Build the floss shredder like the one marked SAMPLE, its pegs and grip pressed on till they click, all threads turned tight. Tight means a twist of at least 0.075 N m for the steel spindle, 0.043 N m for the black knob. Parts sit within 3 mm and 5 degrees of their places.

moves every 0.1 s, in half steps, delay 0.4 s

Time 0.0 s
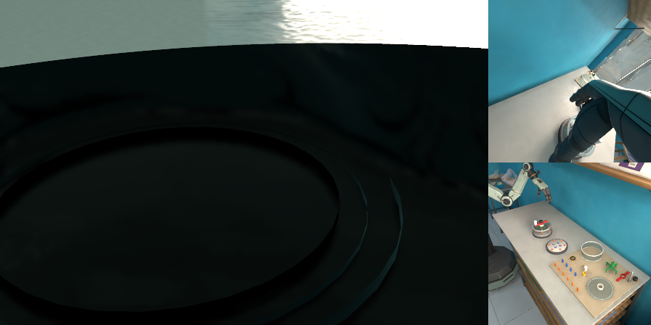C526 R421600432500600500519500598115t519487648i527625649m505626650r484626645e451607355

hold
Rm500498500
Ri497500500m500477498r500488501
Ri495500500m501448482r500451492
Ri493500499m502436455r502430465
Rm502454450r503441438
Rm502480465r504473445
Rm501496486
Rm500498492r500500491
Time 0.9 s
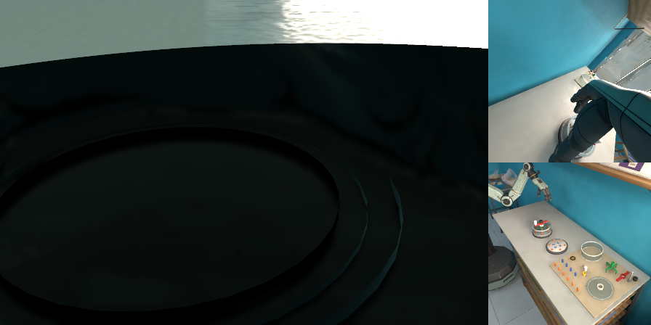C526 R421600432500600500519500598106t519487648i525625649m505598646r484607646e451607355

Rm500500494
hold
Re503498497
R500502500e504494493
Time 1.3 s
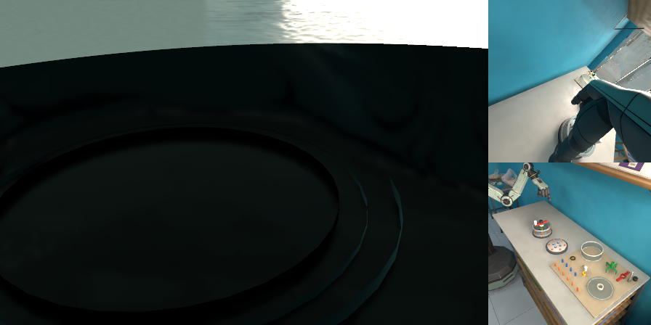C526 R421600432500600500519500598081t520487647i520621650m508553595r487549581e451607355

Re507492490
Re507490488
Re509486487
Re510484485
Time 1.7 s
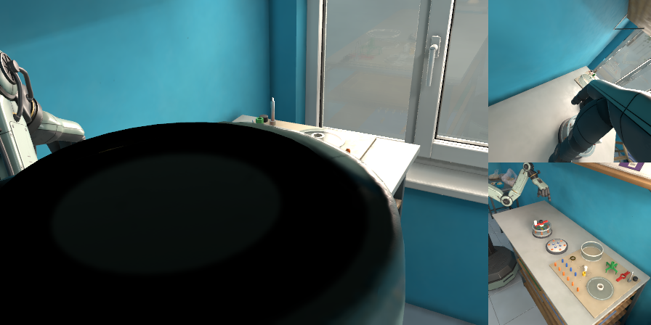C526 R421600432500600500519500598081t520487647i520621650m508553590r487548580e451607355

Re510482483
Re510482483
Re510482485
R500500500e510482485
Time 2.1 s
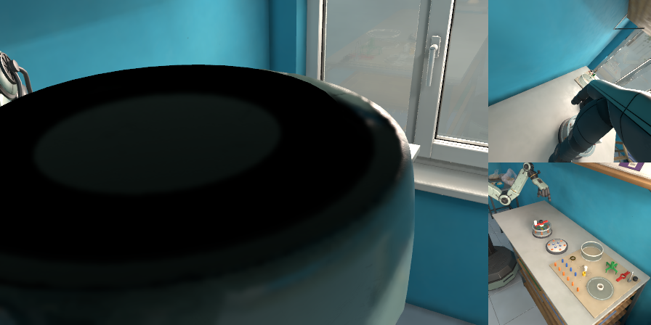C526 R421600432500600500519500598081t520487647i520621650m508553590r487548580e453605352

Re509484487
Re507486490
R502500499e506488490
Re505490495
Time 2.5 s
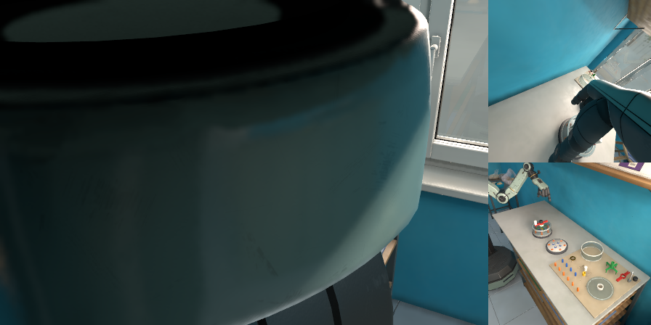C526 R421600432500600500519500598081t520487647i520621650m508553590r487548580e455600349

R500498500
hold
hold
hold
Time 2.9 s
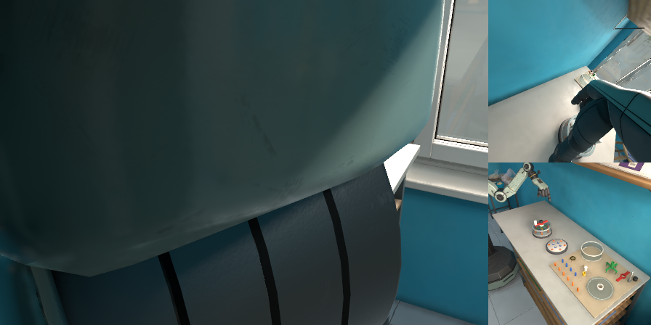C526 R421600432500600500519500598081t520487647i520621650m508553590r487548580e457597346

B500500499
B500500495
B500500488
B500500479
B500500472
R504500501 B500500465
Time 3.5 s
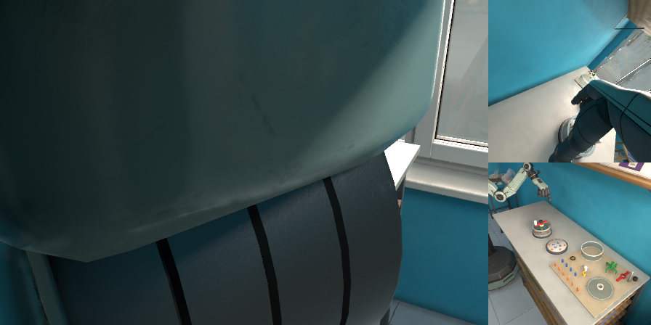C526 R421600432500600500519500598081t520487647i520621650m508553590r487548580e457597346

B500500459
B500500453
B500500448
R502498499 B500500443
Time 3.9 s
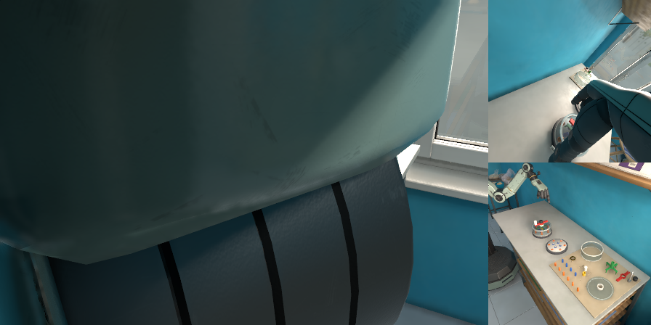C526 R431600436500600500525500597081t520487647i520621650m508553590r487548580e461597348

B500500440
B500500437
B500500435
B500500434
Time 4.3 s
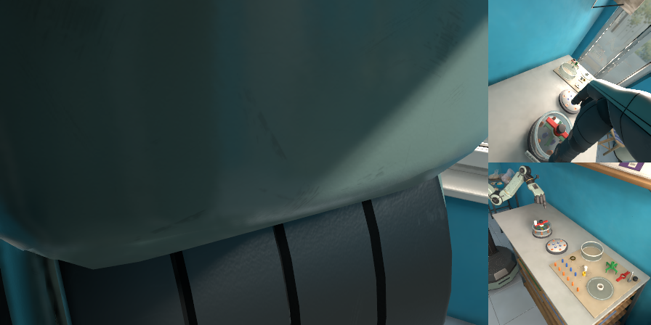C526 R456600443500600500538500592081t520487647i520621650m508553590r487548580e473597351

B500500434
B500500434
B500500436
B500500439
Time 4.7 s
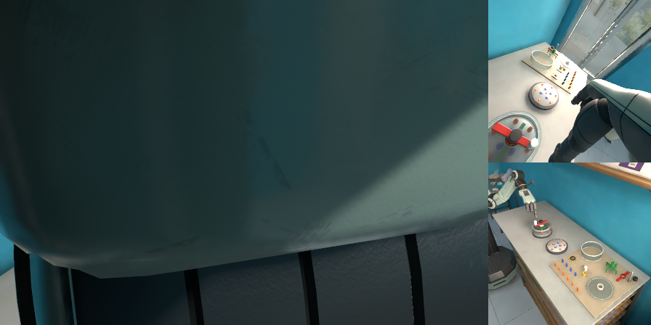C526 R490600447500600500555500583081t520487647i520621650m508553590r487548580e490597354

R500500500 B500500443
B500500447
B500500451
B500500456
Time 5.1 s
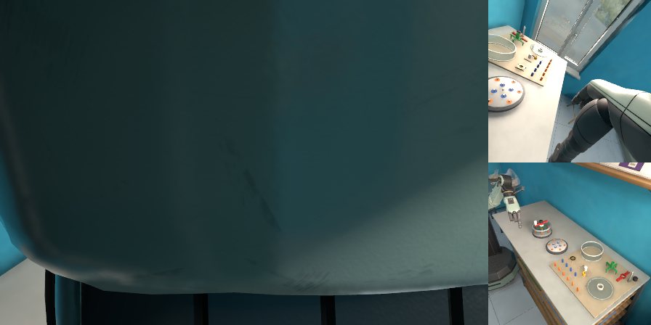C526 R522600444500600500569501572081t520487647i520621650m508553590r487548580e507597352

B500500463
R498500501 B500500471
B500500478
B500500484
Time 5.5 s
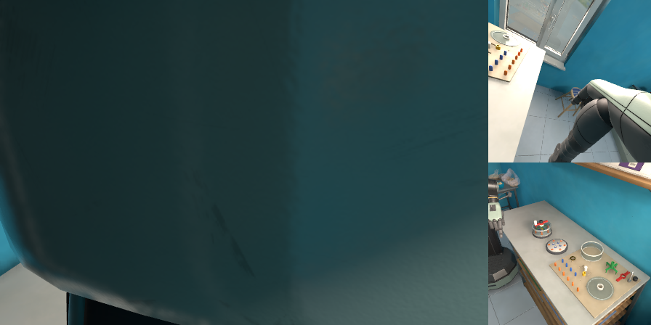C526 R552600436499600500581501559081t520487647i520621650m508553590r487548580e521597349

R496500501 B500500492
B501500499
B505500503
B510500505
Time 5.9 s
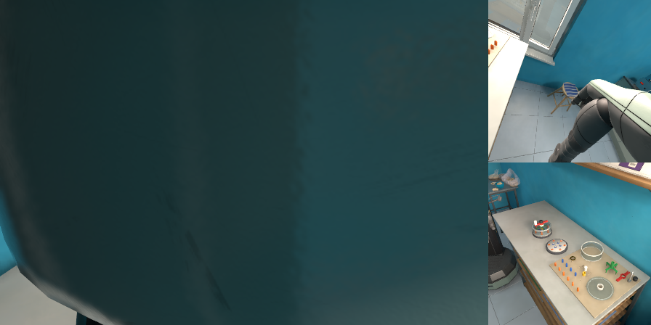C526 R571600429499600500587501549081t520487647i520621650m508553590r487548580e528597345

B515500507
B520500509
B525500511
B530500514
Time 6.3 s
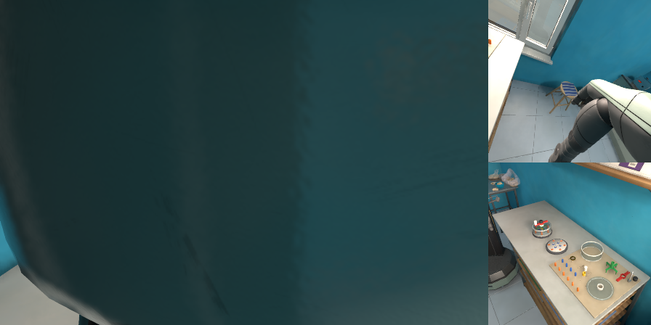C526 R573600428500600500588500548081t520487647i520621650m508553590r487548580e530597345

B534501516
R502500501 B538501517
B542501517
B546501518
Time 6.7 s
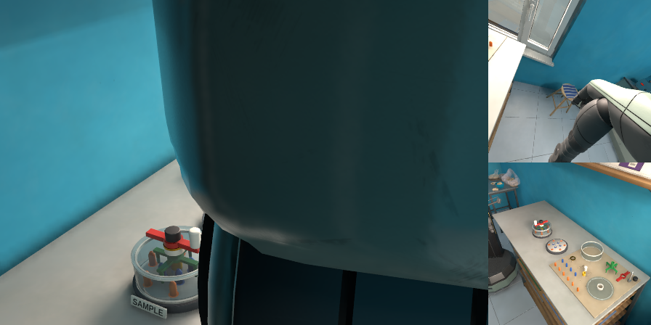C526 R576600434500600500586500551081t520487647i520621650m508553590r487548580e535597350

B549501521
B552501522
B555501524
B558501525
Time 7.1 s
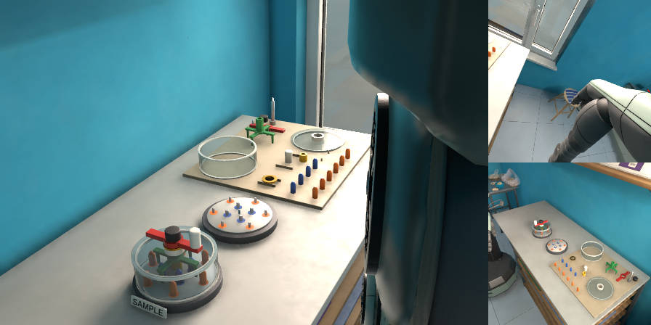C526 R582600447500600500583500555081t520487647i520621650m508553590r487548580e545597361

B560502526
B562502527
R498500501 B563502526
R498500501 B564502526
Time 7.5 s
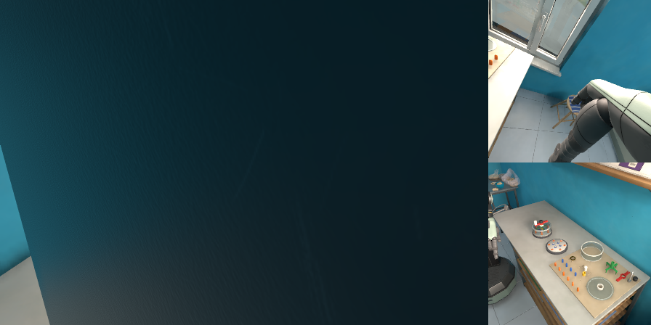C526 R589600464500600500580500561081t520487647i520621650m508553590r487548580e559597376

B565502527
B565502528
B565502528
B565502527
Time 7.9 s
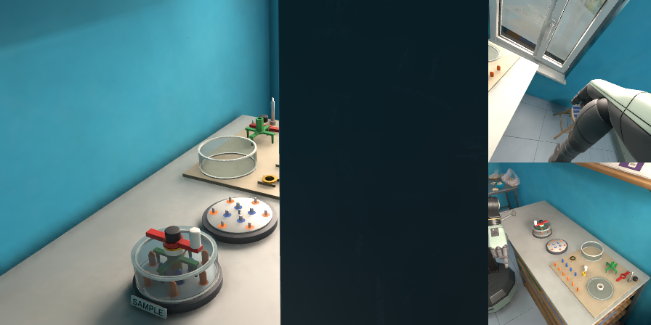C526 R595600483500600500575500566081t520487647i520621650m508553590r487548580e573597396

B564502526
B563502526
B561502526
B559502525
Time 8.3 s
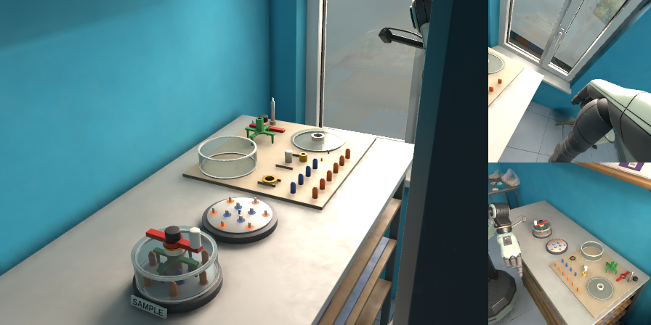C526 R601600509500600500568500573081t520487647i520621650m508553590r487548580e586597417

B557501523
B554501522
B551501523
B548501522
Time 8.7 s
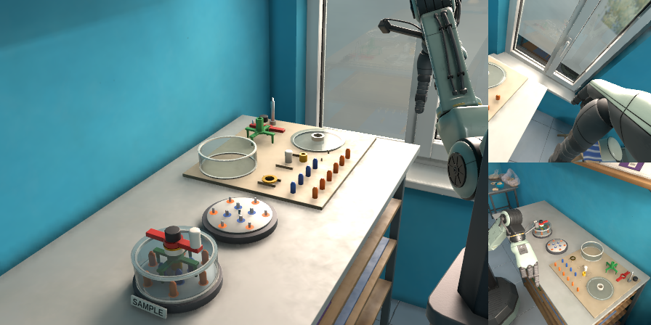C526 R604600530500600500562500578081t520487647i520621650m508553590r487548580e597597439

B544501519
B540501517
R501498498 B537501515
B533501513
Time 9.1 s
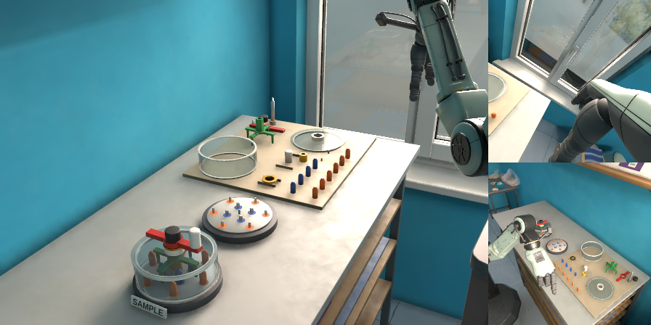C526 R605600550500600500556501583081t520487647i520621650m508553590r487548580e605597459

B528501511
B522500509
B518500507
B513500506
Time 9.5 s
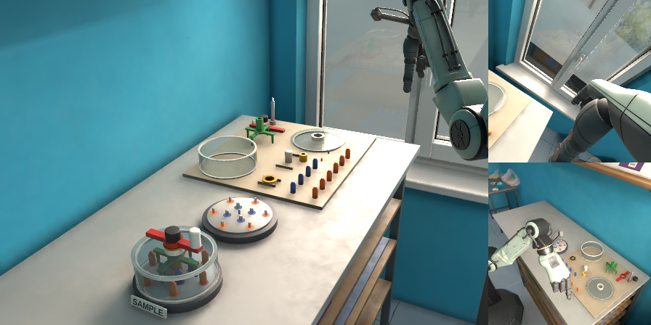C526 R605600568500600500551500586081t520487647i520621650m508553590r487548580e610597475

B508500505
R500500500 B503500503
hold
hold
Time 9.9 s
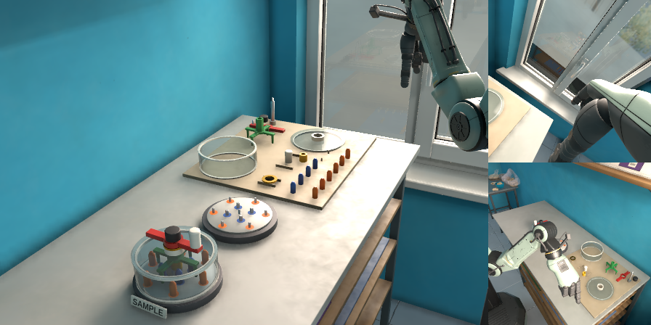C526 R605600576500600500548501588081t520487647i520621650m508553590r487548580e613597483

hold
hold
hold
hold
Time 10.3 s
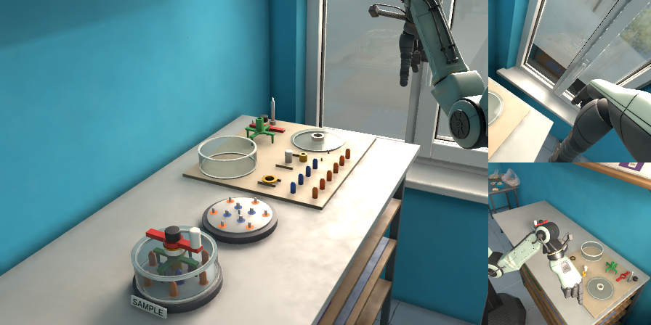C526 R605600578500600500548501588081t520487647i520621650m508553590r487548580e613597485

hold
B500500501
B502500506
B505500514
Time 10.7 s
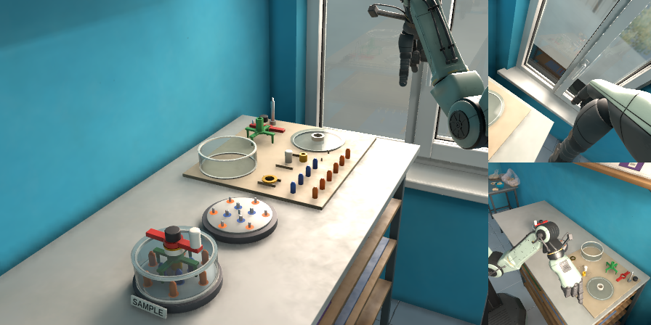C526 R605600578500600500548500588081t520487647i520621650m508553590r487548580e613597485

B508500521
B510500528
R498500501 B512500535
B515501541
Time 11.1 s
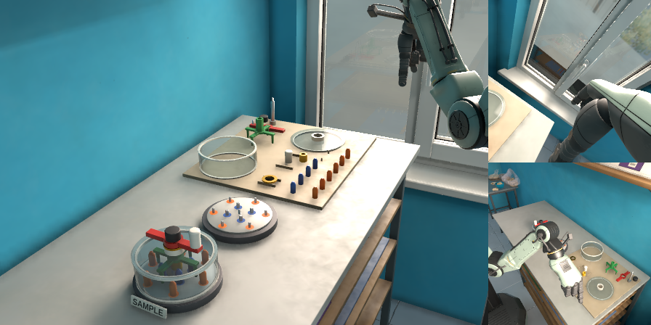C526 R604600578500600500547500588081t520487647i520621650m508553590r487548580e613597485

B517501546
B518501550
R498502501 B519501555
B521501560
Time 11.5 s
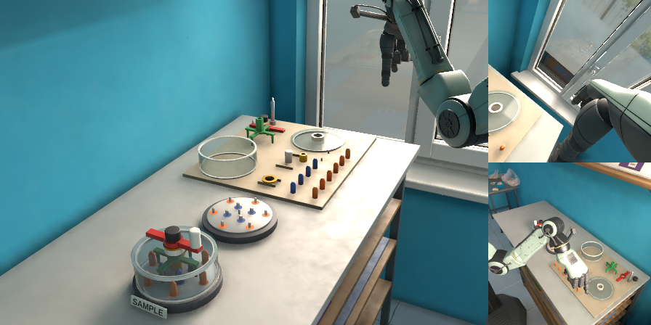C526 R593600580500600500541500591081t520487647i520621650m508553590r487548580e607597488

B522501563
B523501564
B523501566
B523502567
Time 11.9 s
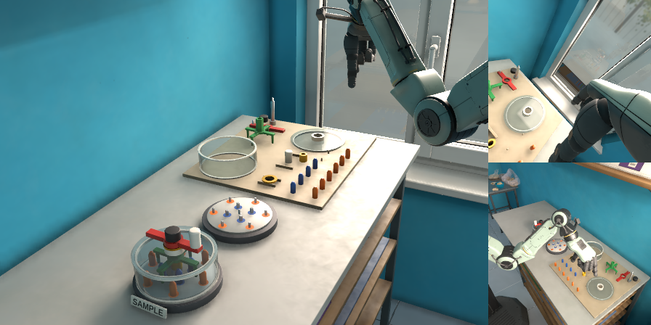C526 R565600580500600500524500597081t520487647i520621650m508553590r487548580e597597492

B523502566
B523501562
B522501560
B520501559
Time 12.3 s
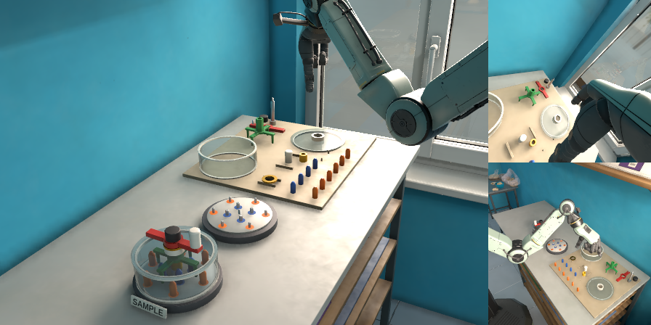C526 R535600574500600500505500600081t520487647i520621650m508553590r487548580e583597494

B519501556
R499498498 B518501551
B516501546
B513501539
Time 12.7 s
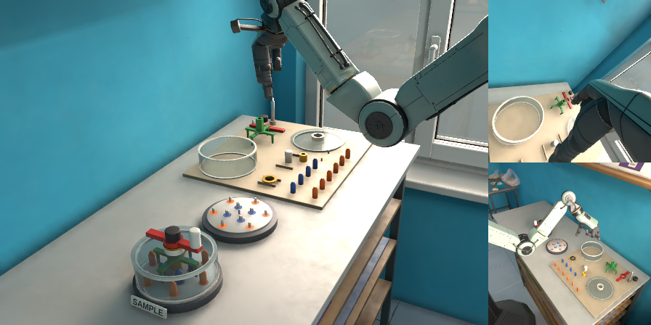C526 R506600562500600500485500599081t520487647i520621650m508553590r487548580e569597493

R502500501 B511501533
B509501526
B507501519
R502498501 B504501511
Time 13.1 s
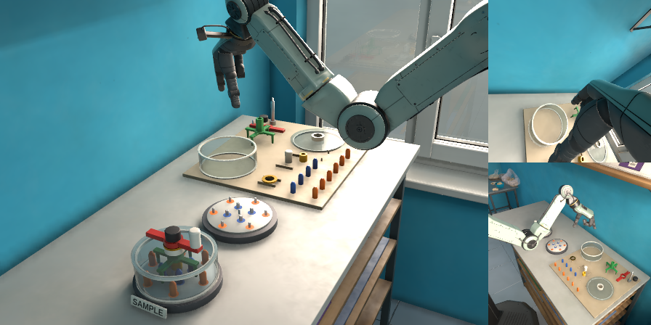C526 R485600549500600500469500595081t520487647i520621650m508553590r487548580e558596491

R503498503
hold
hold
hold
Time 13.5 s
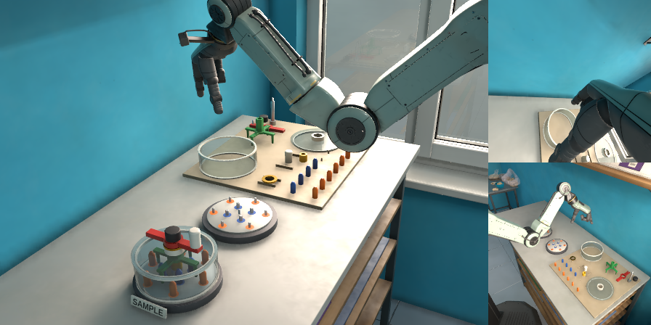C526 R475600541500600500461500592081t520487647i520621650m508553590r487548580e553597489

hold
hold
hold
R513510496500498500500t500502500i500499500 B500500500
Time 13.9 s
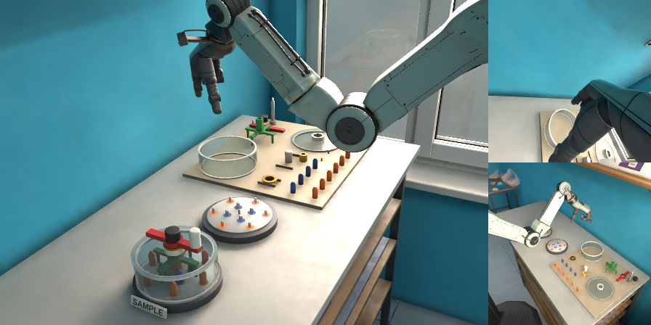C526 R475600541500600500461500592081t520487647i520621650m508553590r487548580e552597489

R531522493500494500500t500505501i500495500
R555540489502488501500t500508501i500493500
R574554483502484501500t500510501i500494499
R586564480501484502500t500511500
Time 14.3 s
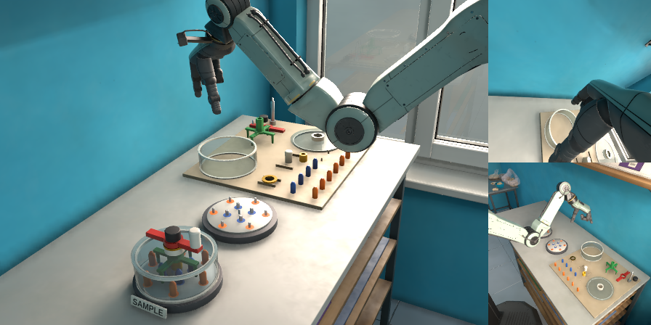C526 R475600540500600500461500592081t520487647i520621650m508553590r487548580e552597489

R586566480501484502500t500511500i500495499
R586566480502484499500t500510500i500493500
R585566478502482499500t500510500i500491500
R586566480502482499500t500511500i500490500
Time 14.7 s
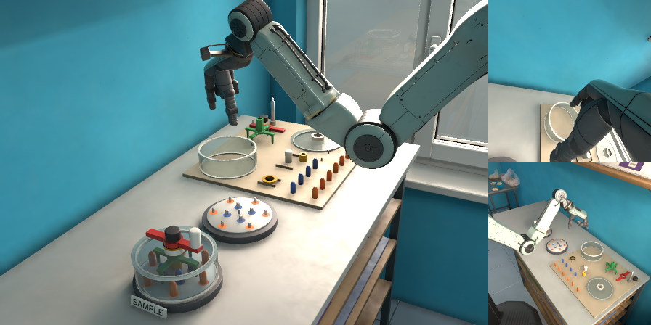C526 R483606539499600501455499589070t520494649i520612652m508553590r487548580e564607486

R586566480500484500500t500510500i500490500
R584564480500484500500t500510500i500489500
R578560482502484501500t500509500i500489500
R560546485502488501500t500509500i500489500
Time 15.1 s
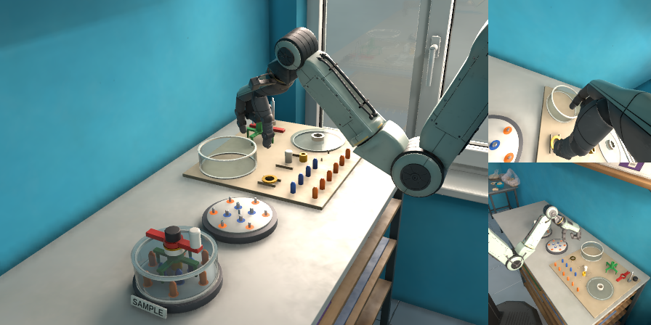C526 R505623534498600502442497581050t520509649i520603650m508553590r487548580e588619478

R538530489500492500500t499509500i500489500
R517514495t500510500i500494500
Rt500509500i500494500
Rt501509498i502487497m500500499r500500499
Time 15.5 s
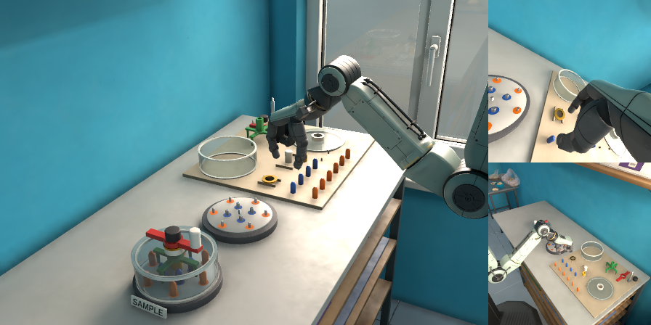C526 R523637530496600503432495573031t520521649i520589650m508553590r487548580e611624467

Rt500500499i500497500m500499500r499500500
R500502500t500501500m500500501r499500500
R495510497t500509498i501493498m500500499r500500499
R490520494t500498501i500502500m500501500r501500500
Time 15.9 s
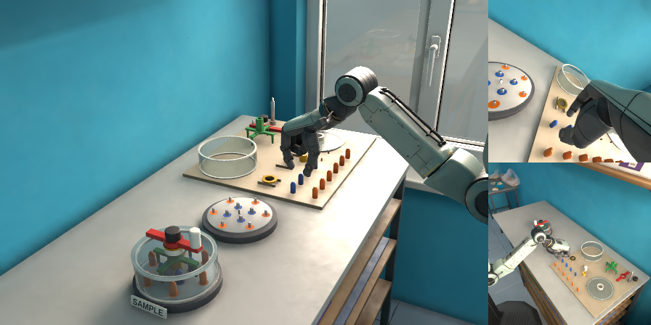C526 R529641529496600503429495571015t519532649i520579651m508553590r487548580e617625463

R485532492t500498500i500502500
R485538492t499497501i499503501m500500501r500500501
R492536494t500503501i500497501
R497526497
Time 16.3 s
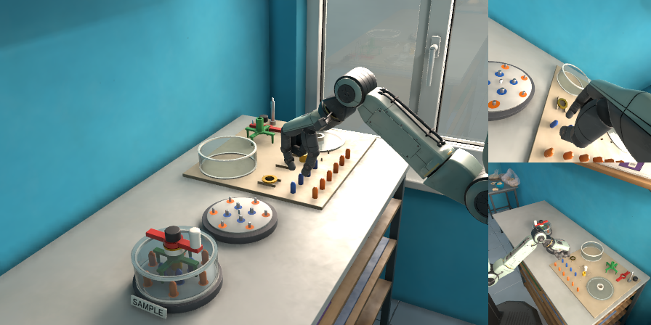C526 R528641529496600503430495571007t520537648i521573650m508552590r486548579e617625463

R500514500t500505500i500496500
Rt500506500i501494500
R500500500t500506500i501494500
Rt500503499i500496499
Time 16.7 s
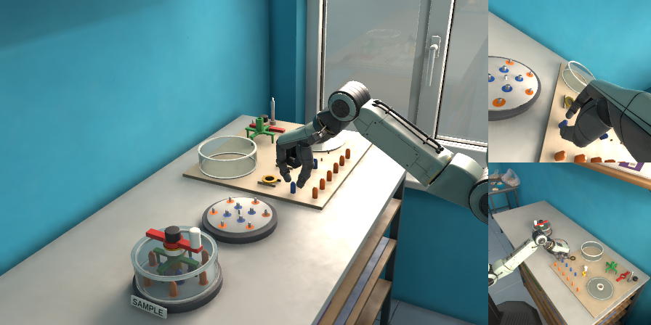C526 R525649527497600503430495571007t519537648i521573650m508553590r487548580e618625462

Rt501508497i502491496m500500497r500500497
Rt502514495i503485494m500499496r500500496
R500498500t502515495i503485494
R500484500t502515495i502484494m500500496r500500497
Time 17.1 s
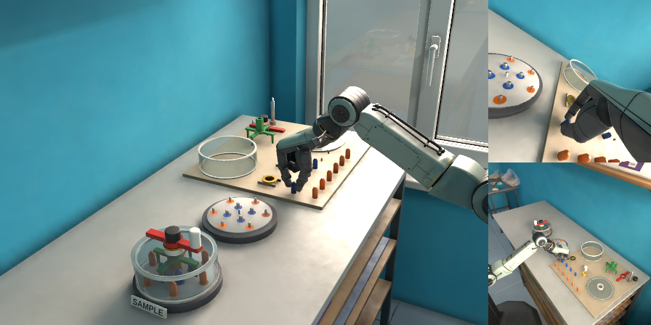C526 R525651527496600503430495571002t519541649i521570651m508553590r486549580e619625462

R498472499m500500496r500500497
R489466491500502500500m500500496r500500497
R474464482500506500500m500500496r500501497
R451468466500510500500m500500496r500501497
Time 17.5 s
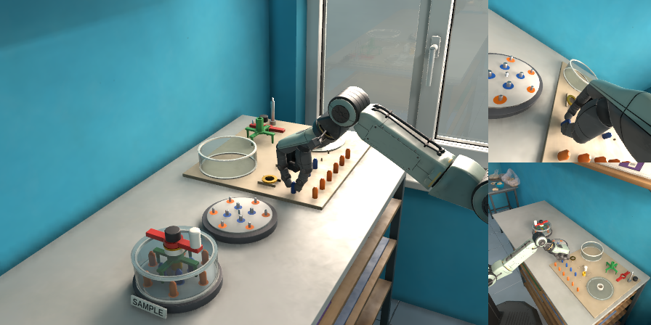C526 R525651527496600503430495571000t519542648i522569650m508552586r487549576e619625462

R430472449500514500500
R419480440499520498500m500500497r500501497
R414486439499526498500
R414492439498530501500i503485495m500501497r500501498
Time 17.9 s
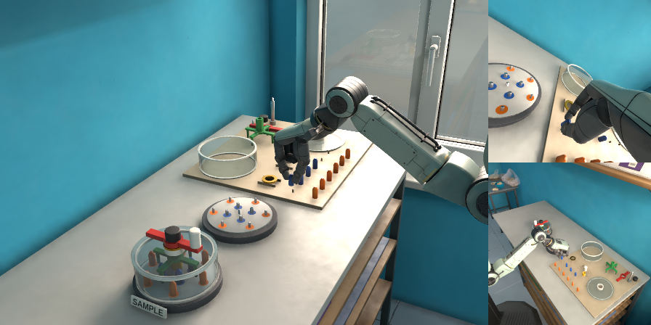C526 R524645526496600503431495572000t519542648i522568650m508552582r487549573e616625464

R414498439499530502500
R417500440500524500500m500501499r500501499
R426502444500514500500
R453514466498506501500
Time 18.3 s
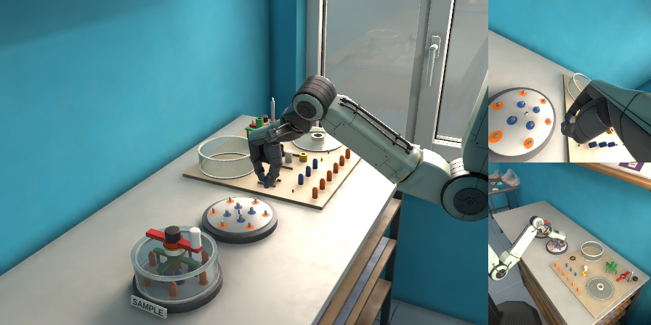C526 R508639514497600504441495580000t519542648i522568650m508553578r486550570e602623467

R482524488498502501500
R500518500
hold
hold
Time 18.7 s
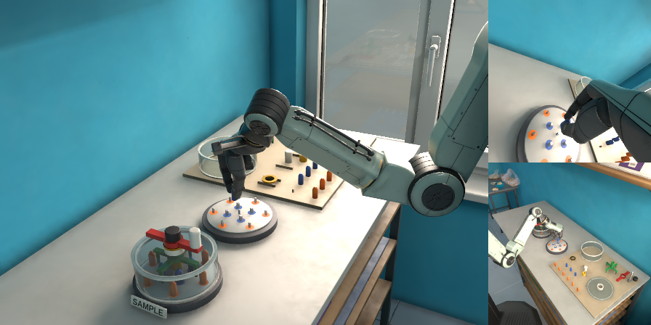C526 R488639499498600505459495591000t519542648i523568650m508554576r486551568e584619465

Rt503515495
hold
R499502502
R497506503502500501500
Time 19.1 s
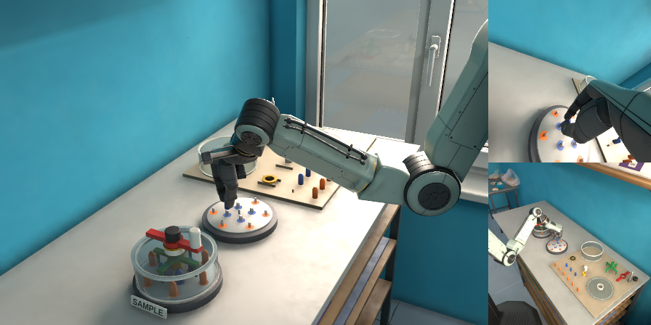C526 R486642497498600504460496592000t519542648i523568650m508554576r486551568e583619464

R499508502
R500510500
R500510500t504514496
R500510500
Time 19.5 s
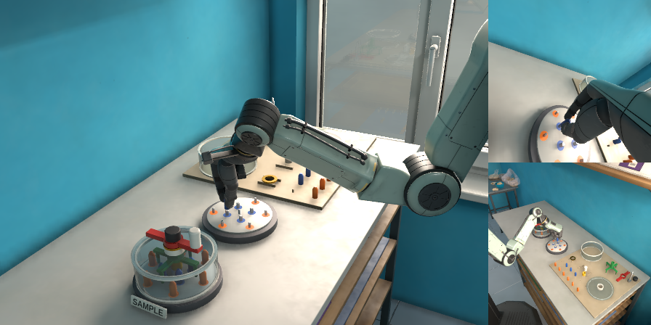C526 R486643497498600504460496591000t519542648i523569650m508554576r486551568e583619464

hold
hold
hold
R501508498t504523492i503477490
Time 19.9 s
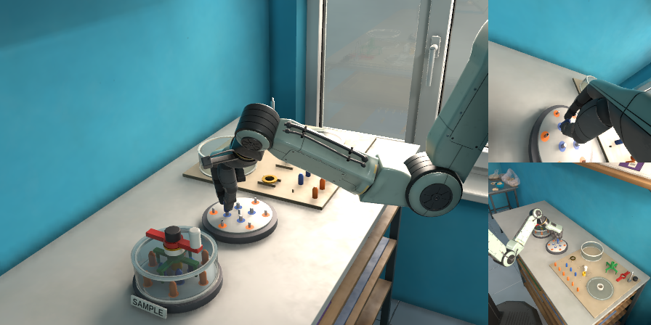C526 R486645498497600505460494591000t520542648i523569650m508554576r486551568e584619464

R501516498t505529488i504471486
R501522498i505470486
R503526497t506529488
R503528497
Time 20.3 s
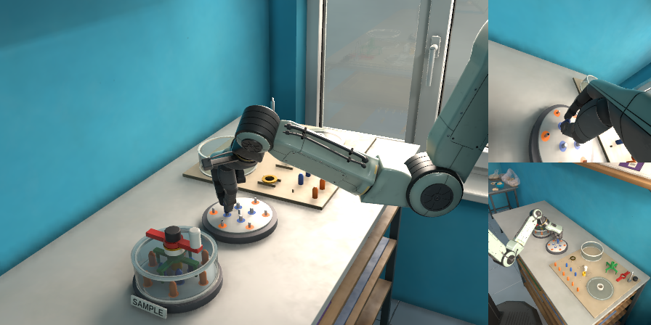C526 R486645498497600505460494591000t520542648i523569650m508554576r486551568e584619464

R503528497
R505526496t504528488
R503524497
R503518497
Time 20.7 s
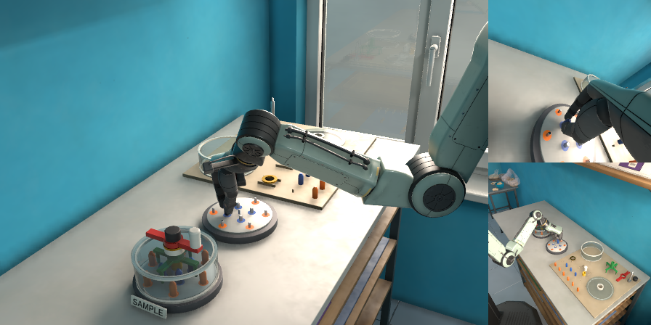C526 R486648497497600506460494591000t520543648i522569650m508554576r486551568e585619464

R502510499
R502506499
R501502498
R501500498
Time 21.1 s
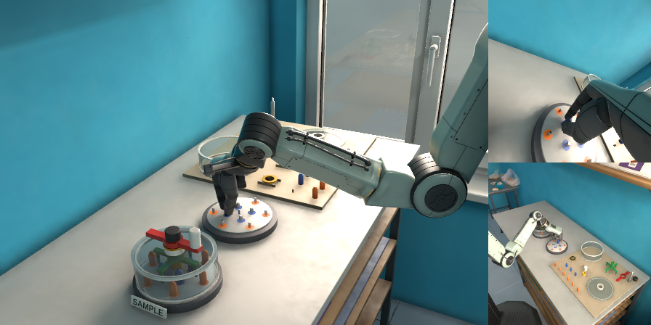C526 R485648497496600506460493591000t519545647i521569650m508554576r486551568e586619464

hold
hold
Rt502514495i503484494
R501498498t500499500i500499500
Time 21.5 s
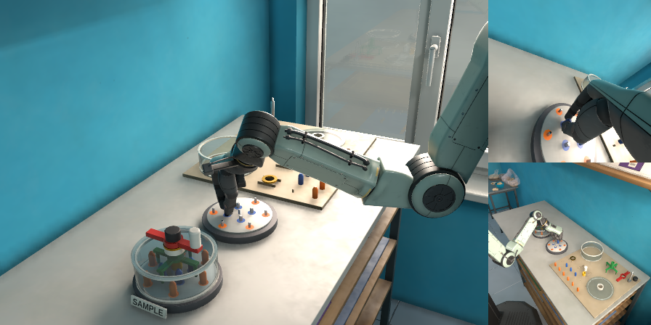C526 R485648497497600505460494591000t519544648i521569650m508554576r486551568e585619464

Ri500501500
R502494499
R502482499t500499500i500500499
R505472503
R519468517500498500500t500495500i499503499m500500501r500500501
R539470535500494500500t500494500i499506500m500501504r500498505
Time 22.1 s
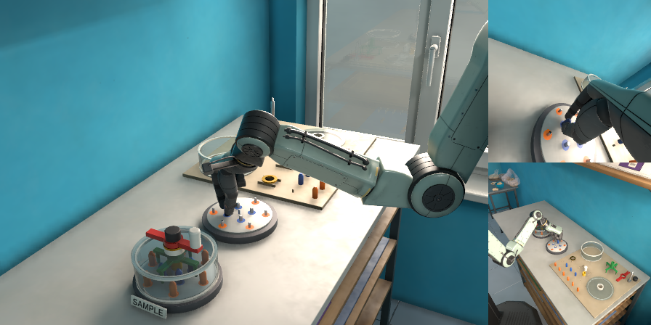C526 R485648497497600505460494591001t519542648i521572651m508554576r486551568e585619464

R558478550500492500500i499505500m500500506r500499506
R573488558499492498500t501497501m500499509r500499506
R578494563499490498500r500499506
R576496564500488500500m500501504r500498505
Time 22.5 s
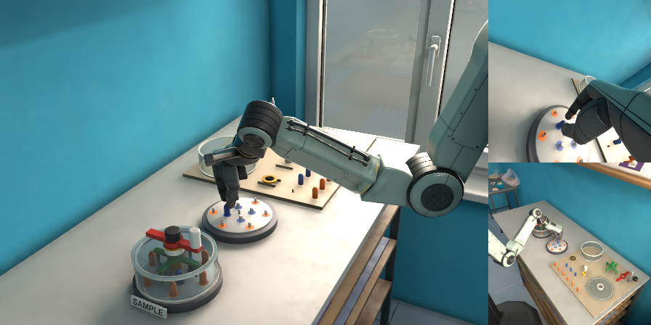C526 R487643499497600505459494591003t519541648i521572650m508554576r486551568e585619465

R576498564500486500500m500500503r500499504
R576500564499484498500
R576502564502486499500
R574504562502488499500m500500502
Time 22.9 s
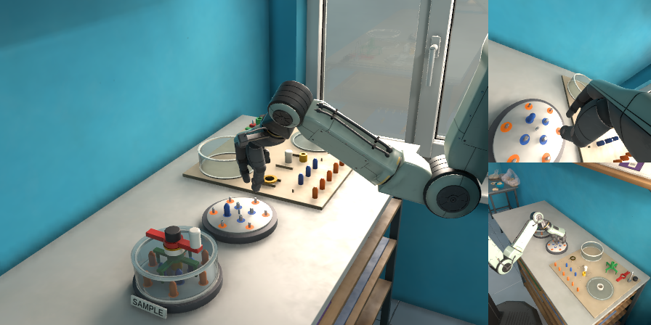C526 R502639511497600504453495588010t519536649i521577650m508553585r487550576e597622467

R573504560502490499500
R568506556502492499500
R549506542
R530504527499498498500
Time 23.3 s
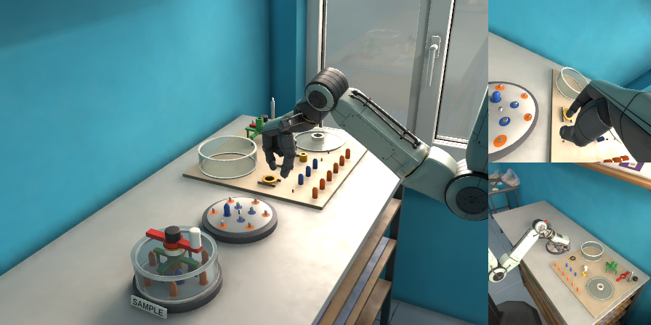C526 R516639524497600503444495583011t520536649i521577650m508553588r486549579e609624467

R514500513
R503500503
hold
hold
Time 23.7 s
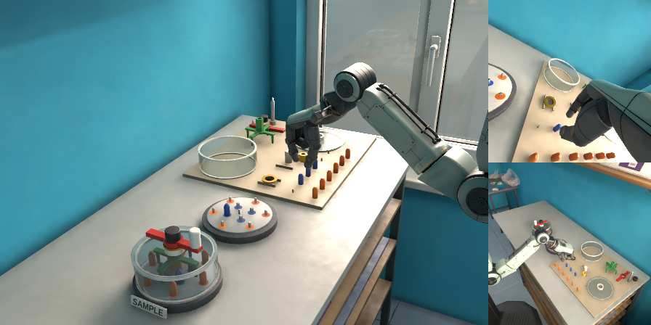C526 R531640537496600504438495578011t520536649i521577650m508553590r486549579e614625465

R495510495
R490522493
R487534491
R489540491t500502500i500499500
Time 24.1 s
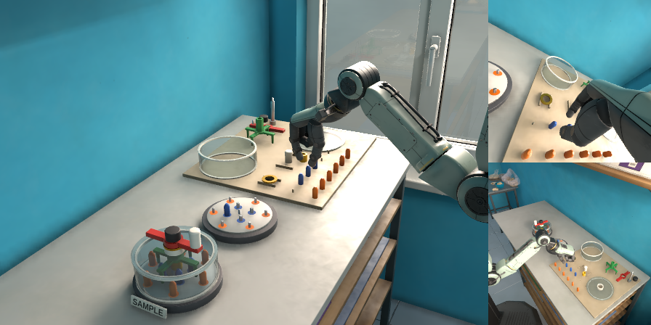C526 R534640540497600504437495578011t520536649i521577650m508553590r486549579e614624465

R492538494t500505500i501496500
R495528497t500505500
R499514498t500505500i501495500
Rt500505500i500496500
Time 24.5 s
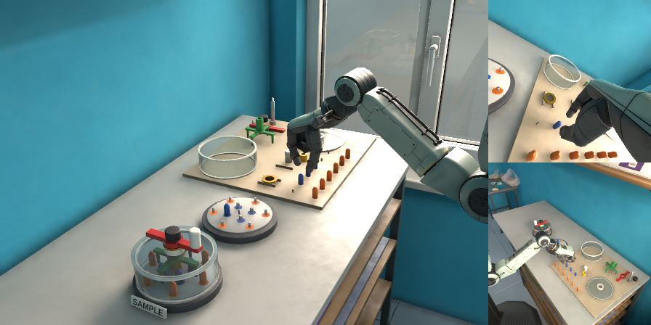C526 R532644539497600504437495578011t520536649i521577650m508553590r486549579e615625464

Rt500504500i500496500
Rt500502499i500498499
Rt500506498i501493498m500499498r500500498
Rt501511496i502489496m500499496r500500496
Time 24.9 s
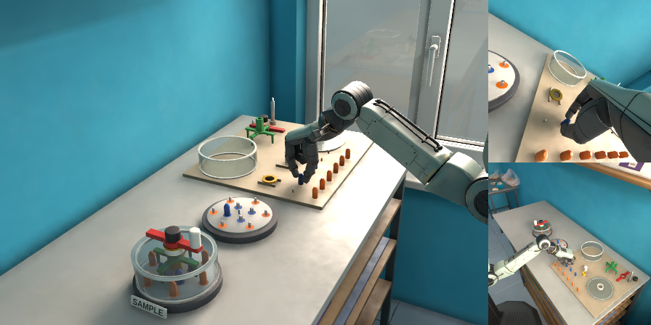C526 R531651538497600504438496578003t520541649i522573650m508553590r486549579e617625463

R500498500t501513496i502487496
R498486501t501514496i502487496m500500496r500500497
R498474499m500500496r500500497
R492470492500496500500i502486495m500500496r500500497
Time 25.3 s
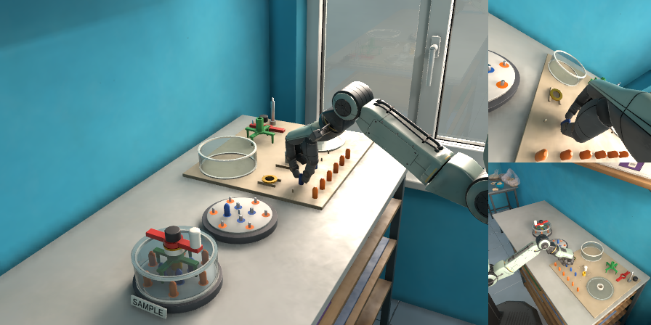C526 R531651538497600504438495578001t520542649i521571650m508553589r486549579e617625463

R479472485500490500500t502514495m500500496r500501497
R457478466500484500500m500500496r500501497
R436484452500478500500m500500496r500501497
R433488446500472500500m500500496r500501497
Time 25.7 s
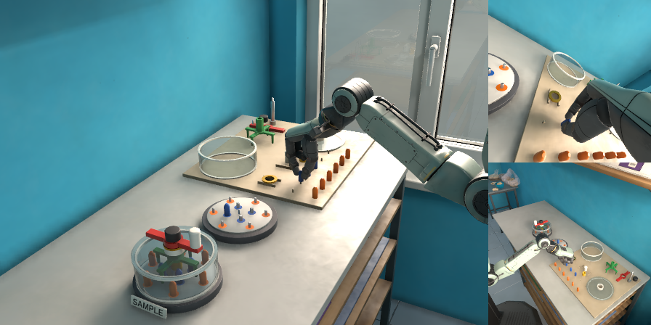C526 R531648537497600504438495578000t519544648i521571650m508552584r487549574e616625463

R436488452500470500500
R444490458498468501500m500501498r500501498
R449492460498466501500
R454494463498464501500
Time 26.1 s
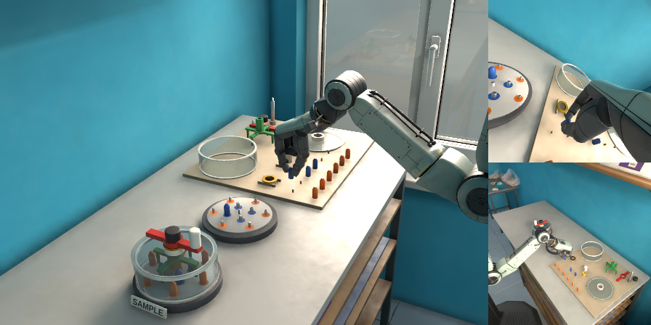C526 R522643530497600504429495570000t519544648i521570650m508552579r486550570e613624466

R455494465498464501500
R457496466498466501500
R458494468499468502500
R449494460499476502500
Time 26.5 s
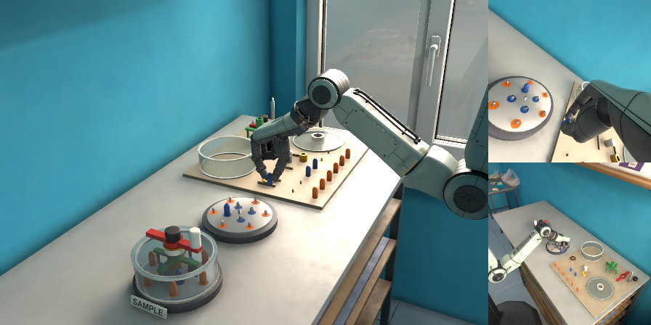C526 R511641521496600503416495554000t520544648i521570650m509553576r486551568e607624469

R444498456500486500500
R460510470500494500500
R487524489
R499518498
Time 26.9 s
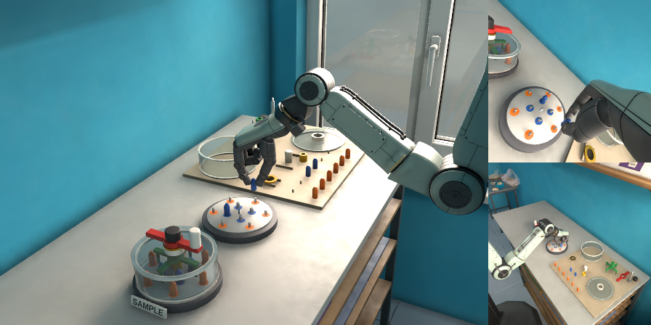C526 R501640513496600501405496529000t520544648i521570650m509553576r486551568e601623472

hold
hold
hold
R502506501499500498500
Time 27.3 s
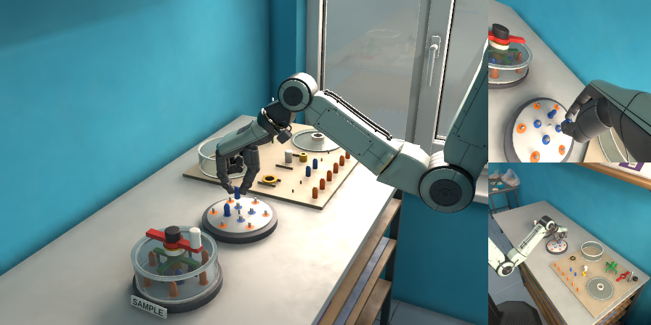C526 R492642505496600501402496520000t520544648i521570650m509553576r486551568e596622472

R503510503
R501510502499500498500
R500510500
R500510500
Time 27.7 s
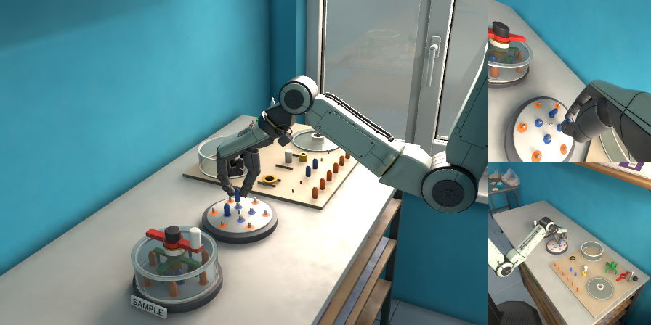C526 R492642505495600501402495520000t520544648i521570650m509553576r486551568e597622472

R502512499
hold
R500512500
hold
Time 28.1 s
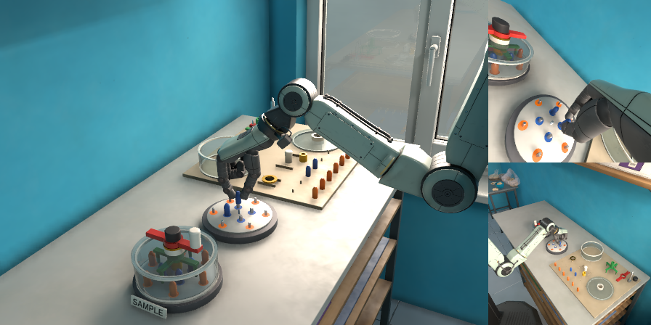C526 R492644505497600501402497520000t519543648i521570650m509553576r486551568e597622472

hold
R500504500
R500500500
R500494500
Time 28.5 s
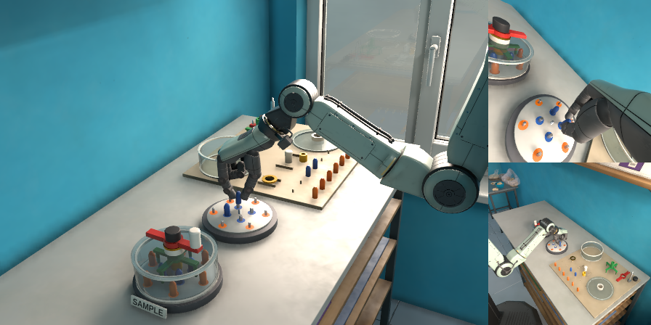C526 R492645505496600501402496520000t519543648i522569649m509553576r486551568e597622471

R500490500
R500492500
hold
hold
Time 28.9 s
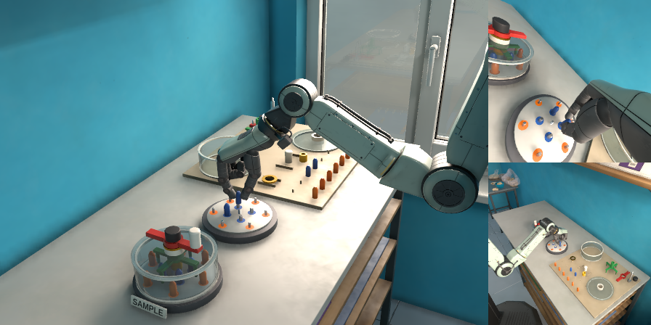C526 R492644505497600501402497520000t519543648i522570649m509553576r486551568e597622472

R498500501
R498502501501500498500
R498506499
R498508499
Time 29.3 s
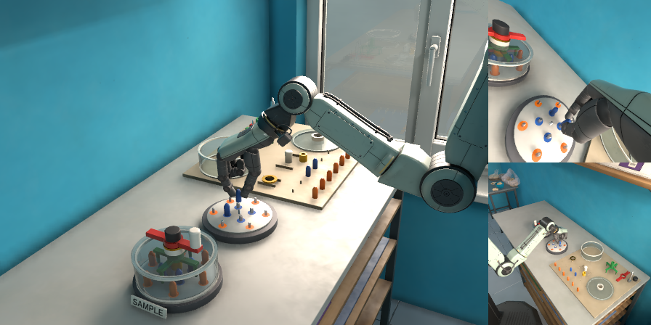C526 R492643505497600501402497520000t519543648i522570649m509553576r486551568e596622472

R500510500
R502510501
hold
hold
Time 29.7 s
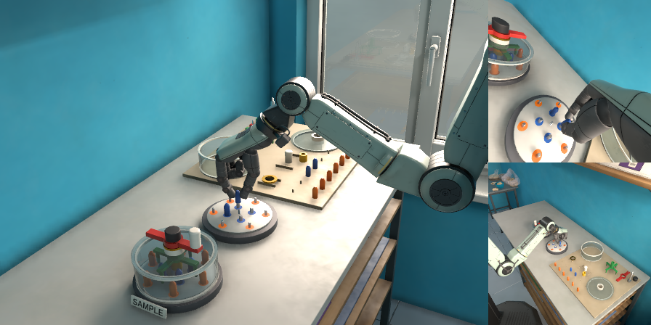C526 R492644505498600501402498520000t519543648i522570649m509553576r486551568e596622472

hold
R502510499t504523492i504480492
R502518499t505529488i505474488
R504524499i505473488r500501500
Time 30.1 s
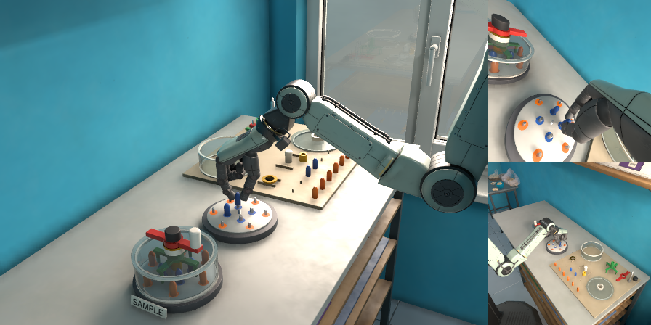C526 R492645506498600501402498520000t519543648i522570649m509553576r486551568e596622472

R504528499m500501500
R504532499
R504528499
R506528498t503528488i505472488
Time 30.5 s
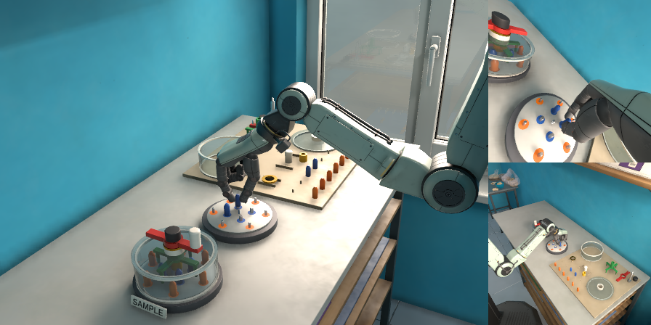C526 R492647505497600501402497520000t520544648i522570649m509553576r486551568e597622471

hold
R502520499
R499512498
R499506498
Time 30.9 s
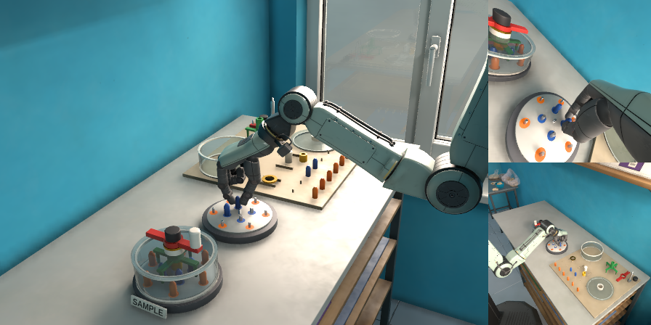C526 R492648505496600502402496520000t519545648i521570649m509554576r486552568e598622471

R500502500
hold
hold
R499500498t502521492i502478491
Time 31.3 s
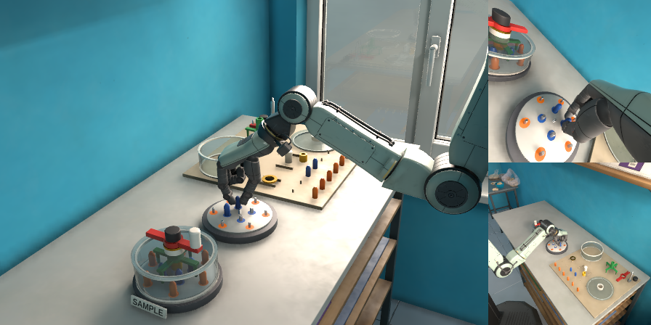C526 R492648505497600501402497521000t519545647i523570650m509554576r486552568e598622471

Rt501507498i500492498
R500498500t500499500i501500500
R502494499i501501500
R500484500t501500500
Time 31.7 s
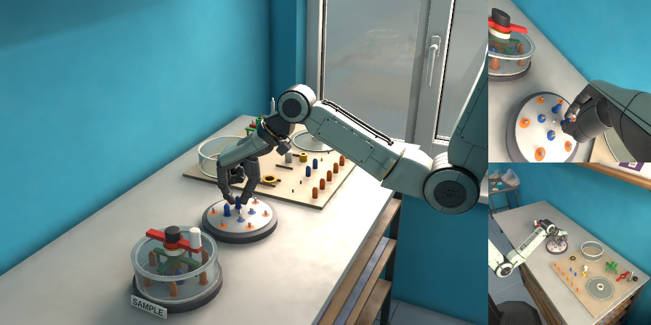C526 R492648506498600501402497521000t519545648i523570650m509554576r486552568e598622471

R503470503t500499500i500500499
R519464517500502500500t500497500i500502500
R537468535500506500500t500494500i499504500m500499505r500498504
R556478553500512500500t500494500i498503500m500498509r500499506
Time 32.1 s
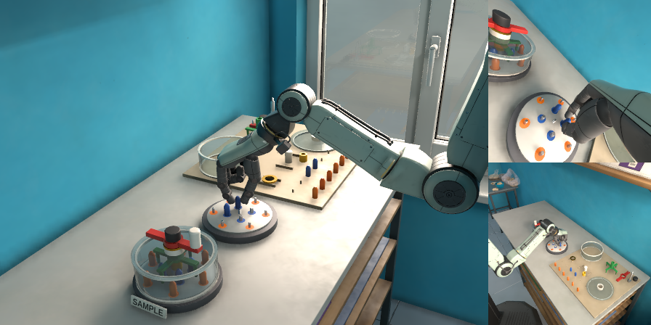C526 R492647505498600501402498520001t519543648i523573650m509554576r486552568e597622471

R568488564501516502500t500495501i498502500m500498509r500499506
R573496569501522502500m499500507r500499506
R573500569500526500500m499499504r500498505
R573502569500528500500m500500503r500498505
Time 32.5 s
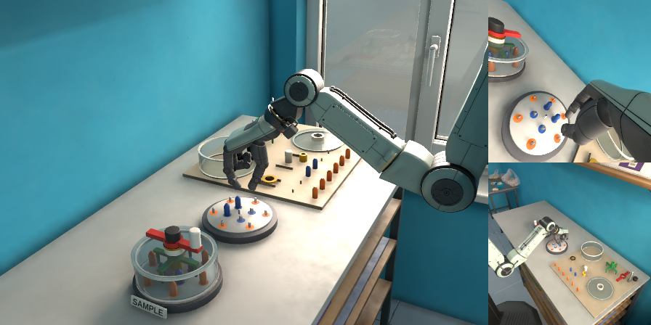C526 R498640511497600501403497523006t519540648i523575650m509553579r486551570e597622472

R574502570500530500500m500500502r500499503
R574504570502524499500
R573504569502516499500
R573506567502514499500
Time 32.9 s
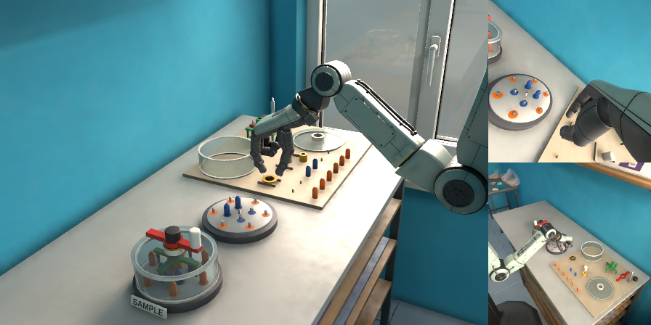C526 R514639526496600501408496540010t519536649i521576650m508552588r487549577e605623472

R567508562502512499500
R549506547502508499500m500500501
R530504531501506498500
R513502515
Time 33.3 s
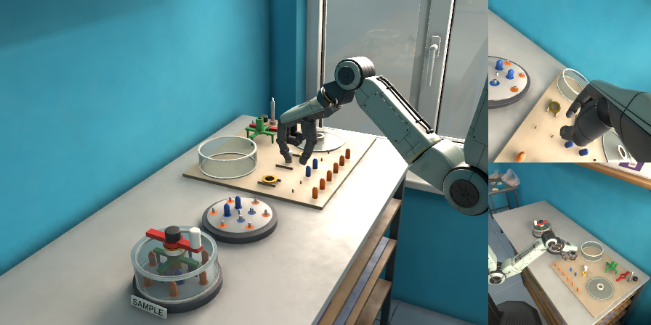C526 R530639542496600502416495554010t519536649i521576650m508552589r487548580e610624471

R503500503500502500500
hold
hold
R496510495
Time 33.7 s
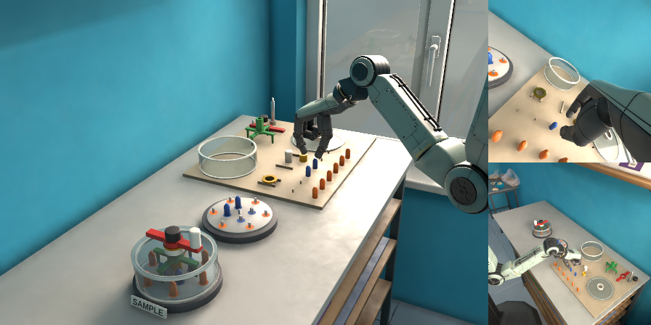C526 R539641551496600503419495559010t519536649i521576650m508552590r487548580e611624472

R493522490
R490534488
R490542488t501503500i500499500
R493538491t500506500i500495500
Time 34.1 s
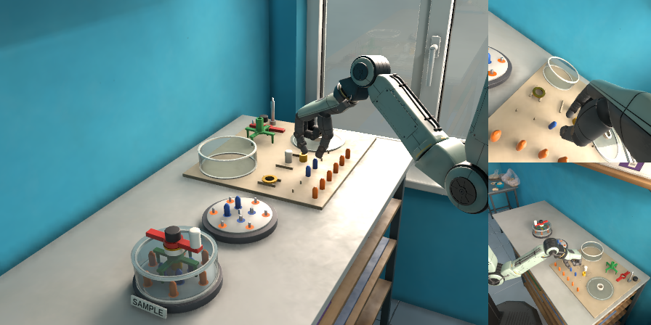C526 R539641552496600503420495559010t519536649i521576650m508552590r487548580e611624472

R496526495t500506500
R499514498t500505500i500495500
Rt500505500i500495500
Rt500502499i500498499
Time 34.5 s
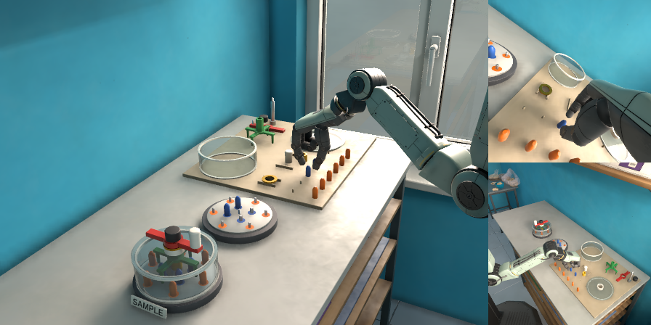C526 R537649549496600503420495559008t519537649i521576650m508552590r487548580e613624469

Rt501508497i501492497m500500498r500500498
Rt501513495i502487495m500499496r500500496
Rt502515495i503486495
R500498500i502486495m500500496r500500496
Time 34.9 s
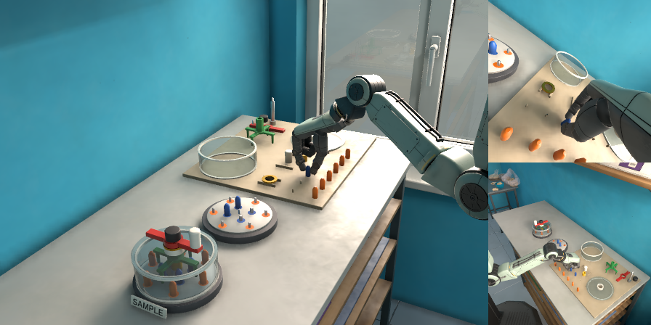C526 R537651549496600503420495559001t519542649i521571651m508552590r487548580e614624467

R500486500m500500496r500500497
R498474499m500500496r500500497
R493472490500496500500m500500496r500501497
R483474478500492500500
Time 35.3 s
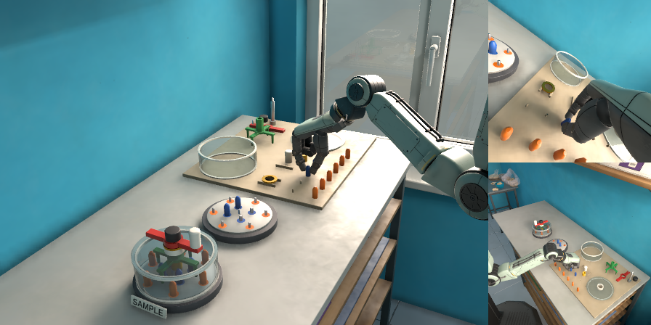C526 R537651549496600503420495559000t519543648i522570650m508551586r487548576e614624467

R465478458500488500500m500500496r500501497
R449484438500484500500
R441490423500482500500m500501497r500501497
R438490422498480501500
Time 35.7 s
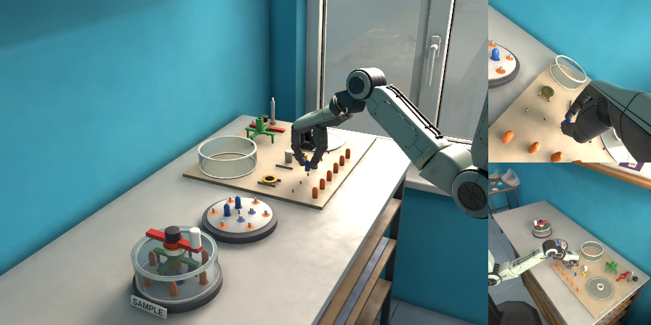C526 R536646547496600503419495558000t519543648i521570650m508552581r487549572e613624468

R442492427498474501500
R446492434498468501500m500501498r500502499
R448494436498466501500
R448494436498466501500
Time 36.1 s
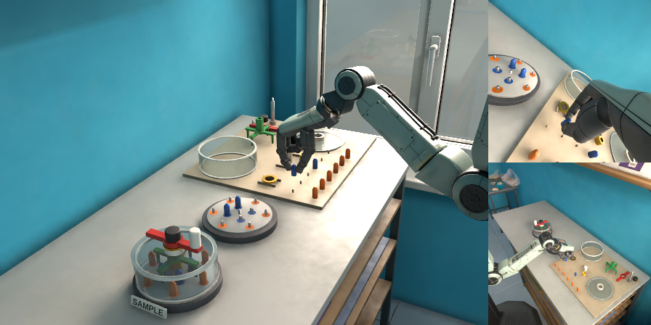C526 R525643532496600503412495547000t519543648i521570650m508552577r486550569e613624467

R449494438498464501500
R450494439499464502500
R452496441499468502500
R452494441498474501500
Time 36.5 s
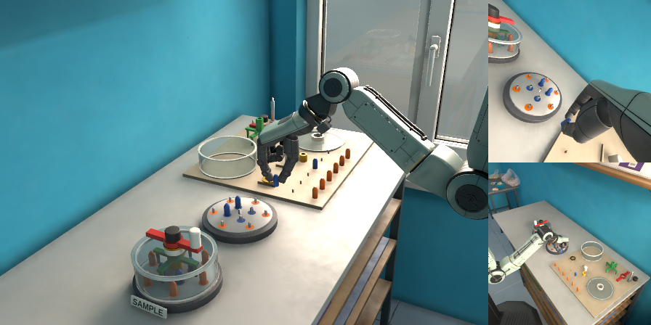C526 R514641519496600502404495529000t519543648i521570650m508554576r486552567e609624468

R449494438498482501500
R448498436498488501500
R468512459
R490524486
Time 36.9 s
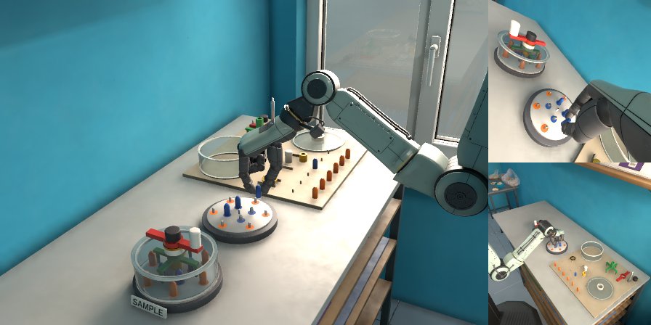C526 R503640503495600500400495501000t519543648i521570650m508554575r486552567e604623470

R499518498
hold
hold
R498504501
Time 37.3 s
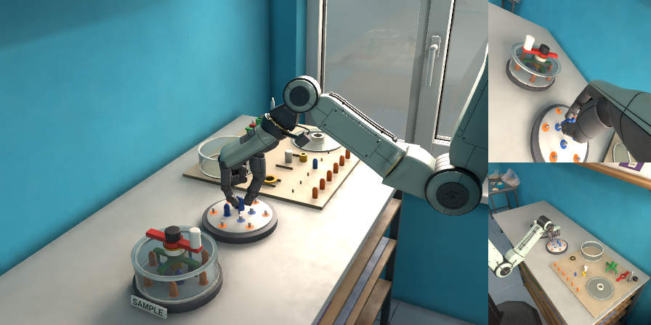C526 R494641492496600500400496493000t519543648i521570650m508554575r486552567e598622470

R498506501502500499500
R501508502
R500510500
R500510500
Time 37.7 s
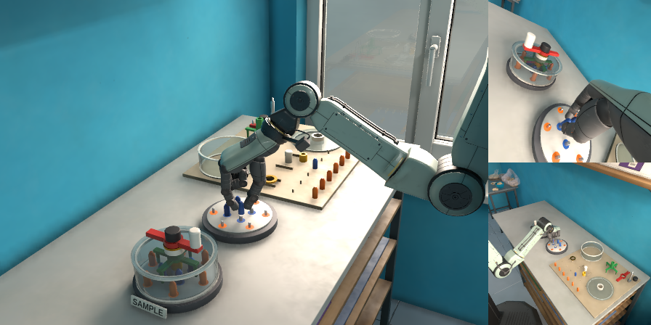C526 R494643492495600499400495493000t519543648i521570650m508554575r486552567e599623470

R500510500
hold
hold
R502510499t504517494i503483494m500500501
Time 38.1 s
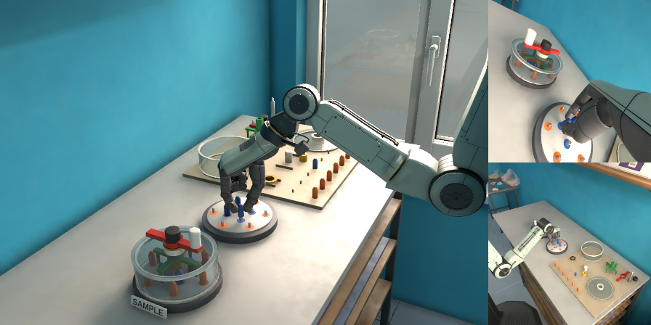C526 R494645492496600500400496493000t519543648i521570650m508554575r486552567e600623470

R504518499t505526489i505474489r500499501
R504526499t505528489i505473488
R504528501i505472488
R504532501
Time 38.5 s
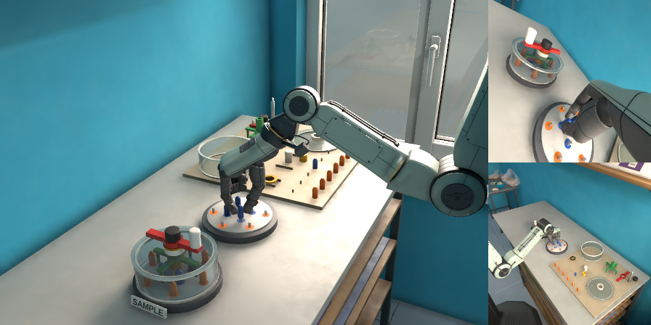C526 R494646492495600500400495493000t519543648i521570650m508554575r486552567e600623469

R504534499t503527489r500501499
R504528499
hold
R504520499
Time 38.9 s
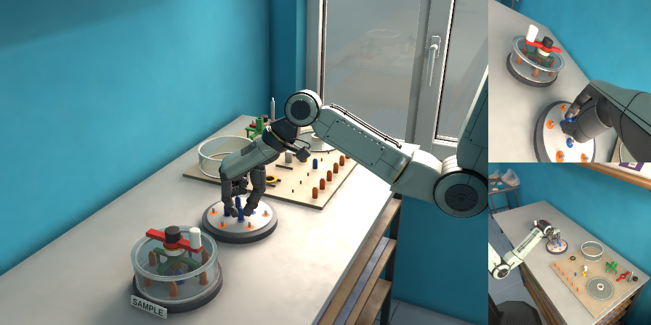C526 R494648492494600500400494493000t519545648i523570650m508554576r486551568e601623469

R502512499
R500508500
R500504500
R502502499
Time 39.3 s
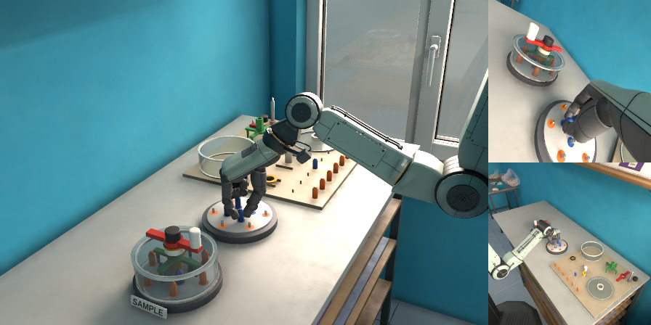C526 R494648492494600500400494493000t518546647i524570650m508554576r486552567e602623469

hold
hold
R500502500t503514495i501485494
R500500500t500499500i500499500
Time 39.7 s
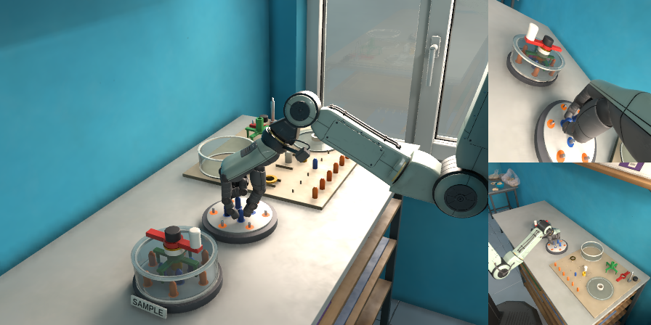C526 R494648492495600500400495493000t518545648i524570650m508554576r486552567e601623469

Ri500501500
R500496500
R502482499t500500499i500500499
R504466505t500499500i500500499
R520462526500504500500t500496500i500503500
R536470548500508500500t500494501i499504501m500499504r500498503
R550482565500512500500t501494501i498503501m500499508r500497507
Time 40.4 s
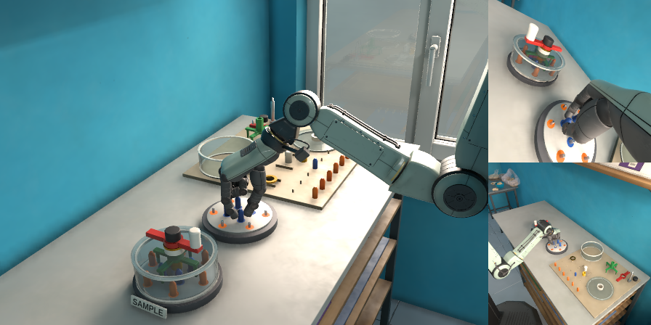C526 R494648492496600500400496493001t518543648i523573650m508554576r486552567e601623469

R556492573500516500500i498501500m500498509r500497509
R556496572500524500500m500500507r500498508
R553498568499532498500t501499500m500500503r500499505
R555500570501536498500t501499500i499500500m500500503r500500503
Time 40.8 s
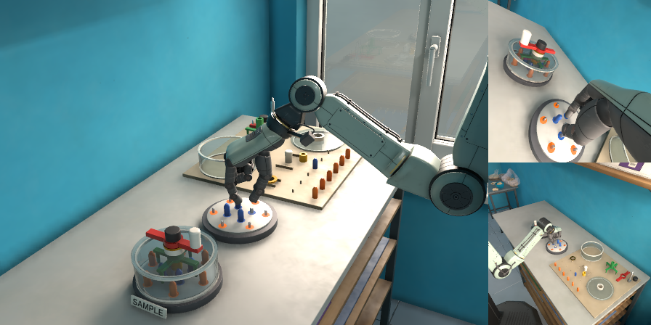C526 R498641497495600500400495496005t518540648i523575650m508553577r487552568e601623470

R556500573502536499500m500500503
R556500572500536500500
R553502570500536500500r500500501
R554502572502534499500
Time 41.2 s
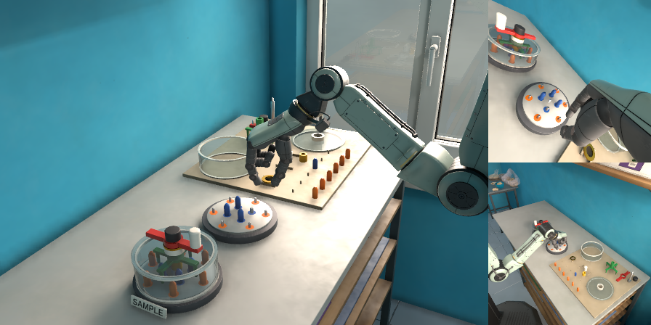C526 R510639513495600500401495514009t519537648i521576650m508552587r487548578e606624470

R556502573501530498500
R560502579501526498500
R563504584502522499500
R563504584502520499500
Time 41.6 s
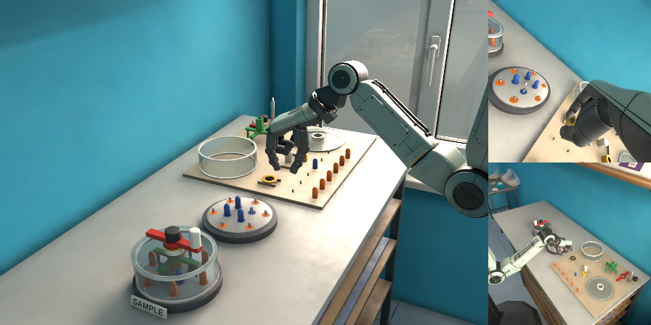C526 R522639530495600501409495540010t519536648i521577650m508552589r487548579e610624469

R560504579501518498500
R546504560501514498500
R530504539501510498500
R514500519
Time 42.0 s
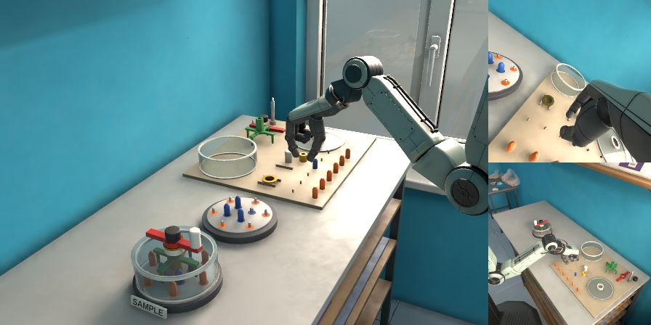C526 R533640545495600502417495556010t519536648i521577650m508552589r487548580e611624472

R504500505
hold
hold
R495510495
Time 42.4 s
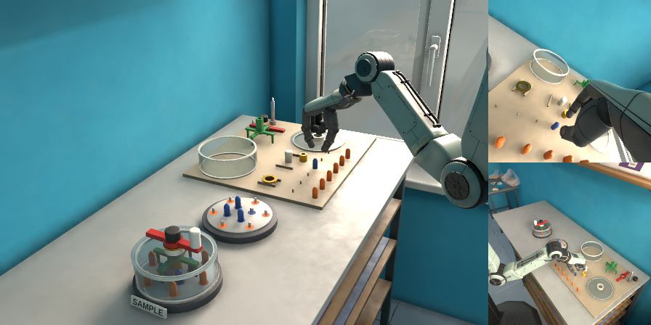C526 R545641561496600503425495566010t519536648i521577650m508552589r487548580e610623476

R492522492
R488534489
R488540489t500501500i500498500
R492536492t500504500i501494500
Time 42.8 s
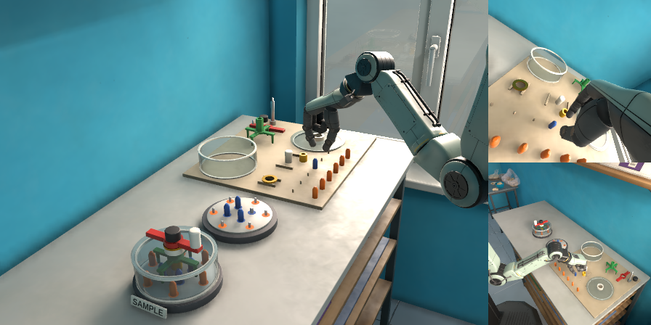C526 R545641562497600503425495567010t519536648i521577650m508552589r487548580e610623476

R497528497
R500514500501500502500t500504500i501494500
Rt500504500i501494500
Rt500504500i501494500
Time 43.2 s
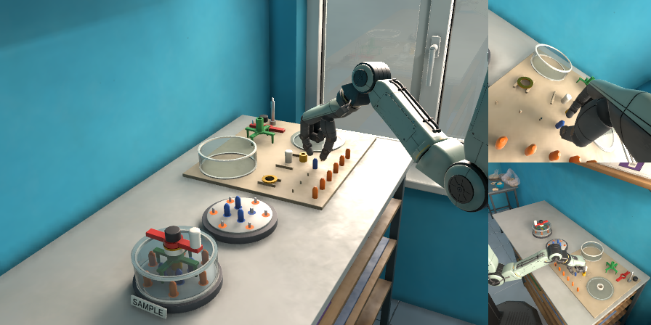C526 R543646560497600503426495567010t519536648i521577650m508552589r487548580e611624473

Rt500504499i500495498m500500499r500500499
Rt501510497i501490496m500500497r500500497
Rt502515495i503486494m500499496r500500496
R500498500m500500496
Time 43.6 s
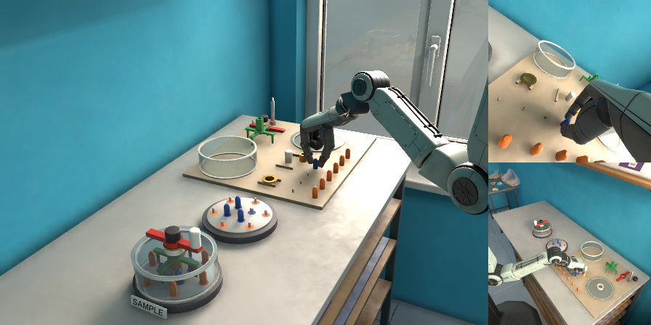C526 R543651559496600503426495567002t520540649i522570651m508552589r487548580e612624471

R500488500t501516495i502484495m500500496r500500497
R498476499m500500496r500500497
R493470490500502500500t502515495m500500496r500500497
R483472478500506500500i503484494m500500496r500501497
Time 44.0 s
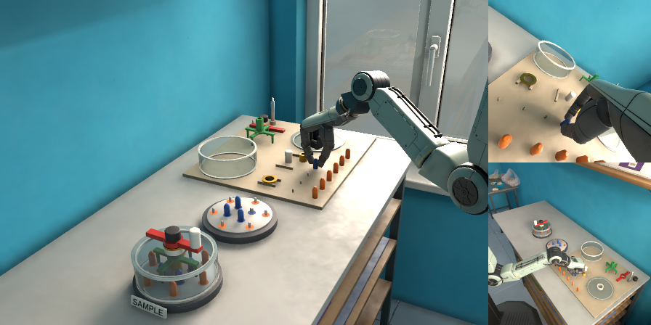C526 R543651559496600503426495567000t520541649i522568650m508552587r487548577e612624471

R467480457500512500500m500500496r500501497
R451486437500516500500
R443488425500516500500m500501497r500501497
R442490421500516500500
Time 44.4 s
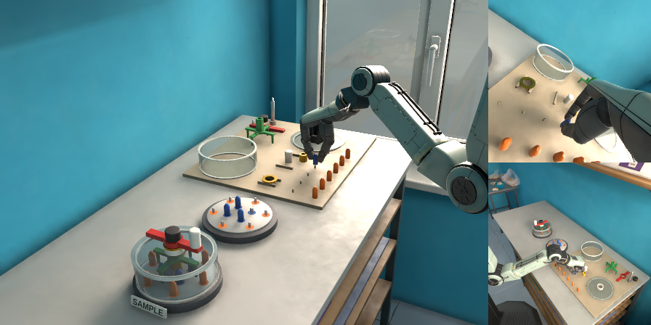C526 R542647558496600504426495567000t519541648i522568651m508552582r487548573e612624472

R443492425498520501500
R447492430498526501500m500501499r500502498
R447492432498530501500
R447494432498532501500
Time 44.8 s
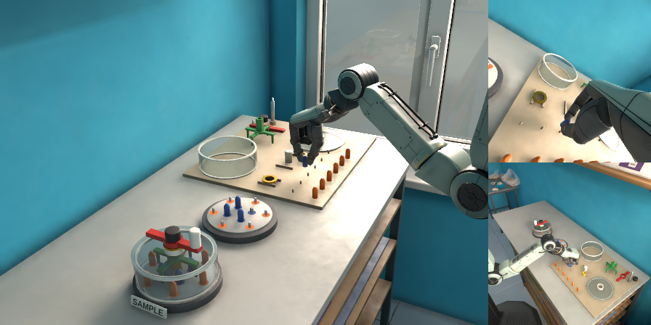C526 R533643545497600504434495575000t519541648i522568650m508552578r487550570e612624468

R447494432500532500500
R448494434500532500500
R448494436498530501500
R450494435498526501500
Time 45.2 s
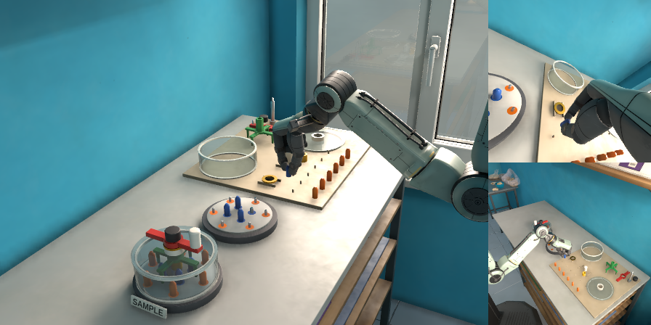C526 R521641529498600504449495586000t519541648i522568650m508554576r486552567e610624467

R450496433498518501500
R447496432498510501500
R464508454
R484524482
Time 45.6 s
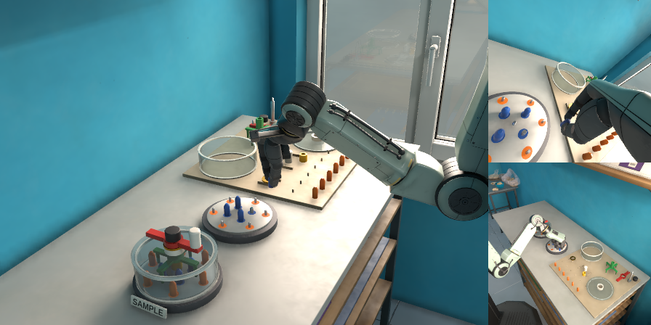C526 R511640516498600506469494595001t519541648i522568650m508554576r486552567e599623466

R499522498498500501500t504515495i502485494
hold
hold
R500500500500500500500
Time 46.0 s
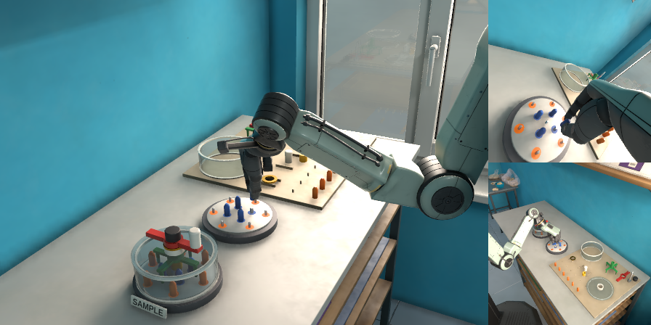C526 R501639501499600505481494598001t519541648i522568650m508554576r486552567e589621464

hold
R498502501
R498506501502500499500
R498508501
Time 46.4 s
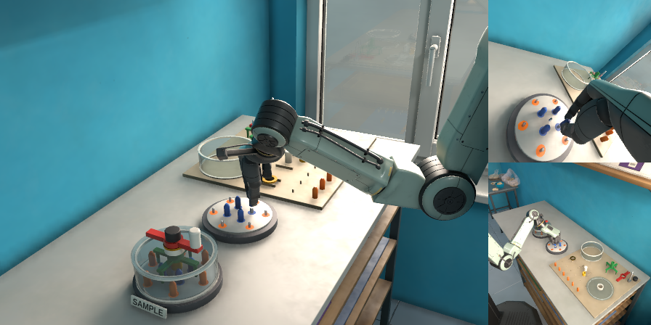C526 R500643500499600505482495598001t520541648i522568650m508554576r486552567e590621464

R500510500
R500510500
R500510500
R500506500
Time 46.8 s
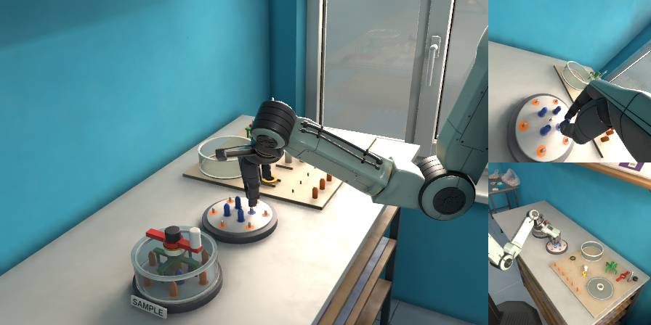C526 R500644500499600505482494598001t521541648i522568650m508554576r486552567e590621464

hold
hold
R500508500t502519494i503482493r500500501
R502516499t503528489i505473488m500500501
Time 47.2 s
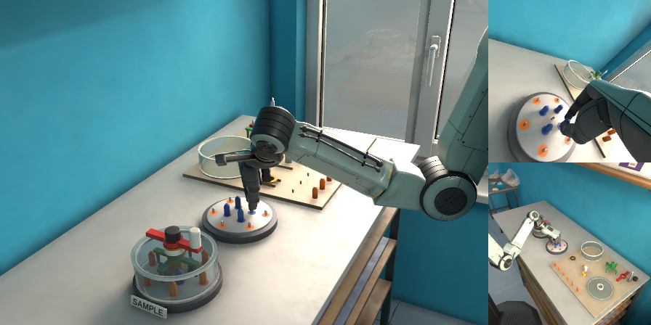C526 R500646500499600506482494598001t521541648i522568650m508554576r486552567e591621464

R501522498t503530488i505471487
R501524498i506471486
R504526499i505470486m500500499
R502526499
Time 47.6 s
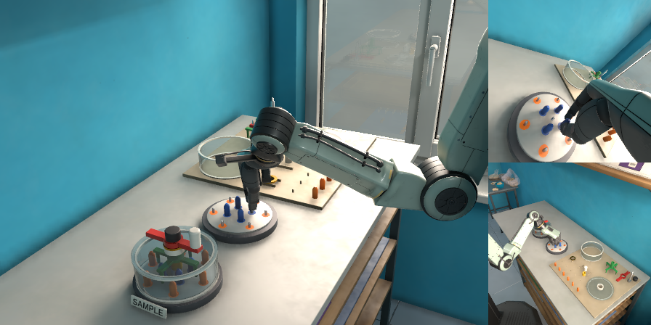C526 R500646500499600506482494598000t520541648i522568650m508554576r486552567e591621464

R504522499
hold
R502516499
R502510499
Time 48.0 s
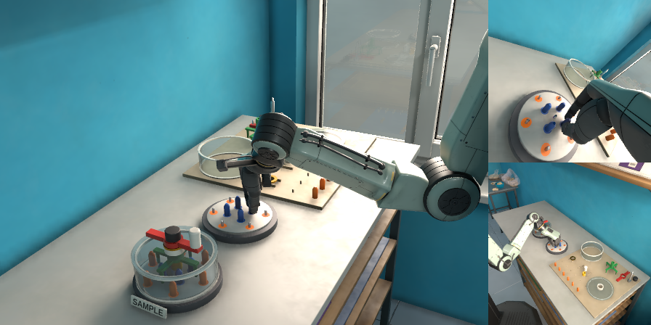C526 R500648500498600506482494598000t519543648i522568650m508554577r486552568e592621464

R502506499
R502502499
R502502499
hold
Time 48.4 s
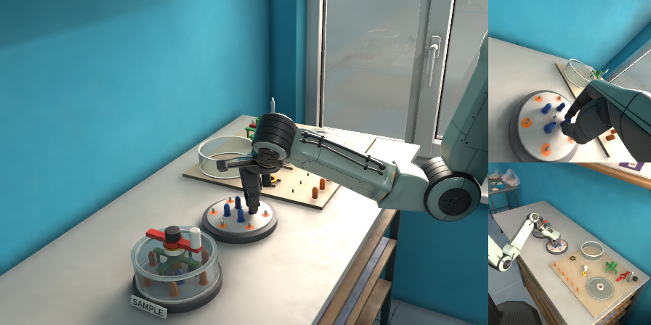C526 R500648500498600506482494598000t518543648i522568650m508554576r486552568e592621464

hold
R502500499t502515495i503484494
Rt499500500i500499500
R502498499t500499500i500501500
R502494499
R502482499t500500499i500500499
R505468503t500499500
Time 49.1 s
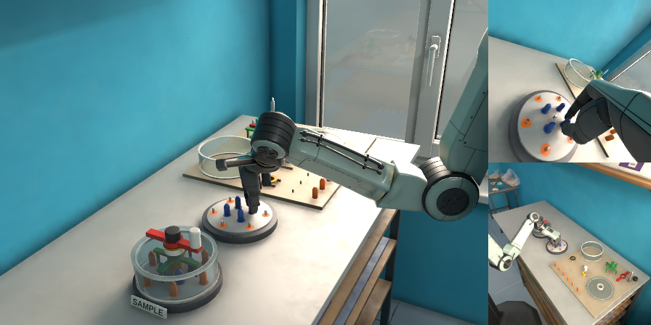C526 R500648500499600506482494598000t519542648i522568650m508554576r486552568e592621464

R529466513t500495500i499504499m500500501
R556470528i499507500m500500502r500498505
R579480538500502500500t501497500m500498508r500497508
R592488545m500499505r500497508
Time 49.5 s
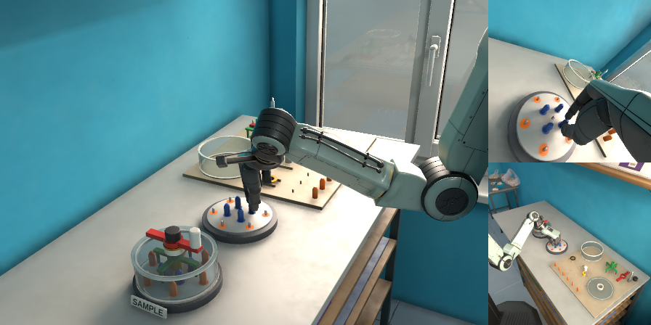C526 R500645500499600506482494598002t519541648i522570650m508554576r486552568e591621464

R596496546500502500500m499499508r500499506
R596500546499502498500m499500506r500499504
R594504544499502498500t500499501m500500506
R587506542
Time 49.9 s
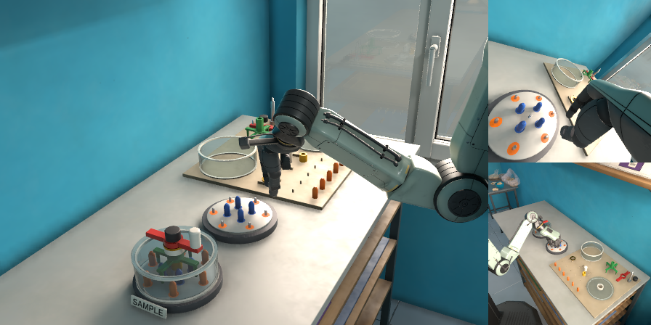C526 R513640507499600506482494598009t519536648i521576650m509553581r487549574e598623465

R567506531m500500502
R543506519502502499500
R519504509
hold
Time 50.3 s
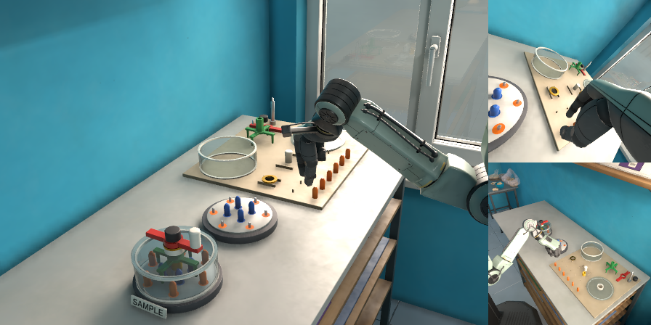C526 R532640516499600505483495598010t519536648i521577650m508552587r487548579e615625463

hold
hold
R493510498
R487522497
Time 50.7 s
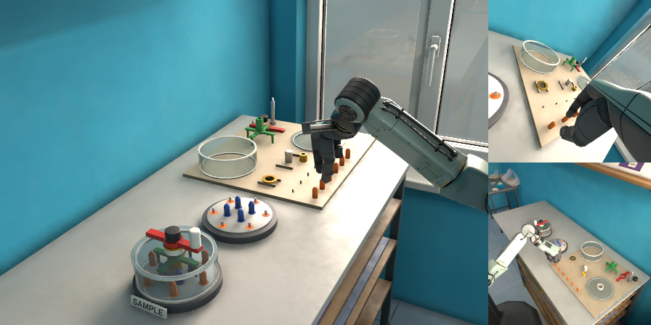C526 R542641521498600505484495599010t519535649i521577650m508552589r487548579e623624460

R485534498
R485540498t501503500i500499500
R489538499t500506500i500496500
R494528500t500506500
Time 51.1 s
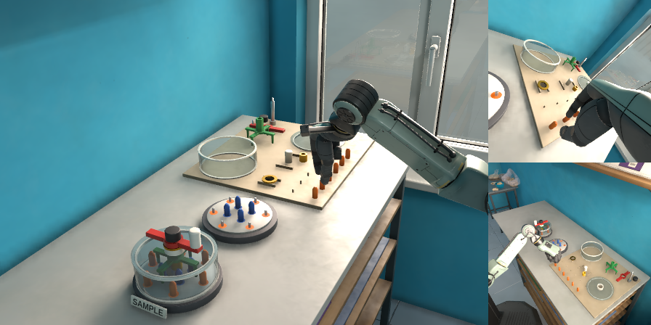C526 R541642521499600505484495599010t519535649i521577650m508552589r487548579e623624460

R498514499t500505500i500496500
Rt500505500i500496500
Rt500505500i500495500
Rt500503499i500498499
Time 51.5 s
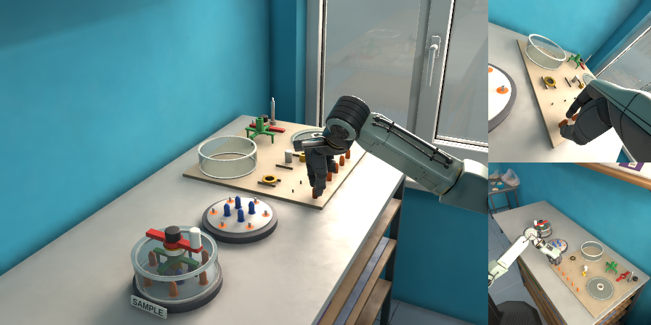C526 R538650521499600505484495599005t519539649i521575650m508552589r487548579e624624460

Rt501508497i501492497m500500498r500501498
Rt501514495i502487495m500500496r500500496
R500498500t502515495i503486495
R500488500t502515495m500500496r500500497
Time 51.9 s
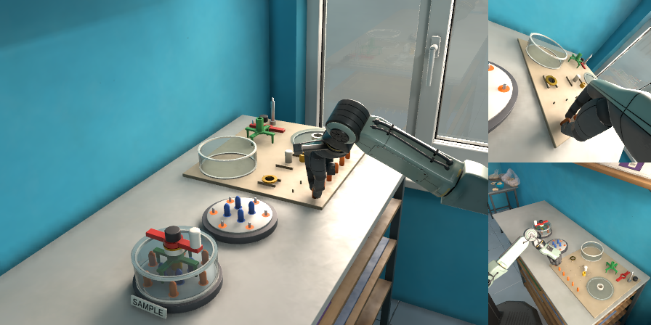C526 R538651520499600505484495599000t519543650i521572651m508552589r487548579e624624460

R498474501i502486495m500500496r500500497
R491464498m500500496r500500497
R481460493m500500496r500501497
R459458487500498500500m500500496r500501497
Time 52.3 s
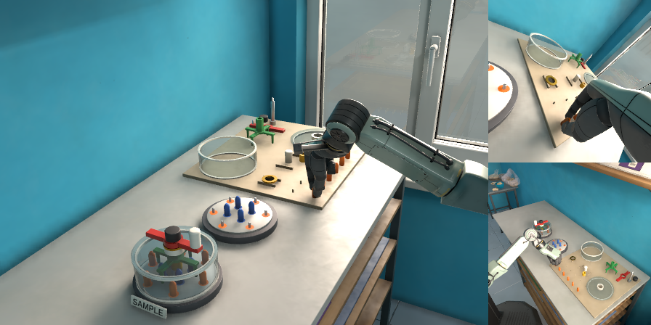C526 R538651520499600505484495599000t519544648i522571650m508552585r487548576e624624460

R437456483499496498500
R421458477499496498500m500500497r500501497
R411464473498496501500
R407472472498494501500m500501498r500501498
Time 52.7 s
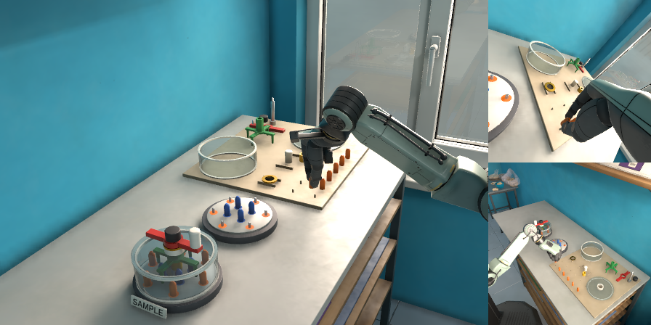C526 R535643519499600505484495599000t519544648i521571650m508552580r487549572e620625462

R406480470500494500500
R406490468501494502500m500501499r500502499
R404498469501492502500
R404504471499492502500
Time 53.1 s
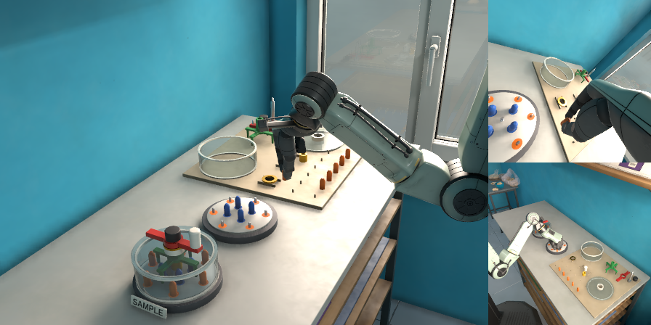C526 R520635514499600505481495598000t519544648i521571650m508553577r487550569e603623466

R405512473499494502500
R414528475501494502500
R429542478
R459542487499498502500
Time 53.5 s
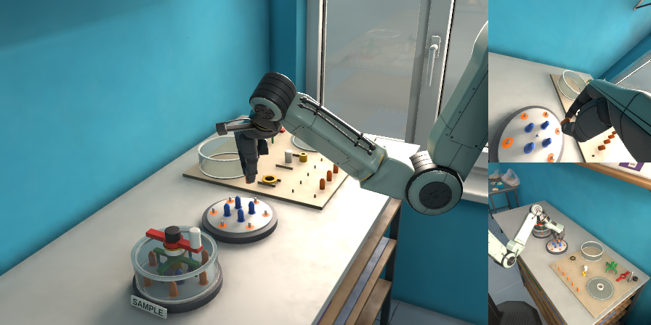C526 R496633506499600505475495597000t519544648i521571650m508554576r487552567e585619466

R487534497
R501520502
hold
hold
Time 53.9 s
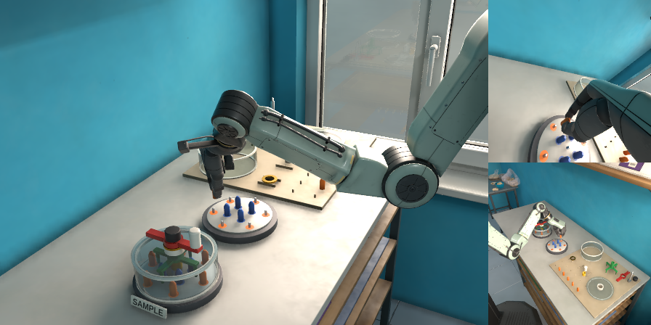C526 R479639500499600505472495596000t519544648i521571650m508554576r487552567e573614465

hold
R501506502502500501500
R502510501504500501500
R502510499
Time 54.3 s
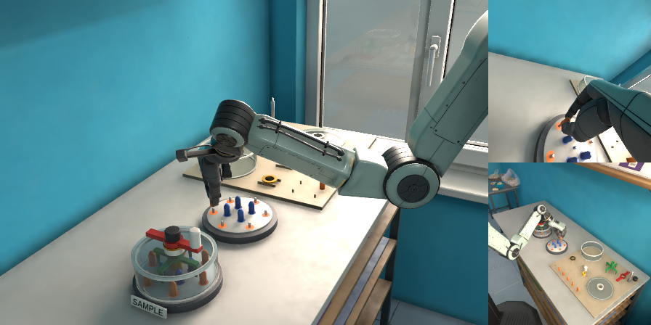C526 R478643500498600505472495596000t519544648i521571650m508554576r487552567e573615465

R500510500
R500510500
R500510500
hold
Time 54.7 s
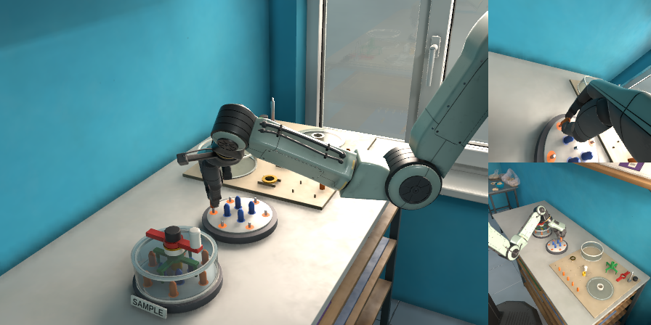C526 R478644500498600506472493596000t519544648i521571650m508554576r487552567e574615465

hold
R502510499t504518494i503483494
R502518499t505527489i505474489r500499501
R504526499t505529488i505472488
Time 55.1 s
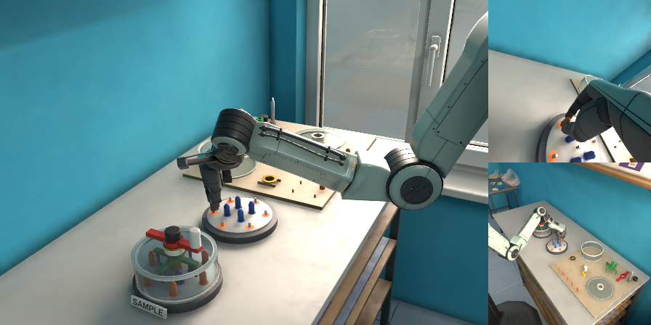C526 R478646500498600507472493596000t519544648i521571650m508554576r487552567e575615464

R503528497
R503532497r500500499
R501530498
Rt503527488
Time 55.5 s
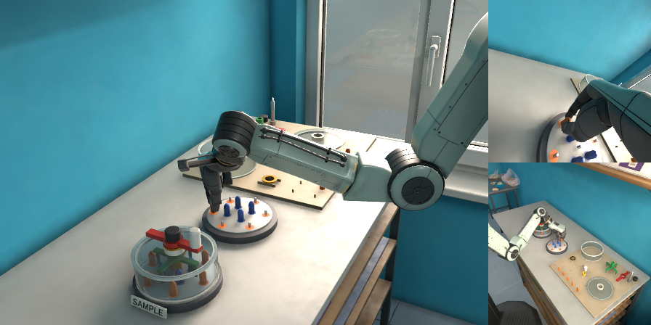C526 R478647500497600507472493596000t520545648i521571649m508554576r487552568e575615464

hold
R502522499
R500514500
R500508500
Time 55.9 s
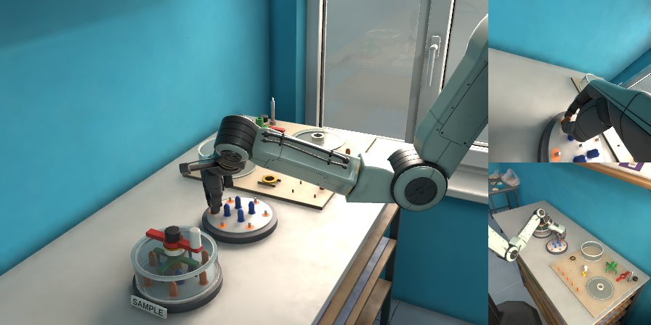C526 R479649500496600507473492596000t519546648i524571650m508554576r487551567e576616464

R500504500
R500504500
hold
hold
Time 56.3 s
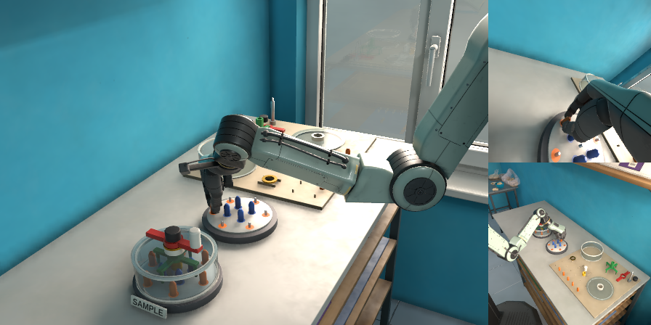C526 R479648500497600507473492596000t519546648i524571650m508554576r487551567e576616464

R500502500t502514495i501485495
Rt499500500i500499500
R500500500t500499500i500501500
R499496498
R500484500t500500499
R504470501i500500499
R521458509t500496500i500503500
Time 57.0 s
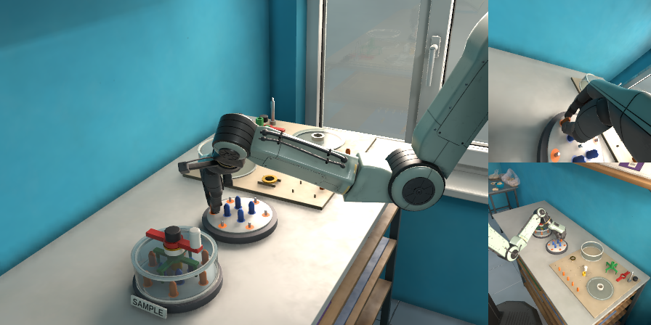C526 R478648500497600507472493596000t519544648i523572650m508554576r487551567e576616464

R540454518500502500500t500493501i499504500m500499504r500499504
R566462529500504500500i498503500m500500507r500499506
R585478536499504498500t500496501m500500507r500499507
R592490538498508499500m500500507r500499507
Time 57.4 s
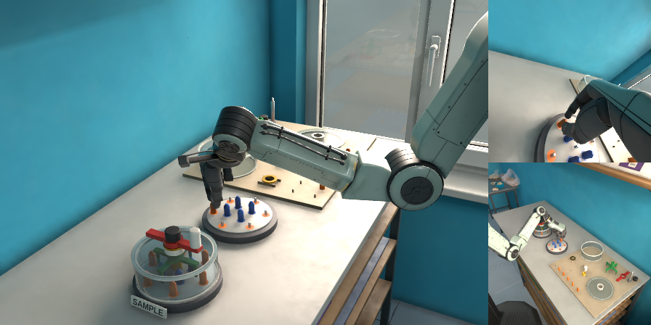C526 R479644501497600507472493596001t519544647i523573650m508554576r487551567e575615464

R594494540499510498500i499500500m500500503r500499506
R594500540499510498500m500500503r500499504
R594502540499510498500m500500503r500499502
R594504540499510498500t501499500r500499501
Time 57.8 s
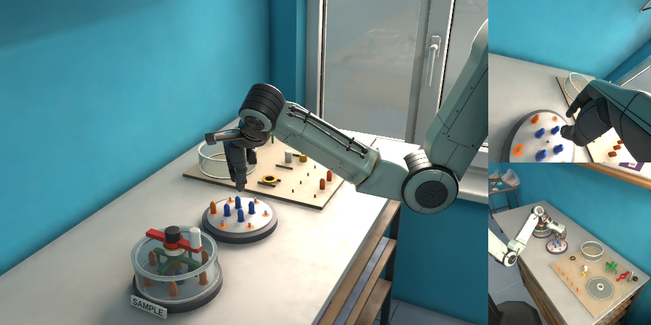C526 R495636508497600506475493597009t519537649i522577650m508553583r487550574e583619466

R594506540499510498500
R594510540499508498500m500500502
R592512538499506498500
R589514537501506498500
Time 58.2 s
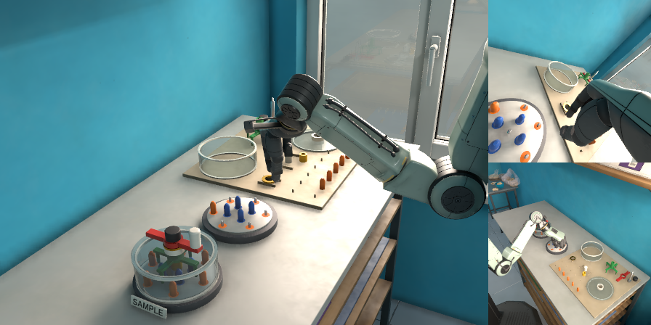C526 R515636517498600505482494598010t519536649i521577650m508553587r487549579e597622467

R583514535
R561512526502504499500
R538510516
R517506508
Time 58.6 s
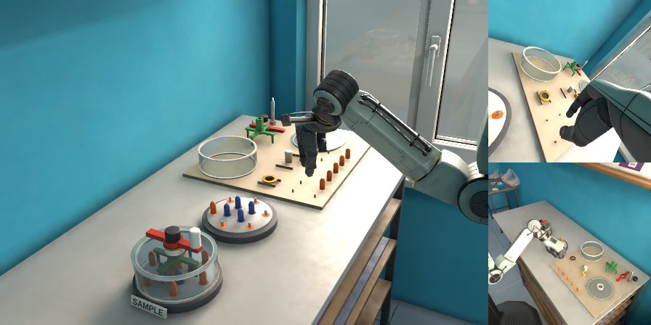C526 R533638525499600504487496599011t520535649i521577650m508553589r487548579e612624465

R504502501499500498500
hold
hold
R494510500
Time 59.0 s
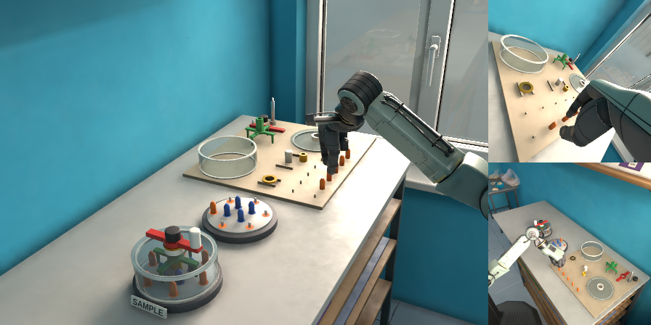C526 R548641531499600505490495599011t520535649i521577650m508553590r487548579e621624460

R487522499
R485534500
R485540500t500502500
R489536499t500506500i500496501
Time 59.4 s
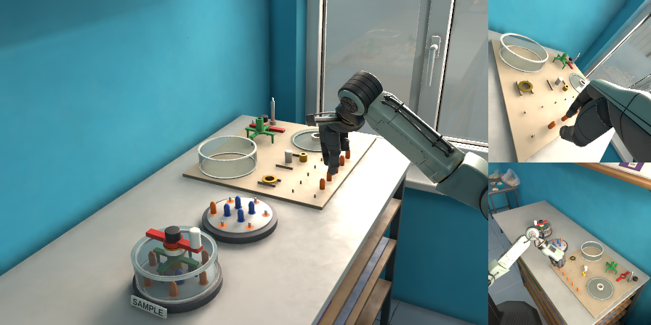C526 R548641531499600505490495599011t520535649i521577650m508553590r487548579e622624460

R494528500i500496500
R498516499t500505500i501495500
Rt500505500i501494500
Rt500505500
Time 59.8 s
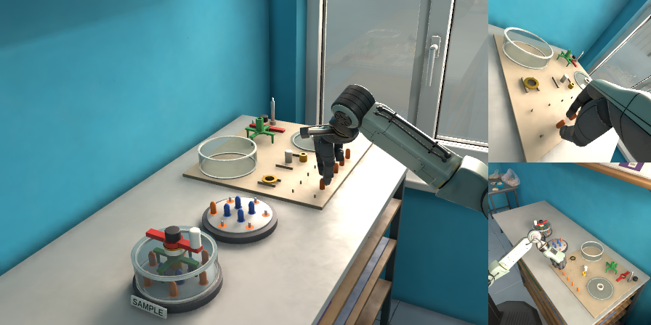C526 R544649531500600505490495599010t520536649i521577650m508553590r487548579e622624460

Rt500502499i500497499
Rt501508497i501492497m500500497r500501498
Rt501513495i502487495m500499496r500500496
R501498502t501515495i502486495
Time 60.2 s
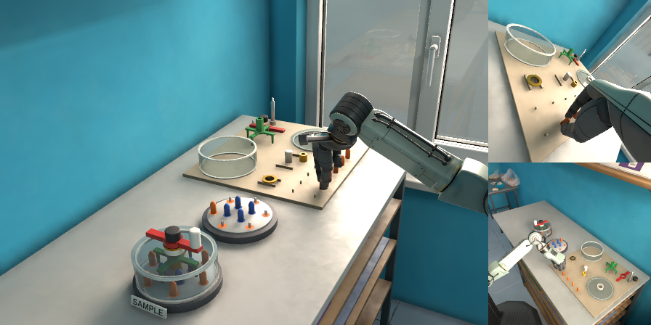C526 R544652531500600505490495599002t520542649i521572651m508553590r487548579e623624459

R501486502t501516495i502485495m500500496r500500497
R498474501m500500496r500500497
R493470498500496500500t502515495m500500496r500500497
R482472495500488500500m500500496r500501497
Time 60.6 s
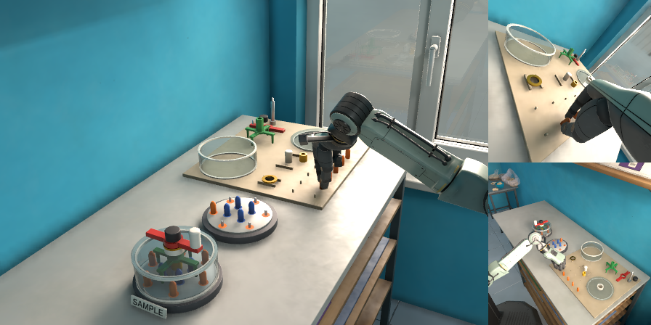C526 R544652531499600505490495599000t520543648i521570650m508552587r487549577e623624459

R464482489500478500500m500500496r500501497
R446488484500470500500
R434490481500466500500m500500497r500501497
R429490478500466500500
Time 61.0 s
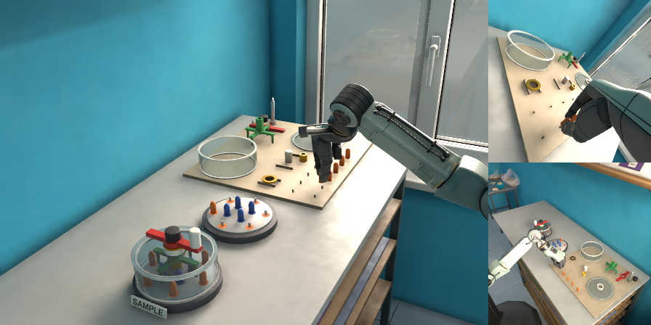C526 R543647531499600505488495599000t519544648i521570650m508552583r487548573e621625460

R436492481500466500500m500501498r500501498
R446494484501464502500
R457496489499464502500m500501499r500501499
R466496491498464501500
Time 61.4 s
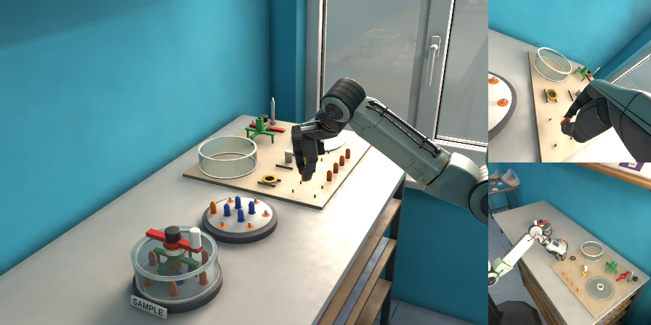C526 R530643527499600505465495594000t520544648i521570650m508553578r487550569e617625463

R470496490498464501500
R468496490501466502500
R469496492501466502500
R469496492500464500500
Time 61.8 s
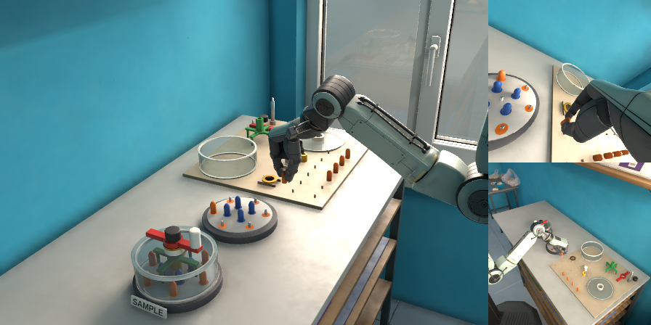C526 R519642523498600504441495581000t520544648i521570650m509554576r487551568e612624465

R468498490498464501500
R468498490498466501500
R468498490500466500500
R471496492501466502500
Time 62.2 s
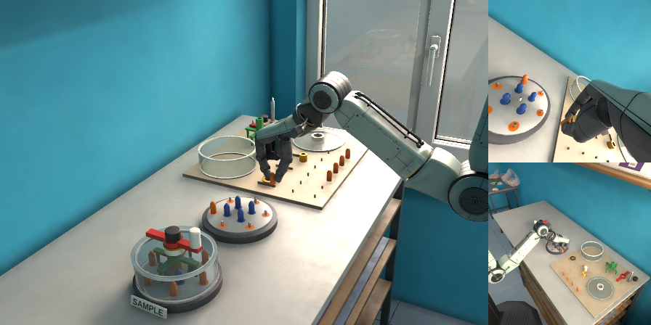C526 R512641521497600504421495562000t520544648i521570650m509554576r487551568e609624467

R471496494499466502500
R473498493498466501500
R471498492500466500500
R464496489500470500500
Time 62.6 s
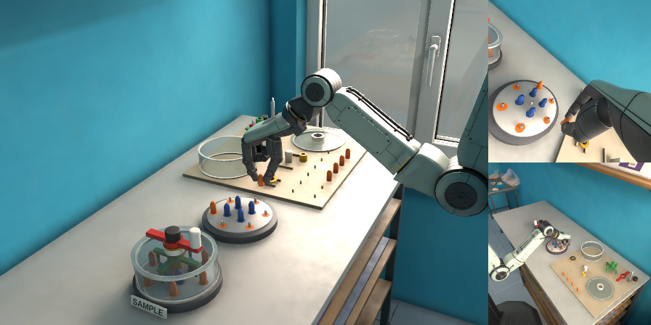C526 R505641518496600502408495538000t520544648i521570650m509554576r487551568e604623470

R443496483498474501500
R429498478498480501500
R453512486500488500500
R484524494
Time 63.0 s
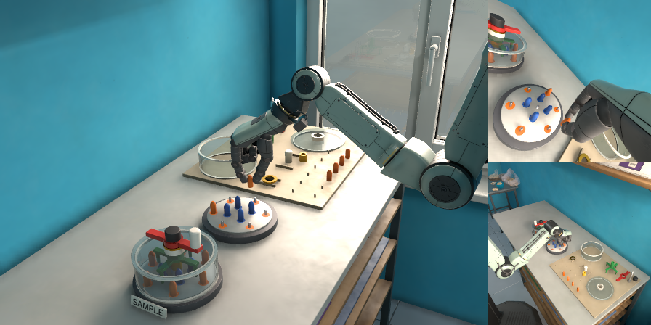C526 R499640517495600501401495516000t520544648i521570650m509554576r487551568e598622475

R499516498
R502504499
hold
hold
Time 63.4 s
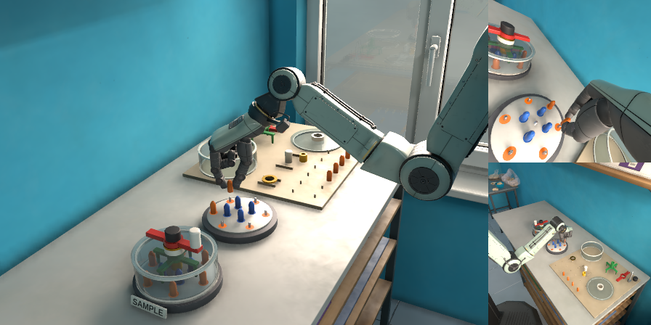C526 R487642513496600500400496500000t520544648i521570650m509554576r487551568e589619479

R501504502501502502500
R501508504
R501510504
R501510502
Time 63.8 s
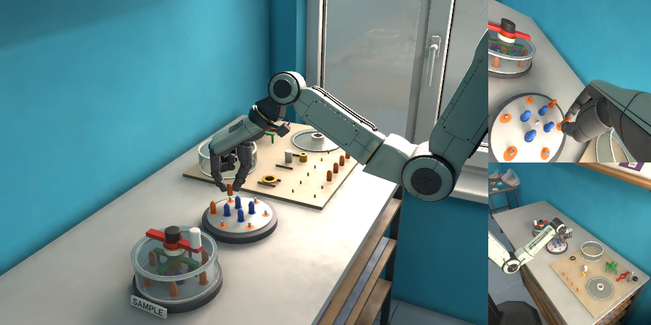C526 R487643513495600500400495500000t520544648i521570650m509554576r487551568e590619478

R500510500
R500510500
hold
hold
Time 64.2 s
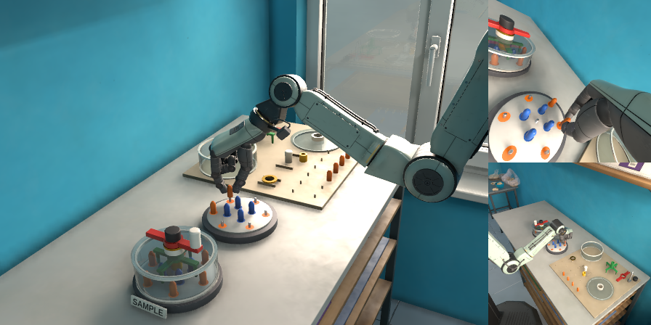C526 R487644513494600500400494501000t520544648i521570650m509554576r487551568e590620478

hold
R502512499500500500500t503522492i504477490
R504520499t504528489i506471487
R504526499t504528488
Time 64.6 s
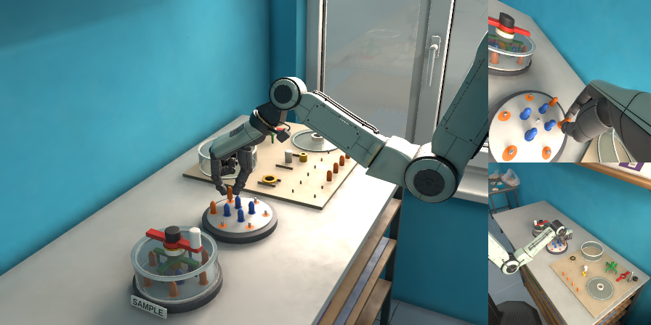C526 R487646513494600500400494501000t520544648i521571650m509554576r487551568e591620478

R504530499t504529488
R504534499
R504536499
hold
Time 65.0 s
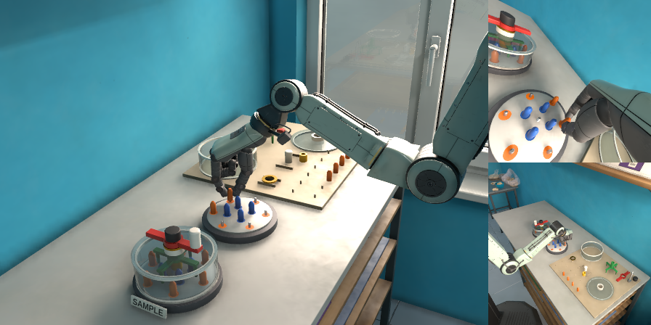C526 R487647513493600500400493501000t520544648i521570650m509554576r487551568e592620477

hold
R502524499
R502516499
R502510499
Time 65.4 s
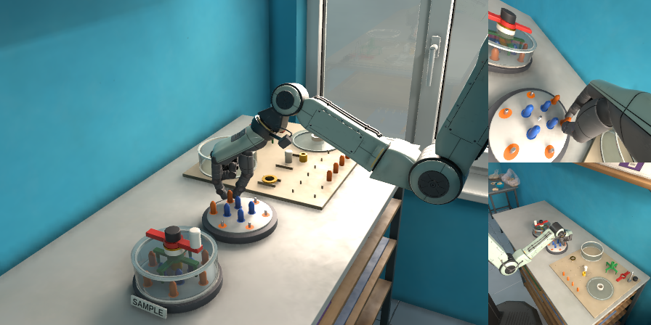C526 R487649513492600501400492501000t519545648i521570650m509554576r487551568e592620477

R502506499
R502504499
hold
hold
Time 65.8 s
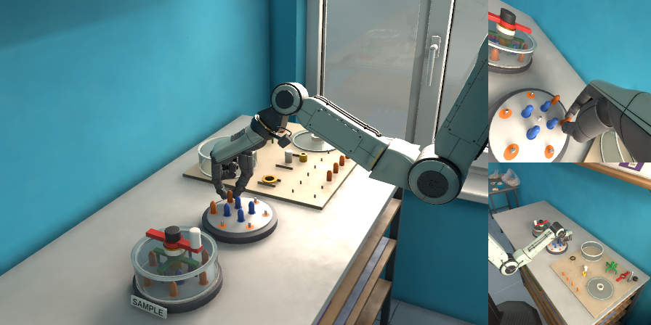C526 R487648513493600500400493501000t519545648i521570650m509554576r487551568e592620477

R502504499t502515495i503485495
R502502499t500501500i500499500
Rt500499500i500501500
R500498500
R501484502t500499499i500500499
R505466503t500499500
R526452511500504500500t500495500i499504500m500500501r500500501
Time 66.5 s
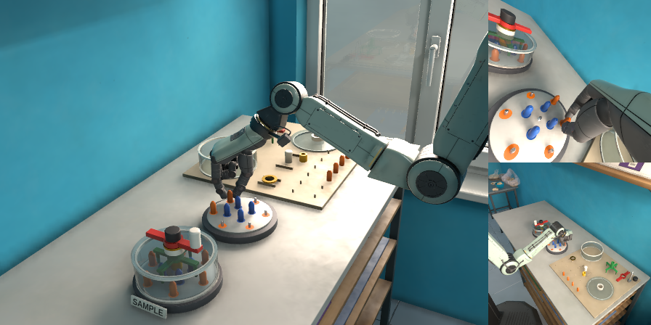C526 R487648513494600500400494501000t519544648i521571650m509554576r487551568e592620477

R550452523500508500500t500494500m500501504r500498506
R574466535500514500500t501495500m500499508r500499506
R591480543499518498500i500501500m500499505r500499506
R598492545499524498500m499499507r500499506
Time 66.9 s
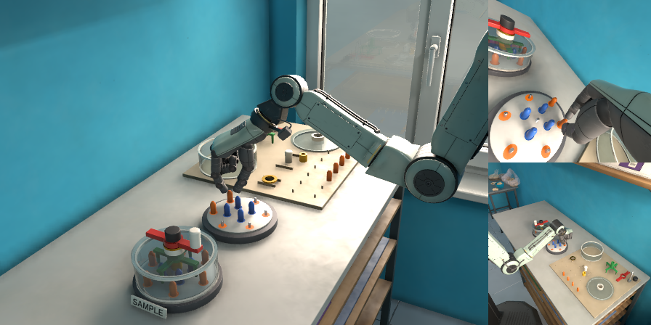C526 R488643514494600500400494502002t519542648i521572650m509554576r487551568e591620478

R600498546499530498500t500499501m499499506r500499505
R600502546499532498500r500499504
R600504546499532498500
R600510546499526498500m500500501
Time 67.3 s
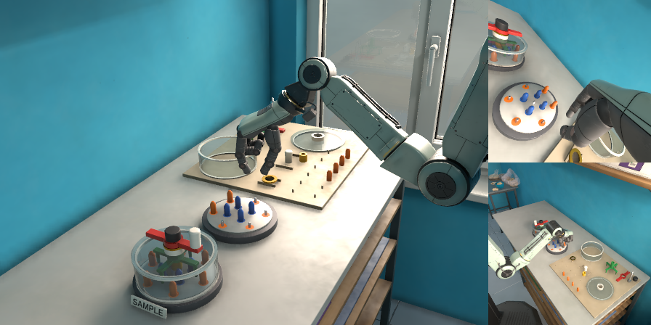C526 R505636522494600501401494513009t520537648i521577650m509553583r487550575e598622477

R600514546499518498500
R598516545501516498500
R591518543501514496500
R569518532499510496500
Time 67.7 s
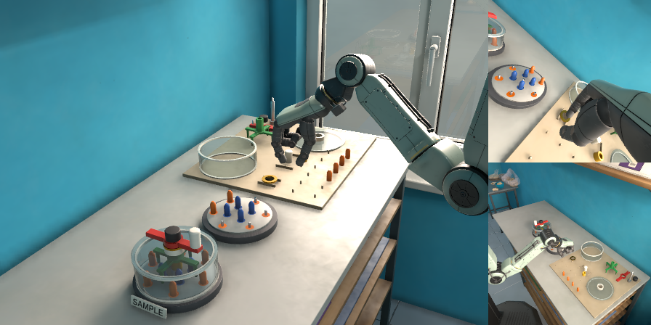C526 R527636533494600502407494536010t519536649i521577650m508552589r487548579e609624471

R545514520499508498500
R521508509
hold
hold
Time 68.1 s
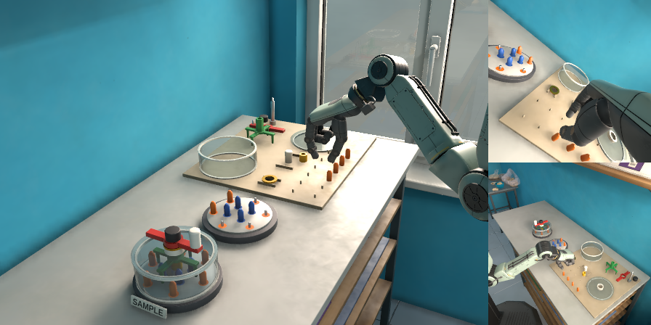C526 R545639542494600502411494545010t519536649i521577650m508552589r487548579e616625466

hold
R497510497502500499500
R496522493
R493532490
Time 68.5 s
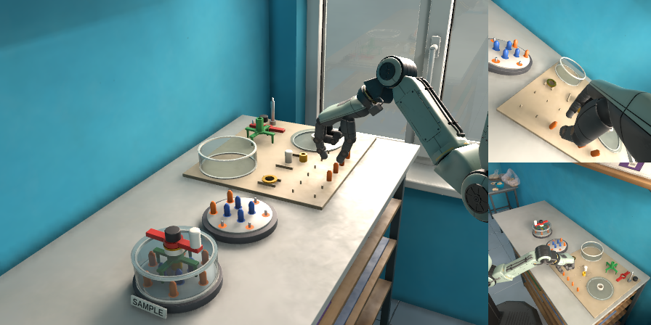C526 R551641545495600502413495548010t519536649i521577650m508552589r487548579e617625464

R493538490501500498500t500503500i500498500
R496536493t500506500i500495500
R499526496t500506500
R499514498t500506500i501495500
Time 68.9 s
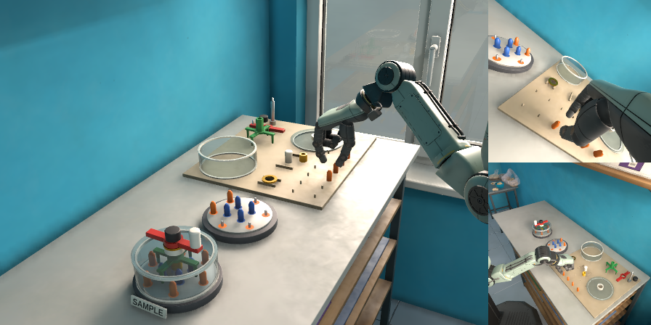C526 R550644544495600503413495548010t519536649i521577650m508552589r487548579e617625463

Rt500505500i501495500
Rt500501500i501495500
Rt501505498i501495498
Rt501511496i501490496m500500497r500500497
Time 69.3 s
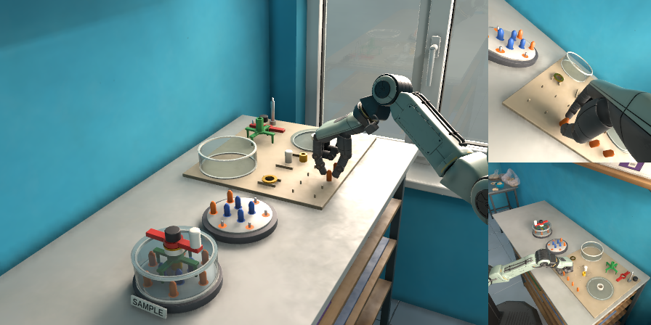C526 R550651542497600503413495548002t520541649i521573650m508552589r487548579e619625459

Rt502517494i502486494m500500496r500500496
R500498500i502486495
R500488500m500500496r500500497
R498474499m500500496r500500497
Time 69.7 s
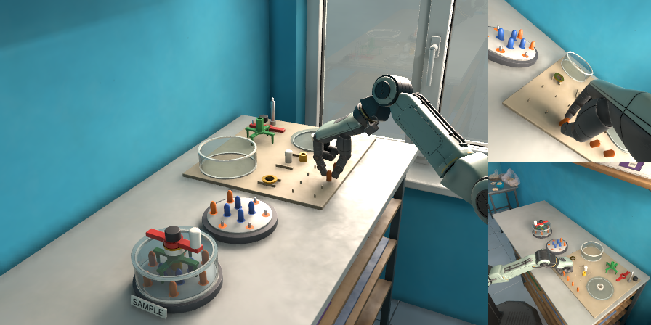C526 R550651542496600503413495548000t520542649i522570650m508552589r487548579e619625459

R492466494m500500496r500500497
R484464486500498500500m500500496r500501497
R465462472m500500496r500501497
R447462461500498500500
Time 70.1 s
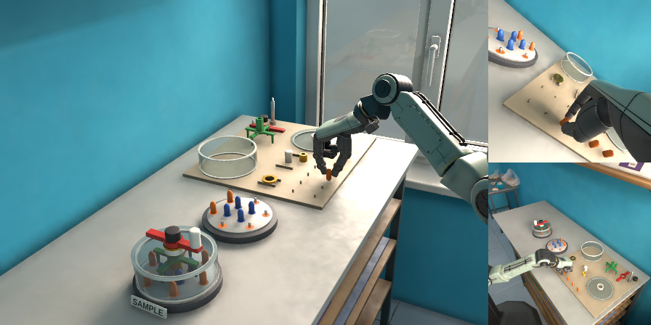C526 R550650542496600503413495548000t519544648i521570650m508552584r487548575e619625459

R436464450500496500500m500501497r500501497
R428468444498496501500
R425474440498496501500
R423478441m500501499r500502499
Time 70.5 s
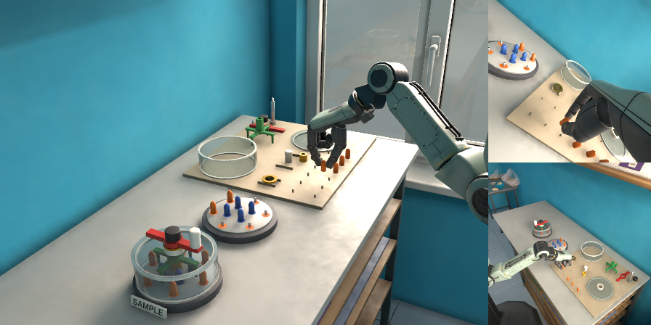C526 R544641538496600504412495547000t519544648i521570650m508553579r487549571e618625462

R422484439501494502500
R422488437501492502500
R422494437498494501500
R420500439498494501500
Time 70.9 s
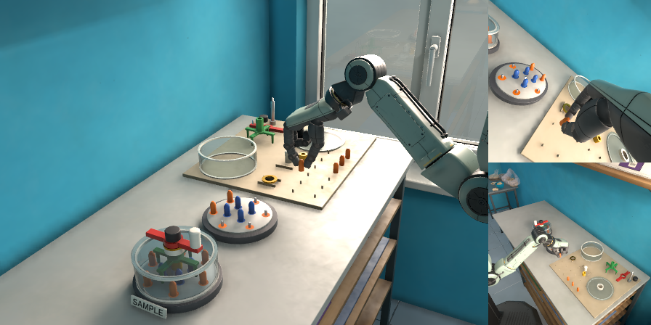C526 R528635525497600503411496545000t519544648i521570650m508554577r487550568e615625465

R420502439501492502500
R422504439501492502500
R422508439
R425516440498496501500
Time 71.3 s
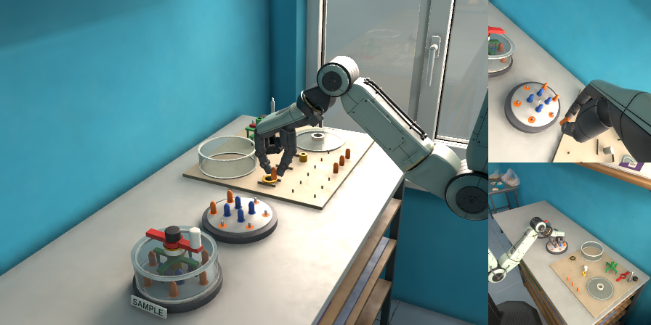C526 R511633510497600503409496541000t519544648i521570650m508554576r487552568e608624468

R430528445
R441540454501496502500
R466540474
R490534493
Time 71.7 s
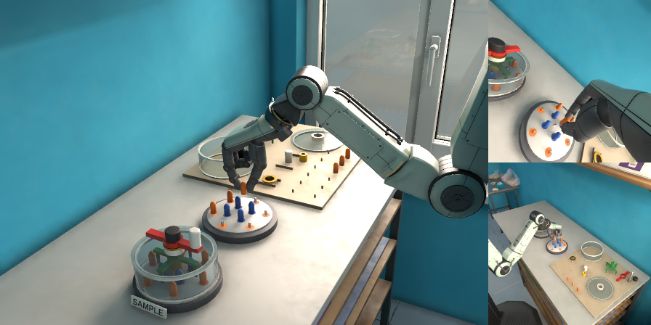C526 R494634496497600504407496537000t519544648i521570650m508554576r487552568e598623468

R502520499
hold
R501500502
hold
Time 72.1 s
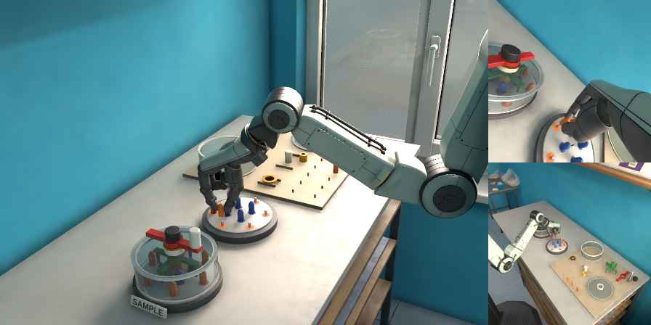C526 R484642487497600504406496535000t519544648i521570650m508554576r487552568e593621467

hold
R501500502
R501500504
R501504502
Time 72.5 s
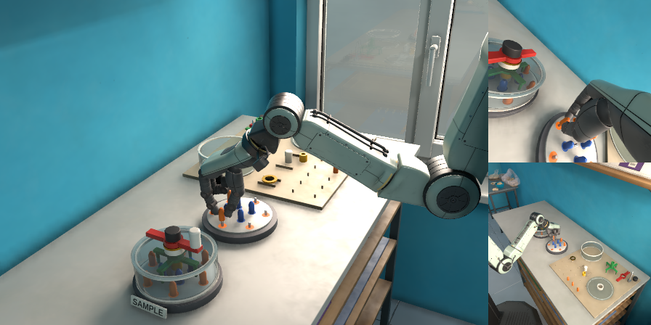C526 R484644488497600504406495535000t519544648i521570650m508554576r487552568e594622466

R500508500
R500510500
R500510500
hold
R502504499
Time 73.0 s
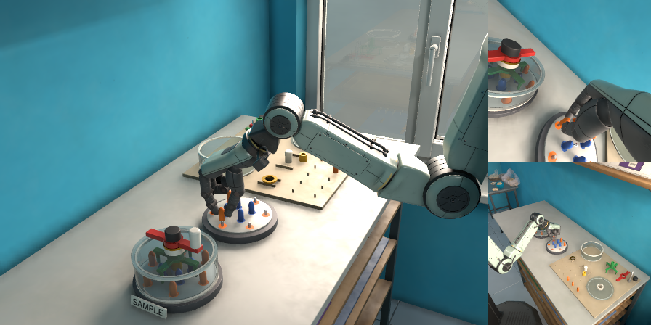C526 R484644488496600504406495535000t519544648i521570650m508554576r487552568e594622466

hold
hold
R502510499t503518494i503483494
R502518499t504527489i505474489r500499500
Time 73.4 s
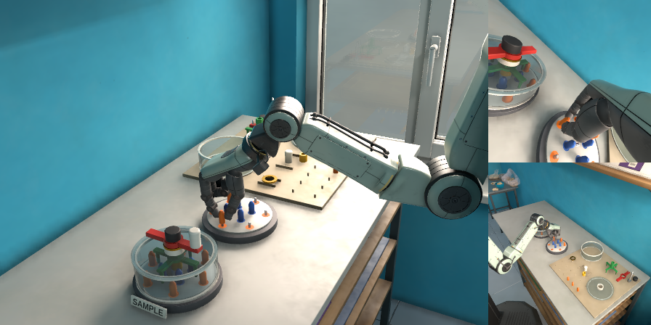C526 R484646488496600504406495535000t519544648i521570650m508554576r487552568e595622466

R504526499500500500500t504529488i505472488
R504530499t505529488
R504532499i505471487
R504530499t504528488r500501500
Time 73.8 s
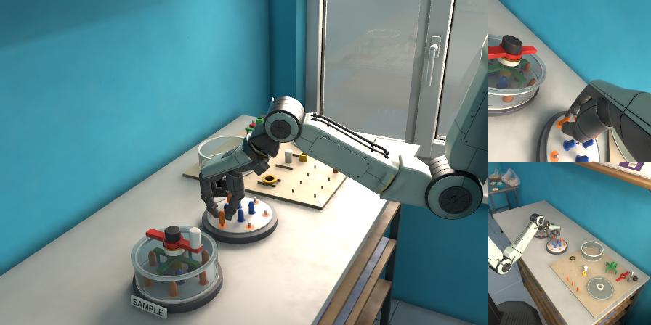C526 R484646488496600504406495535000t520544648i521570650m508554576r487552568e595622466

R504532499
R504530499
R501522498
R499514498
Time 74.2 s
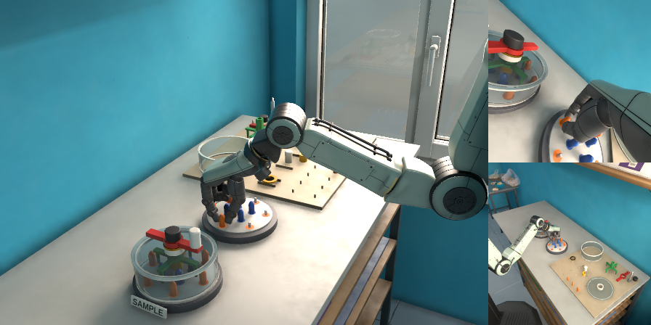C526 R484649488495600504407494535000t519545648i523570650m508554576r487551568e597622466

R499508498
R499504498
R499502498
hold
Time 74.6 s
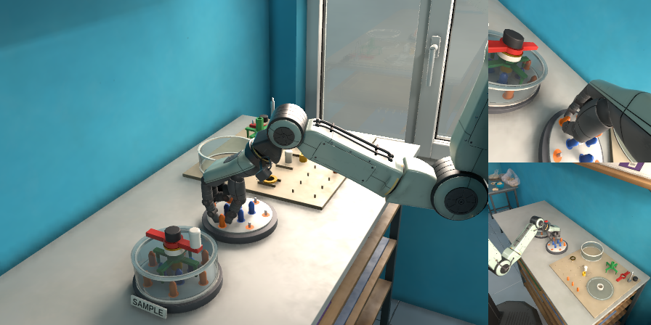C526 R484649488494600504407493535000t519546648i524570650m508554576r487552568e597622466

hold
Rt502515495i501485495
R499500498t500499500i500499500
Ri500501500
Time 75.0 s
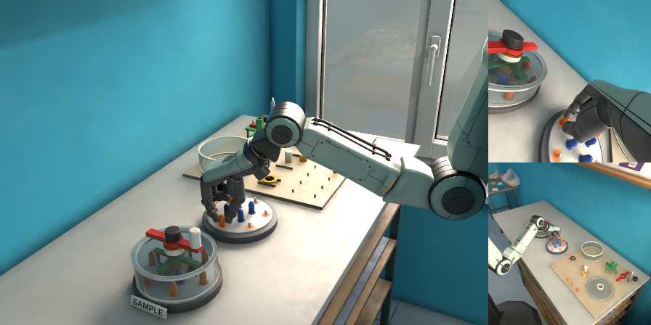C526 R484648488496600504407495535000t519545648i524570650m508554576r487552568e596622466

R500496500
R502484499t500500499i500500499
R503470503i500500499
R517458516500502500500t501495500i500504500m500500501r500500501
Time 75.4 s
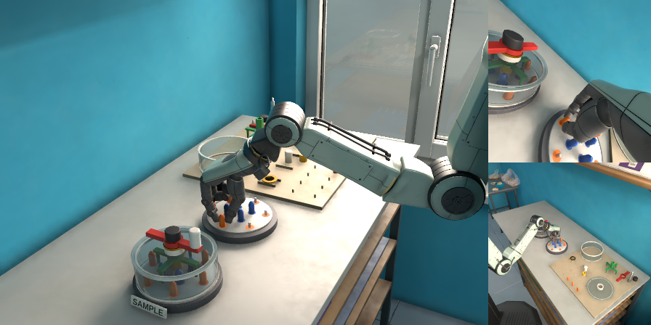C526 R484648488496600504407495535000t519545648i524570650m508554576r487552568e596622466

R536454531498504501500t500493501i498505500m500499506r500498505
R557464548498504501500t501494501m500500507r500499506
R571478561500506500500i497501500m500500507r500499506
R577488566500512500500m500500506r500499506
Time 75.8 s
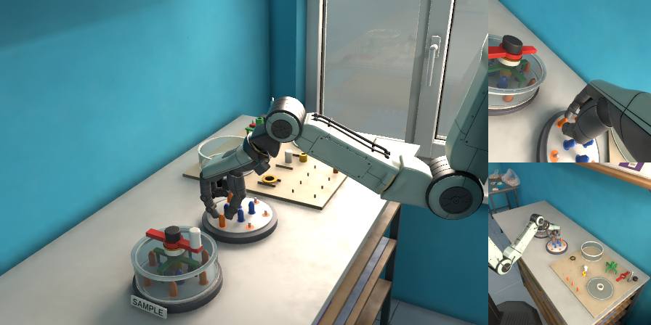C526 R484645488496600504406495535001t518543647i524572650m508554576r487552568e595622466

R577494567499518498500t500499500m500498505r500498505
R577498567499518498500m500499505r500498504
R577500567500516500500m500500502
R577502567499516498500m500500502
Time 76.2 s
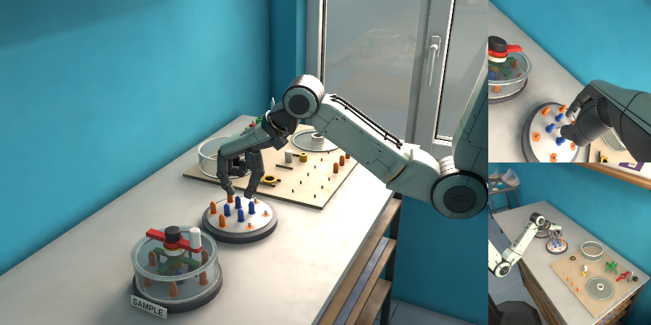C526 R496637498495600503408494538009t519537648i522577650m508554583r487551574e600623468

R577502567499518498500
R577502567502520499500
R577506567501520498500
R577506567499516498500
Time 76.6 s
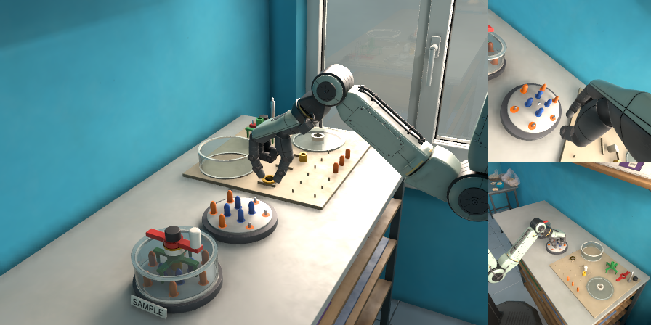C526 R512636514495600503413494550009t519536648i521577650m508553589r487548579e610624467

R577508567499510498500
R575512568502508499500
R575514568502510499500
R574514564501510498500
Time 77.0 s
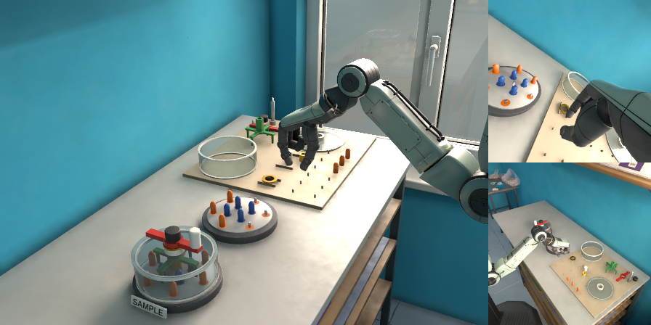C526 R527636527495600503420494560009t519536648i521577650m508552590r487548579e615625465

R569514559501508498500
R550510546
R532508531499504498500
R514504513
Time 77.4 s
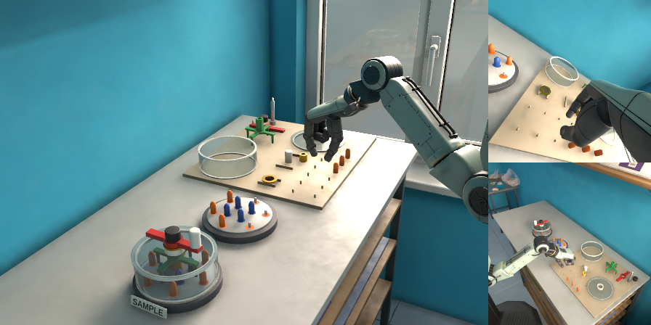C526 R546639544495600503426495567009t519536648i521577650m508552590r487548579e617625464

hold
R500500500502500499500
hold
hold
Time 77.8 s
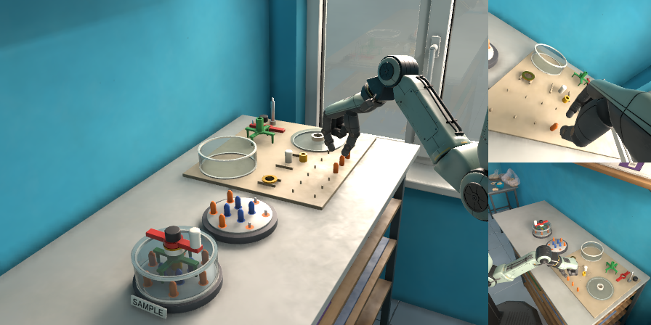C526 R557641555496600503429495570009t519536648i521577650m508552590r487548579e616625466

R496510495
R491522490
R488532489
R489536491t500501500i500498500
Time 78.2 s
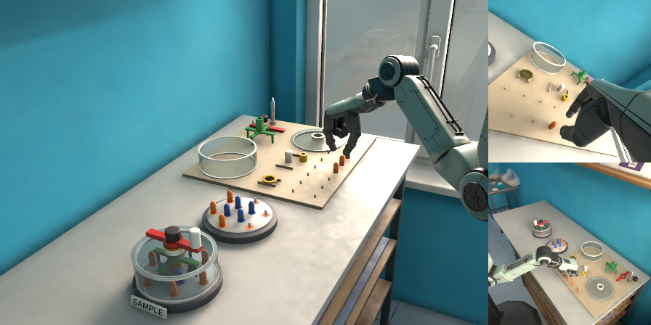C526 R558641555496600503429495570009t519536648i521577650m508552590r487548579e616625466

R494534493t500504500i500495500
R497528497
R499514498t500504500i501495500
Rt500503500i501495500
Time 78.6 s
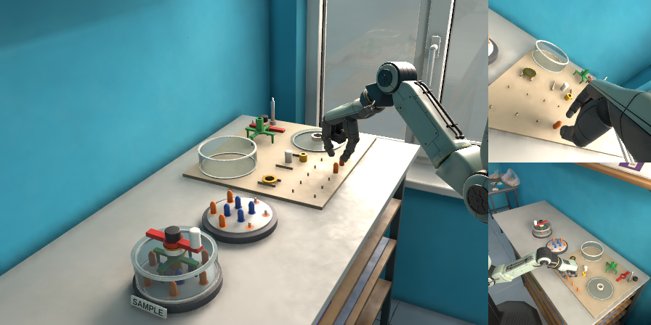C526 R556646554497600503429495570009t519536648i521577650m508552590r487548579e617625463

R500500500t500503500i501495500
Rt500502499i500497499
Rt501508498i501492497m500500497r500500498
Rt502513496i502487495m500499496r500500496
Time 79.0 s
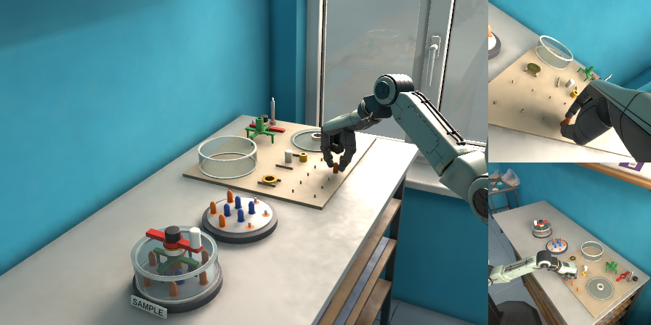C526 R555651553497600503429495570003t519540648i521572650m508552590r487548579e619625460

R500498500t502514495i503486495
R500486500t501515495i502486495m500500496r500500496
R498474499m500500496r500500497
R490470493t502514496m500500496r500500497
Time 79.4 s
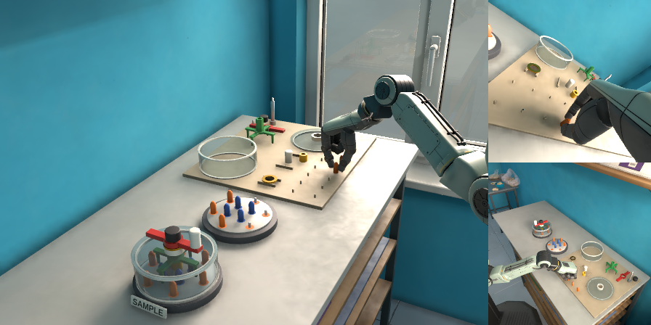C526 R555651553496600503429495570001t519541648i521569650m508552589r487548579e619625460

R477472484500498500500t502512497i502488496m500500496r500501497
R455480467500496500500t501507499i501493498m500500496r500501497
R435486454500496500500t501506499i501494499m500500496r500501497
R426488444500494500500i501493498m500501497
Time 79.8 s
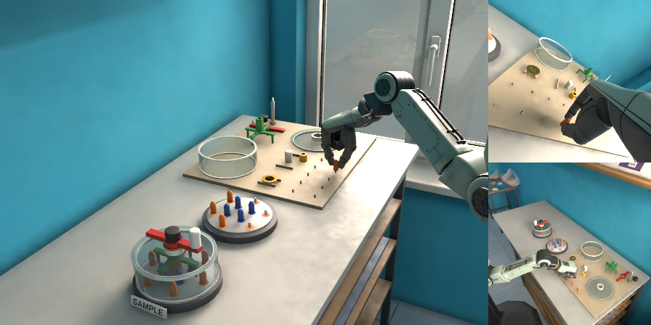C526 R555649552496600503429495570000t519542648i522569650m508552584r487548574e618625461

R421490441498494501500t502509497i502491497m500501498r500501498
R421490441499492502500t502510497i502490496m500501498
R421490441499488502500t502512496i502489496m500501498r500502499
R421492441498486501500t502513496i502487496
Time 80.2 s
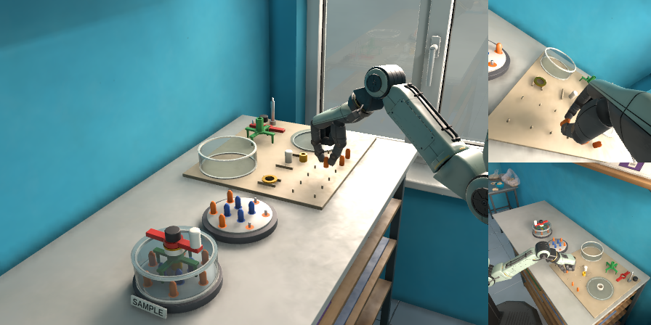C526 R548644547496600504428495569000t519541649i522569650m508552580r487549571e618625462

R419494442500486500500t502515495i502486495r500501499
R419494442501486502500
R422492443499488502500
R424494445498492501500t502514496
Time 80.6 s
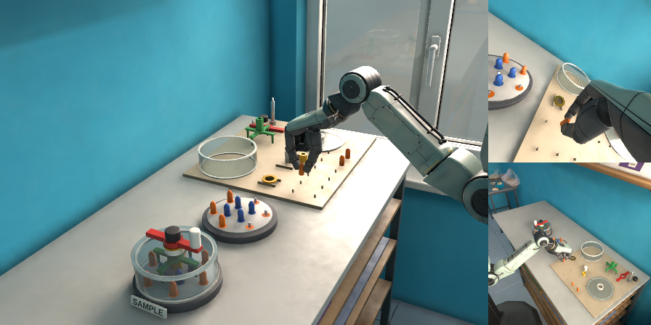C526 R529642532496600503423495564000t519542648i522569650m508553576r487551568e616625464

R431498449
R458512468499498502500
R487524489
R502518499
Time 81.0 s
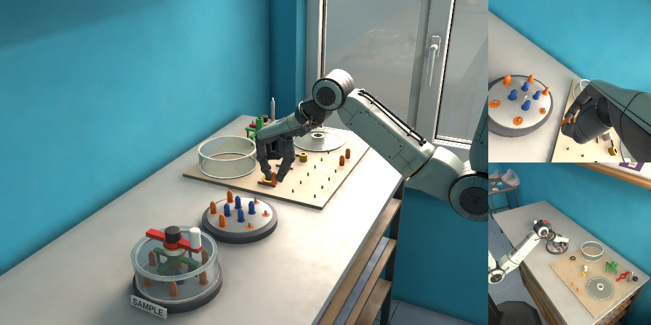C526 R513641520496600503418495557000t519542648i522569650m508554575r487552567e608624467

Rt502510497i501490497
Rt502506498i500494498
Rm500500501
Rr500500501
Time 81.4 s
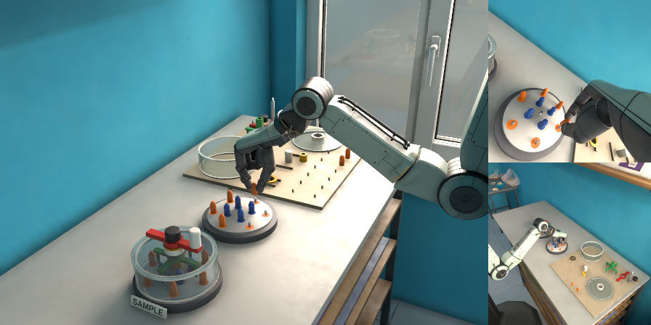C526 R502643511496600503416496555000t519542648i522569650m508554575r487552567e604624468

R501502502
R501504504
R501508504
R501510502
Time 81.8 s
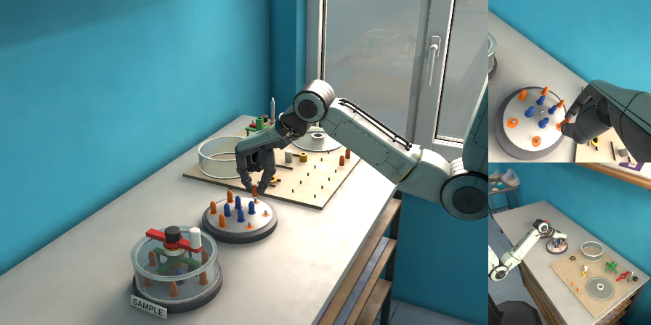C526 R502643511496600502416495555001t520541648i521569650m508554576r487552567e605624468

R500510500
R500510500
hold
hold
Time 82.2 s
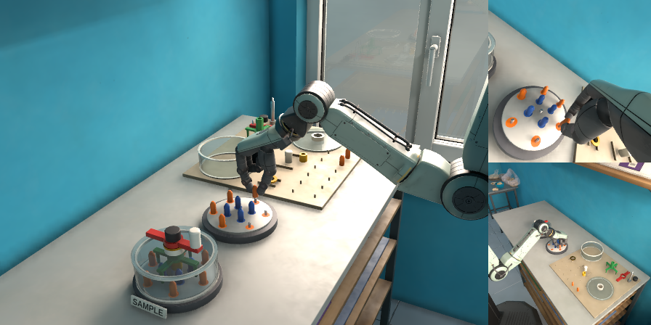C526 R502644511496600502416495555001t520541648i521569650m508554576r487552568e605624468

Rt501508498i501492498
Rt501509497i502491497
R500504500t501513496i502487495
R501510498t503521493i504479492m500500501
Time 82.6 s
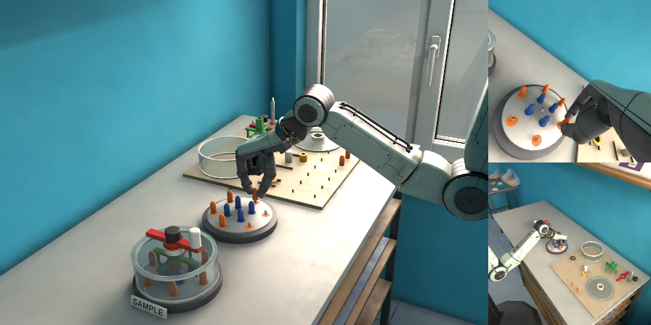C526 R502646512496600502416495555001t520541648i521569650m508554576r487552568e606624467

R503516497t504529488i505472487
R504524499m500500499
R502528499i504471487m500500499r500500499
R503530497
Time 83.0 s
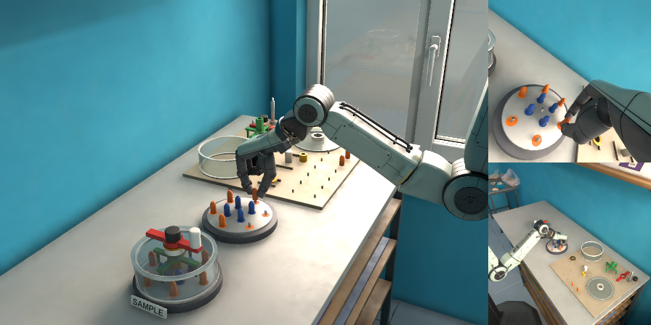C526 R502646512496600502416495555000t520542648i522569650m508554576r487552568e606624467

R503532497t505527490
hold
hold
R502520499499500496500
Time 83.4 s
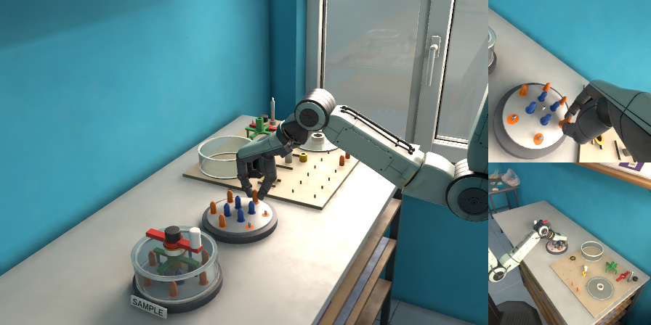C526 R502648511495600503416494555000t518544647i523569650m508554576r487552568e607624467

R500512500
R500506500
R500502500
R500502500
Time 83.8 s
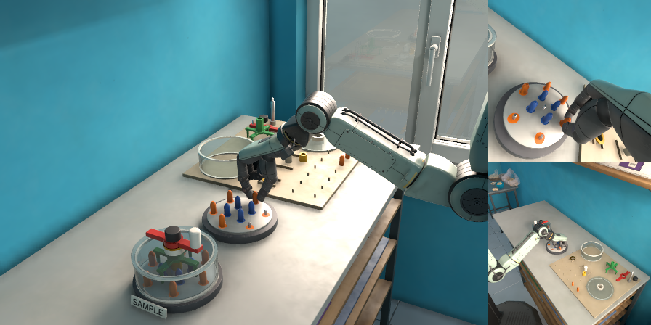C526 R502649511494600503417493555000t518544648i523569650m508554576r487552567e608624466

hold
hold
R500502500t502514495i501485494
R500500500t500499500i500499500
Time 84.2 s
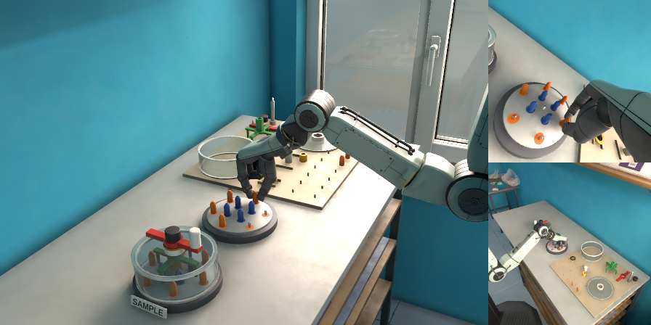C526 R502648511495600503417494555000t518544648i523569650m508554576r487552567e607624467

R500498500i500501500
R500494500
R501482502t501500500i500500499
R505470505t500499500i500500499
R524470520500502500500t500495500i500504500m500500501r500500501
R546480537500506500500t501494500i499506500m500501504r500498506
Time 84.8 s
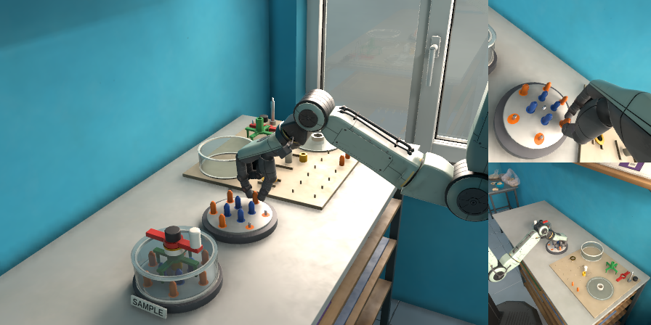C526 R502648511496600503416495555002t517541648i522570650m508554576r487552567e607624467

R565490554500510500500m500499507r500497508
R577496566500512500500m500500507r500497508
R582498568499512498500i499501500m500499508r500499506
R581498566501510498500r500500504
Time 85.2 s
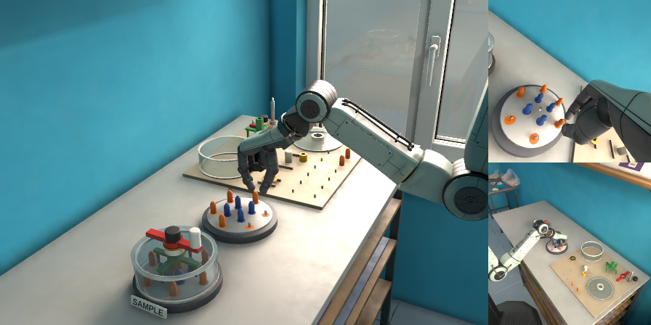C526 R504643513495600503417495555004t518540648i523572650m508554576r487552567e606624467

R581500566502510499500m499499504
R581500566500512500500
R582498568501512498500m500500502r500500501
R582500568501512498500m500500501
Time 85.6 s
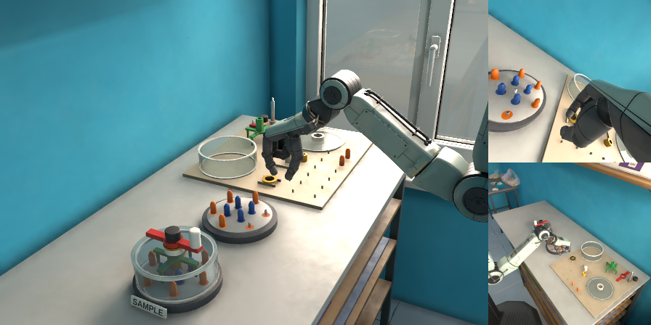C526 R520642527495600502422495562010t519536648i521576650m508553585r487548577e612624466

R579500567501512498500
R579500567499512498500
R579500565499512498500
R574498562501510498500
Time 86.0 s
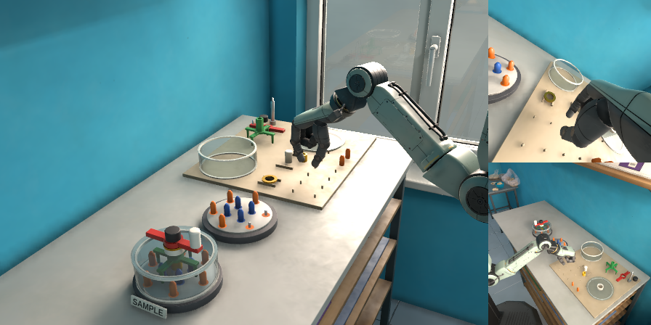C526 R538641542495600503427495568010t519536648i521577650m508552589r487549579e615625465

R555498547501508498500
R535500529502506499500
R514500513
R503500503
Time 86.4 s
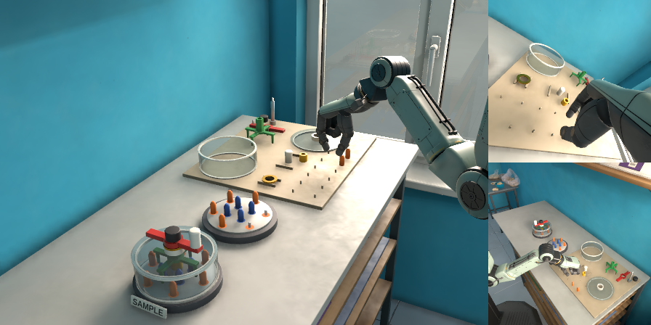C526 R555641558496600503433495574010t519536648i521577650m508552589r487548580e615624468

hold
hold
R495510495
R490522493
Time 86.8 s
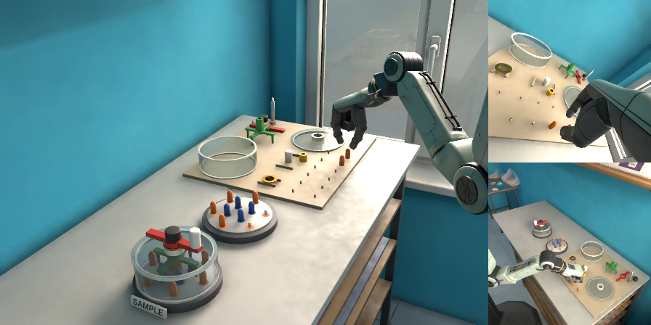C526 R564641565496600504436495577010t519536648i521577650m508552589r487548580e615624470

R489532491
R489540491
R492536494t501504501i500497501
R497526497
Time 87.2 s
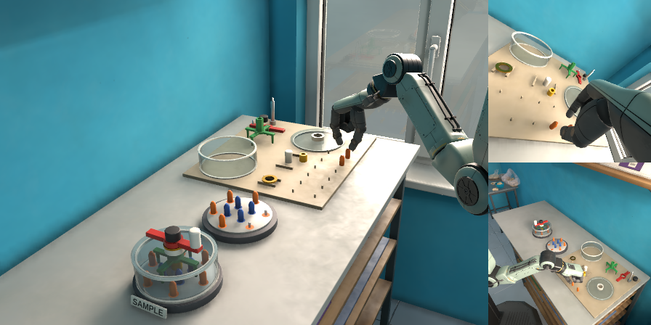C526 R563643565496600504436495577010t519536648i521577650m508552589r487548580e615624470

R499514498500500500500t500504500i500496500
Rt500505500i500494500
Rt500505500i501494500
Rt500505500i501494500
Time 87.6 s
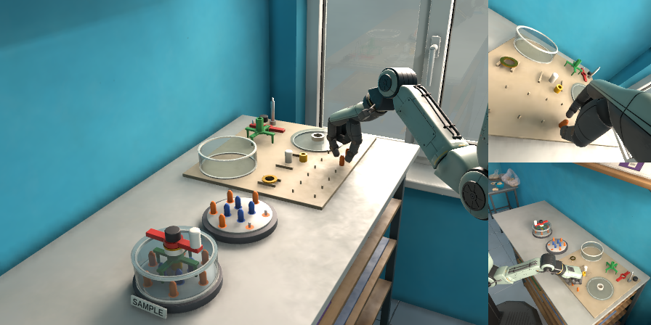C526 R561650563497600504436495577009t519536648i521576650m508552589r487548580e616625466

Rt501503498i501495498
Rt501509497i502490496m500500497r500500497
R500498500t501515495i502485494m500500496r500500496
R500488500t501516495
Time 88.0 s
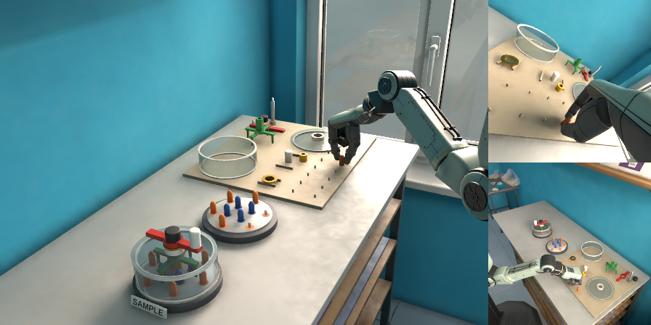C526 R561651563497600504436495577001t519541649i521571651m508552589r487548580e616625465

R498474499t502516495i502486495m500500496r500500497
R494468493500498500500m500500496r500500497
R485468483500496500500m500500496r500500497
R469470465500490500500m500500496r500501497
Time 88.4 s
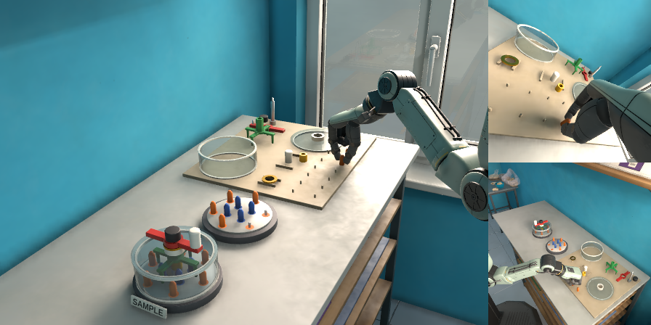C526 R561651563497600504436495577000t519542649i522569650m508552587r487549577e616625465

R454472447500486500500t503515495m500500496r500501497
R444472433498484501500
R438476426498482501500t504515495m500500497r500501497
R437480424500480500500
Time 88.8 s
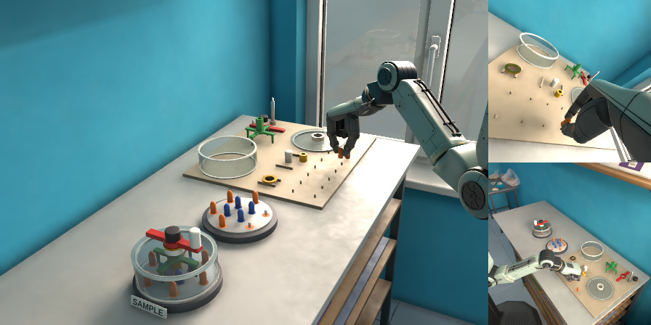C526 R559644560497600504434495575000t518542648i522569650m508553582r487549573e616624467

R437484424498478501500m500501498r500501498
R435486425498474501500
R433490423498470501500m500501499r500501499
R433496423499468502500
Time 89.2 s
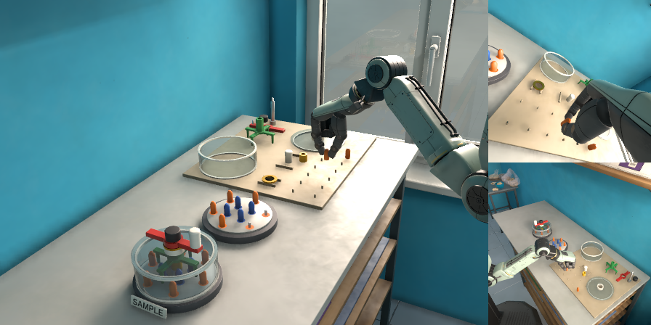C526 R546639545497600504425495566000t519542648i522569650m508553578r487550569e616625464

R435500423499466502500
R435502423498466501500
R433502423498466501500
R433504423499472502500
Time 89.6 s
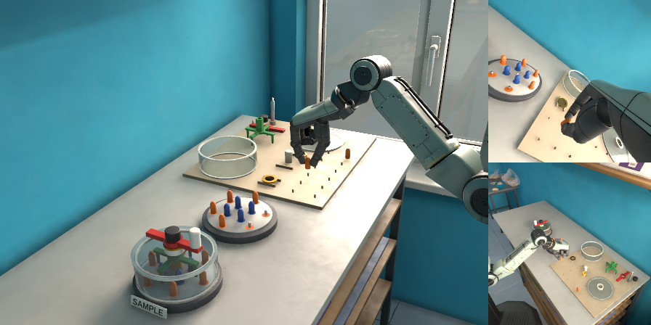C526 R532636527496600503413495550000t519542648i522569650m508554576r487551568e616625464

R435508423499478502500
R435508423499482502500
R435510425498482501500
R439512430498482501500
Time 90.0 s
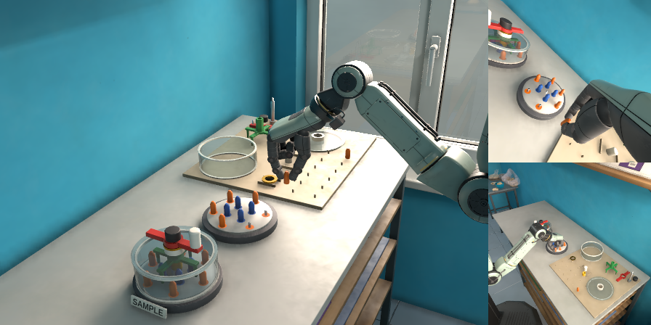C526 R520636512496600502404495529000t519542648i522569650m508554576r487551568e614624465

R446514441499484502500
R464522462499490502500
R485526483
R497518497
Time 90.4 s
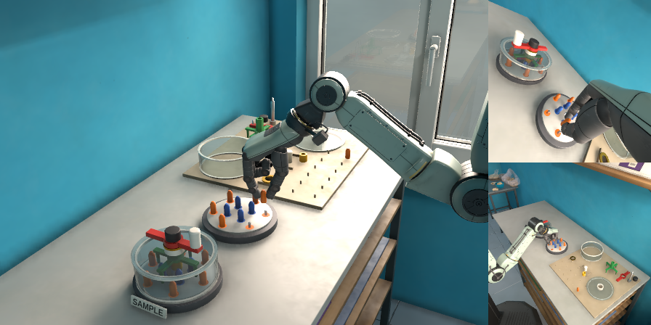C526 R505638492496600501401496513000t519542648i522569650m508554576r487551568e609624466

hold
hold
R500500500
hold
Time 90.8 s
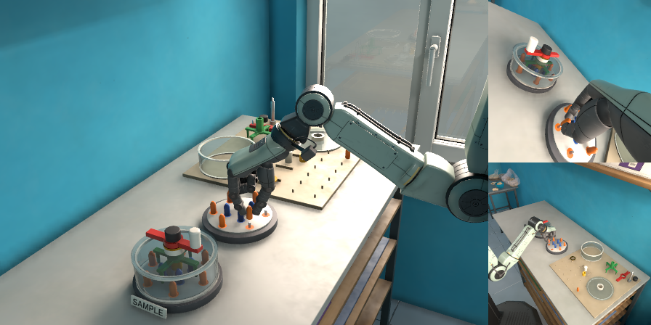C526 R498643485495600501400495507000t519542648i522569650m508554576r487551568e606624466

R499504498
R499506498
R500508500
R500510500
R500510500
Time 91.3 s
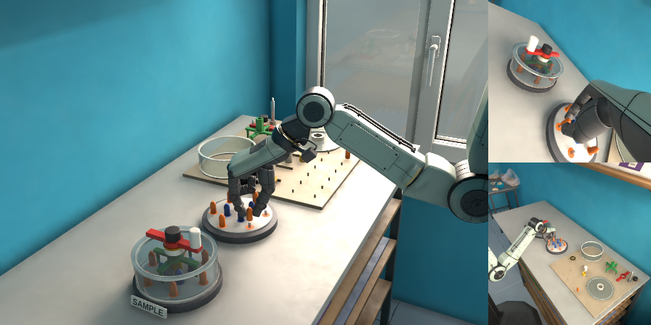C526 R498643485495600500400495507000t519542648i522569650m508554576r487551568e607624466

R500510500
hold
R500504500499500498500
hold
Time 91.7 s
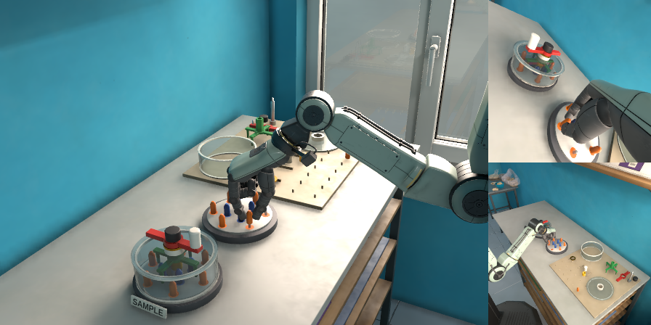C526 R498645485495600500400495507000t519542648i522569650m508554576r487551568e607624465

R500502500
Rt505519494i503483494
R502510499t506528489i505474489
R504518499t506530488i505472488
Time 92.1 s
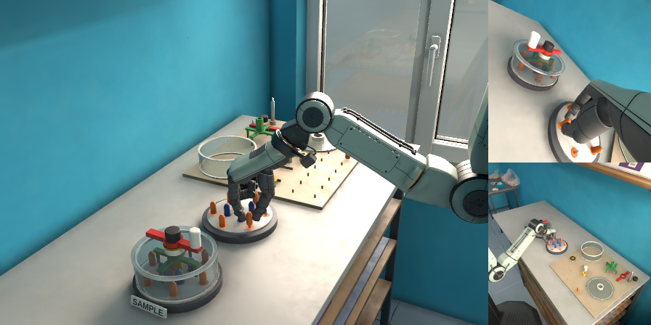C526 R498646485495600500400495507000t519542648i522569650m508554576r487551568e608624465

R504524499
R504528499i506471487
R504530499
R504532499t504528488i505470486
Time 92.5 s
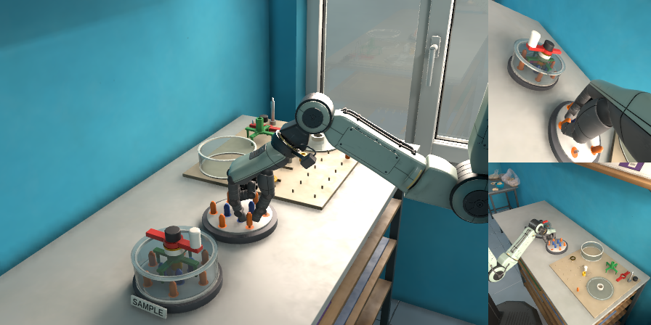C526 R498647485495600500400495507000t519543648i522569650m508554576r487551568e608624465

hold
hold
R502520499
R501512498
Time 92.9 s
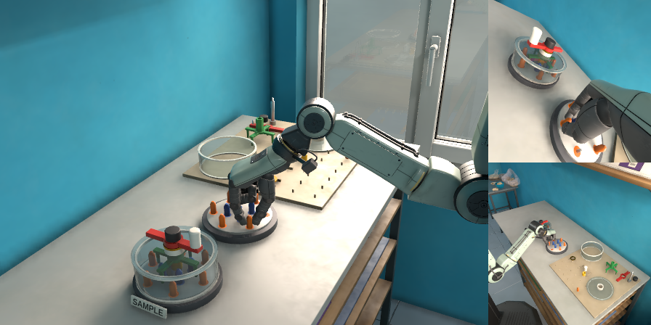C526 R498649485494600500400494507000t519544648i521569650m508554576r487551568e609624465

R501508498
R499502498
hold
hold
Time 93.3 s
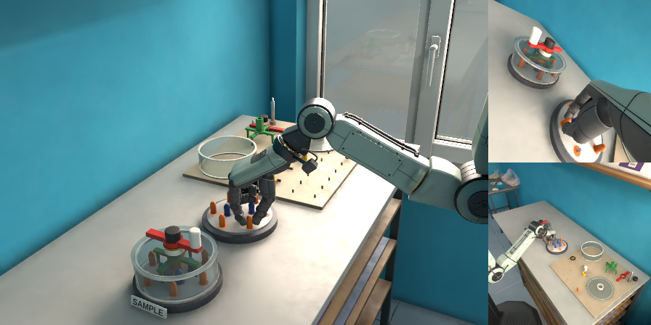C526 R499649485494600500400494507000t519544648i523569650m508554576r487551568e609624465

R501502498t503522492i502477491
R501500498t501507498i500492498
R502498499t501500500i501500500
R501496502t501499500i501500500
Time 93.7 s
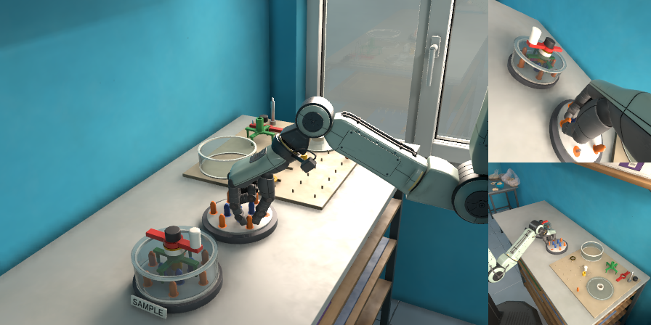C526 R498648485495600500400495507000t519544648i523569650m508554576r487551568e609624465

R500484500t501499500i501500500
R503468503i501500499
R515458517500504500500t501497500i501502499
R529456536500508500500t500495500i499505499m500499504r500499503
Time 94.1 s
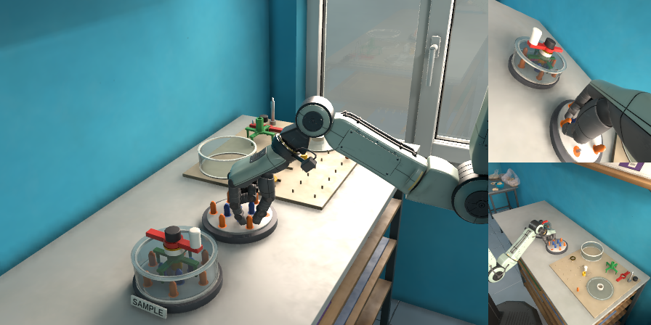C526 R499648485495600500400495507001t518542648i522571651m508554576r487551568e609624465

R545464556500508500500t500495500i498505500m500500507r500497507
R558478571500508500500t501497500m500500507r500497508
R559488570500516500500i499501500m500501505r500499507
R556494567501524498500m500500503r500500505
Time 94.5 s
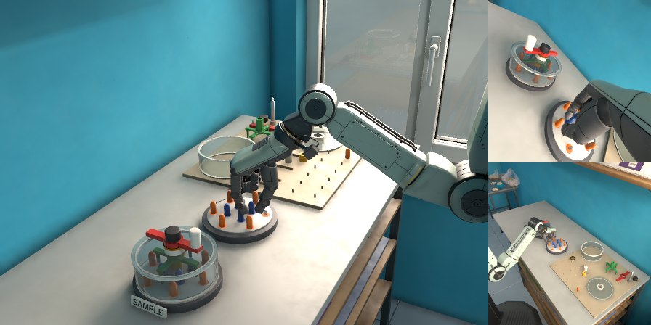C526 R501641488495600500401495509004t519540648i523572650m508554576r487551568e607624466

R554496566501528498500i499500500m500500503
R556500565502530499500r500500502
R559500570502528499500m500500503
R564500578499526498500t500499501
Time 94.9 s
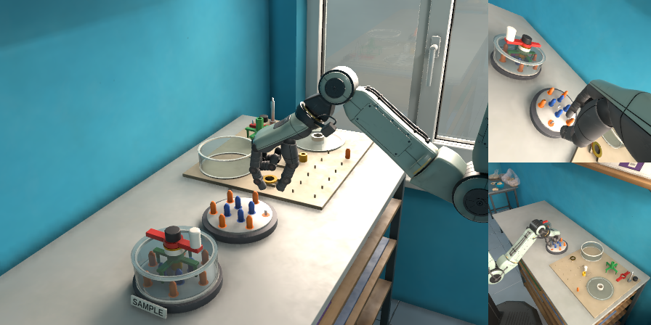C526 R513636503495600500402495519010t519537648i521576650m508554584r487549577e611624466

R564502580499524498500m500500502
R564502578502524499500m500499502
R560502572502528499500
R557500569501532498500
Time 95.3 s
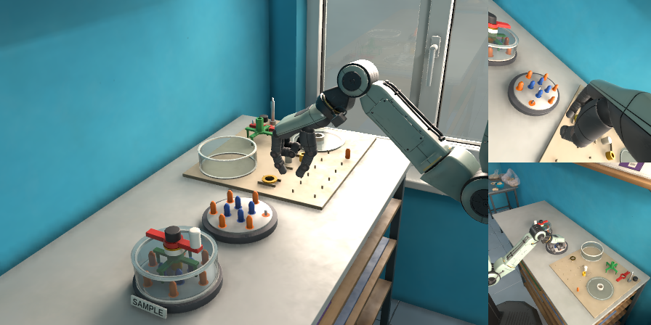C526 R525636518495600502408495539010t520536648i521577650m508553587r487549579e615625464

R555502570501530498500
R558504571502528499500
R561508574502522499500
R564508578501518498500
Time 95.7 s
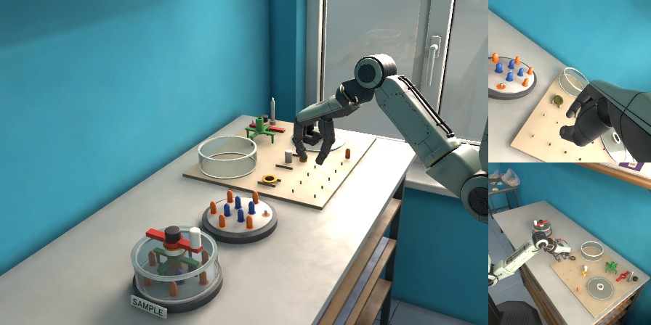C526 R538636535495600502418495557010t519535649i521577650m508553589r487549579e616625464

R564510580501516498500
R564512578502516499500
R561514574502516499500
R557512569501514498500
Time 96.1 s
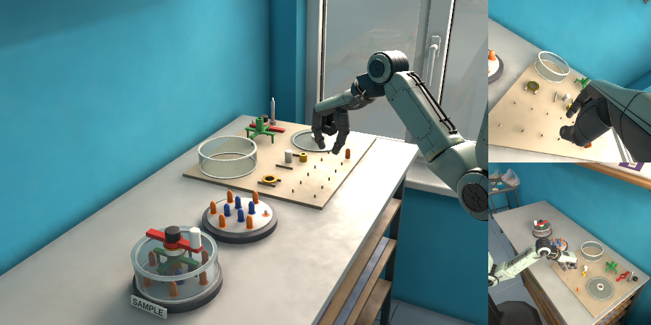C526 R551637552496600503430495571010t519535649i521577650m508552589r487549579e615624466

R542510554501510498500
R526508534502508499500
R513504515
hold
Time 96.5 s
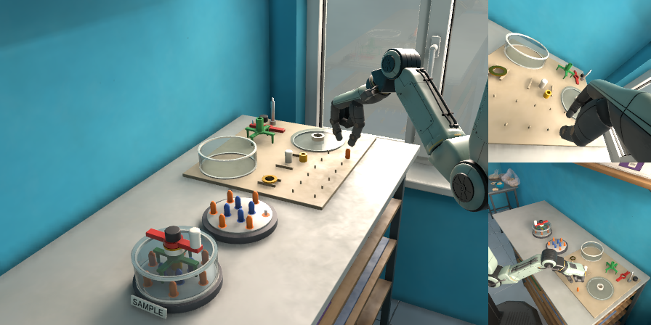C526 R565640569496600503439495579010t519535649i521577650m508552589r487549579e614624473

hold
hold
R493510498
R488522493
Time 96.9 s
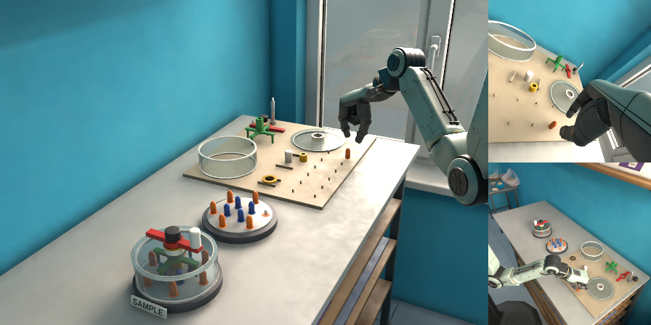C526 R570641576497600504443495582010t519535649i521577650m508552589r487549579e614624477

R487532491
R488538493t500503500i500499500
R492536494t500506500i500496500
R495528497t500506500
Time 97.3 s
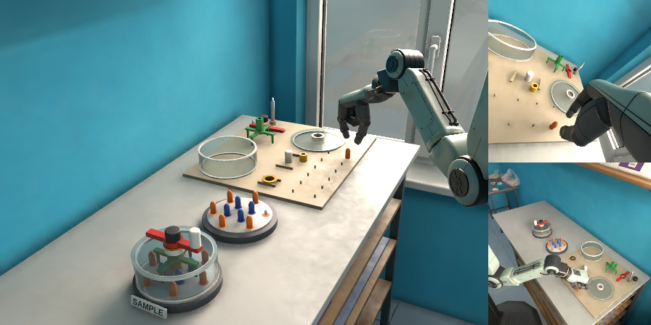C526 R569642575497600504443495582010t519535649i521577650m508552589r487549579e614624476

R498514499t500506500i501495500
Rt500505500i501495500
Rt500500499i501495500
Rt500506498i500496499m500500499
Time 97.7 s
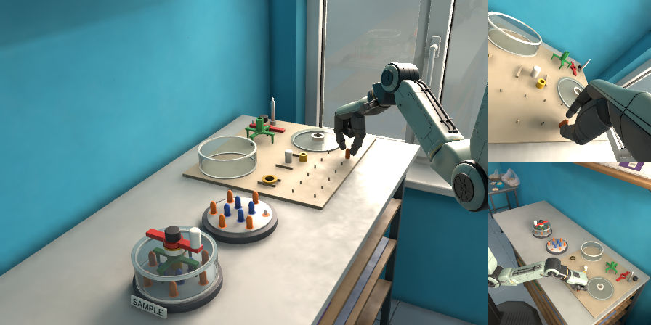C526 R567650574497600504443495582007t520538649i521575650m508552589r487549579e614624473

Rt501512496i501491496m500500496r500500497
Rt502518495i502487495
R500498500t502516495m500500496r500500496
R500486500m500500496r500500497
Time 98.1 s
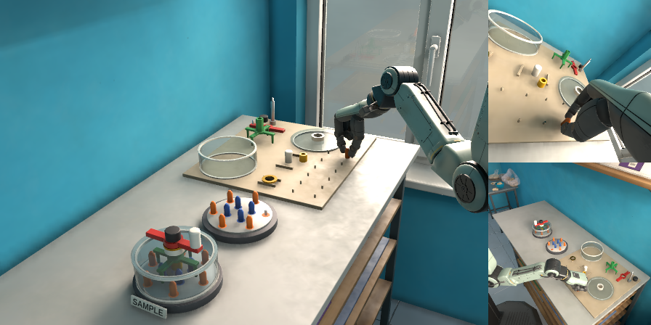C526 R566651574497600504443495582002t519541649i522571651m508553589r487549579e615624472

R498474501i502486495m500500496r500500497
R492470492500496500500m500500496r500500497
R483470478500492500500m500500496r500501497
R464476454500490500500
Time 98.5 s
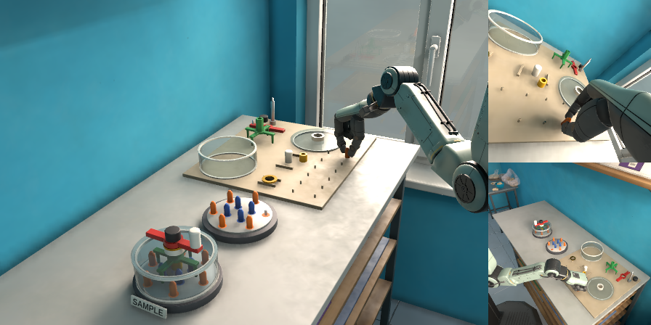C526 R567651573497600504443495582000t519544649i521571650m508553585r487549576e615624472

R446482434500488500500m500500497r500501497
R445490432498484499500m500501497r500501497
R453494443498478501500
R465496456498470501500t503515495m500501498r500501498
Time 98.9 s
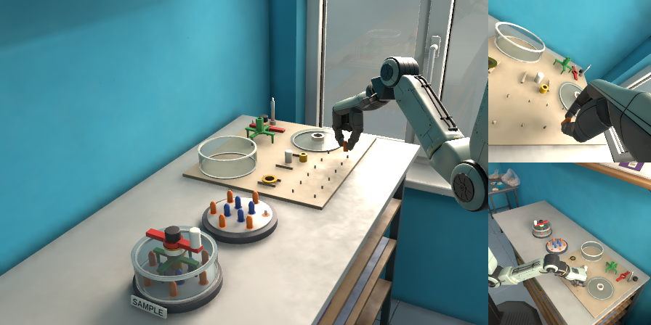C526 R564644570497600505440494580000t519544649i521571650m508553580r487549572e614624473

R474498468498466501500
R476498474499466502500
R475500470498464501500
R471498464500464500500
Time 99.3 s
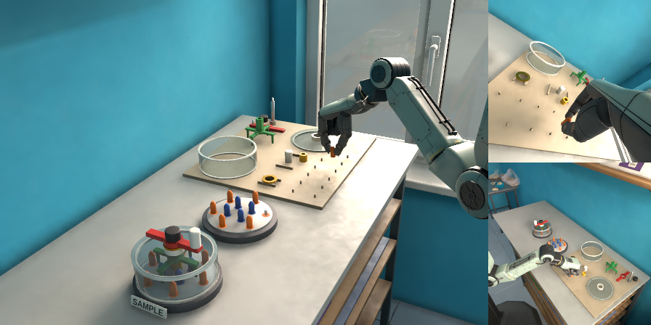C526 R554642557497600504431495572000t519544649i521571650m508554577r487550569e615624467

R465498458500464500500
R459498449498466501500
R453496443498466501500
R450496441499464502500
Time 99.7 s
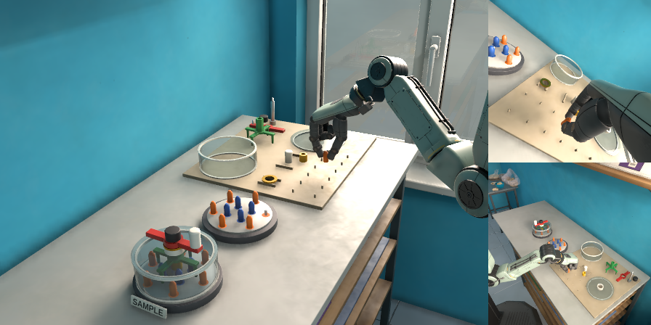C526 R548642550496600503414495552000t519544649i521571650m508554576r487551568e614624468

R450496439499464502500
R452496439498466501500
R452498441498466501500
R460498453498464501500
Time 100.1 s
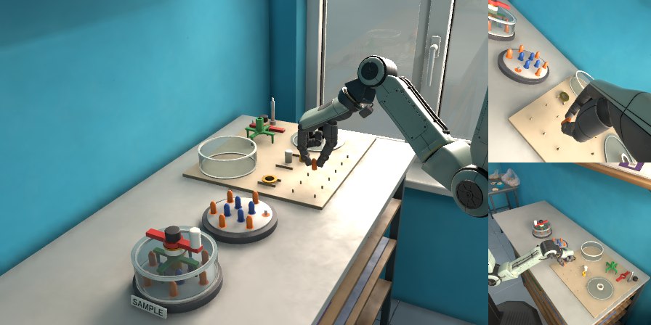C526 R539641538496600502404495527000t519544649i521571650m508554576r487551568e613624469

R471498464498464501500
R475498472499466502500
R478500473498466501500
R478498473500466500500
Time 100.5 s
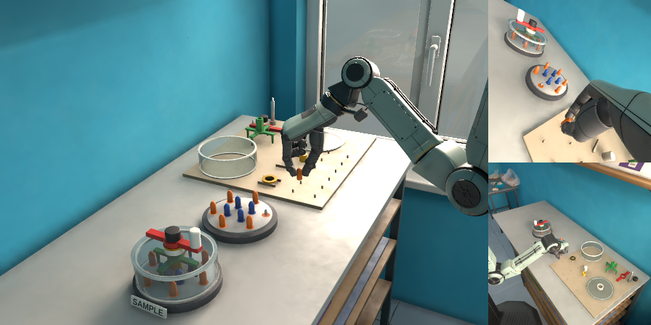C526 R528641523495600500400495497000t519544649i521571650m508554576r487551568e611624471

R475498470500466500500
R460496455498474501500
R447498438498484501500
R442498429500488500500
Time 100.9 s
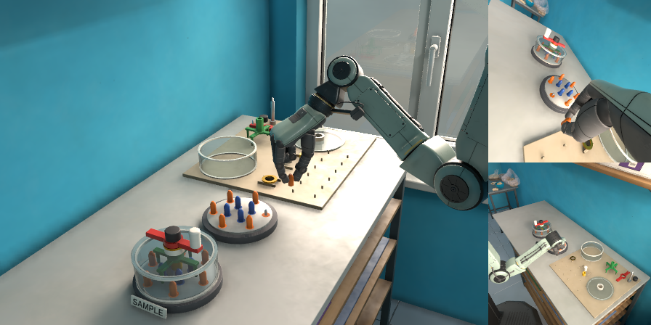C526 R522640516495600498405495470000t519544649i521571650m508554576r487551568e606623475

R447500432500488500500
R467512457499492502500
R488524487
R500518500498500501500
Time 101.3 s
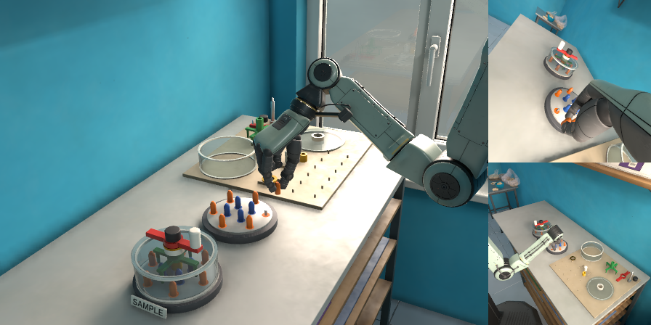C526 R513640505496600498412495453000t519544649i521571650m508554576r487551568e601622477

hold
hold
hold
R502504501499500502500
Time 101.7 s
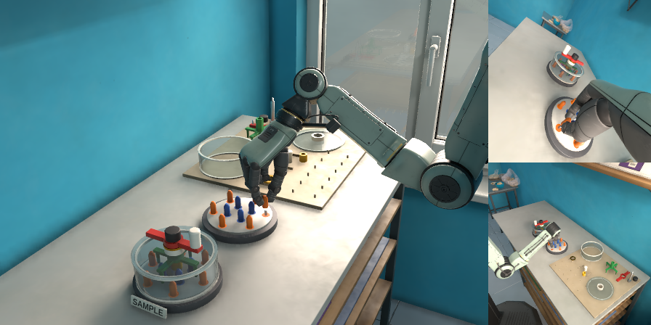C526 R507643497496600497414495449000t519544649i521571650m508554576r487551568e599622475

R503508503495500505500
R503510503
R501510502
R500510500
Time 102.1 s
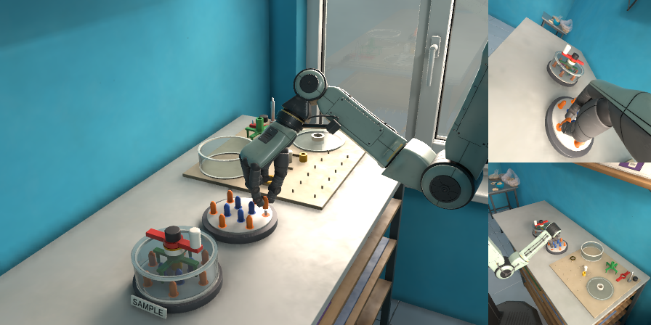C526 R507643497496600497414495449000t519544649i521571650m508554576r487551568e599622475

R500510500
hold
R502504499
hold
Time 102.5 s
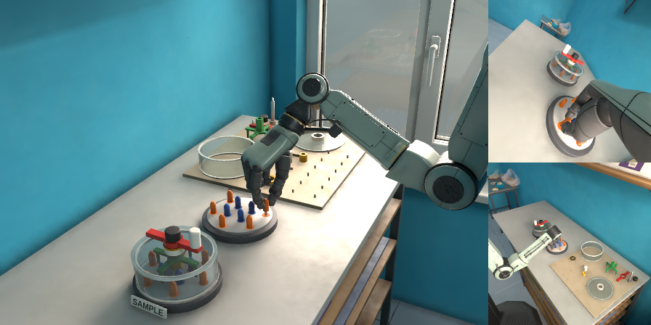C526 R508645497493600495414492449000t520544649i521571650m508554576r487551568e600622474

hold
R502510501t504517494i503483494
R502516501t505527489i505474489m500500501
R502522499t505528488i506472488
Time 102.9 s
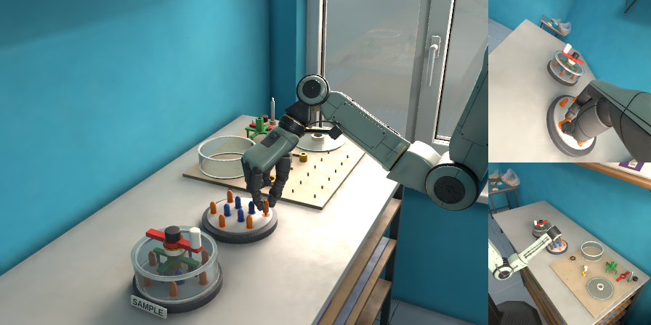C526 R508646497493600495414492449000t520544648i521571650m508554576r487551568e601623474

R502524499t504528488
R504528499m500500499r500501500
R504530499
hold
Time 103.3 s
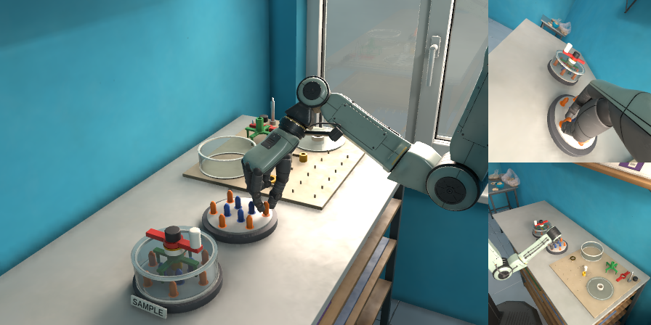C526 R508647497493600495414491449000t520545648i521571650m508554576r487551568e601623474

Rt504528488
R502516499
R502512499
R500508500
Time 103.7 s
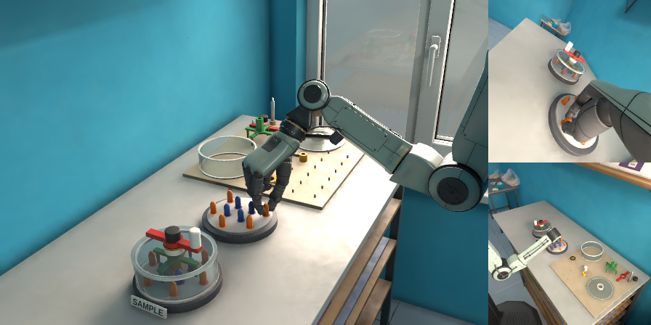C526 R508649497492600495414491449000t519545648i521571650m508554575r487552568e602623473

R500504500
hold
hold
R502502499t503522492i504478492
Rt501508498i501492498
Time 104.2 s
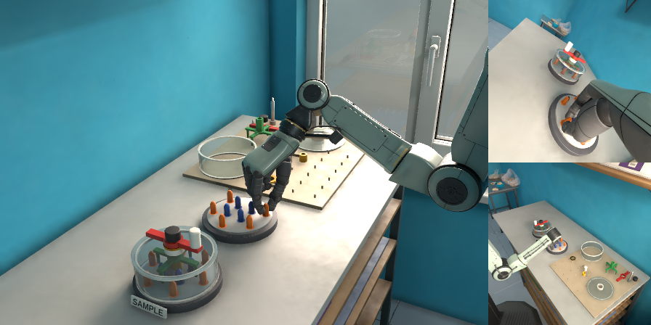C526 R508648497493600495414491449000t519545648i521571650m508554575r487552568e602623474

R500500500t500499500i500500499
R501496502i500501500
R501484502
R501468504t500499500
R504460520500508500500t500497499i499501499
R505456540500514500500t500493500i499504500m500498503r500498503
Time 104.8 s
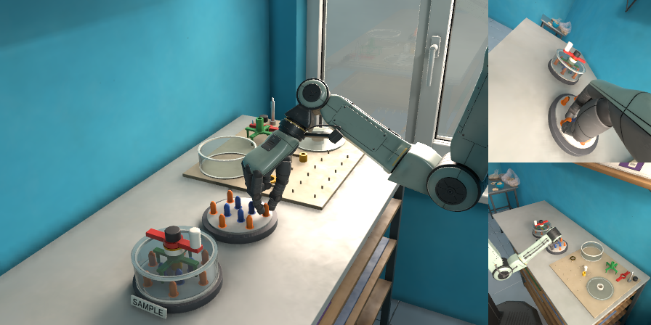C526 R508648497493600495414492449000t519544649i521572650m508554575r487552568e602623474

R508454564500522500500m500499505r500499506
R509452583500528500500m500499510r500499506
R510454593500526500500r500499507
R510458595499524498500m499500504r500499505
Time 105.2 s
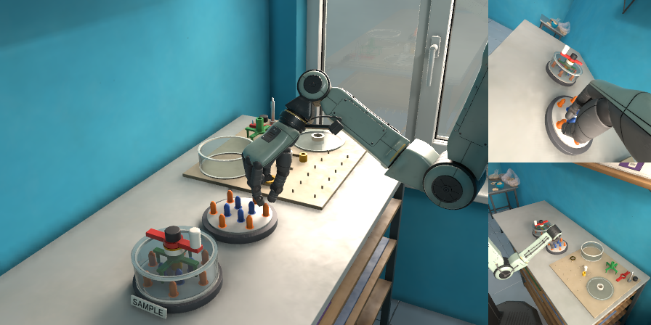C526 R508642499493600495413492451002t519542648i521573650m508554575r487552568e600622475

R511462597499524498500t500499501m499500503r500498505
R511468599502524499500
R511474599502526499500m500500503
R511480597502526499500i500499500m500500503
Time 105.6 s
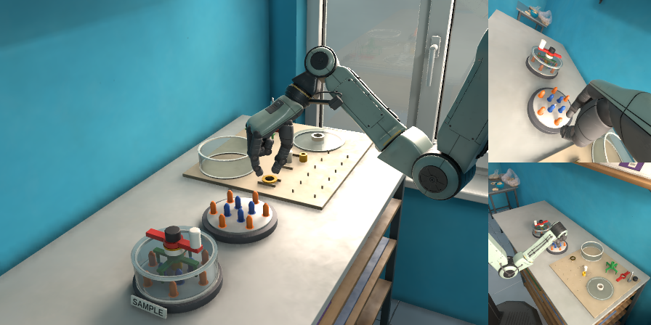C526 R510632516492600496406491468009t519537648i521577650m509552584r487550575e596620482

R509486585502530499500
R509490570501534498500
R507494562502536499500
R506496565502536499500
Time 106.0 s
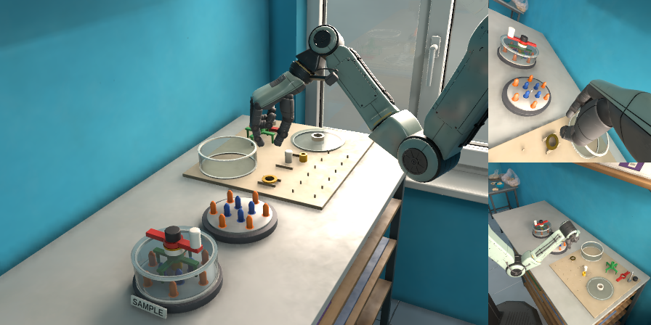C526 R512625538492600497401492487010t519536649i521577650m508552587r487548579e592616493

R508500579502534499500
R510502593502534499500
R512500602502534499500
R510500603502532499500
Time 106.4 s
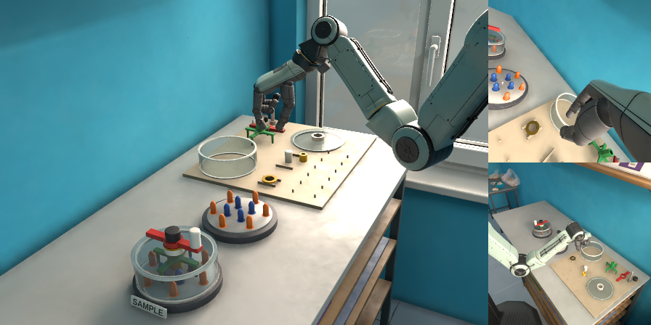C526 R513622556492600499401493511010t519536649i521576650m508552590r487548580e591614499

R510500603502532499500
R510500603502534499500
R510500601504534499500
R510500595504534499500
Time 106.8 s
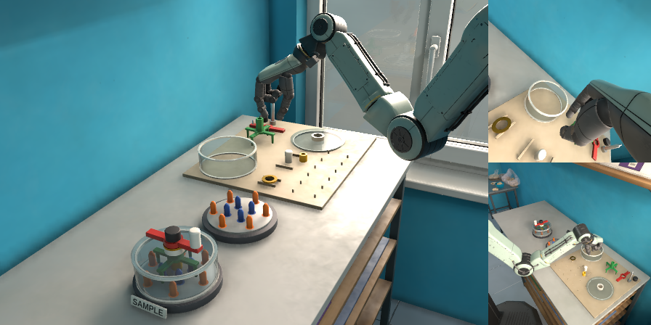C526 R515622573493600500406493534010t519536649i521576650m508552590r487548580e589610506

R508500573504534499500
R505500553504536499500
R502502543502536499500
R502502545502534499500
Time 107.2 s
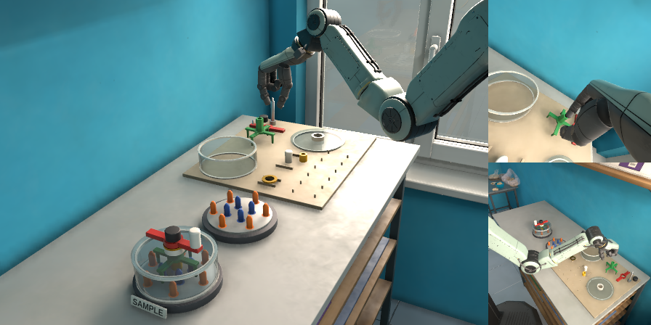C526 R517622599495600502419494559010t519536649i521576650m508552590r487548580e586603516

R506506567502526499500
R508512587502516499500
R509518591502512499500
R507522583502512501500
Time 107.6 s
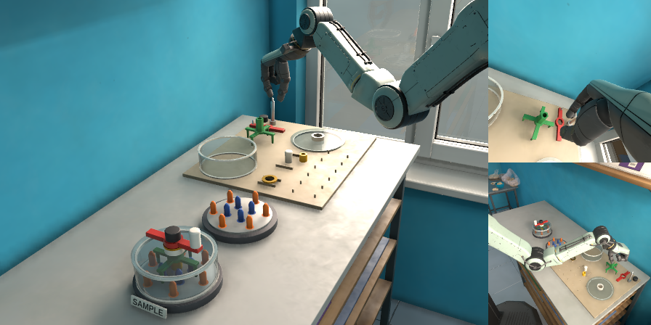C526 R518622613496600503438495578010t519536649i521576650m508552590r487548580e583599521

R506522565502510501500
R504522543504508499500
R500514523
hold
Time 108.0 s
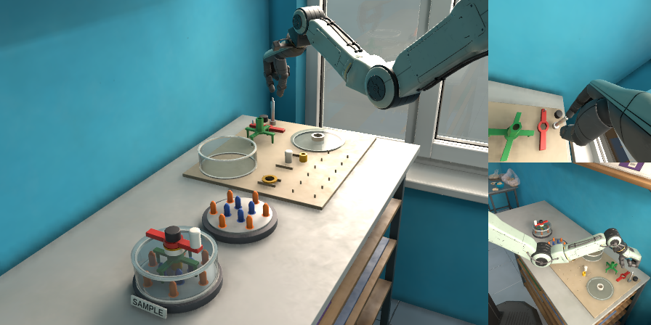C526 R520625630497600504450495587010t519536649i521576650m508552590r487548580e581589530

hold
R499502498
hold
R497508497
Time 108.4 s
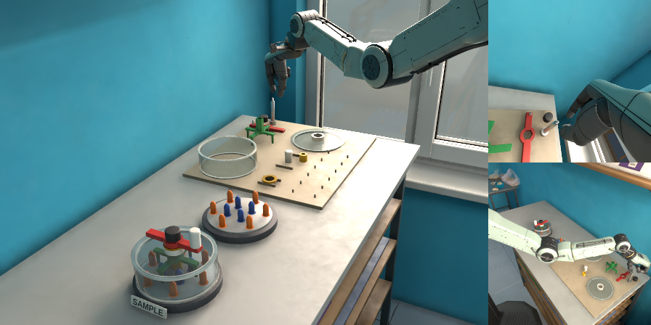C526 R521629641498600505456495590010t519536649i521576650m508552590r487548580e579581537

R492518492
R487530489
R485540490t500502500i500499500
R490540493t501506500i501495500
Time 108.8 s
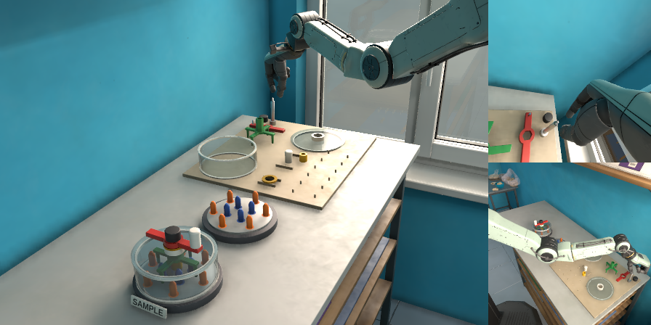C526 R521629641498600506456494589010t519536649i521576650m508552590r487548580e579581536

R495532495t501507500
R498518499t500506500i500494500
Rt500506500i500495500
Rt499501499
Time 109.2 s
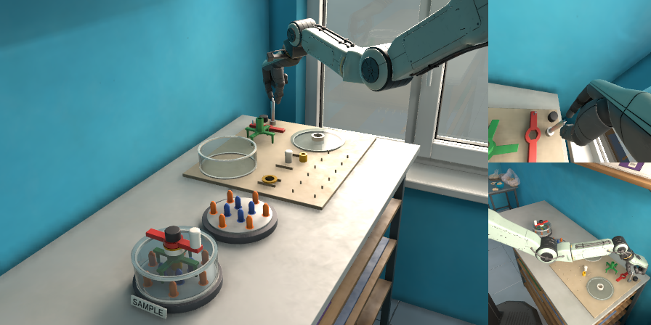C526 R518635639498600506456494590009t519536649i521576650m508552590r487548580e578582535

Rt501505498i501496498m500500499
Rt501508497i501492497m500500497r500501497
Rt502512496i502491496m500500496r500500496
Rm500500496
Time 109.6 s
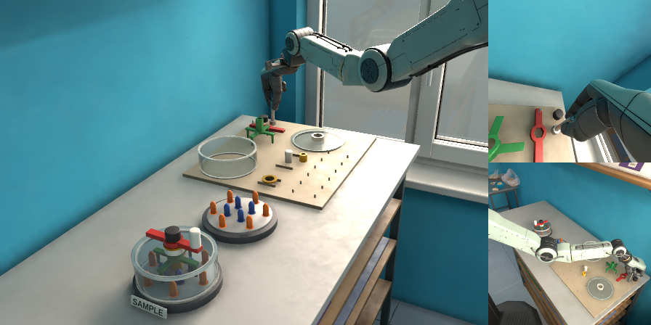C526 R517640639498600506456494589000t519542650i521571651m508552590r487548580e578583535

Rt501511497m500500496r500500497
Rt501510497m500500496r500500497
R500498500i501490497m500500496r500500497
Rm500500496r500501497
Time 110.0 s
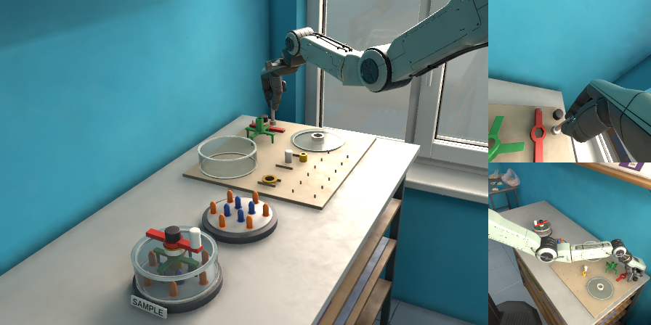C526 R518640639498600506456494589000t519543649i522569650m508552587r487549577e578583535

Rm500500496r500501497
R500498500
Rm500501497r500501497
R500494500
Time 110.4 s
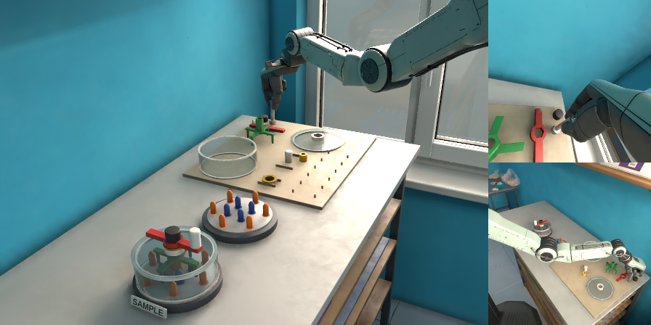C526 R517640639498600506456494589000t519544648i522570650m508552582r487548573e578583535

R500482500
R501470496t502510497m500501499r500502499
R498466486500496500500
R494464473498490501500
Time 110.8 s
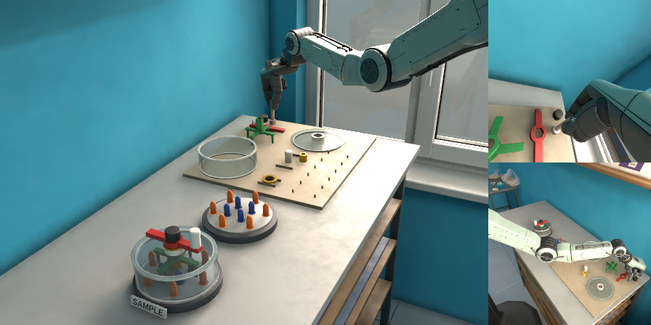C526 R517639639498600506456494589000t519544648i522570650m508553578r487550570e578583535

R491458453498482501500
R488454435500474500500
R484450421500470500500
R482446414498470501500
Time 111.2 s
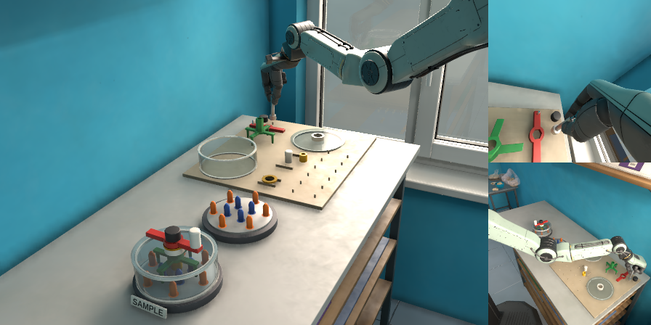C526 R517634637497600506455494589000t519544648i522570650m508554576r487552568e578584534

R480450408498470499500
R479456404498470499500
R480464400498470499500
R480470402498468501500
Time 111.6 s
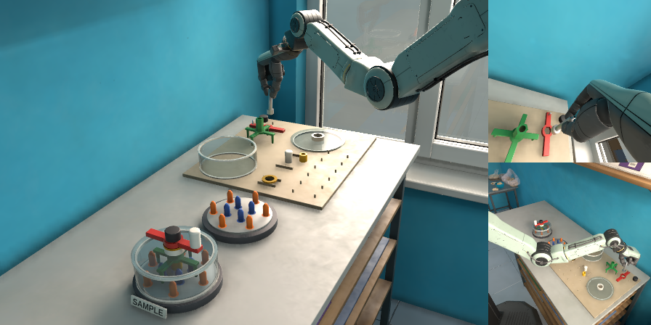C526 R515624624496600506440493580000t519544648i522570650m508554576r487552568e580592527

R481478410498466501500
R483486418498464499500
R484492421496462499500
R483494419496462499500
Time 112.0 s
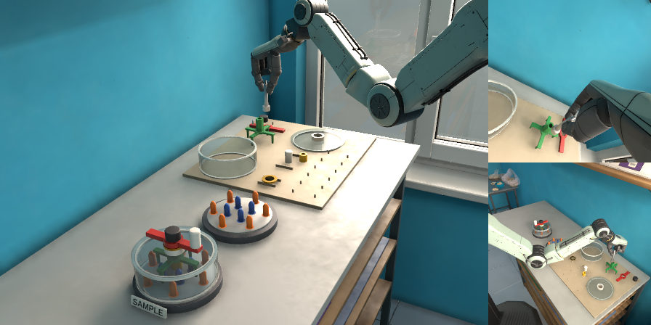C526 R512615606495600505426493566000t519544648i522570650m508554576r487552568e581599520

R481496412498464499500
R479500404498464501500
R479500402498464501500
R480502408498464499500
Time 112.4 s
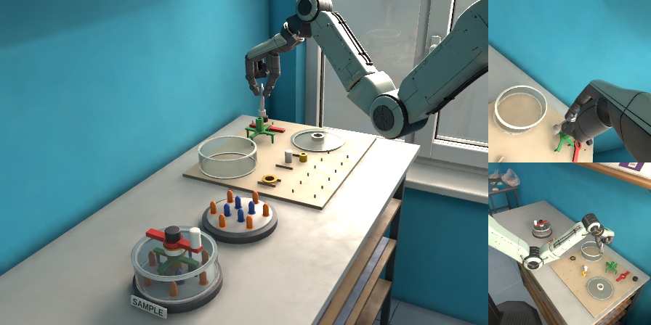C526 R508611586494600504411493545000t519544648i522570650m508554576r487552568e582603514

R482502416498462499500
R483504419498462501500
R484508421498464501500
R481512418498466501500
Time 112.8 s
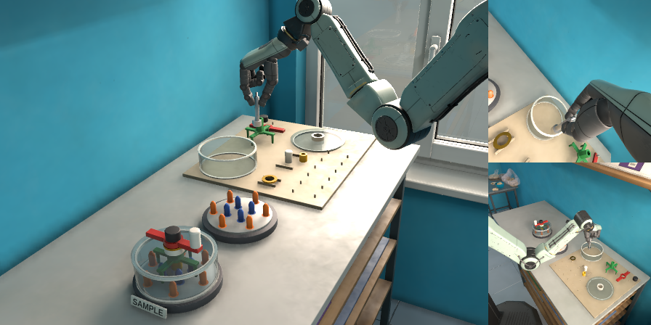C526 R504610563494600502401493516000t519544648i522570650m508554576r487552568e581606508

R481516410498468499500
R480522402498470499500
R477526398498472501500
R478530400498472501500
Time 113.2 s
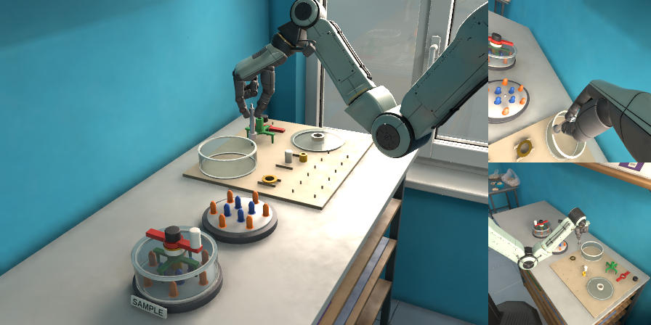C526 R501611545494600500401494488000t520544648i522570650m508554576r487552568e580608503

R480534402498472501500
R482538407500472500500
R485540423500474500500
R487540441498478501500
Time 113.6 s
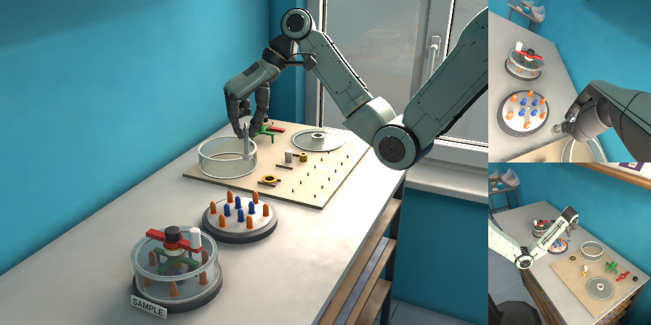C526 R497616524494600499406494466000t519544648i522570650m508554576r487552568e580612495

R493538469
R497532490t503510497
R499518498
hold
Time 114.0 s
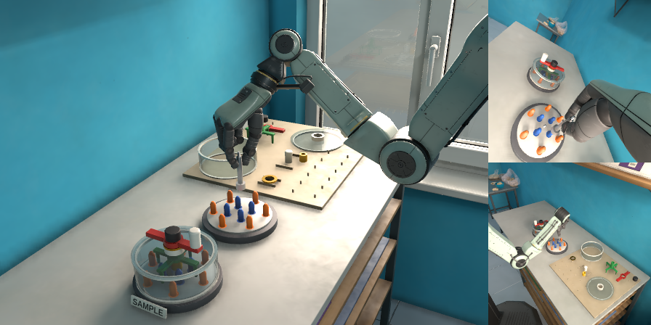C526 R494623505495600498414495449000t520544648i522570650m508554576r487552568e581615486

hold
R502500499
R504502499501498502500
R504506499
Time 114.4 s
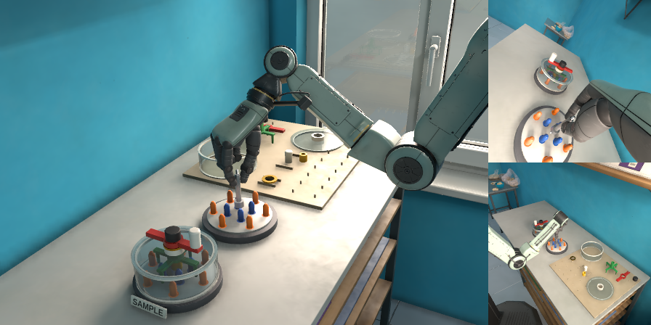C526 R493631499495600497418494443000t520544648i522570650m508554576r487552568e583616483

R502508499501500502500
R500508500
R500508500
R500510500
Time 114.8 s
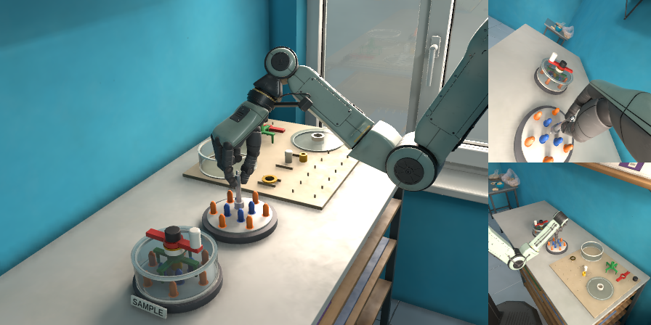C526 R493632499494600497419493442000t520544648i522570650m508554576r487552568e583616483

hold
hold
hold
R500504500
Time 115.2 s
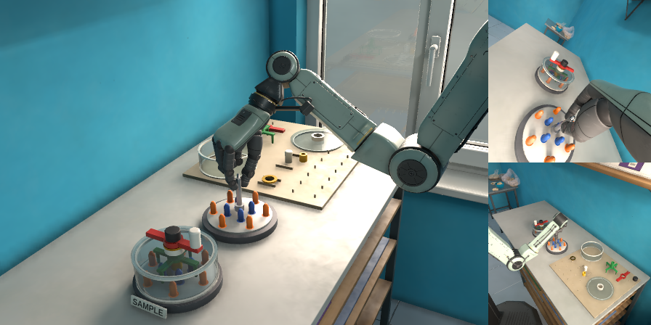C526 R493634499493600497419493442000t520544648i522570650m508554576r487552568e584617482

R500508500500504500500
R502506499500522500500
R502502499500542500500
R502502499500552500500
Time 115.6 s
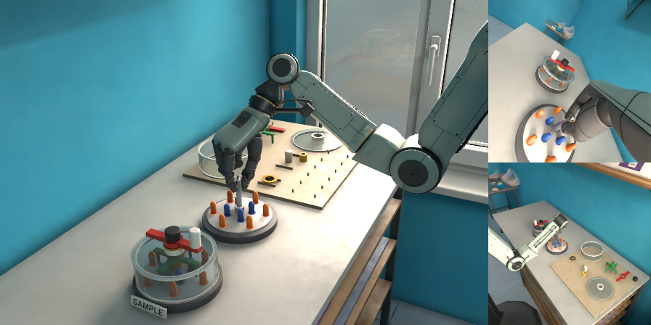C526 R493635499493600497419493442000t520544648i522570650m508554576r487552568e585617482

R502502499500552500500
R501502498500552500500
R502502499500554500500
R502500499502552501500
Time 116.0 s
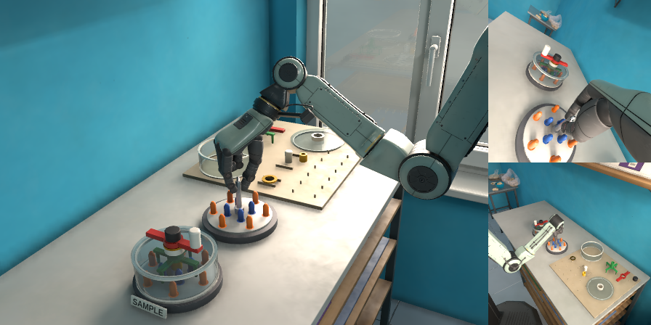C526 R493635499493600498408493461000t520544648i522570650m508554576r487552568e588619479

R501500498502548501500
R502500499500530500500
R502500499500510500500
hold
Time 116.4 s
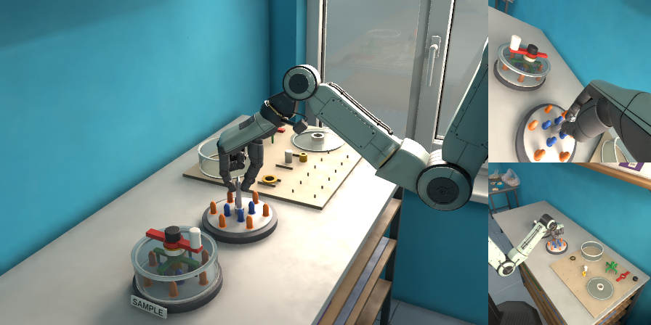C526 R493636499493600501400493500000t520544648i522570650m508554576r487552568e595622473

hold
Rt501505498i501495498m500500501r500500501
Rt500496500i501504500m500500503r500499502
Rt498495500r500499503
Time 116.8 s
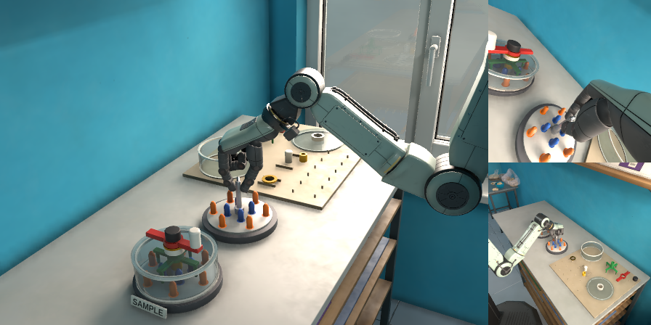C526 R493636499493600502402493518000t520544648i522570650m508554576r487552568e598622470

Rt494497500i505502500m500500503r500499503
Rt490502500i509498500m500500503r500500503
R500500500t489506500i510495500
Rt493507500i507494500m500500502r500500502
Rt500508500i501493499
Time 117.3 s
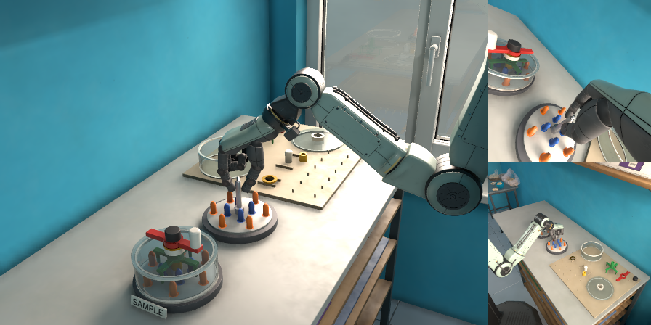C526 R493636499493600503402493518004t519541648i523574650m508554579r487551570e598622470

Rt506510499i496490498m500500501
Rt510510498i495489497m500500501r500500501
Rt510506499i496494498
Rm500500501
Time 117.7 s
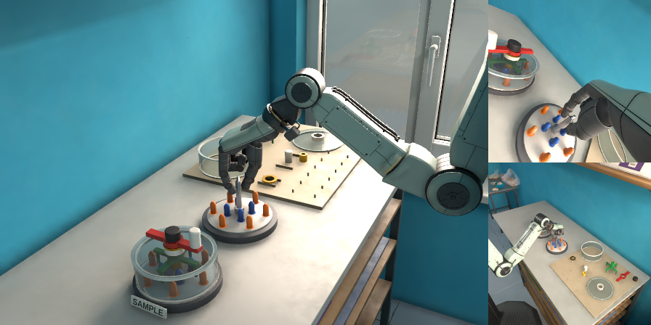C526 R493636499493600503402493518000t507546648i534568650m508554582r487551573e598622470

Rt510506499i497495498
Rt510507498i496494497
Rt511507497m500500501
Rt511508497i496492497
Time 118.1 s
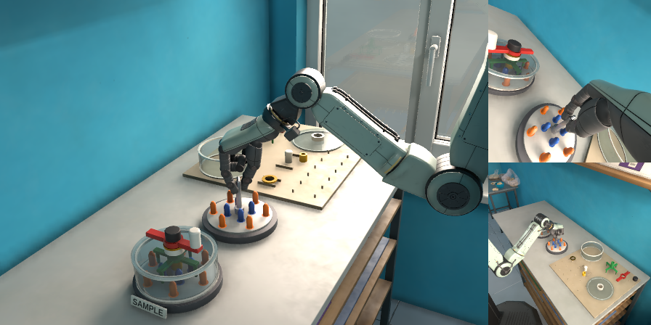C526 R493636499493600503402493518000t510549648i530565650m508554583r487551574e598622470

Rt511509496i497491496r500500501
hold
Rt508511496i499489496
Rt503499500i499501500
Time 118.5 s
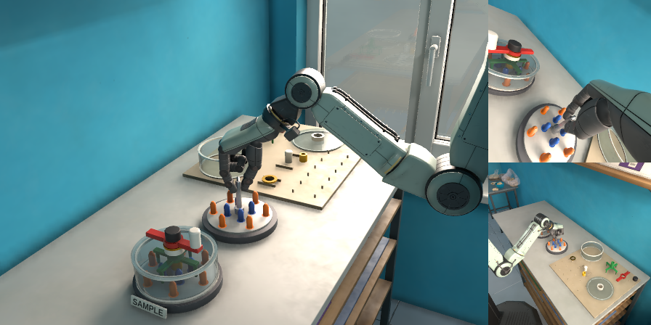C526 R493636499493600503402493518000t514546648i526568650m508554584r487551574e598622470

Rt502495500i498504500
Ri499504500
Rt497497500i503502500
Rt491501500i508499500
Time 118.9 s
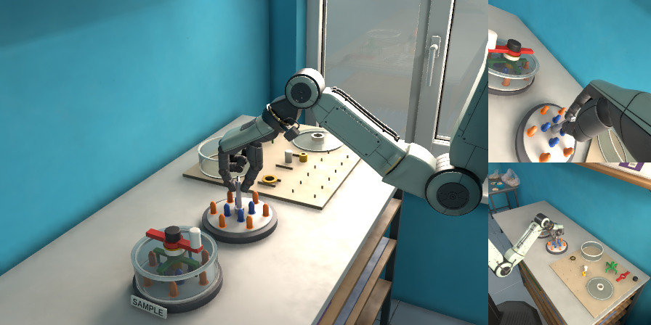C526 R493636499493600503402493518000t519545648i522570650m508554584r487551575e598622470

Rt487505500i511496500
Rt489507500i510494500
Rt496507500i504493499
Rt504509499i498491498
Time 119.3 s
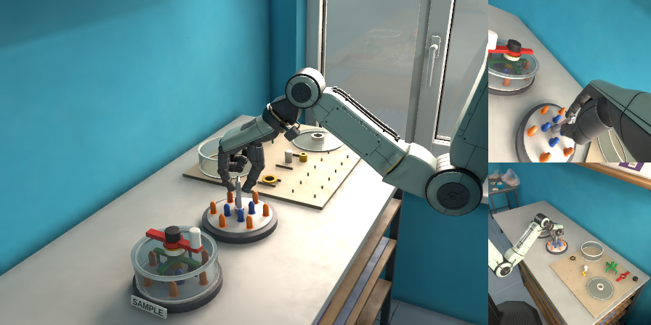C526 R493636499493600503402493518005t519540648i523574650m508554584r487551575e598622470

Rt510511498i495489497
Rt511506499i496493498
hold
Ri497495498
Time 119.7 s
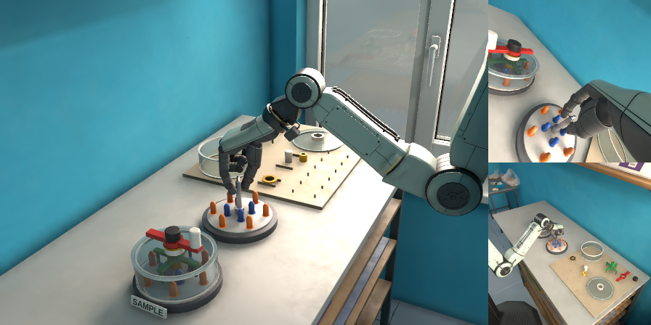C526 R493636499493600503402493518000t507548648i533567650m508554584r487551575e598622470

Rt510506498i496494497
Rt511507498i496494497
Rt511508497i496493497
Rt511509497i497491497
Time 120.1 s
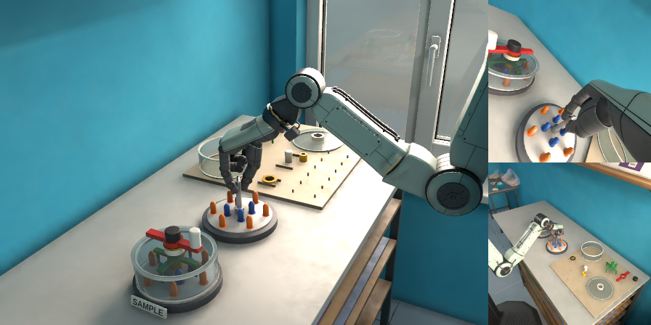C526 R493636499493600503402493518000t511549648i530565650m508554584r487551575e598622470

Ri497490496
Rt509511496
Rt504499500i498500500
Rt503497500i499503500
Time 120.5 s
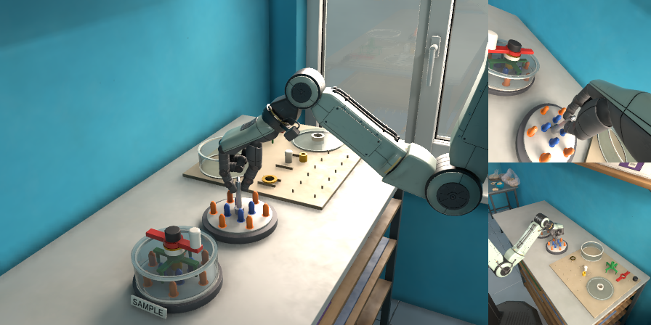C526 R493636499493600503402493518000t514546648i526569650m508554584r487551575e598622470

Rt502495500i499504500
Rt499496499i501503499
Rt493499500i506501500
Rt488503500i510497500
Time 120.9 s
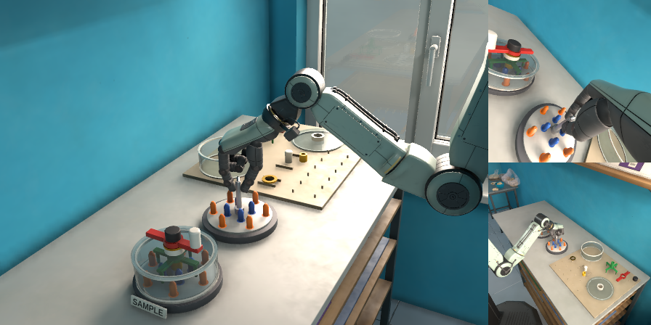C526 R493636499493600503402493518000t519544649i522571651m508554584r487551575e598622470

Rt488507500i511494500
Rt493507499i506493499
Rt501508499i500492498
Rt508510499i496490498
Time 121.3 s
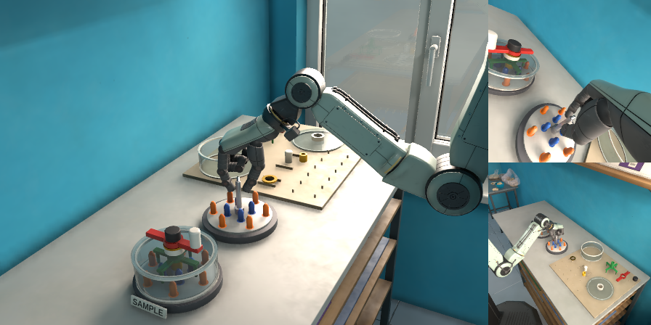C526 R493636499493600503402493518005t516540648i525574650m508554584r487551575e598622470

Rt509510499i495490498
Rt510506500i497494499
Rt509506499i497495498
Rt510506498i497495497
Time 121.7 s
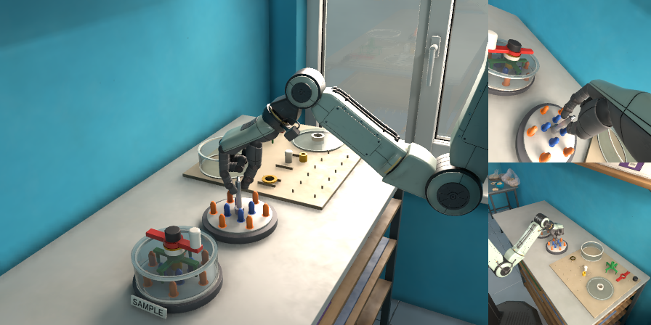C526 R493636499493600503402493518000t509549648i532565649m508554584r487551575e598622470

Rt510507498i496494497
Rt511507497i496493497
Rt511508497i496492497
Rt511509496i497491496
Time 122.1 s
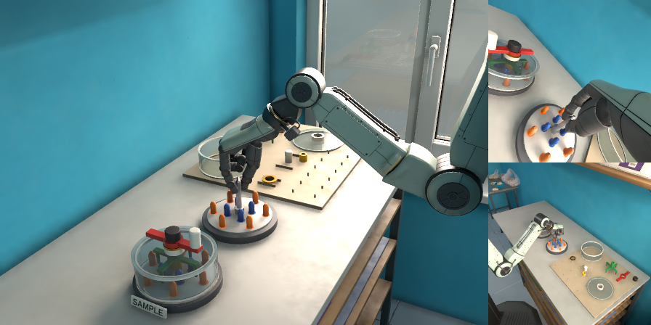C526 R493635499493600503402493518000t511549649i530565650m508554584r487551575e598622470

hold
Rt508511496
Rt503498500i499501500
Rt502495500i499504500
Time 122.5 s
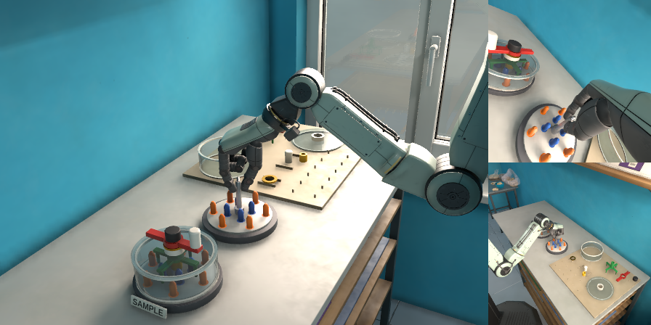C526 R493636499493600503402493518000t515546648i524569651m508554584r487551575e598622470

Rt500495500i499504500
Rt496497500i504502499
Rt490501500i509499500
Rt488505500i511495500
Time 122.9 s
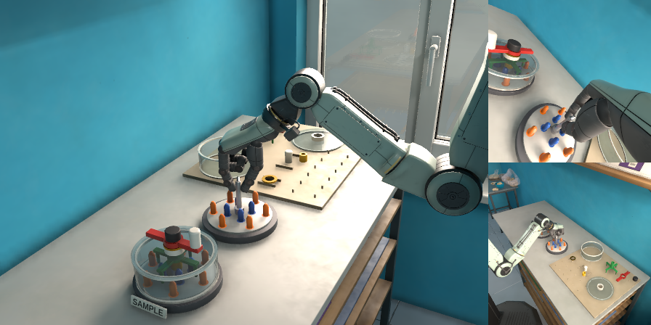C526 R493636499493600503402493518000t520544648i522572650m508554584r487551575e598622470

Rt490507500i508493500
Rt498508500i503493499
Rt505510499i497491498
Rt510511498i495489497
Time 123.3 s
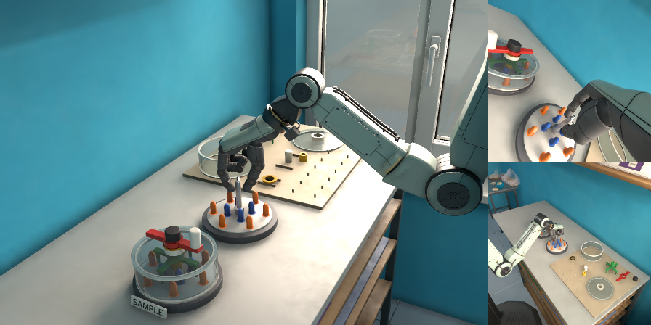C526 R493636499493600503402493518004t514541648i528573650m508554584r487551575e598622470

Rt510506499i496493498
Ri497495498
Rt510506499i497495498
Rt510507498i496494497
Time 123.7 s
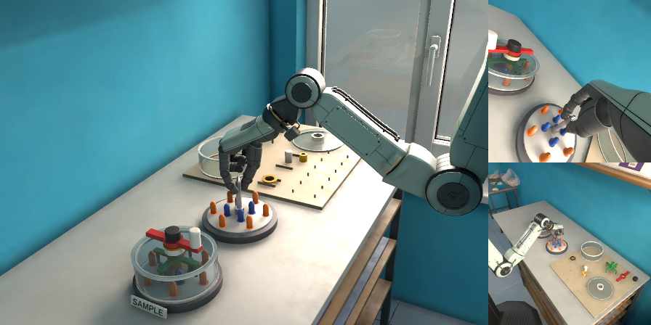C526 R493636499493600503402493518000t510549648i532565649m508554584r487551575e598622470

Rt511507497i496494497
Rt511508497i496493497
Rt511509497i497491497
Ri498490496
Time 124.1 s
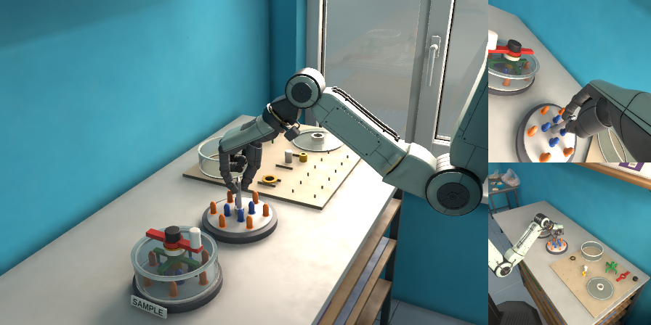C526 R493636499493600503402493518000t511548648i529565650m508554584r487551575e598622470

Rt508511496
Rt503499500i498500500
Rt502496500i498503500
Rt502495500i499504500
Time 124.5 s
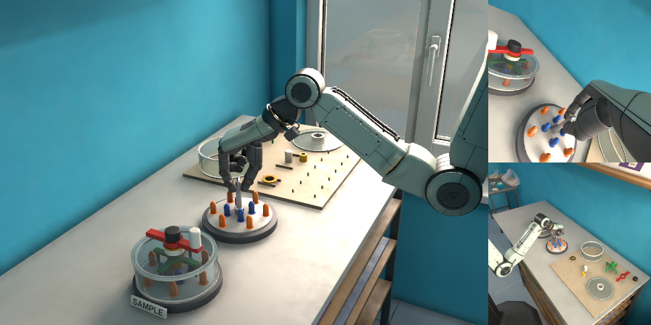C526 R493636499493600503402493518000t517545649i524570651m508554584r487551575e598622470

Rt498497499i502503499
Rt492500500i507500500
Rt488504500i511497500
Rt488506500i510494500
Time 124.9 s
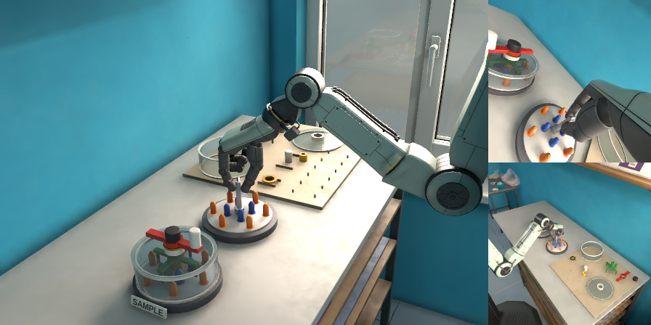C526 R493636499493600503402493518002t520543649i521573651m508554584r487551575e598622470

Rt494507499i505493499
Rt503509499i499491498
Rt509511499i496490498
Rt509510499i495490498
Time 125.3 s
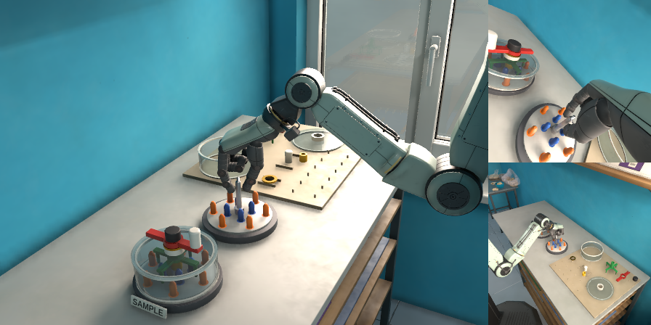C526 R493636499493600503402493518002t511543649i530572650m508554584r487551575e598622470

Rt509506499i496494498
Rt510505499i497495498
Rt510506498i497495497
Rt511507498i497494497
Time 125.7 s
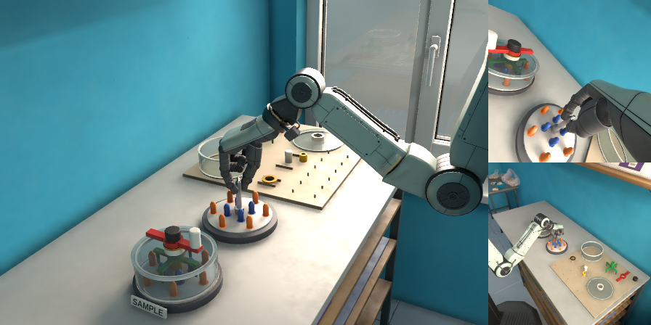C526 R493636499493600503402493518000t510550648i531564650m508554584r487551575e598622470

Rt511508497i496493497
Rt511508497i496492497
Rt511509496
Ri498490496
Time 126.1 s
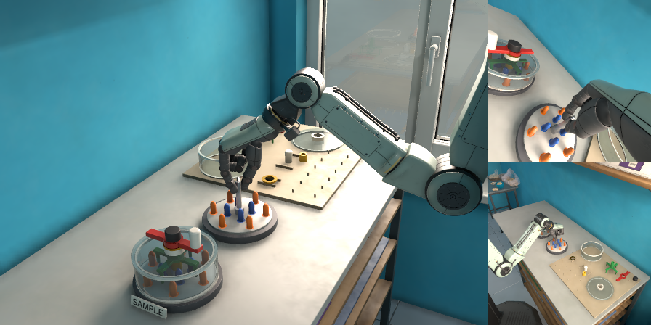C526 R493635499493600503402493518000t511548648i529566650m508554584r487551575e598622470

hold
Rt503497500i499502499
Rt501495500i499504500
Rt500495500i501504500
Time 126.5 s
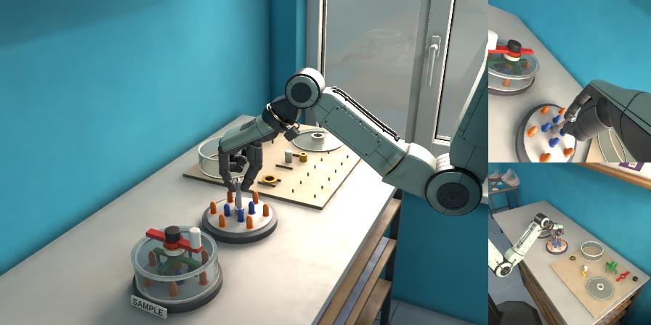C526 R493636499493600503402493518000t517545648i523570651m508554584r487551575e598622470

Rt494498500i505501500
Rt489502500i509498500
Rt488506500i511495500
Rt492507500i508494500
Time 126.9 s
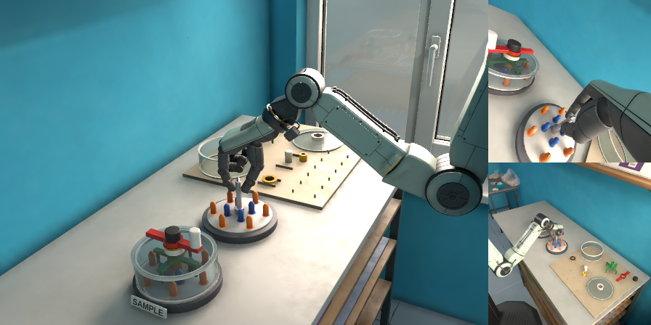C526 R493636499493600503402493518003t521542648i521573650m508554584r487551575e598622470

Rt500508500i502492499
Rt506510499i496490498
Rt509511498i494489497
Rt509506499i496494498
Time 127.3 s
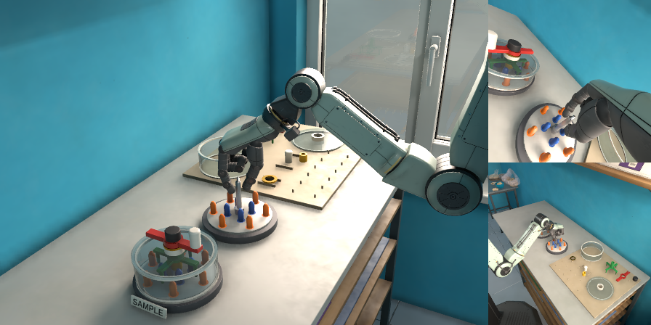C526 R493636499493600503402493518000t509544648i532571650m508554584r487551575e598622470

Rt509506499i497495498
Rt510506499
Rt511507498i497494497
Rt511507497i496494497
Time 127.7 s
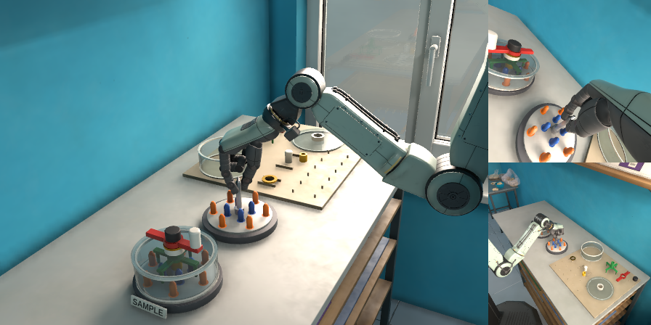C526 R493636499493600503402493518000t510549648i530565650m508554584r487551575e598622470

Rt511508497
Rt511509496i496491496
hold
Rt508511496
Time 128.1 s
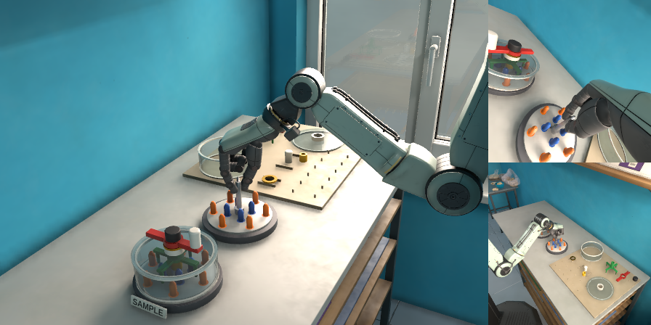C526 R493636499493600503402493518000t512548649i528567650m508554584r487551575e598622470

Rt503499500i499501500
Rt502495500i499504500
Rt501495500i499504500
Rt497497500i503502500
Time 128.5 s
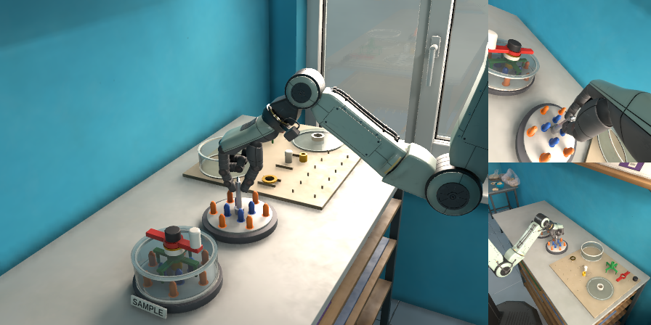C526 R493636499493600503402493518000t519545648i522570650m508554584r487551575e598622470

Rt491501500i508499500
Rt487505500i511496500
Rt489507500i510494500
Rt496507500i504493499
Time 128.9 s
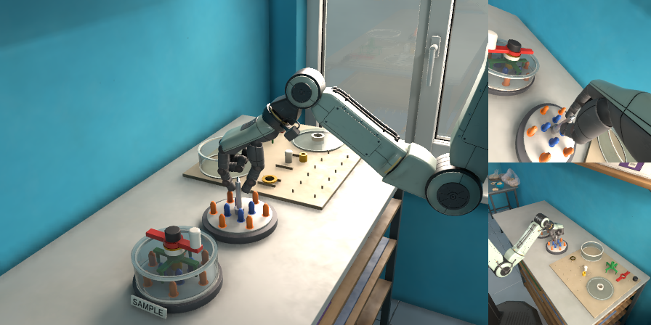C526 R493636499493600503402493518005t521541648i521574650m508554584r487551575e598622470

Rt504509499i498491498
Rt509511498i495489497
Rt510507499i495493498
hold
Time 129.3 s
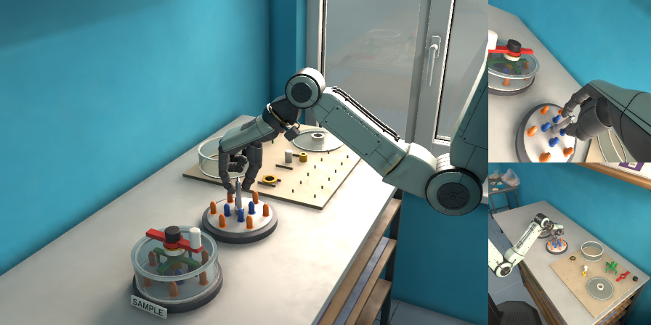C526 R493636499493600503402493518000t508544649i533571651m508554584r487551575e598622470

Rt510506499
Rt510506498i497494497
Rt511507497i496494497
Rt511508497
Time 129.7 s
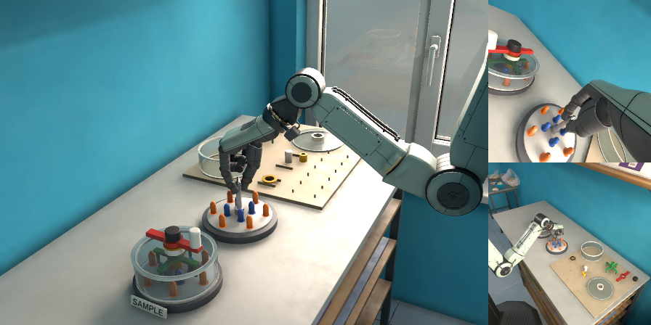C526 R493636499493600503402493518000t510549648i530565650m508554584r487551575e598622470

Rt511509497i496491497
hold
Rt509511496
Rt504499499i499500499
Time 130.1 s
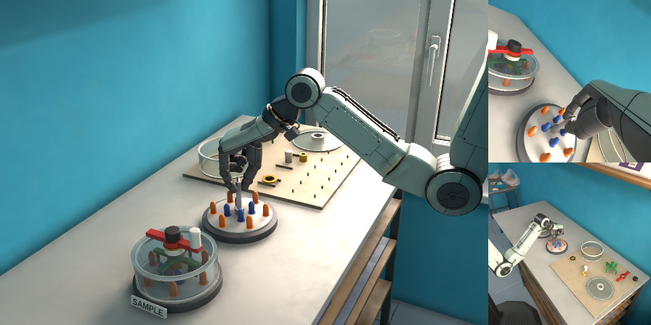C526 R493636499493600503402493518000t513547648i526568650m508554584r487551575e598622470

Rt502496499i499502499
Rt501495500i499504499
Rt498496500i501503500
Rt493499500i506501500
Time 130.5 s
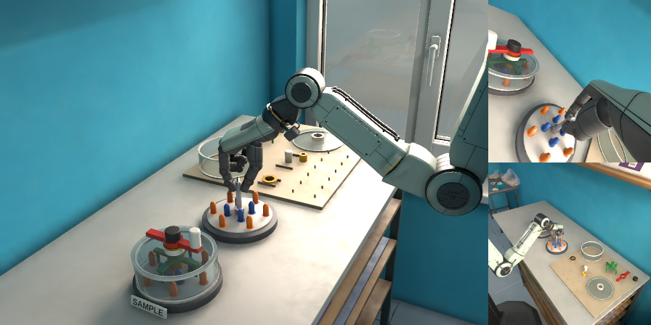C526 R493636499493600503402493518000t519545649i522570651m508554584r487551575e598622470

Rt489503500i510497500
Rt488507500i511494500
Rt493508500i506493500
Rt501509500i500492499
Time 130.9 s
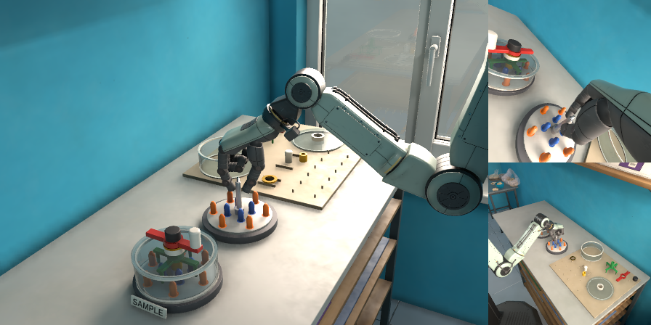C526 R493636499493600503402493518005t519540648i522574650m508554584r487551575e598622470

Rt508510499i496490498
Rt510510498i495490497
Rt510506499i497494498
Ri497495498
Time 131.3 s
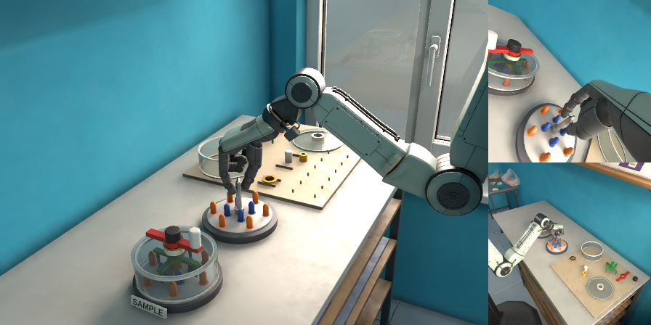C526 R493636499493600503402493518000t507547648i533568650m508554584r487551575e598622470

Rt510506498i497494497
Rt511506498i496494497
Rt511507497i496493496
Rt511508497i496492496
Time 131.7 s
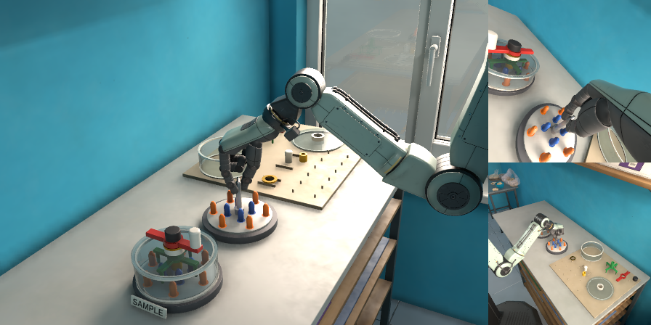C526 R493636499493600503402493518000t510549648i530565650m508554584r487551575e598622470

Rt511509497i497491497
Ri498490497
Rt508511496
Rt503498500i499501500
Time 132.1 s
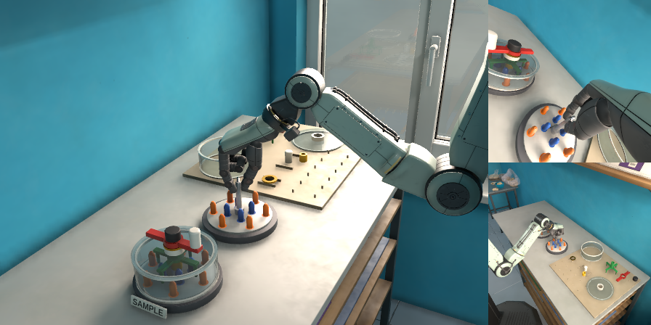C526 R493636499493600503402493518000t514546648i526569650m508554584r487551575e598622470

Rt501495500i499504500
Ri500504499
Rt496497500i504502499
Rt491501500i509499500
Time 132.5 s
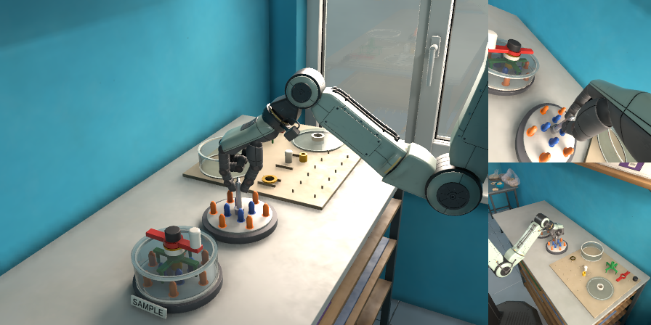C526 R493636499493600503402493518000t520545648i522571651m508554584r487551575e598622470

Rt487505500i511495500
Rt490507500i508493500
Rt497508499i502493499
Rt505510499i497491498
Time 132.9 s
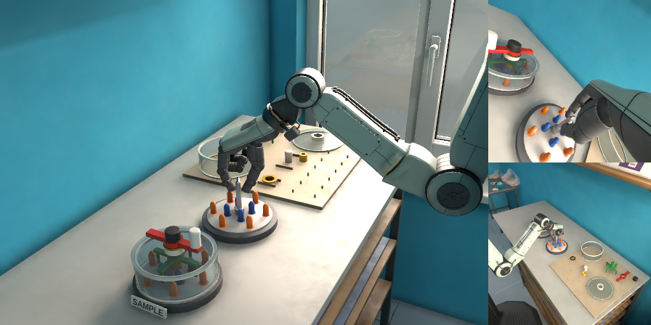C526 R493636499493600503402493518005t518541649i524574650m508554584r487551575e598622470

Rt509511498i495489497
Rt510506499i496494498
hold
Rt510506499
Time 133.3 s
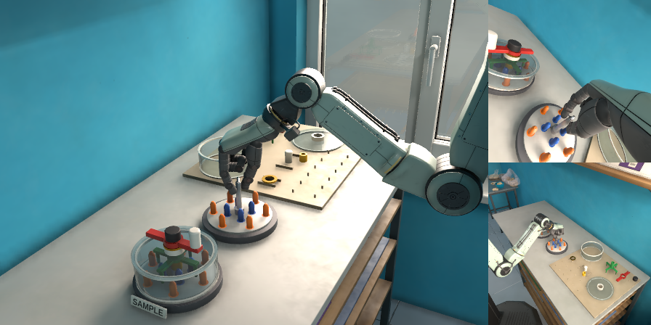C526 R493636499493600503402493518000t508548648i533567650m508554584r487551575e598622470

Rt510507498i497494497
Rt511507497i496493497
Rt511508497
Rt511509497i496491497
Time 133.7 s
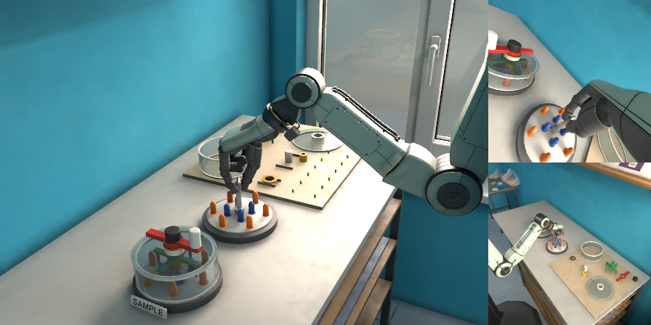C526 R493636499493600503402493518000t510549648i529566650m508554584r487551575e598622470

hold
Rt510511496
Rt504499500i498501500
Rt503496500i499503500
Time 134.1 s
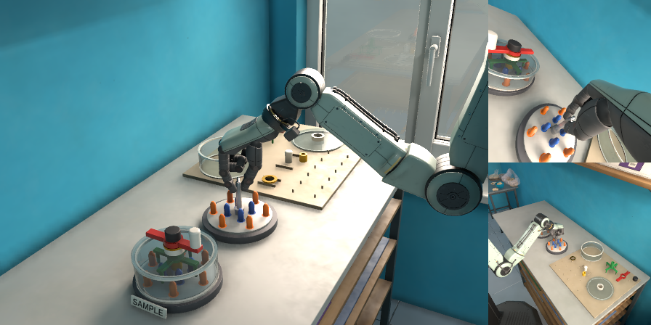C526 R493636499493600503402493518000t514546648i526568650m508554584r487551575e598622470

Rt501495500i499504500
Rt498496499i502503499
Rt492500499i507500499
Rt488504500i511497500
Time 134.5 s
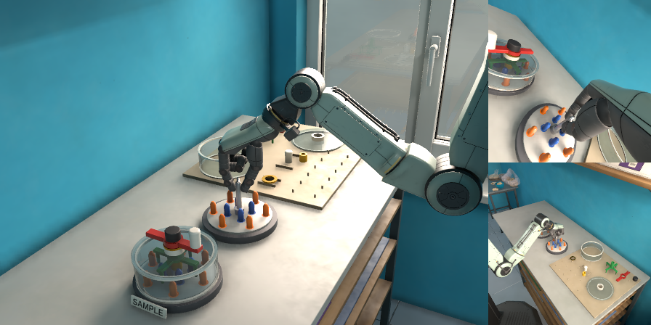C526 R493636499493600503402493518000t519545649i522571651m508554584r487551575e598622470

Rt489507500i511494500
Rt495507500i506493500
Rt503509499i499491498
Rt508510499i495489497
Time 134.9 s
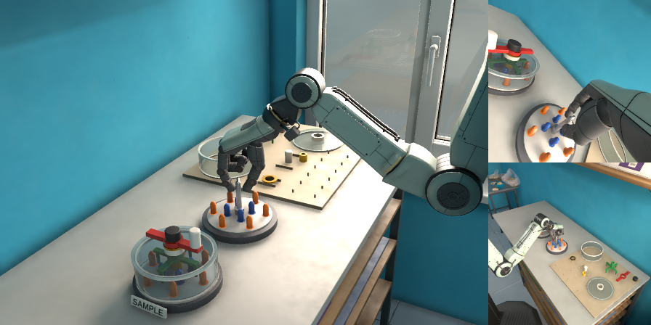C526 R493636499493600503402493518004t515541648i526574650m508554584r487551575e598622470

Rt509510499i495490497
Rt509506500i496495499
Rt509506499
Rt510506498i497495497
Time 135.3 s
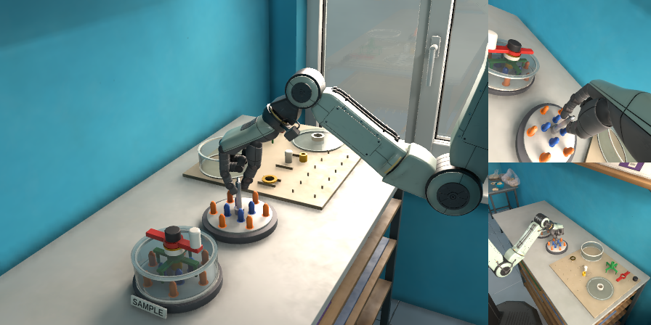C526 R493636499493600503402493518000t509549648i532565649m508554584r487551575e598622470

Rt511507497i497494497
Ri496493497
Rt511508497i495492497
Rt511510496
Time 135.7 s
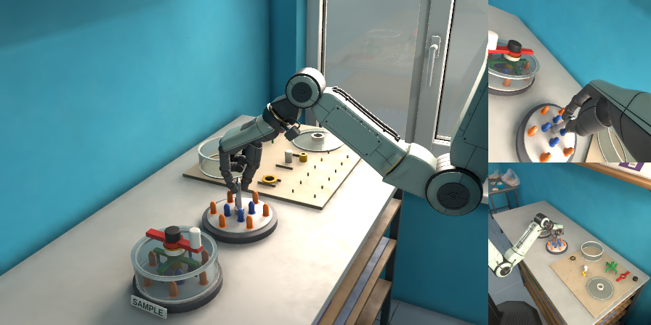C526 R493635499493600503402493518000t511549649i529565650m508554584r487551575e598622470

hold
hold
Rt502497500i499502500
Rt501495500i499505500
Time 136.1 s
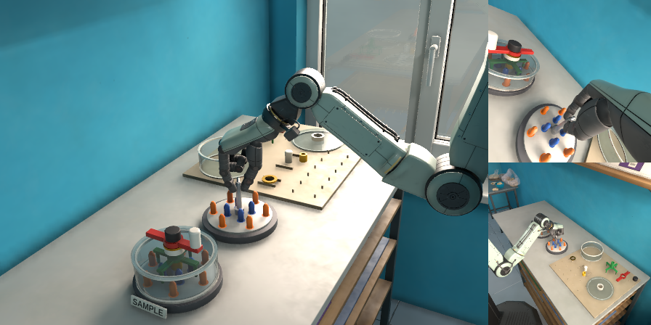C526 R493636499493600503402493518000t515546649i525569650m508554584r487551575e598622470

Rt500495500i500504499
Rt495498500i505502499
Rt490502500i510498500
Rt487506500i511495500
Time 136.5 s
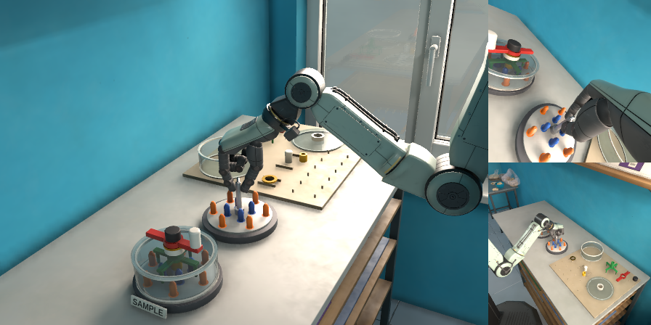C526 R493636499493600503402493518000t520544648i521572651m508554584r487551575e598622470

Rt491507500i507493500
Rt499508499i501492499
Rt507510499i497490498
Rt510511498i495489497
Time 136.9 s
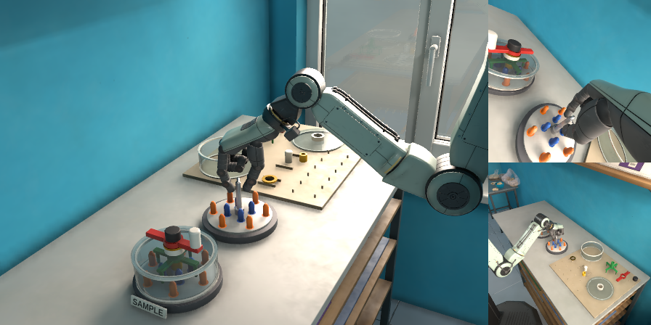C526 R493636499493600503402493518003t513541648i529573650m508554584r487551575e598622470

Rt510506499i496494498
hold
Rt510506499i497495498
Rt510507498i496494497
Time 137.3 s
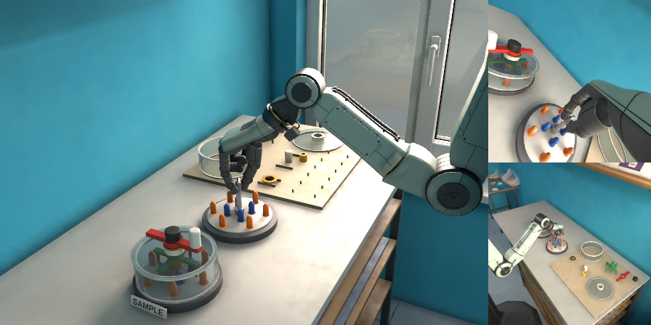C526 R493636499493600503402493518000t510549648i532564649m508554584r487551575e598622470

Rt511507498
Rt511508497i496492497
Rt511509496i497491496
hold
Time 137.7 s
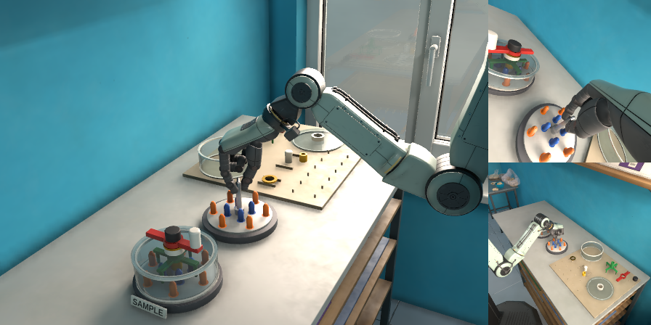C526 R493636499493600503402493518000t511548648i529566650m508554584r487551575e598622470

Rt508511496i499489496
Rt503499500i498501500
Rt502495500i499504500
Rt501495500
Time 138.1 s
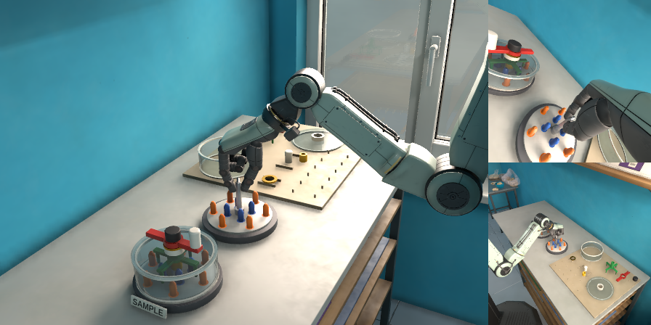C526 R493636499493600503402493518000t517545648i523570650m508554584r487551575e598622470

Rt497497500i503502500
Rt491501500i508499500
Rt487505500i511496500
Rt489507500i510494500
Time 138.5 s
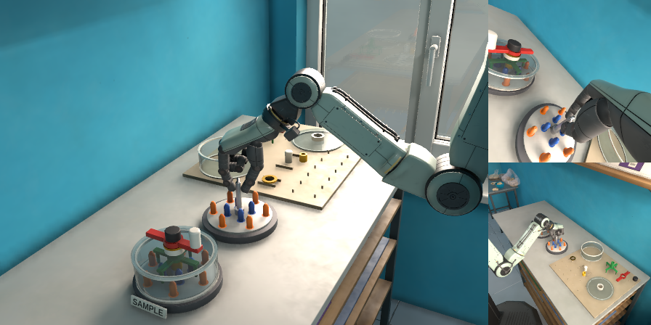C526 R493636499493600503402493518002t521542648i521573650m508554584r487551575e598622470

Rt496507500i504493499
Rt504509499i498491498
Rt509511498i494489497
Rt510506499i495493498
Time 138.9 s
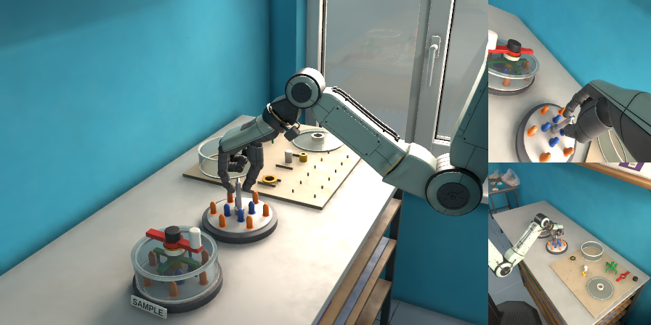C526 R493636499493600503402493518001t510543648i531571650m508554584r487551575e598622470

Ri497495498
Rt510506499i498495498
Rt510507498i497494497
Rt511507498i496494497
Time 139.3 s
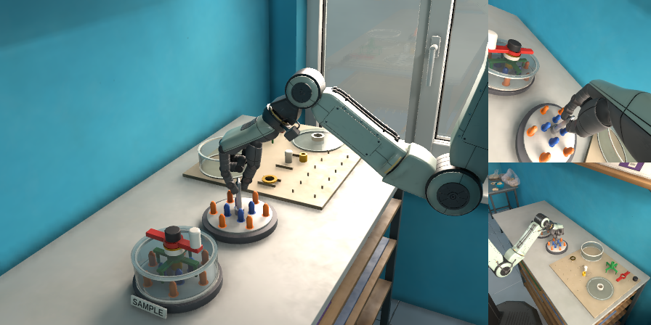C526 R493636499493600503402493518000t510550648i531564650m508554584r487551575e598622470

Rt511508497i496493497
Rt511509497i496491497
Rt510510496
Rt509511496
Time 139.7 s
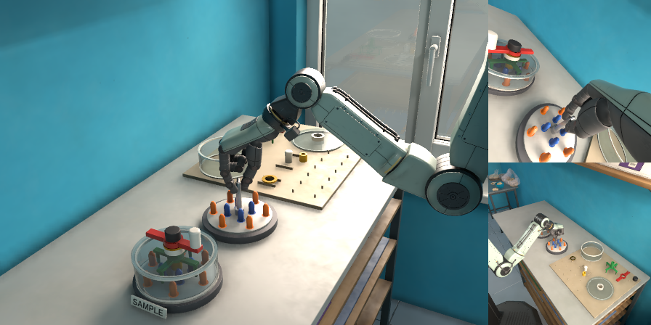C526 R493636499493600503402493518000t512548648i528567650m508554584r487551575e598622470

Rt504511496
Rt502505498i500494498
Rt502498499i499501499
Rt502495500i499505499
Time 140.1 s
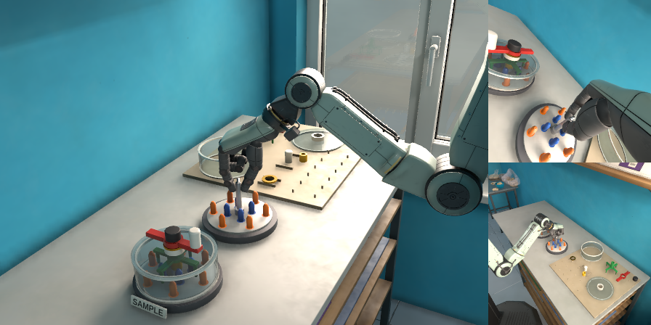C526 R493636499493600503402493518000t518545649i522570651m508554584r487551575e598622470

hold
hold
Rt499499500i500501500
Ri501500500
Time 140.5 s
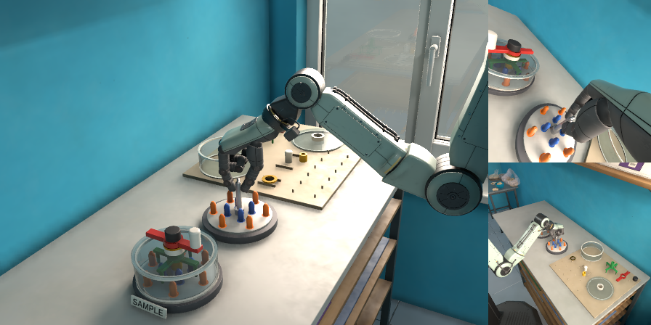C526 R493636499493600503402493518000t519544648i521571651m508554584r487551575e598622470

Rt500499500i500499500
Rt500499500m500498504r500498503
Rt499498501m500498505r500498504
Ri499501500r500498504
Rt499503500i500498500m500500502
Rt500506500i500497501
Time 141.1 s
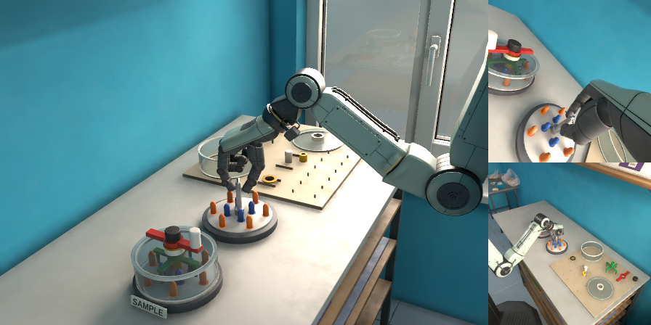C526 R493636499493600503402493518005t520540648i522575650m508554584r487551575e598622470

Rt500506500
Rt500505500i500495500
Rt500505500i500499500
Rt500503499i501495499
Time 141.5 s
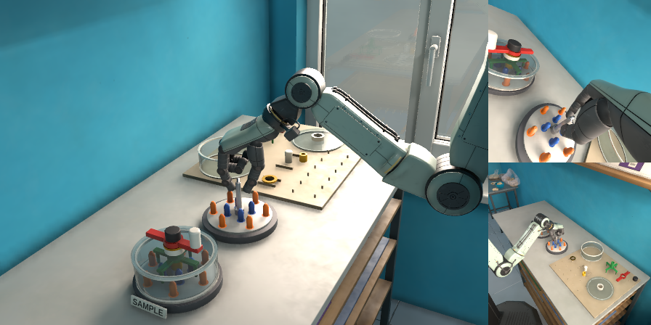C526 R493636499493600503402493518004t519540649i521574650m508552589r487548580e598622470

Rt501506497i502491497m500500498r500500498
Rt501509496i502487496m500499496r500500496
Rt501510497
Rm500500496r500500496
Rt501510497m500500496r500500497
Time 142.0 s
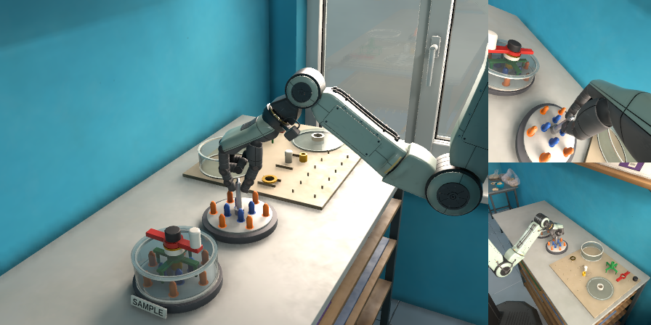C526 R493635499493600503402493518000t519545649i521572651m508553589r487548580e598622470

Rm500500496r500500497
Rm500500496r500501497
hold
Rm500500496r500501497
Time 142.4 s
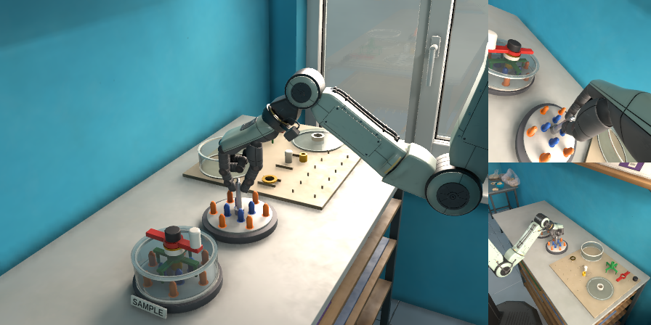C526 R493636499493600503402493518000t519545649i521571651m508552585r487549575e598622470

hold
Rm500501497r500501497
hold
hold
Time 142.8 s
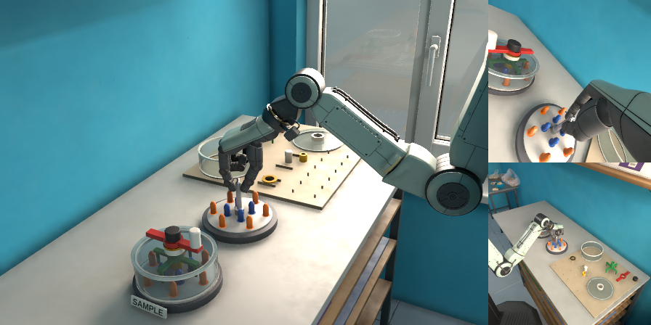C526 R493636499493600503402493518000t519545648i521571651m508552580r487549571e598622470

Rm500501499r500501499
hold
hold
hold
hold
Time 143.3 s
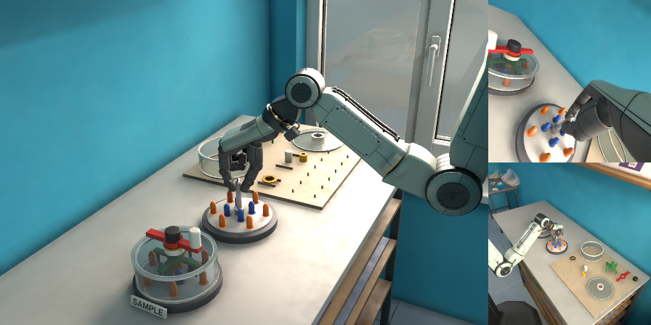C526 R493636499493600503402493518000t519545648i521571651m508553577r487551568e598622470

R502502499
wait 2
Rt502511497
Rt501503499i501497499m500500502r500500502
Rt499495500i500505500m500500503r500499503
Rt497495500i502504500m500500503r500499503
Rt493498500i506501500m500500503r500499502
Rt490503500i510497500r500500502
Rt490506500i510494500m500500502r500500502
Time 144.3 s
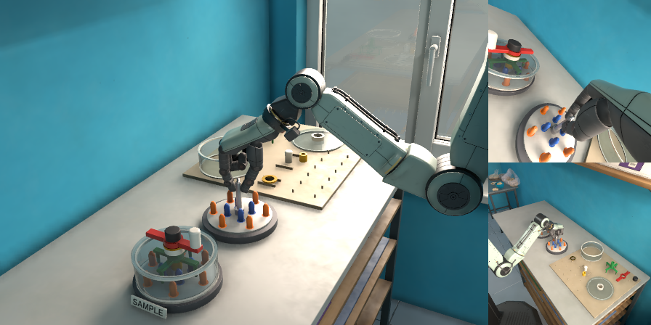C526 R493636499493600503402493518000t519545648i521571651m508554576r487551567e598622470

Rt494507500i505494500m500500502r500500502
Rt501508500i499492499
Rt508510499i496490498m500500502
Rt510510498i495490497r500500501
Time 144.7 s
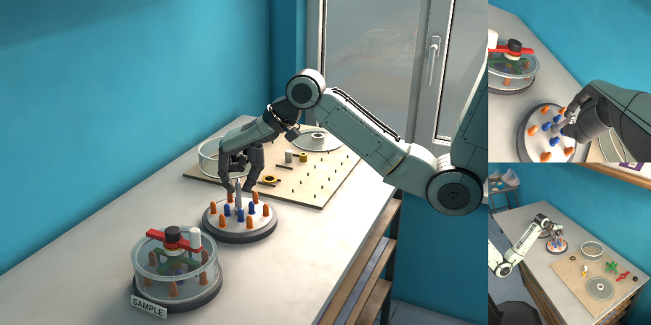C526 R493636499493600503402493518003t513542648i528574651m508554580r487550571e598623470

Rt510506499i497494498
Ri497495498
Rt510506498
Rt510507498i496494497
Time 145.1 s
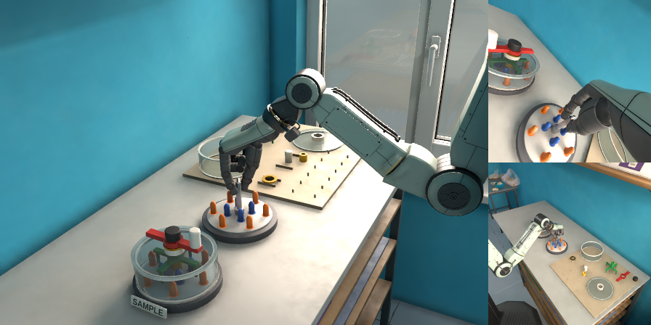C526 R493636499493600503402493518000t509550649i531566650m508554582r487550573e598623470

Rt511508497m500500501r500500501
Ri496491497
Rt511510496i497490496
hold
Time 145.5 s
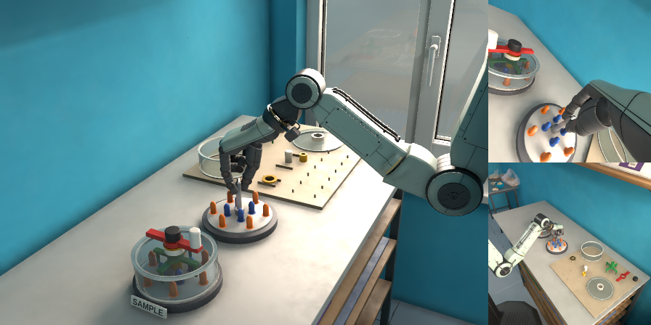C526 R493636499493600503402493518000t511549649i529567651m508554583r487550574e598623470

Ri500489496
Rt503498500i499501500
Rt501495500i499504500
hold
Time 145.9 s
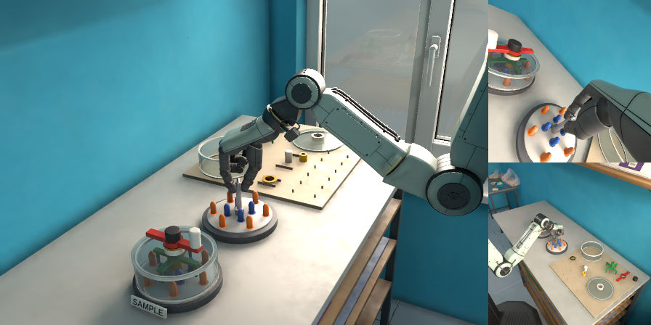C526 R493636499493600503402493518000t515546649i523570651m508554584r487550575e598623470

Rt496497500i504502500
Rt490501500i509499500
Rt487505500i511495500
Rt491508500i509493500
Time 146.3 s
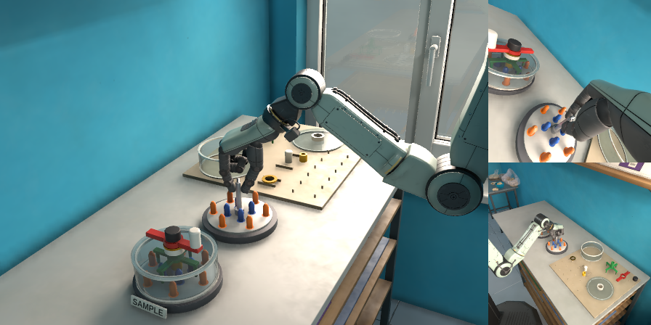C526 R493636499493600503402493518001t520544649i521573651m508554584r487550575e598623470

Rt498508499i502493499
Rt506510499i497491498
Rt510510498i495489497
Rt510506499i496494498
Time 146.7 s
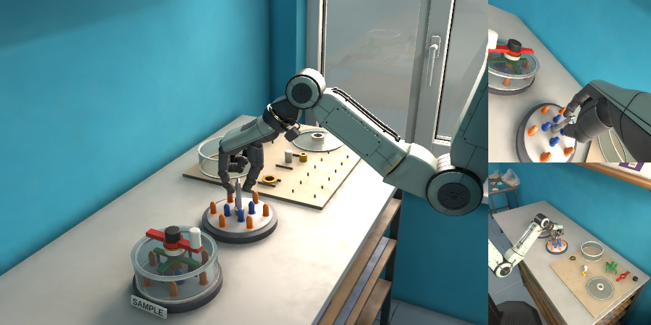C526 R493636499493600503402493518002t511543649i530573651m508554584r487550575e598623470

hold
Rt510506499i497494498
Rt510507498i497494497
Rt510507498i496493497
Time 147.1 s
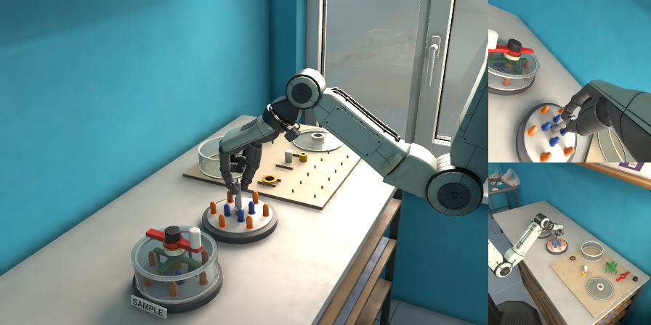C526 R493636499493600503402493518000t510550648i531565650m508554584r487550575e598623470

Rt510508497
Rt511509497i497491497
Rt510510496i497490496
Rt510511496
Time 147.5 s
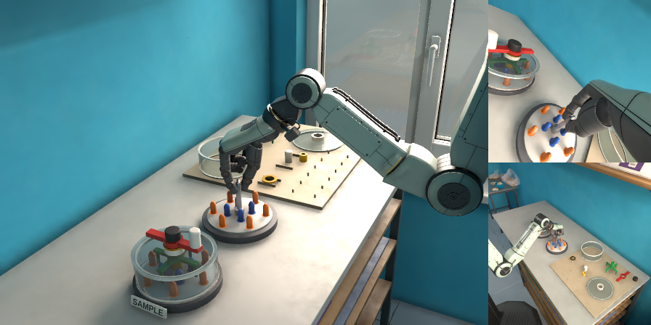C526 R493636499493600503402493518000t512549649i528568651m508554584r487550575e598622470

Rt505499500i498501500
Rt502496500i500503500
Rt501495500i499504500
Rt498497500i502502500
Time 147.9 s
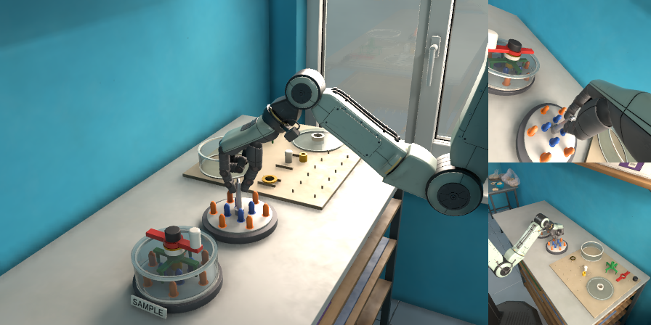C526 R493636499493600503402493518000t516546649i523571651m508554584r487550575e598622470

Rt492500500i507500500
Rt488504500i511496500
Rt488507500i510494500
Rt495507499i505493499
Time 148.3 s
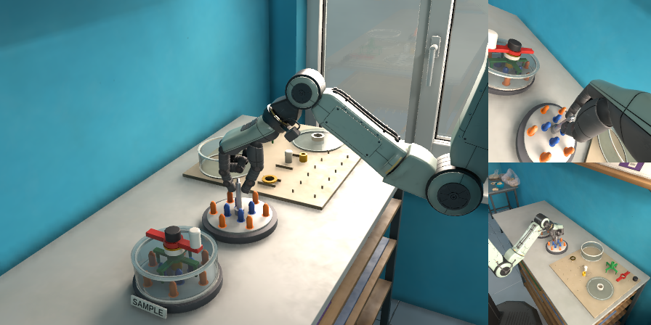C526 R493636499493600503402493518001t520543649i521573651m508554584r487550575e598623470

Rt503509499i499492498
Rt509510498i496490497
Rt509510499i495490498
Rt510506500i497494499
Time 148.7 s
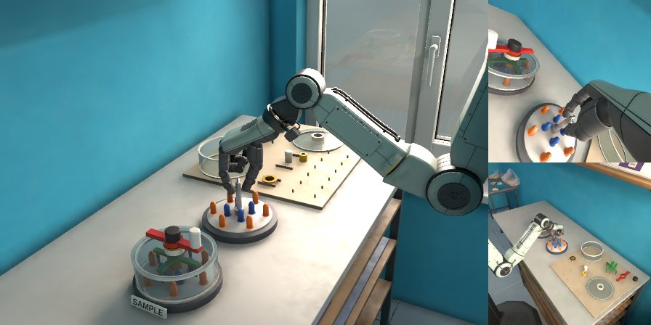C526 R493636499493600503402493518000t508544649i532571651m508554584r487550575e598623470

Rt510506499i497495498
Ri497495497
Rt511507497i496494497
Rt511508497i496493497
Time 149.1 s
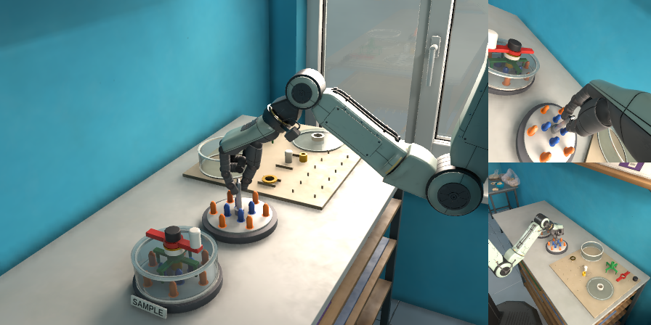C526 R493636499493600503402493518000t510551648i531565650m508554584r487550575e598623470

Rt511508497i496491497
Rt511510496
hold
hold
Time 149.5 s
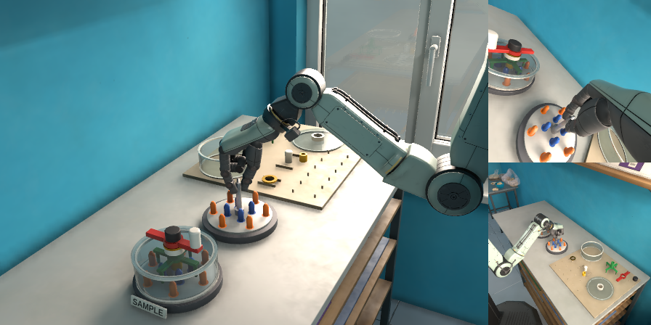C526 R493636499493600503402493518000t512549649i527568651m508554584r487550575e598622470

Rt502497500i499502500
Rt501495500i498505499
Rt500495500i500504499
Rt495498500i505502500
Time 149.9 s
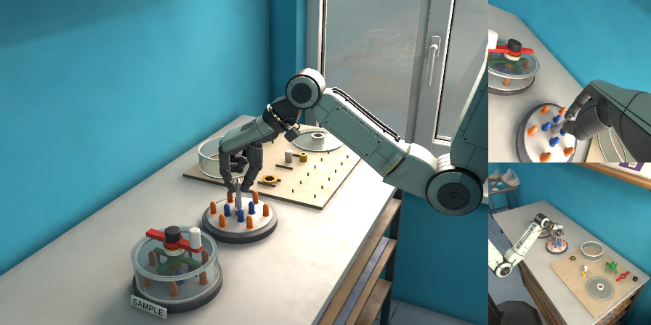C526 R493636499493600503402493518000t518546648i522571651m508554584r487550575e598622470

Rt490502500i510498500
Rt488506500i511494500
Rt492507500i507493500
Rt499508499i501492499
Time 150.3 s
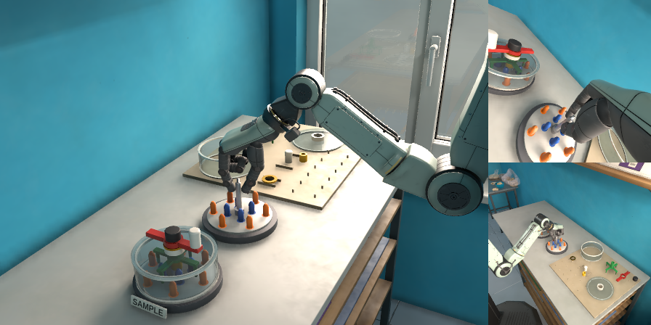C526 R493636499493600503402493518004t520542648i521574650m508554584r487550575e598623470

Rt506510499i496490498
Rt510511498i495489497
Rt510506499i496494498
Ri497495498
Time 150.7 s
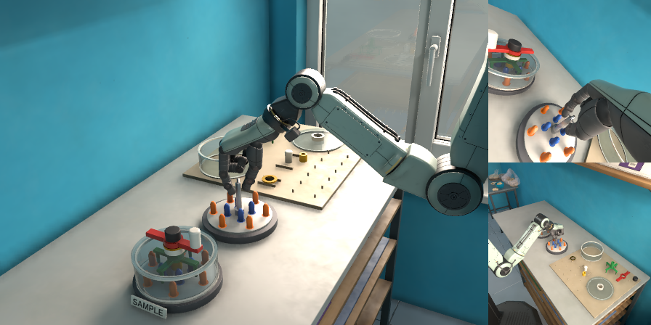C526 R493636499493600503402493518000t507546649i533570651m508554584r487550575e598623470

Rt510506499i497495498
Rt510507498i497494497
Rt510508497i496493497
Rt511508497
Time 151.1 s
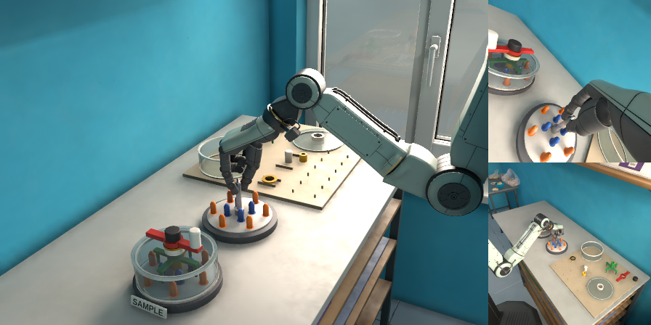C526 R493636499493600503402493518000t510550648i530565651m508554584r487550575e598623470

Rt511509497i497491497
Rt511510497i498490497
hold
Rt507498500i498502500
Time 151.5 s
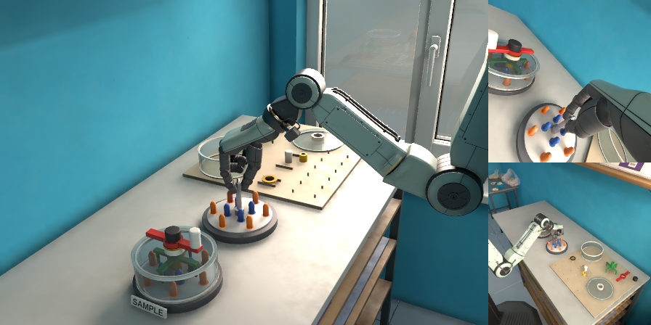C526 R493636499493600503402493518000t512548648i527569651m508554584r487550575e598623470

Rt507495500i498505499
Rt505495500i498505499
Rt498497500i502503500
Rt492500500i508499500
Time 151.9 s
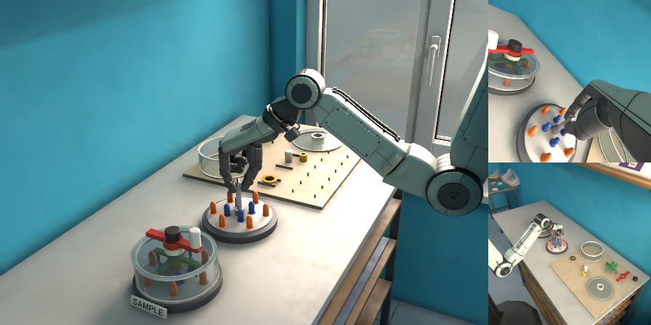C526 R493636498493600502402493518000t513547648i523570651m508554584r487550575e598622470

Rt488505500i511496500
Rt489507500i510493500
Rt496508500i504493500
Rt504509499i498491498
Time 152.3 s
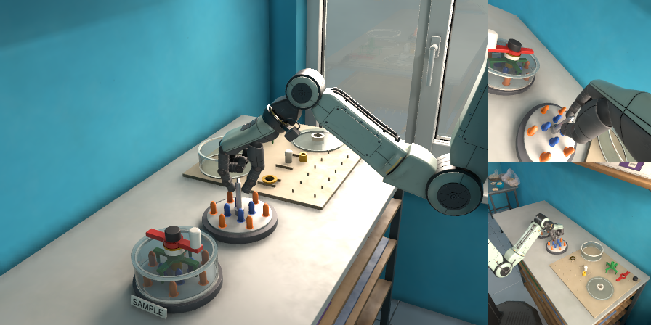C526 R493636499493600503402493518004t519541648i521575650m508554584r487550575e598623470

Rt510511498i495489497
Rt510506499i495493498
Rt509505499
Rt510506499i497494498
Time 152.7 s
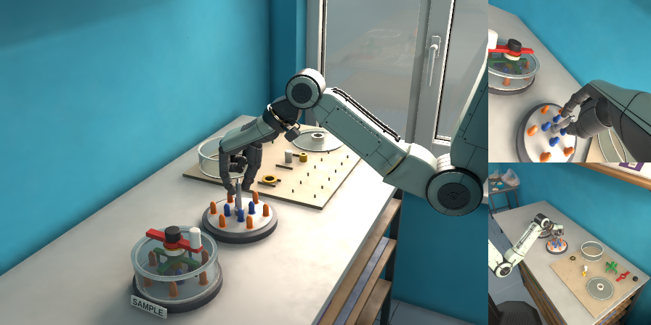C526 R493636499493600503402493518000t507547649i534569651m508554584r487550575e598623470

Ri497494497
Rt512507498i497494497
Ri496494497
Rt514507497i496493497
hold
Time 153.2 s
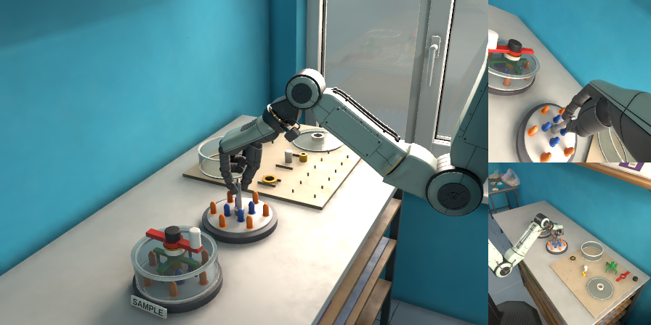C526 R493636499493600503402493518000t509550648i529566651m508554584r487550575e598623470

Rt515509497
Rt511510497
Rt506505498i499497499
Rt502497500i498504500
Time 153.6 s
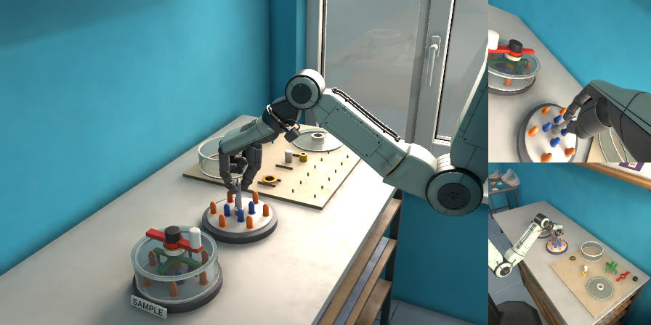C526 R493636498493600502402493517000t509549647i525567650m508554584r487550575e598623470

Rt502494500i498507500
hold
Rt499497500
hold
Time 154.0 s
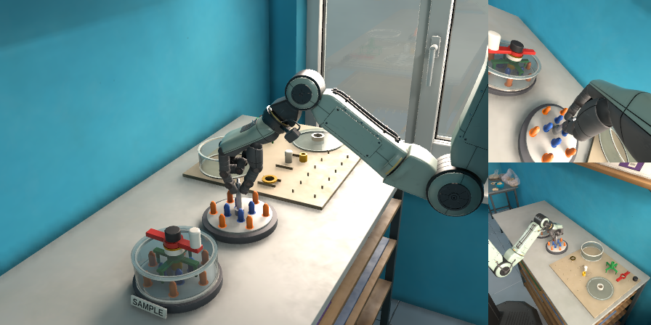C526 R493636497493600502402493517000t519547648i523568650m508554584r487550575e598623470

Ri501501500
Ri500499500
Rt500498500m500500502r500499503
Rt500498501r500498505
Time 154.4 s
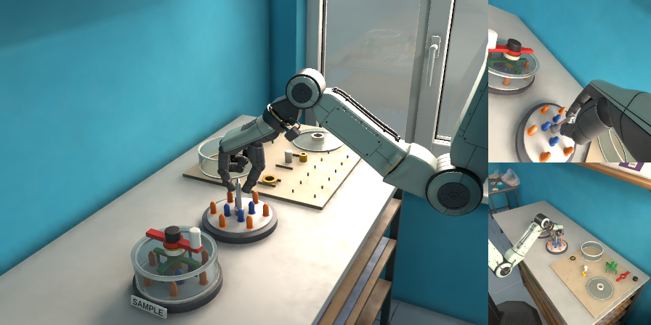C526 R493636499493600503402493518004t521541648i521575650m508554584r487550575e598622470

Rt500497501i500501500m500500503
R498498501498500494500t500497501i500502500
R494498500494500487500t500501500i500499500m500498503
R494498500495500489500t500505500i500495500
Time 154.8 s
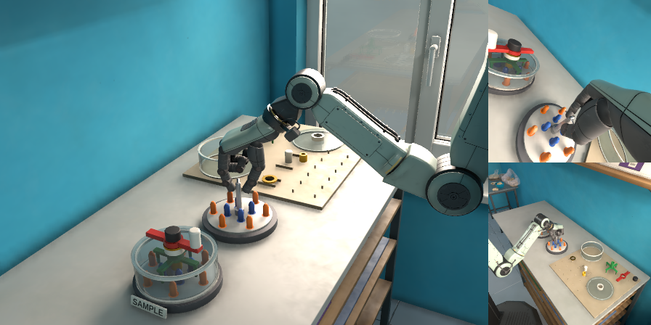C526 R493636499493600503402493518005t520541648i521574650m508554585r487550575e598623470

R496498501t500506500i500495500
R500498500499500498500t500505500i501495500
R502498499t500501500i501495500
Rt500502499i500498499
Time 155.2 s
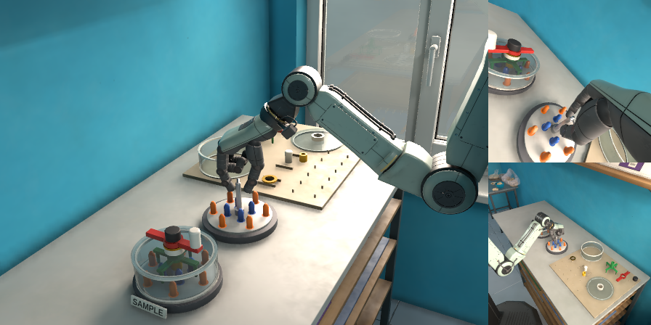C526 R493636499498600501402498518008t520538649i521575650m508554588r487548580e595622471

Rt500507498i501493498m500500498r500500498
Rt501512496i502490496m500499496r500500496
Rt501513496i502488496
Rt501513496i502487496m500500496r500500496
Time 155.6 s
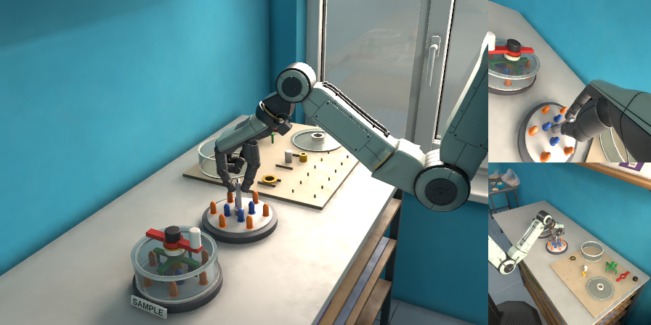C526 R493635499500600500402500518000t520542649i522571651m508552589r487548580e593621472

R500500500500502500500m500500496r500500497
R500500500500518500500m500500496r500500497
R500500500500540500500t501513496i502487495m500500496r500501497
R500500500500554500500t502514495i502486495m500500496r500501497
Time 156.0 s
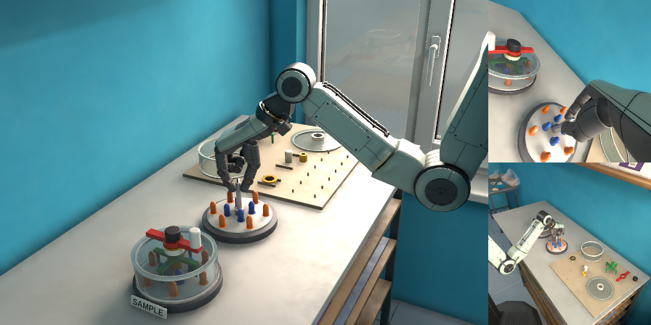C526 R493636499500600500402500518000t520544648i522570650m508552586r487548576e593621472

R500500500500558500500t503516495i502485495m500500496r500501497
R502498501502558499500i502485494m500501497r500501497
R502498501502556499500m500501498
R502500501500556500500t506516495m500502498r500501498
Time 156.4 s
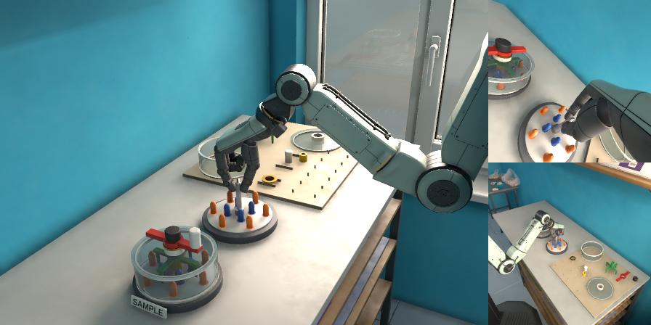C526 R493636499500600500406500533000t519544649i522569650m508552581r487549572e593621470

R502498501500558500500r500502499
R502498501501558498500t509517495i502486495
R505498503501556498500
R505498503500540500500
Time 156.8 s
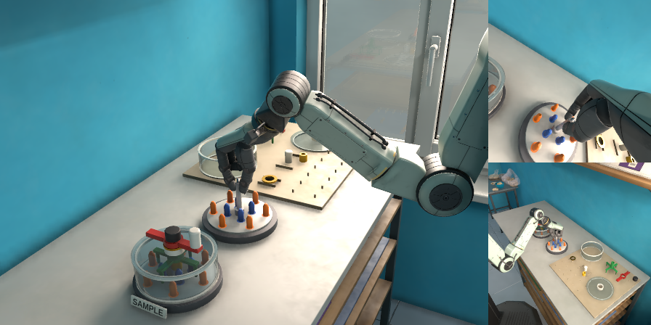C526 R492636498500600500428500570000t516544648i522568650m508553577r487550569e591621467

R507498502499518498500
R507498502499504498500t511517494
hold
Rt510515495i501488495
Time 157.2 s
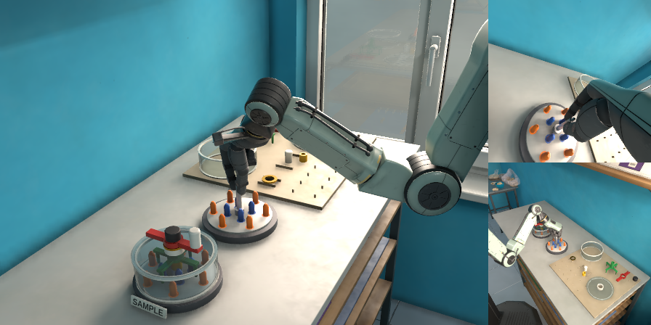C526 R492636498500600500464500593000t515545648i523567650m508554576r487552568e583619465

Rt504507498i500495498
R507496502t494499500i500501500
R509494502t493498500
R507494502t494498500i500501500
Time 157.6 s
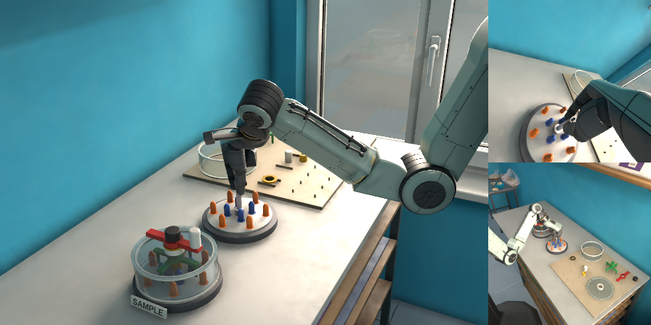C526 R492636498499600500472500596000t516545648i523567650m508554576r487552568e582618465

R504486501
R500472500t499498500i500501500
R504458505500500500500t500494500i499504500m500499502r500499502
R513450515500502500500t502493500i498507500m500499507r500498506
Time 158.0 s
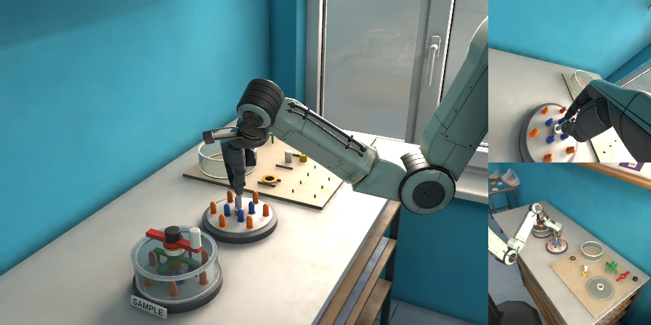C526 R492635498500600500472500596000t518543649i523570650m508554576r487552568e581618465

R527460536501510502500t504495500i499505500m500498509r500499506
R542478559503520503500i499502500m500499508r500499507
R554492574503524503500m499501504r500499506
R559496583502524506500t501500500i499500500m499500503r500498505
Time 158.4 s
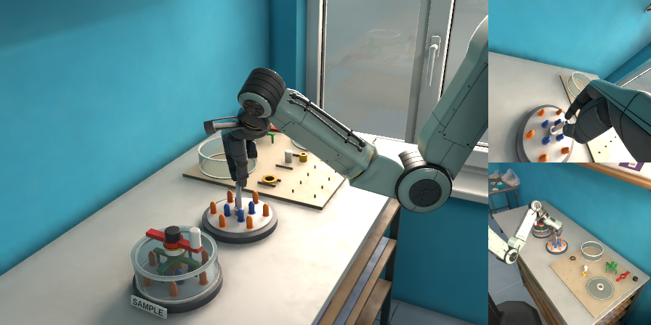C526 R493629499500600500472500596003t515541648i523571650m508554576r487552568e579617465

R558496581504526505500m500500503
R554496574504530505500t501499500i500501500m500500503
R551498569504534507500t501495500i500505500
R550500567506534507500t500494500i499505500
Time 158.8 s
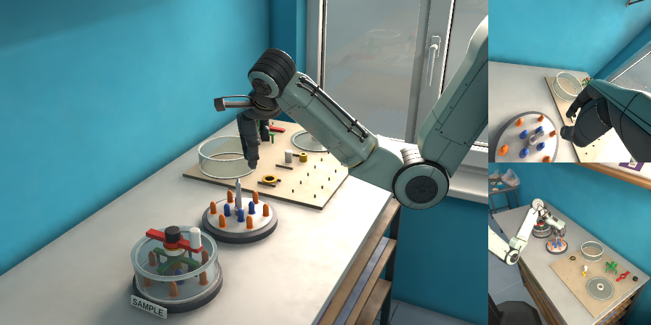C526 R501623511497600501484498599010t519536648i521576650m508552586r487550577e580617469

R548504565505534505500t500496500i499504500
R548508565506534507500
R548516565504534507500
R550526567504534505500
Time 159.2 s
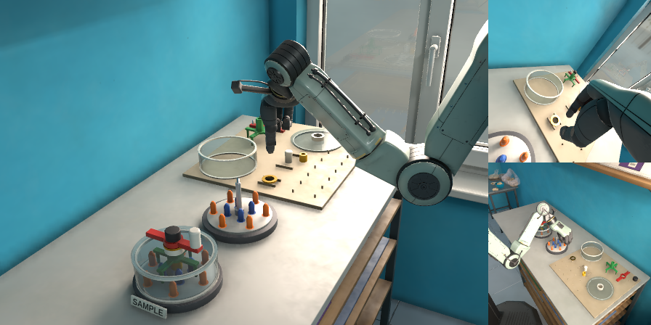C526 R513623528492600504507497600012t519534648i521578650m508552589r487548579e585619473

R551536571505532505500
R552546573505528505500
R551554569504526505500
R547558562504524505500
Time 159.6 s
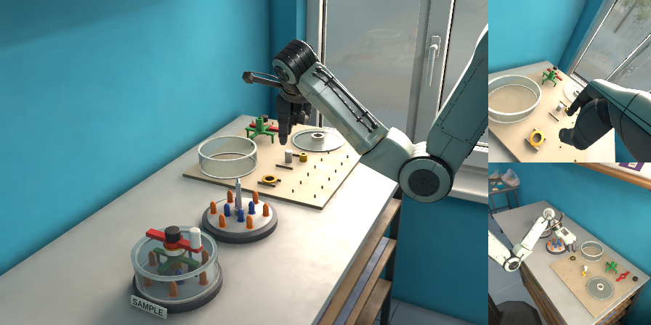C526 R522624542489599509530495595018t519530648i520582650m508553589r487548579e587619477

R535550548504520505500
R521534531503514503500
R511518516502508501500
hold
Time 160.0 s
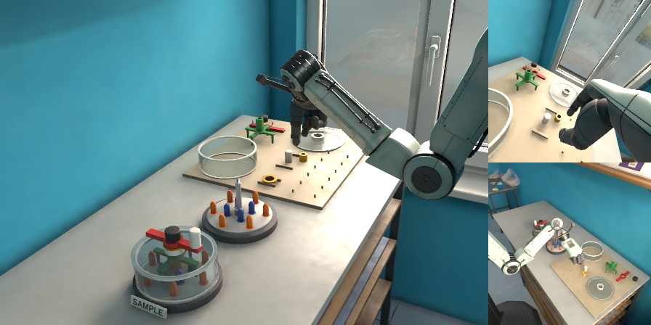C526 R534635560487598514553495584018t519530648i520582650m508553589r487548579e592620480

R500500500
hold
hold
hold
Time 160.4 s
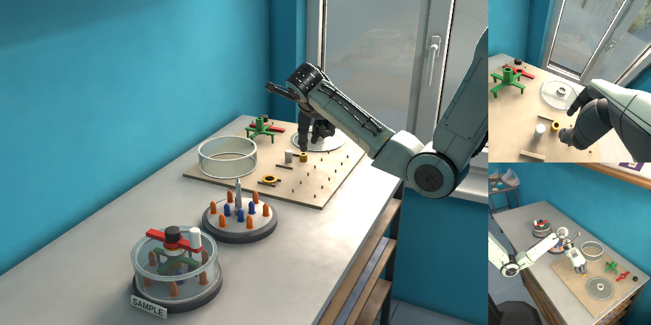C526 R539643568486598517563496578018t519530648i520582650m508553589r487548579e594620481

R495510504
R490520507502498499500
R486530510
R488538510t500501500i500498500
R492534508t500505500i500495500
R497526503
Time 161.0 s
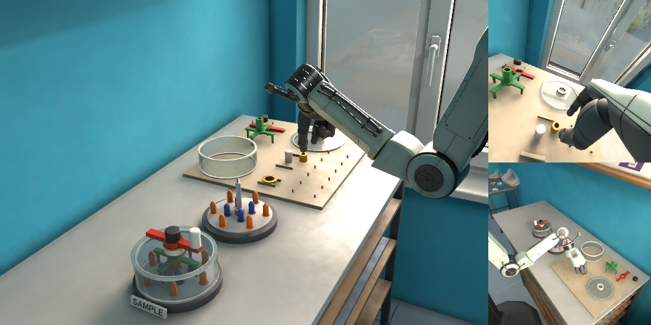C526 R539644568486598517563495578018t519530648i520582650m508553589r487548579e594620481

R500514500t500504500i501495500
Rt500503500i501495500
Rt500503500i501495500
Rt500503500i500495500
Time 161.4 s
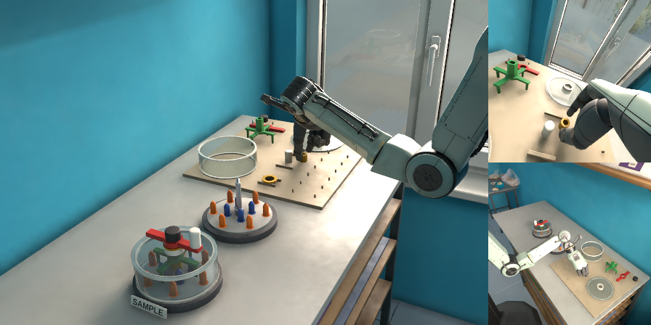C526 R536650570486597518562494578017t519531648i520581650m508553589r487548579e593620482

Rt500502499i500497499
Rt501505499i501494498m500500497r500501497
R500498500t501506498m500500496r500500496
R500486500t501507498i501494498
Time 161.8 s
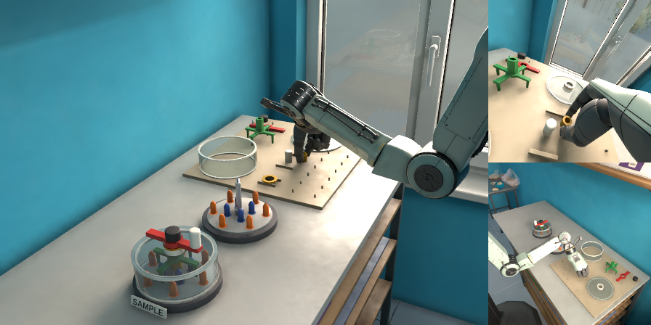C526 R536653570486597518562494578009t519536649i521575650m508553589r487548579e594620481

R498472499500498500500m500500496r500500497
R494462493500494500500m500500496r500500497
R491458482500488500500m500500496r500500497
R476452459500482500500m500500496r500501497
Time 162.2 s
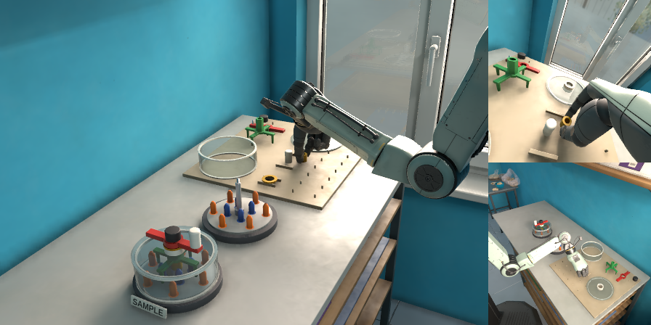C526 R536653570486597518562494578008t520536648i521573650m508553587r487549577e594620481

R462450440500478500500
R457458435500476500500m500501497r500501498
R462470440498474499500
R470482454498470499500r500501498
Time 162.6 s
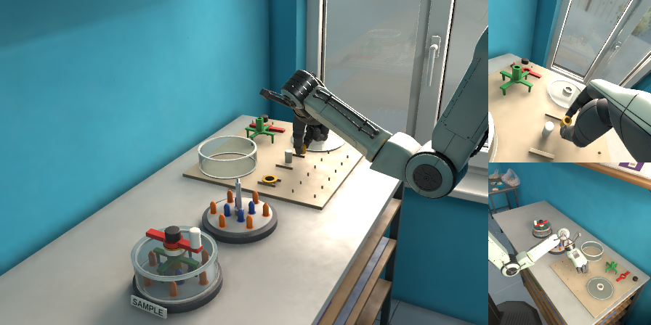C526 R535645569485597517558494581007t520537648i521573650m508553582r487549573e593620481

R481488468500466500500
R484490473501464502500
R482492472498464501500
R481492470498464501500
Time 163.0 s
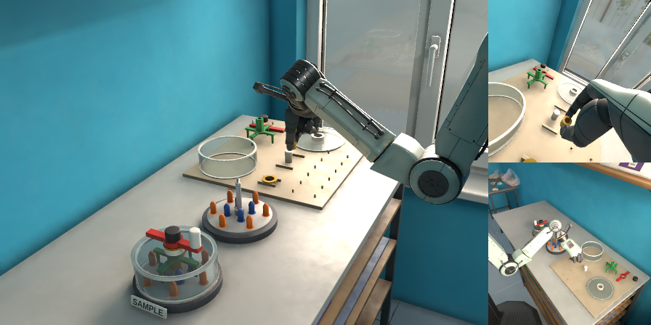C526 R527636555483597514543494590008t520537648i521573650m508554578r487550570e593621477

R479492469500464500500
R475488461500466500500
R467486451499466502500
R463486444498464501500
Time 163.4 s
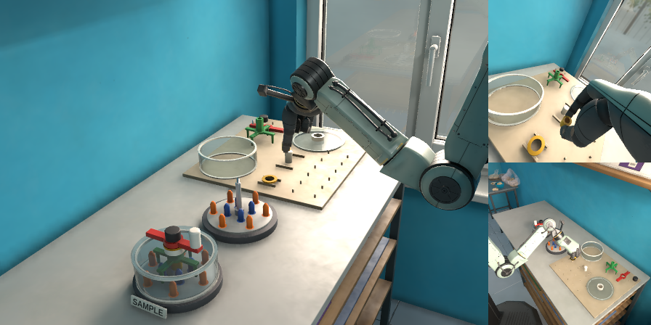C526 R523634548480597510521494598008t520537648i521573650m508554578r487551569e598622474

R464484446500464500500
R466486447500464500500
R470488452498464501500
R474488460498466501500
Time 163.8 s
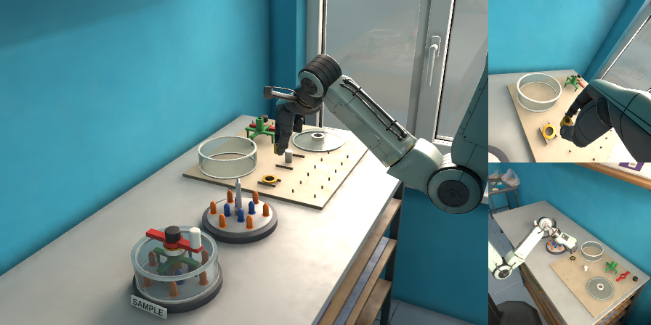C526 R517631538478598503490494599008t520537648i521573650m508554578r487551569e601623471

R477490469499466502500
R480492472499464502500
R482494474498464501500
R482492474500466500500
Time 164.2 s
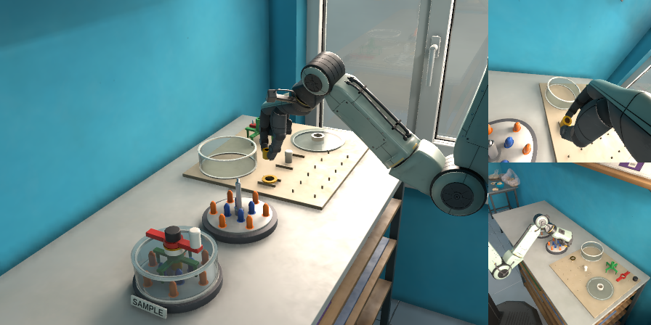C526 R510628527479598498467494594008t520537648i521573650m508554578r487551569e601623470

R482492472500466500500
R474490460498474501500
R463488444498482501500
R454486432500486500500
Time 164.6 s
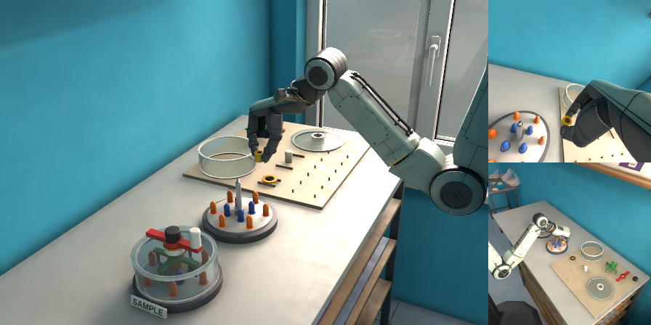C526 R505626519480598491440494580008t520537648i521573650m508554578r487551569e601623471

R453488430500486500500
R470506454
R491520484498496501500
R502516499
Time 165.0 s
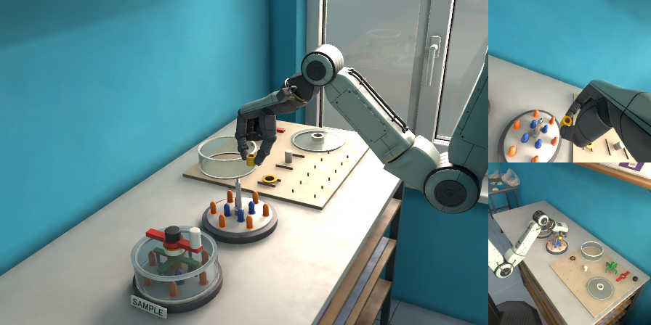C526 R499623510482598487425495566008t520537648i521573650m508554578r487551569e598622471

hold
R500502500
hold
hold
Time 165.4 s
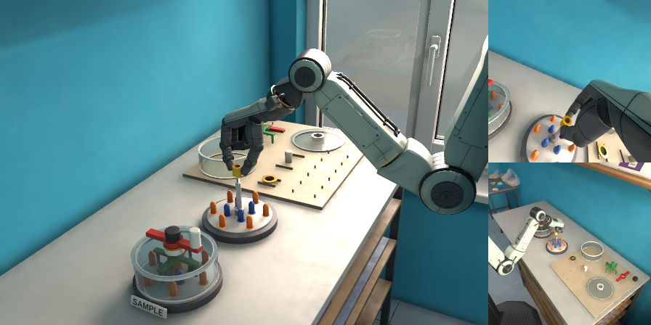C526 R493624499483598486420495560008t520537648i521573650m508554578r487551569e595622470

R501504502499502502500
R499508504
R499512502
R500514500
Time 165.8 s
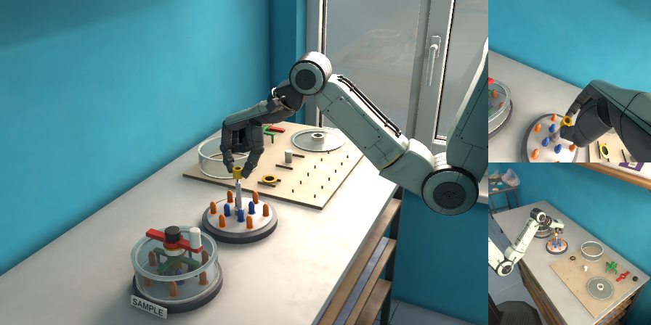C526 R493625499483598486420495560008t520537648i521573650m508554578r487551569e596622470

R500516500
R500518500
R500526500
R500534500
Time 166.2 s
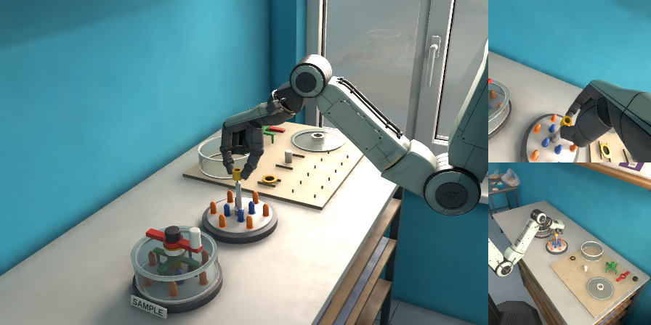C526 R493627500482597485421494561008t520537648i521573650m508554578r487551569e597622470

R500540500
R500542500
R500540500
R500536500
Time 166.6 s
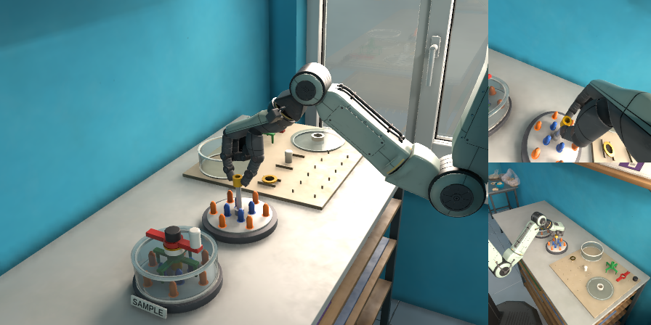C526 R493631500482597485421495561008t520537648i521573650m508554578r487551569e599623469

R500528500
R500520500
R500514500
R500510500
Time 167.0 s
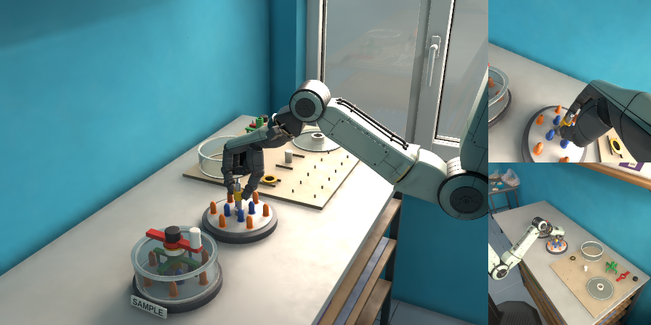C526 R493639500482597485421495561008t519536648i521573650m508554578r487551569e604624467

R500506500
hold
hold
R500500500t500503500i500497500
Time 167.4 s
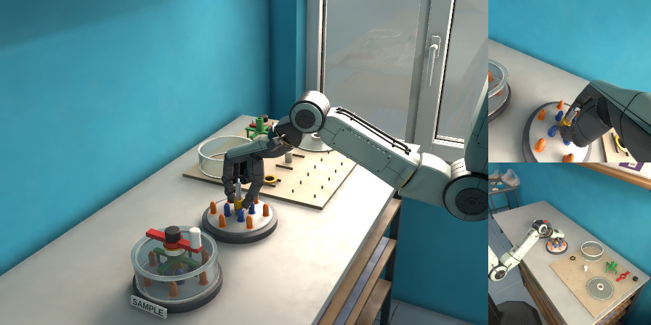C526 R493645500482597485421494561008t519536648i521573650m508554578r487551569e606624467

R500498500t500499500i500499500
Ri500501500
R500496500
R500482500t500499500i500501500
R500464500i500501500
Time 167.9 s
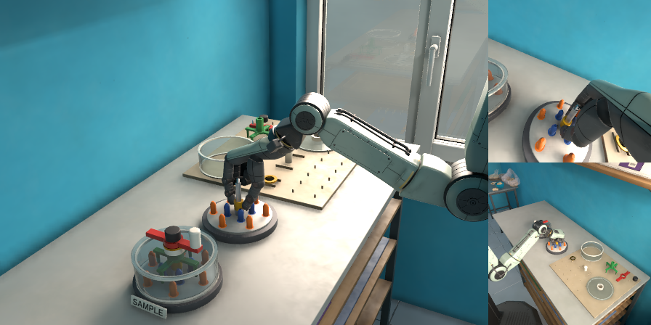C526 R493646500482597485421494561009t519536648i521573650m508554578r487551569e606624467

R500448500t500497500i499502500
R500436500t500498500
R501430504500502500500i499504500m500498504r500499504
R504432513m500500505r500499506
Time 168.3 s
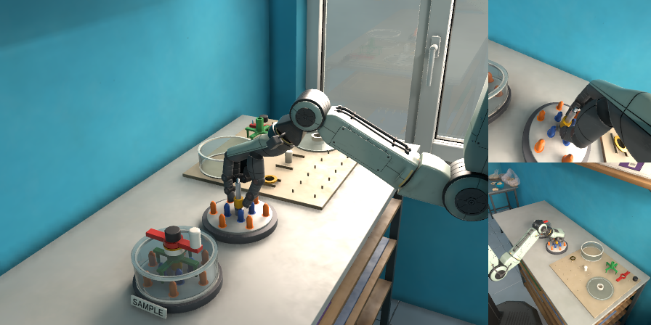C526 R493643500482597485421494561011t519535648i521575650m508554578r487551569e605624467

R509446545499506498500m500501505r500498508
R514462577501510496500i500501500m500501505r500499506
R515478591501514496500m500500503r500499504
R518488593501518496500t501499501i500502500m500500503r500500502
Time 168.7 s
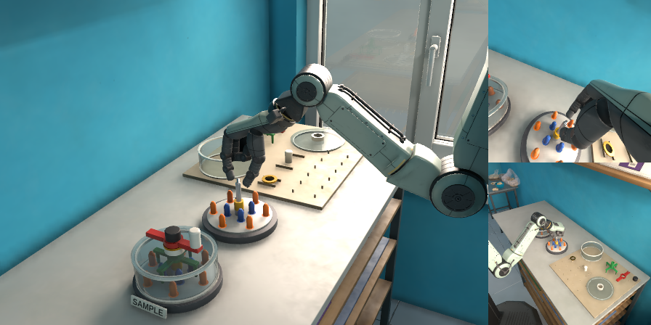C526 R493629500481597486422494562014t519533648i520578650m508553580r487550571e600623469

R518494584503526495500m500500503
R515496577504532493500t500499500r500500501
R515498581506534492500
R515500591504532493500m500499502
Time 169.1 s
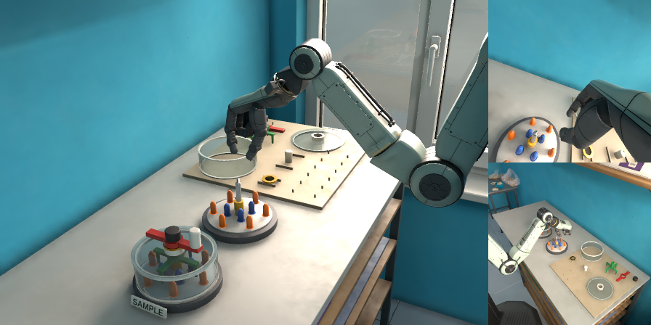C526 R496621517482598487427496568015t519532648i520580650m508553585r487548578e592621475

R518500599504528493500
R519500603504528493500
R516500593504530493500
R515500581504534493500
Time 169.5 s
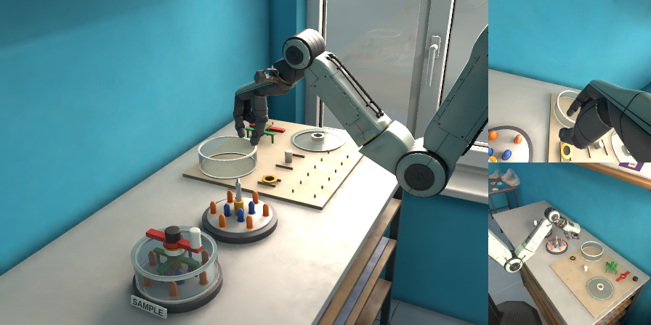C526 R499621534484599493442497582017t520531649i520582650m508553588r487548579e587618481

R514502577506534492500
R512506580506532492500
R515510589505528495500
R517514597505522495500
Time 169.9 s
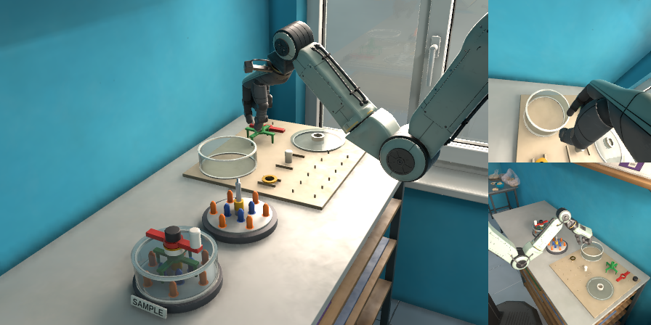C526 R503621558490599498464498593017t519531648i520582650m508552590r487548580e581614489

R518518601503518495500
R516522601503518497500
R518524599505518496500
R515526591505516496500
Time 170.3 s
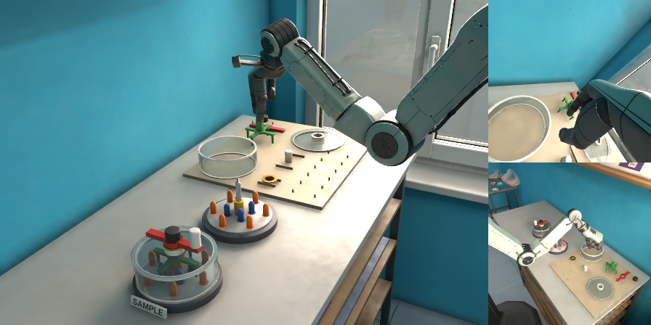C526 R506622577495600502486497599017t519531648i520582650m508552590r487548580e576609497

R511522570503512497500
R506516544503510497500
R504508520
hold
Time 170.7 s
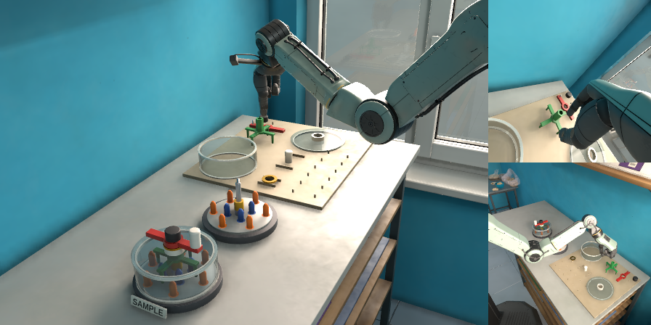C526 R509627599499600504500496600017t519531648i520582650m508552590r487548580e572602508

hold
R498500499
R498502499
R492510500
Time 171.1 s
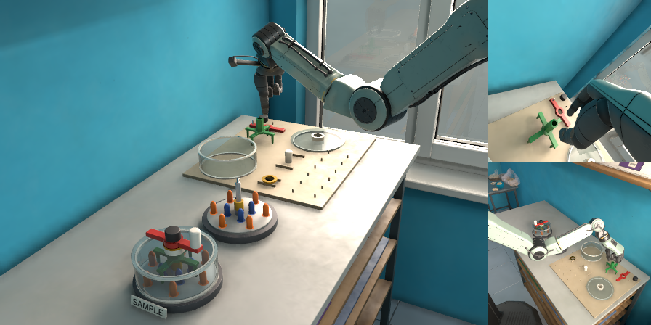C526 R511630608501600505506495600017t519531648i520582650m508552590r487548580e570597514

R485522500
R484532501
R484540501501498502500t500501500i500497500
R488536501t500504500i500494500
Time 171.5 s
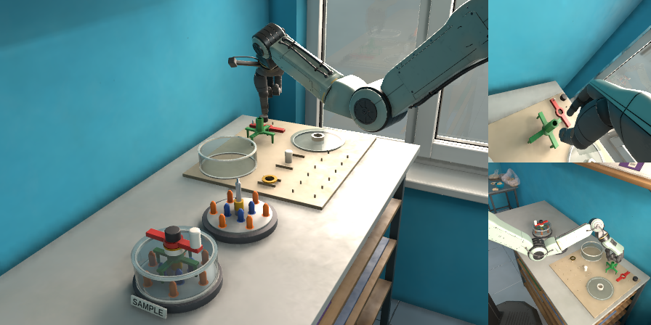C526 R510631608500600505506495600017t519531648i520582650m508552590r487548580e570597513

R494528500
R498514499t500504500i501494500
Rt500504500i501494500
Ri501494500
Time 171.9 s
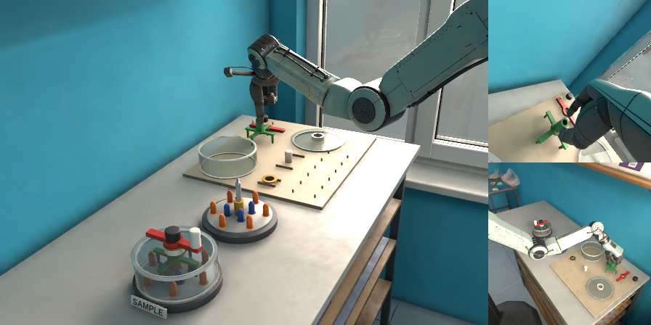C526 R507638608500600505505495600016t519532648i520580650m508552590r487548580e569597513

Rt500501500i500499500
Rt500503499i500496498m500500499
Rt501507498i501492497m500500496r500500497
R500498500r500500496
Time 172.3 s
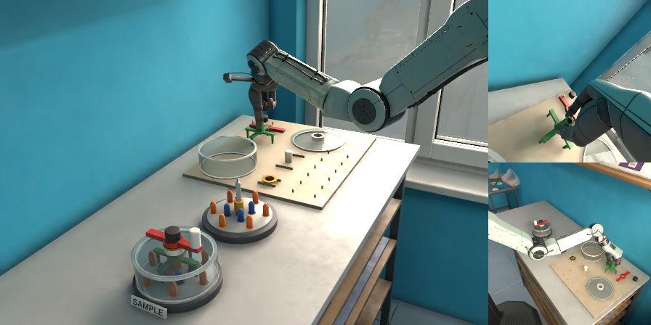C526 R506641608500600505505495600008t520536649i521574651m508552590r487548580e569597513

R500486500t500507498m500500496
R499474498m500500496r500500497
R500468492500498500500m500500496r500500497
R499466482498492501500m500500496r500500497
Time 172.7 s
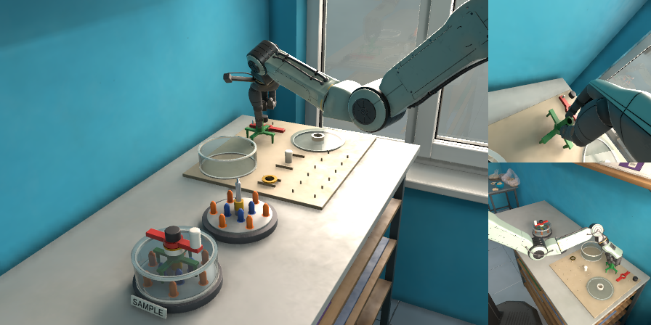C526 R506641608500600505505495600007t520537648i521572650m508553588r487548579e569597513

R496454464498482501500m500500496r500501497
R493444446499474498500t501507498m500500496r500501497
R489438430499470498500
R488436420500470500500m500501497r500501497
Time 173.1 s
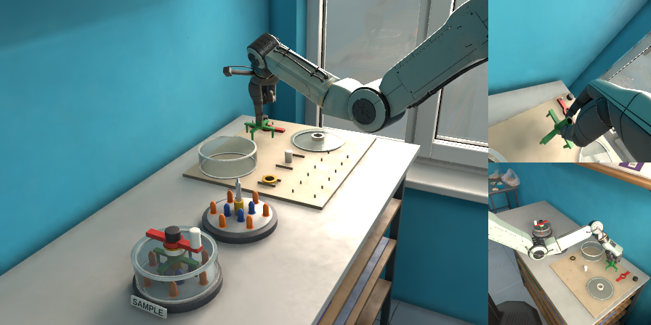C526 R506635607499600505503495600006t519537648i521572650m508553582r487548574e569597513

R489442416500470500500
R488448412498470501500
R487458410498470499500r500502499
R485468411498470499500
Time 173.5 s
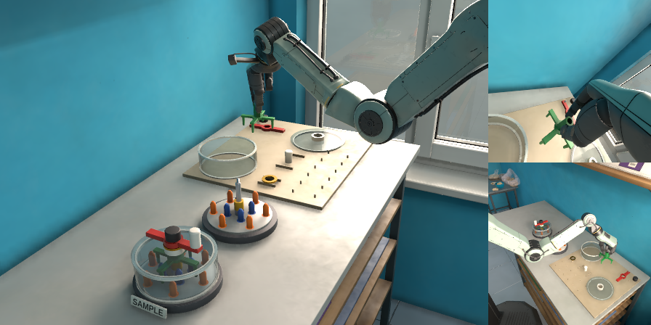C526 R505623594499600506484494599006t519537648i521572650m508553578r487549570e571602508

R486478421498468499500
R489486432498466499500
R491490438498464501500
R490494436498464501500
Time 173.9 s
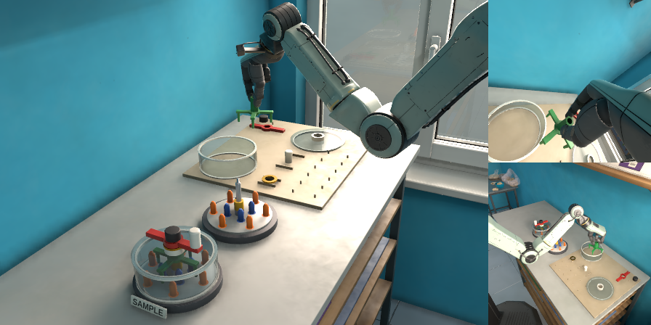C526 R502612574497600506462494592007t519537648i521572650m508554576r487551568e573606500

R488498427498464501500
R487500416498464501500
R486500408498464499500
R486500406498464499500
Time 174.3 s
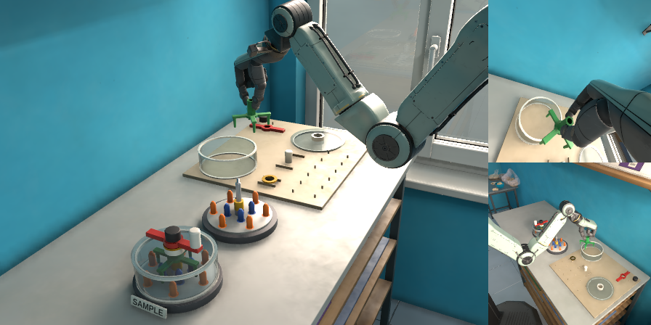C526 R500609559496600505439494579007t519537648i521572650m508554576r487552568e576610495

R487500416498466501500
R488500429498466501500
R489500439498464501500
R491502444498464501500
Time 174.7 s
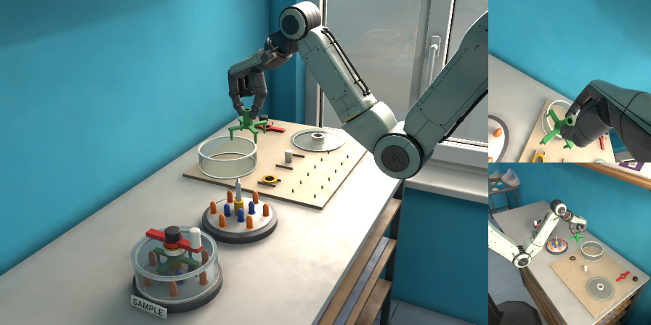C526 R498609542495600504422494562007t519537648i521572650m508554576r487552568e578613490

R491502446498468501500
R490500443498472501500
R487502425500480500500
R485508411500488500500t502507499
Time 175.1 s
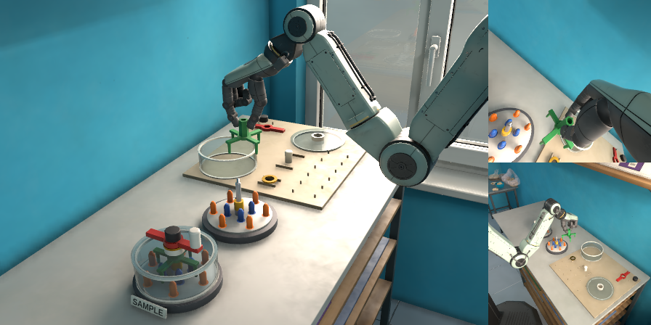C526 R496609524494600502407494536007t519537648i521572650m508554576r487552568e580615485

R488524420498490501500
R492542444498490499500
R497544474
R498536494498498501500
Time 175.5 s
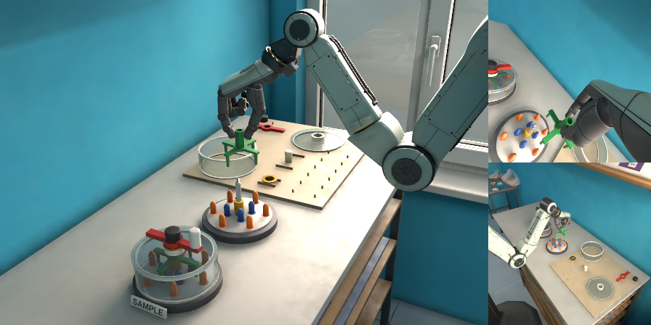C526 R494609509494600501402494518007t519537648i521572650m508554576r487552568e581616482

R500520500
hold
R500500500
hold
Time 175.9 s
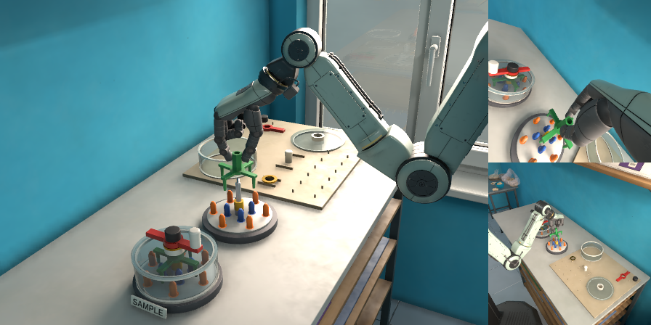C526 R492617499495600500401495513007t520537648i521572650m508554576r487552568e585618475

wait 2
R501504502502500499500
R501510502
R500514500501502498500
R500516500
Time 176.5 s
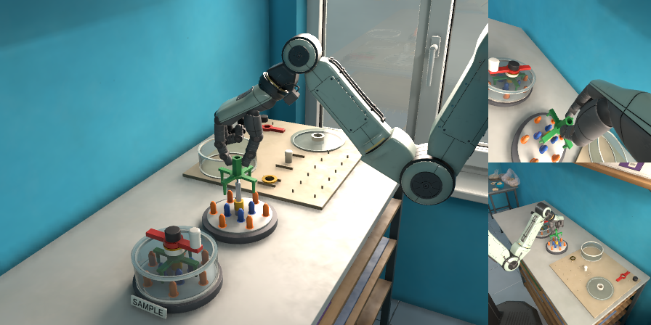C526 R492619498494600500401494513007t520537648i521572650m508554576r487552568e587619475

R500516500
R500518500
R500524500
R502530499
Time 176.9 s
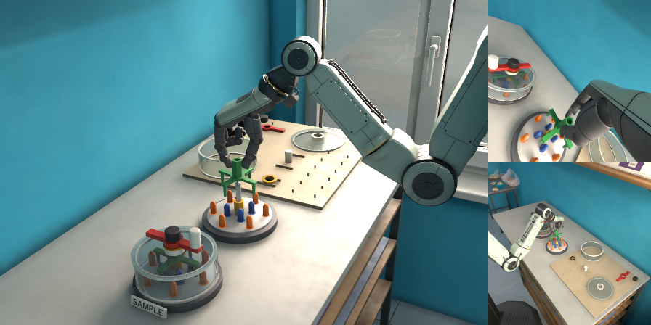C526 R492621499495600501401495514007t520537648i521572650m508554576r487552568e588619474

R501532502
R501532502
R500528500
R500522500501500502500
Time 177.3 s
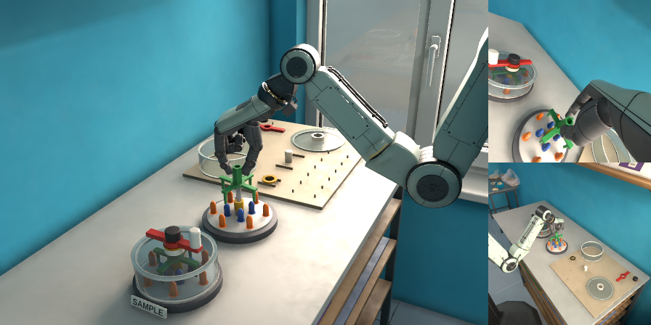C526 R492626499496600501401496514007t520537648i521572650m508554576r487552568e590620473

R500514500
R500510500
hold
hold
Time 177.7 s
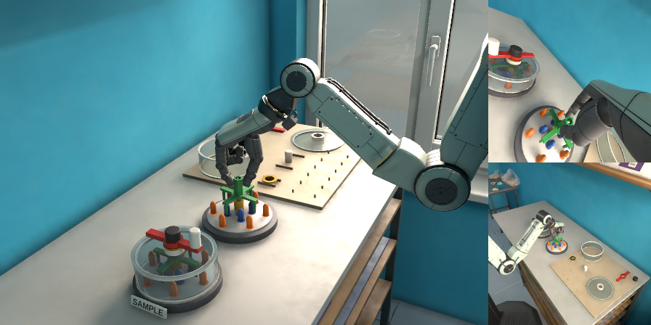C526 R492633499496600501401496514007t520537648i521572650m508554576r487552568e594621472

R500500500
hold
Rt500506499i501495499
R500498500t500502500i500498500
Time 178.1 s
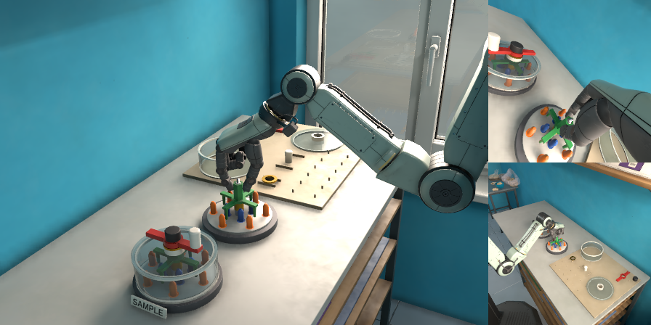C526 R492635499495600501401495514007t520537648i521572650m508554576r487552568e595622471

Rt500499500i500500499
R500496500i500500499
R500494500t500499500i500501500
R500488500
R502480499t500497500i499503500
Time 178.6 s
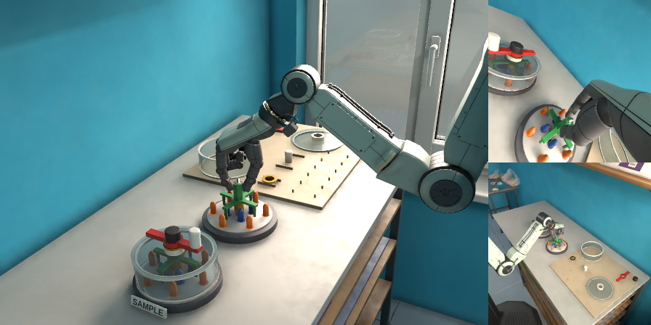C526 R492635499495600501401495514007t520537649i521572650m508554576r487552568e595622471

R502468499t500495500i499506500m500499503r500498503
R500458500t500496500i499506500m500497505r500499506
R500464500t500499500m500499508r500499506
R500476500i500502500r500499507
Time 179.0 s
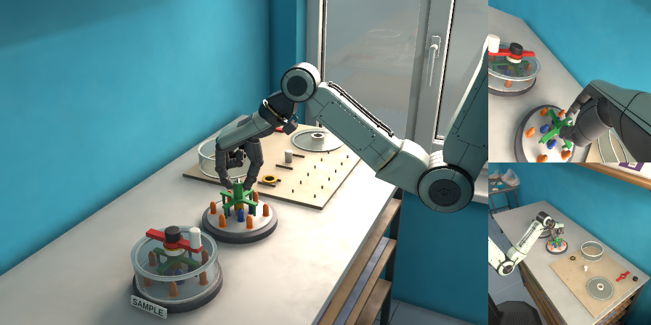C526 R492634499495600501401495514010t520535649i521573650m508554576r487552568e595622472

R500488500m500500504r500498505
Rm499500503r500498505
hold
Rm500500503
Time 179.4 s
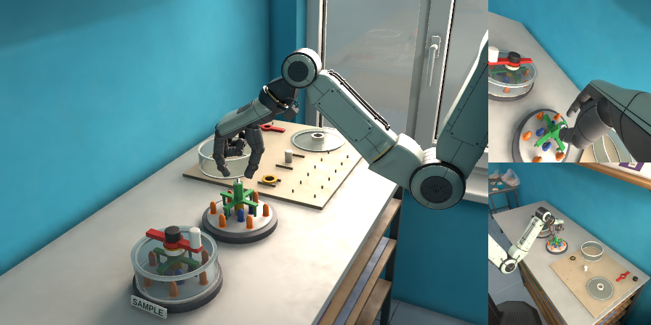C526 R492626499495600501401494514016t519531649i520580650m509551581r487551573e591620473

hold
Rt500495501i500506501m500500506r500500501
Rt499482502i500521502m499503524r500498515
Rt500467501i501533501m497527550r498515547
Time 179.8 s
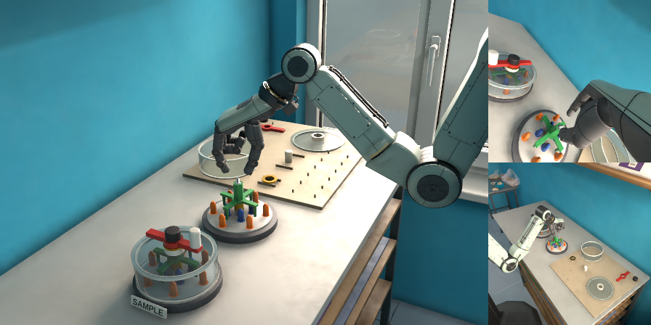C526 R492624499495600501401495514016t520532649i520581650m508552587r487548580e590620473

Rt500464499i504531499m495565554r496551562
Rt501473496i507523496m498562534r497571547
Rm500541510r499557518
Rm501520500r501532500
Rt500498500r501514498
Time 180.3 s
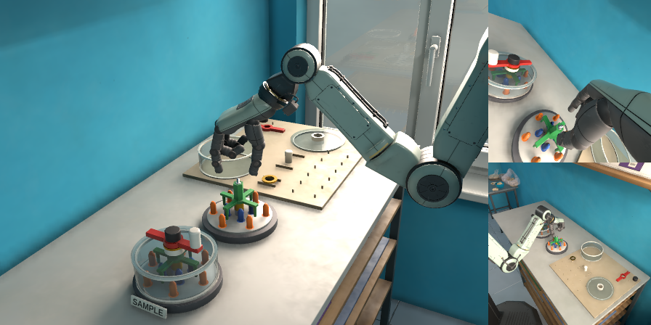C526 R492624499495600501401495514046t519514651i520602653m507556616r486547600e590620473

Rr500507499
hold
hold
R504502513501502502500t500506501i500502499m500498500r500499500
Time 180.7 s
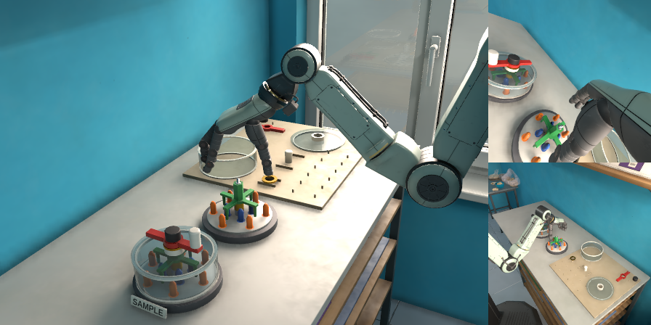C526 R492624499495600501401495514113t520488647i527620651m505620650r484619647e590620473

R507506531501504504500t500510501i500498499m500495500r500495500
R512510557502510508500t500512501i500496499m500492500r500492500
R516514579503514512500t500511500i500493499m500490500r500490500
R519518590506514515500t499510500i500492499m500489500r500490500
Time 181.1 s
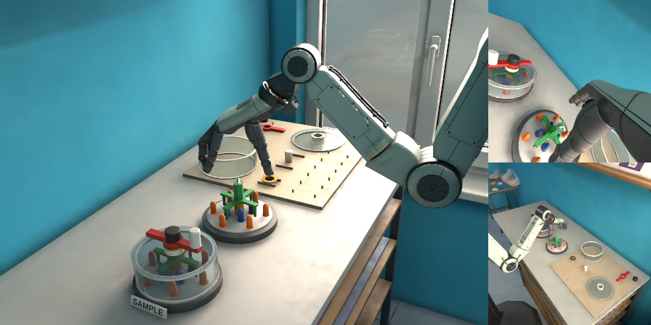C526 R492624499495600501401495514115t520487647i527620651m505626650r484626646e590620473

R520518594506516515500t499510500i500490500m500489500r500489500
R521518596506516515500t500511500i500490500m500489500r500489500
R519518596506516515500t500511500i500489500m500489500r500489500
R518518595506516515500t500510500i500489500m500489500r500489500
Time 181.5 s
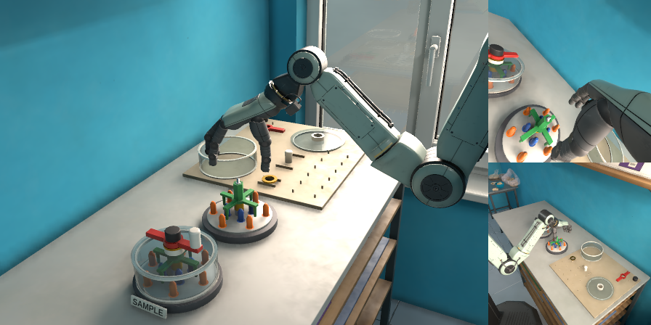C526 R494626508491600502402490519100t520498649i527615650m505619650r484619646e594621475

R520518594506516515500t500509500i500489500m500489500r500489500
R520518592506516515500t500508500i500489500m500489500r500489500
R518516584506516513500t500508500i500489500m500489500r500489500
R512512563505512509500t500509500i500489500m500489500r500489500
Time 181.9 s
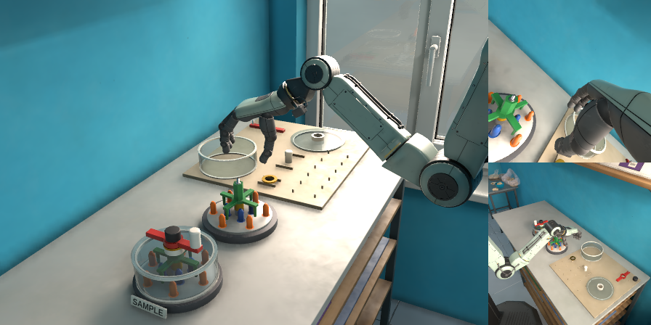C526 R497630532479597508408477531070t519513649i527601650m505603650r484604646e599622477

R507508540504508505500t500509500i500495500m500489500r500489500
R503502518503504503500t500508500i500495500m500495500r500495500
Rt500504500i500496500m500496500r500496500
Rt500500499i500498500m500499500
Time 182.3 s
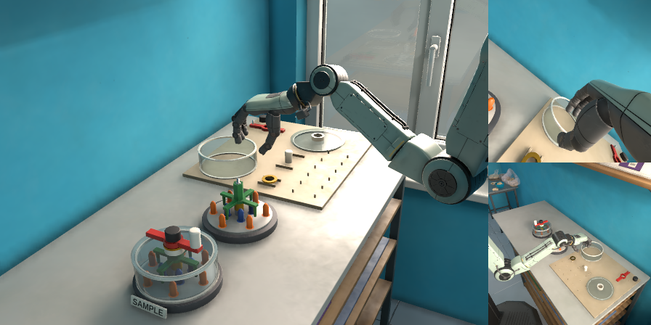C526 R501634553470594514415466541045t519524649i527587650m505589650r484590646e601622479

Rt500504498i500497499m500497499
R498502499t500501500i500499500m500499500
R496510495t500505500i500497500m500499500
R495520491t501509499i500495499m500498500
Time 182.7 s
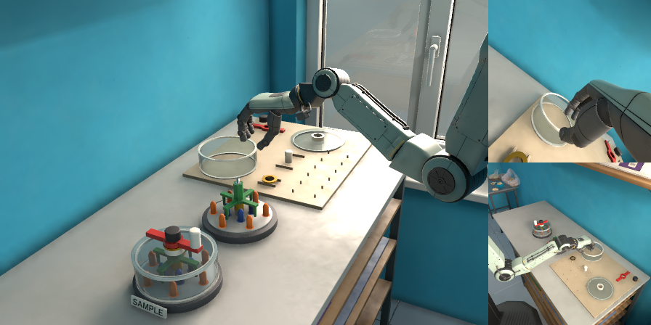C526 R502635558467593517417463543027t519533649i527579650m505580650r484580646e602622480

R492532488t500499500i500501500m501500500
R492540488t500498501i500499500m500499500r500498500
R495538491t499499501i500498501m500496500r500495500
R499528496r500495500
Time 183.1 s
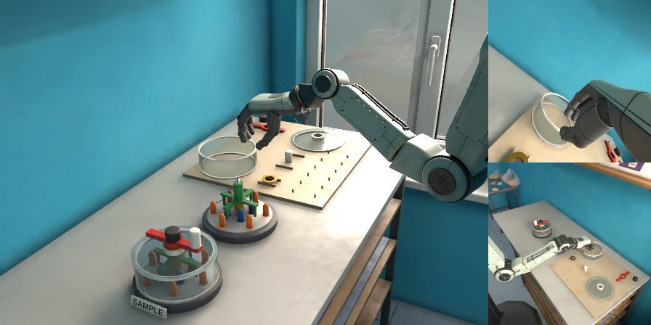C526 R501636558467593517418463543023t519535648i527577650m505578650r484579646e602622480

R499514498t500505500i500495500m500495500r500494500
Rt500504500i500494500m500495500r500494500
Rt500504500i500494500m500495500r500494500
Rt500504500i500494500m500495500r500499500
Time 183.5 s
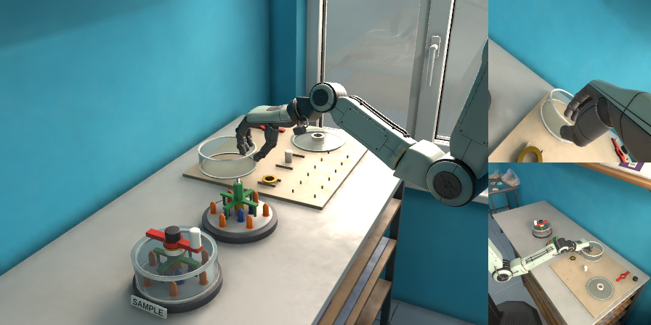C526 R500644556468593517417463543019t519537649i527575650m505576650r484576646e603623477

Rt500502500i500494500m500495500
Rt500499500m500495500
Rt500501500i500498499m500501500r500498499
Rt501508498i500495498m500500499
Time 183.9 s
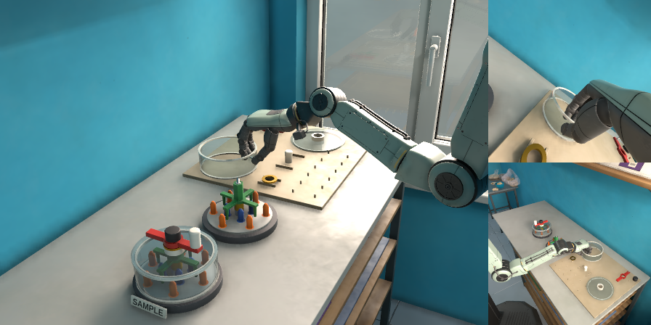C526 R500645555467593517417463543008t519542649i527568650m505569650r484570646e604623477

Rt501515496i500493497m500499499r500498499
Rt502517494i500491496m500497498r500498499
hold
Rt501515495i499489496m500497499
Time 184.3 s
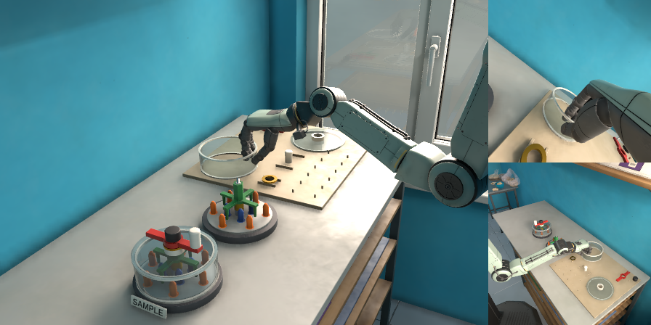C526 R500645555467593517418463543004t519542649i527564651m505564650r484570646e604623477

hold
hold
hold
hold
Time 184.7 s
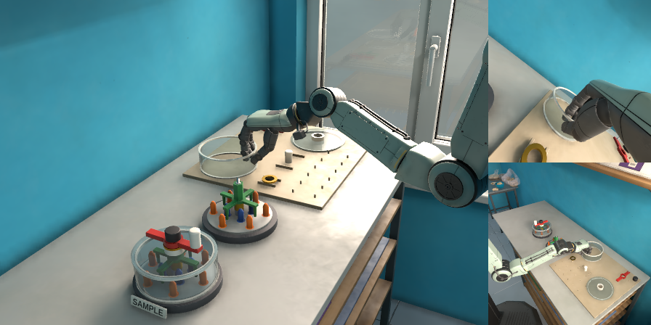C526 R500645555468593517417464543000t520545648i528564650m505564648r484570645e604623477

hold
R500498500
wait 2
R500484500
R500468500
R501458496
R502452491500498500500
R504448484501488502500
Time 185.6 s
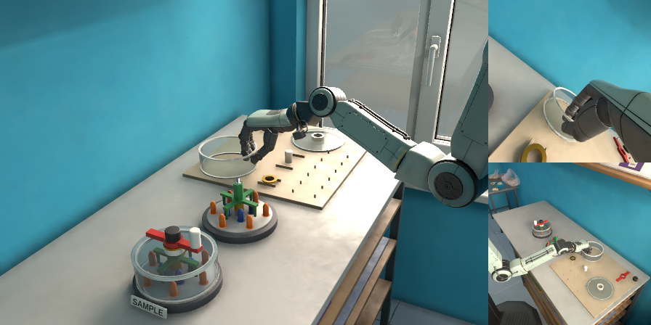C526 R500645555468593517417464543000t520545648i527564650m505563649r484569645e604623477

R506448476501478504500
R511440459501470504500
R513430444501464504500
R515434435501462504500
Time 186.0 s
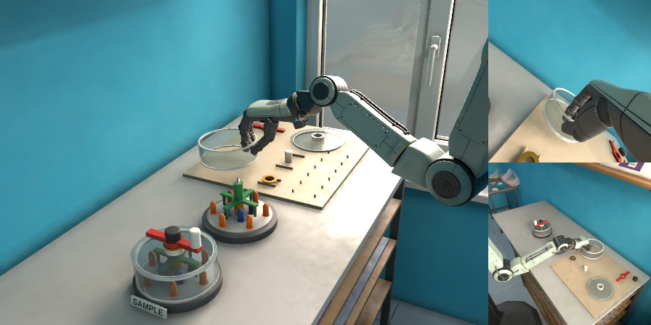C526 R500637554468593517417464543000t520545648i527564650m505564649r484569645e603622478

R514448434501462504500
R513464436499462504500
R514478438499462502500
R514488438499460502500
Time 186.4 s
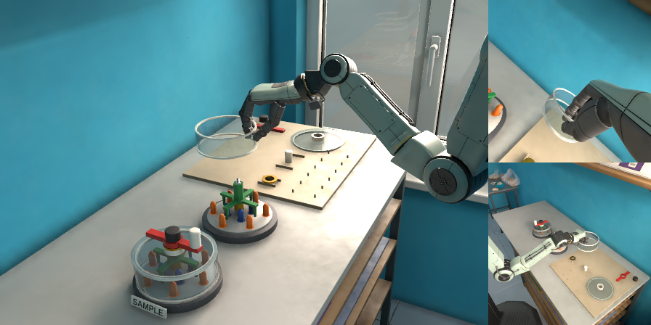C526 R502623546462592510411461524000t520545648i527564650m505564649r484569645e602622480

R512496438499460504500
R512502440501462504500
R512506440501462504500
R512516432499466502500
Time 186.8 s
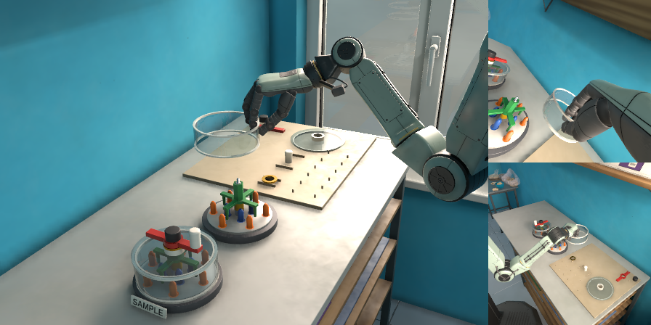C526 R505615533459591501409459501000t520545648i527564650m505564649r484569645e602622481

R513530428499470502500
R510556447499478502500
R506576471499484502500
R503570489
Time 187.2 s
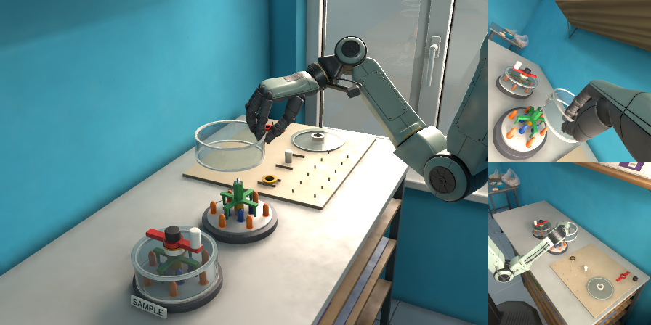C526 R508615517458590489415456471000t520545648i527564650m505564649r484569645e603622480

R499548498
R500524500500500500500
Rt500515495
hold
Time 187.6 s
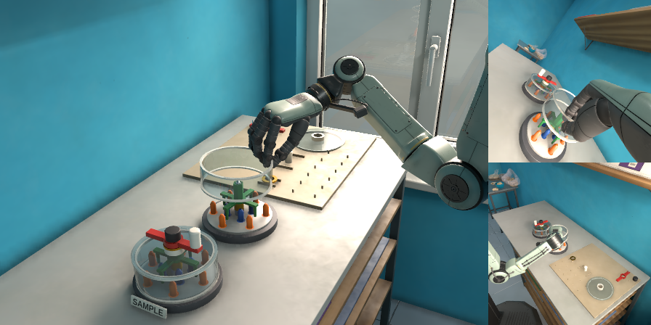C526 R511626505459589482422455457000t520545648i527564650m505564649r484570645e607623474

hold
R499506502501500496500
R499514502503500489500
R499522502
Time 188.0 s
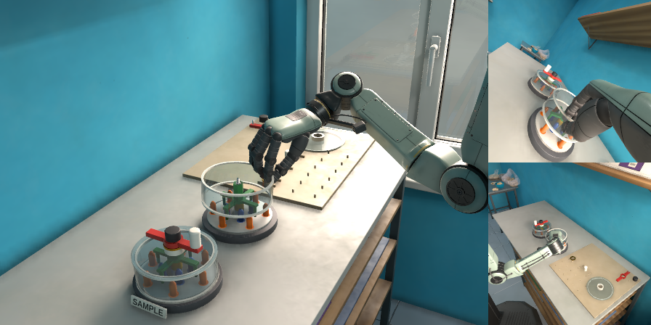C526 R511633505459589481422455456000t520545648i527564650m505564649r484569645e609624473

R500526500
R502524499
R502520499
R500516500
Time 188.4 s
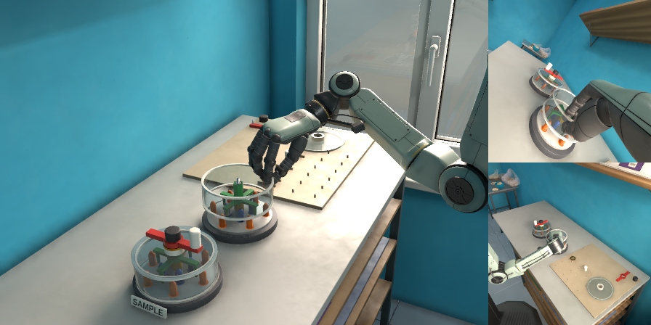C526 R511635505463591482420459456000t519545648i527564650m505564649r484569645e608624473

R500512500
R500510500
R500510500
R500508500
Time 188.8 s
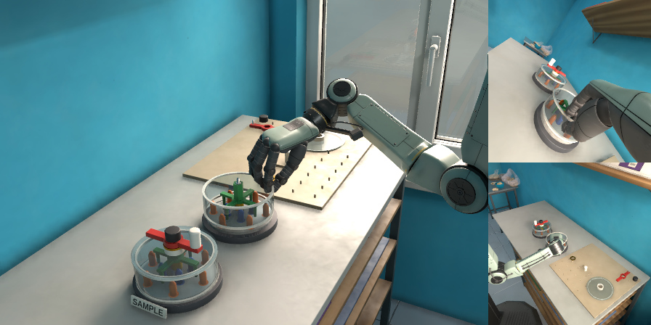C526 R511640505464592482420460456000t519545648i527564650m505564649r484569645e609624472

R500504500
hold
hold
hold
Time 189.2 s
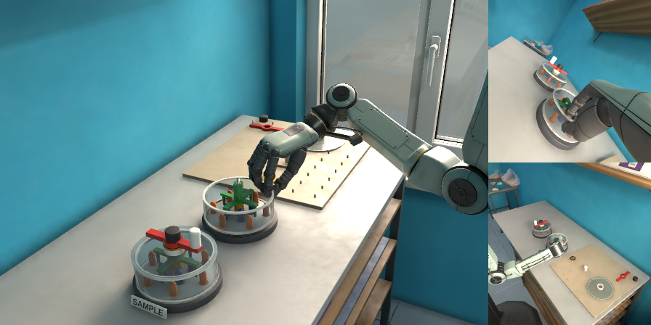C526 R511643506464592482420460456000t519545648i527564650m505564649r484570645e609624472

R500502500t500511497i500492497
Rt500504499i500497499m500499500r500499500
R500502500500500500500t500499500i500501500m500501500r500501500
hold
Rt500499500m500501500r500501500
Rt500499500i500501500m500501500r500501500
Rt500497500i500503500m500503500r500503500
R500500500t500494500i500508499m500507500r500505500
Rt500494500r500504500
Rt500498500i500504500r500501500
R500498500t500501500m500502501r500499500
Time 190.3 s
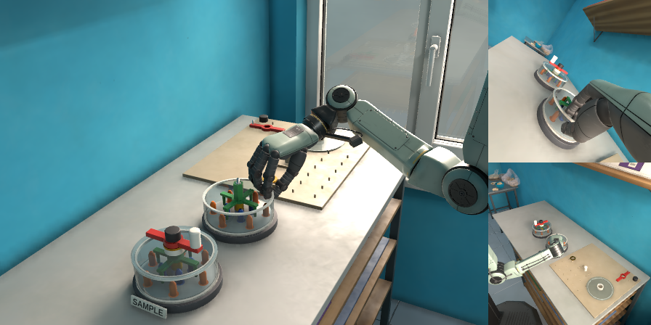C526 R511643506464592482420460456004t520543649i527566651m505565649r484571646e609624472

R500488500t500502500r500498500
R500472500t500502500
R500454500
R502442499
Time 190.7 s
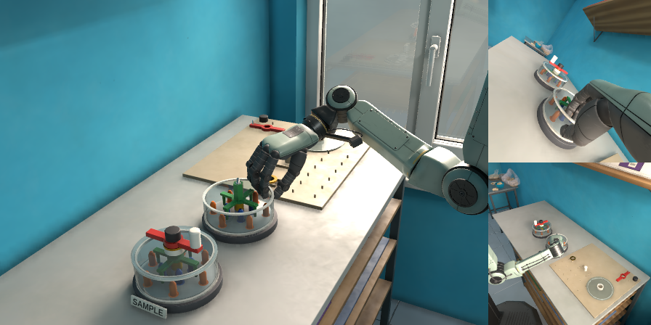C526 R511644506464592482420460456017t519537649i527573650m505572649r484575646e609624472

R500448500
R500466500
R500484500
hold
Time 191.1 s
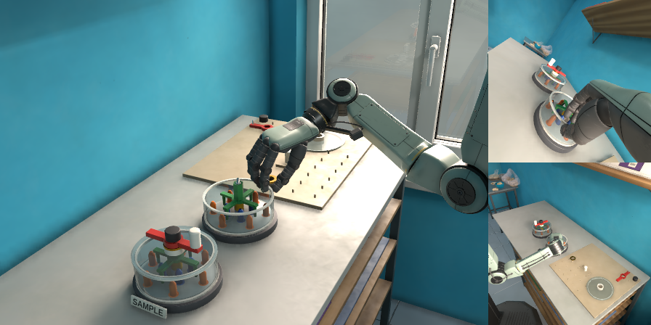C526 R511638505464592483420460456015t520539649i527573650m505573650r484574646e608624473

hold
hold
hold
hold
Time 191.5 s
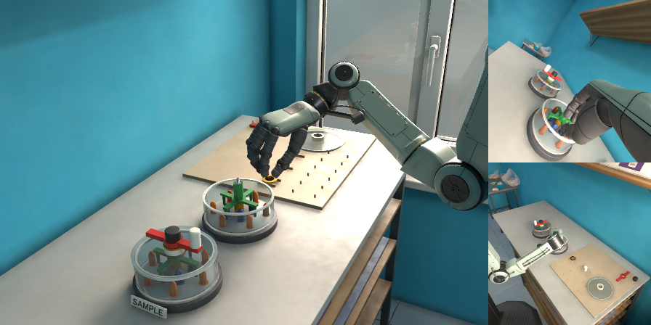C526 R511630505464592483420460456014t520540649i527573650m505573650r484574646e606623475

Rt500494502i500507502m501496497r500499499
Rt499479503i498525503m501484482r501487491
Rt500461501i495541500m502479461r502476470
Rt500456497i494542496m502487452r503478451
Rt501468496i495527495m501498462r502490451
Rm501501479r501498470
hold
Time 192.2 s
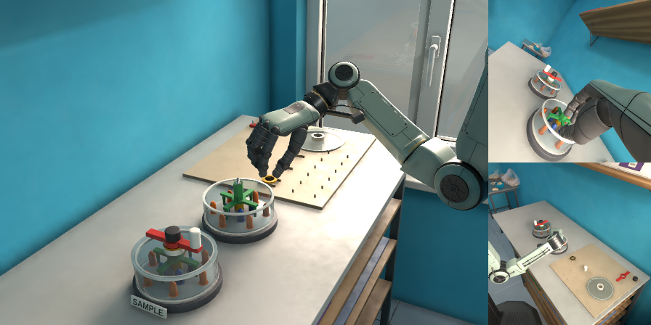C526 R511630506464592482420460456023t519532651i527583653m505566644r484570643e606623475

Rr500500494
Rr500501495
Rr500501497
hold
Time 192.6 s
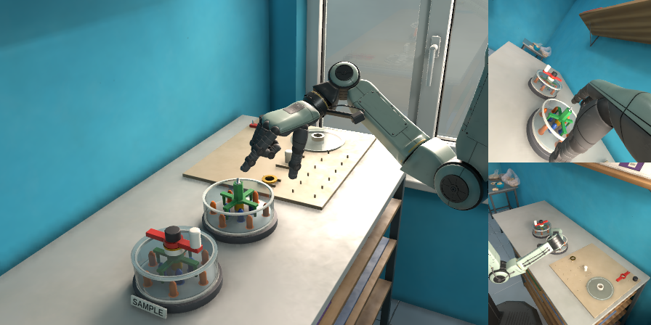C526 R511630506464592482420460456081t520488648i520624649m507553592r487548586e606623475

hold
hold
hold
hold
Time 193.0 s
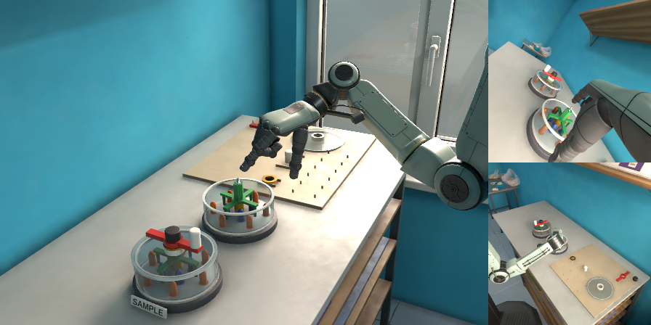C526 R511630505464592482420460456082t520487648i520625648m508552590r487548580e606623475

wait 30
R506502513499506498500i500495501
R512504528499512496500t500503501i500491502
R522508550498520494500t500507501i500489501
R532512568498528492500t500510501i500489500
R536512577497534490500t499511500i499489500
R537512581497536490500t499510500i499490500
R536514581499534490500t500510500i500489494
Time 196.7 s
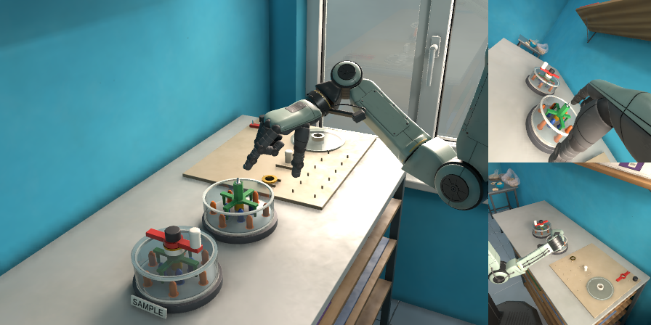C526 R512630510464592484417461461077t520489648i520618650m508552590r487548580e607623475

R536514581499534490500t500510499i501489488
R536514583497536490500t500510494i502490483
R536512583497536490500t501510488i502492487
R536512583499536488500t502510484i501497493
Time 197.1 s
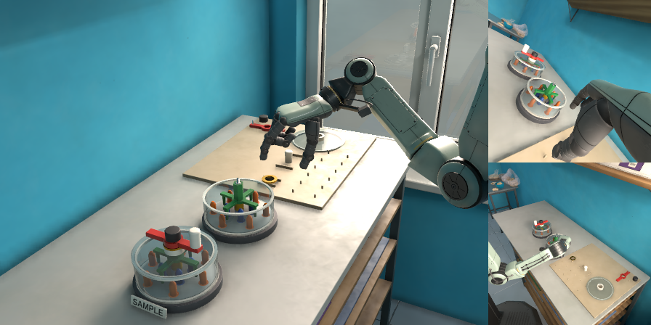C526 R519633525467594490408466481059t519501649i519605650m508552590r487548580e609623476

R536514581499536488500t502509485i501497497
R536514581499534490500t501505491
R536512583499534490500t500504497i500498500
R536512583499536490500t500503499
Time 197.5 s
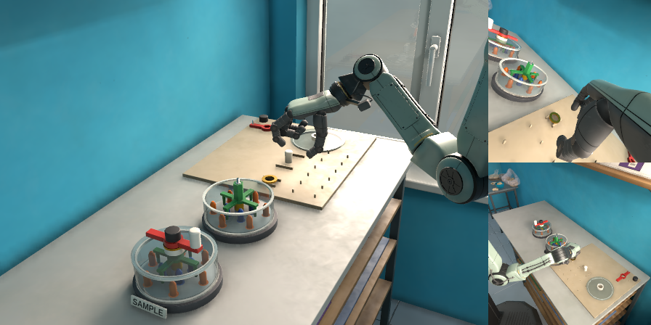C526 R528636546473596496404473510035t520517640i522589632m508552590r487548580e609623479

R534512584499536490500t499500502i500498500r500500499
R534512582499536488500t500498500i500499500r500500499
R536512583499536488500t501501500r499500500
R536514583499534490500t501502499i500501500r500500501
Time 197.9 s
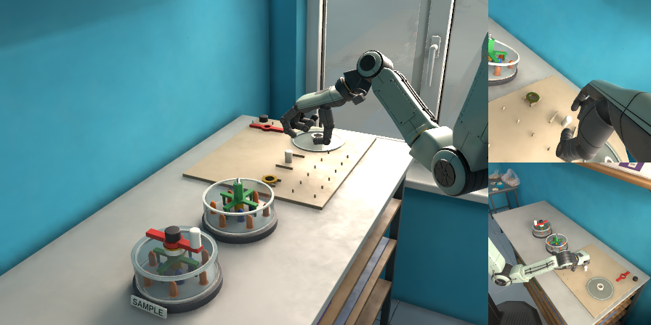C526 R536640565480598500408481536027t522524629i522587630m508552590r487548580e608622484

R534514584499534490500
R534512582499534490500
R533510578499532490500
R523508558500526492500
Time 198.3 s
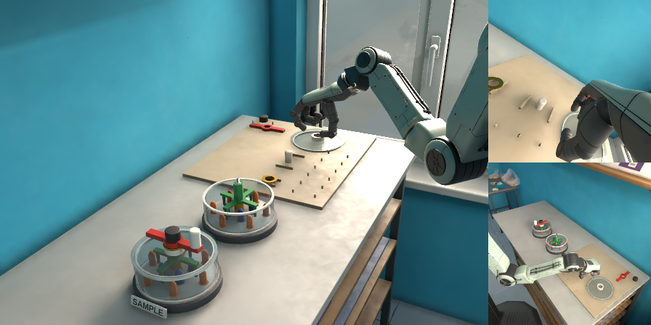C526 R544643583488599502420490559026t522525629i522586630m508552590r486548579e606620492

R515504537503516495500
R505502517503508497500
R501500504
hold
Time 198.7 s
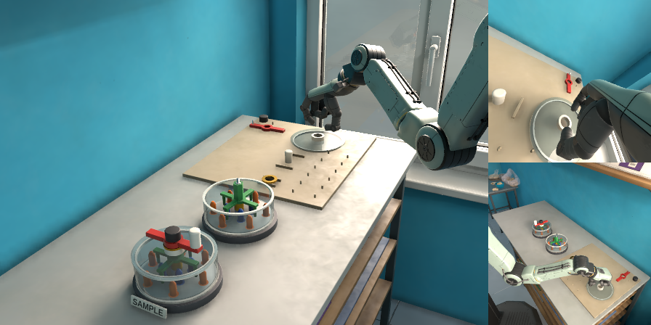C526 R550645599495600501434496575025t522526629i522587630m508552590r487548580e604616501

hold
hold
hold
R495510497
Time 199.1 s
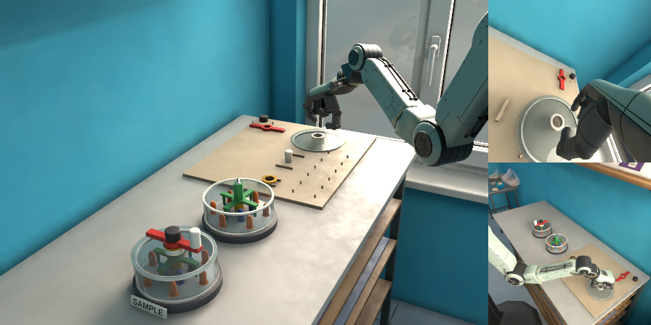C526 R552646604497600503441496580025t522526629i522587630m508552590r487548580e603615504

R490522494
R489534491498500499500
R489540491
R493534496
R497526497
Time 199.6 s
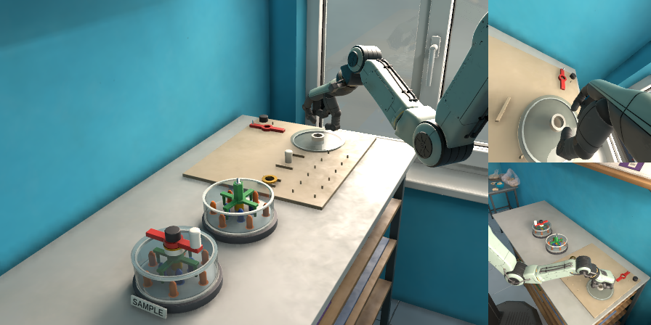C526 R552647604498600503441496580025t522526629i522587630m508552590r487548580e603615503

R499514498
hold
Rt500501500i500498500
Rt500505500i500495500
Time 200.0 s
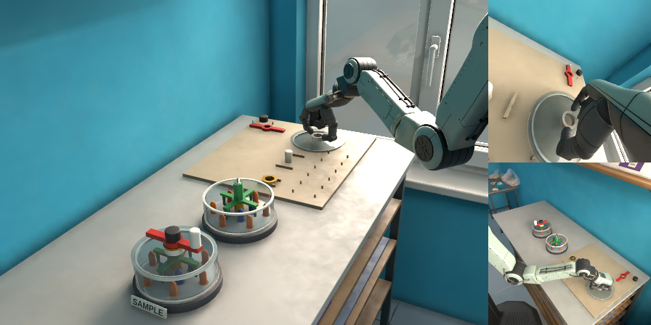C526 R550655602498600502441498580025t522526629i522587630m508552590r487548580e603616501

hold
Ri501495500
Rt500499500i500499500r500500499
Rt500501499i500497499m500500498r500500498
Rt501503498i501496498m500499496r500500496
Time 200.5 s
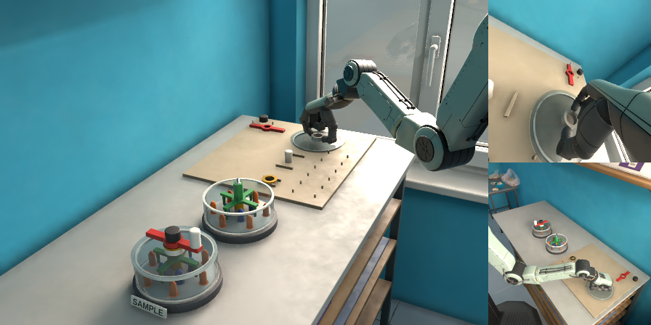C526 R550656602498600502441497580022t522527629i522585630m508552590r487548580e603616501

Rt501505498i501495498
Rt501505499i501494499m500500496r500500496
Rm500500496r500500497
Rm500500496r500500497
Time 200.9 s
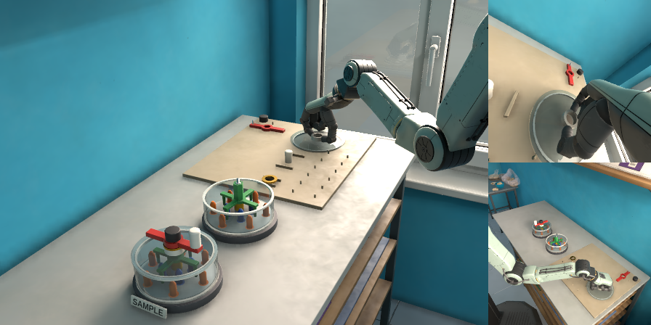C526 R550656602498600502441497580020t522529628i523582630m508552589r487548579e603616501

Rt500505499i501494498m500500496r500500497
hold
R500500500m500500496r500501497
R500486500
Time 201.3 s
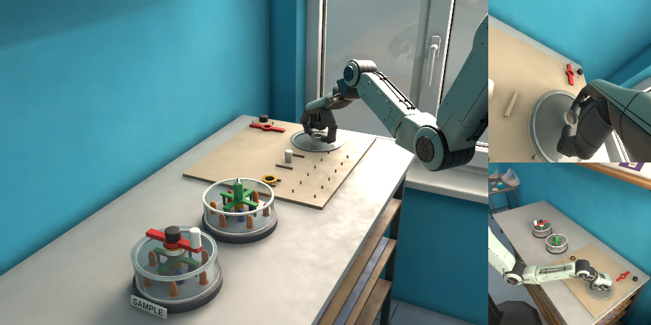C526 R550656602498600502441497580018t523530628i523582630m508552585r487548575e603616501

R497472497m500501497r500501497
R490460488500498500500
R485454475500494500500m500502499r500501498
R475444457500492500500
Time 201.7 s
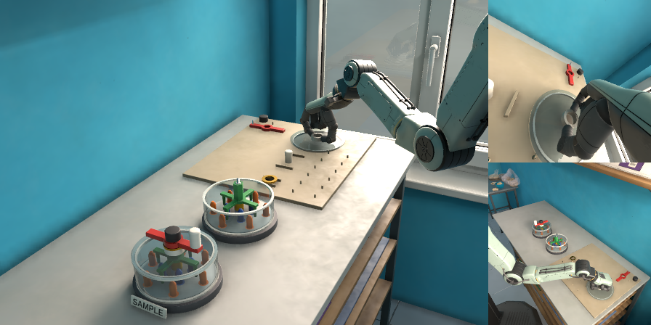C526 R550656602498600502441497580018t522530628i523582630m508552579r487549571e603616501

R467436441500492500500m500501499r499502499
R457434429500490500500
R453436424498490501500
R452442418498492501500
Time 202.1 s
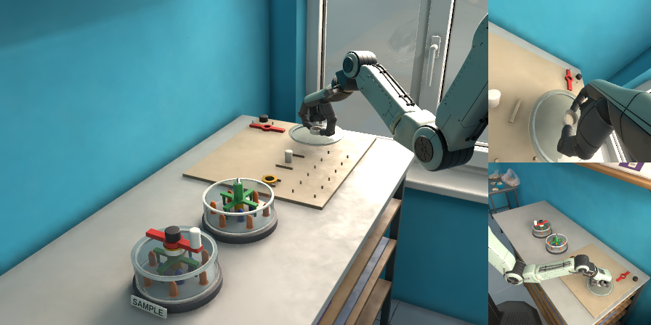C526 R548648599498600502439497579018t522530629i523582630m508553576r487550568e602616500

R451452414498490501500
R448462411498488499500
R445470409498486499500
R445480408498484501500
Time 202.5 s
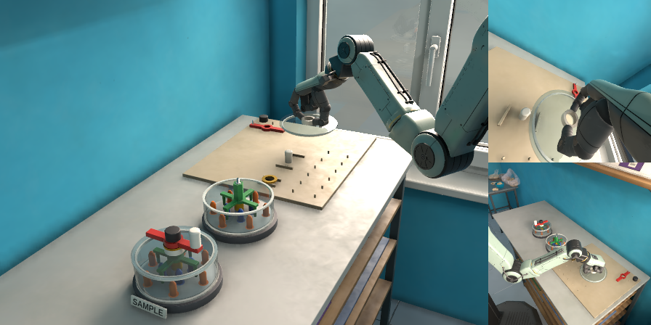C526 R540634584498600503434497575019t522530629i523582630m508554576r486552567e600617496

R444488406498484501500
R444494406498484501500
R444498404498486501500
R444500404498488501500
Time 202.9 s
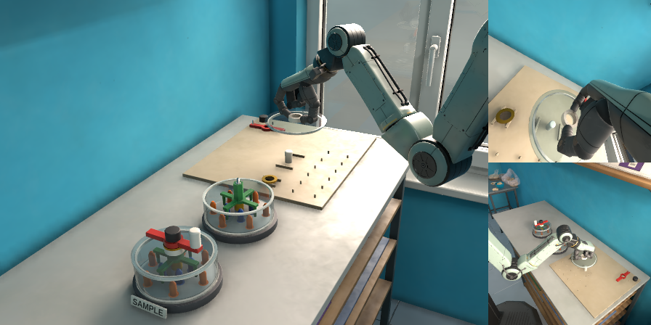C526 R529626565498600502428497569019t522530629i523582630m508554576r486552567e597619490

R444500406498488501500
R446500405498484501500
R446500405498480501500
R445500408498484501500
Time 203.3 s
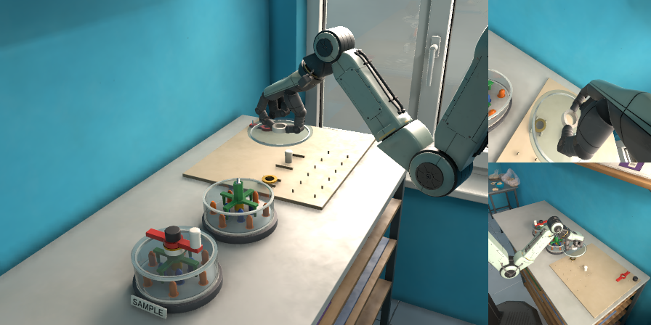C526 R517624543498600502420497560019t522530629i523582630m508554576r486552567e596620482

R445502408498490501500
R447506409499492502500
R452512418499494502500
R472524452
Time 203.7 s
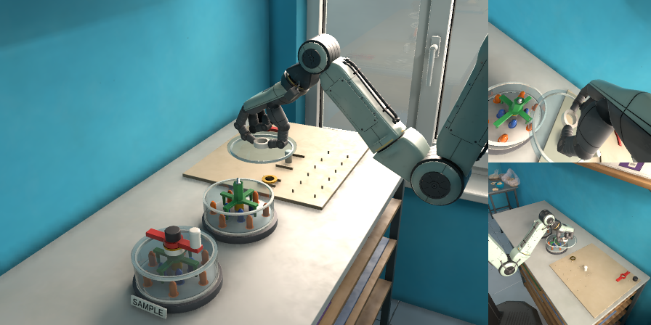C526 R505624522498600502414498550019t522530629i523582630m508554576r486552567e594621476

R491530484
R500522500
hold
hold
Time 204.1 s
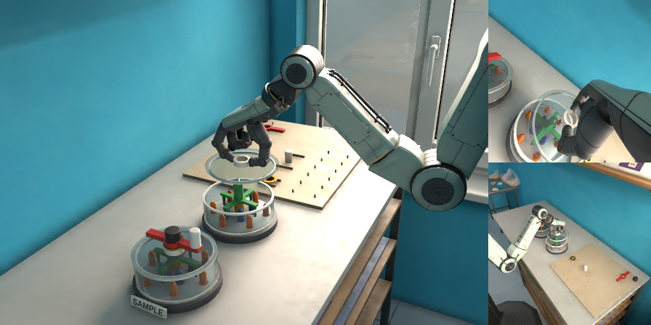C526 R494626502498600501411498545019t522530629i523582630m508554576r486552567e591621471

hold
R501506502498500499500
R501514502
R501516502
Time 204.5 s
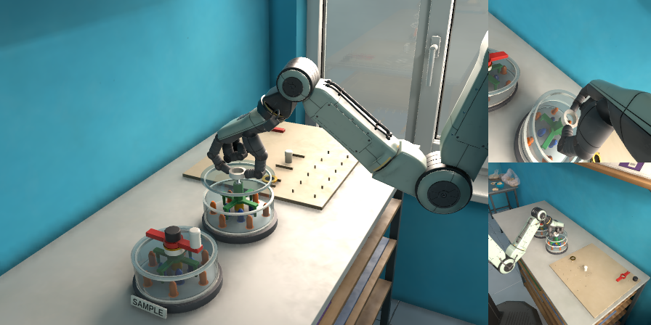C526 R493630499498600501411498545019t522530629i523582630m508554576r486552567e592621470

R500516500
R499516498
R499514498
R500516500
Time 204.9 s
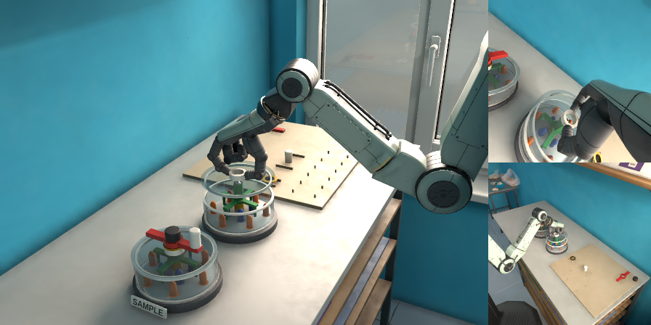C526 R493632500498600500411499545019t522530629i523582630m508554576r486552567e593621470

R501518502
R500518500
R502516499
R502512499
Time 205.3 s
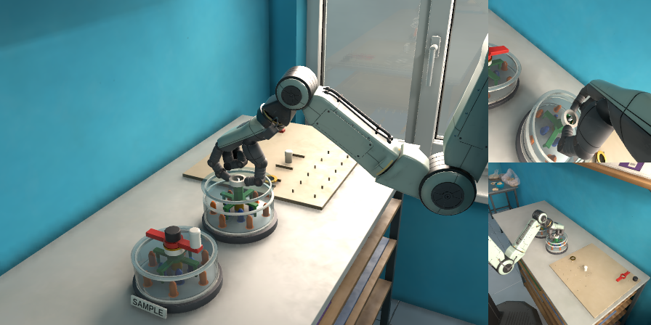C526 R493635500498600500411499545019t522530629i523582630m508554576r486552567e594622469

R500510500
R500510500
R500508500
hold
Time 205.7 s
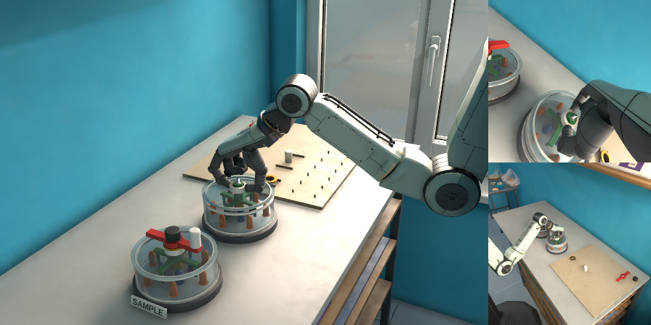C526 R493640500498600500411499545019t522530629i523582630m508554576r486552567e596622469

hold
R500502500t501504499i500496499
Rt500501500i500499500
Rt500499500i500501500
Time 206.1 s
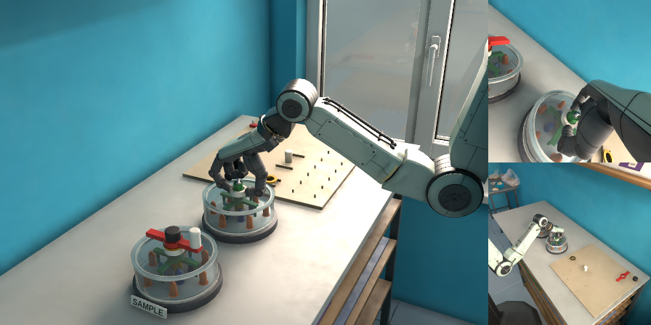C526 R493642500498600500411499545019t522530629i523582630m508554576r486552567e597622468

hold
Rt500499500
Rt500498500i500501500
Rt500496500i500503500
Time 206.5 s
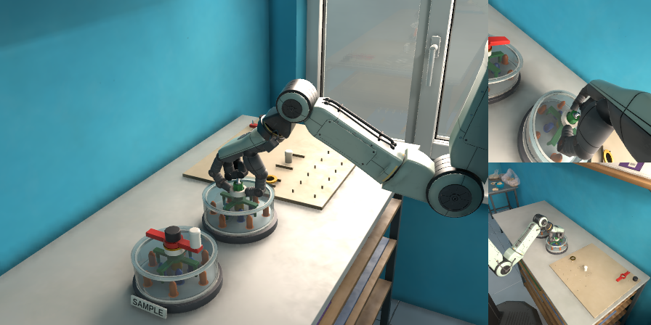C526 R493642500498600500411498545020t523530629i523583630m508554576r486552567e597622468

Rt500496500i500503500
Rt500497500i500503500
hold
R500498500i499502501
R500486500
R501468502t500500501m500498514r501496513
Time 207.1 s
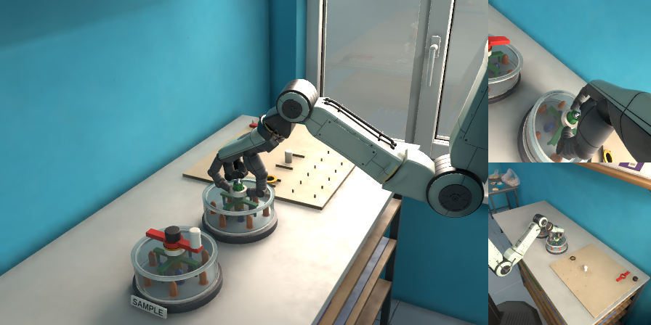C526 R493642500498600500411498545025t522526628i523585630m508554576r486552567e597622468

R504454507t500502500i500498499r501497512
R509452518t500501500i500499500
R522480548t500501500r500500503
R536512577500502500500i500501500
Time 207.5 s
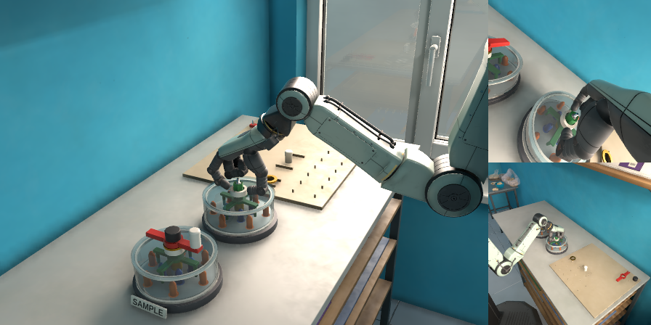C526 R493640500498600500411498545027t522525628i522587631m508554576r486552568e597622469

R544528589500504500500
R545530591502504499500
R545532591502504499500
R544534589502504499500
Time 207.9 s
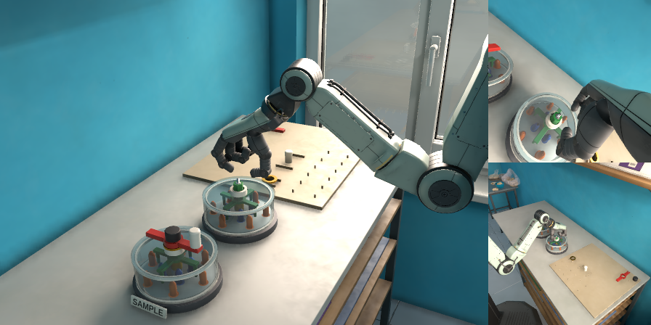C526 R496633507498600500411498545025t522526629i522586630m508552589r487548580e594622471

R543536586
R539536580502502501500
R530528560
R519518536502502499500
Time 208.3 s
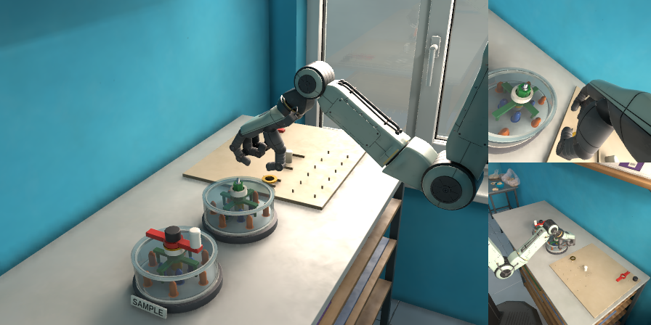C526 R504639525498600500412498547025t522526629i522587630m508552589r487548580e599622474

R509508516
hold
R500500500
hold
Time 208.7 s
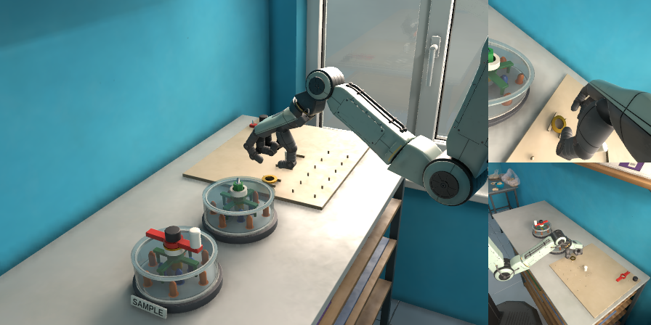C526 R513647543497600500413497548025t522526629i522587630m508552589r487548580e601622478

R499502498
R496510493
R493522490
R490534488
R492540488
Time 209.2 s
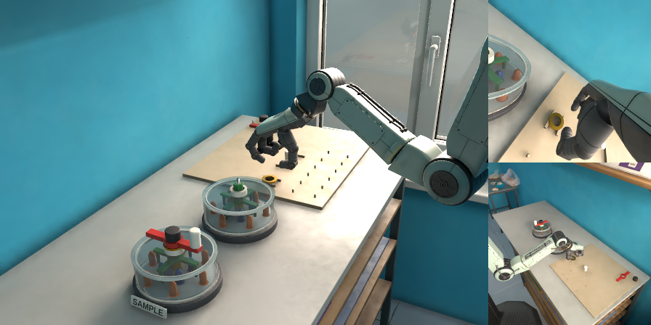C526 R513648545497600501413497549025t522526629i522587630m508552589r487548580e601622478

R495536491
R496528495
R499516498
hold
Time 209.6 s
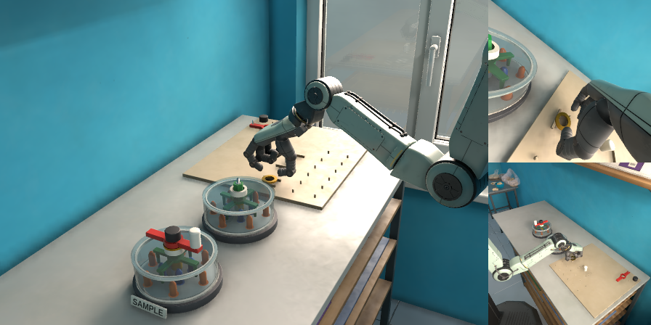C526 R512654542498600501413498549025t522526629i522587630m508552589r487548580e602622476

Rt500499500
Rt500502500i500499500
Rt500505500i501495500
hold
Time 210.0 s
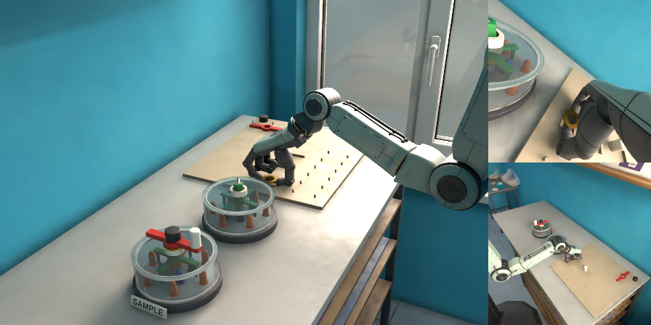C526 R511658541498600501413497549025t522526629i522587630m508552589r487548580e604623475

Rt500502500i500499500
Rt500500499i500499499r500500499
Rt500502499i500497499m500500497r500500497
Rt501504498i501495498m500499496r500500496
Rr500500496
Rt501506499i501494499m500500496r500500496
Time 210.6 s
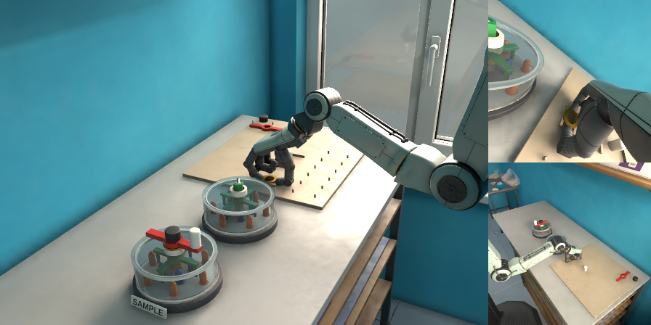C526 R511658541498600501413497549021t522529629i523584630m508552589r487548580e604623475

Rt500505499m500500496r500500497
Rm500500496r500500497
R500498500m500500496r500501497
R500486500
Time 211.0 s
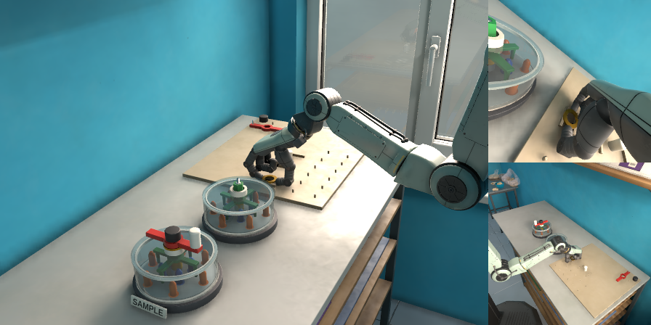C526 R511659542498600501413497549020t523529628i523584630m508551586r487548576e604623475

R499474498t500504499i500496499m500500496r500501497
R495464491t500502500i500498499m500501498r500501498
R491454484m500501500r500501500
R486438471500498500500m500501502
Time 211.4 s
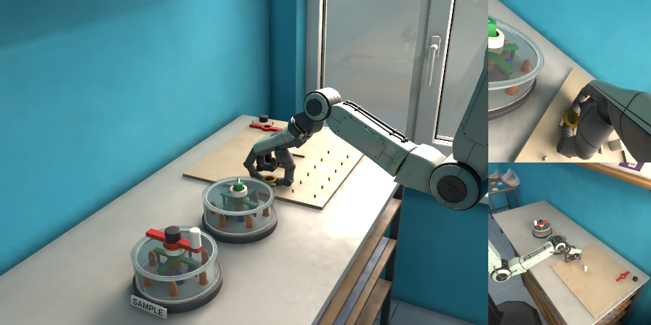C526 R511658541498600501413497549019t523529628i523583630m508552581r487549572e604623475

R480428458r500500502
R475428447
R470434438500498500500t500504499i500496499
R467448426498496499500i501496499m500500499r500501499
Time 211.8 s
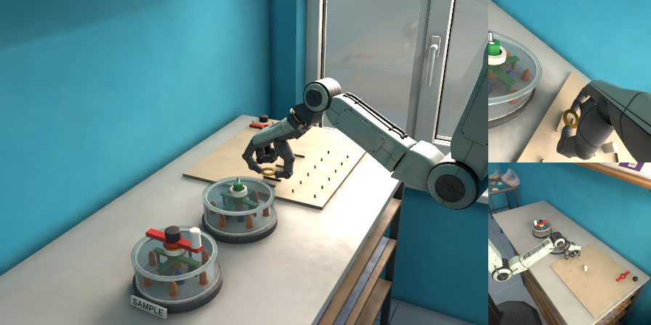C526 R510651540497600501413497549020t523529629i523584630m508553578r487550569e602623475

R463464419498496499500t500505499i501495499m500501498r500501498
R460478416498496501500i501495498m500501497r500501497
R461490413498496501500t501506498i501494498
R463500419
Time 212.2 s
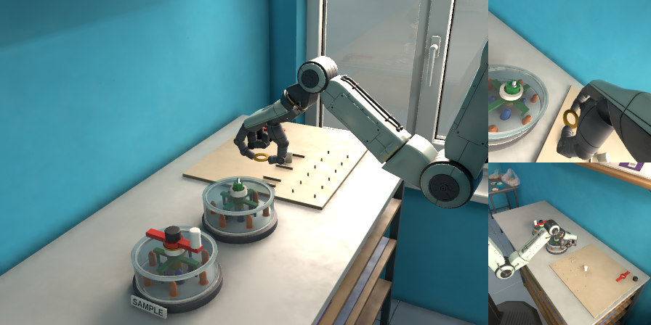C526 R505635528497600502412497548021t522529629i523584630m508553580r487550571e598622475

R468506430m500500499
R480518460
R494526487
R502518499t500505499i500495499r500501499
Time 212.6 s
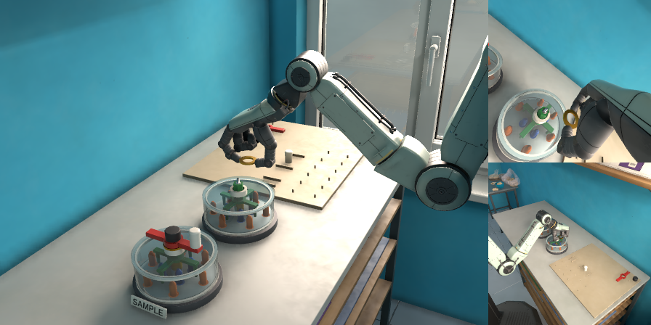C526 R497630509498600501411497545021t522529629i523583630m508554577r487551568e594621472

Rt500503499i500497499
Rm500499502r500499501
Rm500499503r500498503
R498500501m500499503
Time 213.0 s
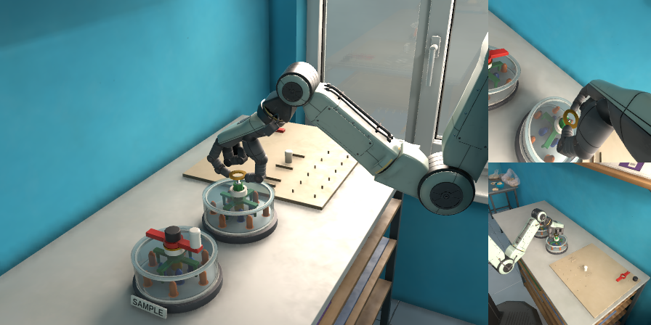C526 R493633499498600501411498545020t523529628i523583630m508554576r487551568e594622469

R498506501m500500503r500500503
R498510501500498500500
R498512501
R498512501
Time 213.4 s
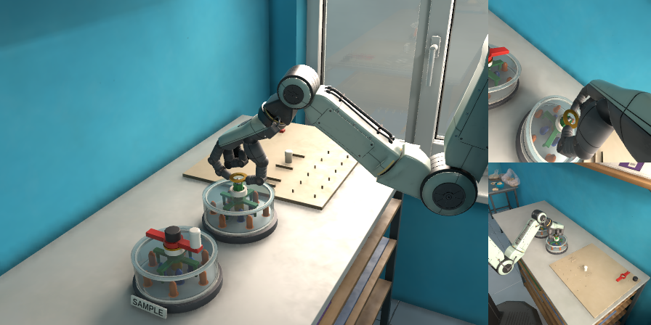C526 R493634499498600500411498545020t523529629i523584630m508553578r487551569e595622469

R500510500
R502508499
hold
hold
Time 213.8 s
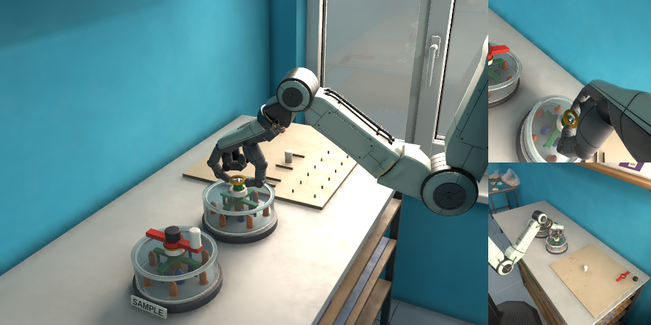C526 R493636499498600500410498544020t523529628i523584630m508553580r487551571e595622469

hold
R500506500
R500512500
R500512500
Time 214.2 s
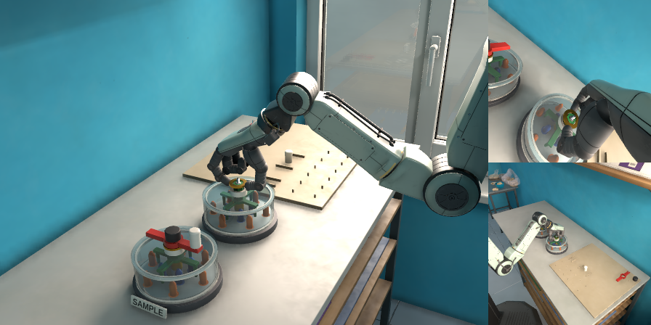C526 R493638499498600500410498544020t523529628i523584630m508553581r487551572e596622469

R500510500t500502500i500497499
Rt500501500i500499500
R500500500t500499500i500501500
hold
R500498500t500499500i500501500
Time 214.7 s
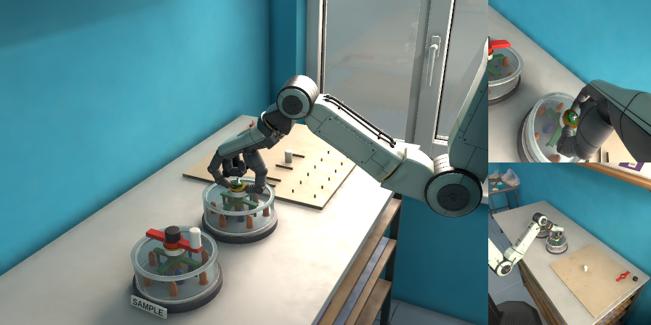C526 R493640499498600500410498544020t523529628i523584630m508553581r487551572e597622468

Rt500499500i500501500
Rt500498500i500502500
R500498500
R500484500m500500502r500499502
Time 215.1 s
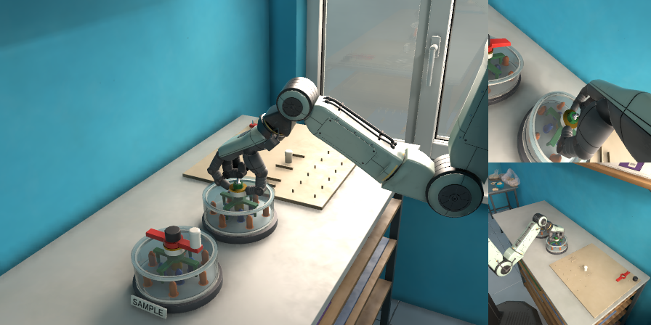C526 R493640499498600500410498544022t523528629i522585631m508553581r487551572e597622468

R501470504m500499505r500498505
R503462518m500500506r500499506
R508462535500502500500m500500506r500499505
R510476551500514500500
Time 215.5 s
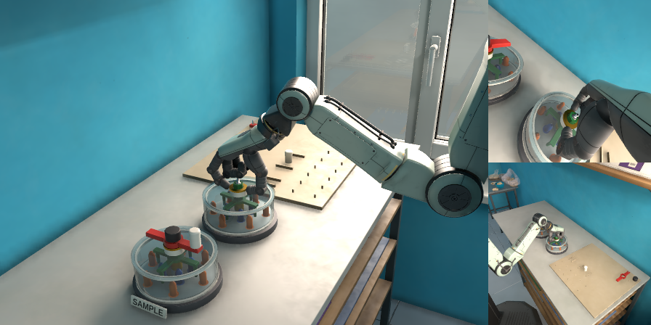C526 R493640499498600500410498544025t522526629i522587631m508553581r487551572e597622468

R514494565500526500500m500500503r500499502
R517502581500530500500t500501500i500499500r500500501
R520504594500530500500
R520504600500530500500
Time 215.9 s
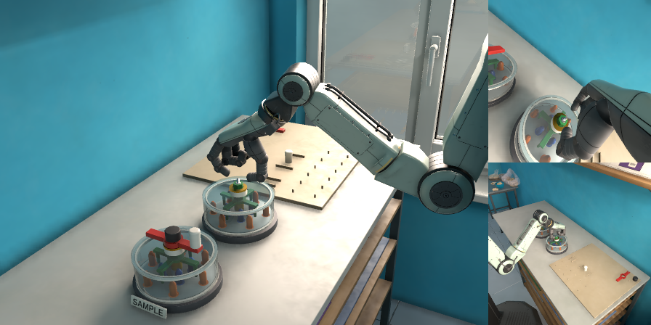C526 R493632503497600500411497545025t522526629i522587631m508553587r487549578e594621470

R521504602502530499500
R521504602502530499500
R523506602502530499500
R523504602502530499500
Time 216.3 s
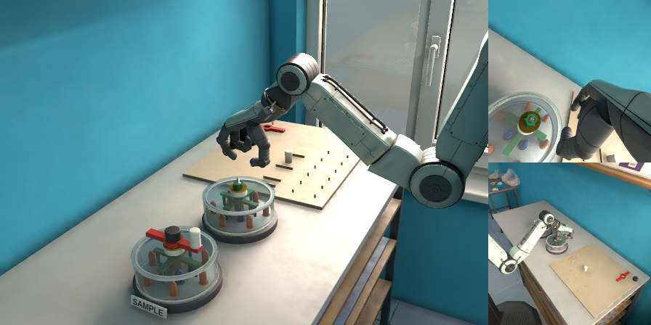C526 R497632521497600500422498563024t522526629i522587631m508553590r487548579e591620475

R522504600502530499500
R520504600502530499500
R520504600502530499500
R521504602502530499500
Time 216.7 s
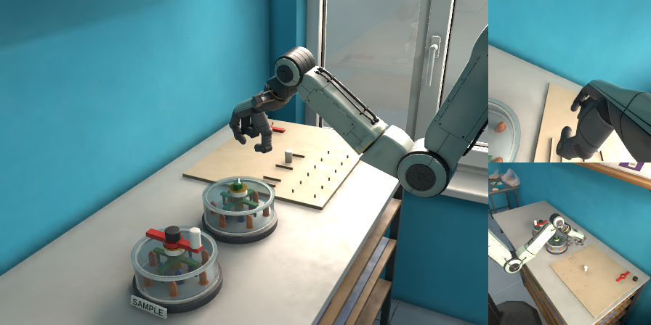C526 R501633544498600501438498579024t523527629i522586631m508553590r487548580e588618482

R521504602504530499500
R520504600504530499500
R520504600502528499500
R521504602502528499500
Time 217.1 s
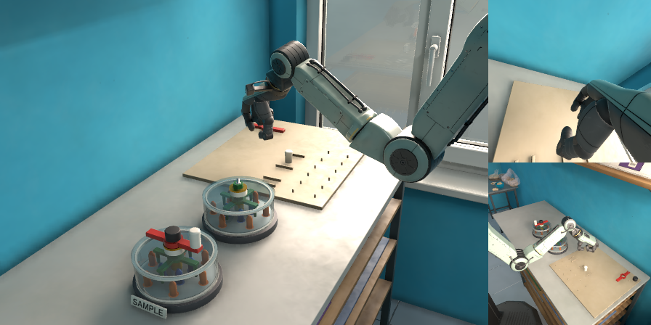C526 R505634566498600501458499591024t523527629i522586631m508553590r487548580e583614491

R521504602502530499500
R520502600502530499500
R520502598502530499500
R517504591504526499500
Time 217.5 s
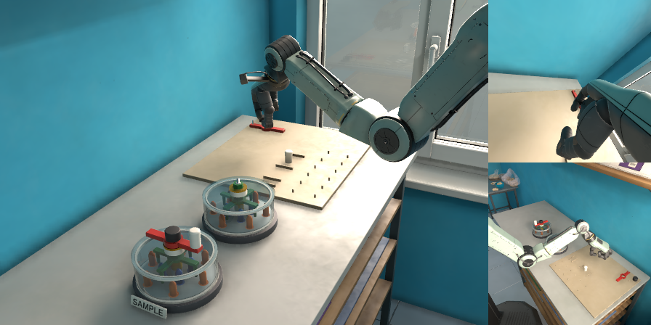C526 R509635589499600501479498598024t523527629i522586631m508553590r487548580e578608502

R515504583504524501500
R513502567502520501500
R507500548502514499500
R503500526502508499500
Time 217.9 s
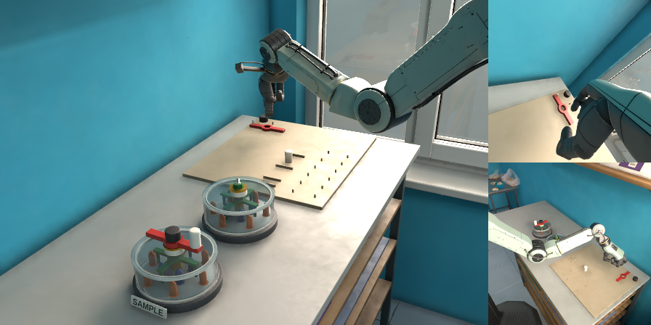C526 R514636612500600501502499600024t523527629i522586631m508553590r487548580e572596516

R500500508
hold
hold
hold
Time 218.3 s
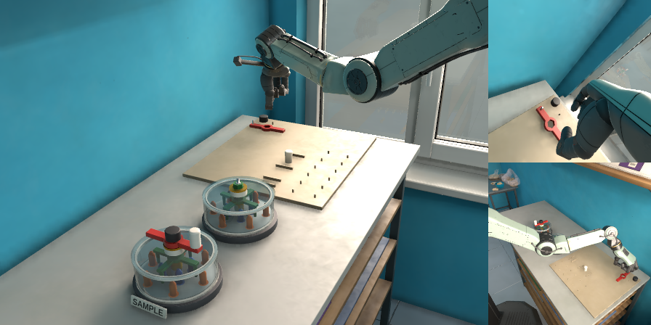C526 R516637627501600502517498598024t523527629i522586631m508553590r487548580e568584527

hold
hold
R498500501
hold
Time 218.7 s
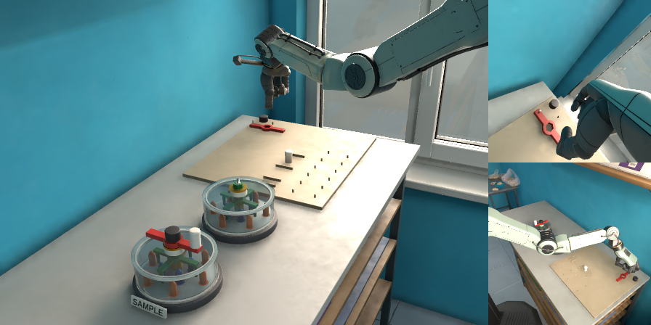C526 R516637628500600502519498598024t523527629i522586631m508553590r487548580e567583528

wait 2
R500506500
R500520500e500518500
R500536500e500536500
R500544500e500544500
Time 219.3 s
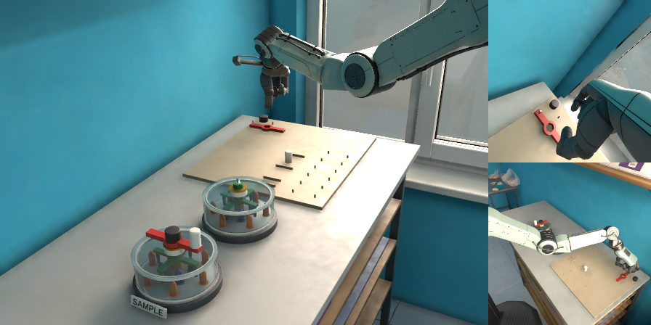C526 R516637628500600502519498598024t523527629i522586631m508553590r487548580e567583528

R501540502e500542500
R500530500e500538500
R500514500e500522500
hold
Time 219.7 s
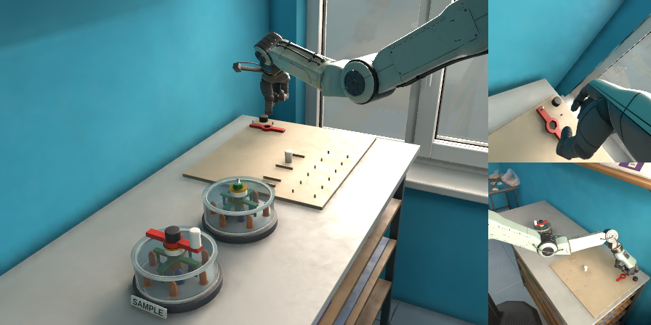C526 R516642628501600502519498598024t523527629i522586631m508553590r487548580e567587528

hold
hold
hold
R498512501
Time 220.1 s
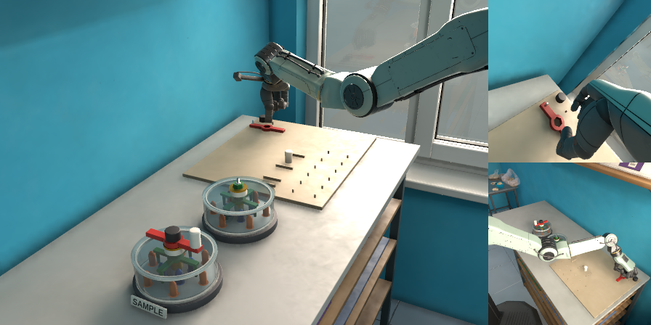C526 R516648628500600502519497598024t523527629i522586631m508553590r487548580e567594528

R494524500
R490534501
R488540503
R492536502
R496526501
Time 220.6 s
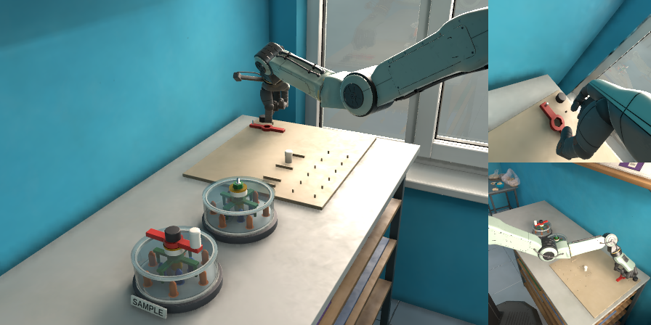C526 R516649628500600502519498598024t523527629i522586631m508553590r487548580e567594528

R500514500
R500502500
hold
Rt500501500i500498500
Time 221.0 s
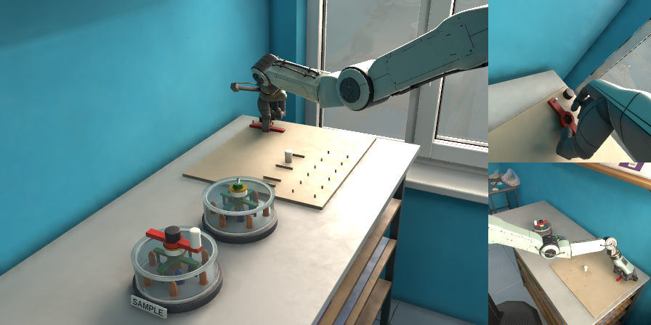C526 R514657628501600502519498598024t523527629i522586631m508553590r487548580e565591529

Rt500504500i501495500
hold
Rt500504500i501495500
Ri500495500
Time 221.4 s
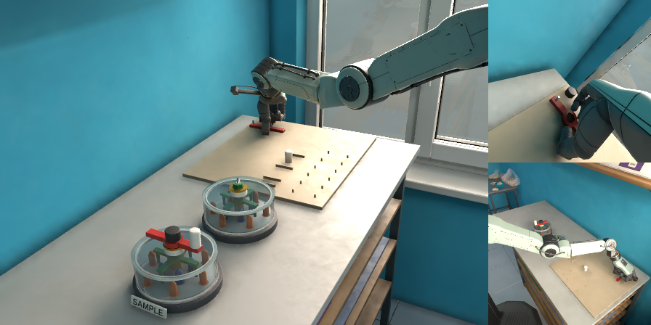C526 R514659628500600502519498598024t522527629i522586630m508553590r487548580e565590529

Rt500502500i500495500
Rt500499499i500499499m500500499
Rt500502499i500497499m500500497r500500498
Rt500505498i501495497m500499496r500500496
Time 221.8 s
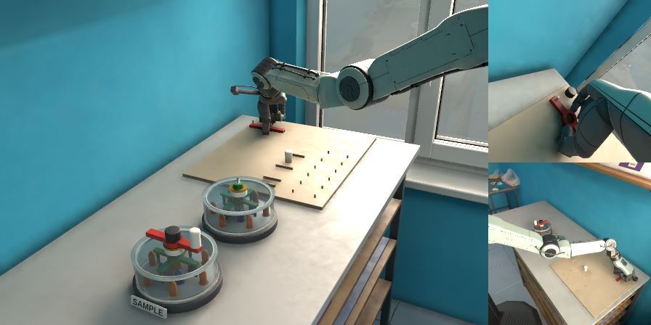C526 R514659628500600502519498598018t522530629i523581630m508553590r487548580e565590529

Ri501495498m500500496
Rt500506499i501493498m500500496r500500496
Rm500500496r500500497
Rm500500496r500500497
Rm500500496r500501497
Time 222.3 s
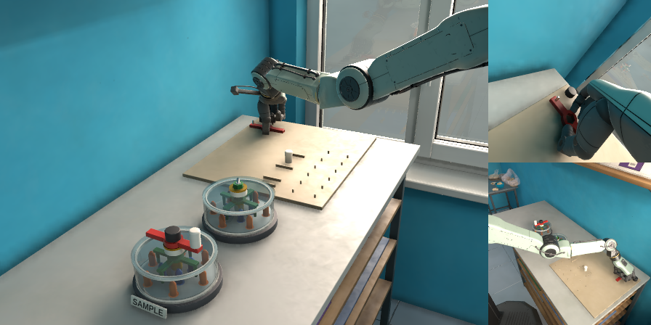C526 R514659628500600502519498598017t522531628i523579630m508553588r487549578e565590529

hold
R500500500t500505498m500500496r500501497
R499488498
R499476496m500501497r500501497
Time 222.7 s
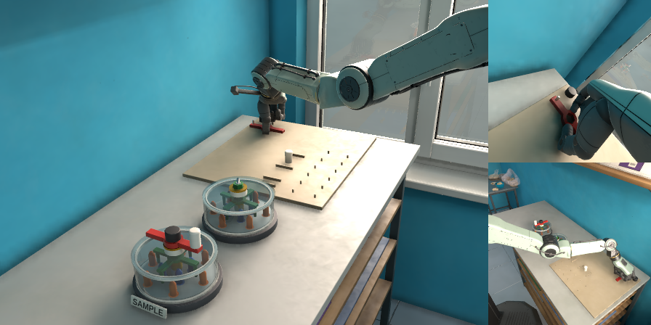C526 R514659628500600502519498598015t523532629i523579630m508552582r487549573e565590529

R495468483500494500500
R495466466500488500500
R493462452500484500500r500501499
R489458445500480500500
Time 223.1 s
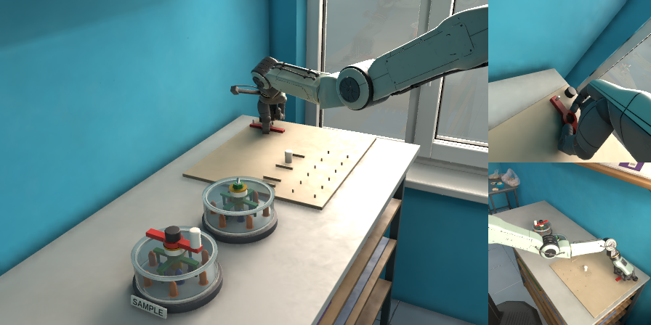C526 R514658628500600502519498598015t523532629i523580631m508553577r487550570e565591529

R486456437500478500500
R487454425499478498500
R484452415498478499500
R482456407498476501500
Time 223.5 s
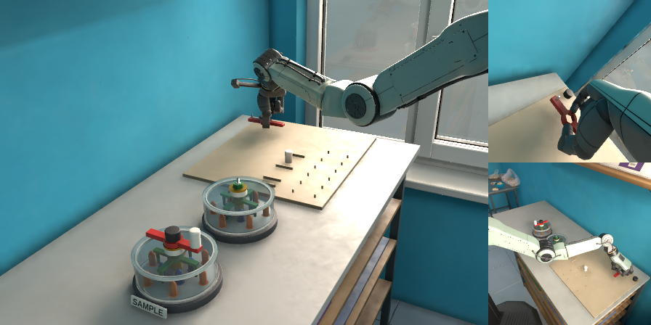C526 R513651623500600503513497599015t523532628i523580631m508554576r487551568e568600523

R482460405498476501500
R482468405498474499500
R483474409498472499500
R485484419498470499500
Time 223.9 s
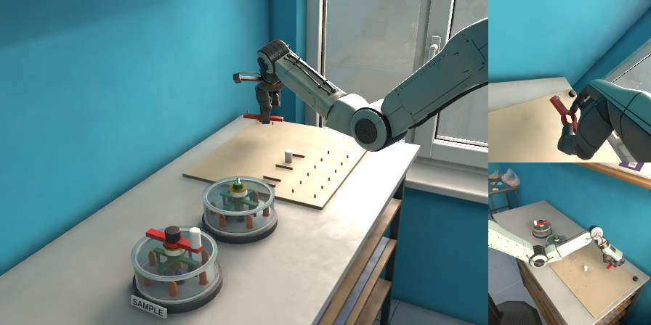C526 R510640606500600503494497600015t523532628i523580631m508554576r487551567e572610513

R485490425498466499500
R486492427498464499500
R483494424498464501500
R481496412498466501500
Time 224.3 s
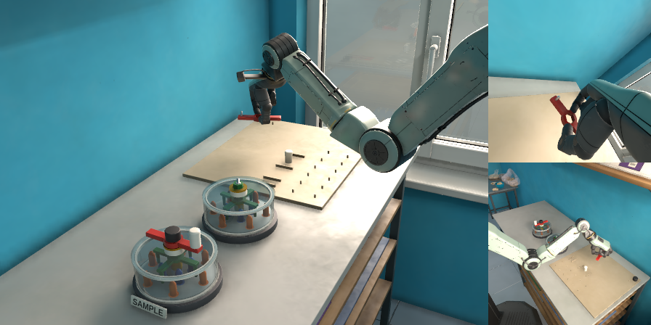C526 R507632585499600504475496597015t523532628i523580631m508554576r487551567e575617503

R480496402498468501500
R479496398498468501500
R481496397498468499500
R480498402498468499500
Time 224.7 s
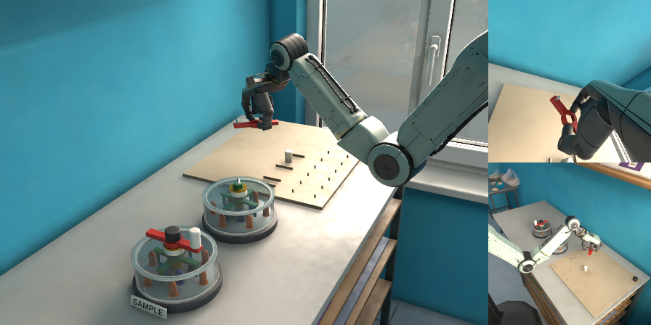C526 R504630568499600503450497587015t523532628i523580631m508554576r487551567e578622496

R480498408498468501500
R484498421498466501500
R488498437498464499500
R489498447498466499500
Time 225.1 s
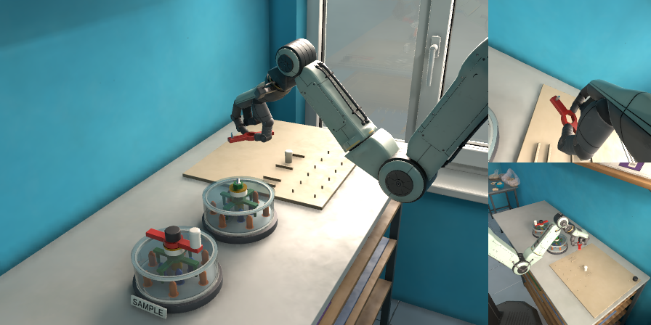C526 R500630546498600503431497572015t523532628i523580631m508554576r487551567e582626487

R489498445498468501500
R486498427498478501500
R482496407498488501500
R481500404498490501500
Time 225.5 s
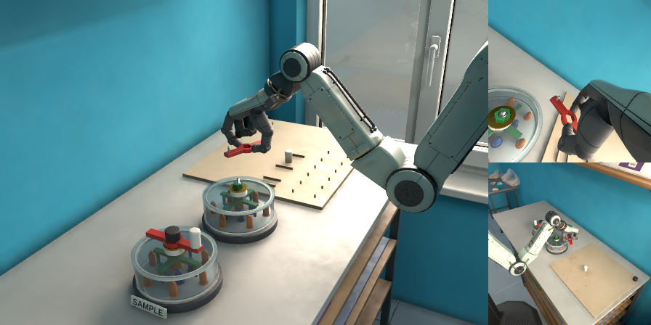C526 R498629528498600502415497552015t523532628i523580631m508554576r487551567e584628482

R482504416500488500500
R490518451
R497528482
R499520498
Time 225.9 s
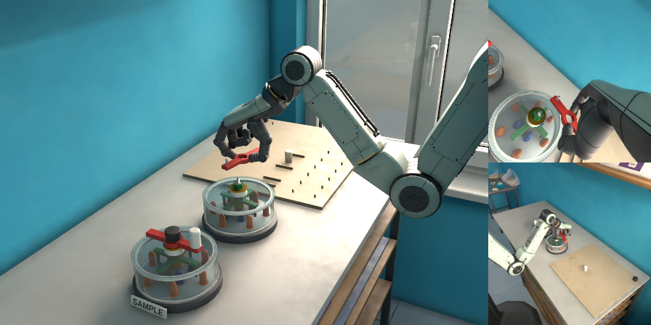C526 R495629512498600502407497537015t523532628i523580631m508554576r487551567e585629478

R500506500498500501500
Rt499504499i502492497
hold
R501500502500498500500
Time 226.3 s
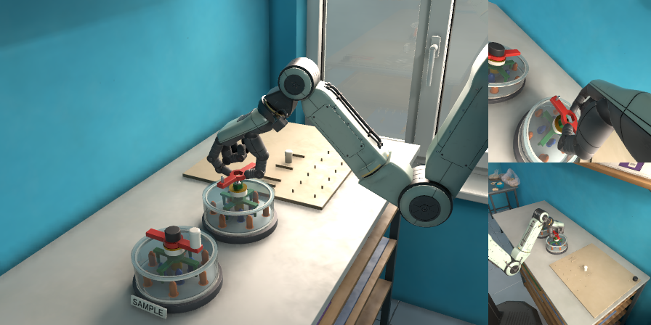C526 R493632500498600502405497532015t523532628i523580631m508554576r487551567e587631473

R501502502499492502500
R500504500497486505500
R502506499
R502506499
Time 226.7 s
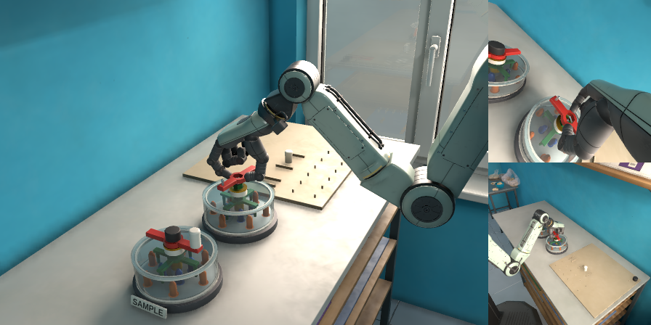C526 R493633500498600501405497532016t522532629i524579631m508554576r487551567e587631473

R500506500
R498506501
R500506500
R500506500
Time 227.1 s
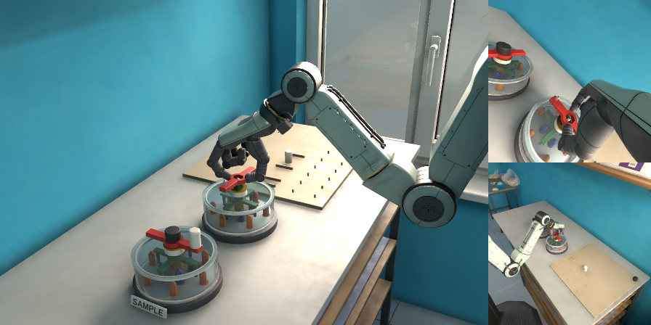C526 R493634500496600500403496525016t522532629i524579631m508554576r487551567e589631473

hold
hold
R501498502
R502494501
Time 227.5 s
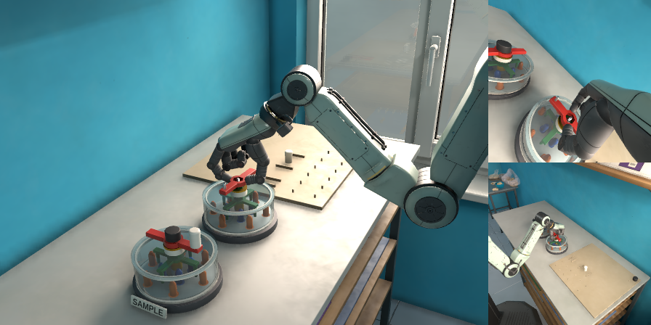C526 R493635500496600500403496525016t522532629i524579631m508554576r487551567e590632473

hold
hold
R500500500
R500504500
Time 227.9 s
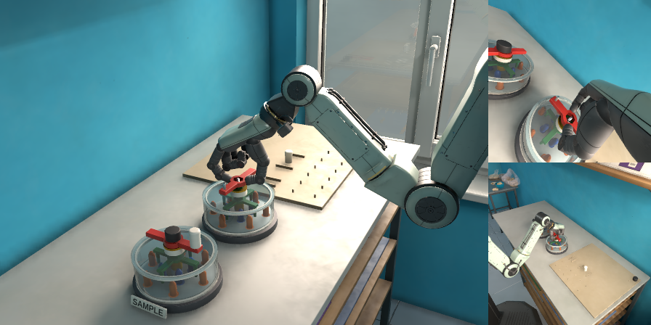C526 R493635500496600500403496525016t522532629i524579631m508554576r487551567e590632473

R500506500
R500506500
hold
hold
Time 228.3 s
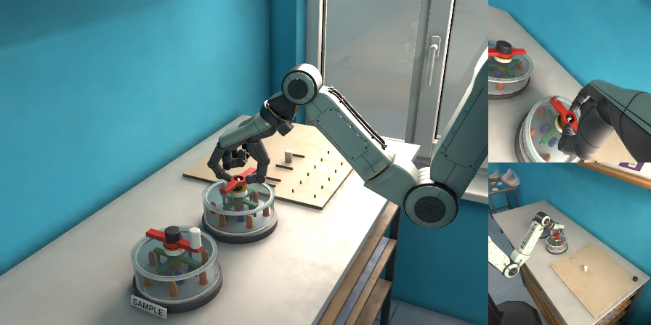C526 R493634500496600500403496525016t522532629i524579631m508554576r487551567e589631473

R498498501
R498494501
hold
R500496500
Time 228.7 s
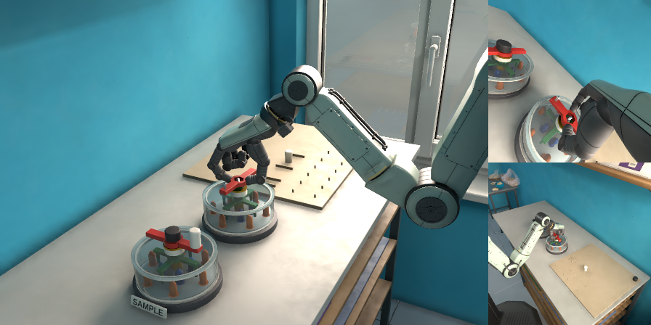C526 R493635500495600500403496525016t522532629i524579631m508554576r487551567e590632473

R500500500
R500504500
R500506500
R500506500
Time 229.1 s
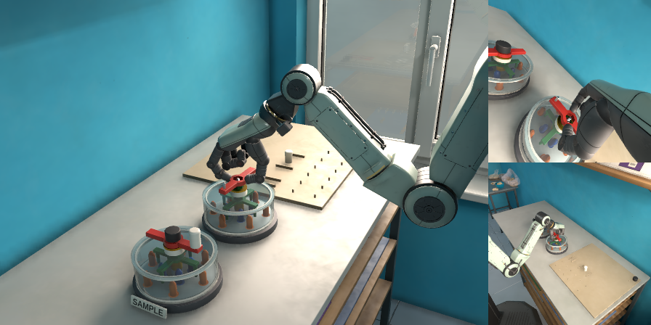C526 R493635500496600500403496525016t522532629i524579631m508554576r487551567e589631473

hold
hold
hold
R500498500
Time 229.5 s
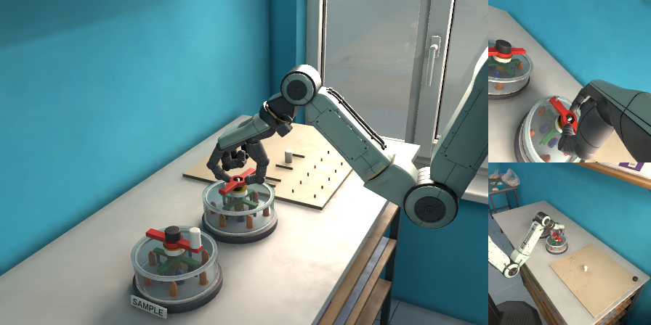C526 R493635500496600500403496525016t522532629i524579631m508554576r487551567e590631473

R500494500
R500494500
hold
R500500500
R500504500
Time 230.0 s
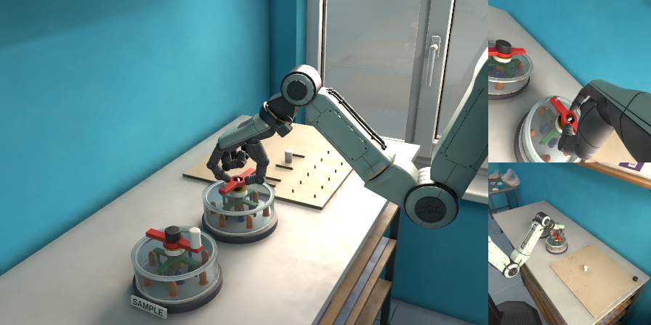C526 R493635500496600500403496525016t522532629i524579631m508554576r487551567e590631473

R500506500t501505498
R500506500
R500504500
hold
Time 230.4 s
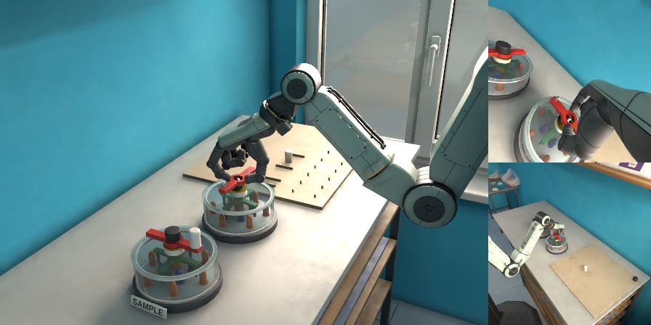C526 R493634500496600500403496525016t522532629i524579631m508554576r487551567e589631473

hold
R502498499500502500500
R502494499500504500500
R502494499
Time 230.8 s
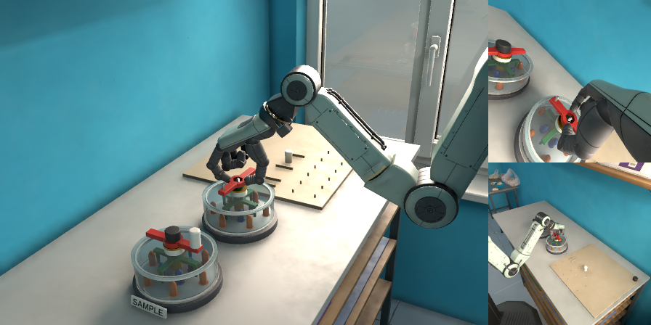C526 R492635500495600500403496525016t523532629i524579631m508554576r487551567e590632473

hold
R500500500
R500504500
R500506500
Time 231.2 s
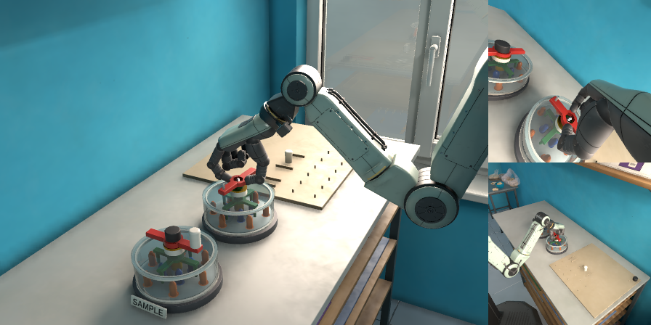C526 R493635500495600500404496527015t523532629i524579631m508554576r487551567e590632473

R500506500
hold
hold
hold
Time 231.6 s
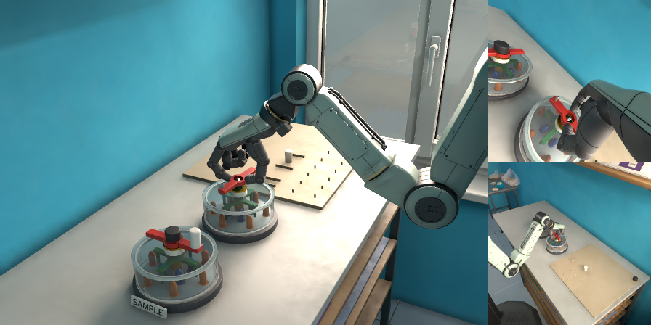C526 R493635500495600500404496527015t523532629i524579631m508554576r487551567e590632473

R501498502
R501494502
R500494500
R500496500500502500500
R500500500
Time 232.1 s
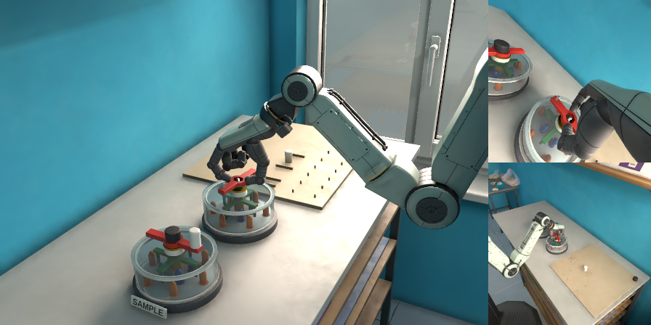C526 R493635500495600500404495527015t523532629i524579631m508554576r487551567e590632473

R500504500
R500508500
R500506500
hold
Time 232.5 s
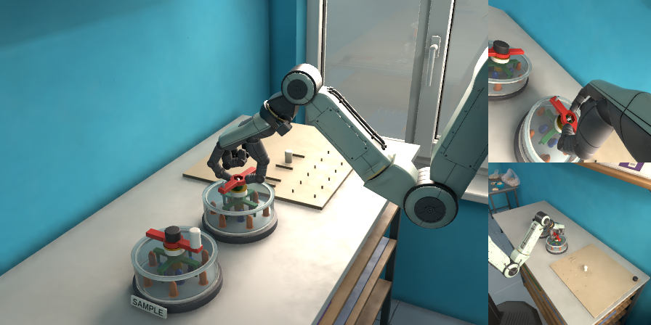C526 R493634500495600500404496527015t523532629i524579631m508554576r487551567e589631473

hold
R500498500
R500490500
R500484500
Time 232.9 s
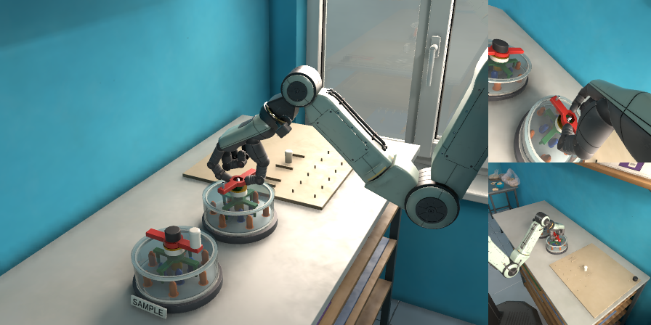C526 R493635500495600500404495528015t523532629i524579631m508554576r487551567e590632473

R500484500
R500490500
hold
hold
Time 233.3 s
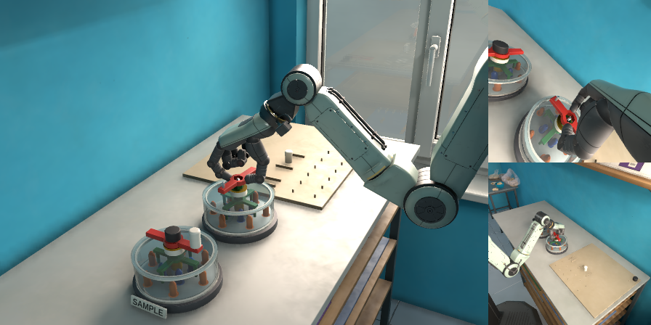C526 R493634500495600500404496528015t523532629i524579631m508554576r487551567e589631473

R500508500495496504500
R501512502491494507500
R501512502
R501508502499500502500
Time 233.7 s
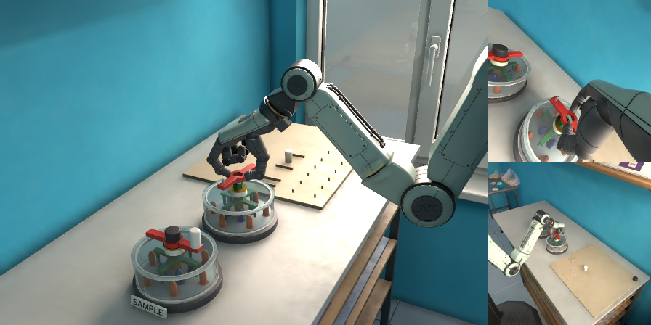C526 R493632500495600500404496528015t523532629i524579631m508554576r487551567e588631473

R499506498
R499506498
R500506500
R501506502
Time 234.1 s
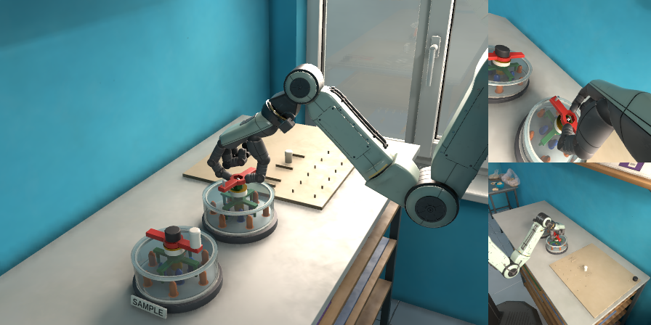C526 R493634500493600496404494526015t523532629i524579631m508554576r487551567e590632474

hold
hold
hold
R502504499
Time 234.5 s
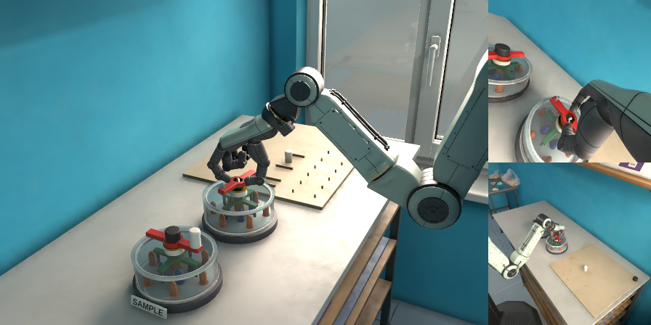C526 R492636500492600496404493526015t523532629i524579631m508554576r487551567e591632473

R502508499
R500508500
R498506501t499503499i500494498
R500502500t500501499i500498499
R500500500t500499500i501500500
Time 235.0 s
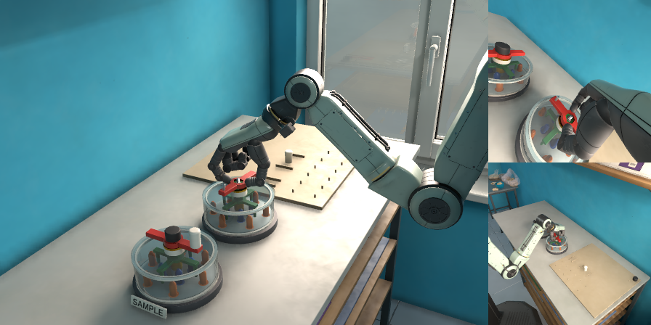C526 R493637500492600496404494526015t523532629i524579631m508554576r487551567e592632473

Ri500501500
Rt500498501
Rt500498500i500501499
Rt500496500i500503499
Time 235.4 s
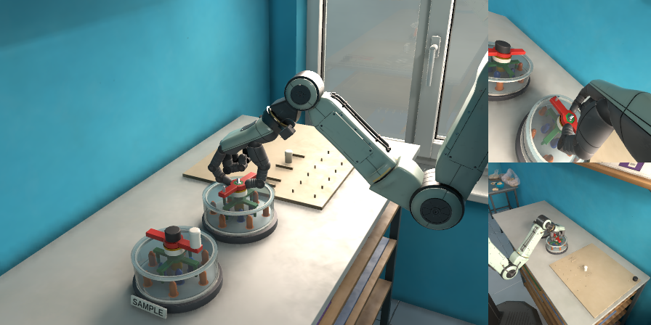C526 R493637500492600496404493526016t523532628i523580631m508554576r487551567e593632473

Rt500494500i500506499m500499504r500499504
Rt499497500i499504500m500499508r500499506
R500498500m500498509r500499506
R500488500m500500507r500499507
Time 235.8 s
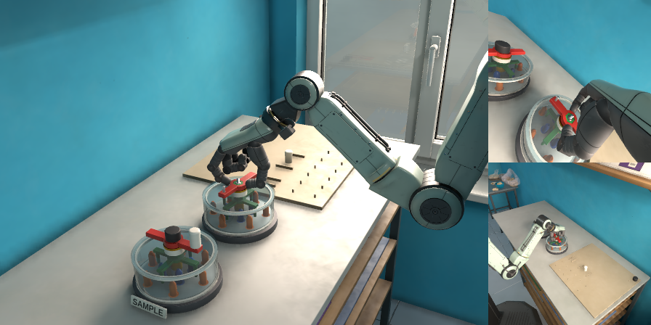C526 R493637500492600496404494526019t523530629i524581631m508554576r487551567e592632473

R500474500m500500506r500499506
R500456500r500499505
R502444499
R500450500r500499501
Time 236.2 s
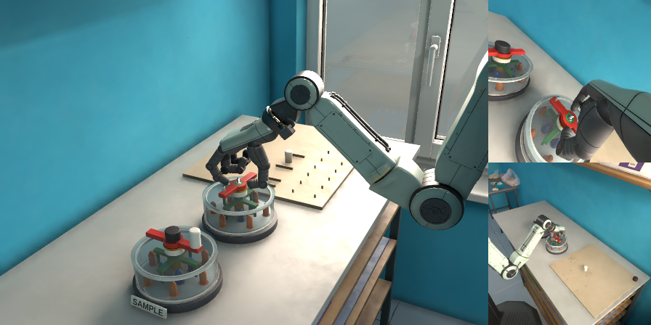C526 R493637500492600496404494526024t522526629i523586630m508552584r487550573e592632473

R500466500
R500484500
hold
hold
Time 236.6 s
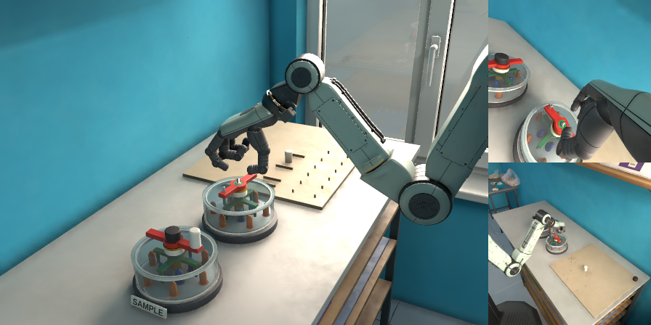C526 R493629500492600496404493526024t522526628i523586630m508552589r487549579e588631475

hold
Rt500498505i498504507
Rt500488515i497516516
Rt502473519i497530517
Rt498467513i499532509
Rt498474504i500520502
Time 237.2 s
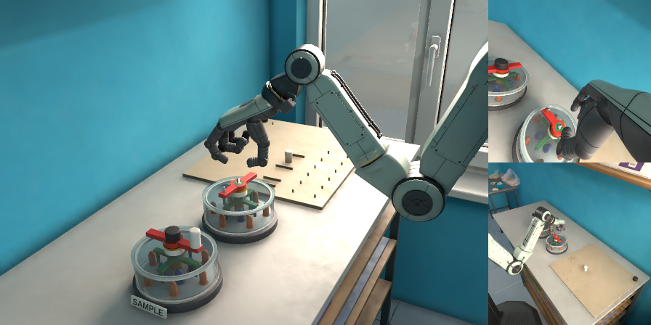C526 R493624500492600496404493526024t522526629i523586631m508552589r487548579e584630476

Rt497487499i501508499
hold
hold
hold
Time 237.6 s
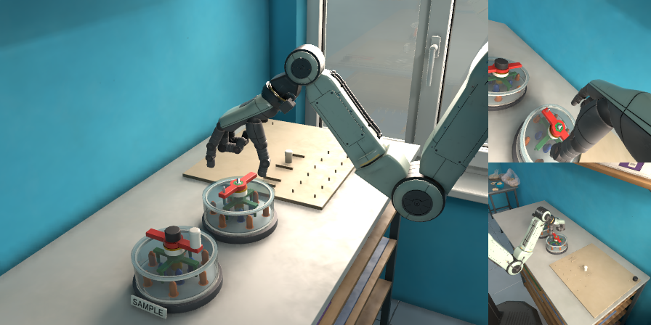C526 R493624500492600496404493526072t522495649i519621649m508552589r487548579e584629476

Rt500499500
hold
hold
R502498516500502500500t500505502i500501500
R506496536500506500500t500509501i500498500
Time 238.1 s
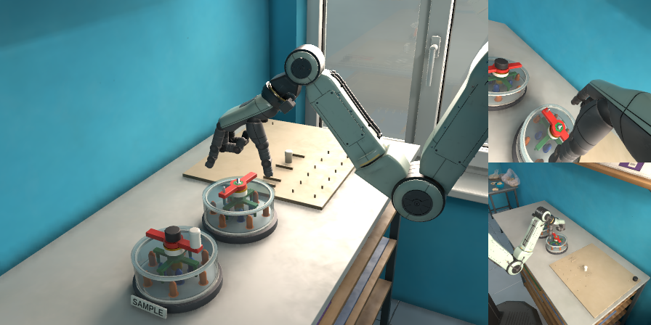C526 R493624500492600496404493526079t520488647i520620650m508552589r487548579e584630476

R510494566499512498500t499511501i499494500
R515494589499516498500t499510500i499491500
R516494601499518498500t500510500i500490500
R517492605502520499500t500510500i500490500
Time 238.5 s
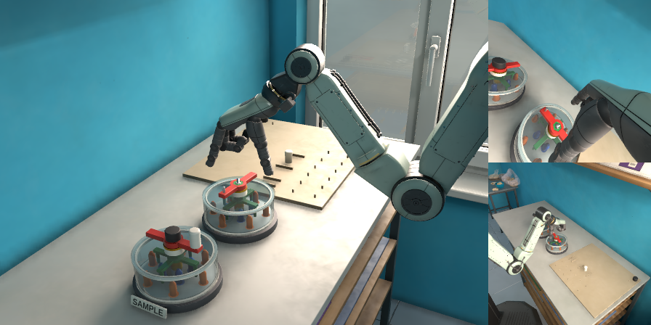C526 R493624502492600496404493527078t520489648i520620650m508552589r487548579e584629476

R519492605502520499500t500511500i500490500
R517490605501520498500t500511500i500490500
R517490605501520498500t500510500i500490500
R517492605504520499500t500509500i500489500
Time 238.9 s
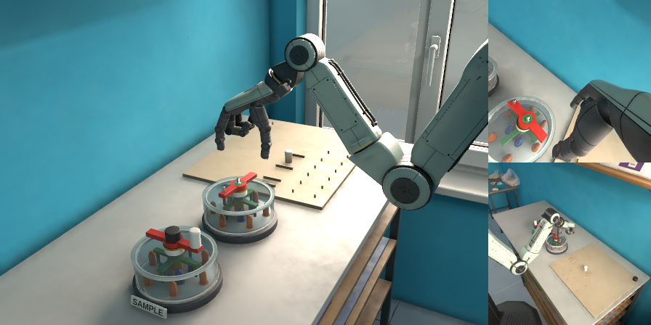C526 R496622522493600496408495539058t519503649i520608650m508552589r487548579e582627483

R517492605504520499500t500509500i500489500
R517492603501520498500t500509500i500495500
R517492603501518498500t500503500i500496500
R517492603502518499500t500503500
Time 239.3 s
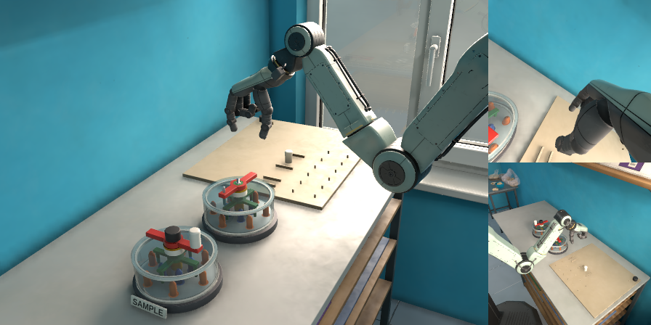C526 R499620546494600497415496552039t519516649i520595650m508552589r487548579e580623494

R517490605502520499500i500495499
R517490605504520499500i500499500
R517492603504520499500
R517492603502520499500
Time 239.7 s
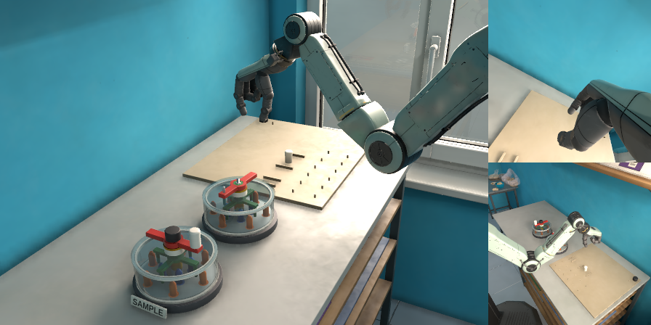C526 R502619567495600498422497562027t519524649i520588650m508552589r487548579e577618504

R515490606502520499500
R515492606504518499500
R517492605504520499500
R515490604504520499500
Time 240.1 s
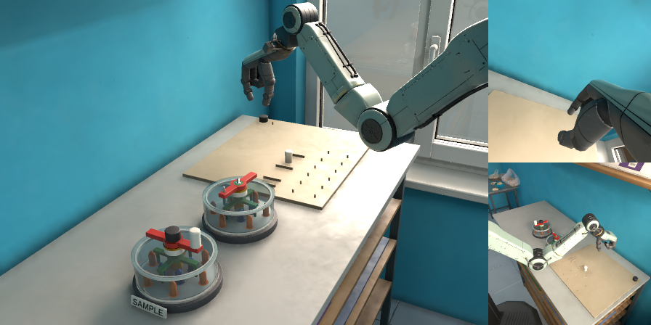C526 R505617590496600500432497573025t519525649i520586650m508552589r487548579e576610516

R514490602504518499500
R515492598504518499500
R512492588502516499500
R509494574502514499500
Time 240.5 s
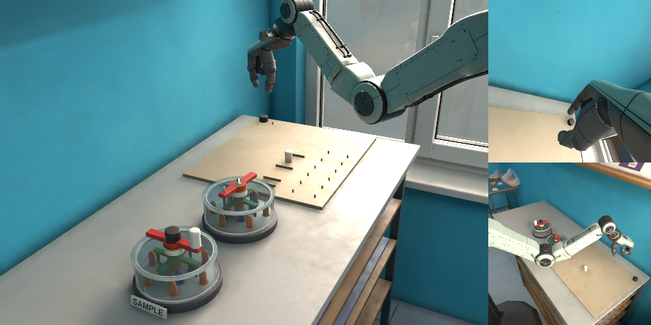C526 R509615617497600500445498584025t519526649i520586650m508552589r487548579e574599528

R508494566504514499500
R506496552504510499500
R503496539504506499500
R502498520502504501500
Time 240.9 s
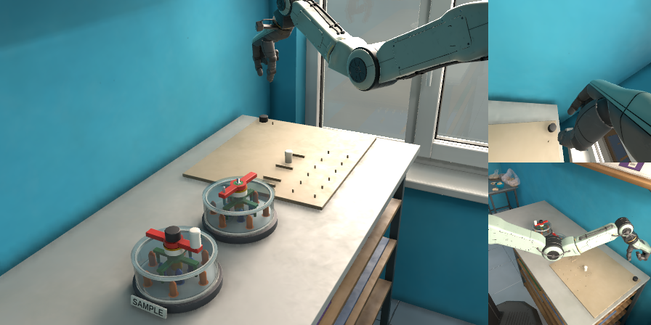C526 R512613638498600500456499590025t519526649i520586650m508552589r487548579e572583539

R500498506502502501500
hold
hold
R498502499
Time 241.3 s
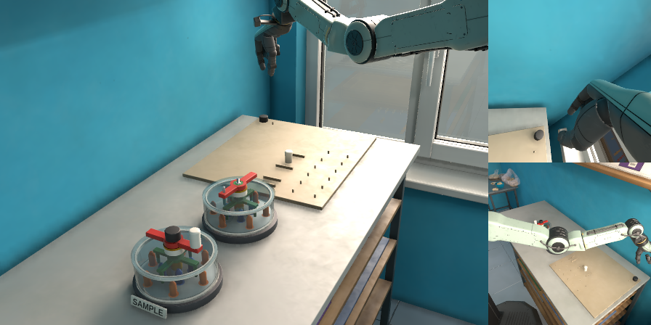C526 R513613648499600502462498593025t519526649i520586650m508552589r487548579e571569546

R500508500e500506500
R500520500e500518500
R500536500e500532500
R500546500e500540500
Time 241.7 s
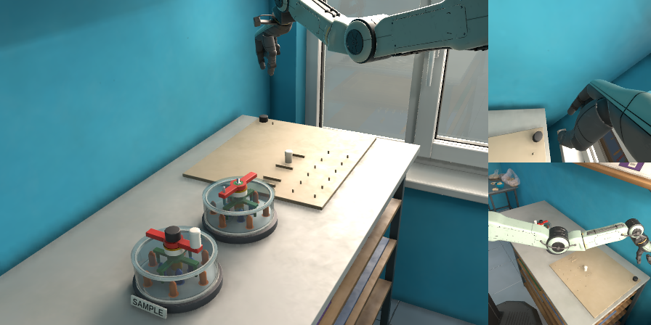C526 R513613649499600503463497593025t519526649i520586650m508552589r487548579e571569546

R500546500e500540500
R500536500e500536500
R500534500e500536500
R500536500e500536500
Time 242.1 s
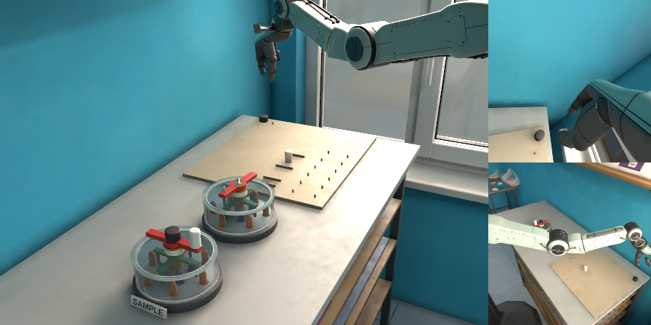C526 R513619648499600503463497593025t519526649i520586650m508552589r487548579e571573546

R500534500e500536500
R500534500e500536500
R500534500e500536500
R500536500e500536500
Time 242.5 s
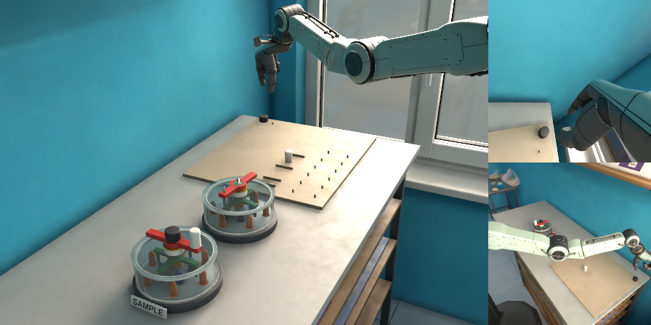C526 R513628648499600503463497593025t519526649i520586650m508552589r487548579e571581546

R500536500e500536500
R500534500e500536500
R500528500e498534501
R500516500e499526502
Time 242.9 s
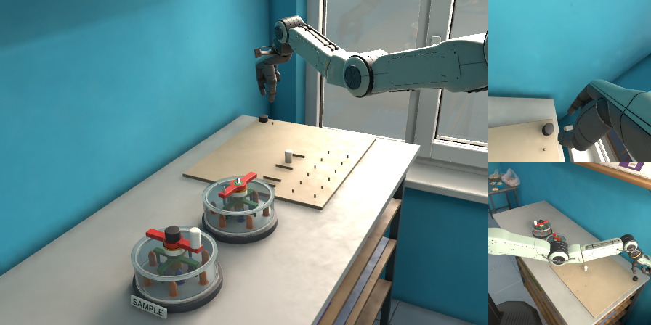C526 R513636649499600503463497593025t519526649i520586650m508552589r487548579e571590546

hold
hold
hold
hold
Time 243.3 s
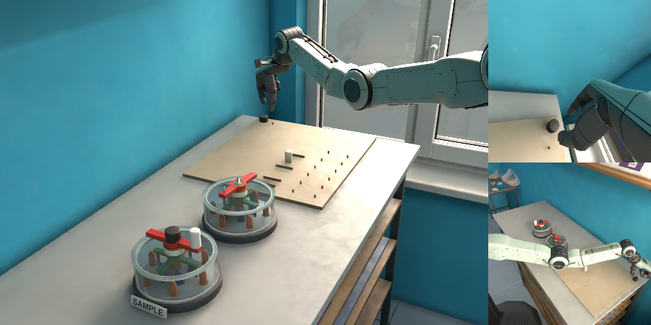C526 R513642649499600503463497593025t519526649i520586650m508552589r487548579e571598546

hold
R495512497
R492522494
R490534493
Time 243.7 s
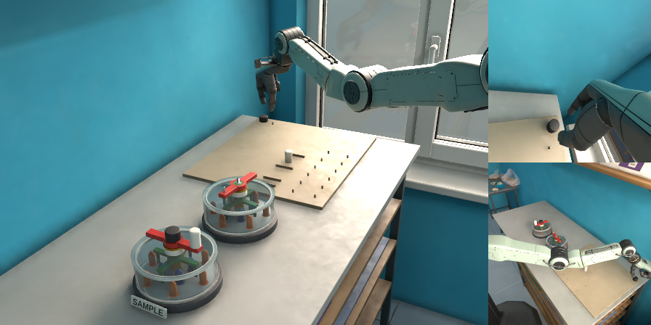C526 R513642649499600503463497593025t519526649i520586650m508552589r487548579e571599546

R488538493
R491534496
R495526497
R498514499
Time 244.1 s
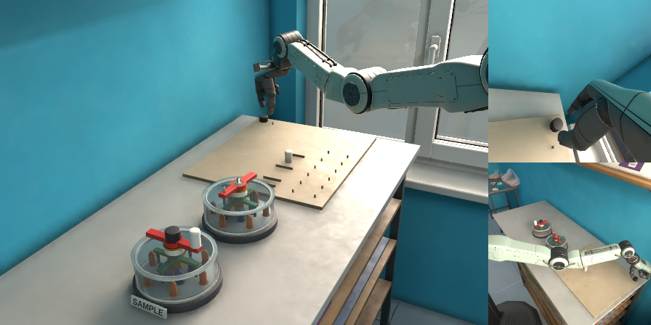C526 R513645648499600502463497593025t519526649i520586650m508552589r487548579e571600546

hold
hold
Rt500502500i500497500
Rt500506500i500493500
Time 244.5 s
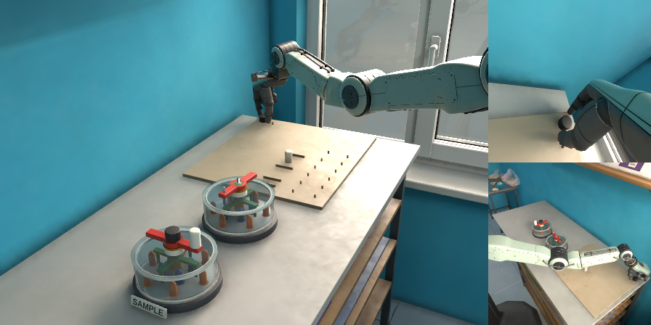C526 R511653647499600502463497593025t519526649i520586650m508552589r487548579e570601545

Ri501493500
Rt500505500i501493500
Rt500505500i501493500
Rt500505500i501493500
Rt500503499i500496499
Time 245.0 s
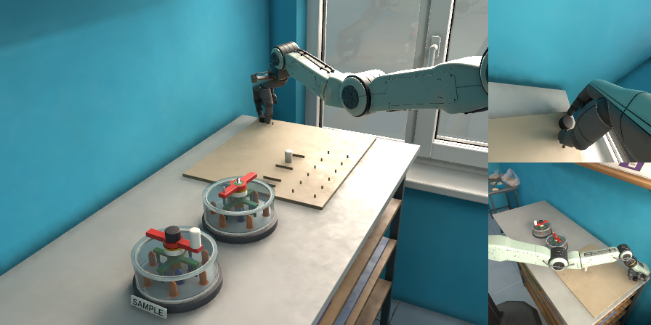C526 R510653647499600503463497593019t519529649i520582651m508552589r487548579e570601545

Rt501507498i501493498m500500497r500501497
Rm500500496r500500496
Rt501510498i501492498
Rt501509498m500500496r500500497
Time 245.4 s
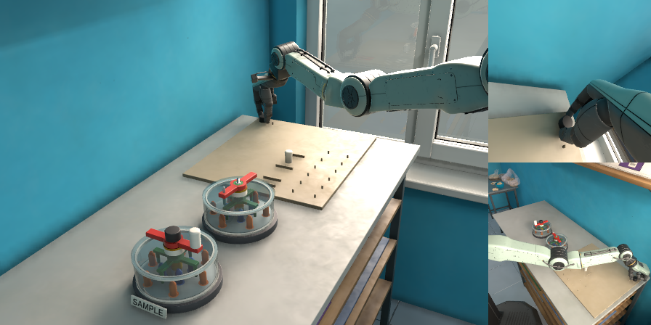C526 R510653647499600503463497593014t519532649i521577651m508552589r487548579e570601545

Rm500500496r500500497
hold
R500498500m500500496r500501497
R499486498
R501474496
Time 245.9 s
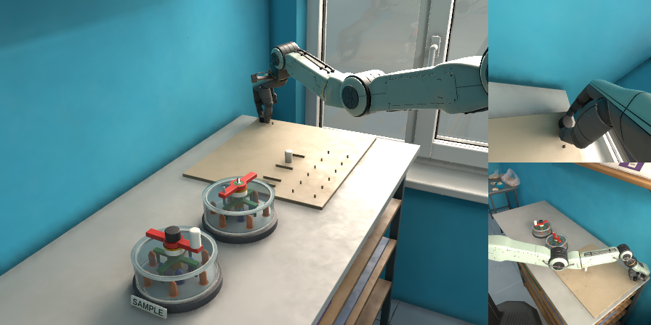C526 R510653647499600503463497593013t519532649i521576651m508552585r487548575e570601545

R498476480500496500500m500501498r500501498
R497484459500490500500
R494492441499486498500
R494498433498484499500
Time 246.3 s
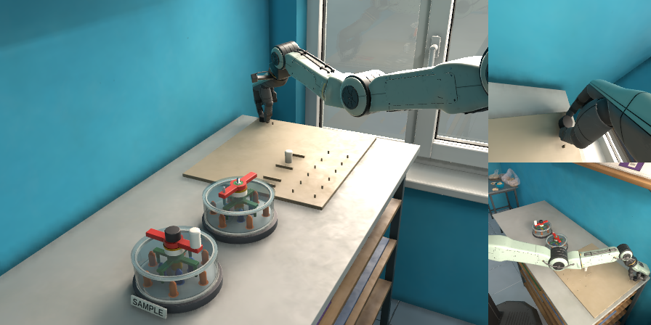C526 R510652647499600503463497593013t520532649i521576651m509552580r487549572e570601545

R494500427498482501500
R494500414498480501500
R491500403498478499500
R490500397498476499500
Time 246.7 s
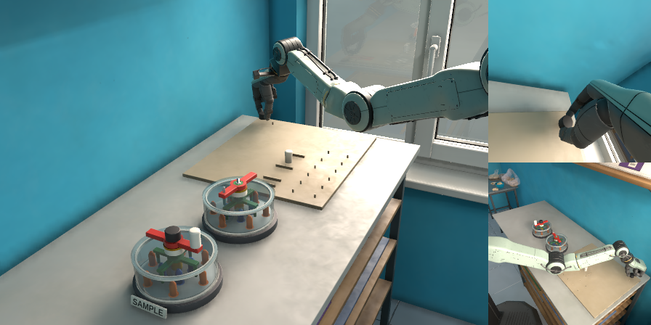C526 R510648641499600503458497591014t520532649i521576651m509553578r487550570e571611540

R491500394498474501500
R491500394498474499500
R491500394496474499500
R488500393496474499500
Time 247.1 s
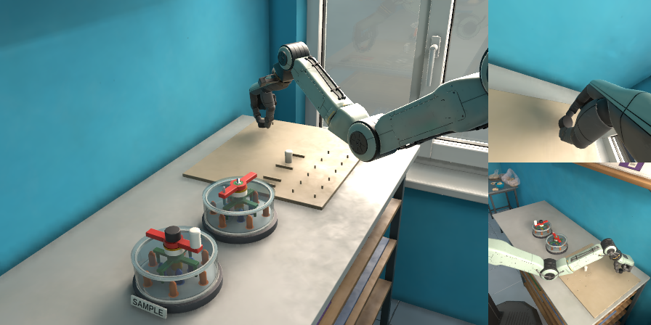C526 R509648623498600503446497584014t520532649i521576651m509553578r487550570e573626530

R491500394498474499500
R491498394498474499500
R491500394496474499500
R490500397498474501500
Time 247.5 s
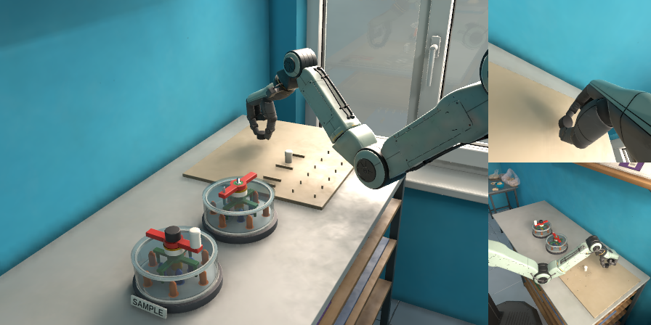C526 R507647597498600503429496571014t520532649i521576651m509553578r487550570e576638519

R490500407498476501500
R492500429498482499500
R500500500500500500500
R499496498500500500500
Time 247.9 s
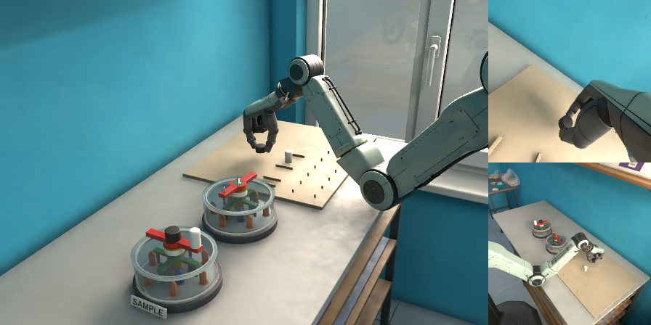C526 R506647574498600502417497556014t520532649i521576651m509553578r487550570e578645509

hold
hold
hold
hold
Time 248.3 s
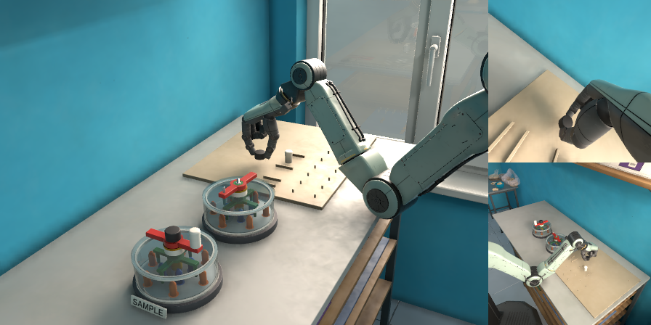C526 R505646566497600503414496550014t520532649i521576651m509553578r487550570e579648506

R498492501e500492500
R498480501e502480499
R500466500e502466499
R502456499e500458500
R500448500e499454502
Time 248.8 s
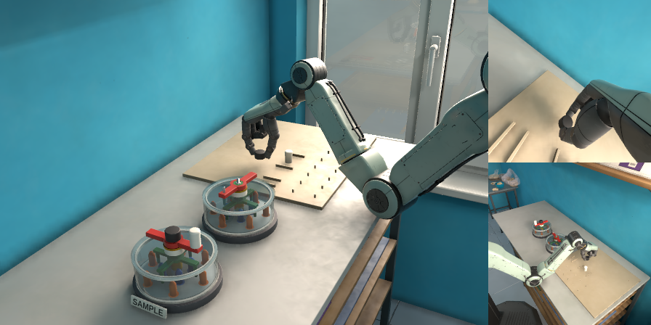C526 R505647566497600502413496550014t520532649i521576651m509553578r487550570e579648506

R500448500e497454503
R500454500e499458502
R500460500e500460500
R500460500e502460499
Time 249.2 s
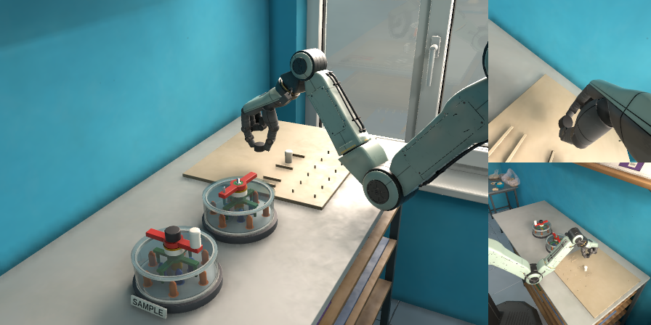C526 R505641566497600502413496550014t520532649i521576651m509553578r487550570e578641506

R500460500e502460499
R500460500e502460499
R500460500e502460499
R500460500e502460499
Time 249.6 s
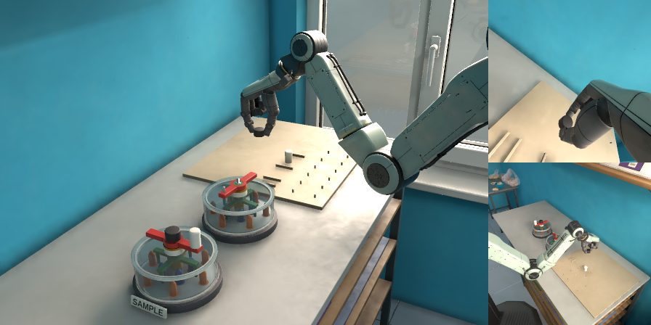C526 R505629566497600502413496550014t520532649i521576651m509553578r487550570e578631506

R500458500e500460500
R500460500e502462499
R500464500e503462497
R500472500e507464494
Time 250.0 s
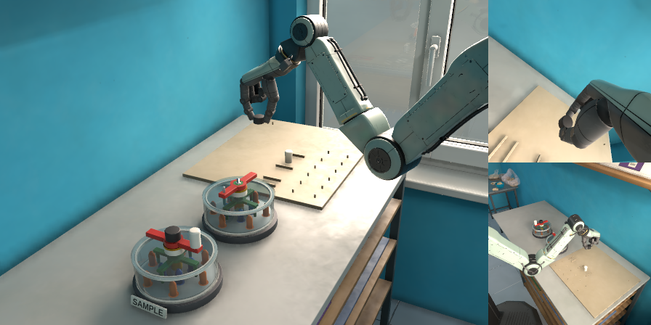C526 R505621566497600502413496550014t520532649i521576651m509553578r487550570e578622506

R500484500e505478495
hold
hold
hold
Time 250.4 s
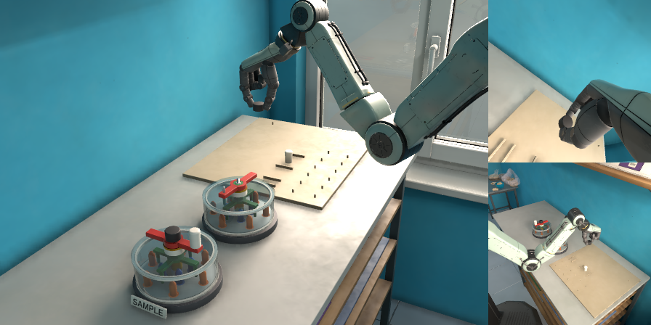C526 R505611566497600502413496550014t520532649i521576651m509553578r487550570e578613506

hold
hold
R499500488500494500500
R495504474500488500500
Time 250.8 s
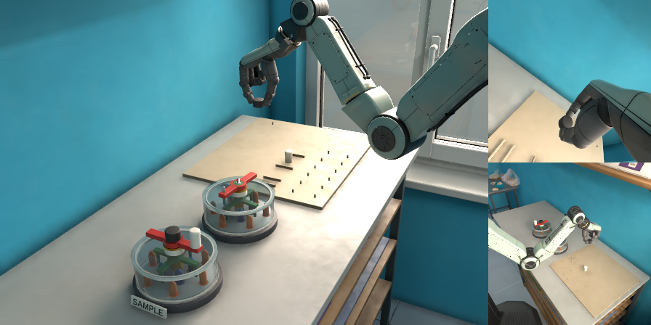C526 R505609566497600502413496550014t520532649i521576651m509553578r487550570e579610506

R489508453500480500500
R486512435500470500500
R483512426500466500500
R485514423500466500500
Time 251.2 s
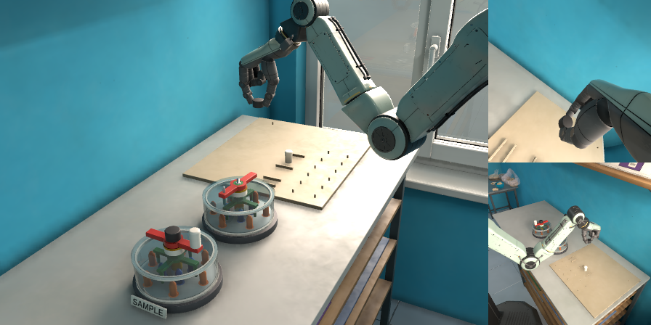C526 R505609564497600502412496547014t520532649i521576651m509553578r487550570e579610505

R484514421498464501500
R482514422498464499500
R482514422498466499500
R485514423498466501500
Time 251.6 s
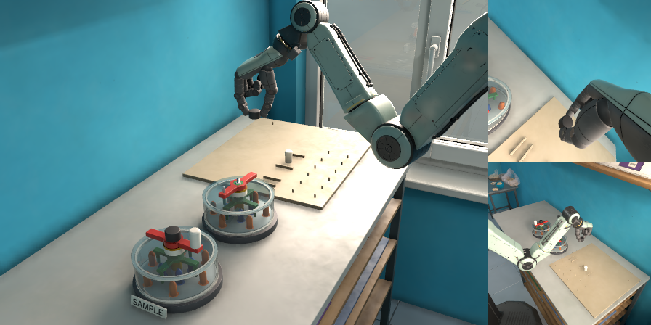C526 R502612550497600502404496527014t520532649i521576651m509553578r487550570e580613501

R485514423498464501500
R482514422498464499500
R482514422498464499500
R483514424498464501500
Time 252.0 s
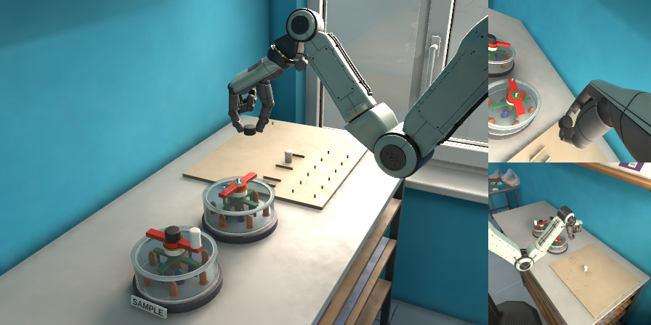C526 R499615532497600501400497500014t520532649i521576651m509553578r487550570e580615495

R483514424498466501500
R485512425500468500500
R489508447500474500500
R494506473498482501500
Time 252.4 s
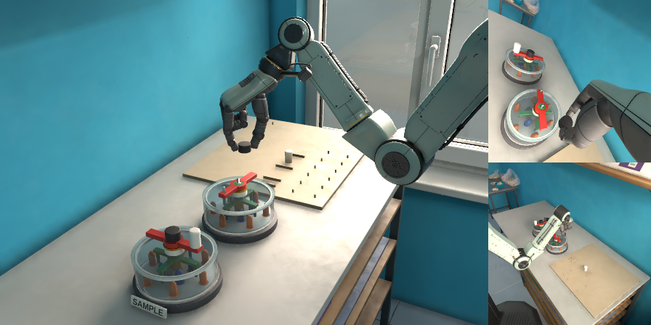C526 R496618517497600500403497476014t520532649i521576651m509553578r487550570e579617490

R496514487t500508499i502491498
R497522488
R500516492
R499504498500500500500
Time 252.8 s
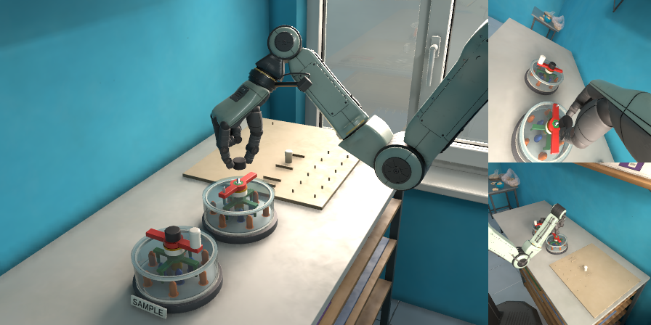C526 R493621501497600500412497452014t520532649i521576651m509553578r487550570e578617486

R500500500
hold
hold
hold
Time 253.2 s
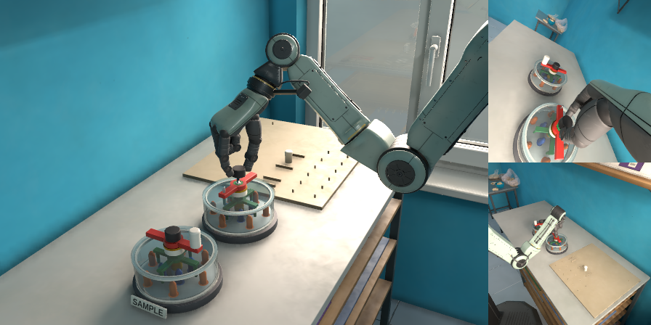C526 R493624499497600499413497451014t519532649i522576651m509553578r487550570e579618484

R500498500
hold
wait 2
R498504501t502509498i500492498
R498508501
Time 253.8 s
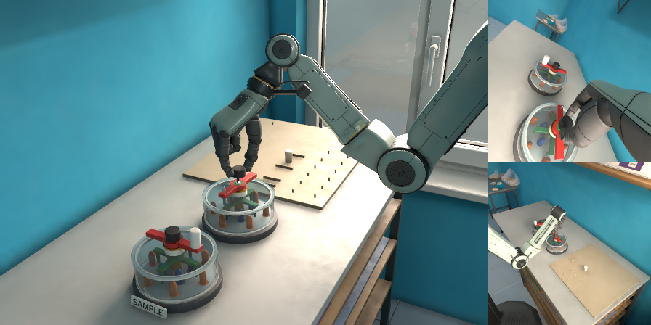C526 R493624499497600499413497450014t519532649i522576651m509553578r487550570e579618484

R498510501
R500508500
R500510500
R500510500
R500506500
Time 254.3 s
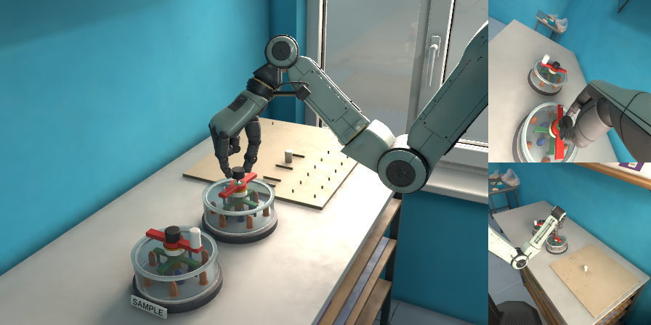C526 R492625499497600499413497451014t520532649i521576651m509553578r487550570e579618484

hold
hold
R500504500t501509498i501490497r500501499
R500508500500502500500t501510498m500500499
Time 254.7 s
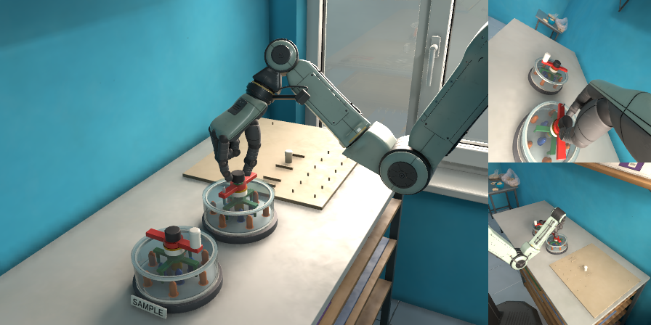C526 R492627499497600499413497450014t520532649i521576651m509553578r487550570e580619484

R502506499500520500500r500501498
R502502501500538500500m500501498
R502502501500546500500
R502502501500548500500
R500502500500550500500
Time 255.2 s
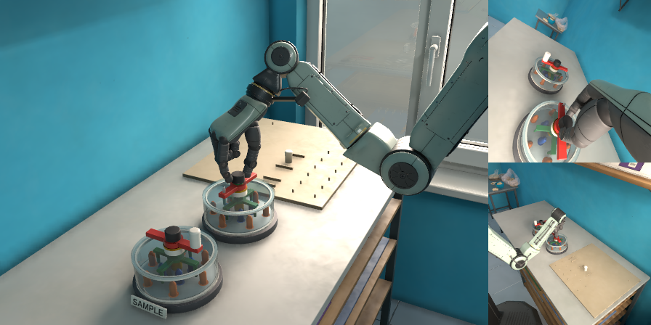C526 R492628499497600499413497451014t520532649i521576650m509553578r487551569e580619483

R501500502500546500500t501507498i501492498
R502494499501528498500t500503500i500497500
R504488499501510496500t500499500i500501500
R508488492
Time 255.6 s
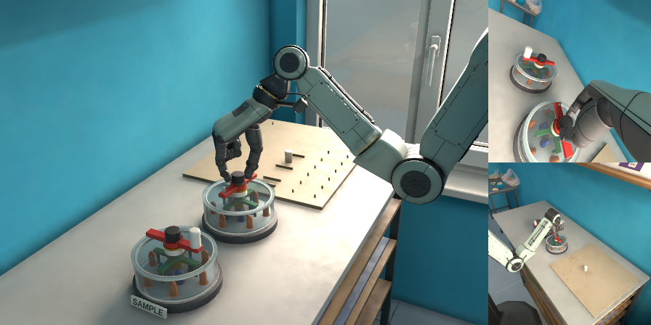C526 R492628499497600499402497481014t519533649i521576650m509554576r487552567e585622479

R517492485t500499500i500500499
R520496482t500498500
R516498489t500496500i500497499
R506498507t500494500i500499499m500499504r500499503
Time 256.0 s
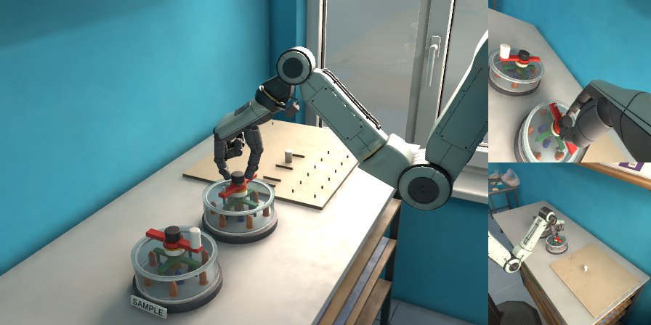C526 R493627499499600500400499503015t519532649i520578651m509554576r487552567e586622476

R501502525499500498500i500501498m500498508r500499506
R503502532t500498500m500498509r500499506
R513502532i500498498m499499508r500499507
R523500523i500497499m499500506r500499506
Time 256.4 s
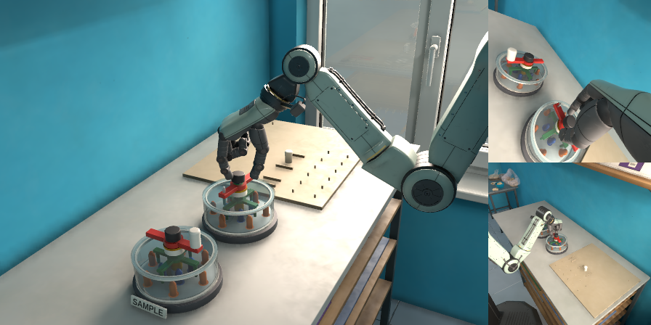C526 R495626496499600500400499503021t519530649i520585651m509554576r487552567e588623474

R528498511m500500503r500498505
R531500500i500497500m500501502
R530500487
R521500478
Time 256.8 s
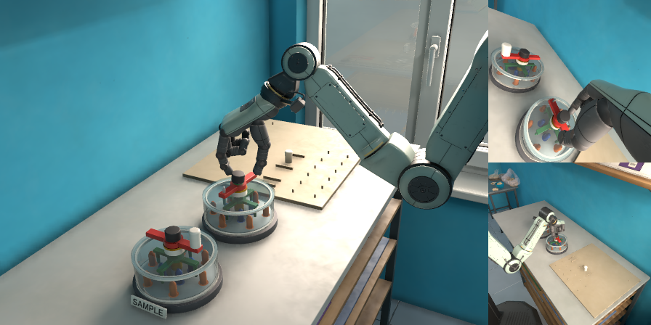C526 R496627502500600500400500503025t519526649i519587649m508552585r487550574e588623477

R510500470i500499501
R499500467
R487502470i499503501
R475502478i499505501
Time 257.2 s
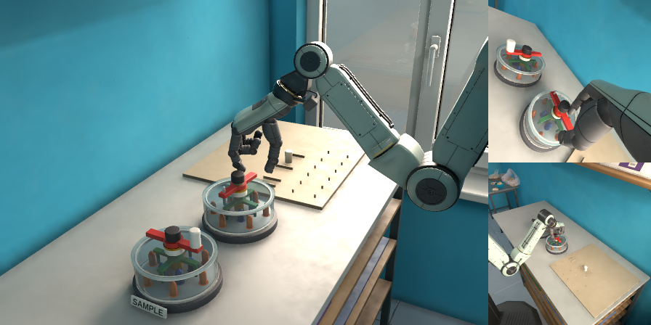C526 R502627503500600500400500503024t519526649i520585649m508552589r487548579e592624476

R470502488
R465502500i498510502
R465502514i498512502
R473502529i497513501
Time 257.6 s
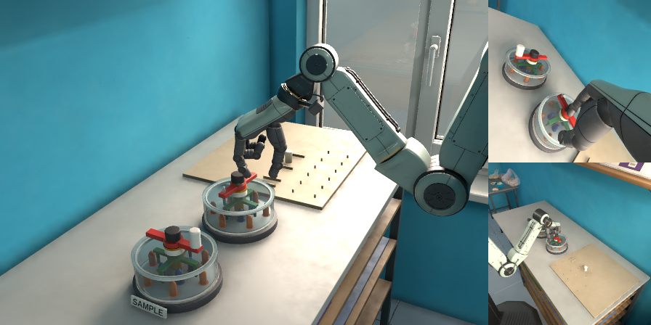C526 R504626497500600500400500503022t519526649i520581649m508552589r487548579e594625473

R486502537i497510500
R502502537
R513500530i499499500
R520500519i500495500
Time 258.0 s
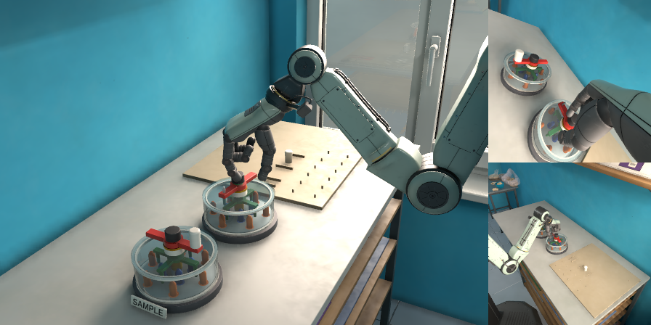C526 R498626494500600500400500502021t519526649i521579649m508553589r487548579e589623474

R526500511i501494500
R529500500i501494500
R530500489i501494499
R523500477i501494499
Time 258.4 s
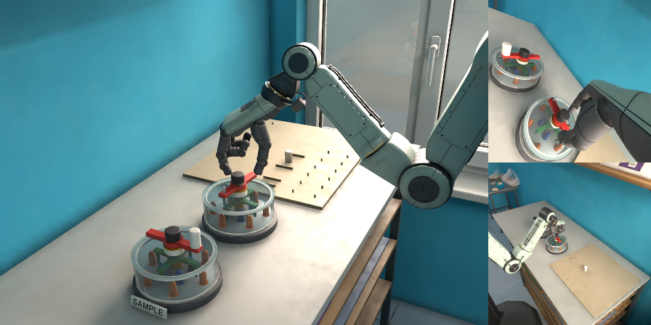C526 R497627502500600500400500503027t519526649i519592650m508553589r487548579e588623477

R512500468i501496499
R497500461
R486500466i499502501
R477502477i499504501
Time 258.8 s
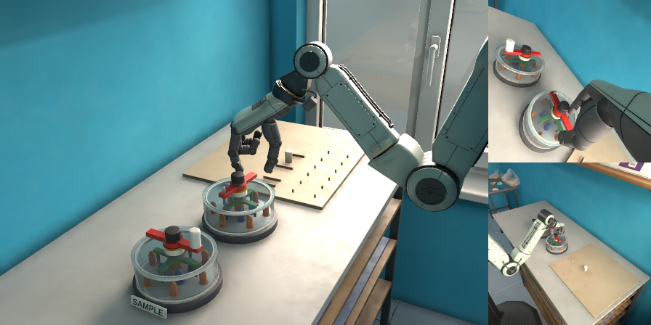C526 R503627503499600500400499503025t519526649i519587650m508553589r487548579e592624476

R470502490i499505501
R467502501i499509501
R466502514i498511502
R475502528i497512502
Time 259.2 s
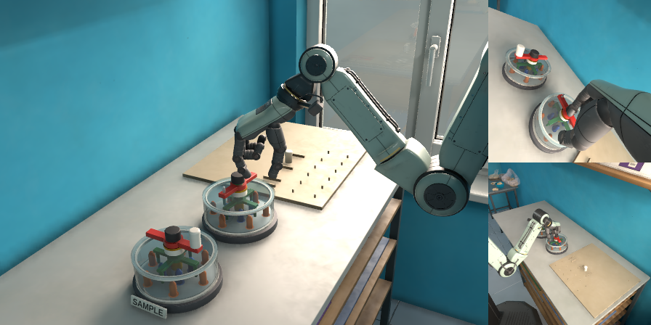C526 R503626496500600500400500503021t519526649i520580649m508553589r487548579e594625473

R485502535i497509501
R494502524
R500500506i499500499
Ri500496499
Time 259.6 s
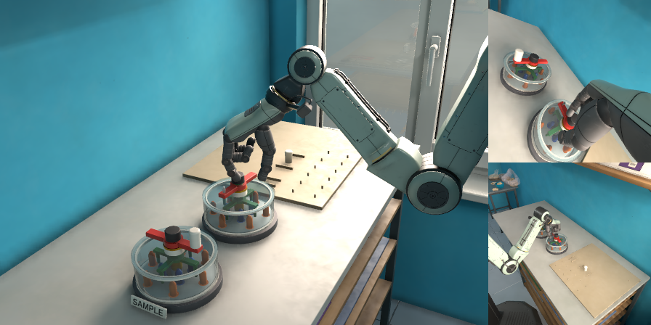C526 R497626494500600500400500502022t519526649i521582650m508553589r487548579e589624474

Ri500495500
R501500502i500496500
R506500513i500496500
R513500523
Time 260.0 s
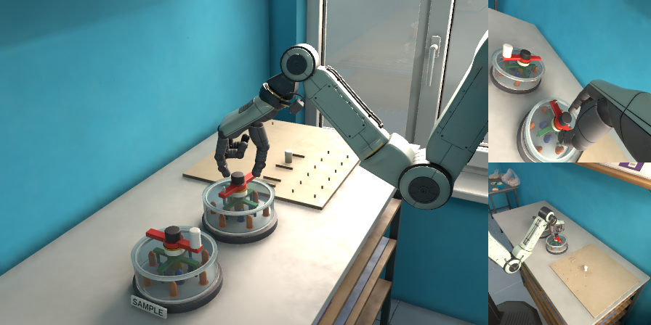C526 R495627500500600500400500503027t519526649i519591651m508553589r487548579e587623476

R523500523i501495499
R530500512
R531500500i501495499
R530500487i501495499
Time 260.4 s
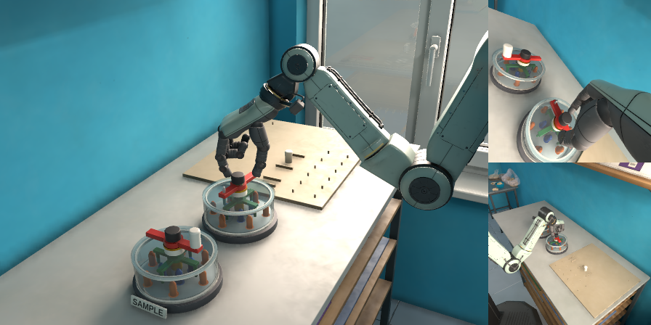C526 R495627500500600500400500503026t519526649i519589650m508553589r487548579e588623476

R522500475
R512502468i500498500
R498502465i500501501
R487502470i499503501
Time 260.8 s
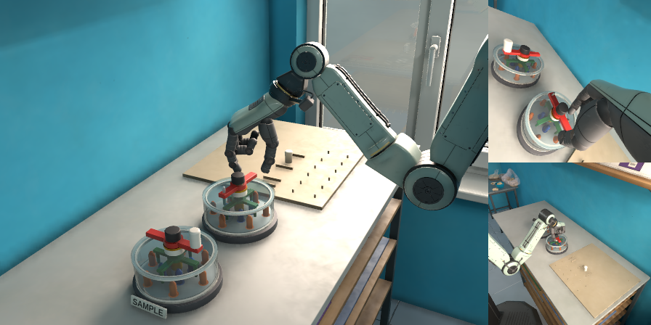C526 R501627504499600500400499503024t519526649i519586650m508553589r487548579e591624476

R477502477
R470502488i499506501
R467502501i499509502
R467502516i498511502
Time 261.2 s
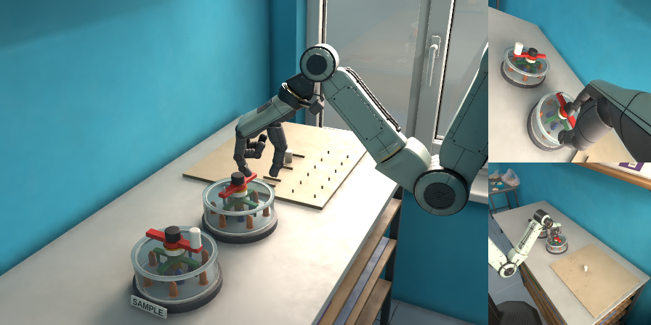C526 R504627499499600500400499503022t519526649i520581649m508553589r487548579e594625473

R475502528i497511502
R487504535i497508500
R502504535
R513500530i499500499
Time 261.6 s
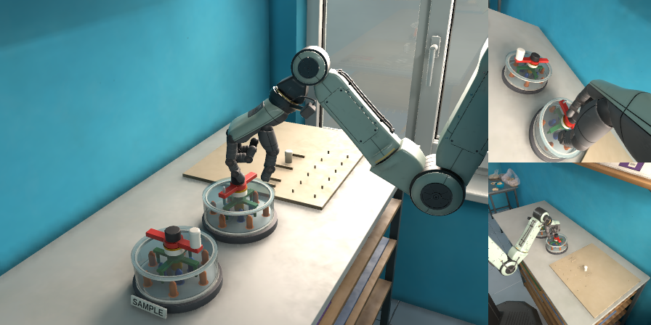C526 R499627494500600500400500502020t519526649i521579649m508553589r487548579e591624473

R521498521i500496500
R529498513i500495500
R534500503i501495500
R538502493i501494499
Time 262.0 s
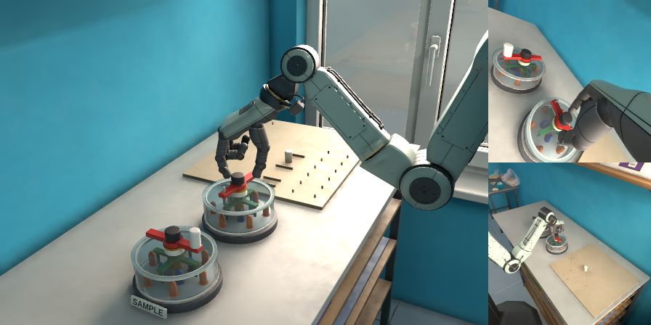C526 R495627500500600500400500503026t519526649i519591651m508553589r487548579e588623476

R535500478
R529500465i500496499
R508500456i499500500
R485502454i500501500
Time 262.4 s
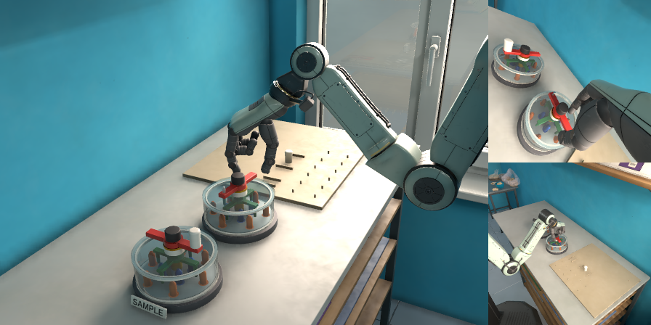C526 R501627504499600500400499503026t519526649i519589651m508553589r487548579e591624476

R464500467
R452500485
R457500508
R468500528
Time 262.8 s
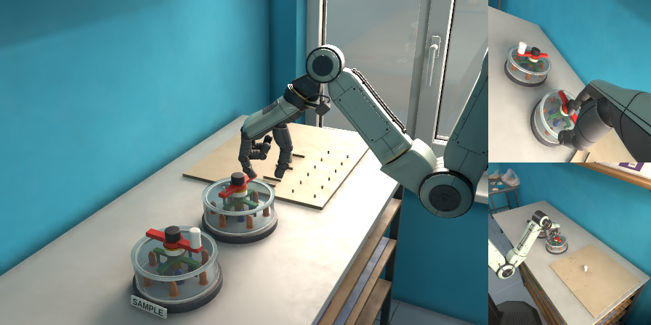C526 R507627498499600500400499503023t519526649i520584650m508553589r487548579e597626472

R481500535
R489500536i499500500
R503500534i499498500
R515500531i499497500
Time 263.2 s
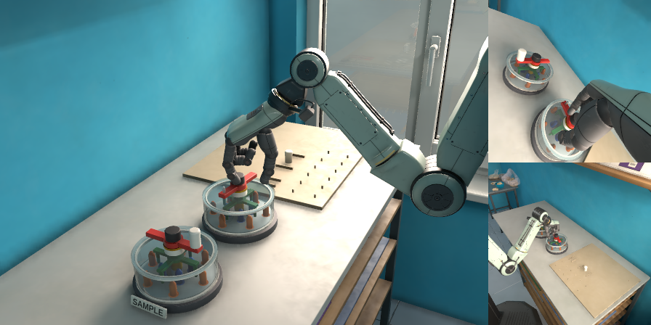C526 R498627493500600500400500503024t519526649i520585650m508553589r487548579e591624473

R523500523
R530500512i500496500
R536502502i500495500
R538502493
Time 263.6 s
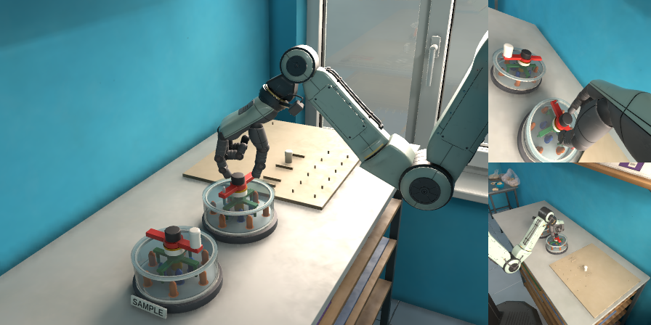C526 R495627500500600500400500503025t519526649i519588650m508553589r487548579e588623476

R535500478i500496499
R529500465i500499500
R508500456i500501500
R485500454i500502500
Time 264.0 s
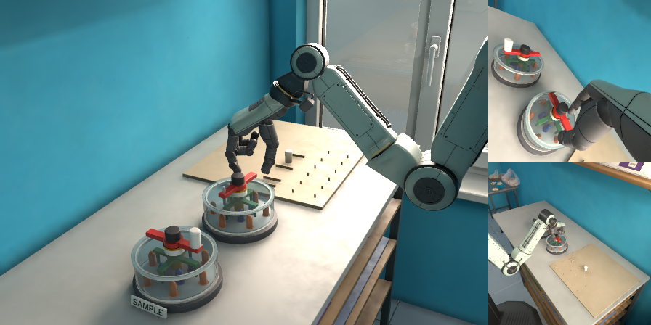C526 R501627504499600500400499503025t519526649i519587650m508553589r487548579e592624476

R464500467
R452500485
R457500508
R466500528
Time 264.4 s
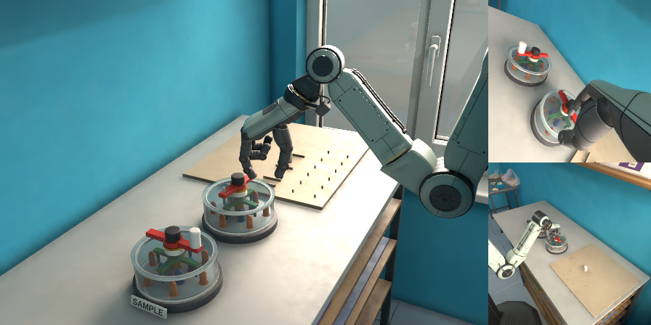C526 R507627497499600500400499503023t519526649i520584650m508553589r487548579e597626472

R479498535
R491498534
R498500523
Ri499498500
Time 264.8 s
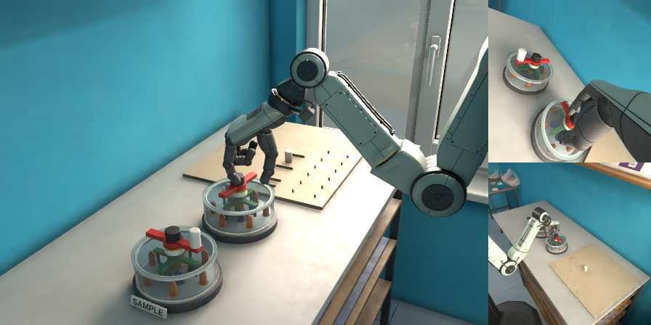C526 R498628493500600500400500503024t519526649i520585650m508553589r487548579e591624473

hold
hold
R508502512
R513502525i499496499
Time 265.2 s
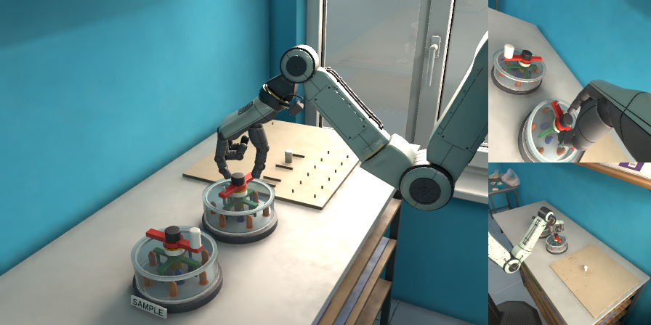C526 R495627499500600500400500503025t519526649i520587650m508553589r487548579e588623476

R524500525
R527500515i500495499
R505500511
R481500507
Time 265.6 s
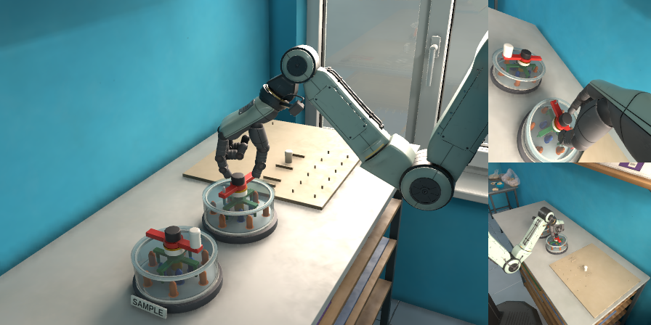C526 R495627500500600500400500503025t519526649i519588650m508553589r487548579e588623476

R468502490
R468506474t500502499i500499500
R480506472t500504499i500498500
R492504479t501508498i501495499m500500497r500501497
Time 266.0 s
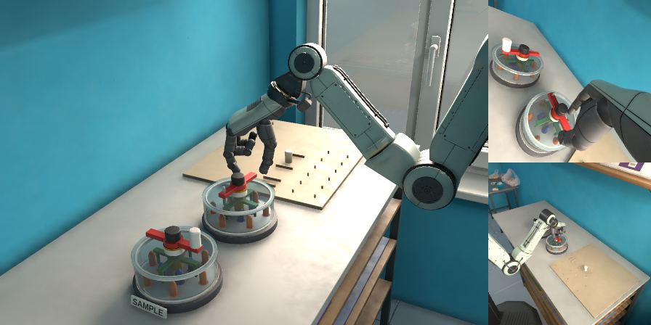C526 R499627504499600500400499503024t519526649i520585650m508553589r487548579e589623477

Rt501500500i500501500m500500501r500500501
R499500498t500502500i500498500m500500499r500500499
Rt499497501i499503501m500500502r500500502
Rt500498501
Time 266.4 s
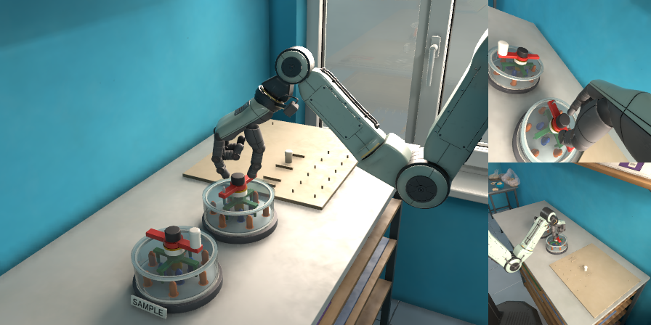C526 R493628500500600500400500503021t519528648i520584650m508553589r487548579e586622476

Rt500500501i500500501
Rt500504500i500495500
Rt500506500i501494500
Rt500506500i501493500
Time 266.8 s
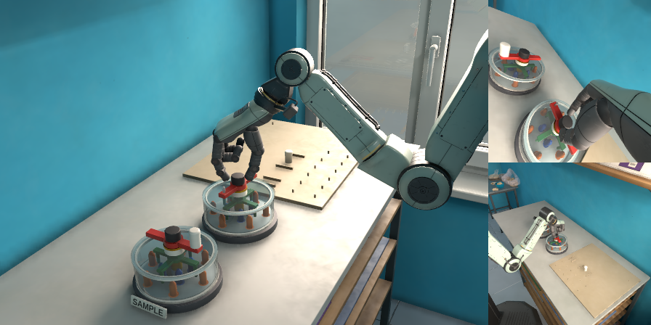C526 R492629499500600500400500503019t519530648i520583650m508552589r487548579e587622476

Rt500500499i501494500
Rt500502499i500497499
Rt500506498i500494498m500500498r500500498
Rt501510498i501493497m500499496r500500496
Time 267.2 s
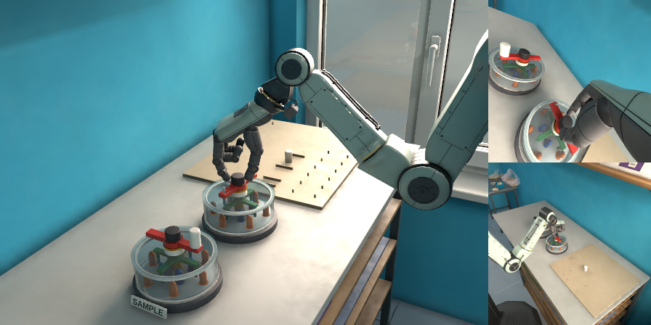C526 R492629499500600500400500503015t520532649i520579650m508552589r487549580e587622476

Ri501493498
Rm500500496r500500496
Rt501508499m500500496r500500497
Rm500500496r500500497
Rm500500496r500500497
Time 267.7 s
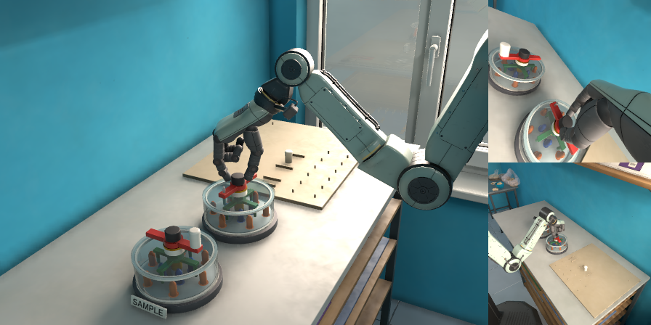C526 R492629499500600500400500503013t519533648i521577650m508552588r487549578e587622476

hold
Rm500500496r500501497
hold
Rm500501497r500501497
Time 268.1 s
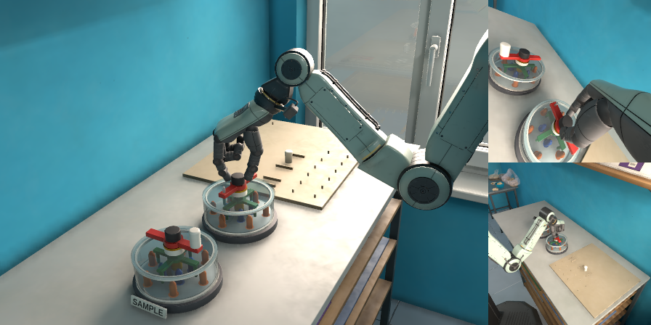C526 R492629499500600500400500503013t520533649i521578650m508552582r487549573e587622476

hold
Rm500502498r500501498
hold
hold
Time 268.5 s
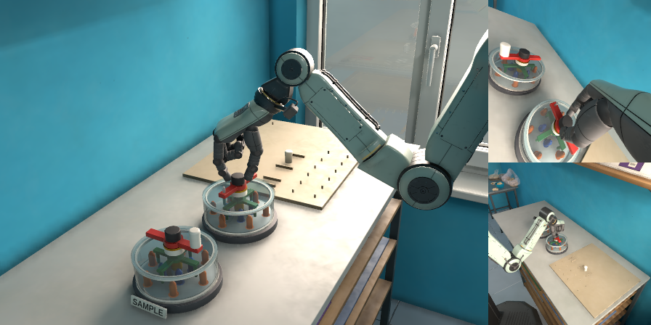C526 R492629499500600500400500503013t520533649i521578650m508552578r487550570e587622476

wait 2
Rt501503499i501497499m500500501r500500501
Rt500496500i500504500m500500503r500499502
Rt498496500i502505500r500499503
Rt492498500i508502500m500500503r500499503
Rt485503500i514497500m500500503r500500503
Rt483508500i516492500
Rt488510500i511491500m500500502r500500502
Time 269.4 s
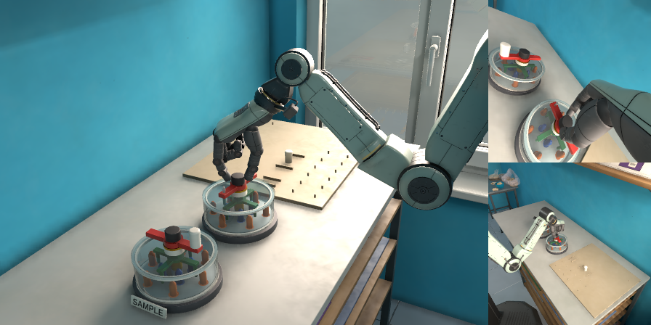C526 R492629499500600500400500503015t520532649i521579650m508554577r487551568e587622476

Rt497510500i503491499
Rt504510500i496491499m500500501
Rt508509499i494491498m500500501r500500501
Rt508505500i495494499
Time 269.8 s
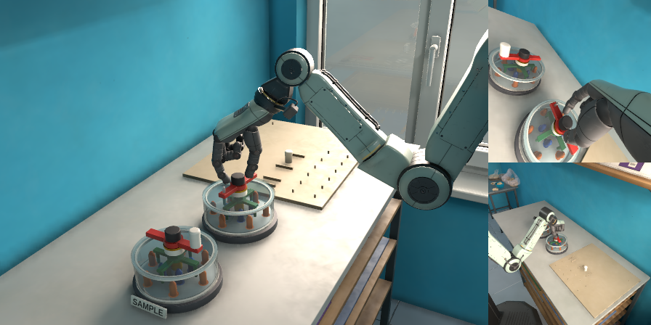C526 R492629499500600500400500503014t505533649i535578650m508554580r487550572e587622476

Rt509504500i496495498m500500501
Rt509503500i495495498
Rt511503499i494496497r500500501
Rt512503499i493496498
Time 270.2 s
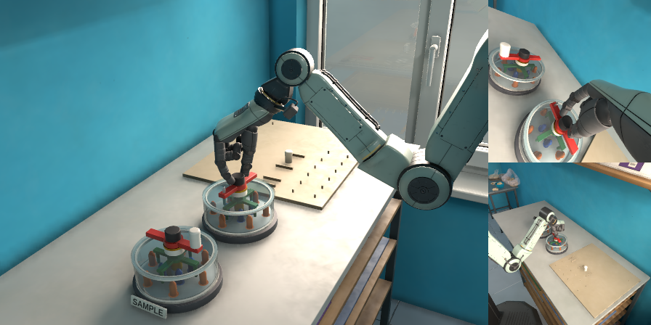C526 R492629499500600500400500503001t502542649i537570650m508554582r487550573e587622476

Rt513504499i492496498m500500501
Rt514505499i492495498
Rt515506499i493494498
Ri495493498
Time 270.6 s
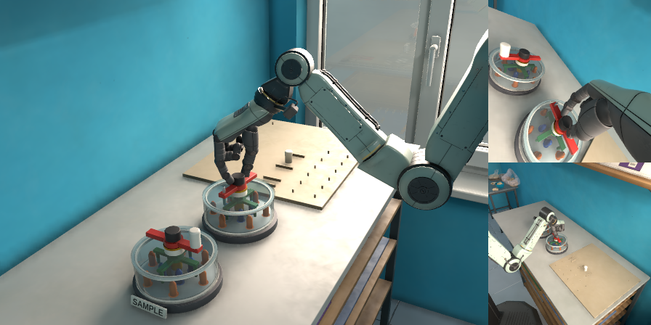C526 R492629499500600500400500503004t504540649i535572650m508554583r487550574e587622476

Rt510496501i496503500
Rt509493501i499506500
Rt506494500
Rt497497500i505503500
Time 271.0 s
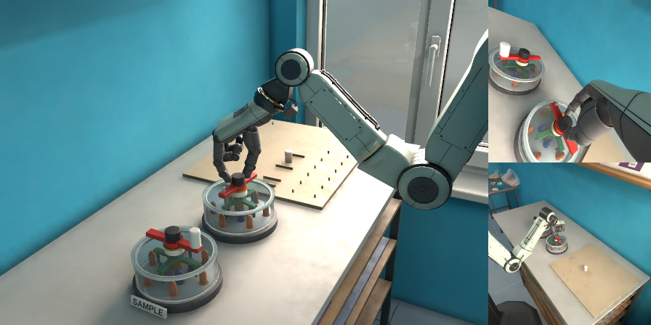C526 R492629499500600500400500503010t509536648i524576650m508554583r487550575e587622476

Rt488502500i512498500
Rt483507500i516493500
Rt485510500i514491500
Rt493509499i506491499
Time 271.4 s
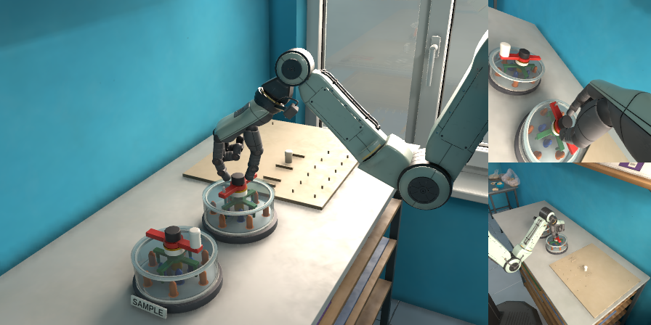C526 R492629499500600500400500503018t519530649i521581650m508554584r487550575e587622476

Rt502510500i498491499
Rt507510500i494490498
Rt509506500i495493498
Ri496495498
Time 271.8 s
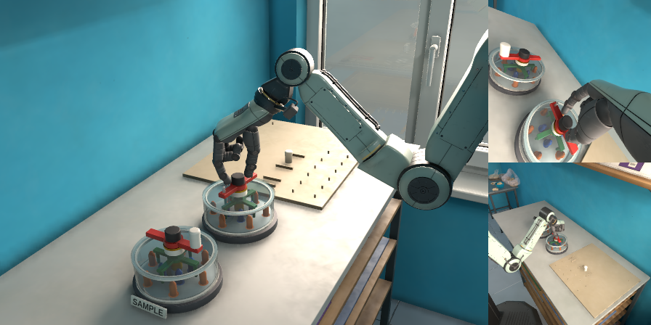C526 R492629499500600500400500503014t504533649i536577650m508554584r487550575e587622476

Rt509504500i495495498
Rt510503499i494496498
Rt512503499i493497498
Rt514503499i493497498
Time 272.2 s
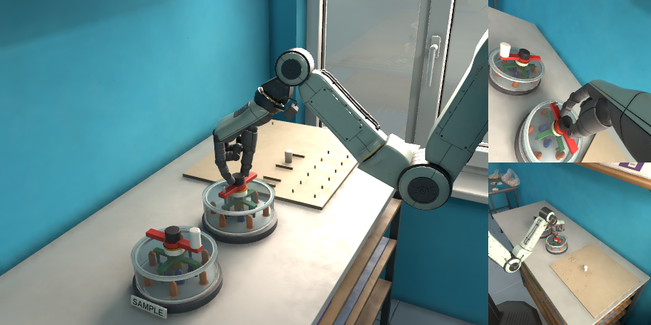C526 R492629499500600500400500503001t502542649i537570650m508554584r487550575e587622476

Rt515504499i492496498
Rt515504499i492494498
Rt515505499
Rt512505499i497493498
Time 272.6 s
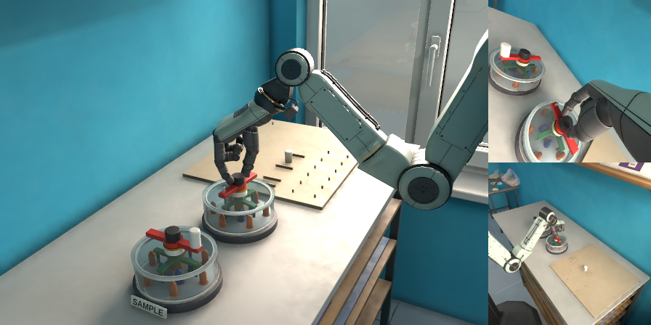C526 R492629499500600500400500503004t504540649i533572650m508554584r487550575e587622476

Rt510501500i499497499
Rt508495501i499504500
Rt508492501i499506500
hold
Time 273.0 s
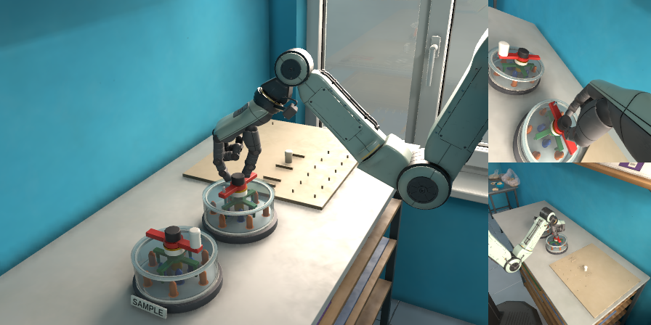C526 R492629500500600500400500503009t510537648i522576650m508554584r487550575e587622476

hold
hold
hold
hold
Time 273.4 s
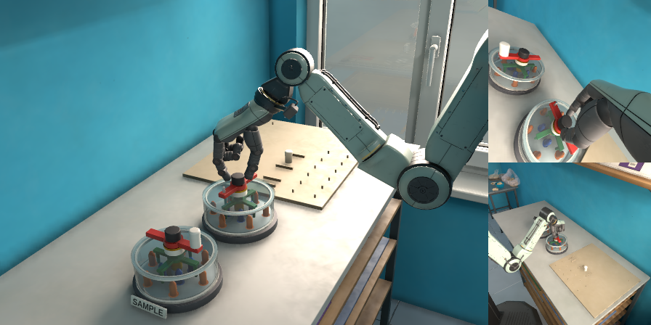C526 R492629499500600500400500503017t518531649i521580650m508554584r487550575e587622476

Rt500501500i499501500m500499504r500499503
Rm500498505r500499505
Rt500502500i500499500m500499505
Rt500505500i501495500
R500502500t500505500
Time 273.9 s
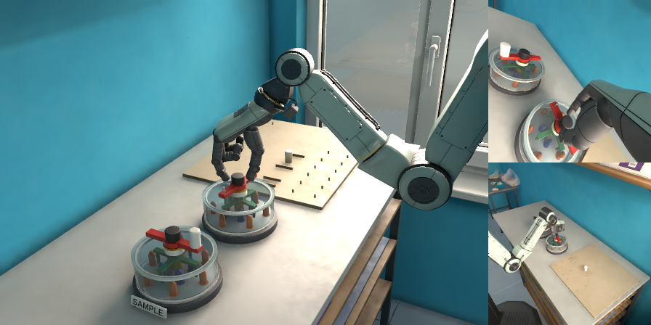C526 R492629499500600500400500503021t519529649i520582650m508554584r487550575e587622476

Rt500505500i500495500
R500500500500502500500t500499500i500495500
R500500500500516500500t500504499i500496499
R500502500500534500500t501508498i501493498m500500497r500500497
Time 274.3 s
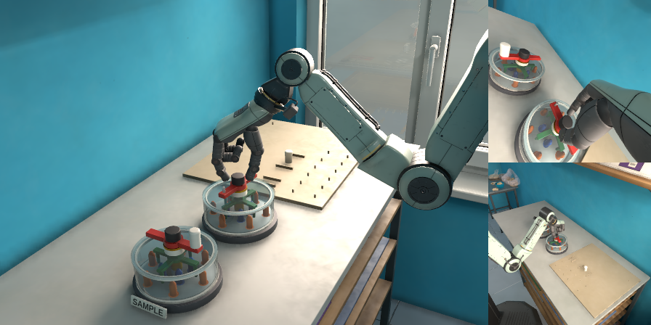C526 R492629499500600500400500503017t520531649i520581650m508553589r487549580e587622476

R500500500500544500500t501513497i501490497m500499496r500500496
R502500499500546500500
R502500499500546500500t504513497i502490497m500500496r500500497
R501500502500546500500m500500496r500500497
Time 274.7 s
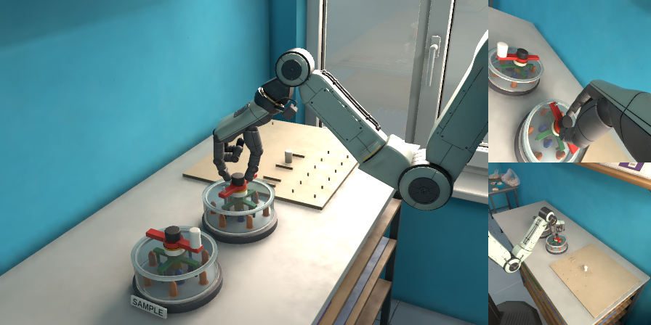C526 R492629499500600500400500505015t519532649i520578651m508553589r487549580e587623475

R501500502502548499500t507512497m500500496r500500497
R502498499502548499500t508512498m500500496r500500497
R499498498500546500500t509512498i500490498m500500496r500501497
R499500498500546500500
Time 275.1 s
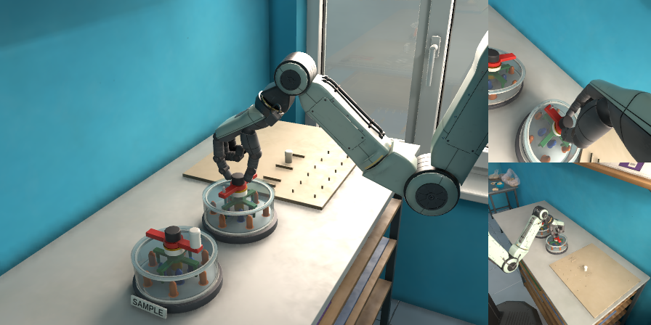C526 R492629499500600500407500537012t515534648i521577650m508552586r487549576e588623471

R499500496500532500500t510512498m500501497r500501497
hold
R495498495500502500500
Rt511511497i501491497m500501499r500502498
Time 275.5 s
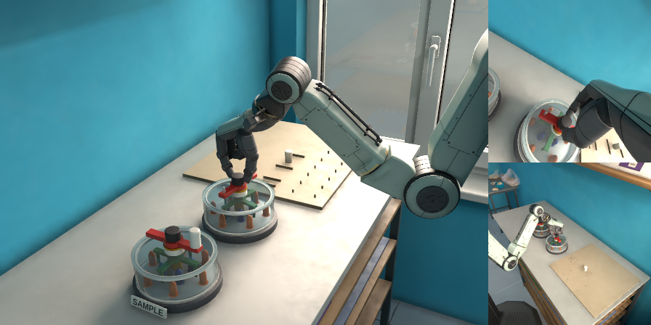C526 R493629500500600500429500571011t514535648i522576650m509552579r487549571e586623468

Rt510510498i501492498
Rt505504499i501496499r499500500
Rt500500501i500500501m500499501r500498501
R495496495t500499500i500501500
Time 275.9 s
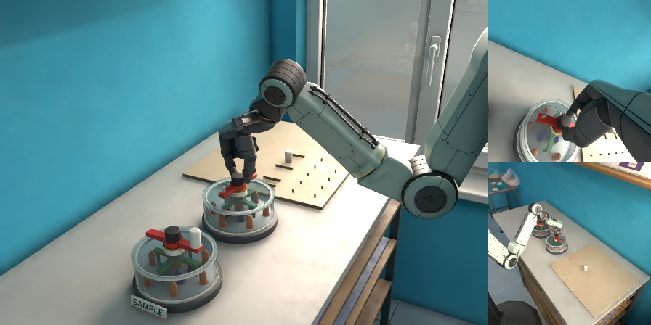C526 R493629500500600500441500580010t514535648i521576650m509553577r487550569e584622467

R495494497
R498486499t501500499i500500499
R500474500t501499500i500501500
R509468516t502495500i499505500m500500502r500500502
R520470540t503492501i499508500m500501504r500499506
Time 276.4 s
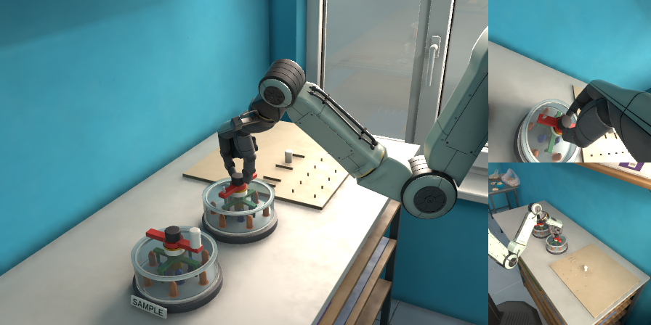C526 R493629500499600500441500580013t514534649i521578651m509554577r486550568e584622467

R533478564t504494501m500499508r500499507
R543486579502500499500t503497500m499499509r500499507
R548492588t502499500m499500507r500500505
R546494589t502504500i500499500m499500505r500500504
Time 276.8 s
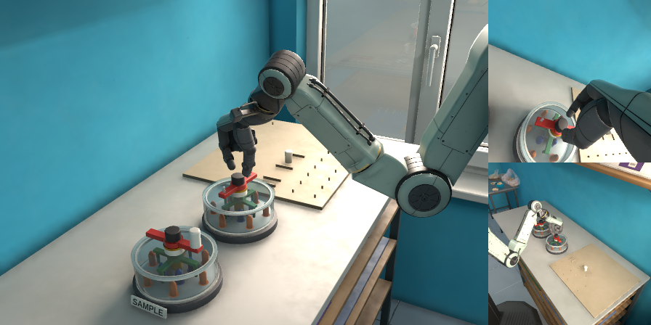C526 R493625500499600500440499580014t514533648i521579650m509553577r487550568e581621468

R545496587502500501500i500495500
R545498587t501505499i500496499m500500501r500500501
R548502588t500501500i500499500
R547508586502500501500i500499500
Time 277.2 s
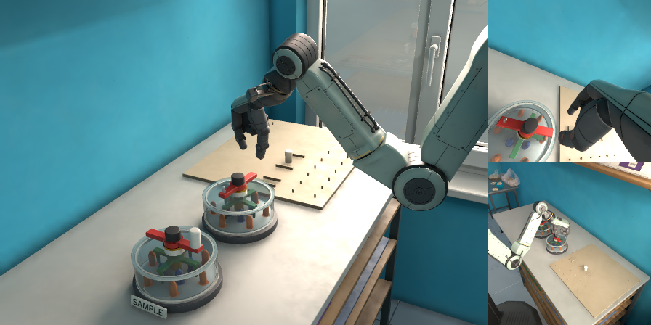C526 R501620517499600501440499580024t518526649i520586650m508552587r487548577e583621474

R545518585t500504499i500495499m500500499r500500499
R544528583504500501500t499500500i500499500m500501500r500499500
R541538580t500501500i500499500m500500501r500500501
R540548576t500504500i500497500m500500499r500500499
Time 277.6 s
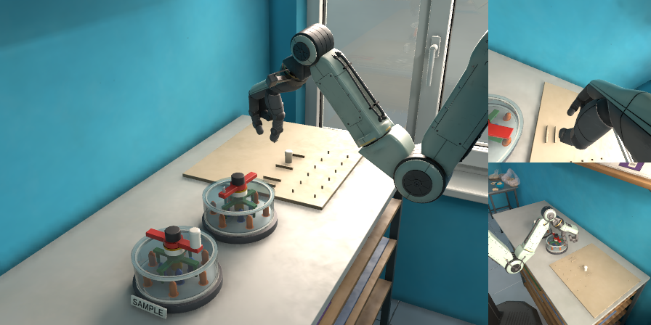C526 R510620535499600501440498580018t520531648i520583650m508552589r487549579e587622482

R539554570502500501500t500499500i500499500m500500501r500501500
R535556565i500501500
R526548549r500500501
R515534531
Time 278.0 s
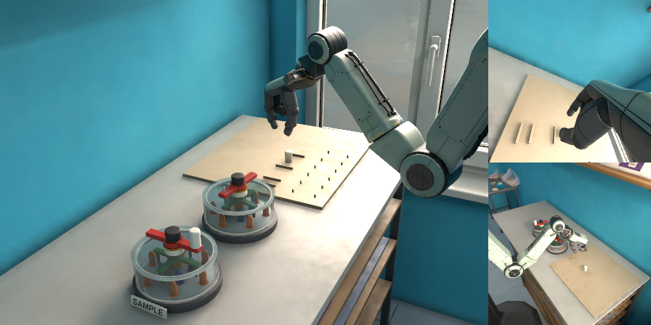C526 R520626556498600503440496580017t519531648i520582650m508553589r487548579e593622486

R506518515
hold
R500500500502500499500
hold
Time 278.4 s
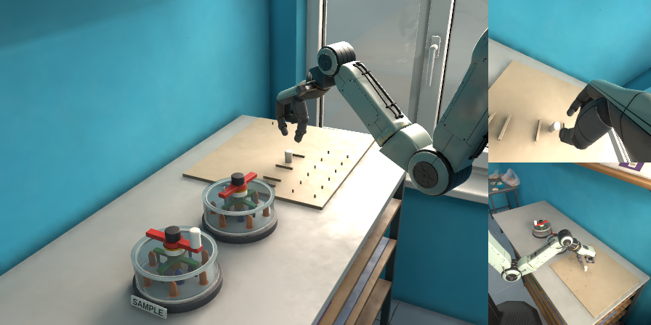C526 R528637570497600503440496580017t519531648i520582650m508552590r487549579e598623488

hold
R496508495
R492518492
R489530491
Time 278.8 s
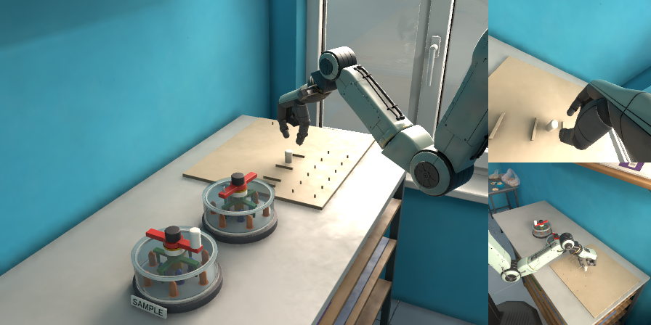C526 R528639573497600504440495580018t519531648i520582650m508552590r487549580e598623488

R487540491t500501500
R490538493t500504500i500497500
R495530495t500505500i500496500
R498518499
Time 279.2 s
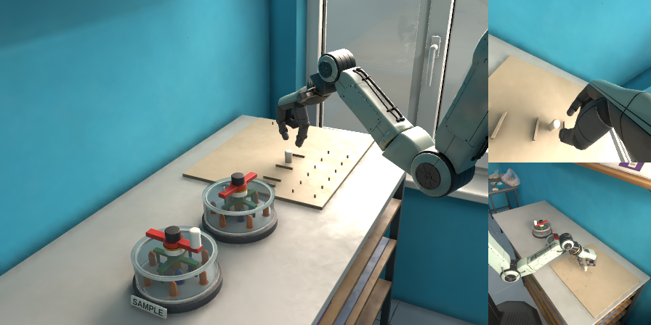C526 R528641572497600504440495580018t519531648i520582650m508552590r487549580e599623487

R500508500t500504500i500496500
Ri500496500
Rt500503500i500496500
Rt500503500i500496500
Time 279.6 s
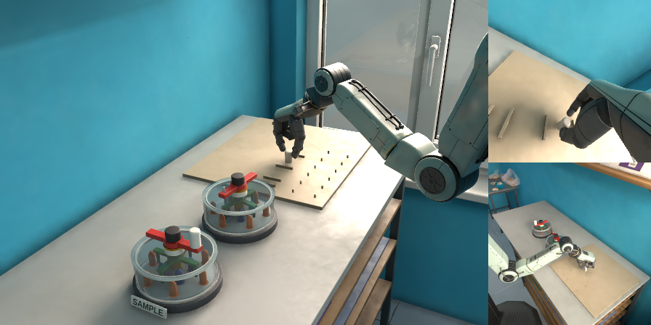C526 R525649570497600504440495580014t519534648i521580650m508552590r487549580e600624484

Rt500504500i500498500
Rt501503499i501496499m500500499
Rt501509497i502491497m500500496r500500497
Rt501514495i502485495r500500496
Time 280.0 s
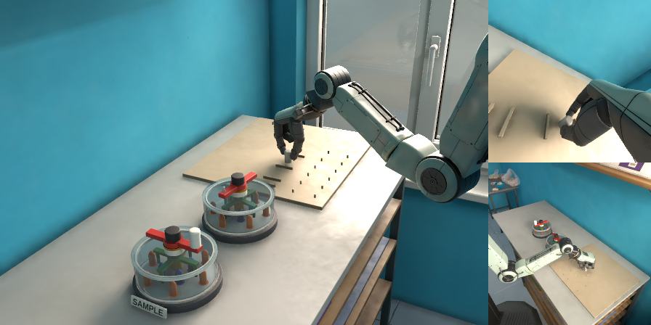C526 R525650570497600504440495580008t519538649i521576650m508552590r487549580e600624484

Rm500500496
Rm500500496r500500497
Rm500500496r500500497
Rt502513496m500500496r500500497
Rm500500496r500501497
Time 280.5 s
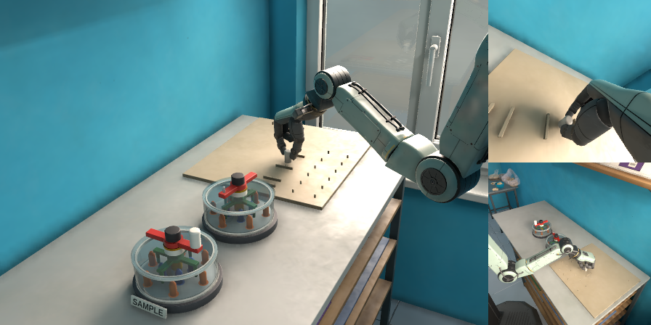C526 R525650570497600504440495580006t520539648i522574650m508553587r487549578e600624484

R500490500m500500496r500501497
R499476498
R496464493500498500500m500501497r500501497
R491460484500496500500
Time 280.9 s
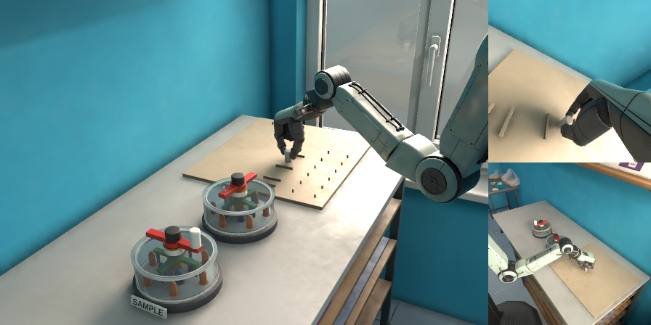C526 R525650570497600504440495580005t519539648i521574650m508553582r487549573e600624484

R482452468500494500500
R474442451500490500500m500500499r500501498
R465436435500488500500
R460438426498488501500
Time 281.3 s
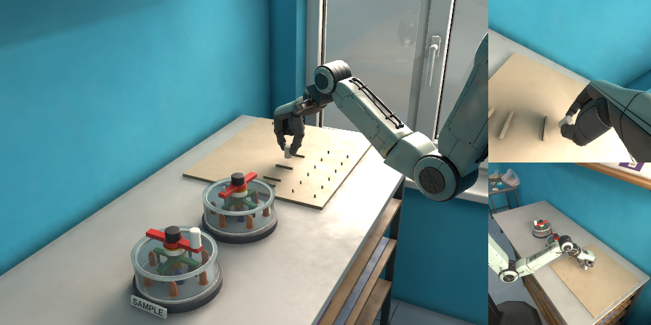C526 R525646570497600504439495579005t519539648i521574650m508553578r487550570e599624485

R459444420498488499500
R455452415499488498500
R452462412498486501500
R451470408498480501500
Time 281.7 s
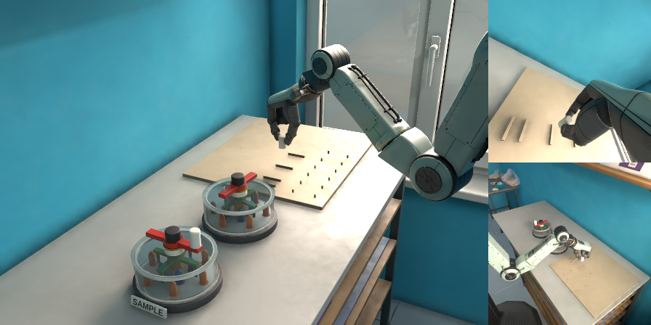C526 R521635561497600505435494576005t519539648i521574650m508554576r487551568e596623484

R450480406498478499500
R450486406498480501500
R450492406498480501500
R450494406498478501500
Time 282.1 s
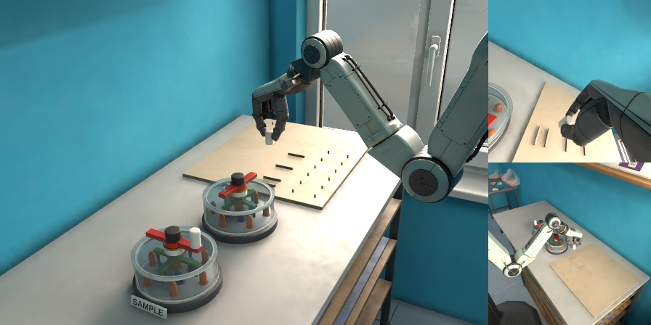C526 R511623540496600504427494568005t519539648i521574650m508554576r487551567e591623482

R449494406498478501500
R450494404500482500500
R450496406500486500500
R452496410498492501500
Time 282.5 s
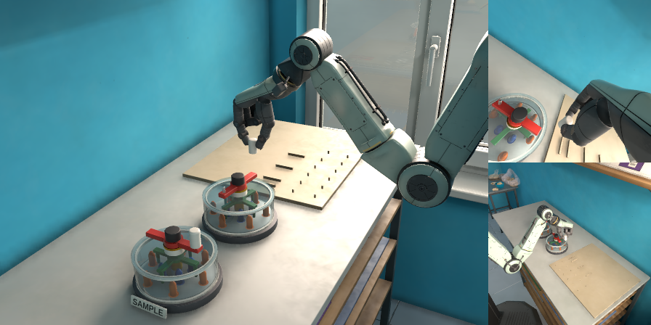C526 R502619522496600504419495558005t519539648i521574650m508554576r487551567e587622477

R466508437498496501500
R487524475
R499524496
hold
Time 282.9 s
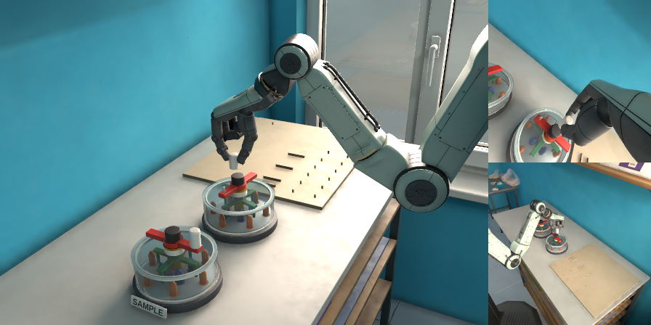C526 R490618498496600504410495544005t519539648i521574650m508554576r487551567e582621471

hold
hold
R501504498
R501506498502498501500
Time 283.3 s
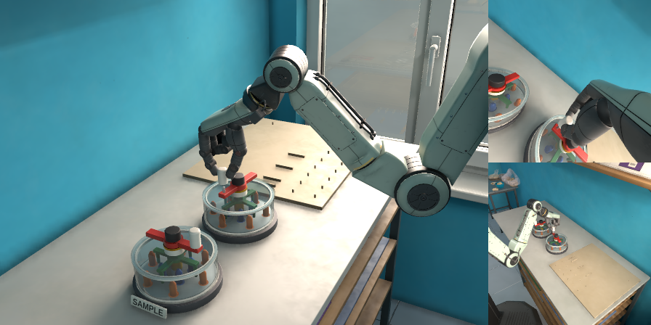C526 R485621489496600503410495543005t520539648i521574650m508554576r487551567e582621468

R502508499
R500508500
R500510500
R500510500
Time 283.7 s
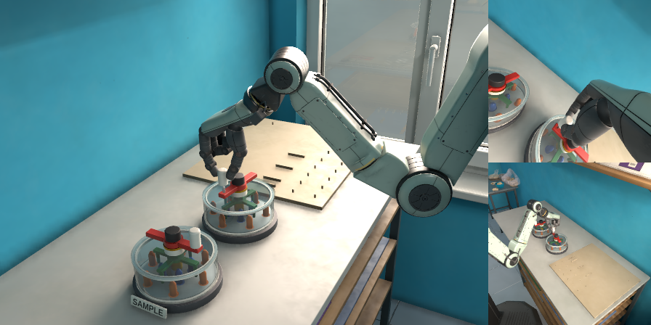C526 R485622489496600503410495543005t520539648i521574650m508554576r487551567e582622468

hold
hold
hold
R500510500t503521493i504479492m500500501r500500501
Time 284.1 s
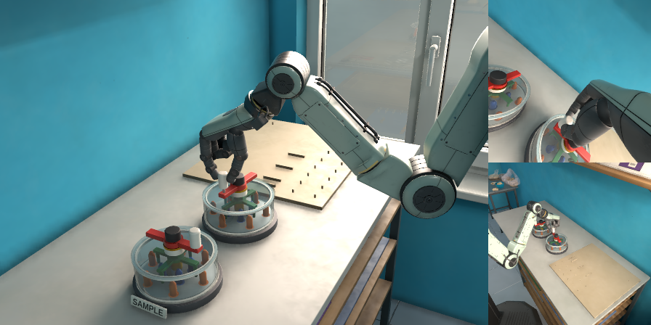C526 R485624489495600504409494542005t520539648i521574650m508554576r487551567e584622468

R502520499t504527490i505473489
R502524499t504528490i505472489
R500522500m500500499
R500524500
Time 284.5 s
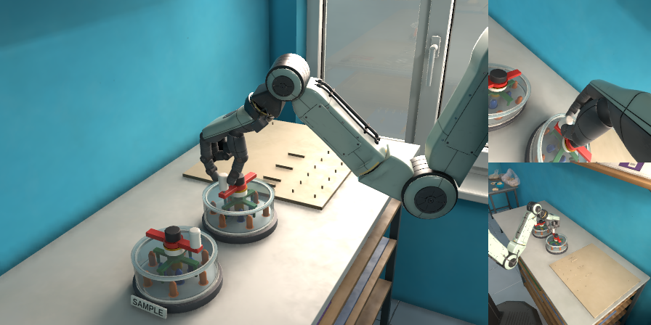C526 R485625489495600504409494542005t520539648i521574650m508554576r487551567e584622468

R500528500r500501499
R501528502
R501524502
R501518502
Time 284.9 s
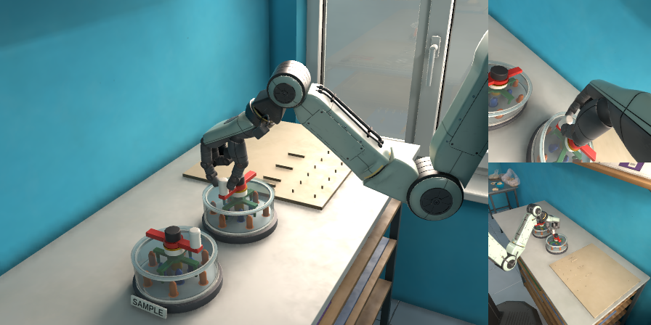C526 R486627489494600504409493542004t519540648i522573650m508554576r487551568e587623467

R501510502
R501504502
R502500501
R502500501
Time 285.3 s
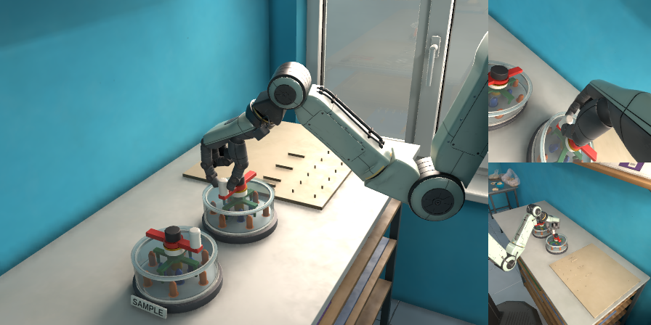C526 R486628489494600504410493542004t519541648i522573650m508554575r487552567e587623467

hold
hold
Rt503521493i503478492
Rt502516495i502483494
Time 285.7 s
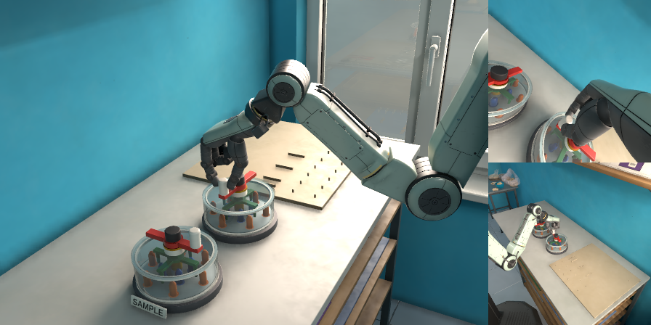C526 R486627489495600504409494542004t519541648i522573650m508554575r487552567e586623467

Rt501512497i501487496
Rt501509497i500489496
Rt501508498i500491498
Rt501507498i501493498
Rt501506498i501494498
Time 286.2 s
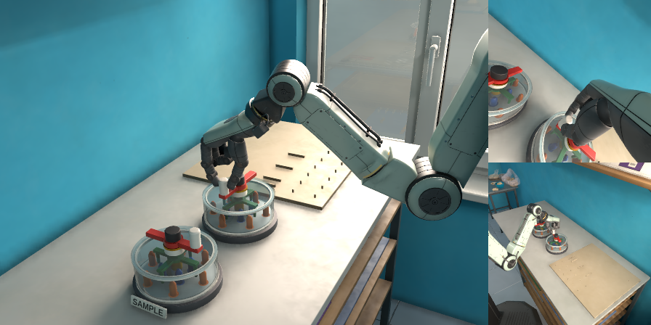C526 R486627489495600504409494542005t519540648i522574650m508554575r487552567e586623467

Rt501505499i501494498
R500500500500502500500t501504499m500500501r500499501
R498500501500508500500i501495499m500500502r500499502
R497500503500510500500t500503499i500496499r500499501
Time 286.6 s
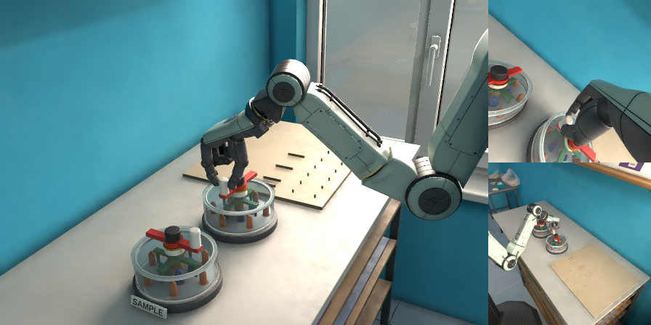C526 R486627489495600504409494542006t519539648i521574650m508554575r487552567e586623467

R497500503500508500500t500501500i500499500m500500499r500501500
Rt500499500i499500500r500501499
Ri500501500r500501499
Rt500499500
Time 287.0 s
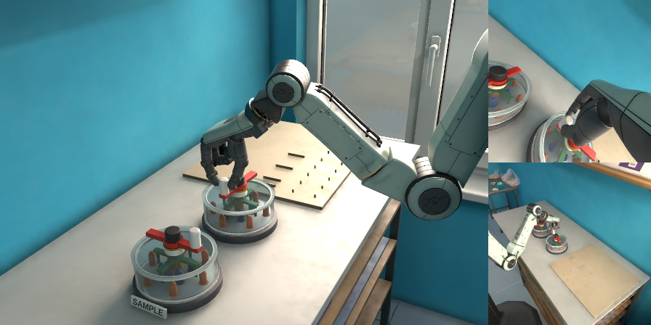C526 R486627489495600504410494543006t519539648i521574650m508554576r487552568e586623467

Ri500501500
Rt501497500i500503500
Rt500496500i499504500
Rt500496500m500499503r500499502
Rt500497500m500499507r500497507
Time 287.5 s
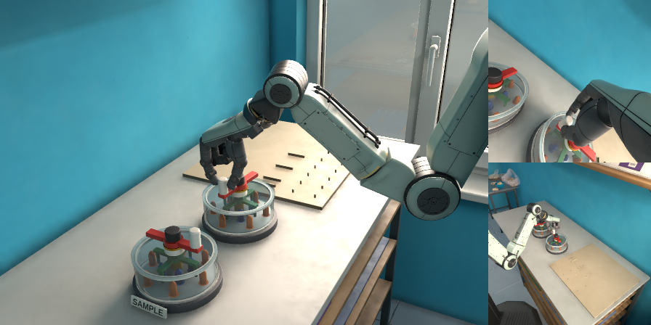C526 R485627489495600504412494547008t519537648i521576650m508554575r487552567e585623467

Ri500501500r500497508
Rt501498500i500501500m500500505r500498508
R500498500r500499505
R500484500m500500503r500499504
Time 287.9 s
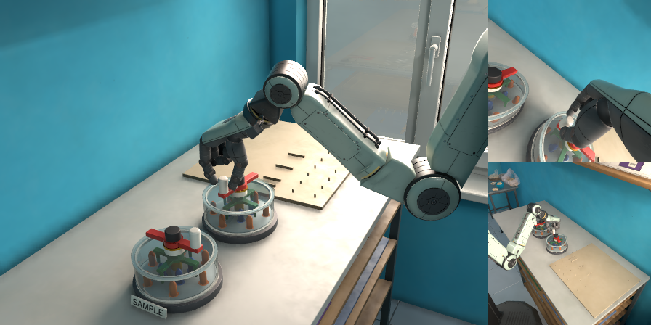C526 R485627489495600504412494547014t519534648i520579650m508553576r487552568e585623467

R502466499
R506448498m500500503r500500501
R513436496501500502500t500498501i500502500m500500503
R527426492505496509500t500494501i499506500
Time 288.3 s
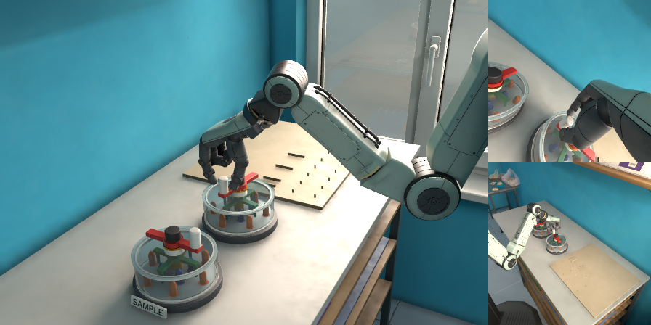C526 R485627489495600504412494547016t519531648i520581650m508552583r487549577e585623467

R538418489508494514500t500491500i499509500m499500503
R546414487507494517500t500489500i499510500
R546416487507494517500t500489500i500510500
R535436492506496513500t500489500i500510500
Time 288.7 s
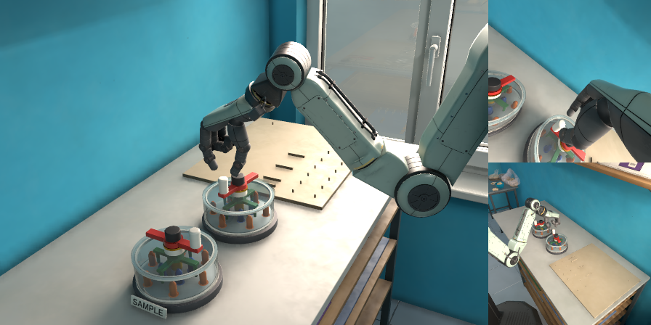C526 R487617489494600504412493547017t520531648i520582650m508552586r487548579e580621468

R522460496504498507500
R510480497
R502494499
hold
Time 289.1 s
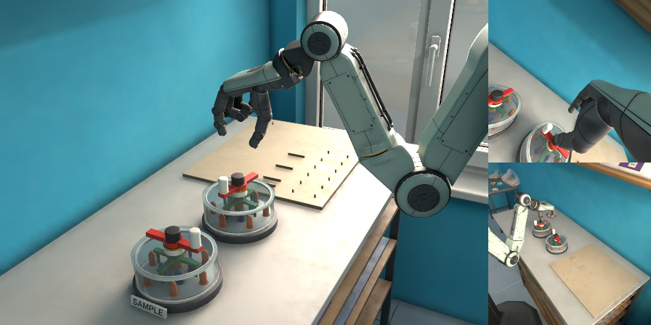C526 R495598487481598509412479542035t519519649i519593650m508552589r487548579e580621467

hold
hold
hold
hold
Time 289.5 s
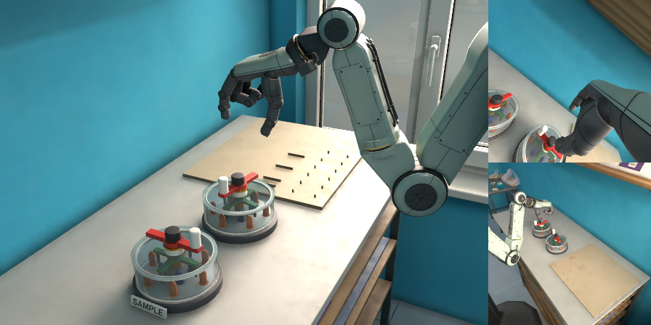C526 R498592486478597511412475541045t519512649i519600650m507552589r487548579e579620467

hold
hold
hold
hold
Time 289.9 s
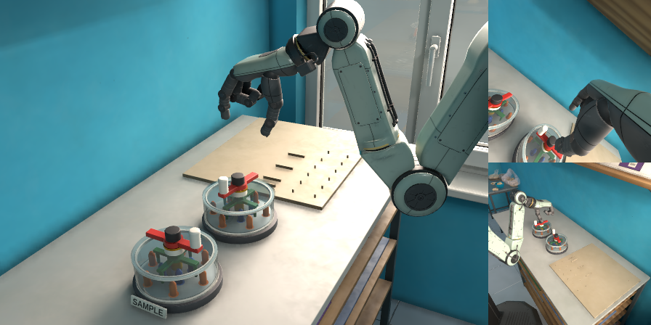C526 R498592486478597511412475541045t519512649i519600650m507552589r487548579e579620467

hold
hold
hold
hold
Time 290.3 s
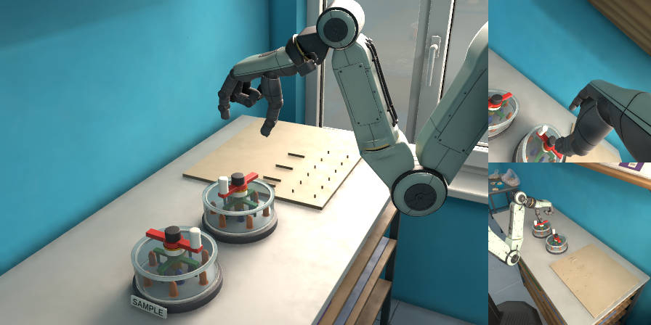C526 R498592486478597511412475541045t519512649i519600650m507552589r487548579e579620467

done
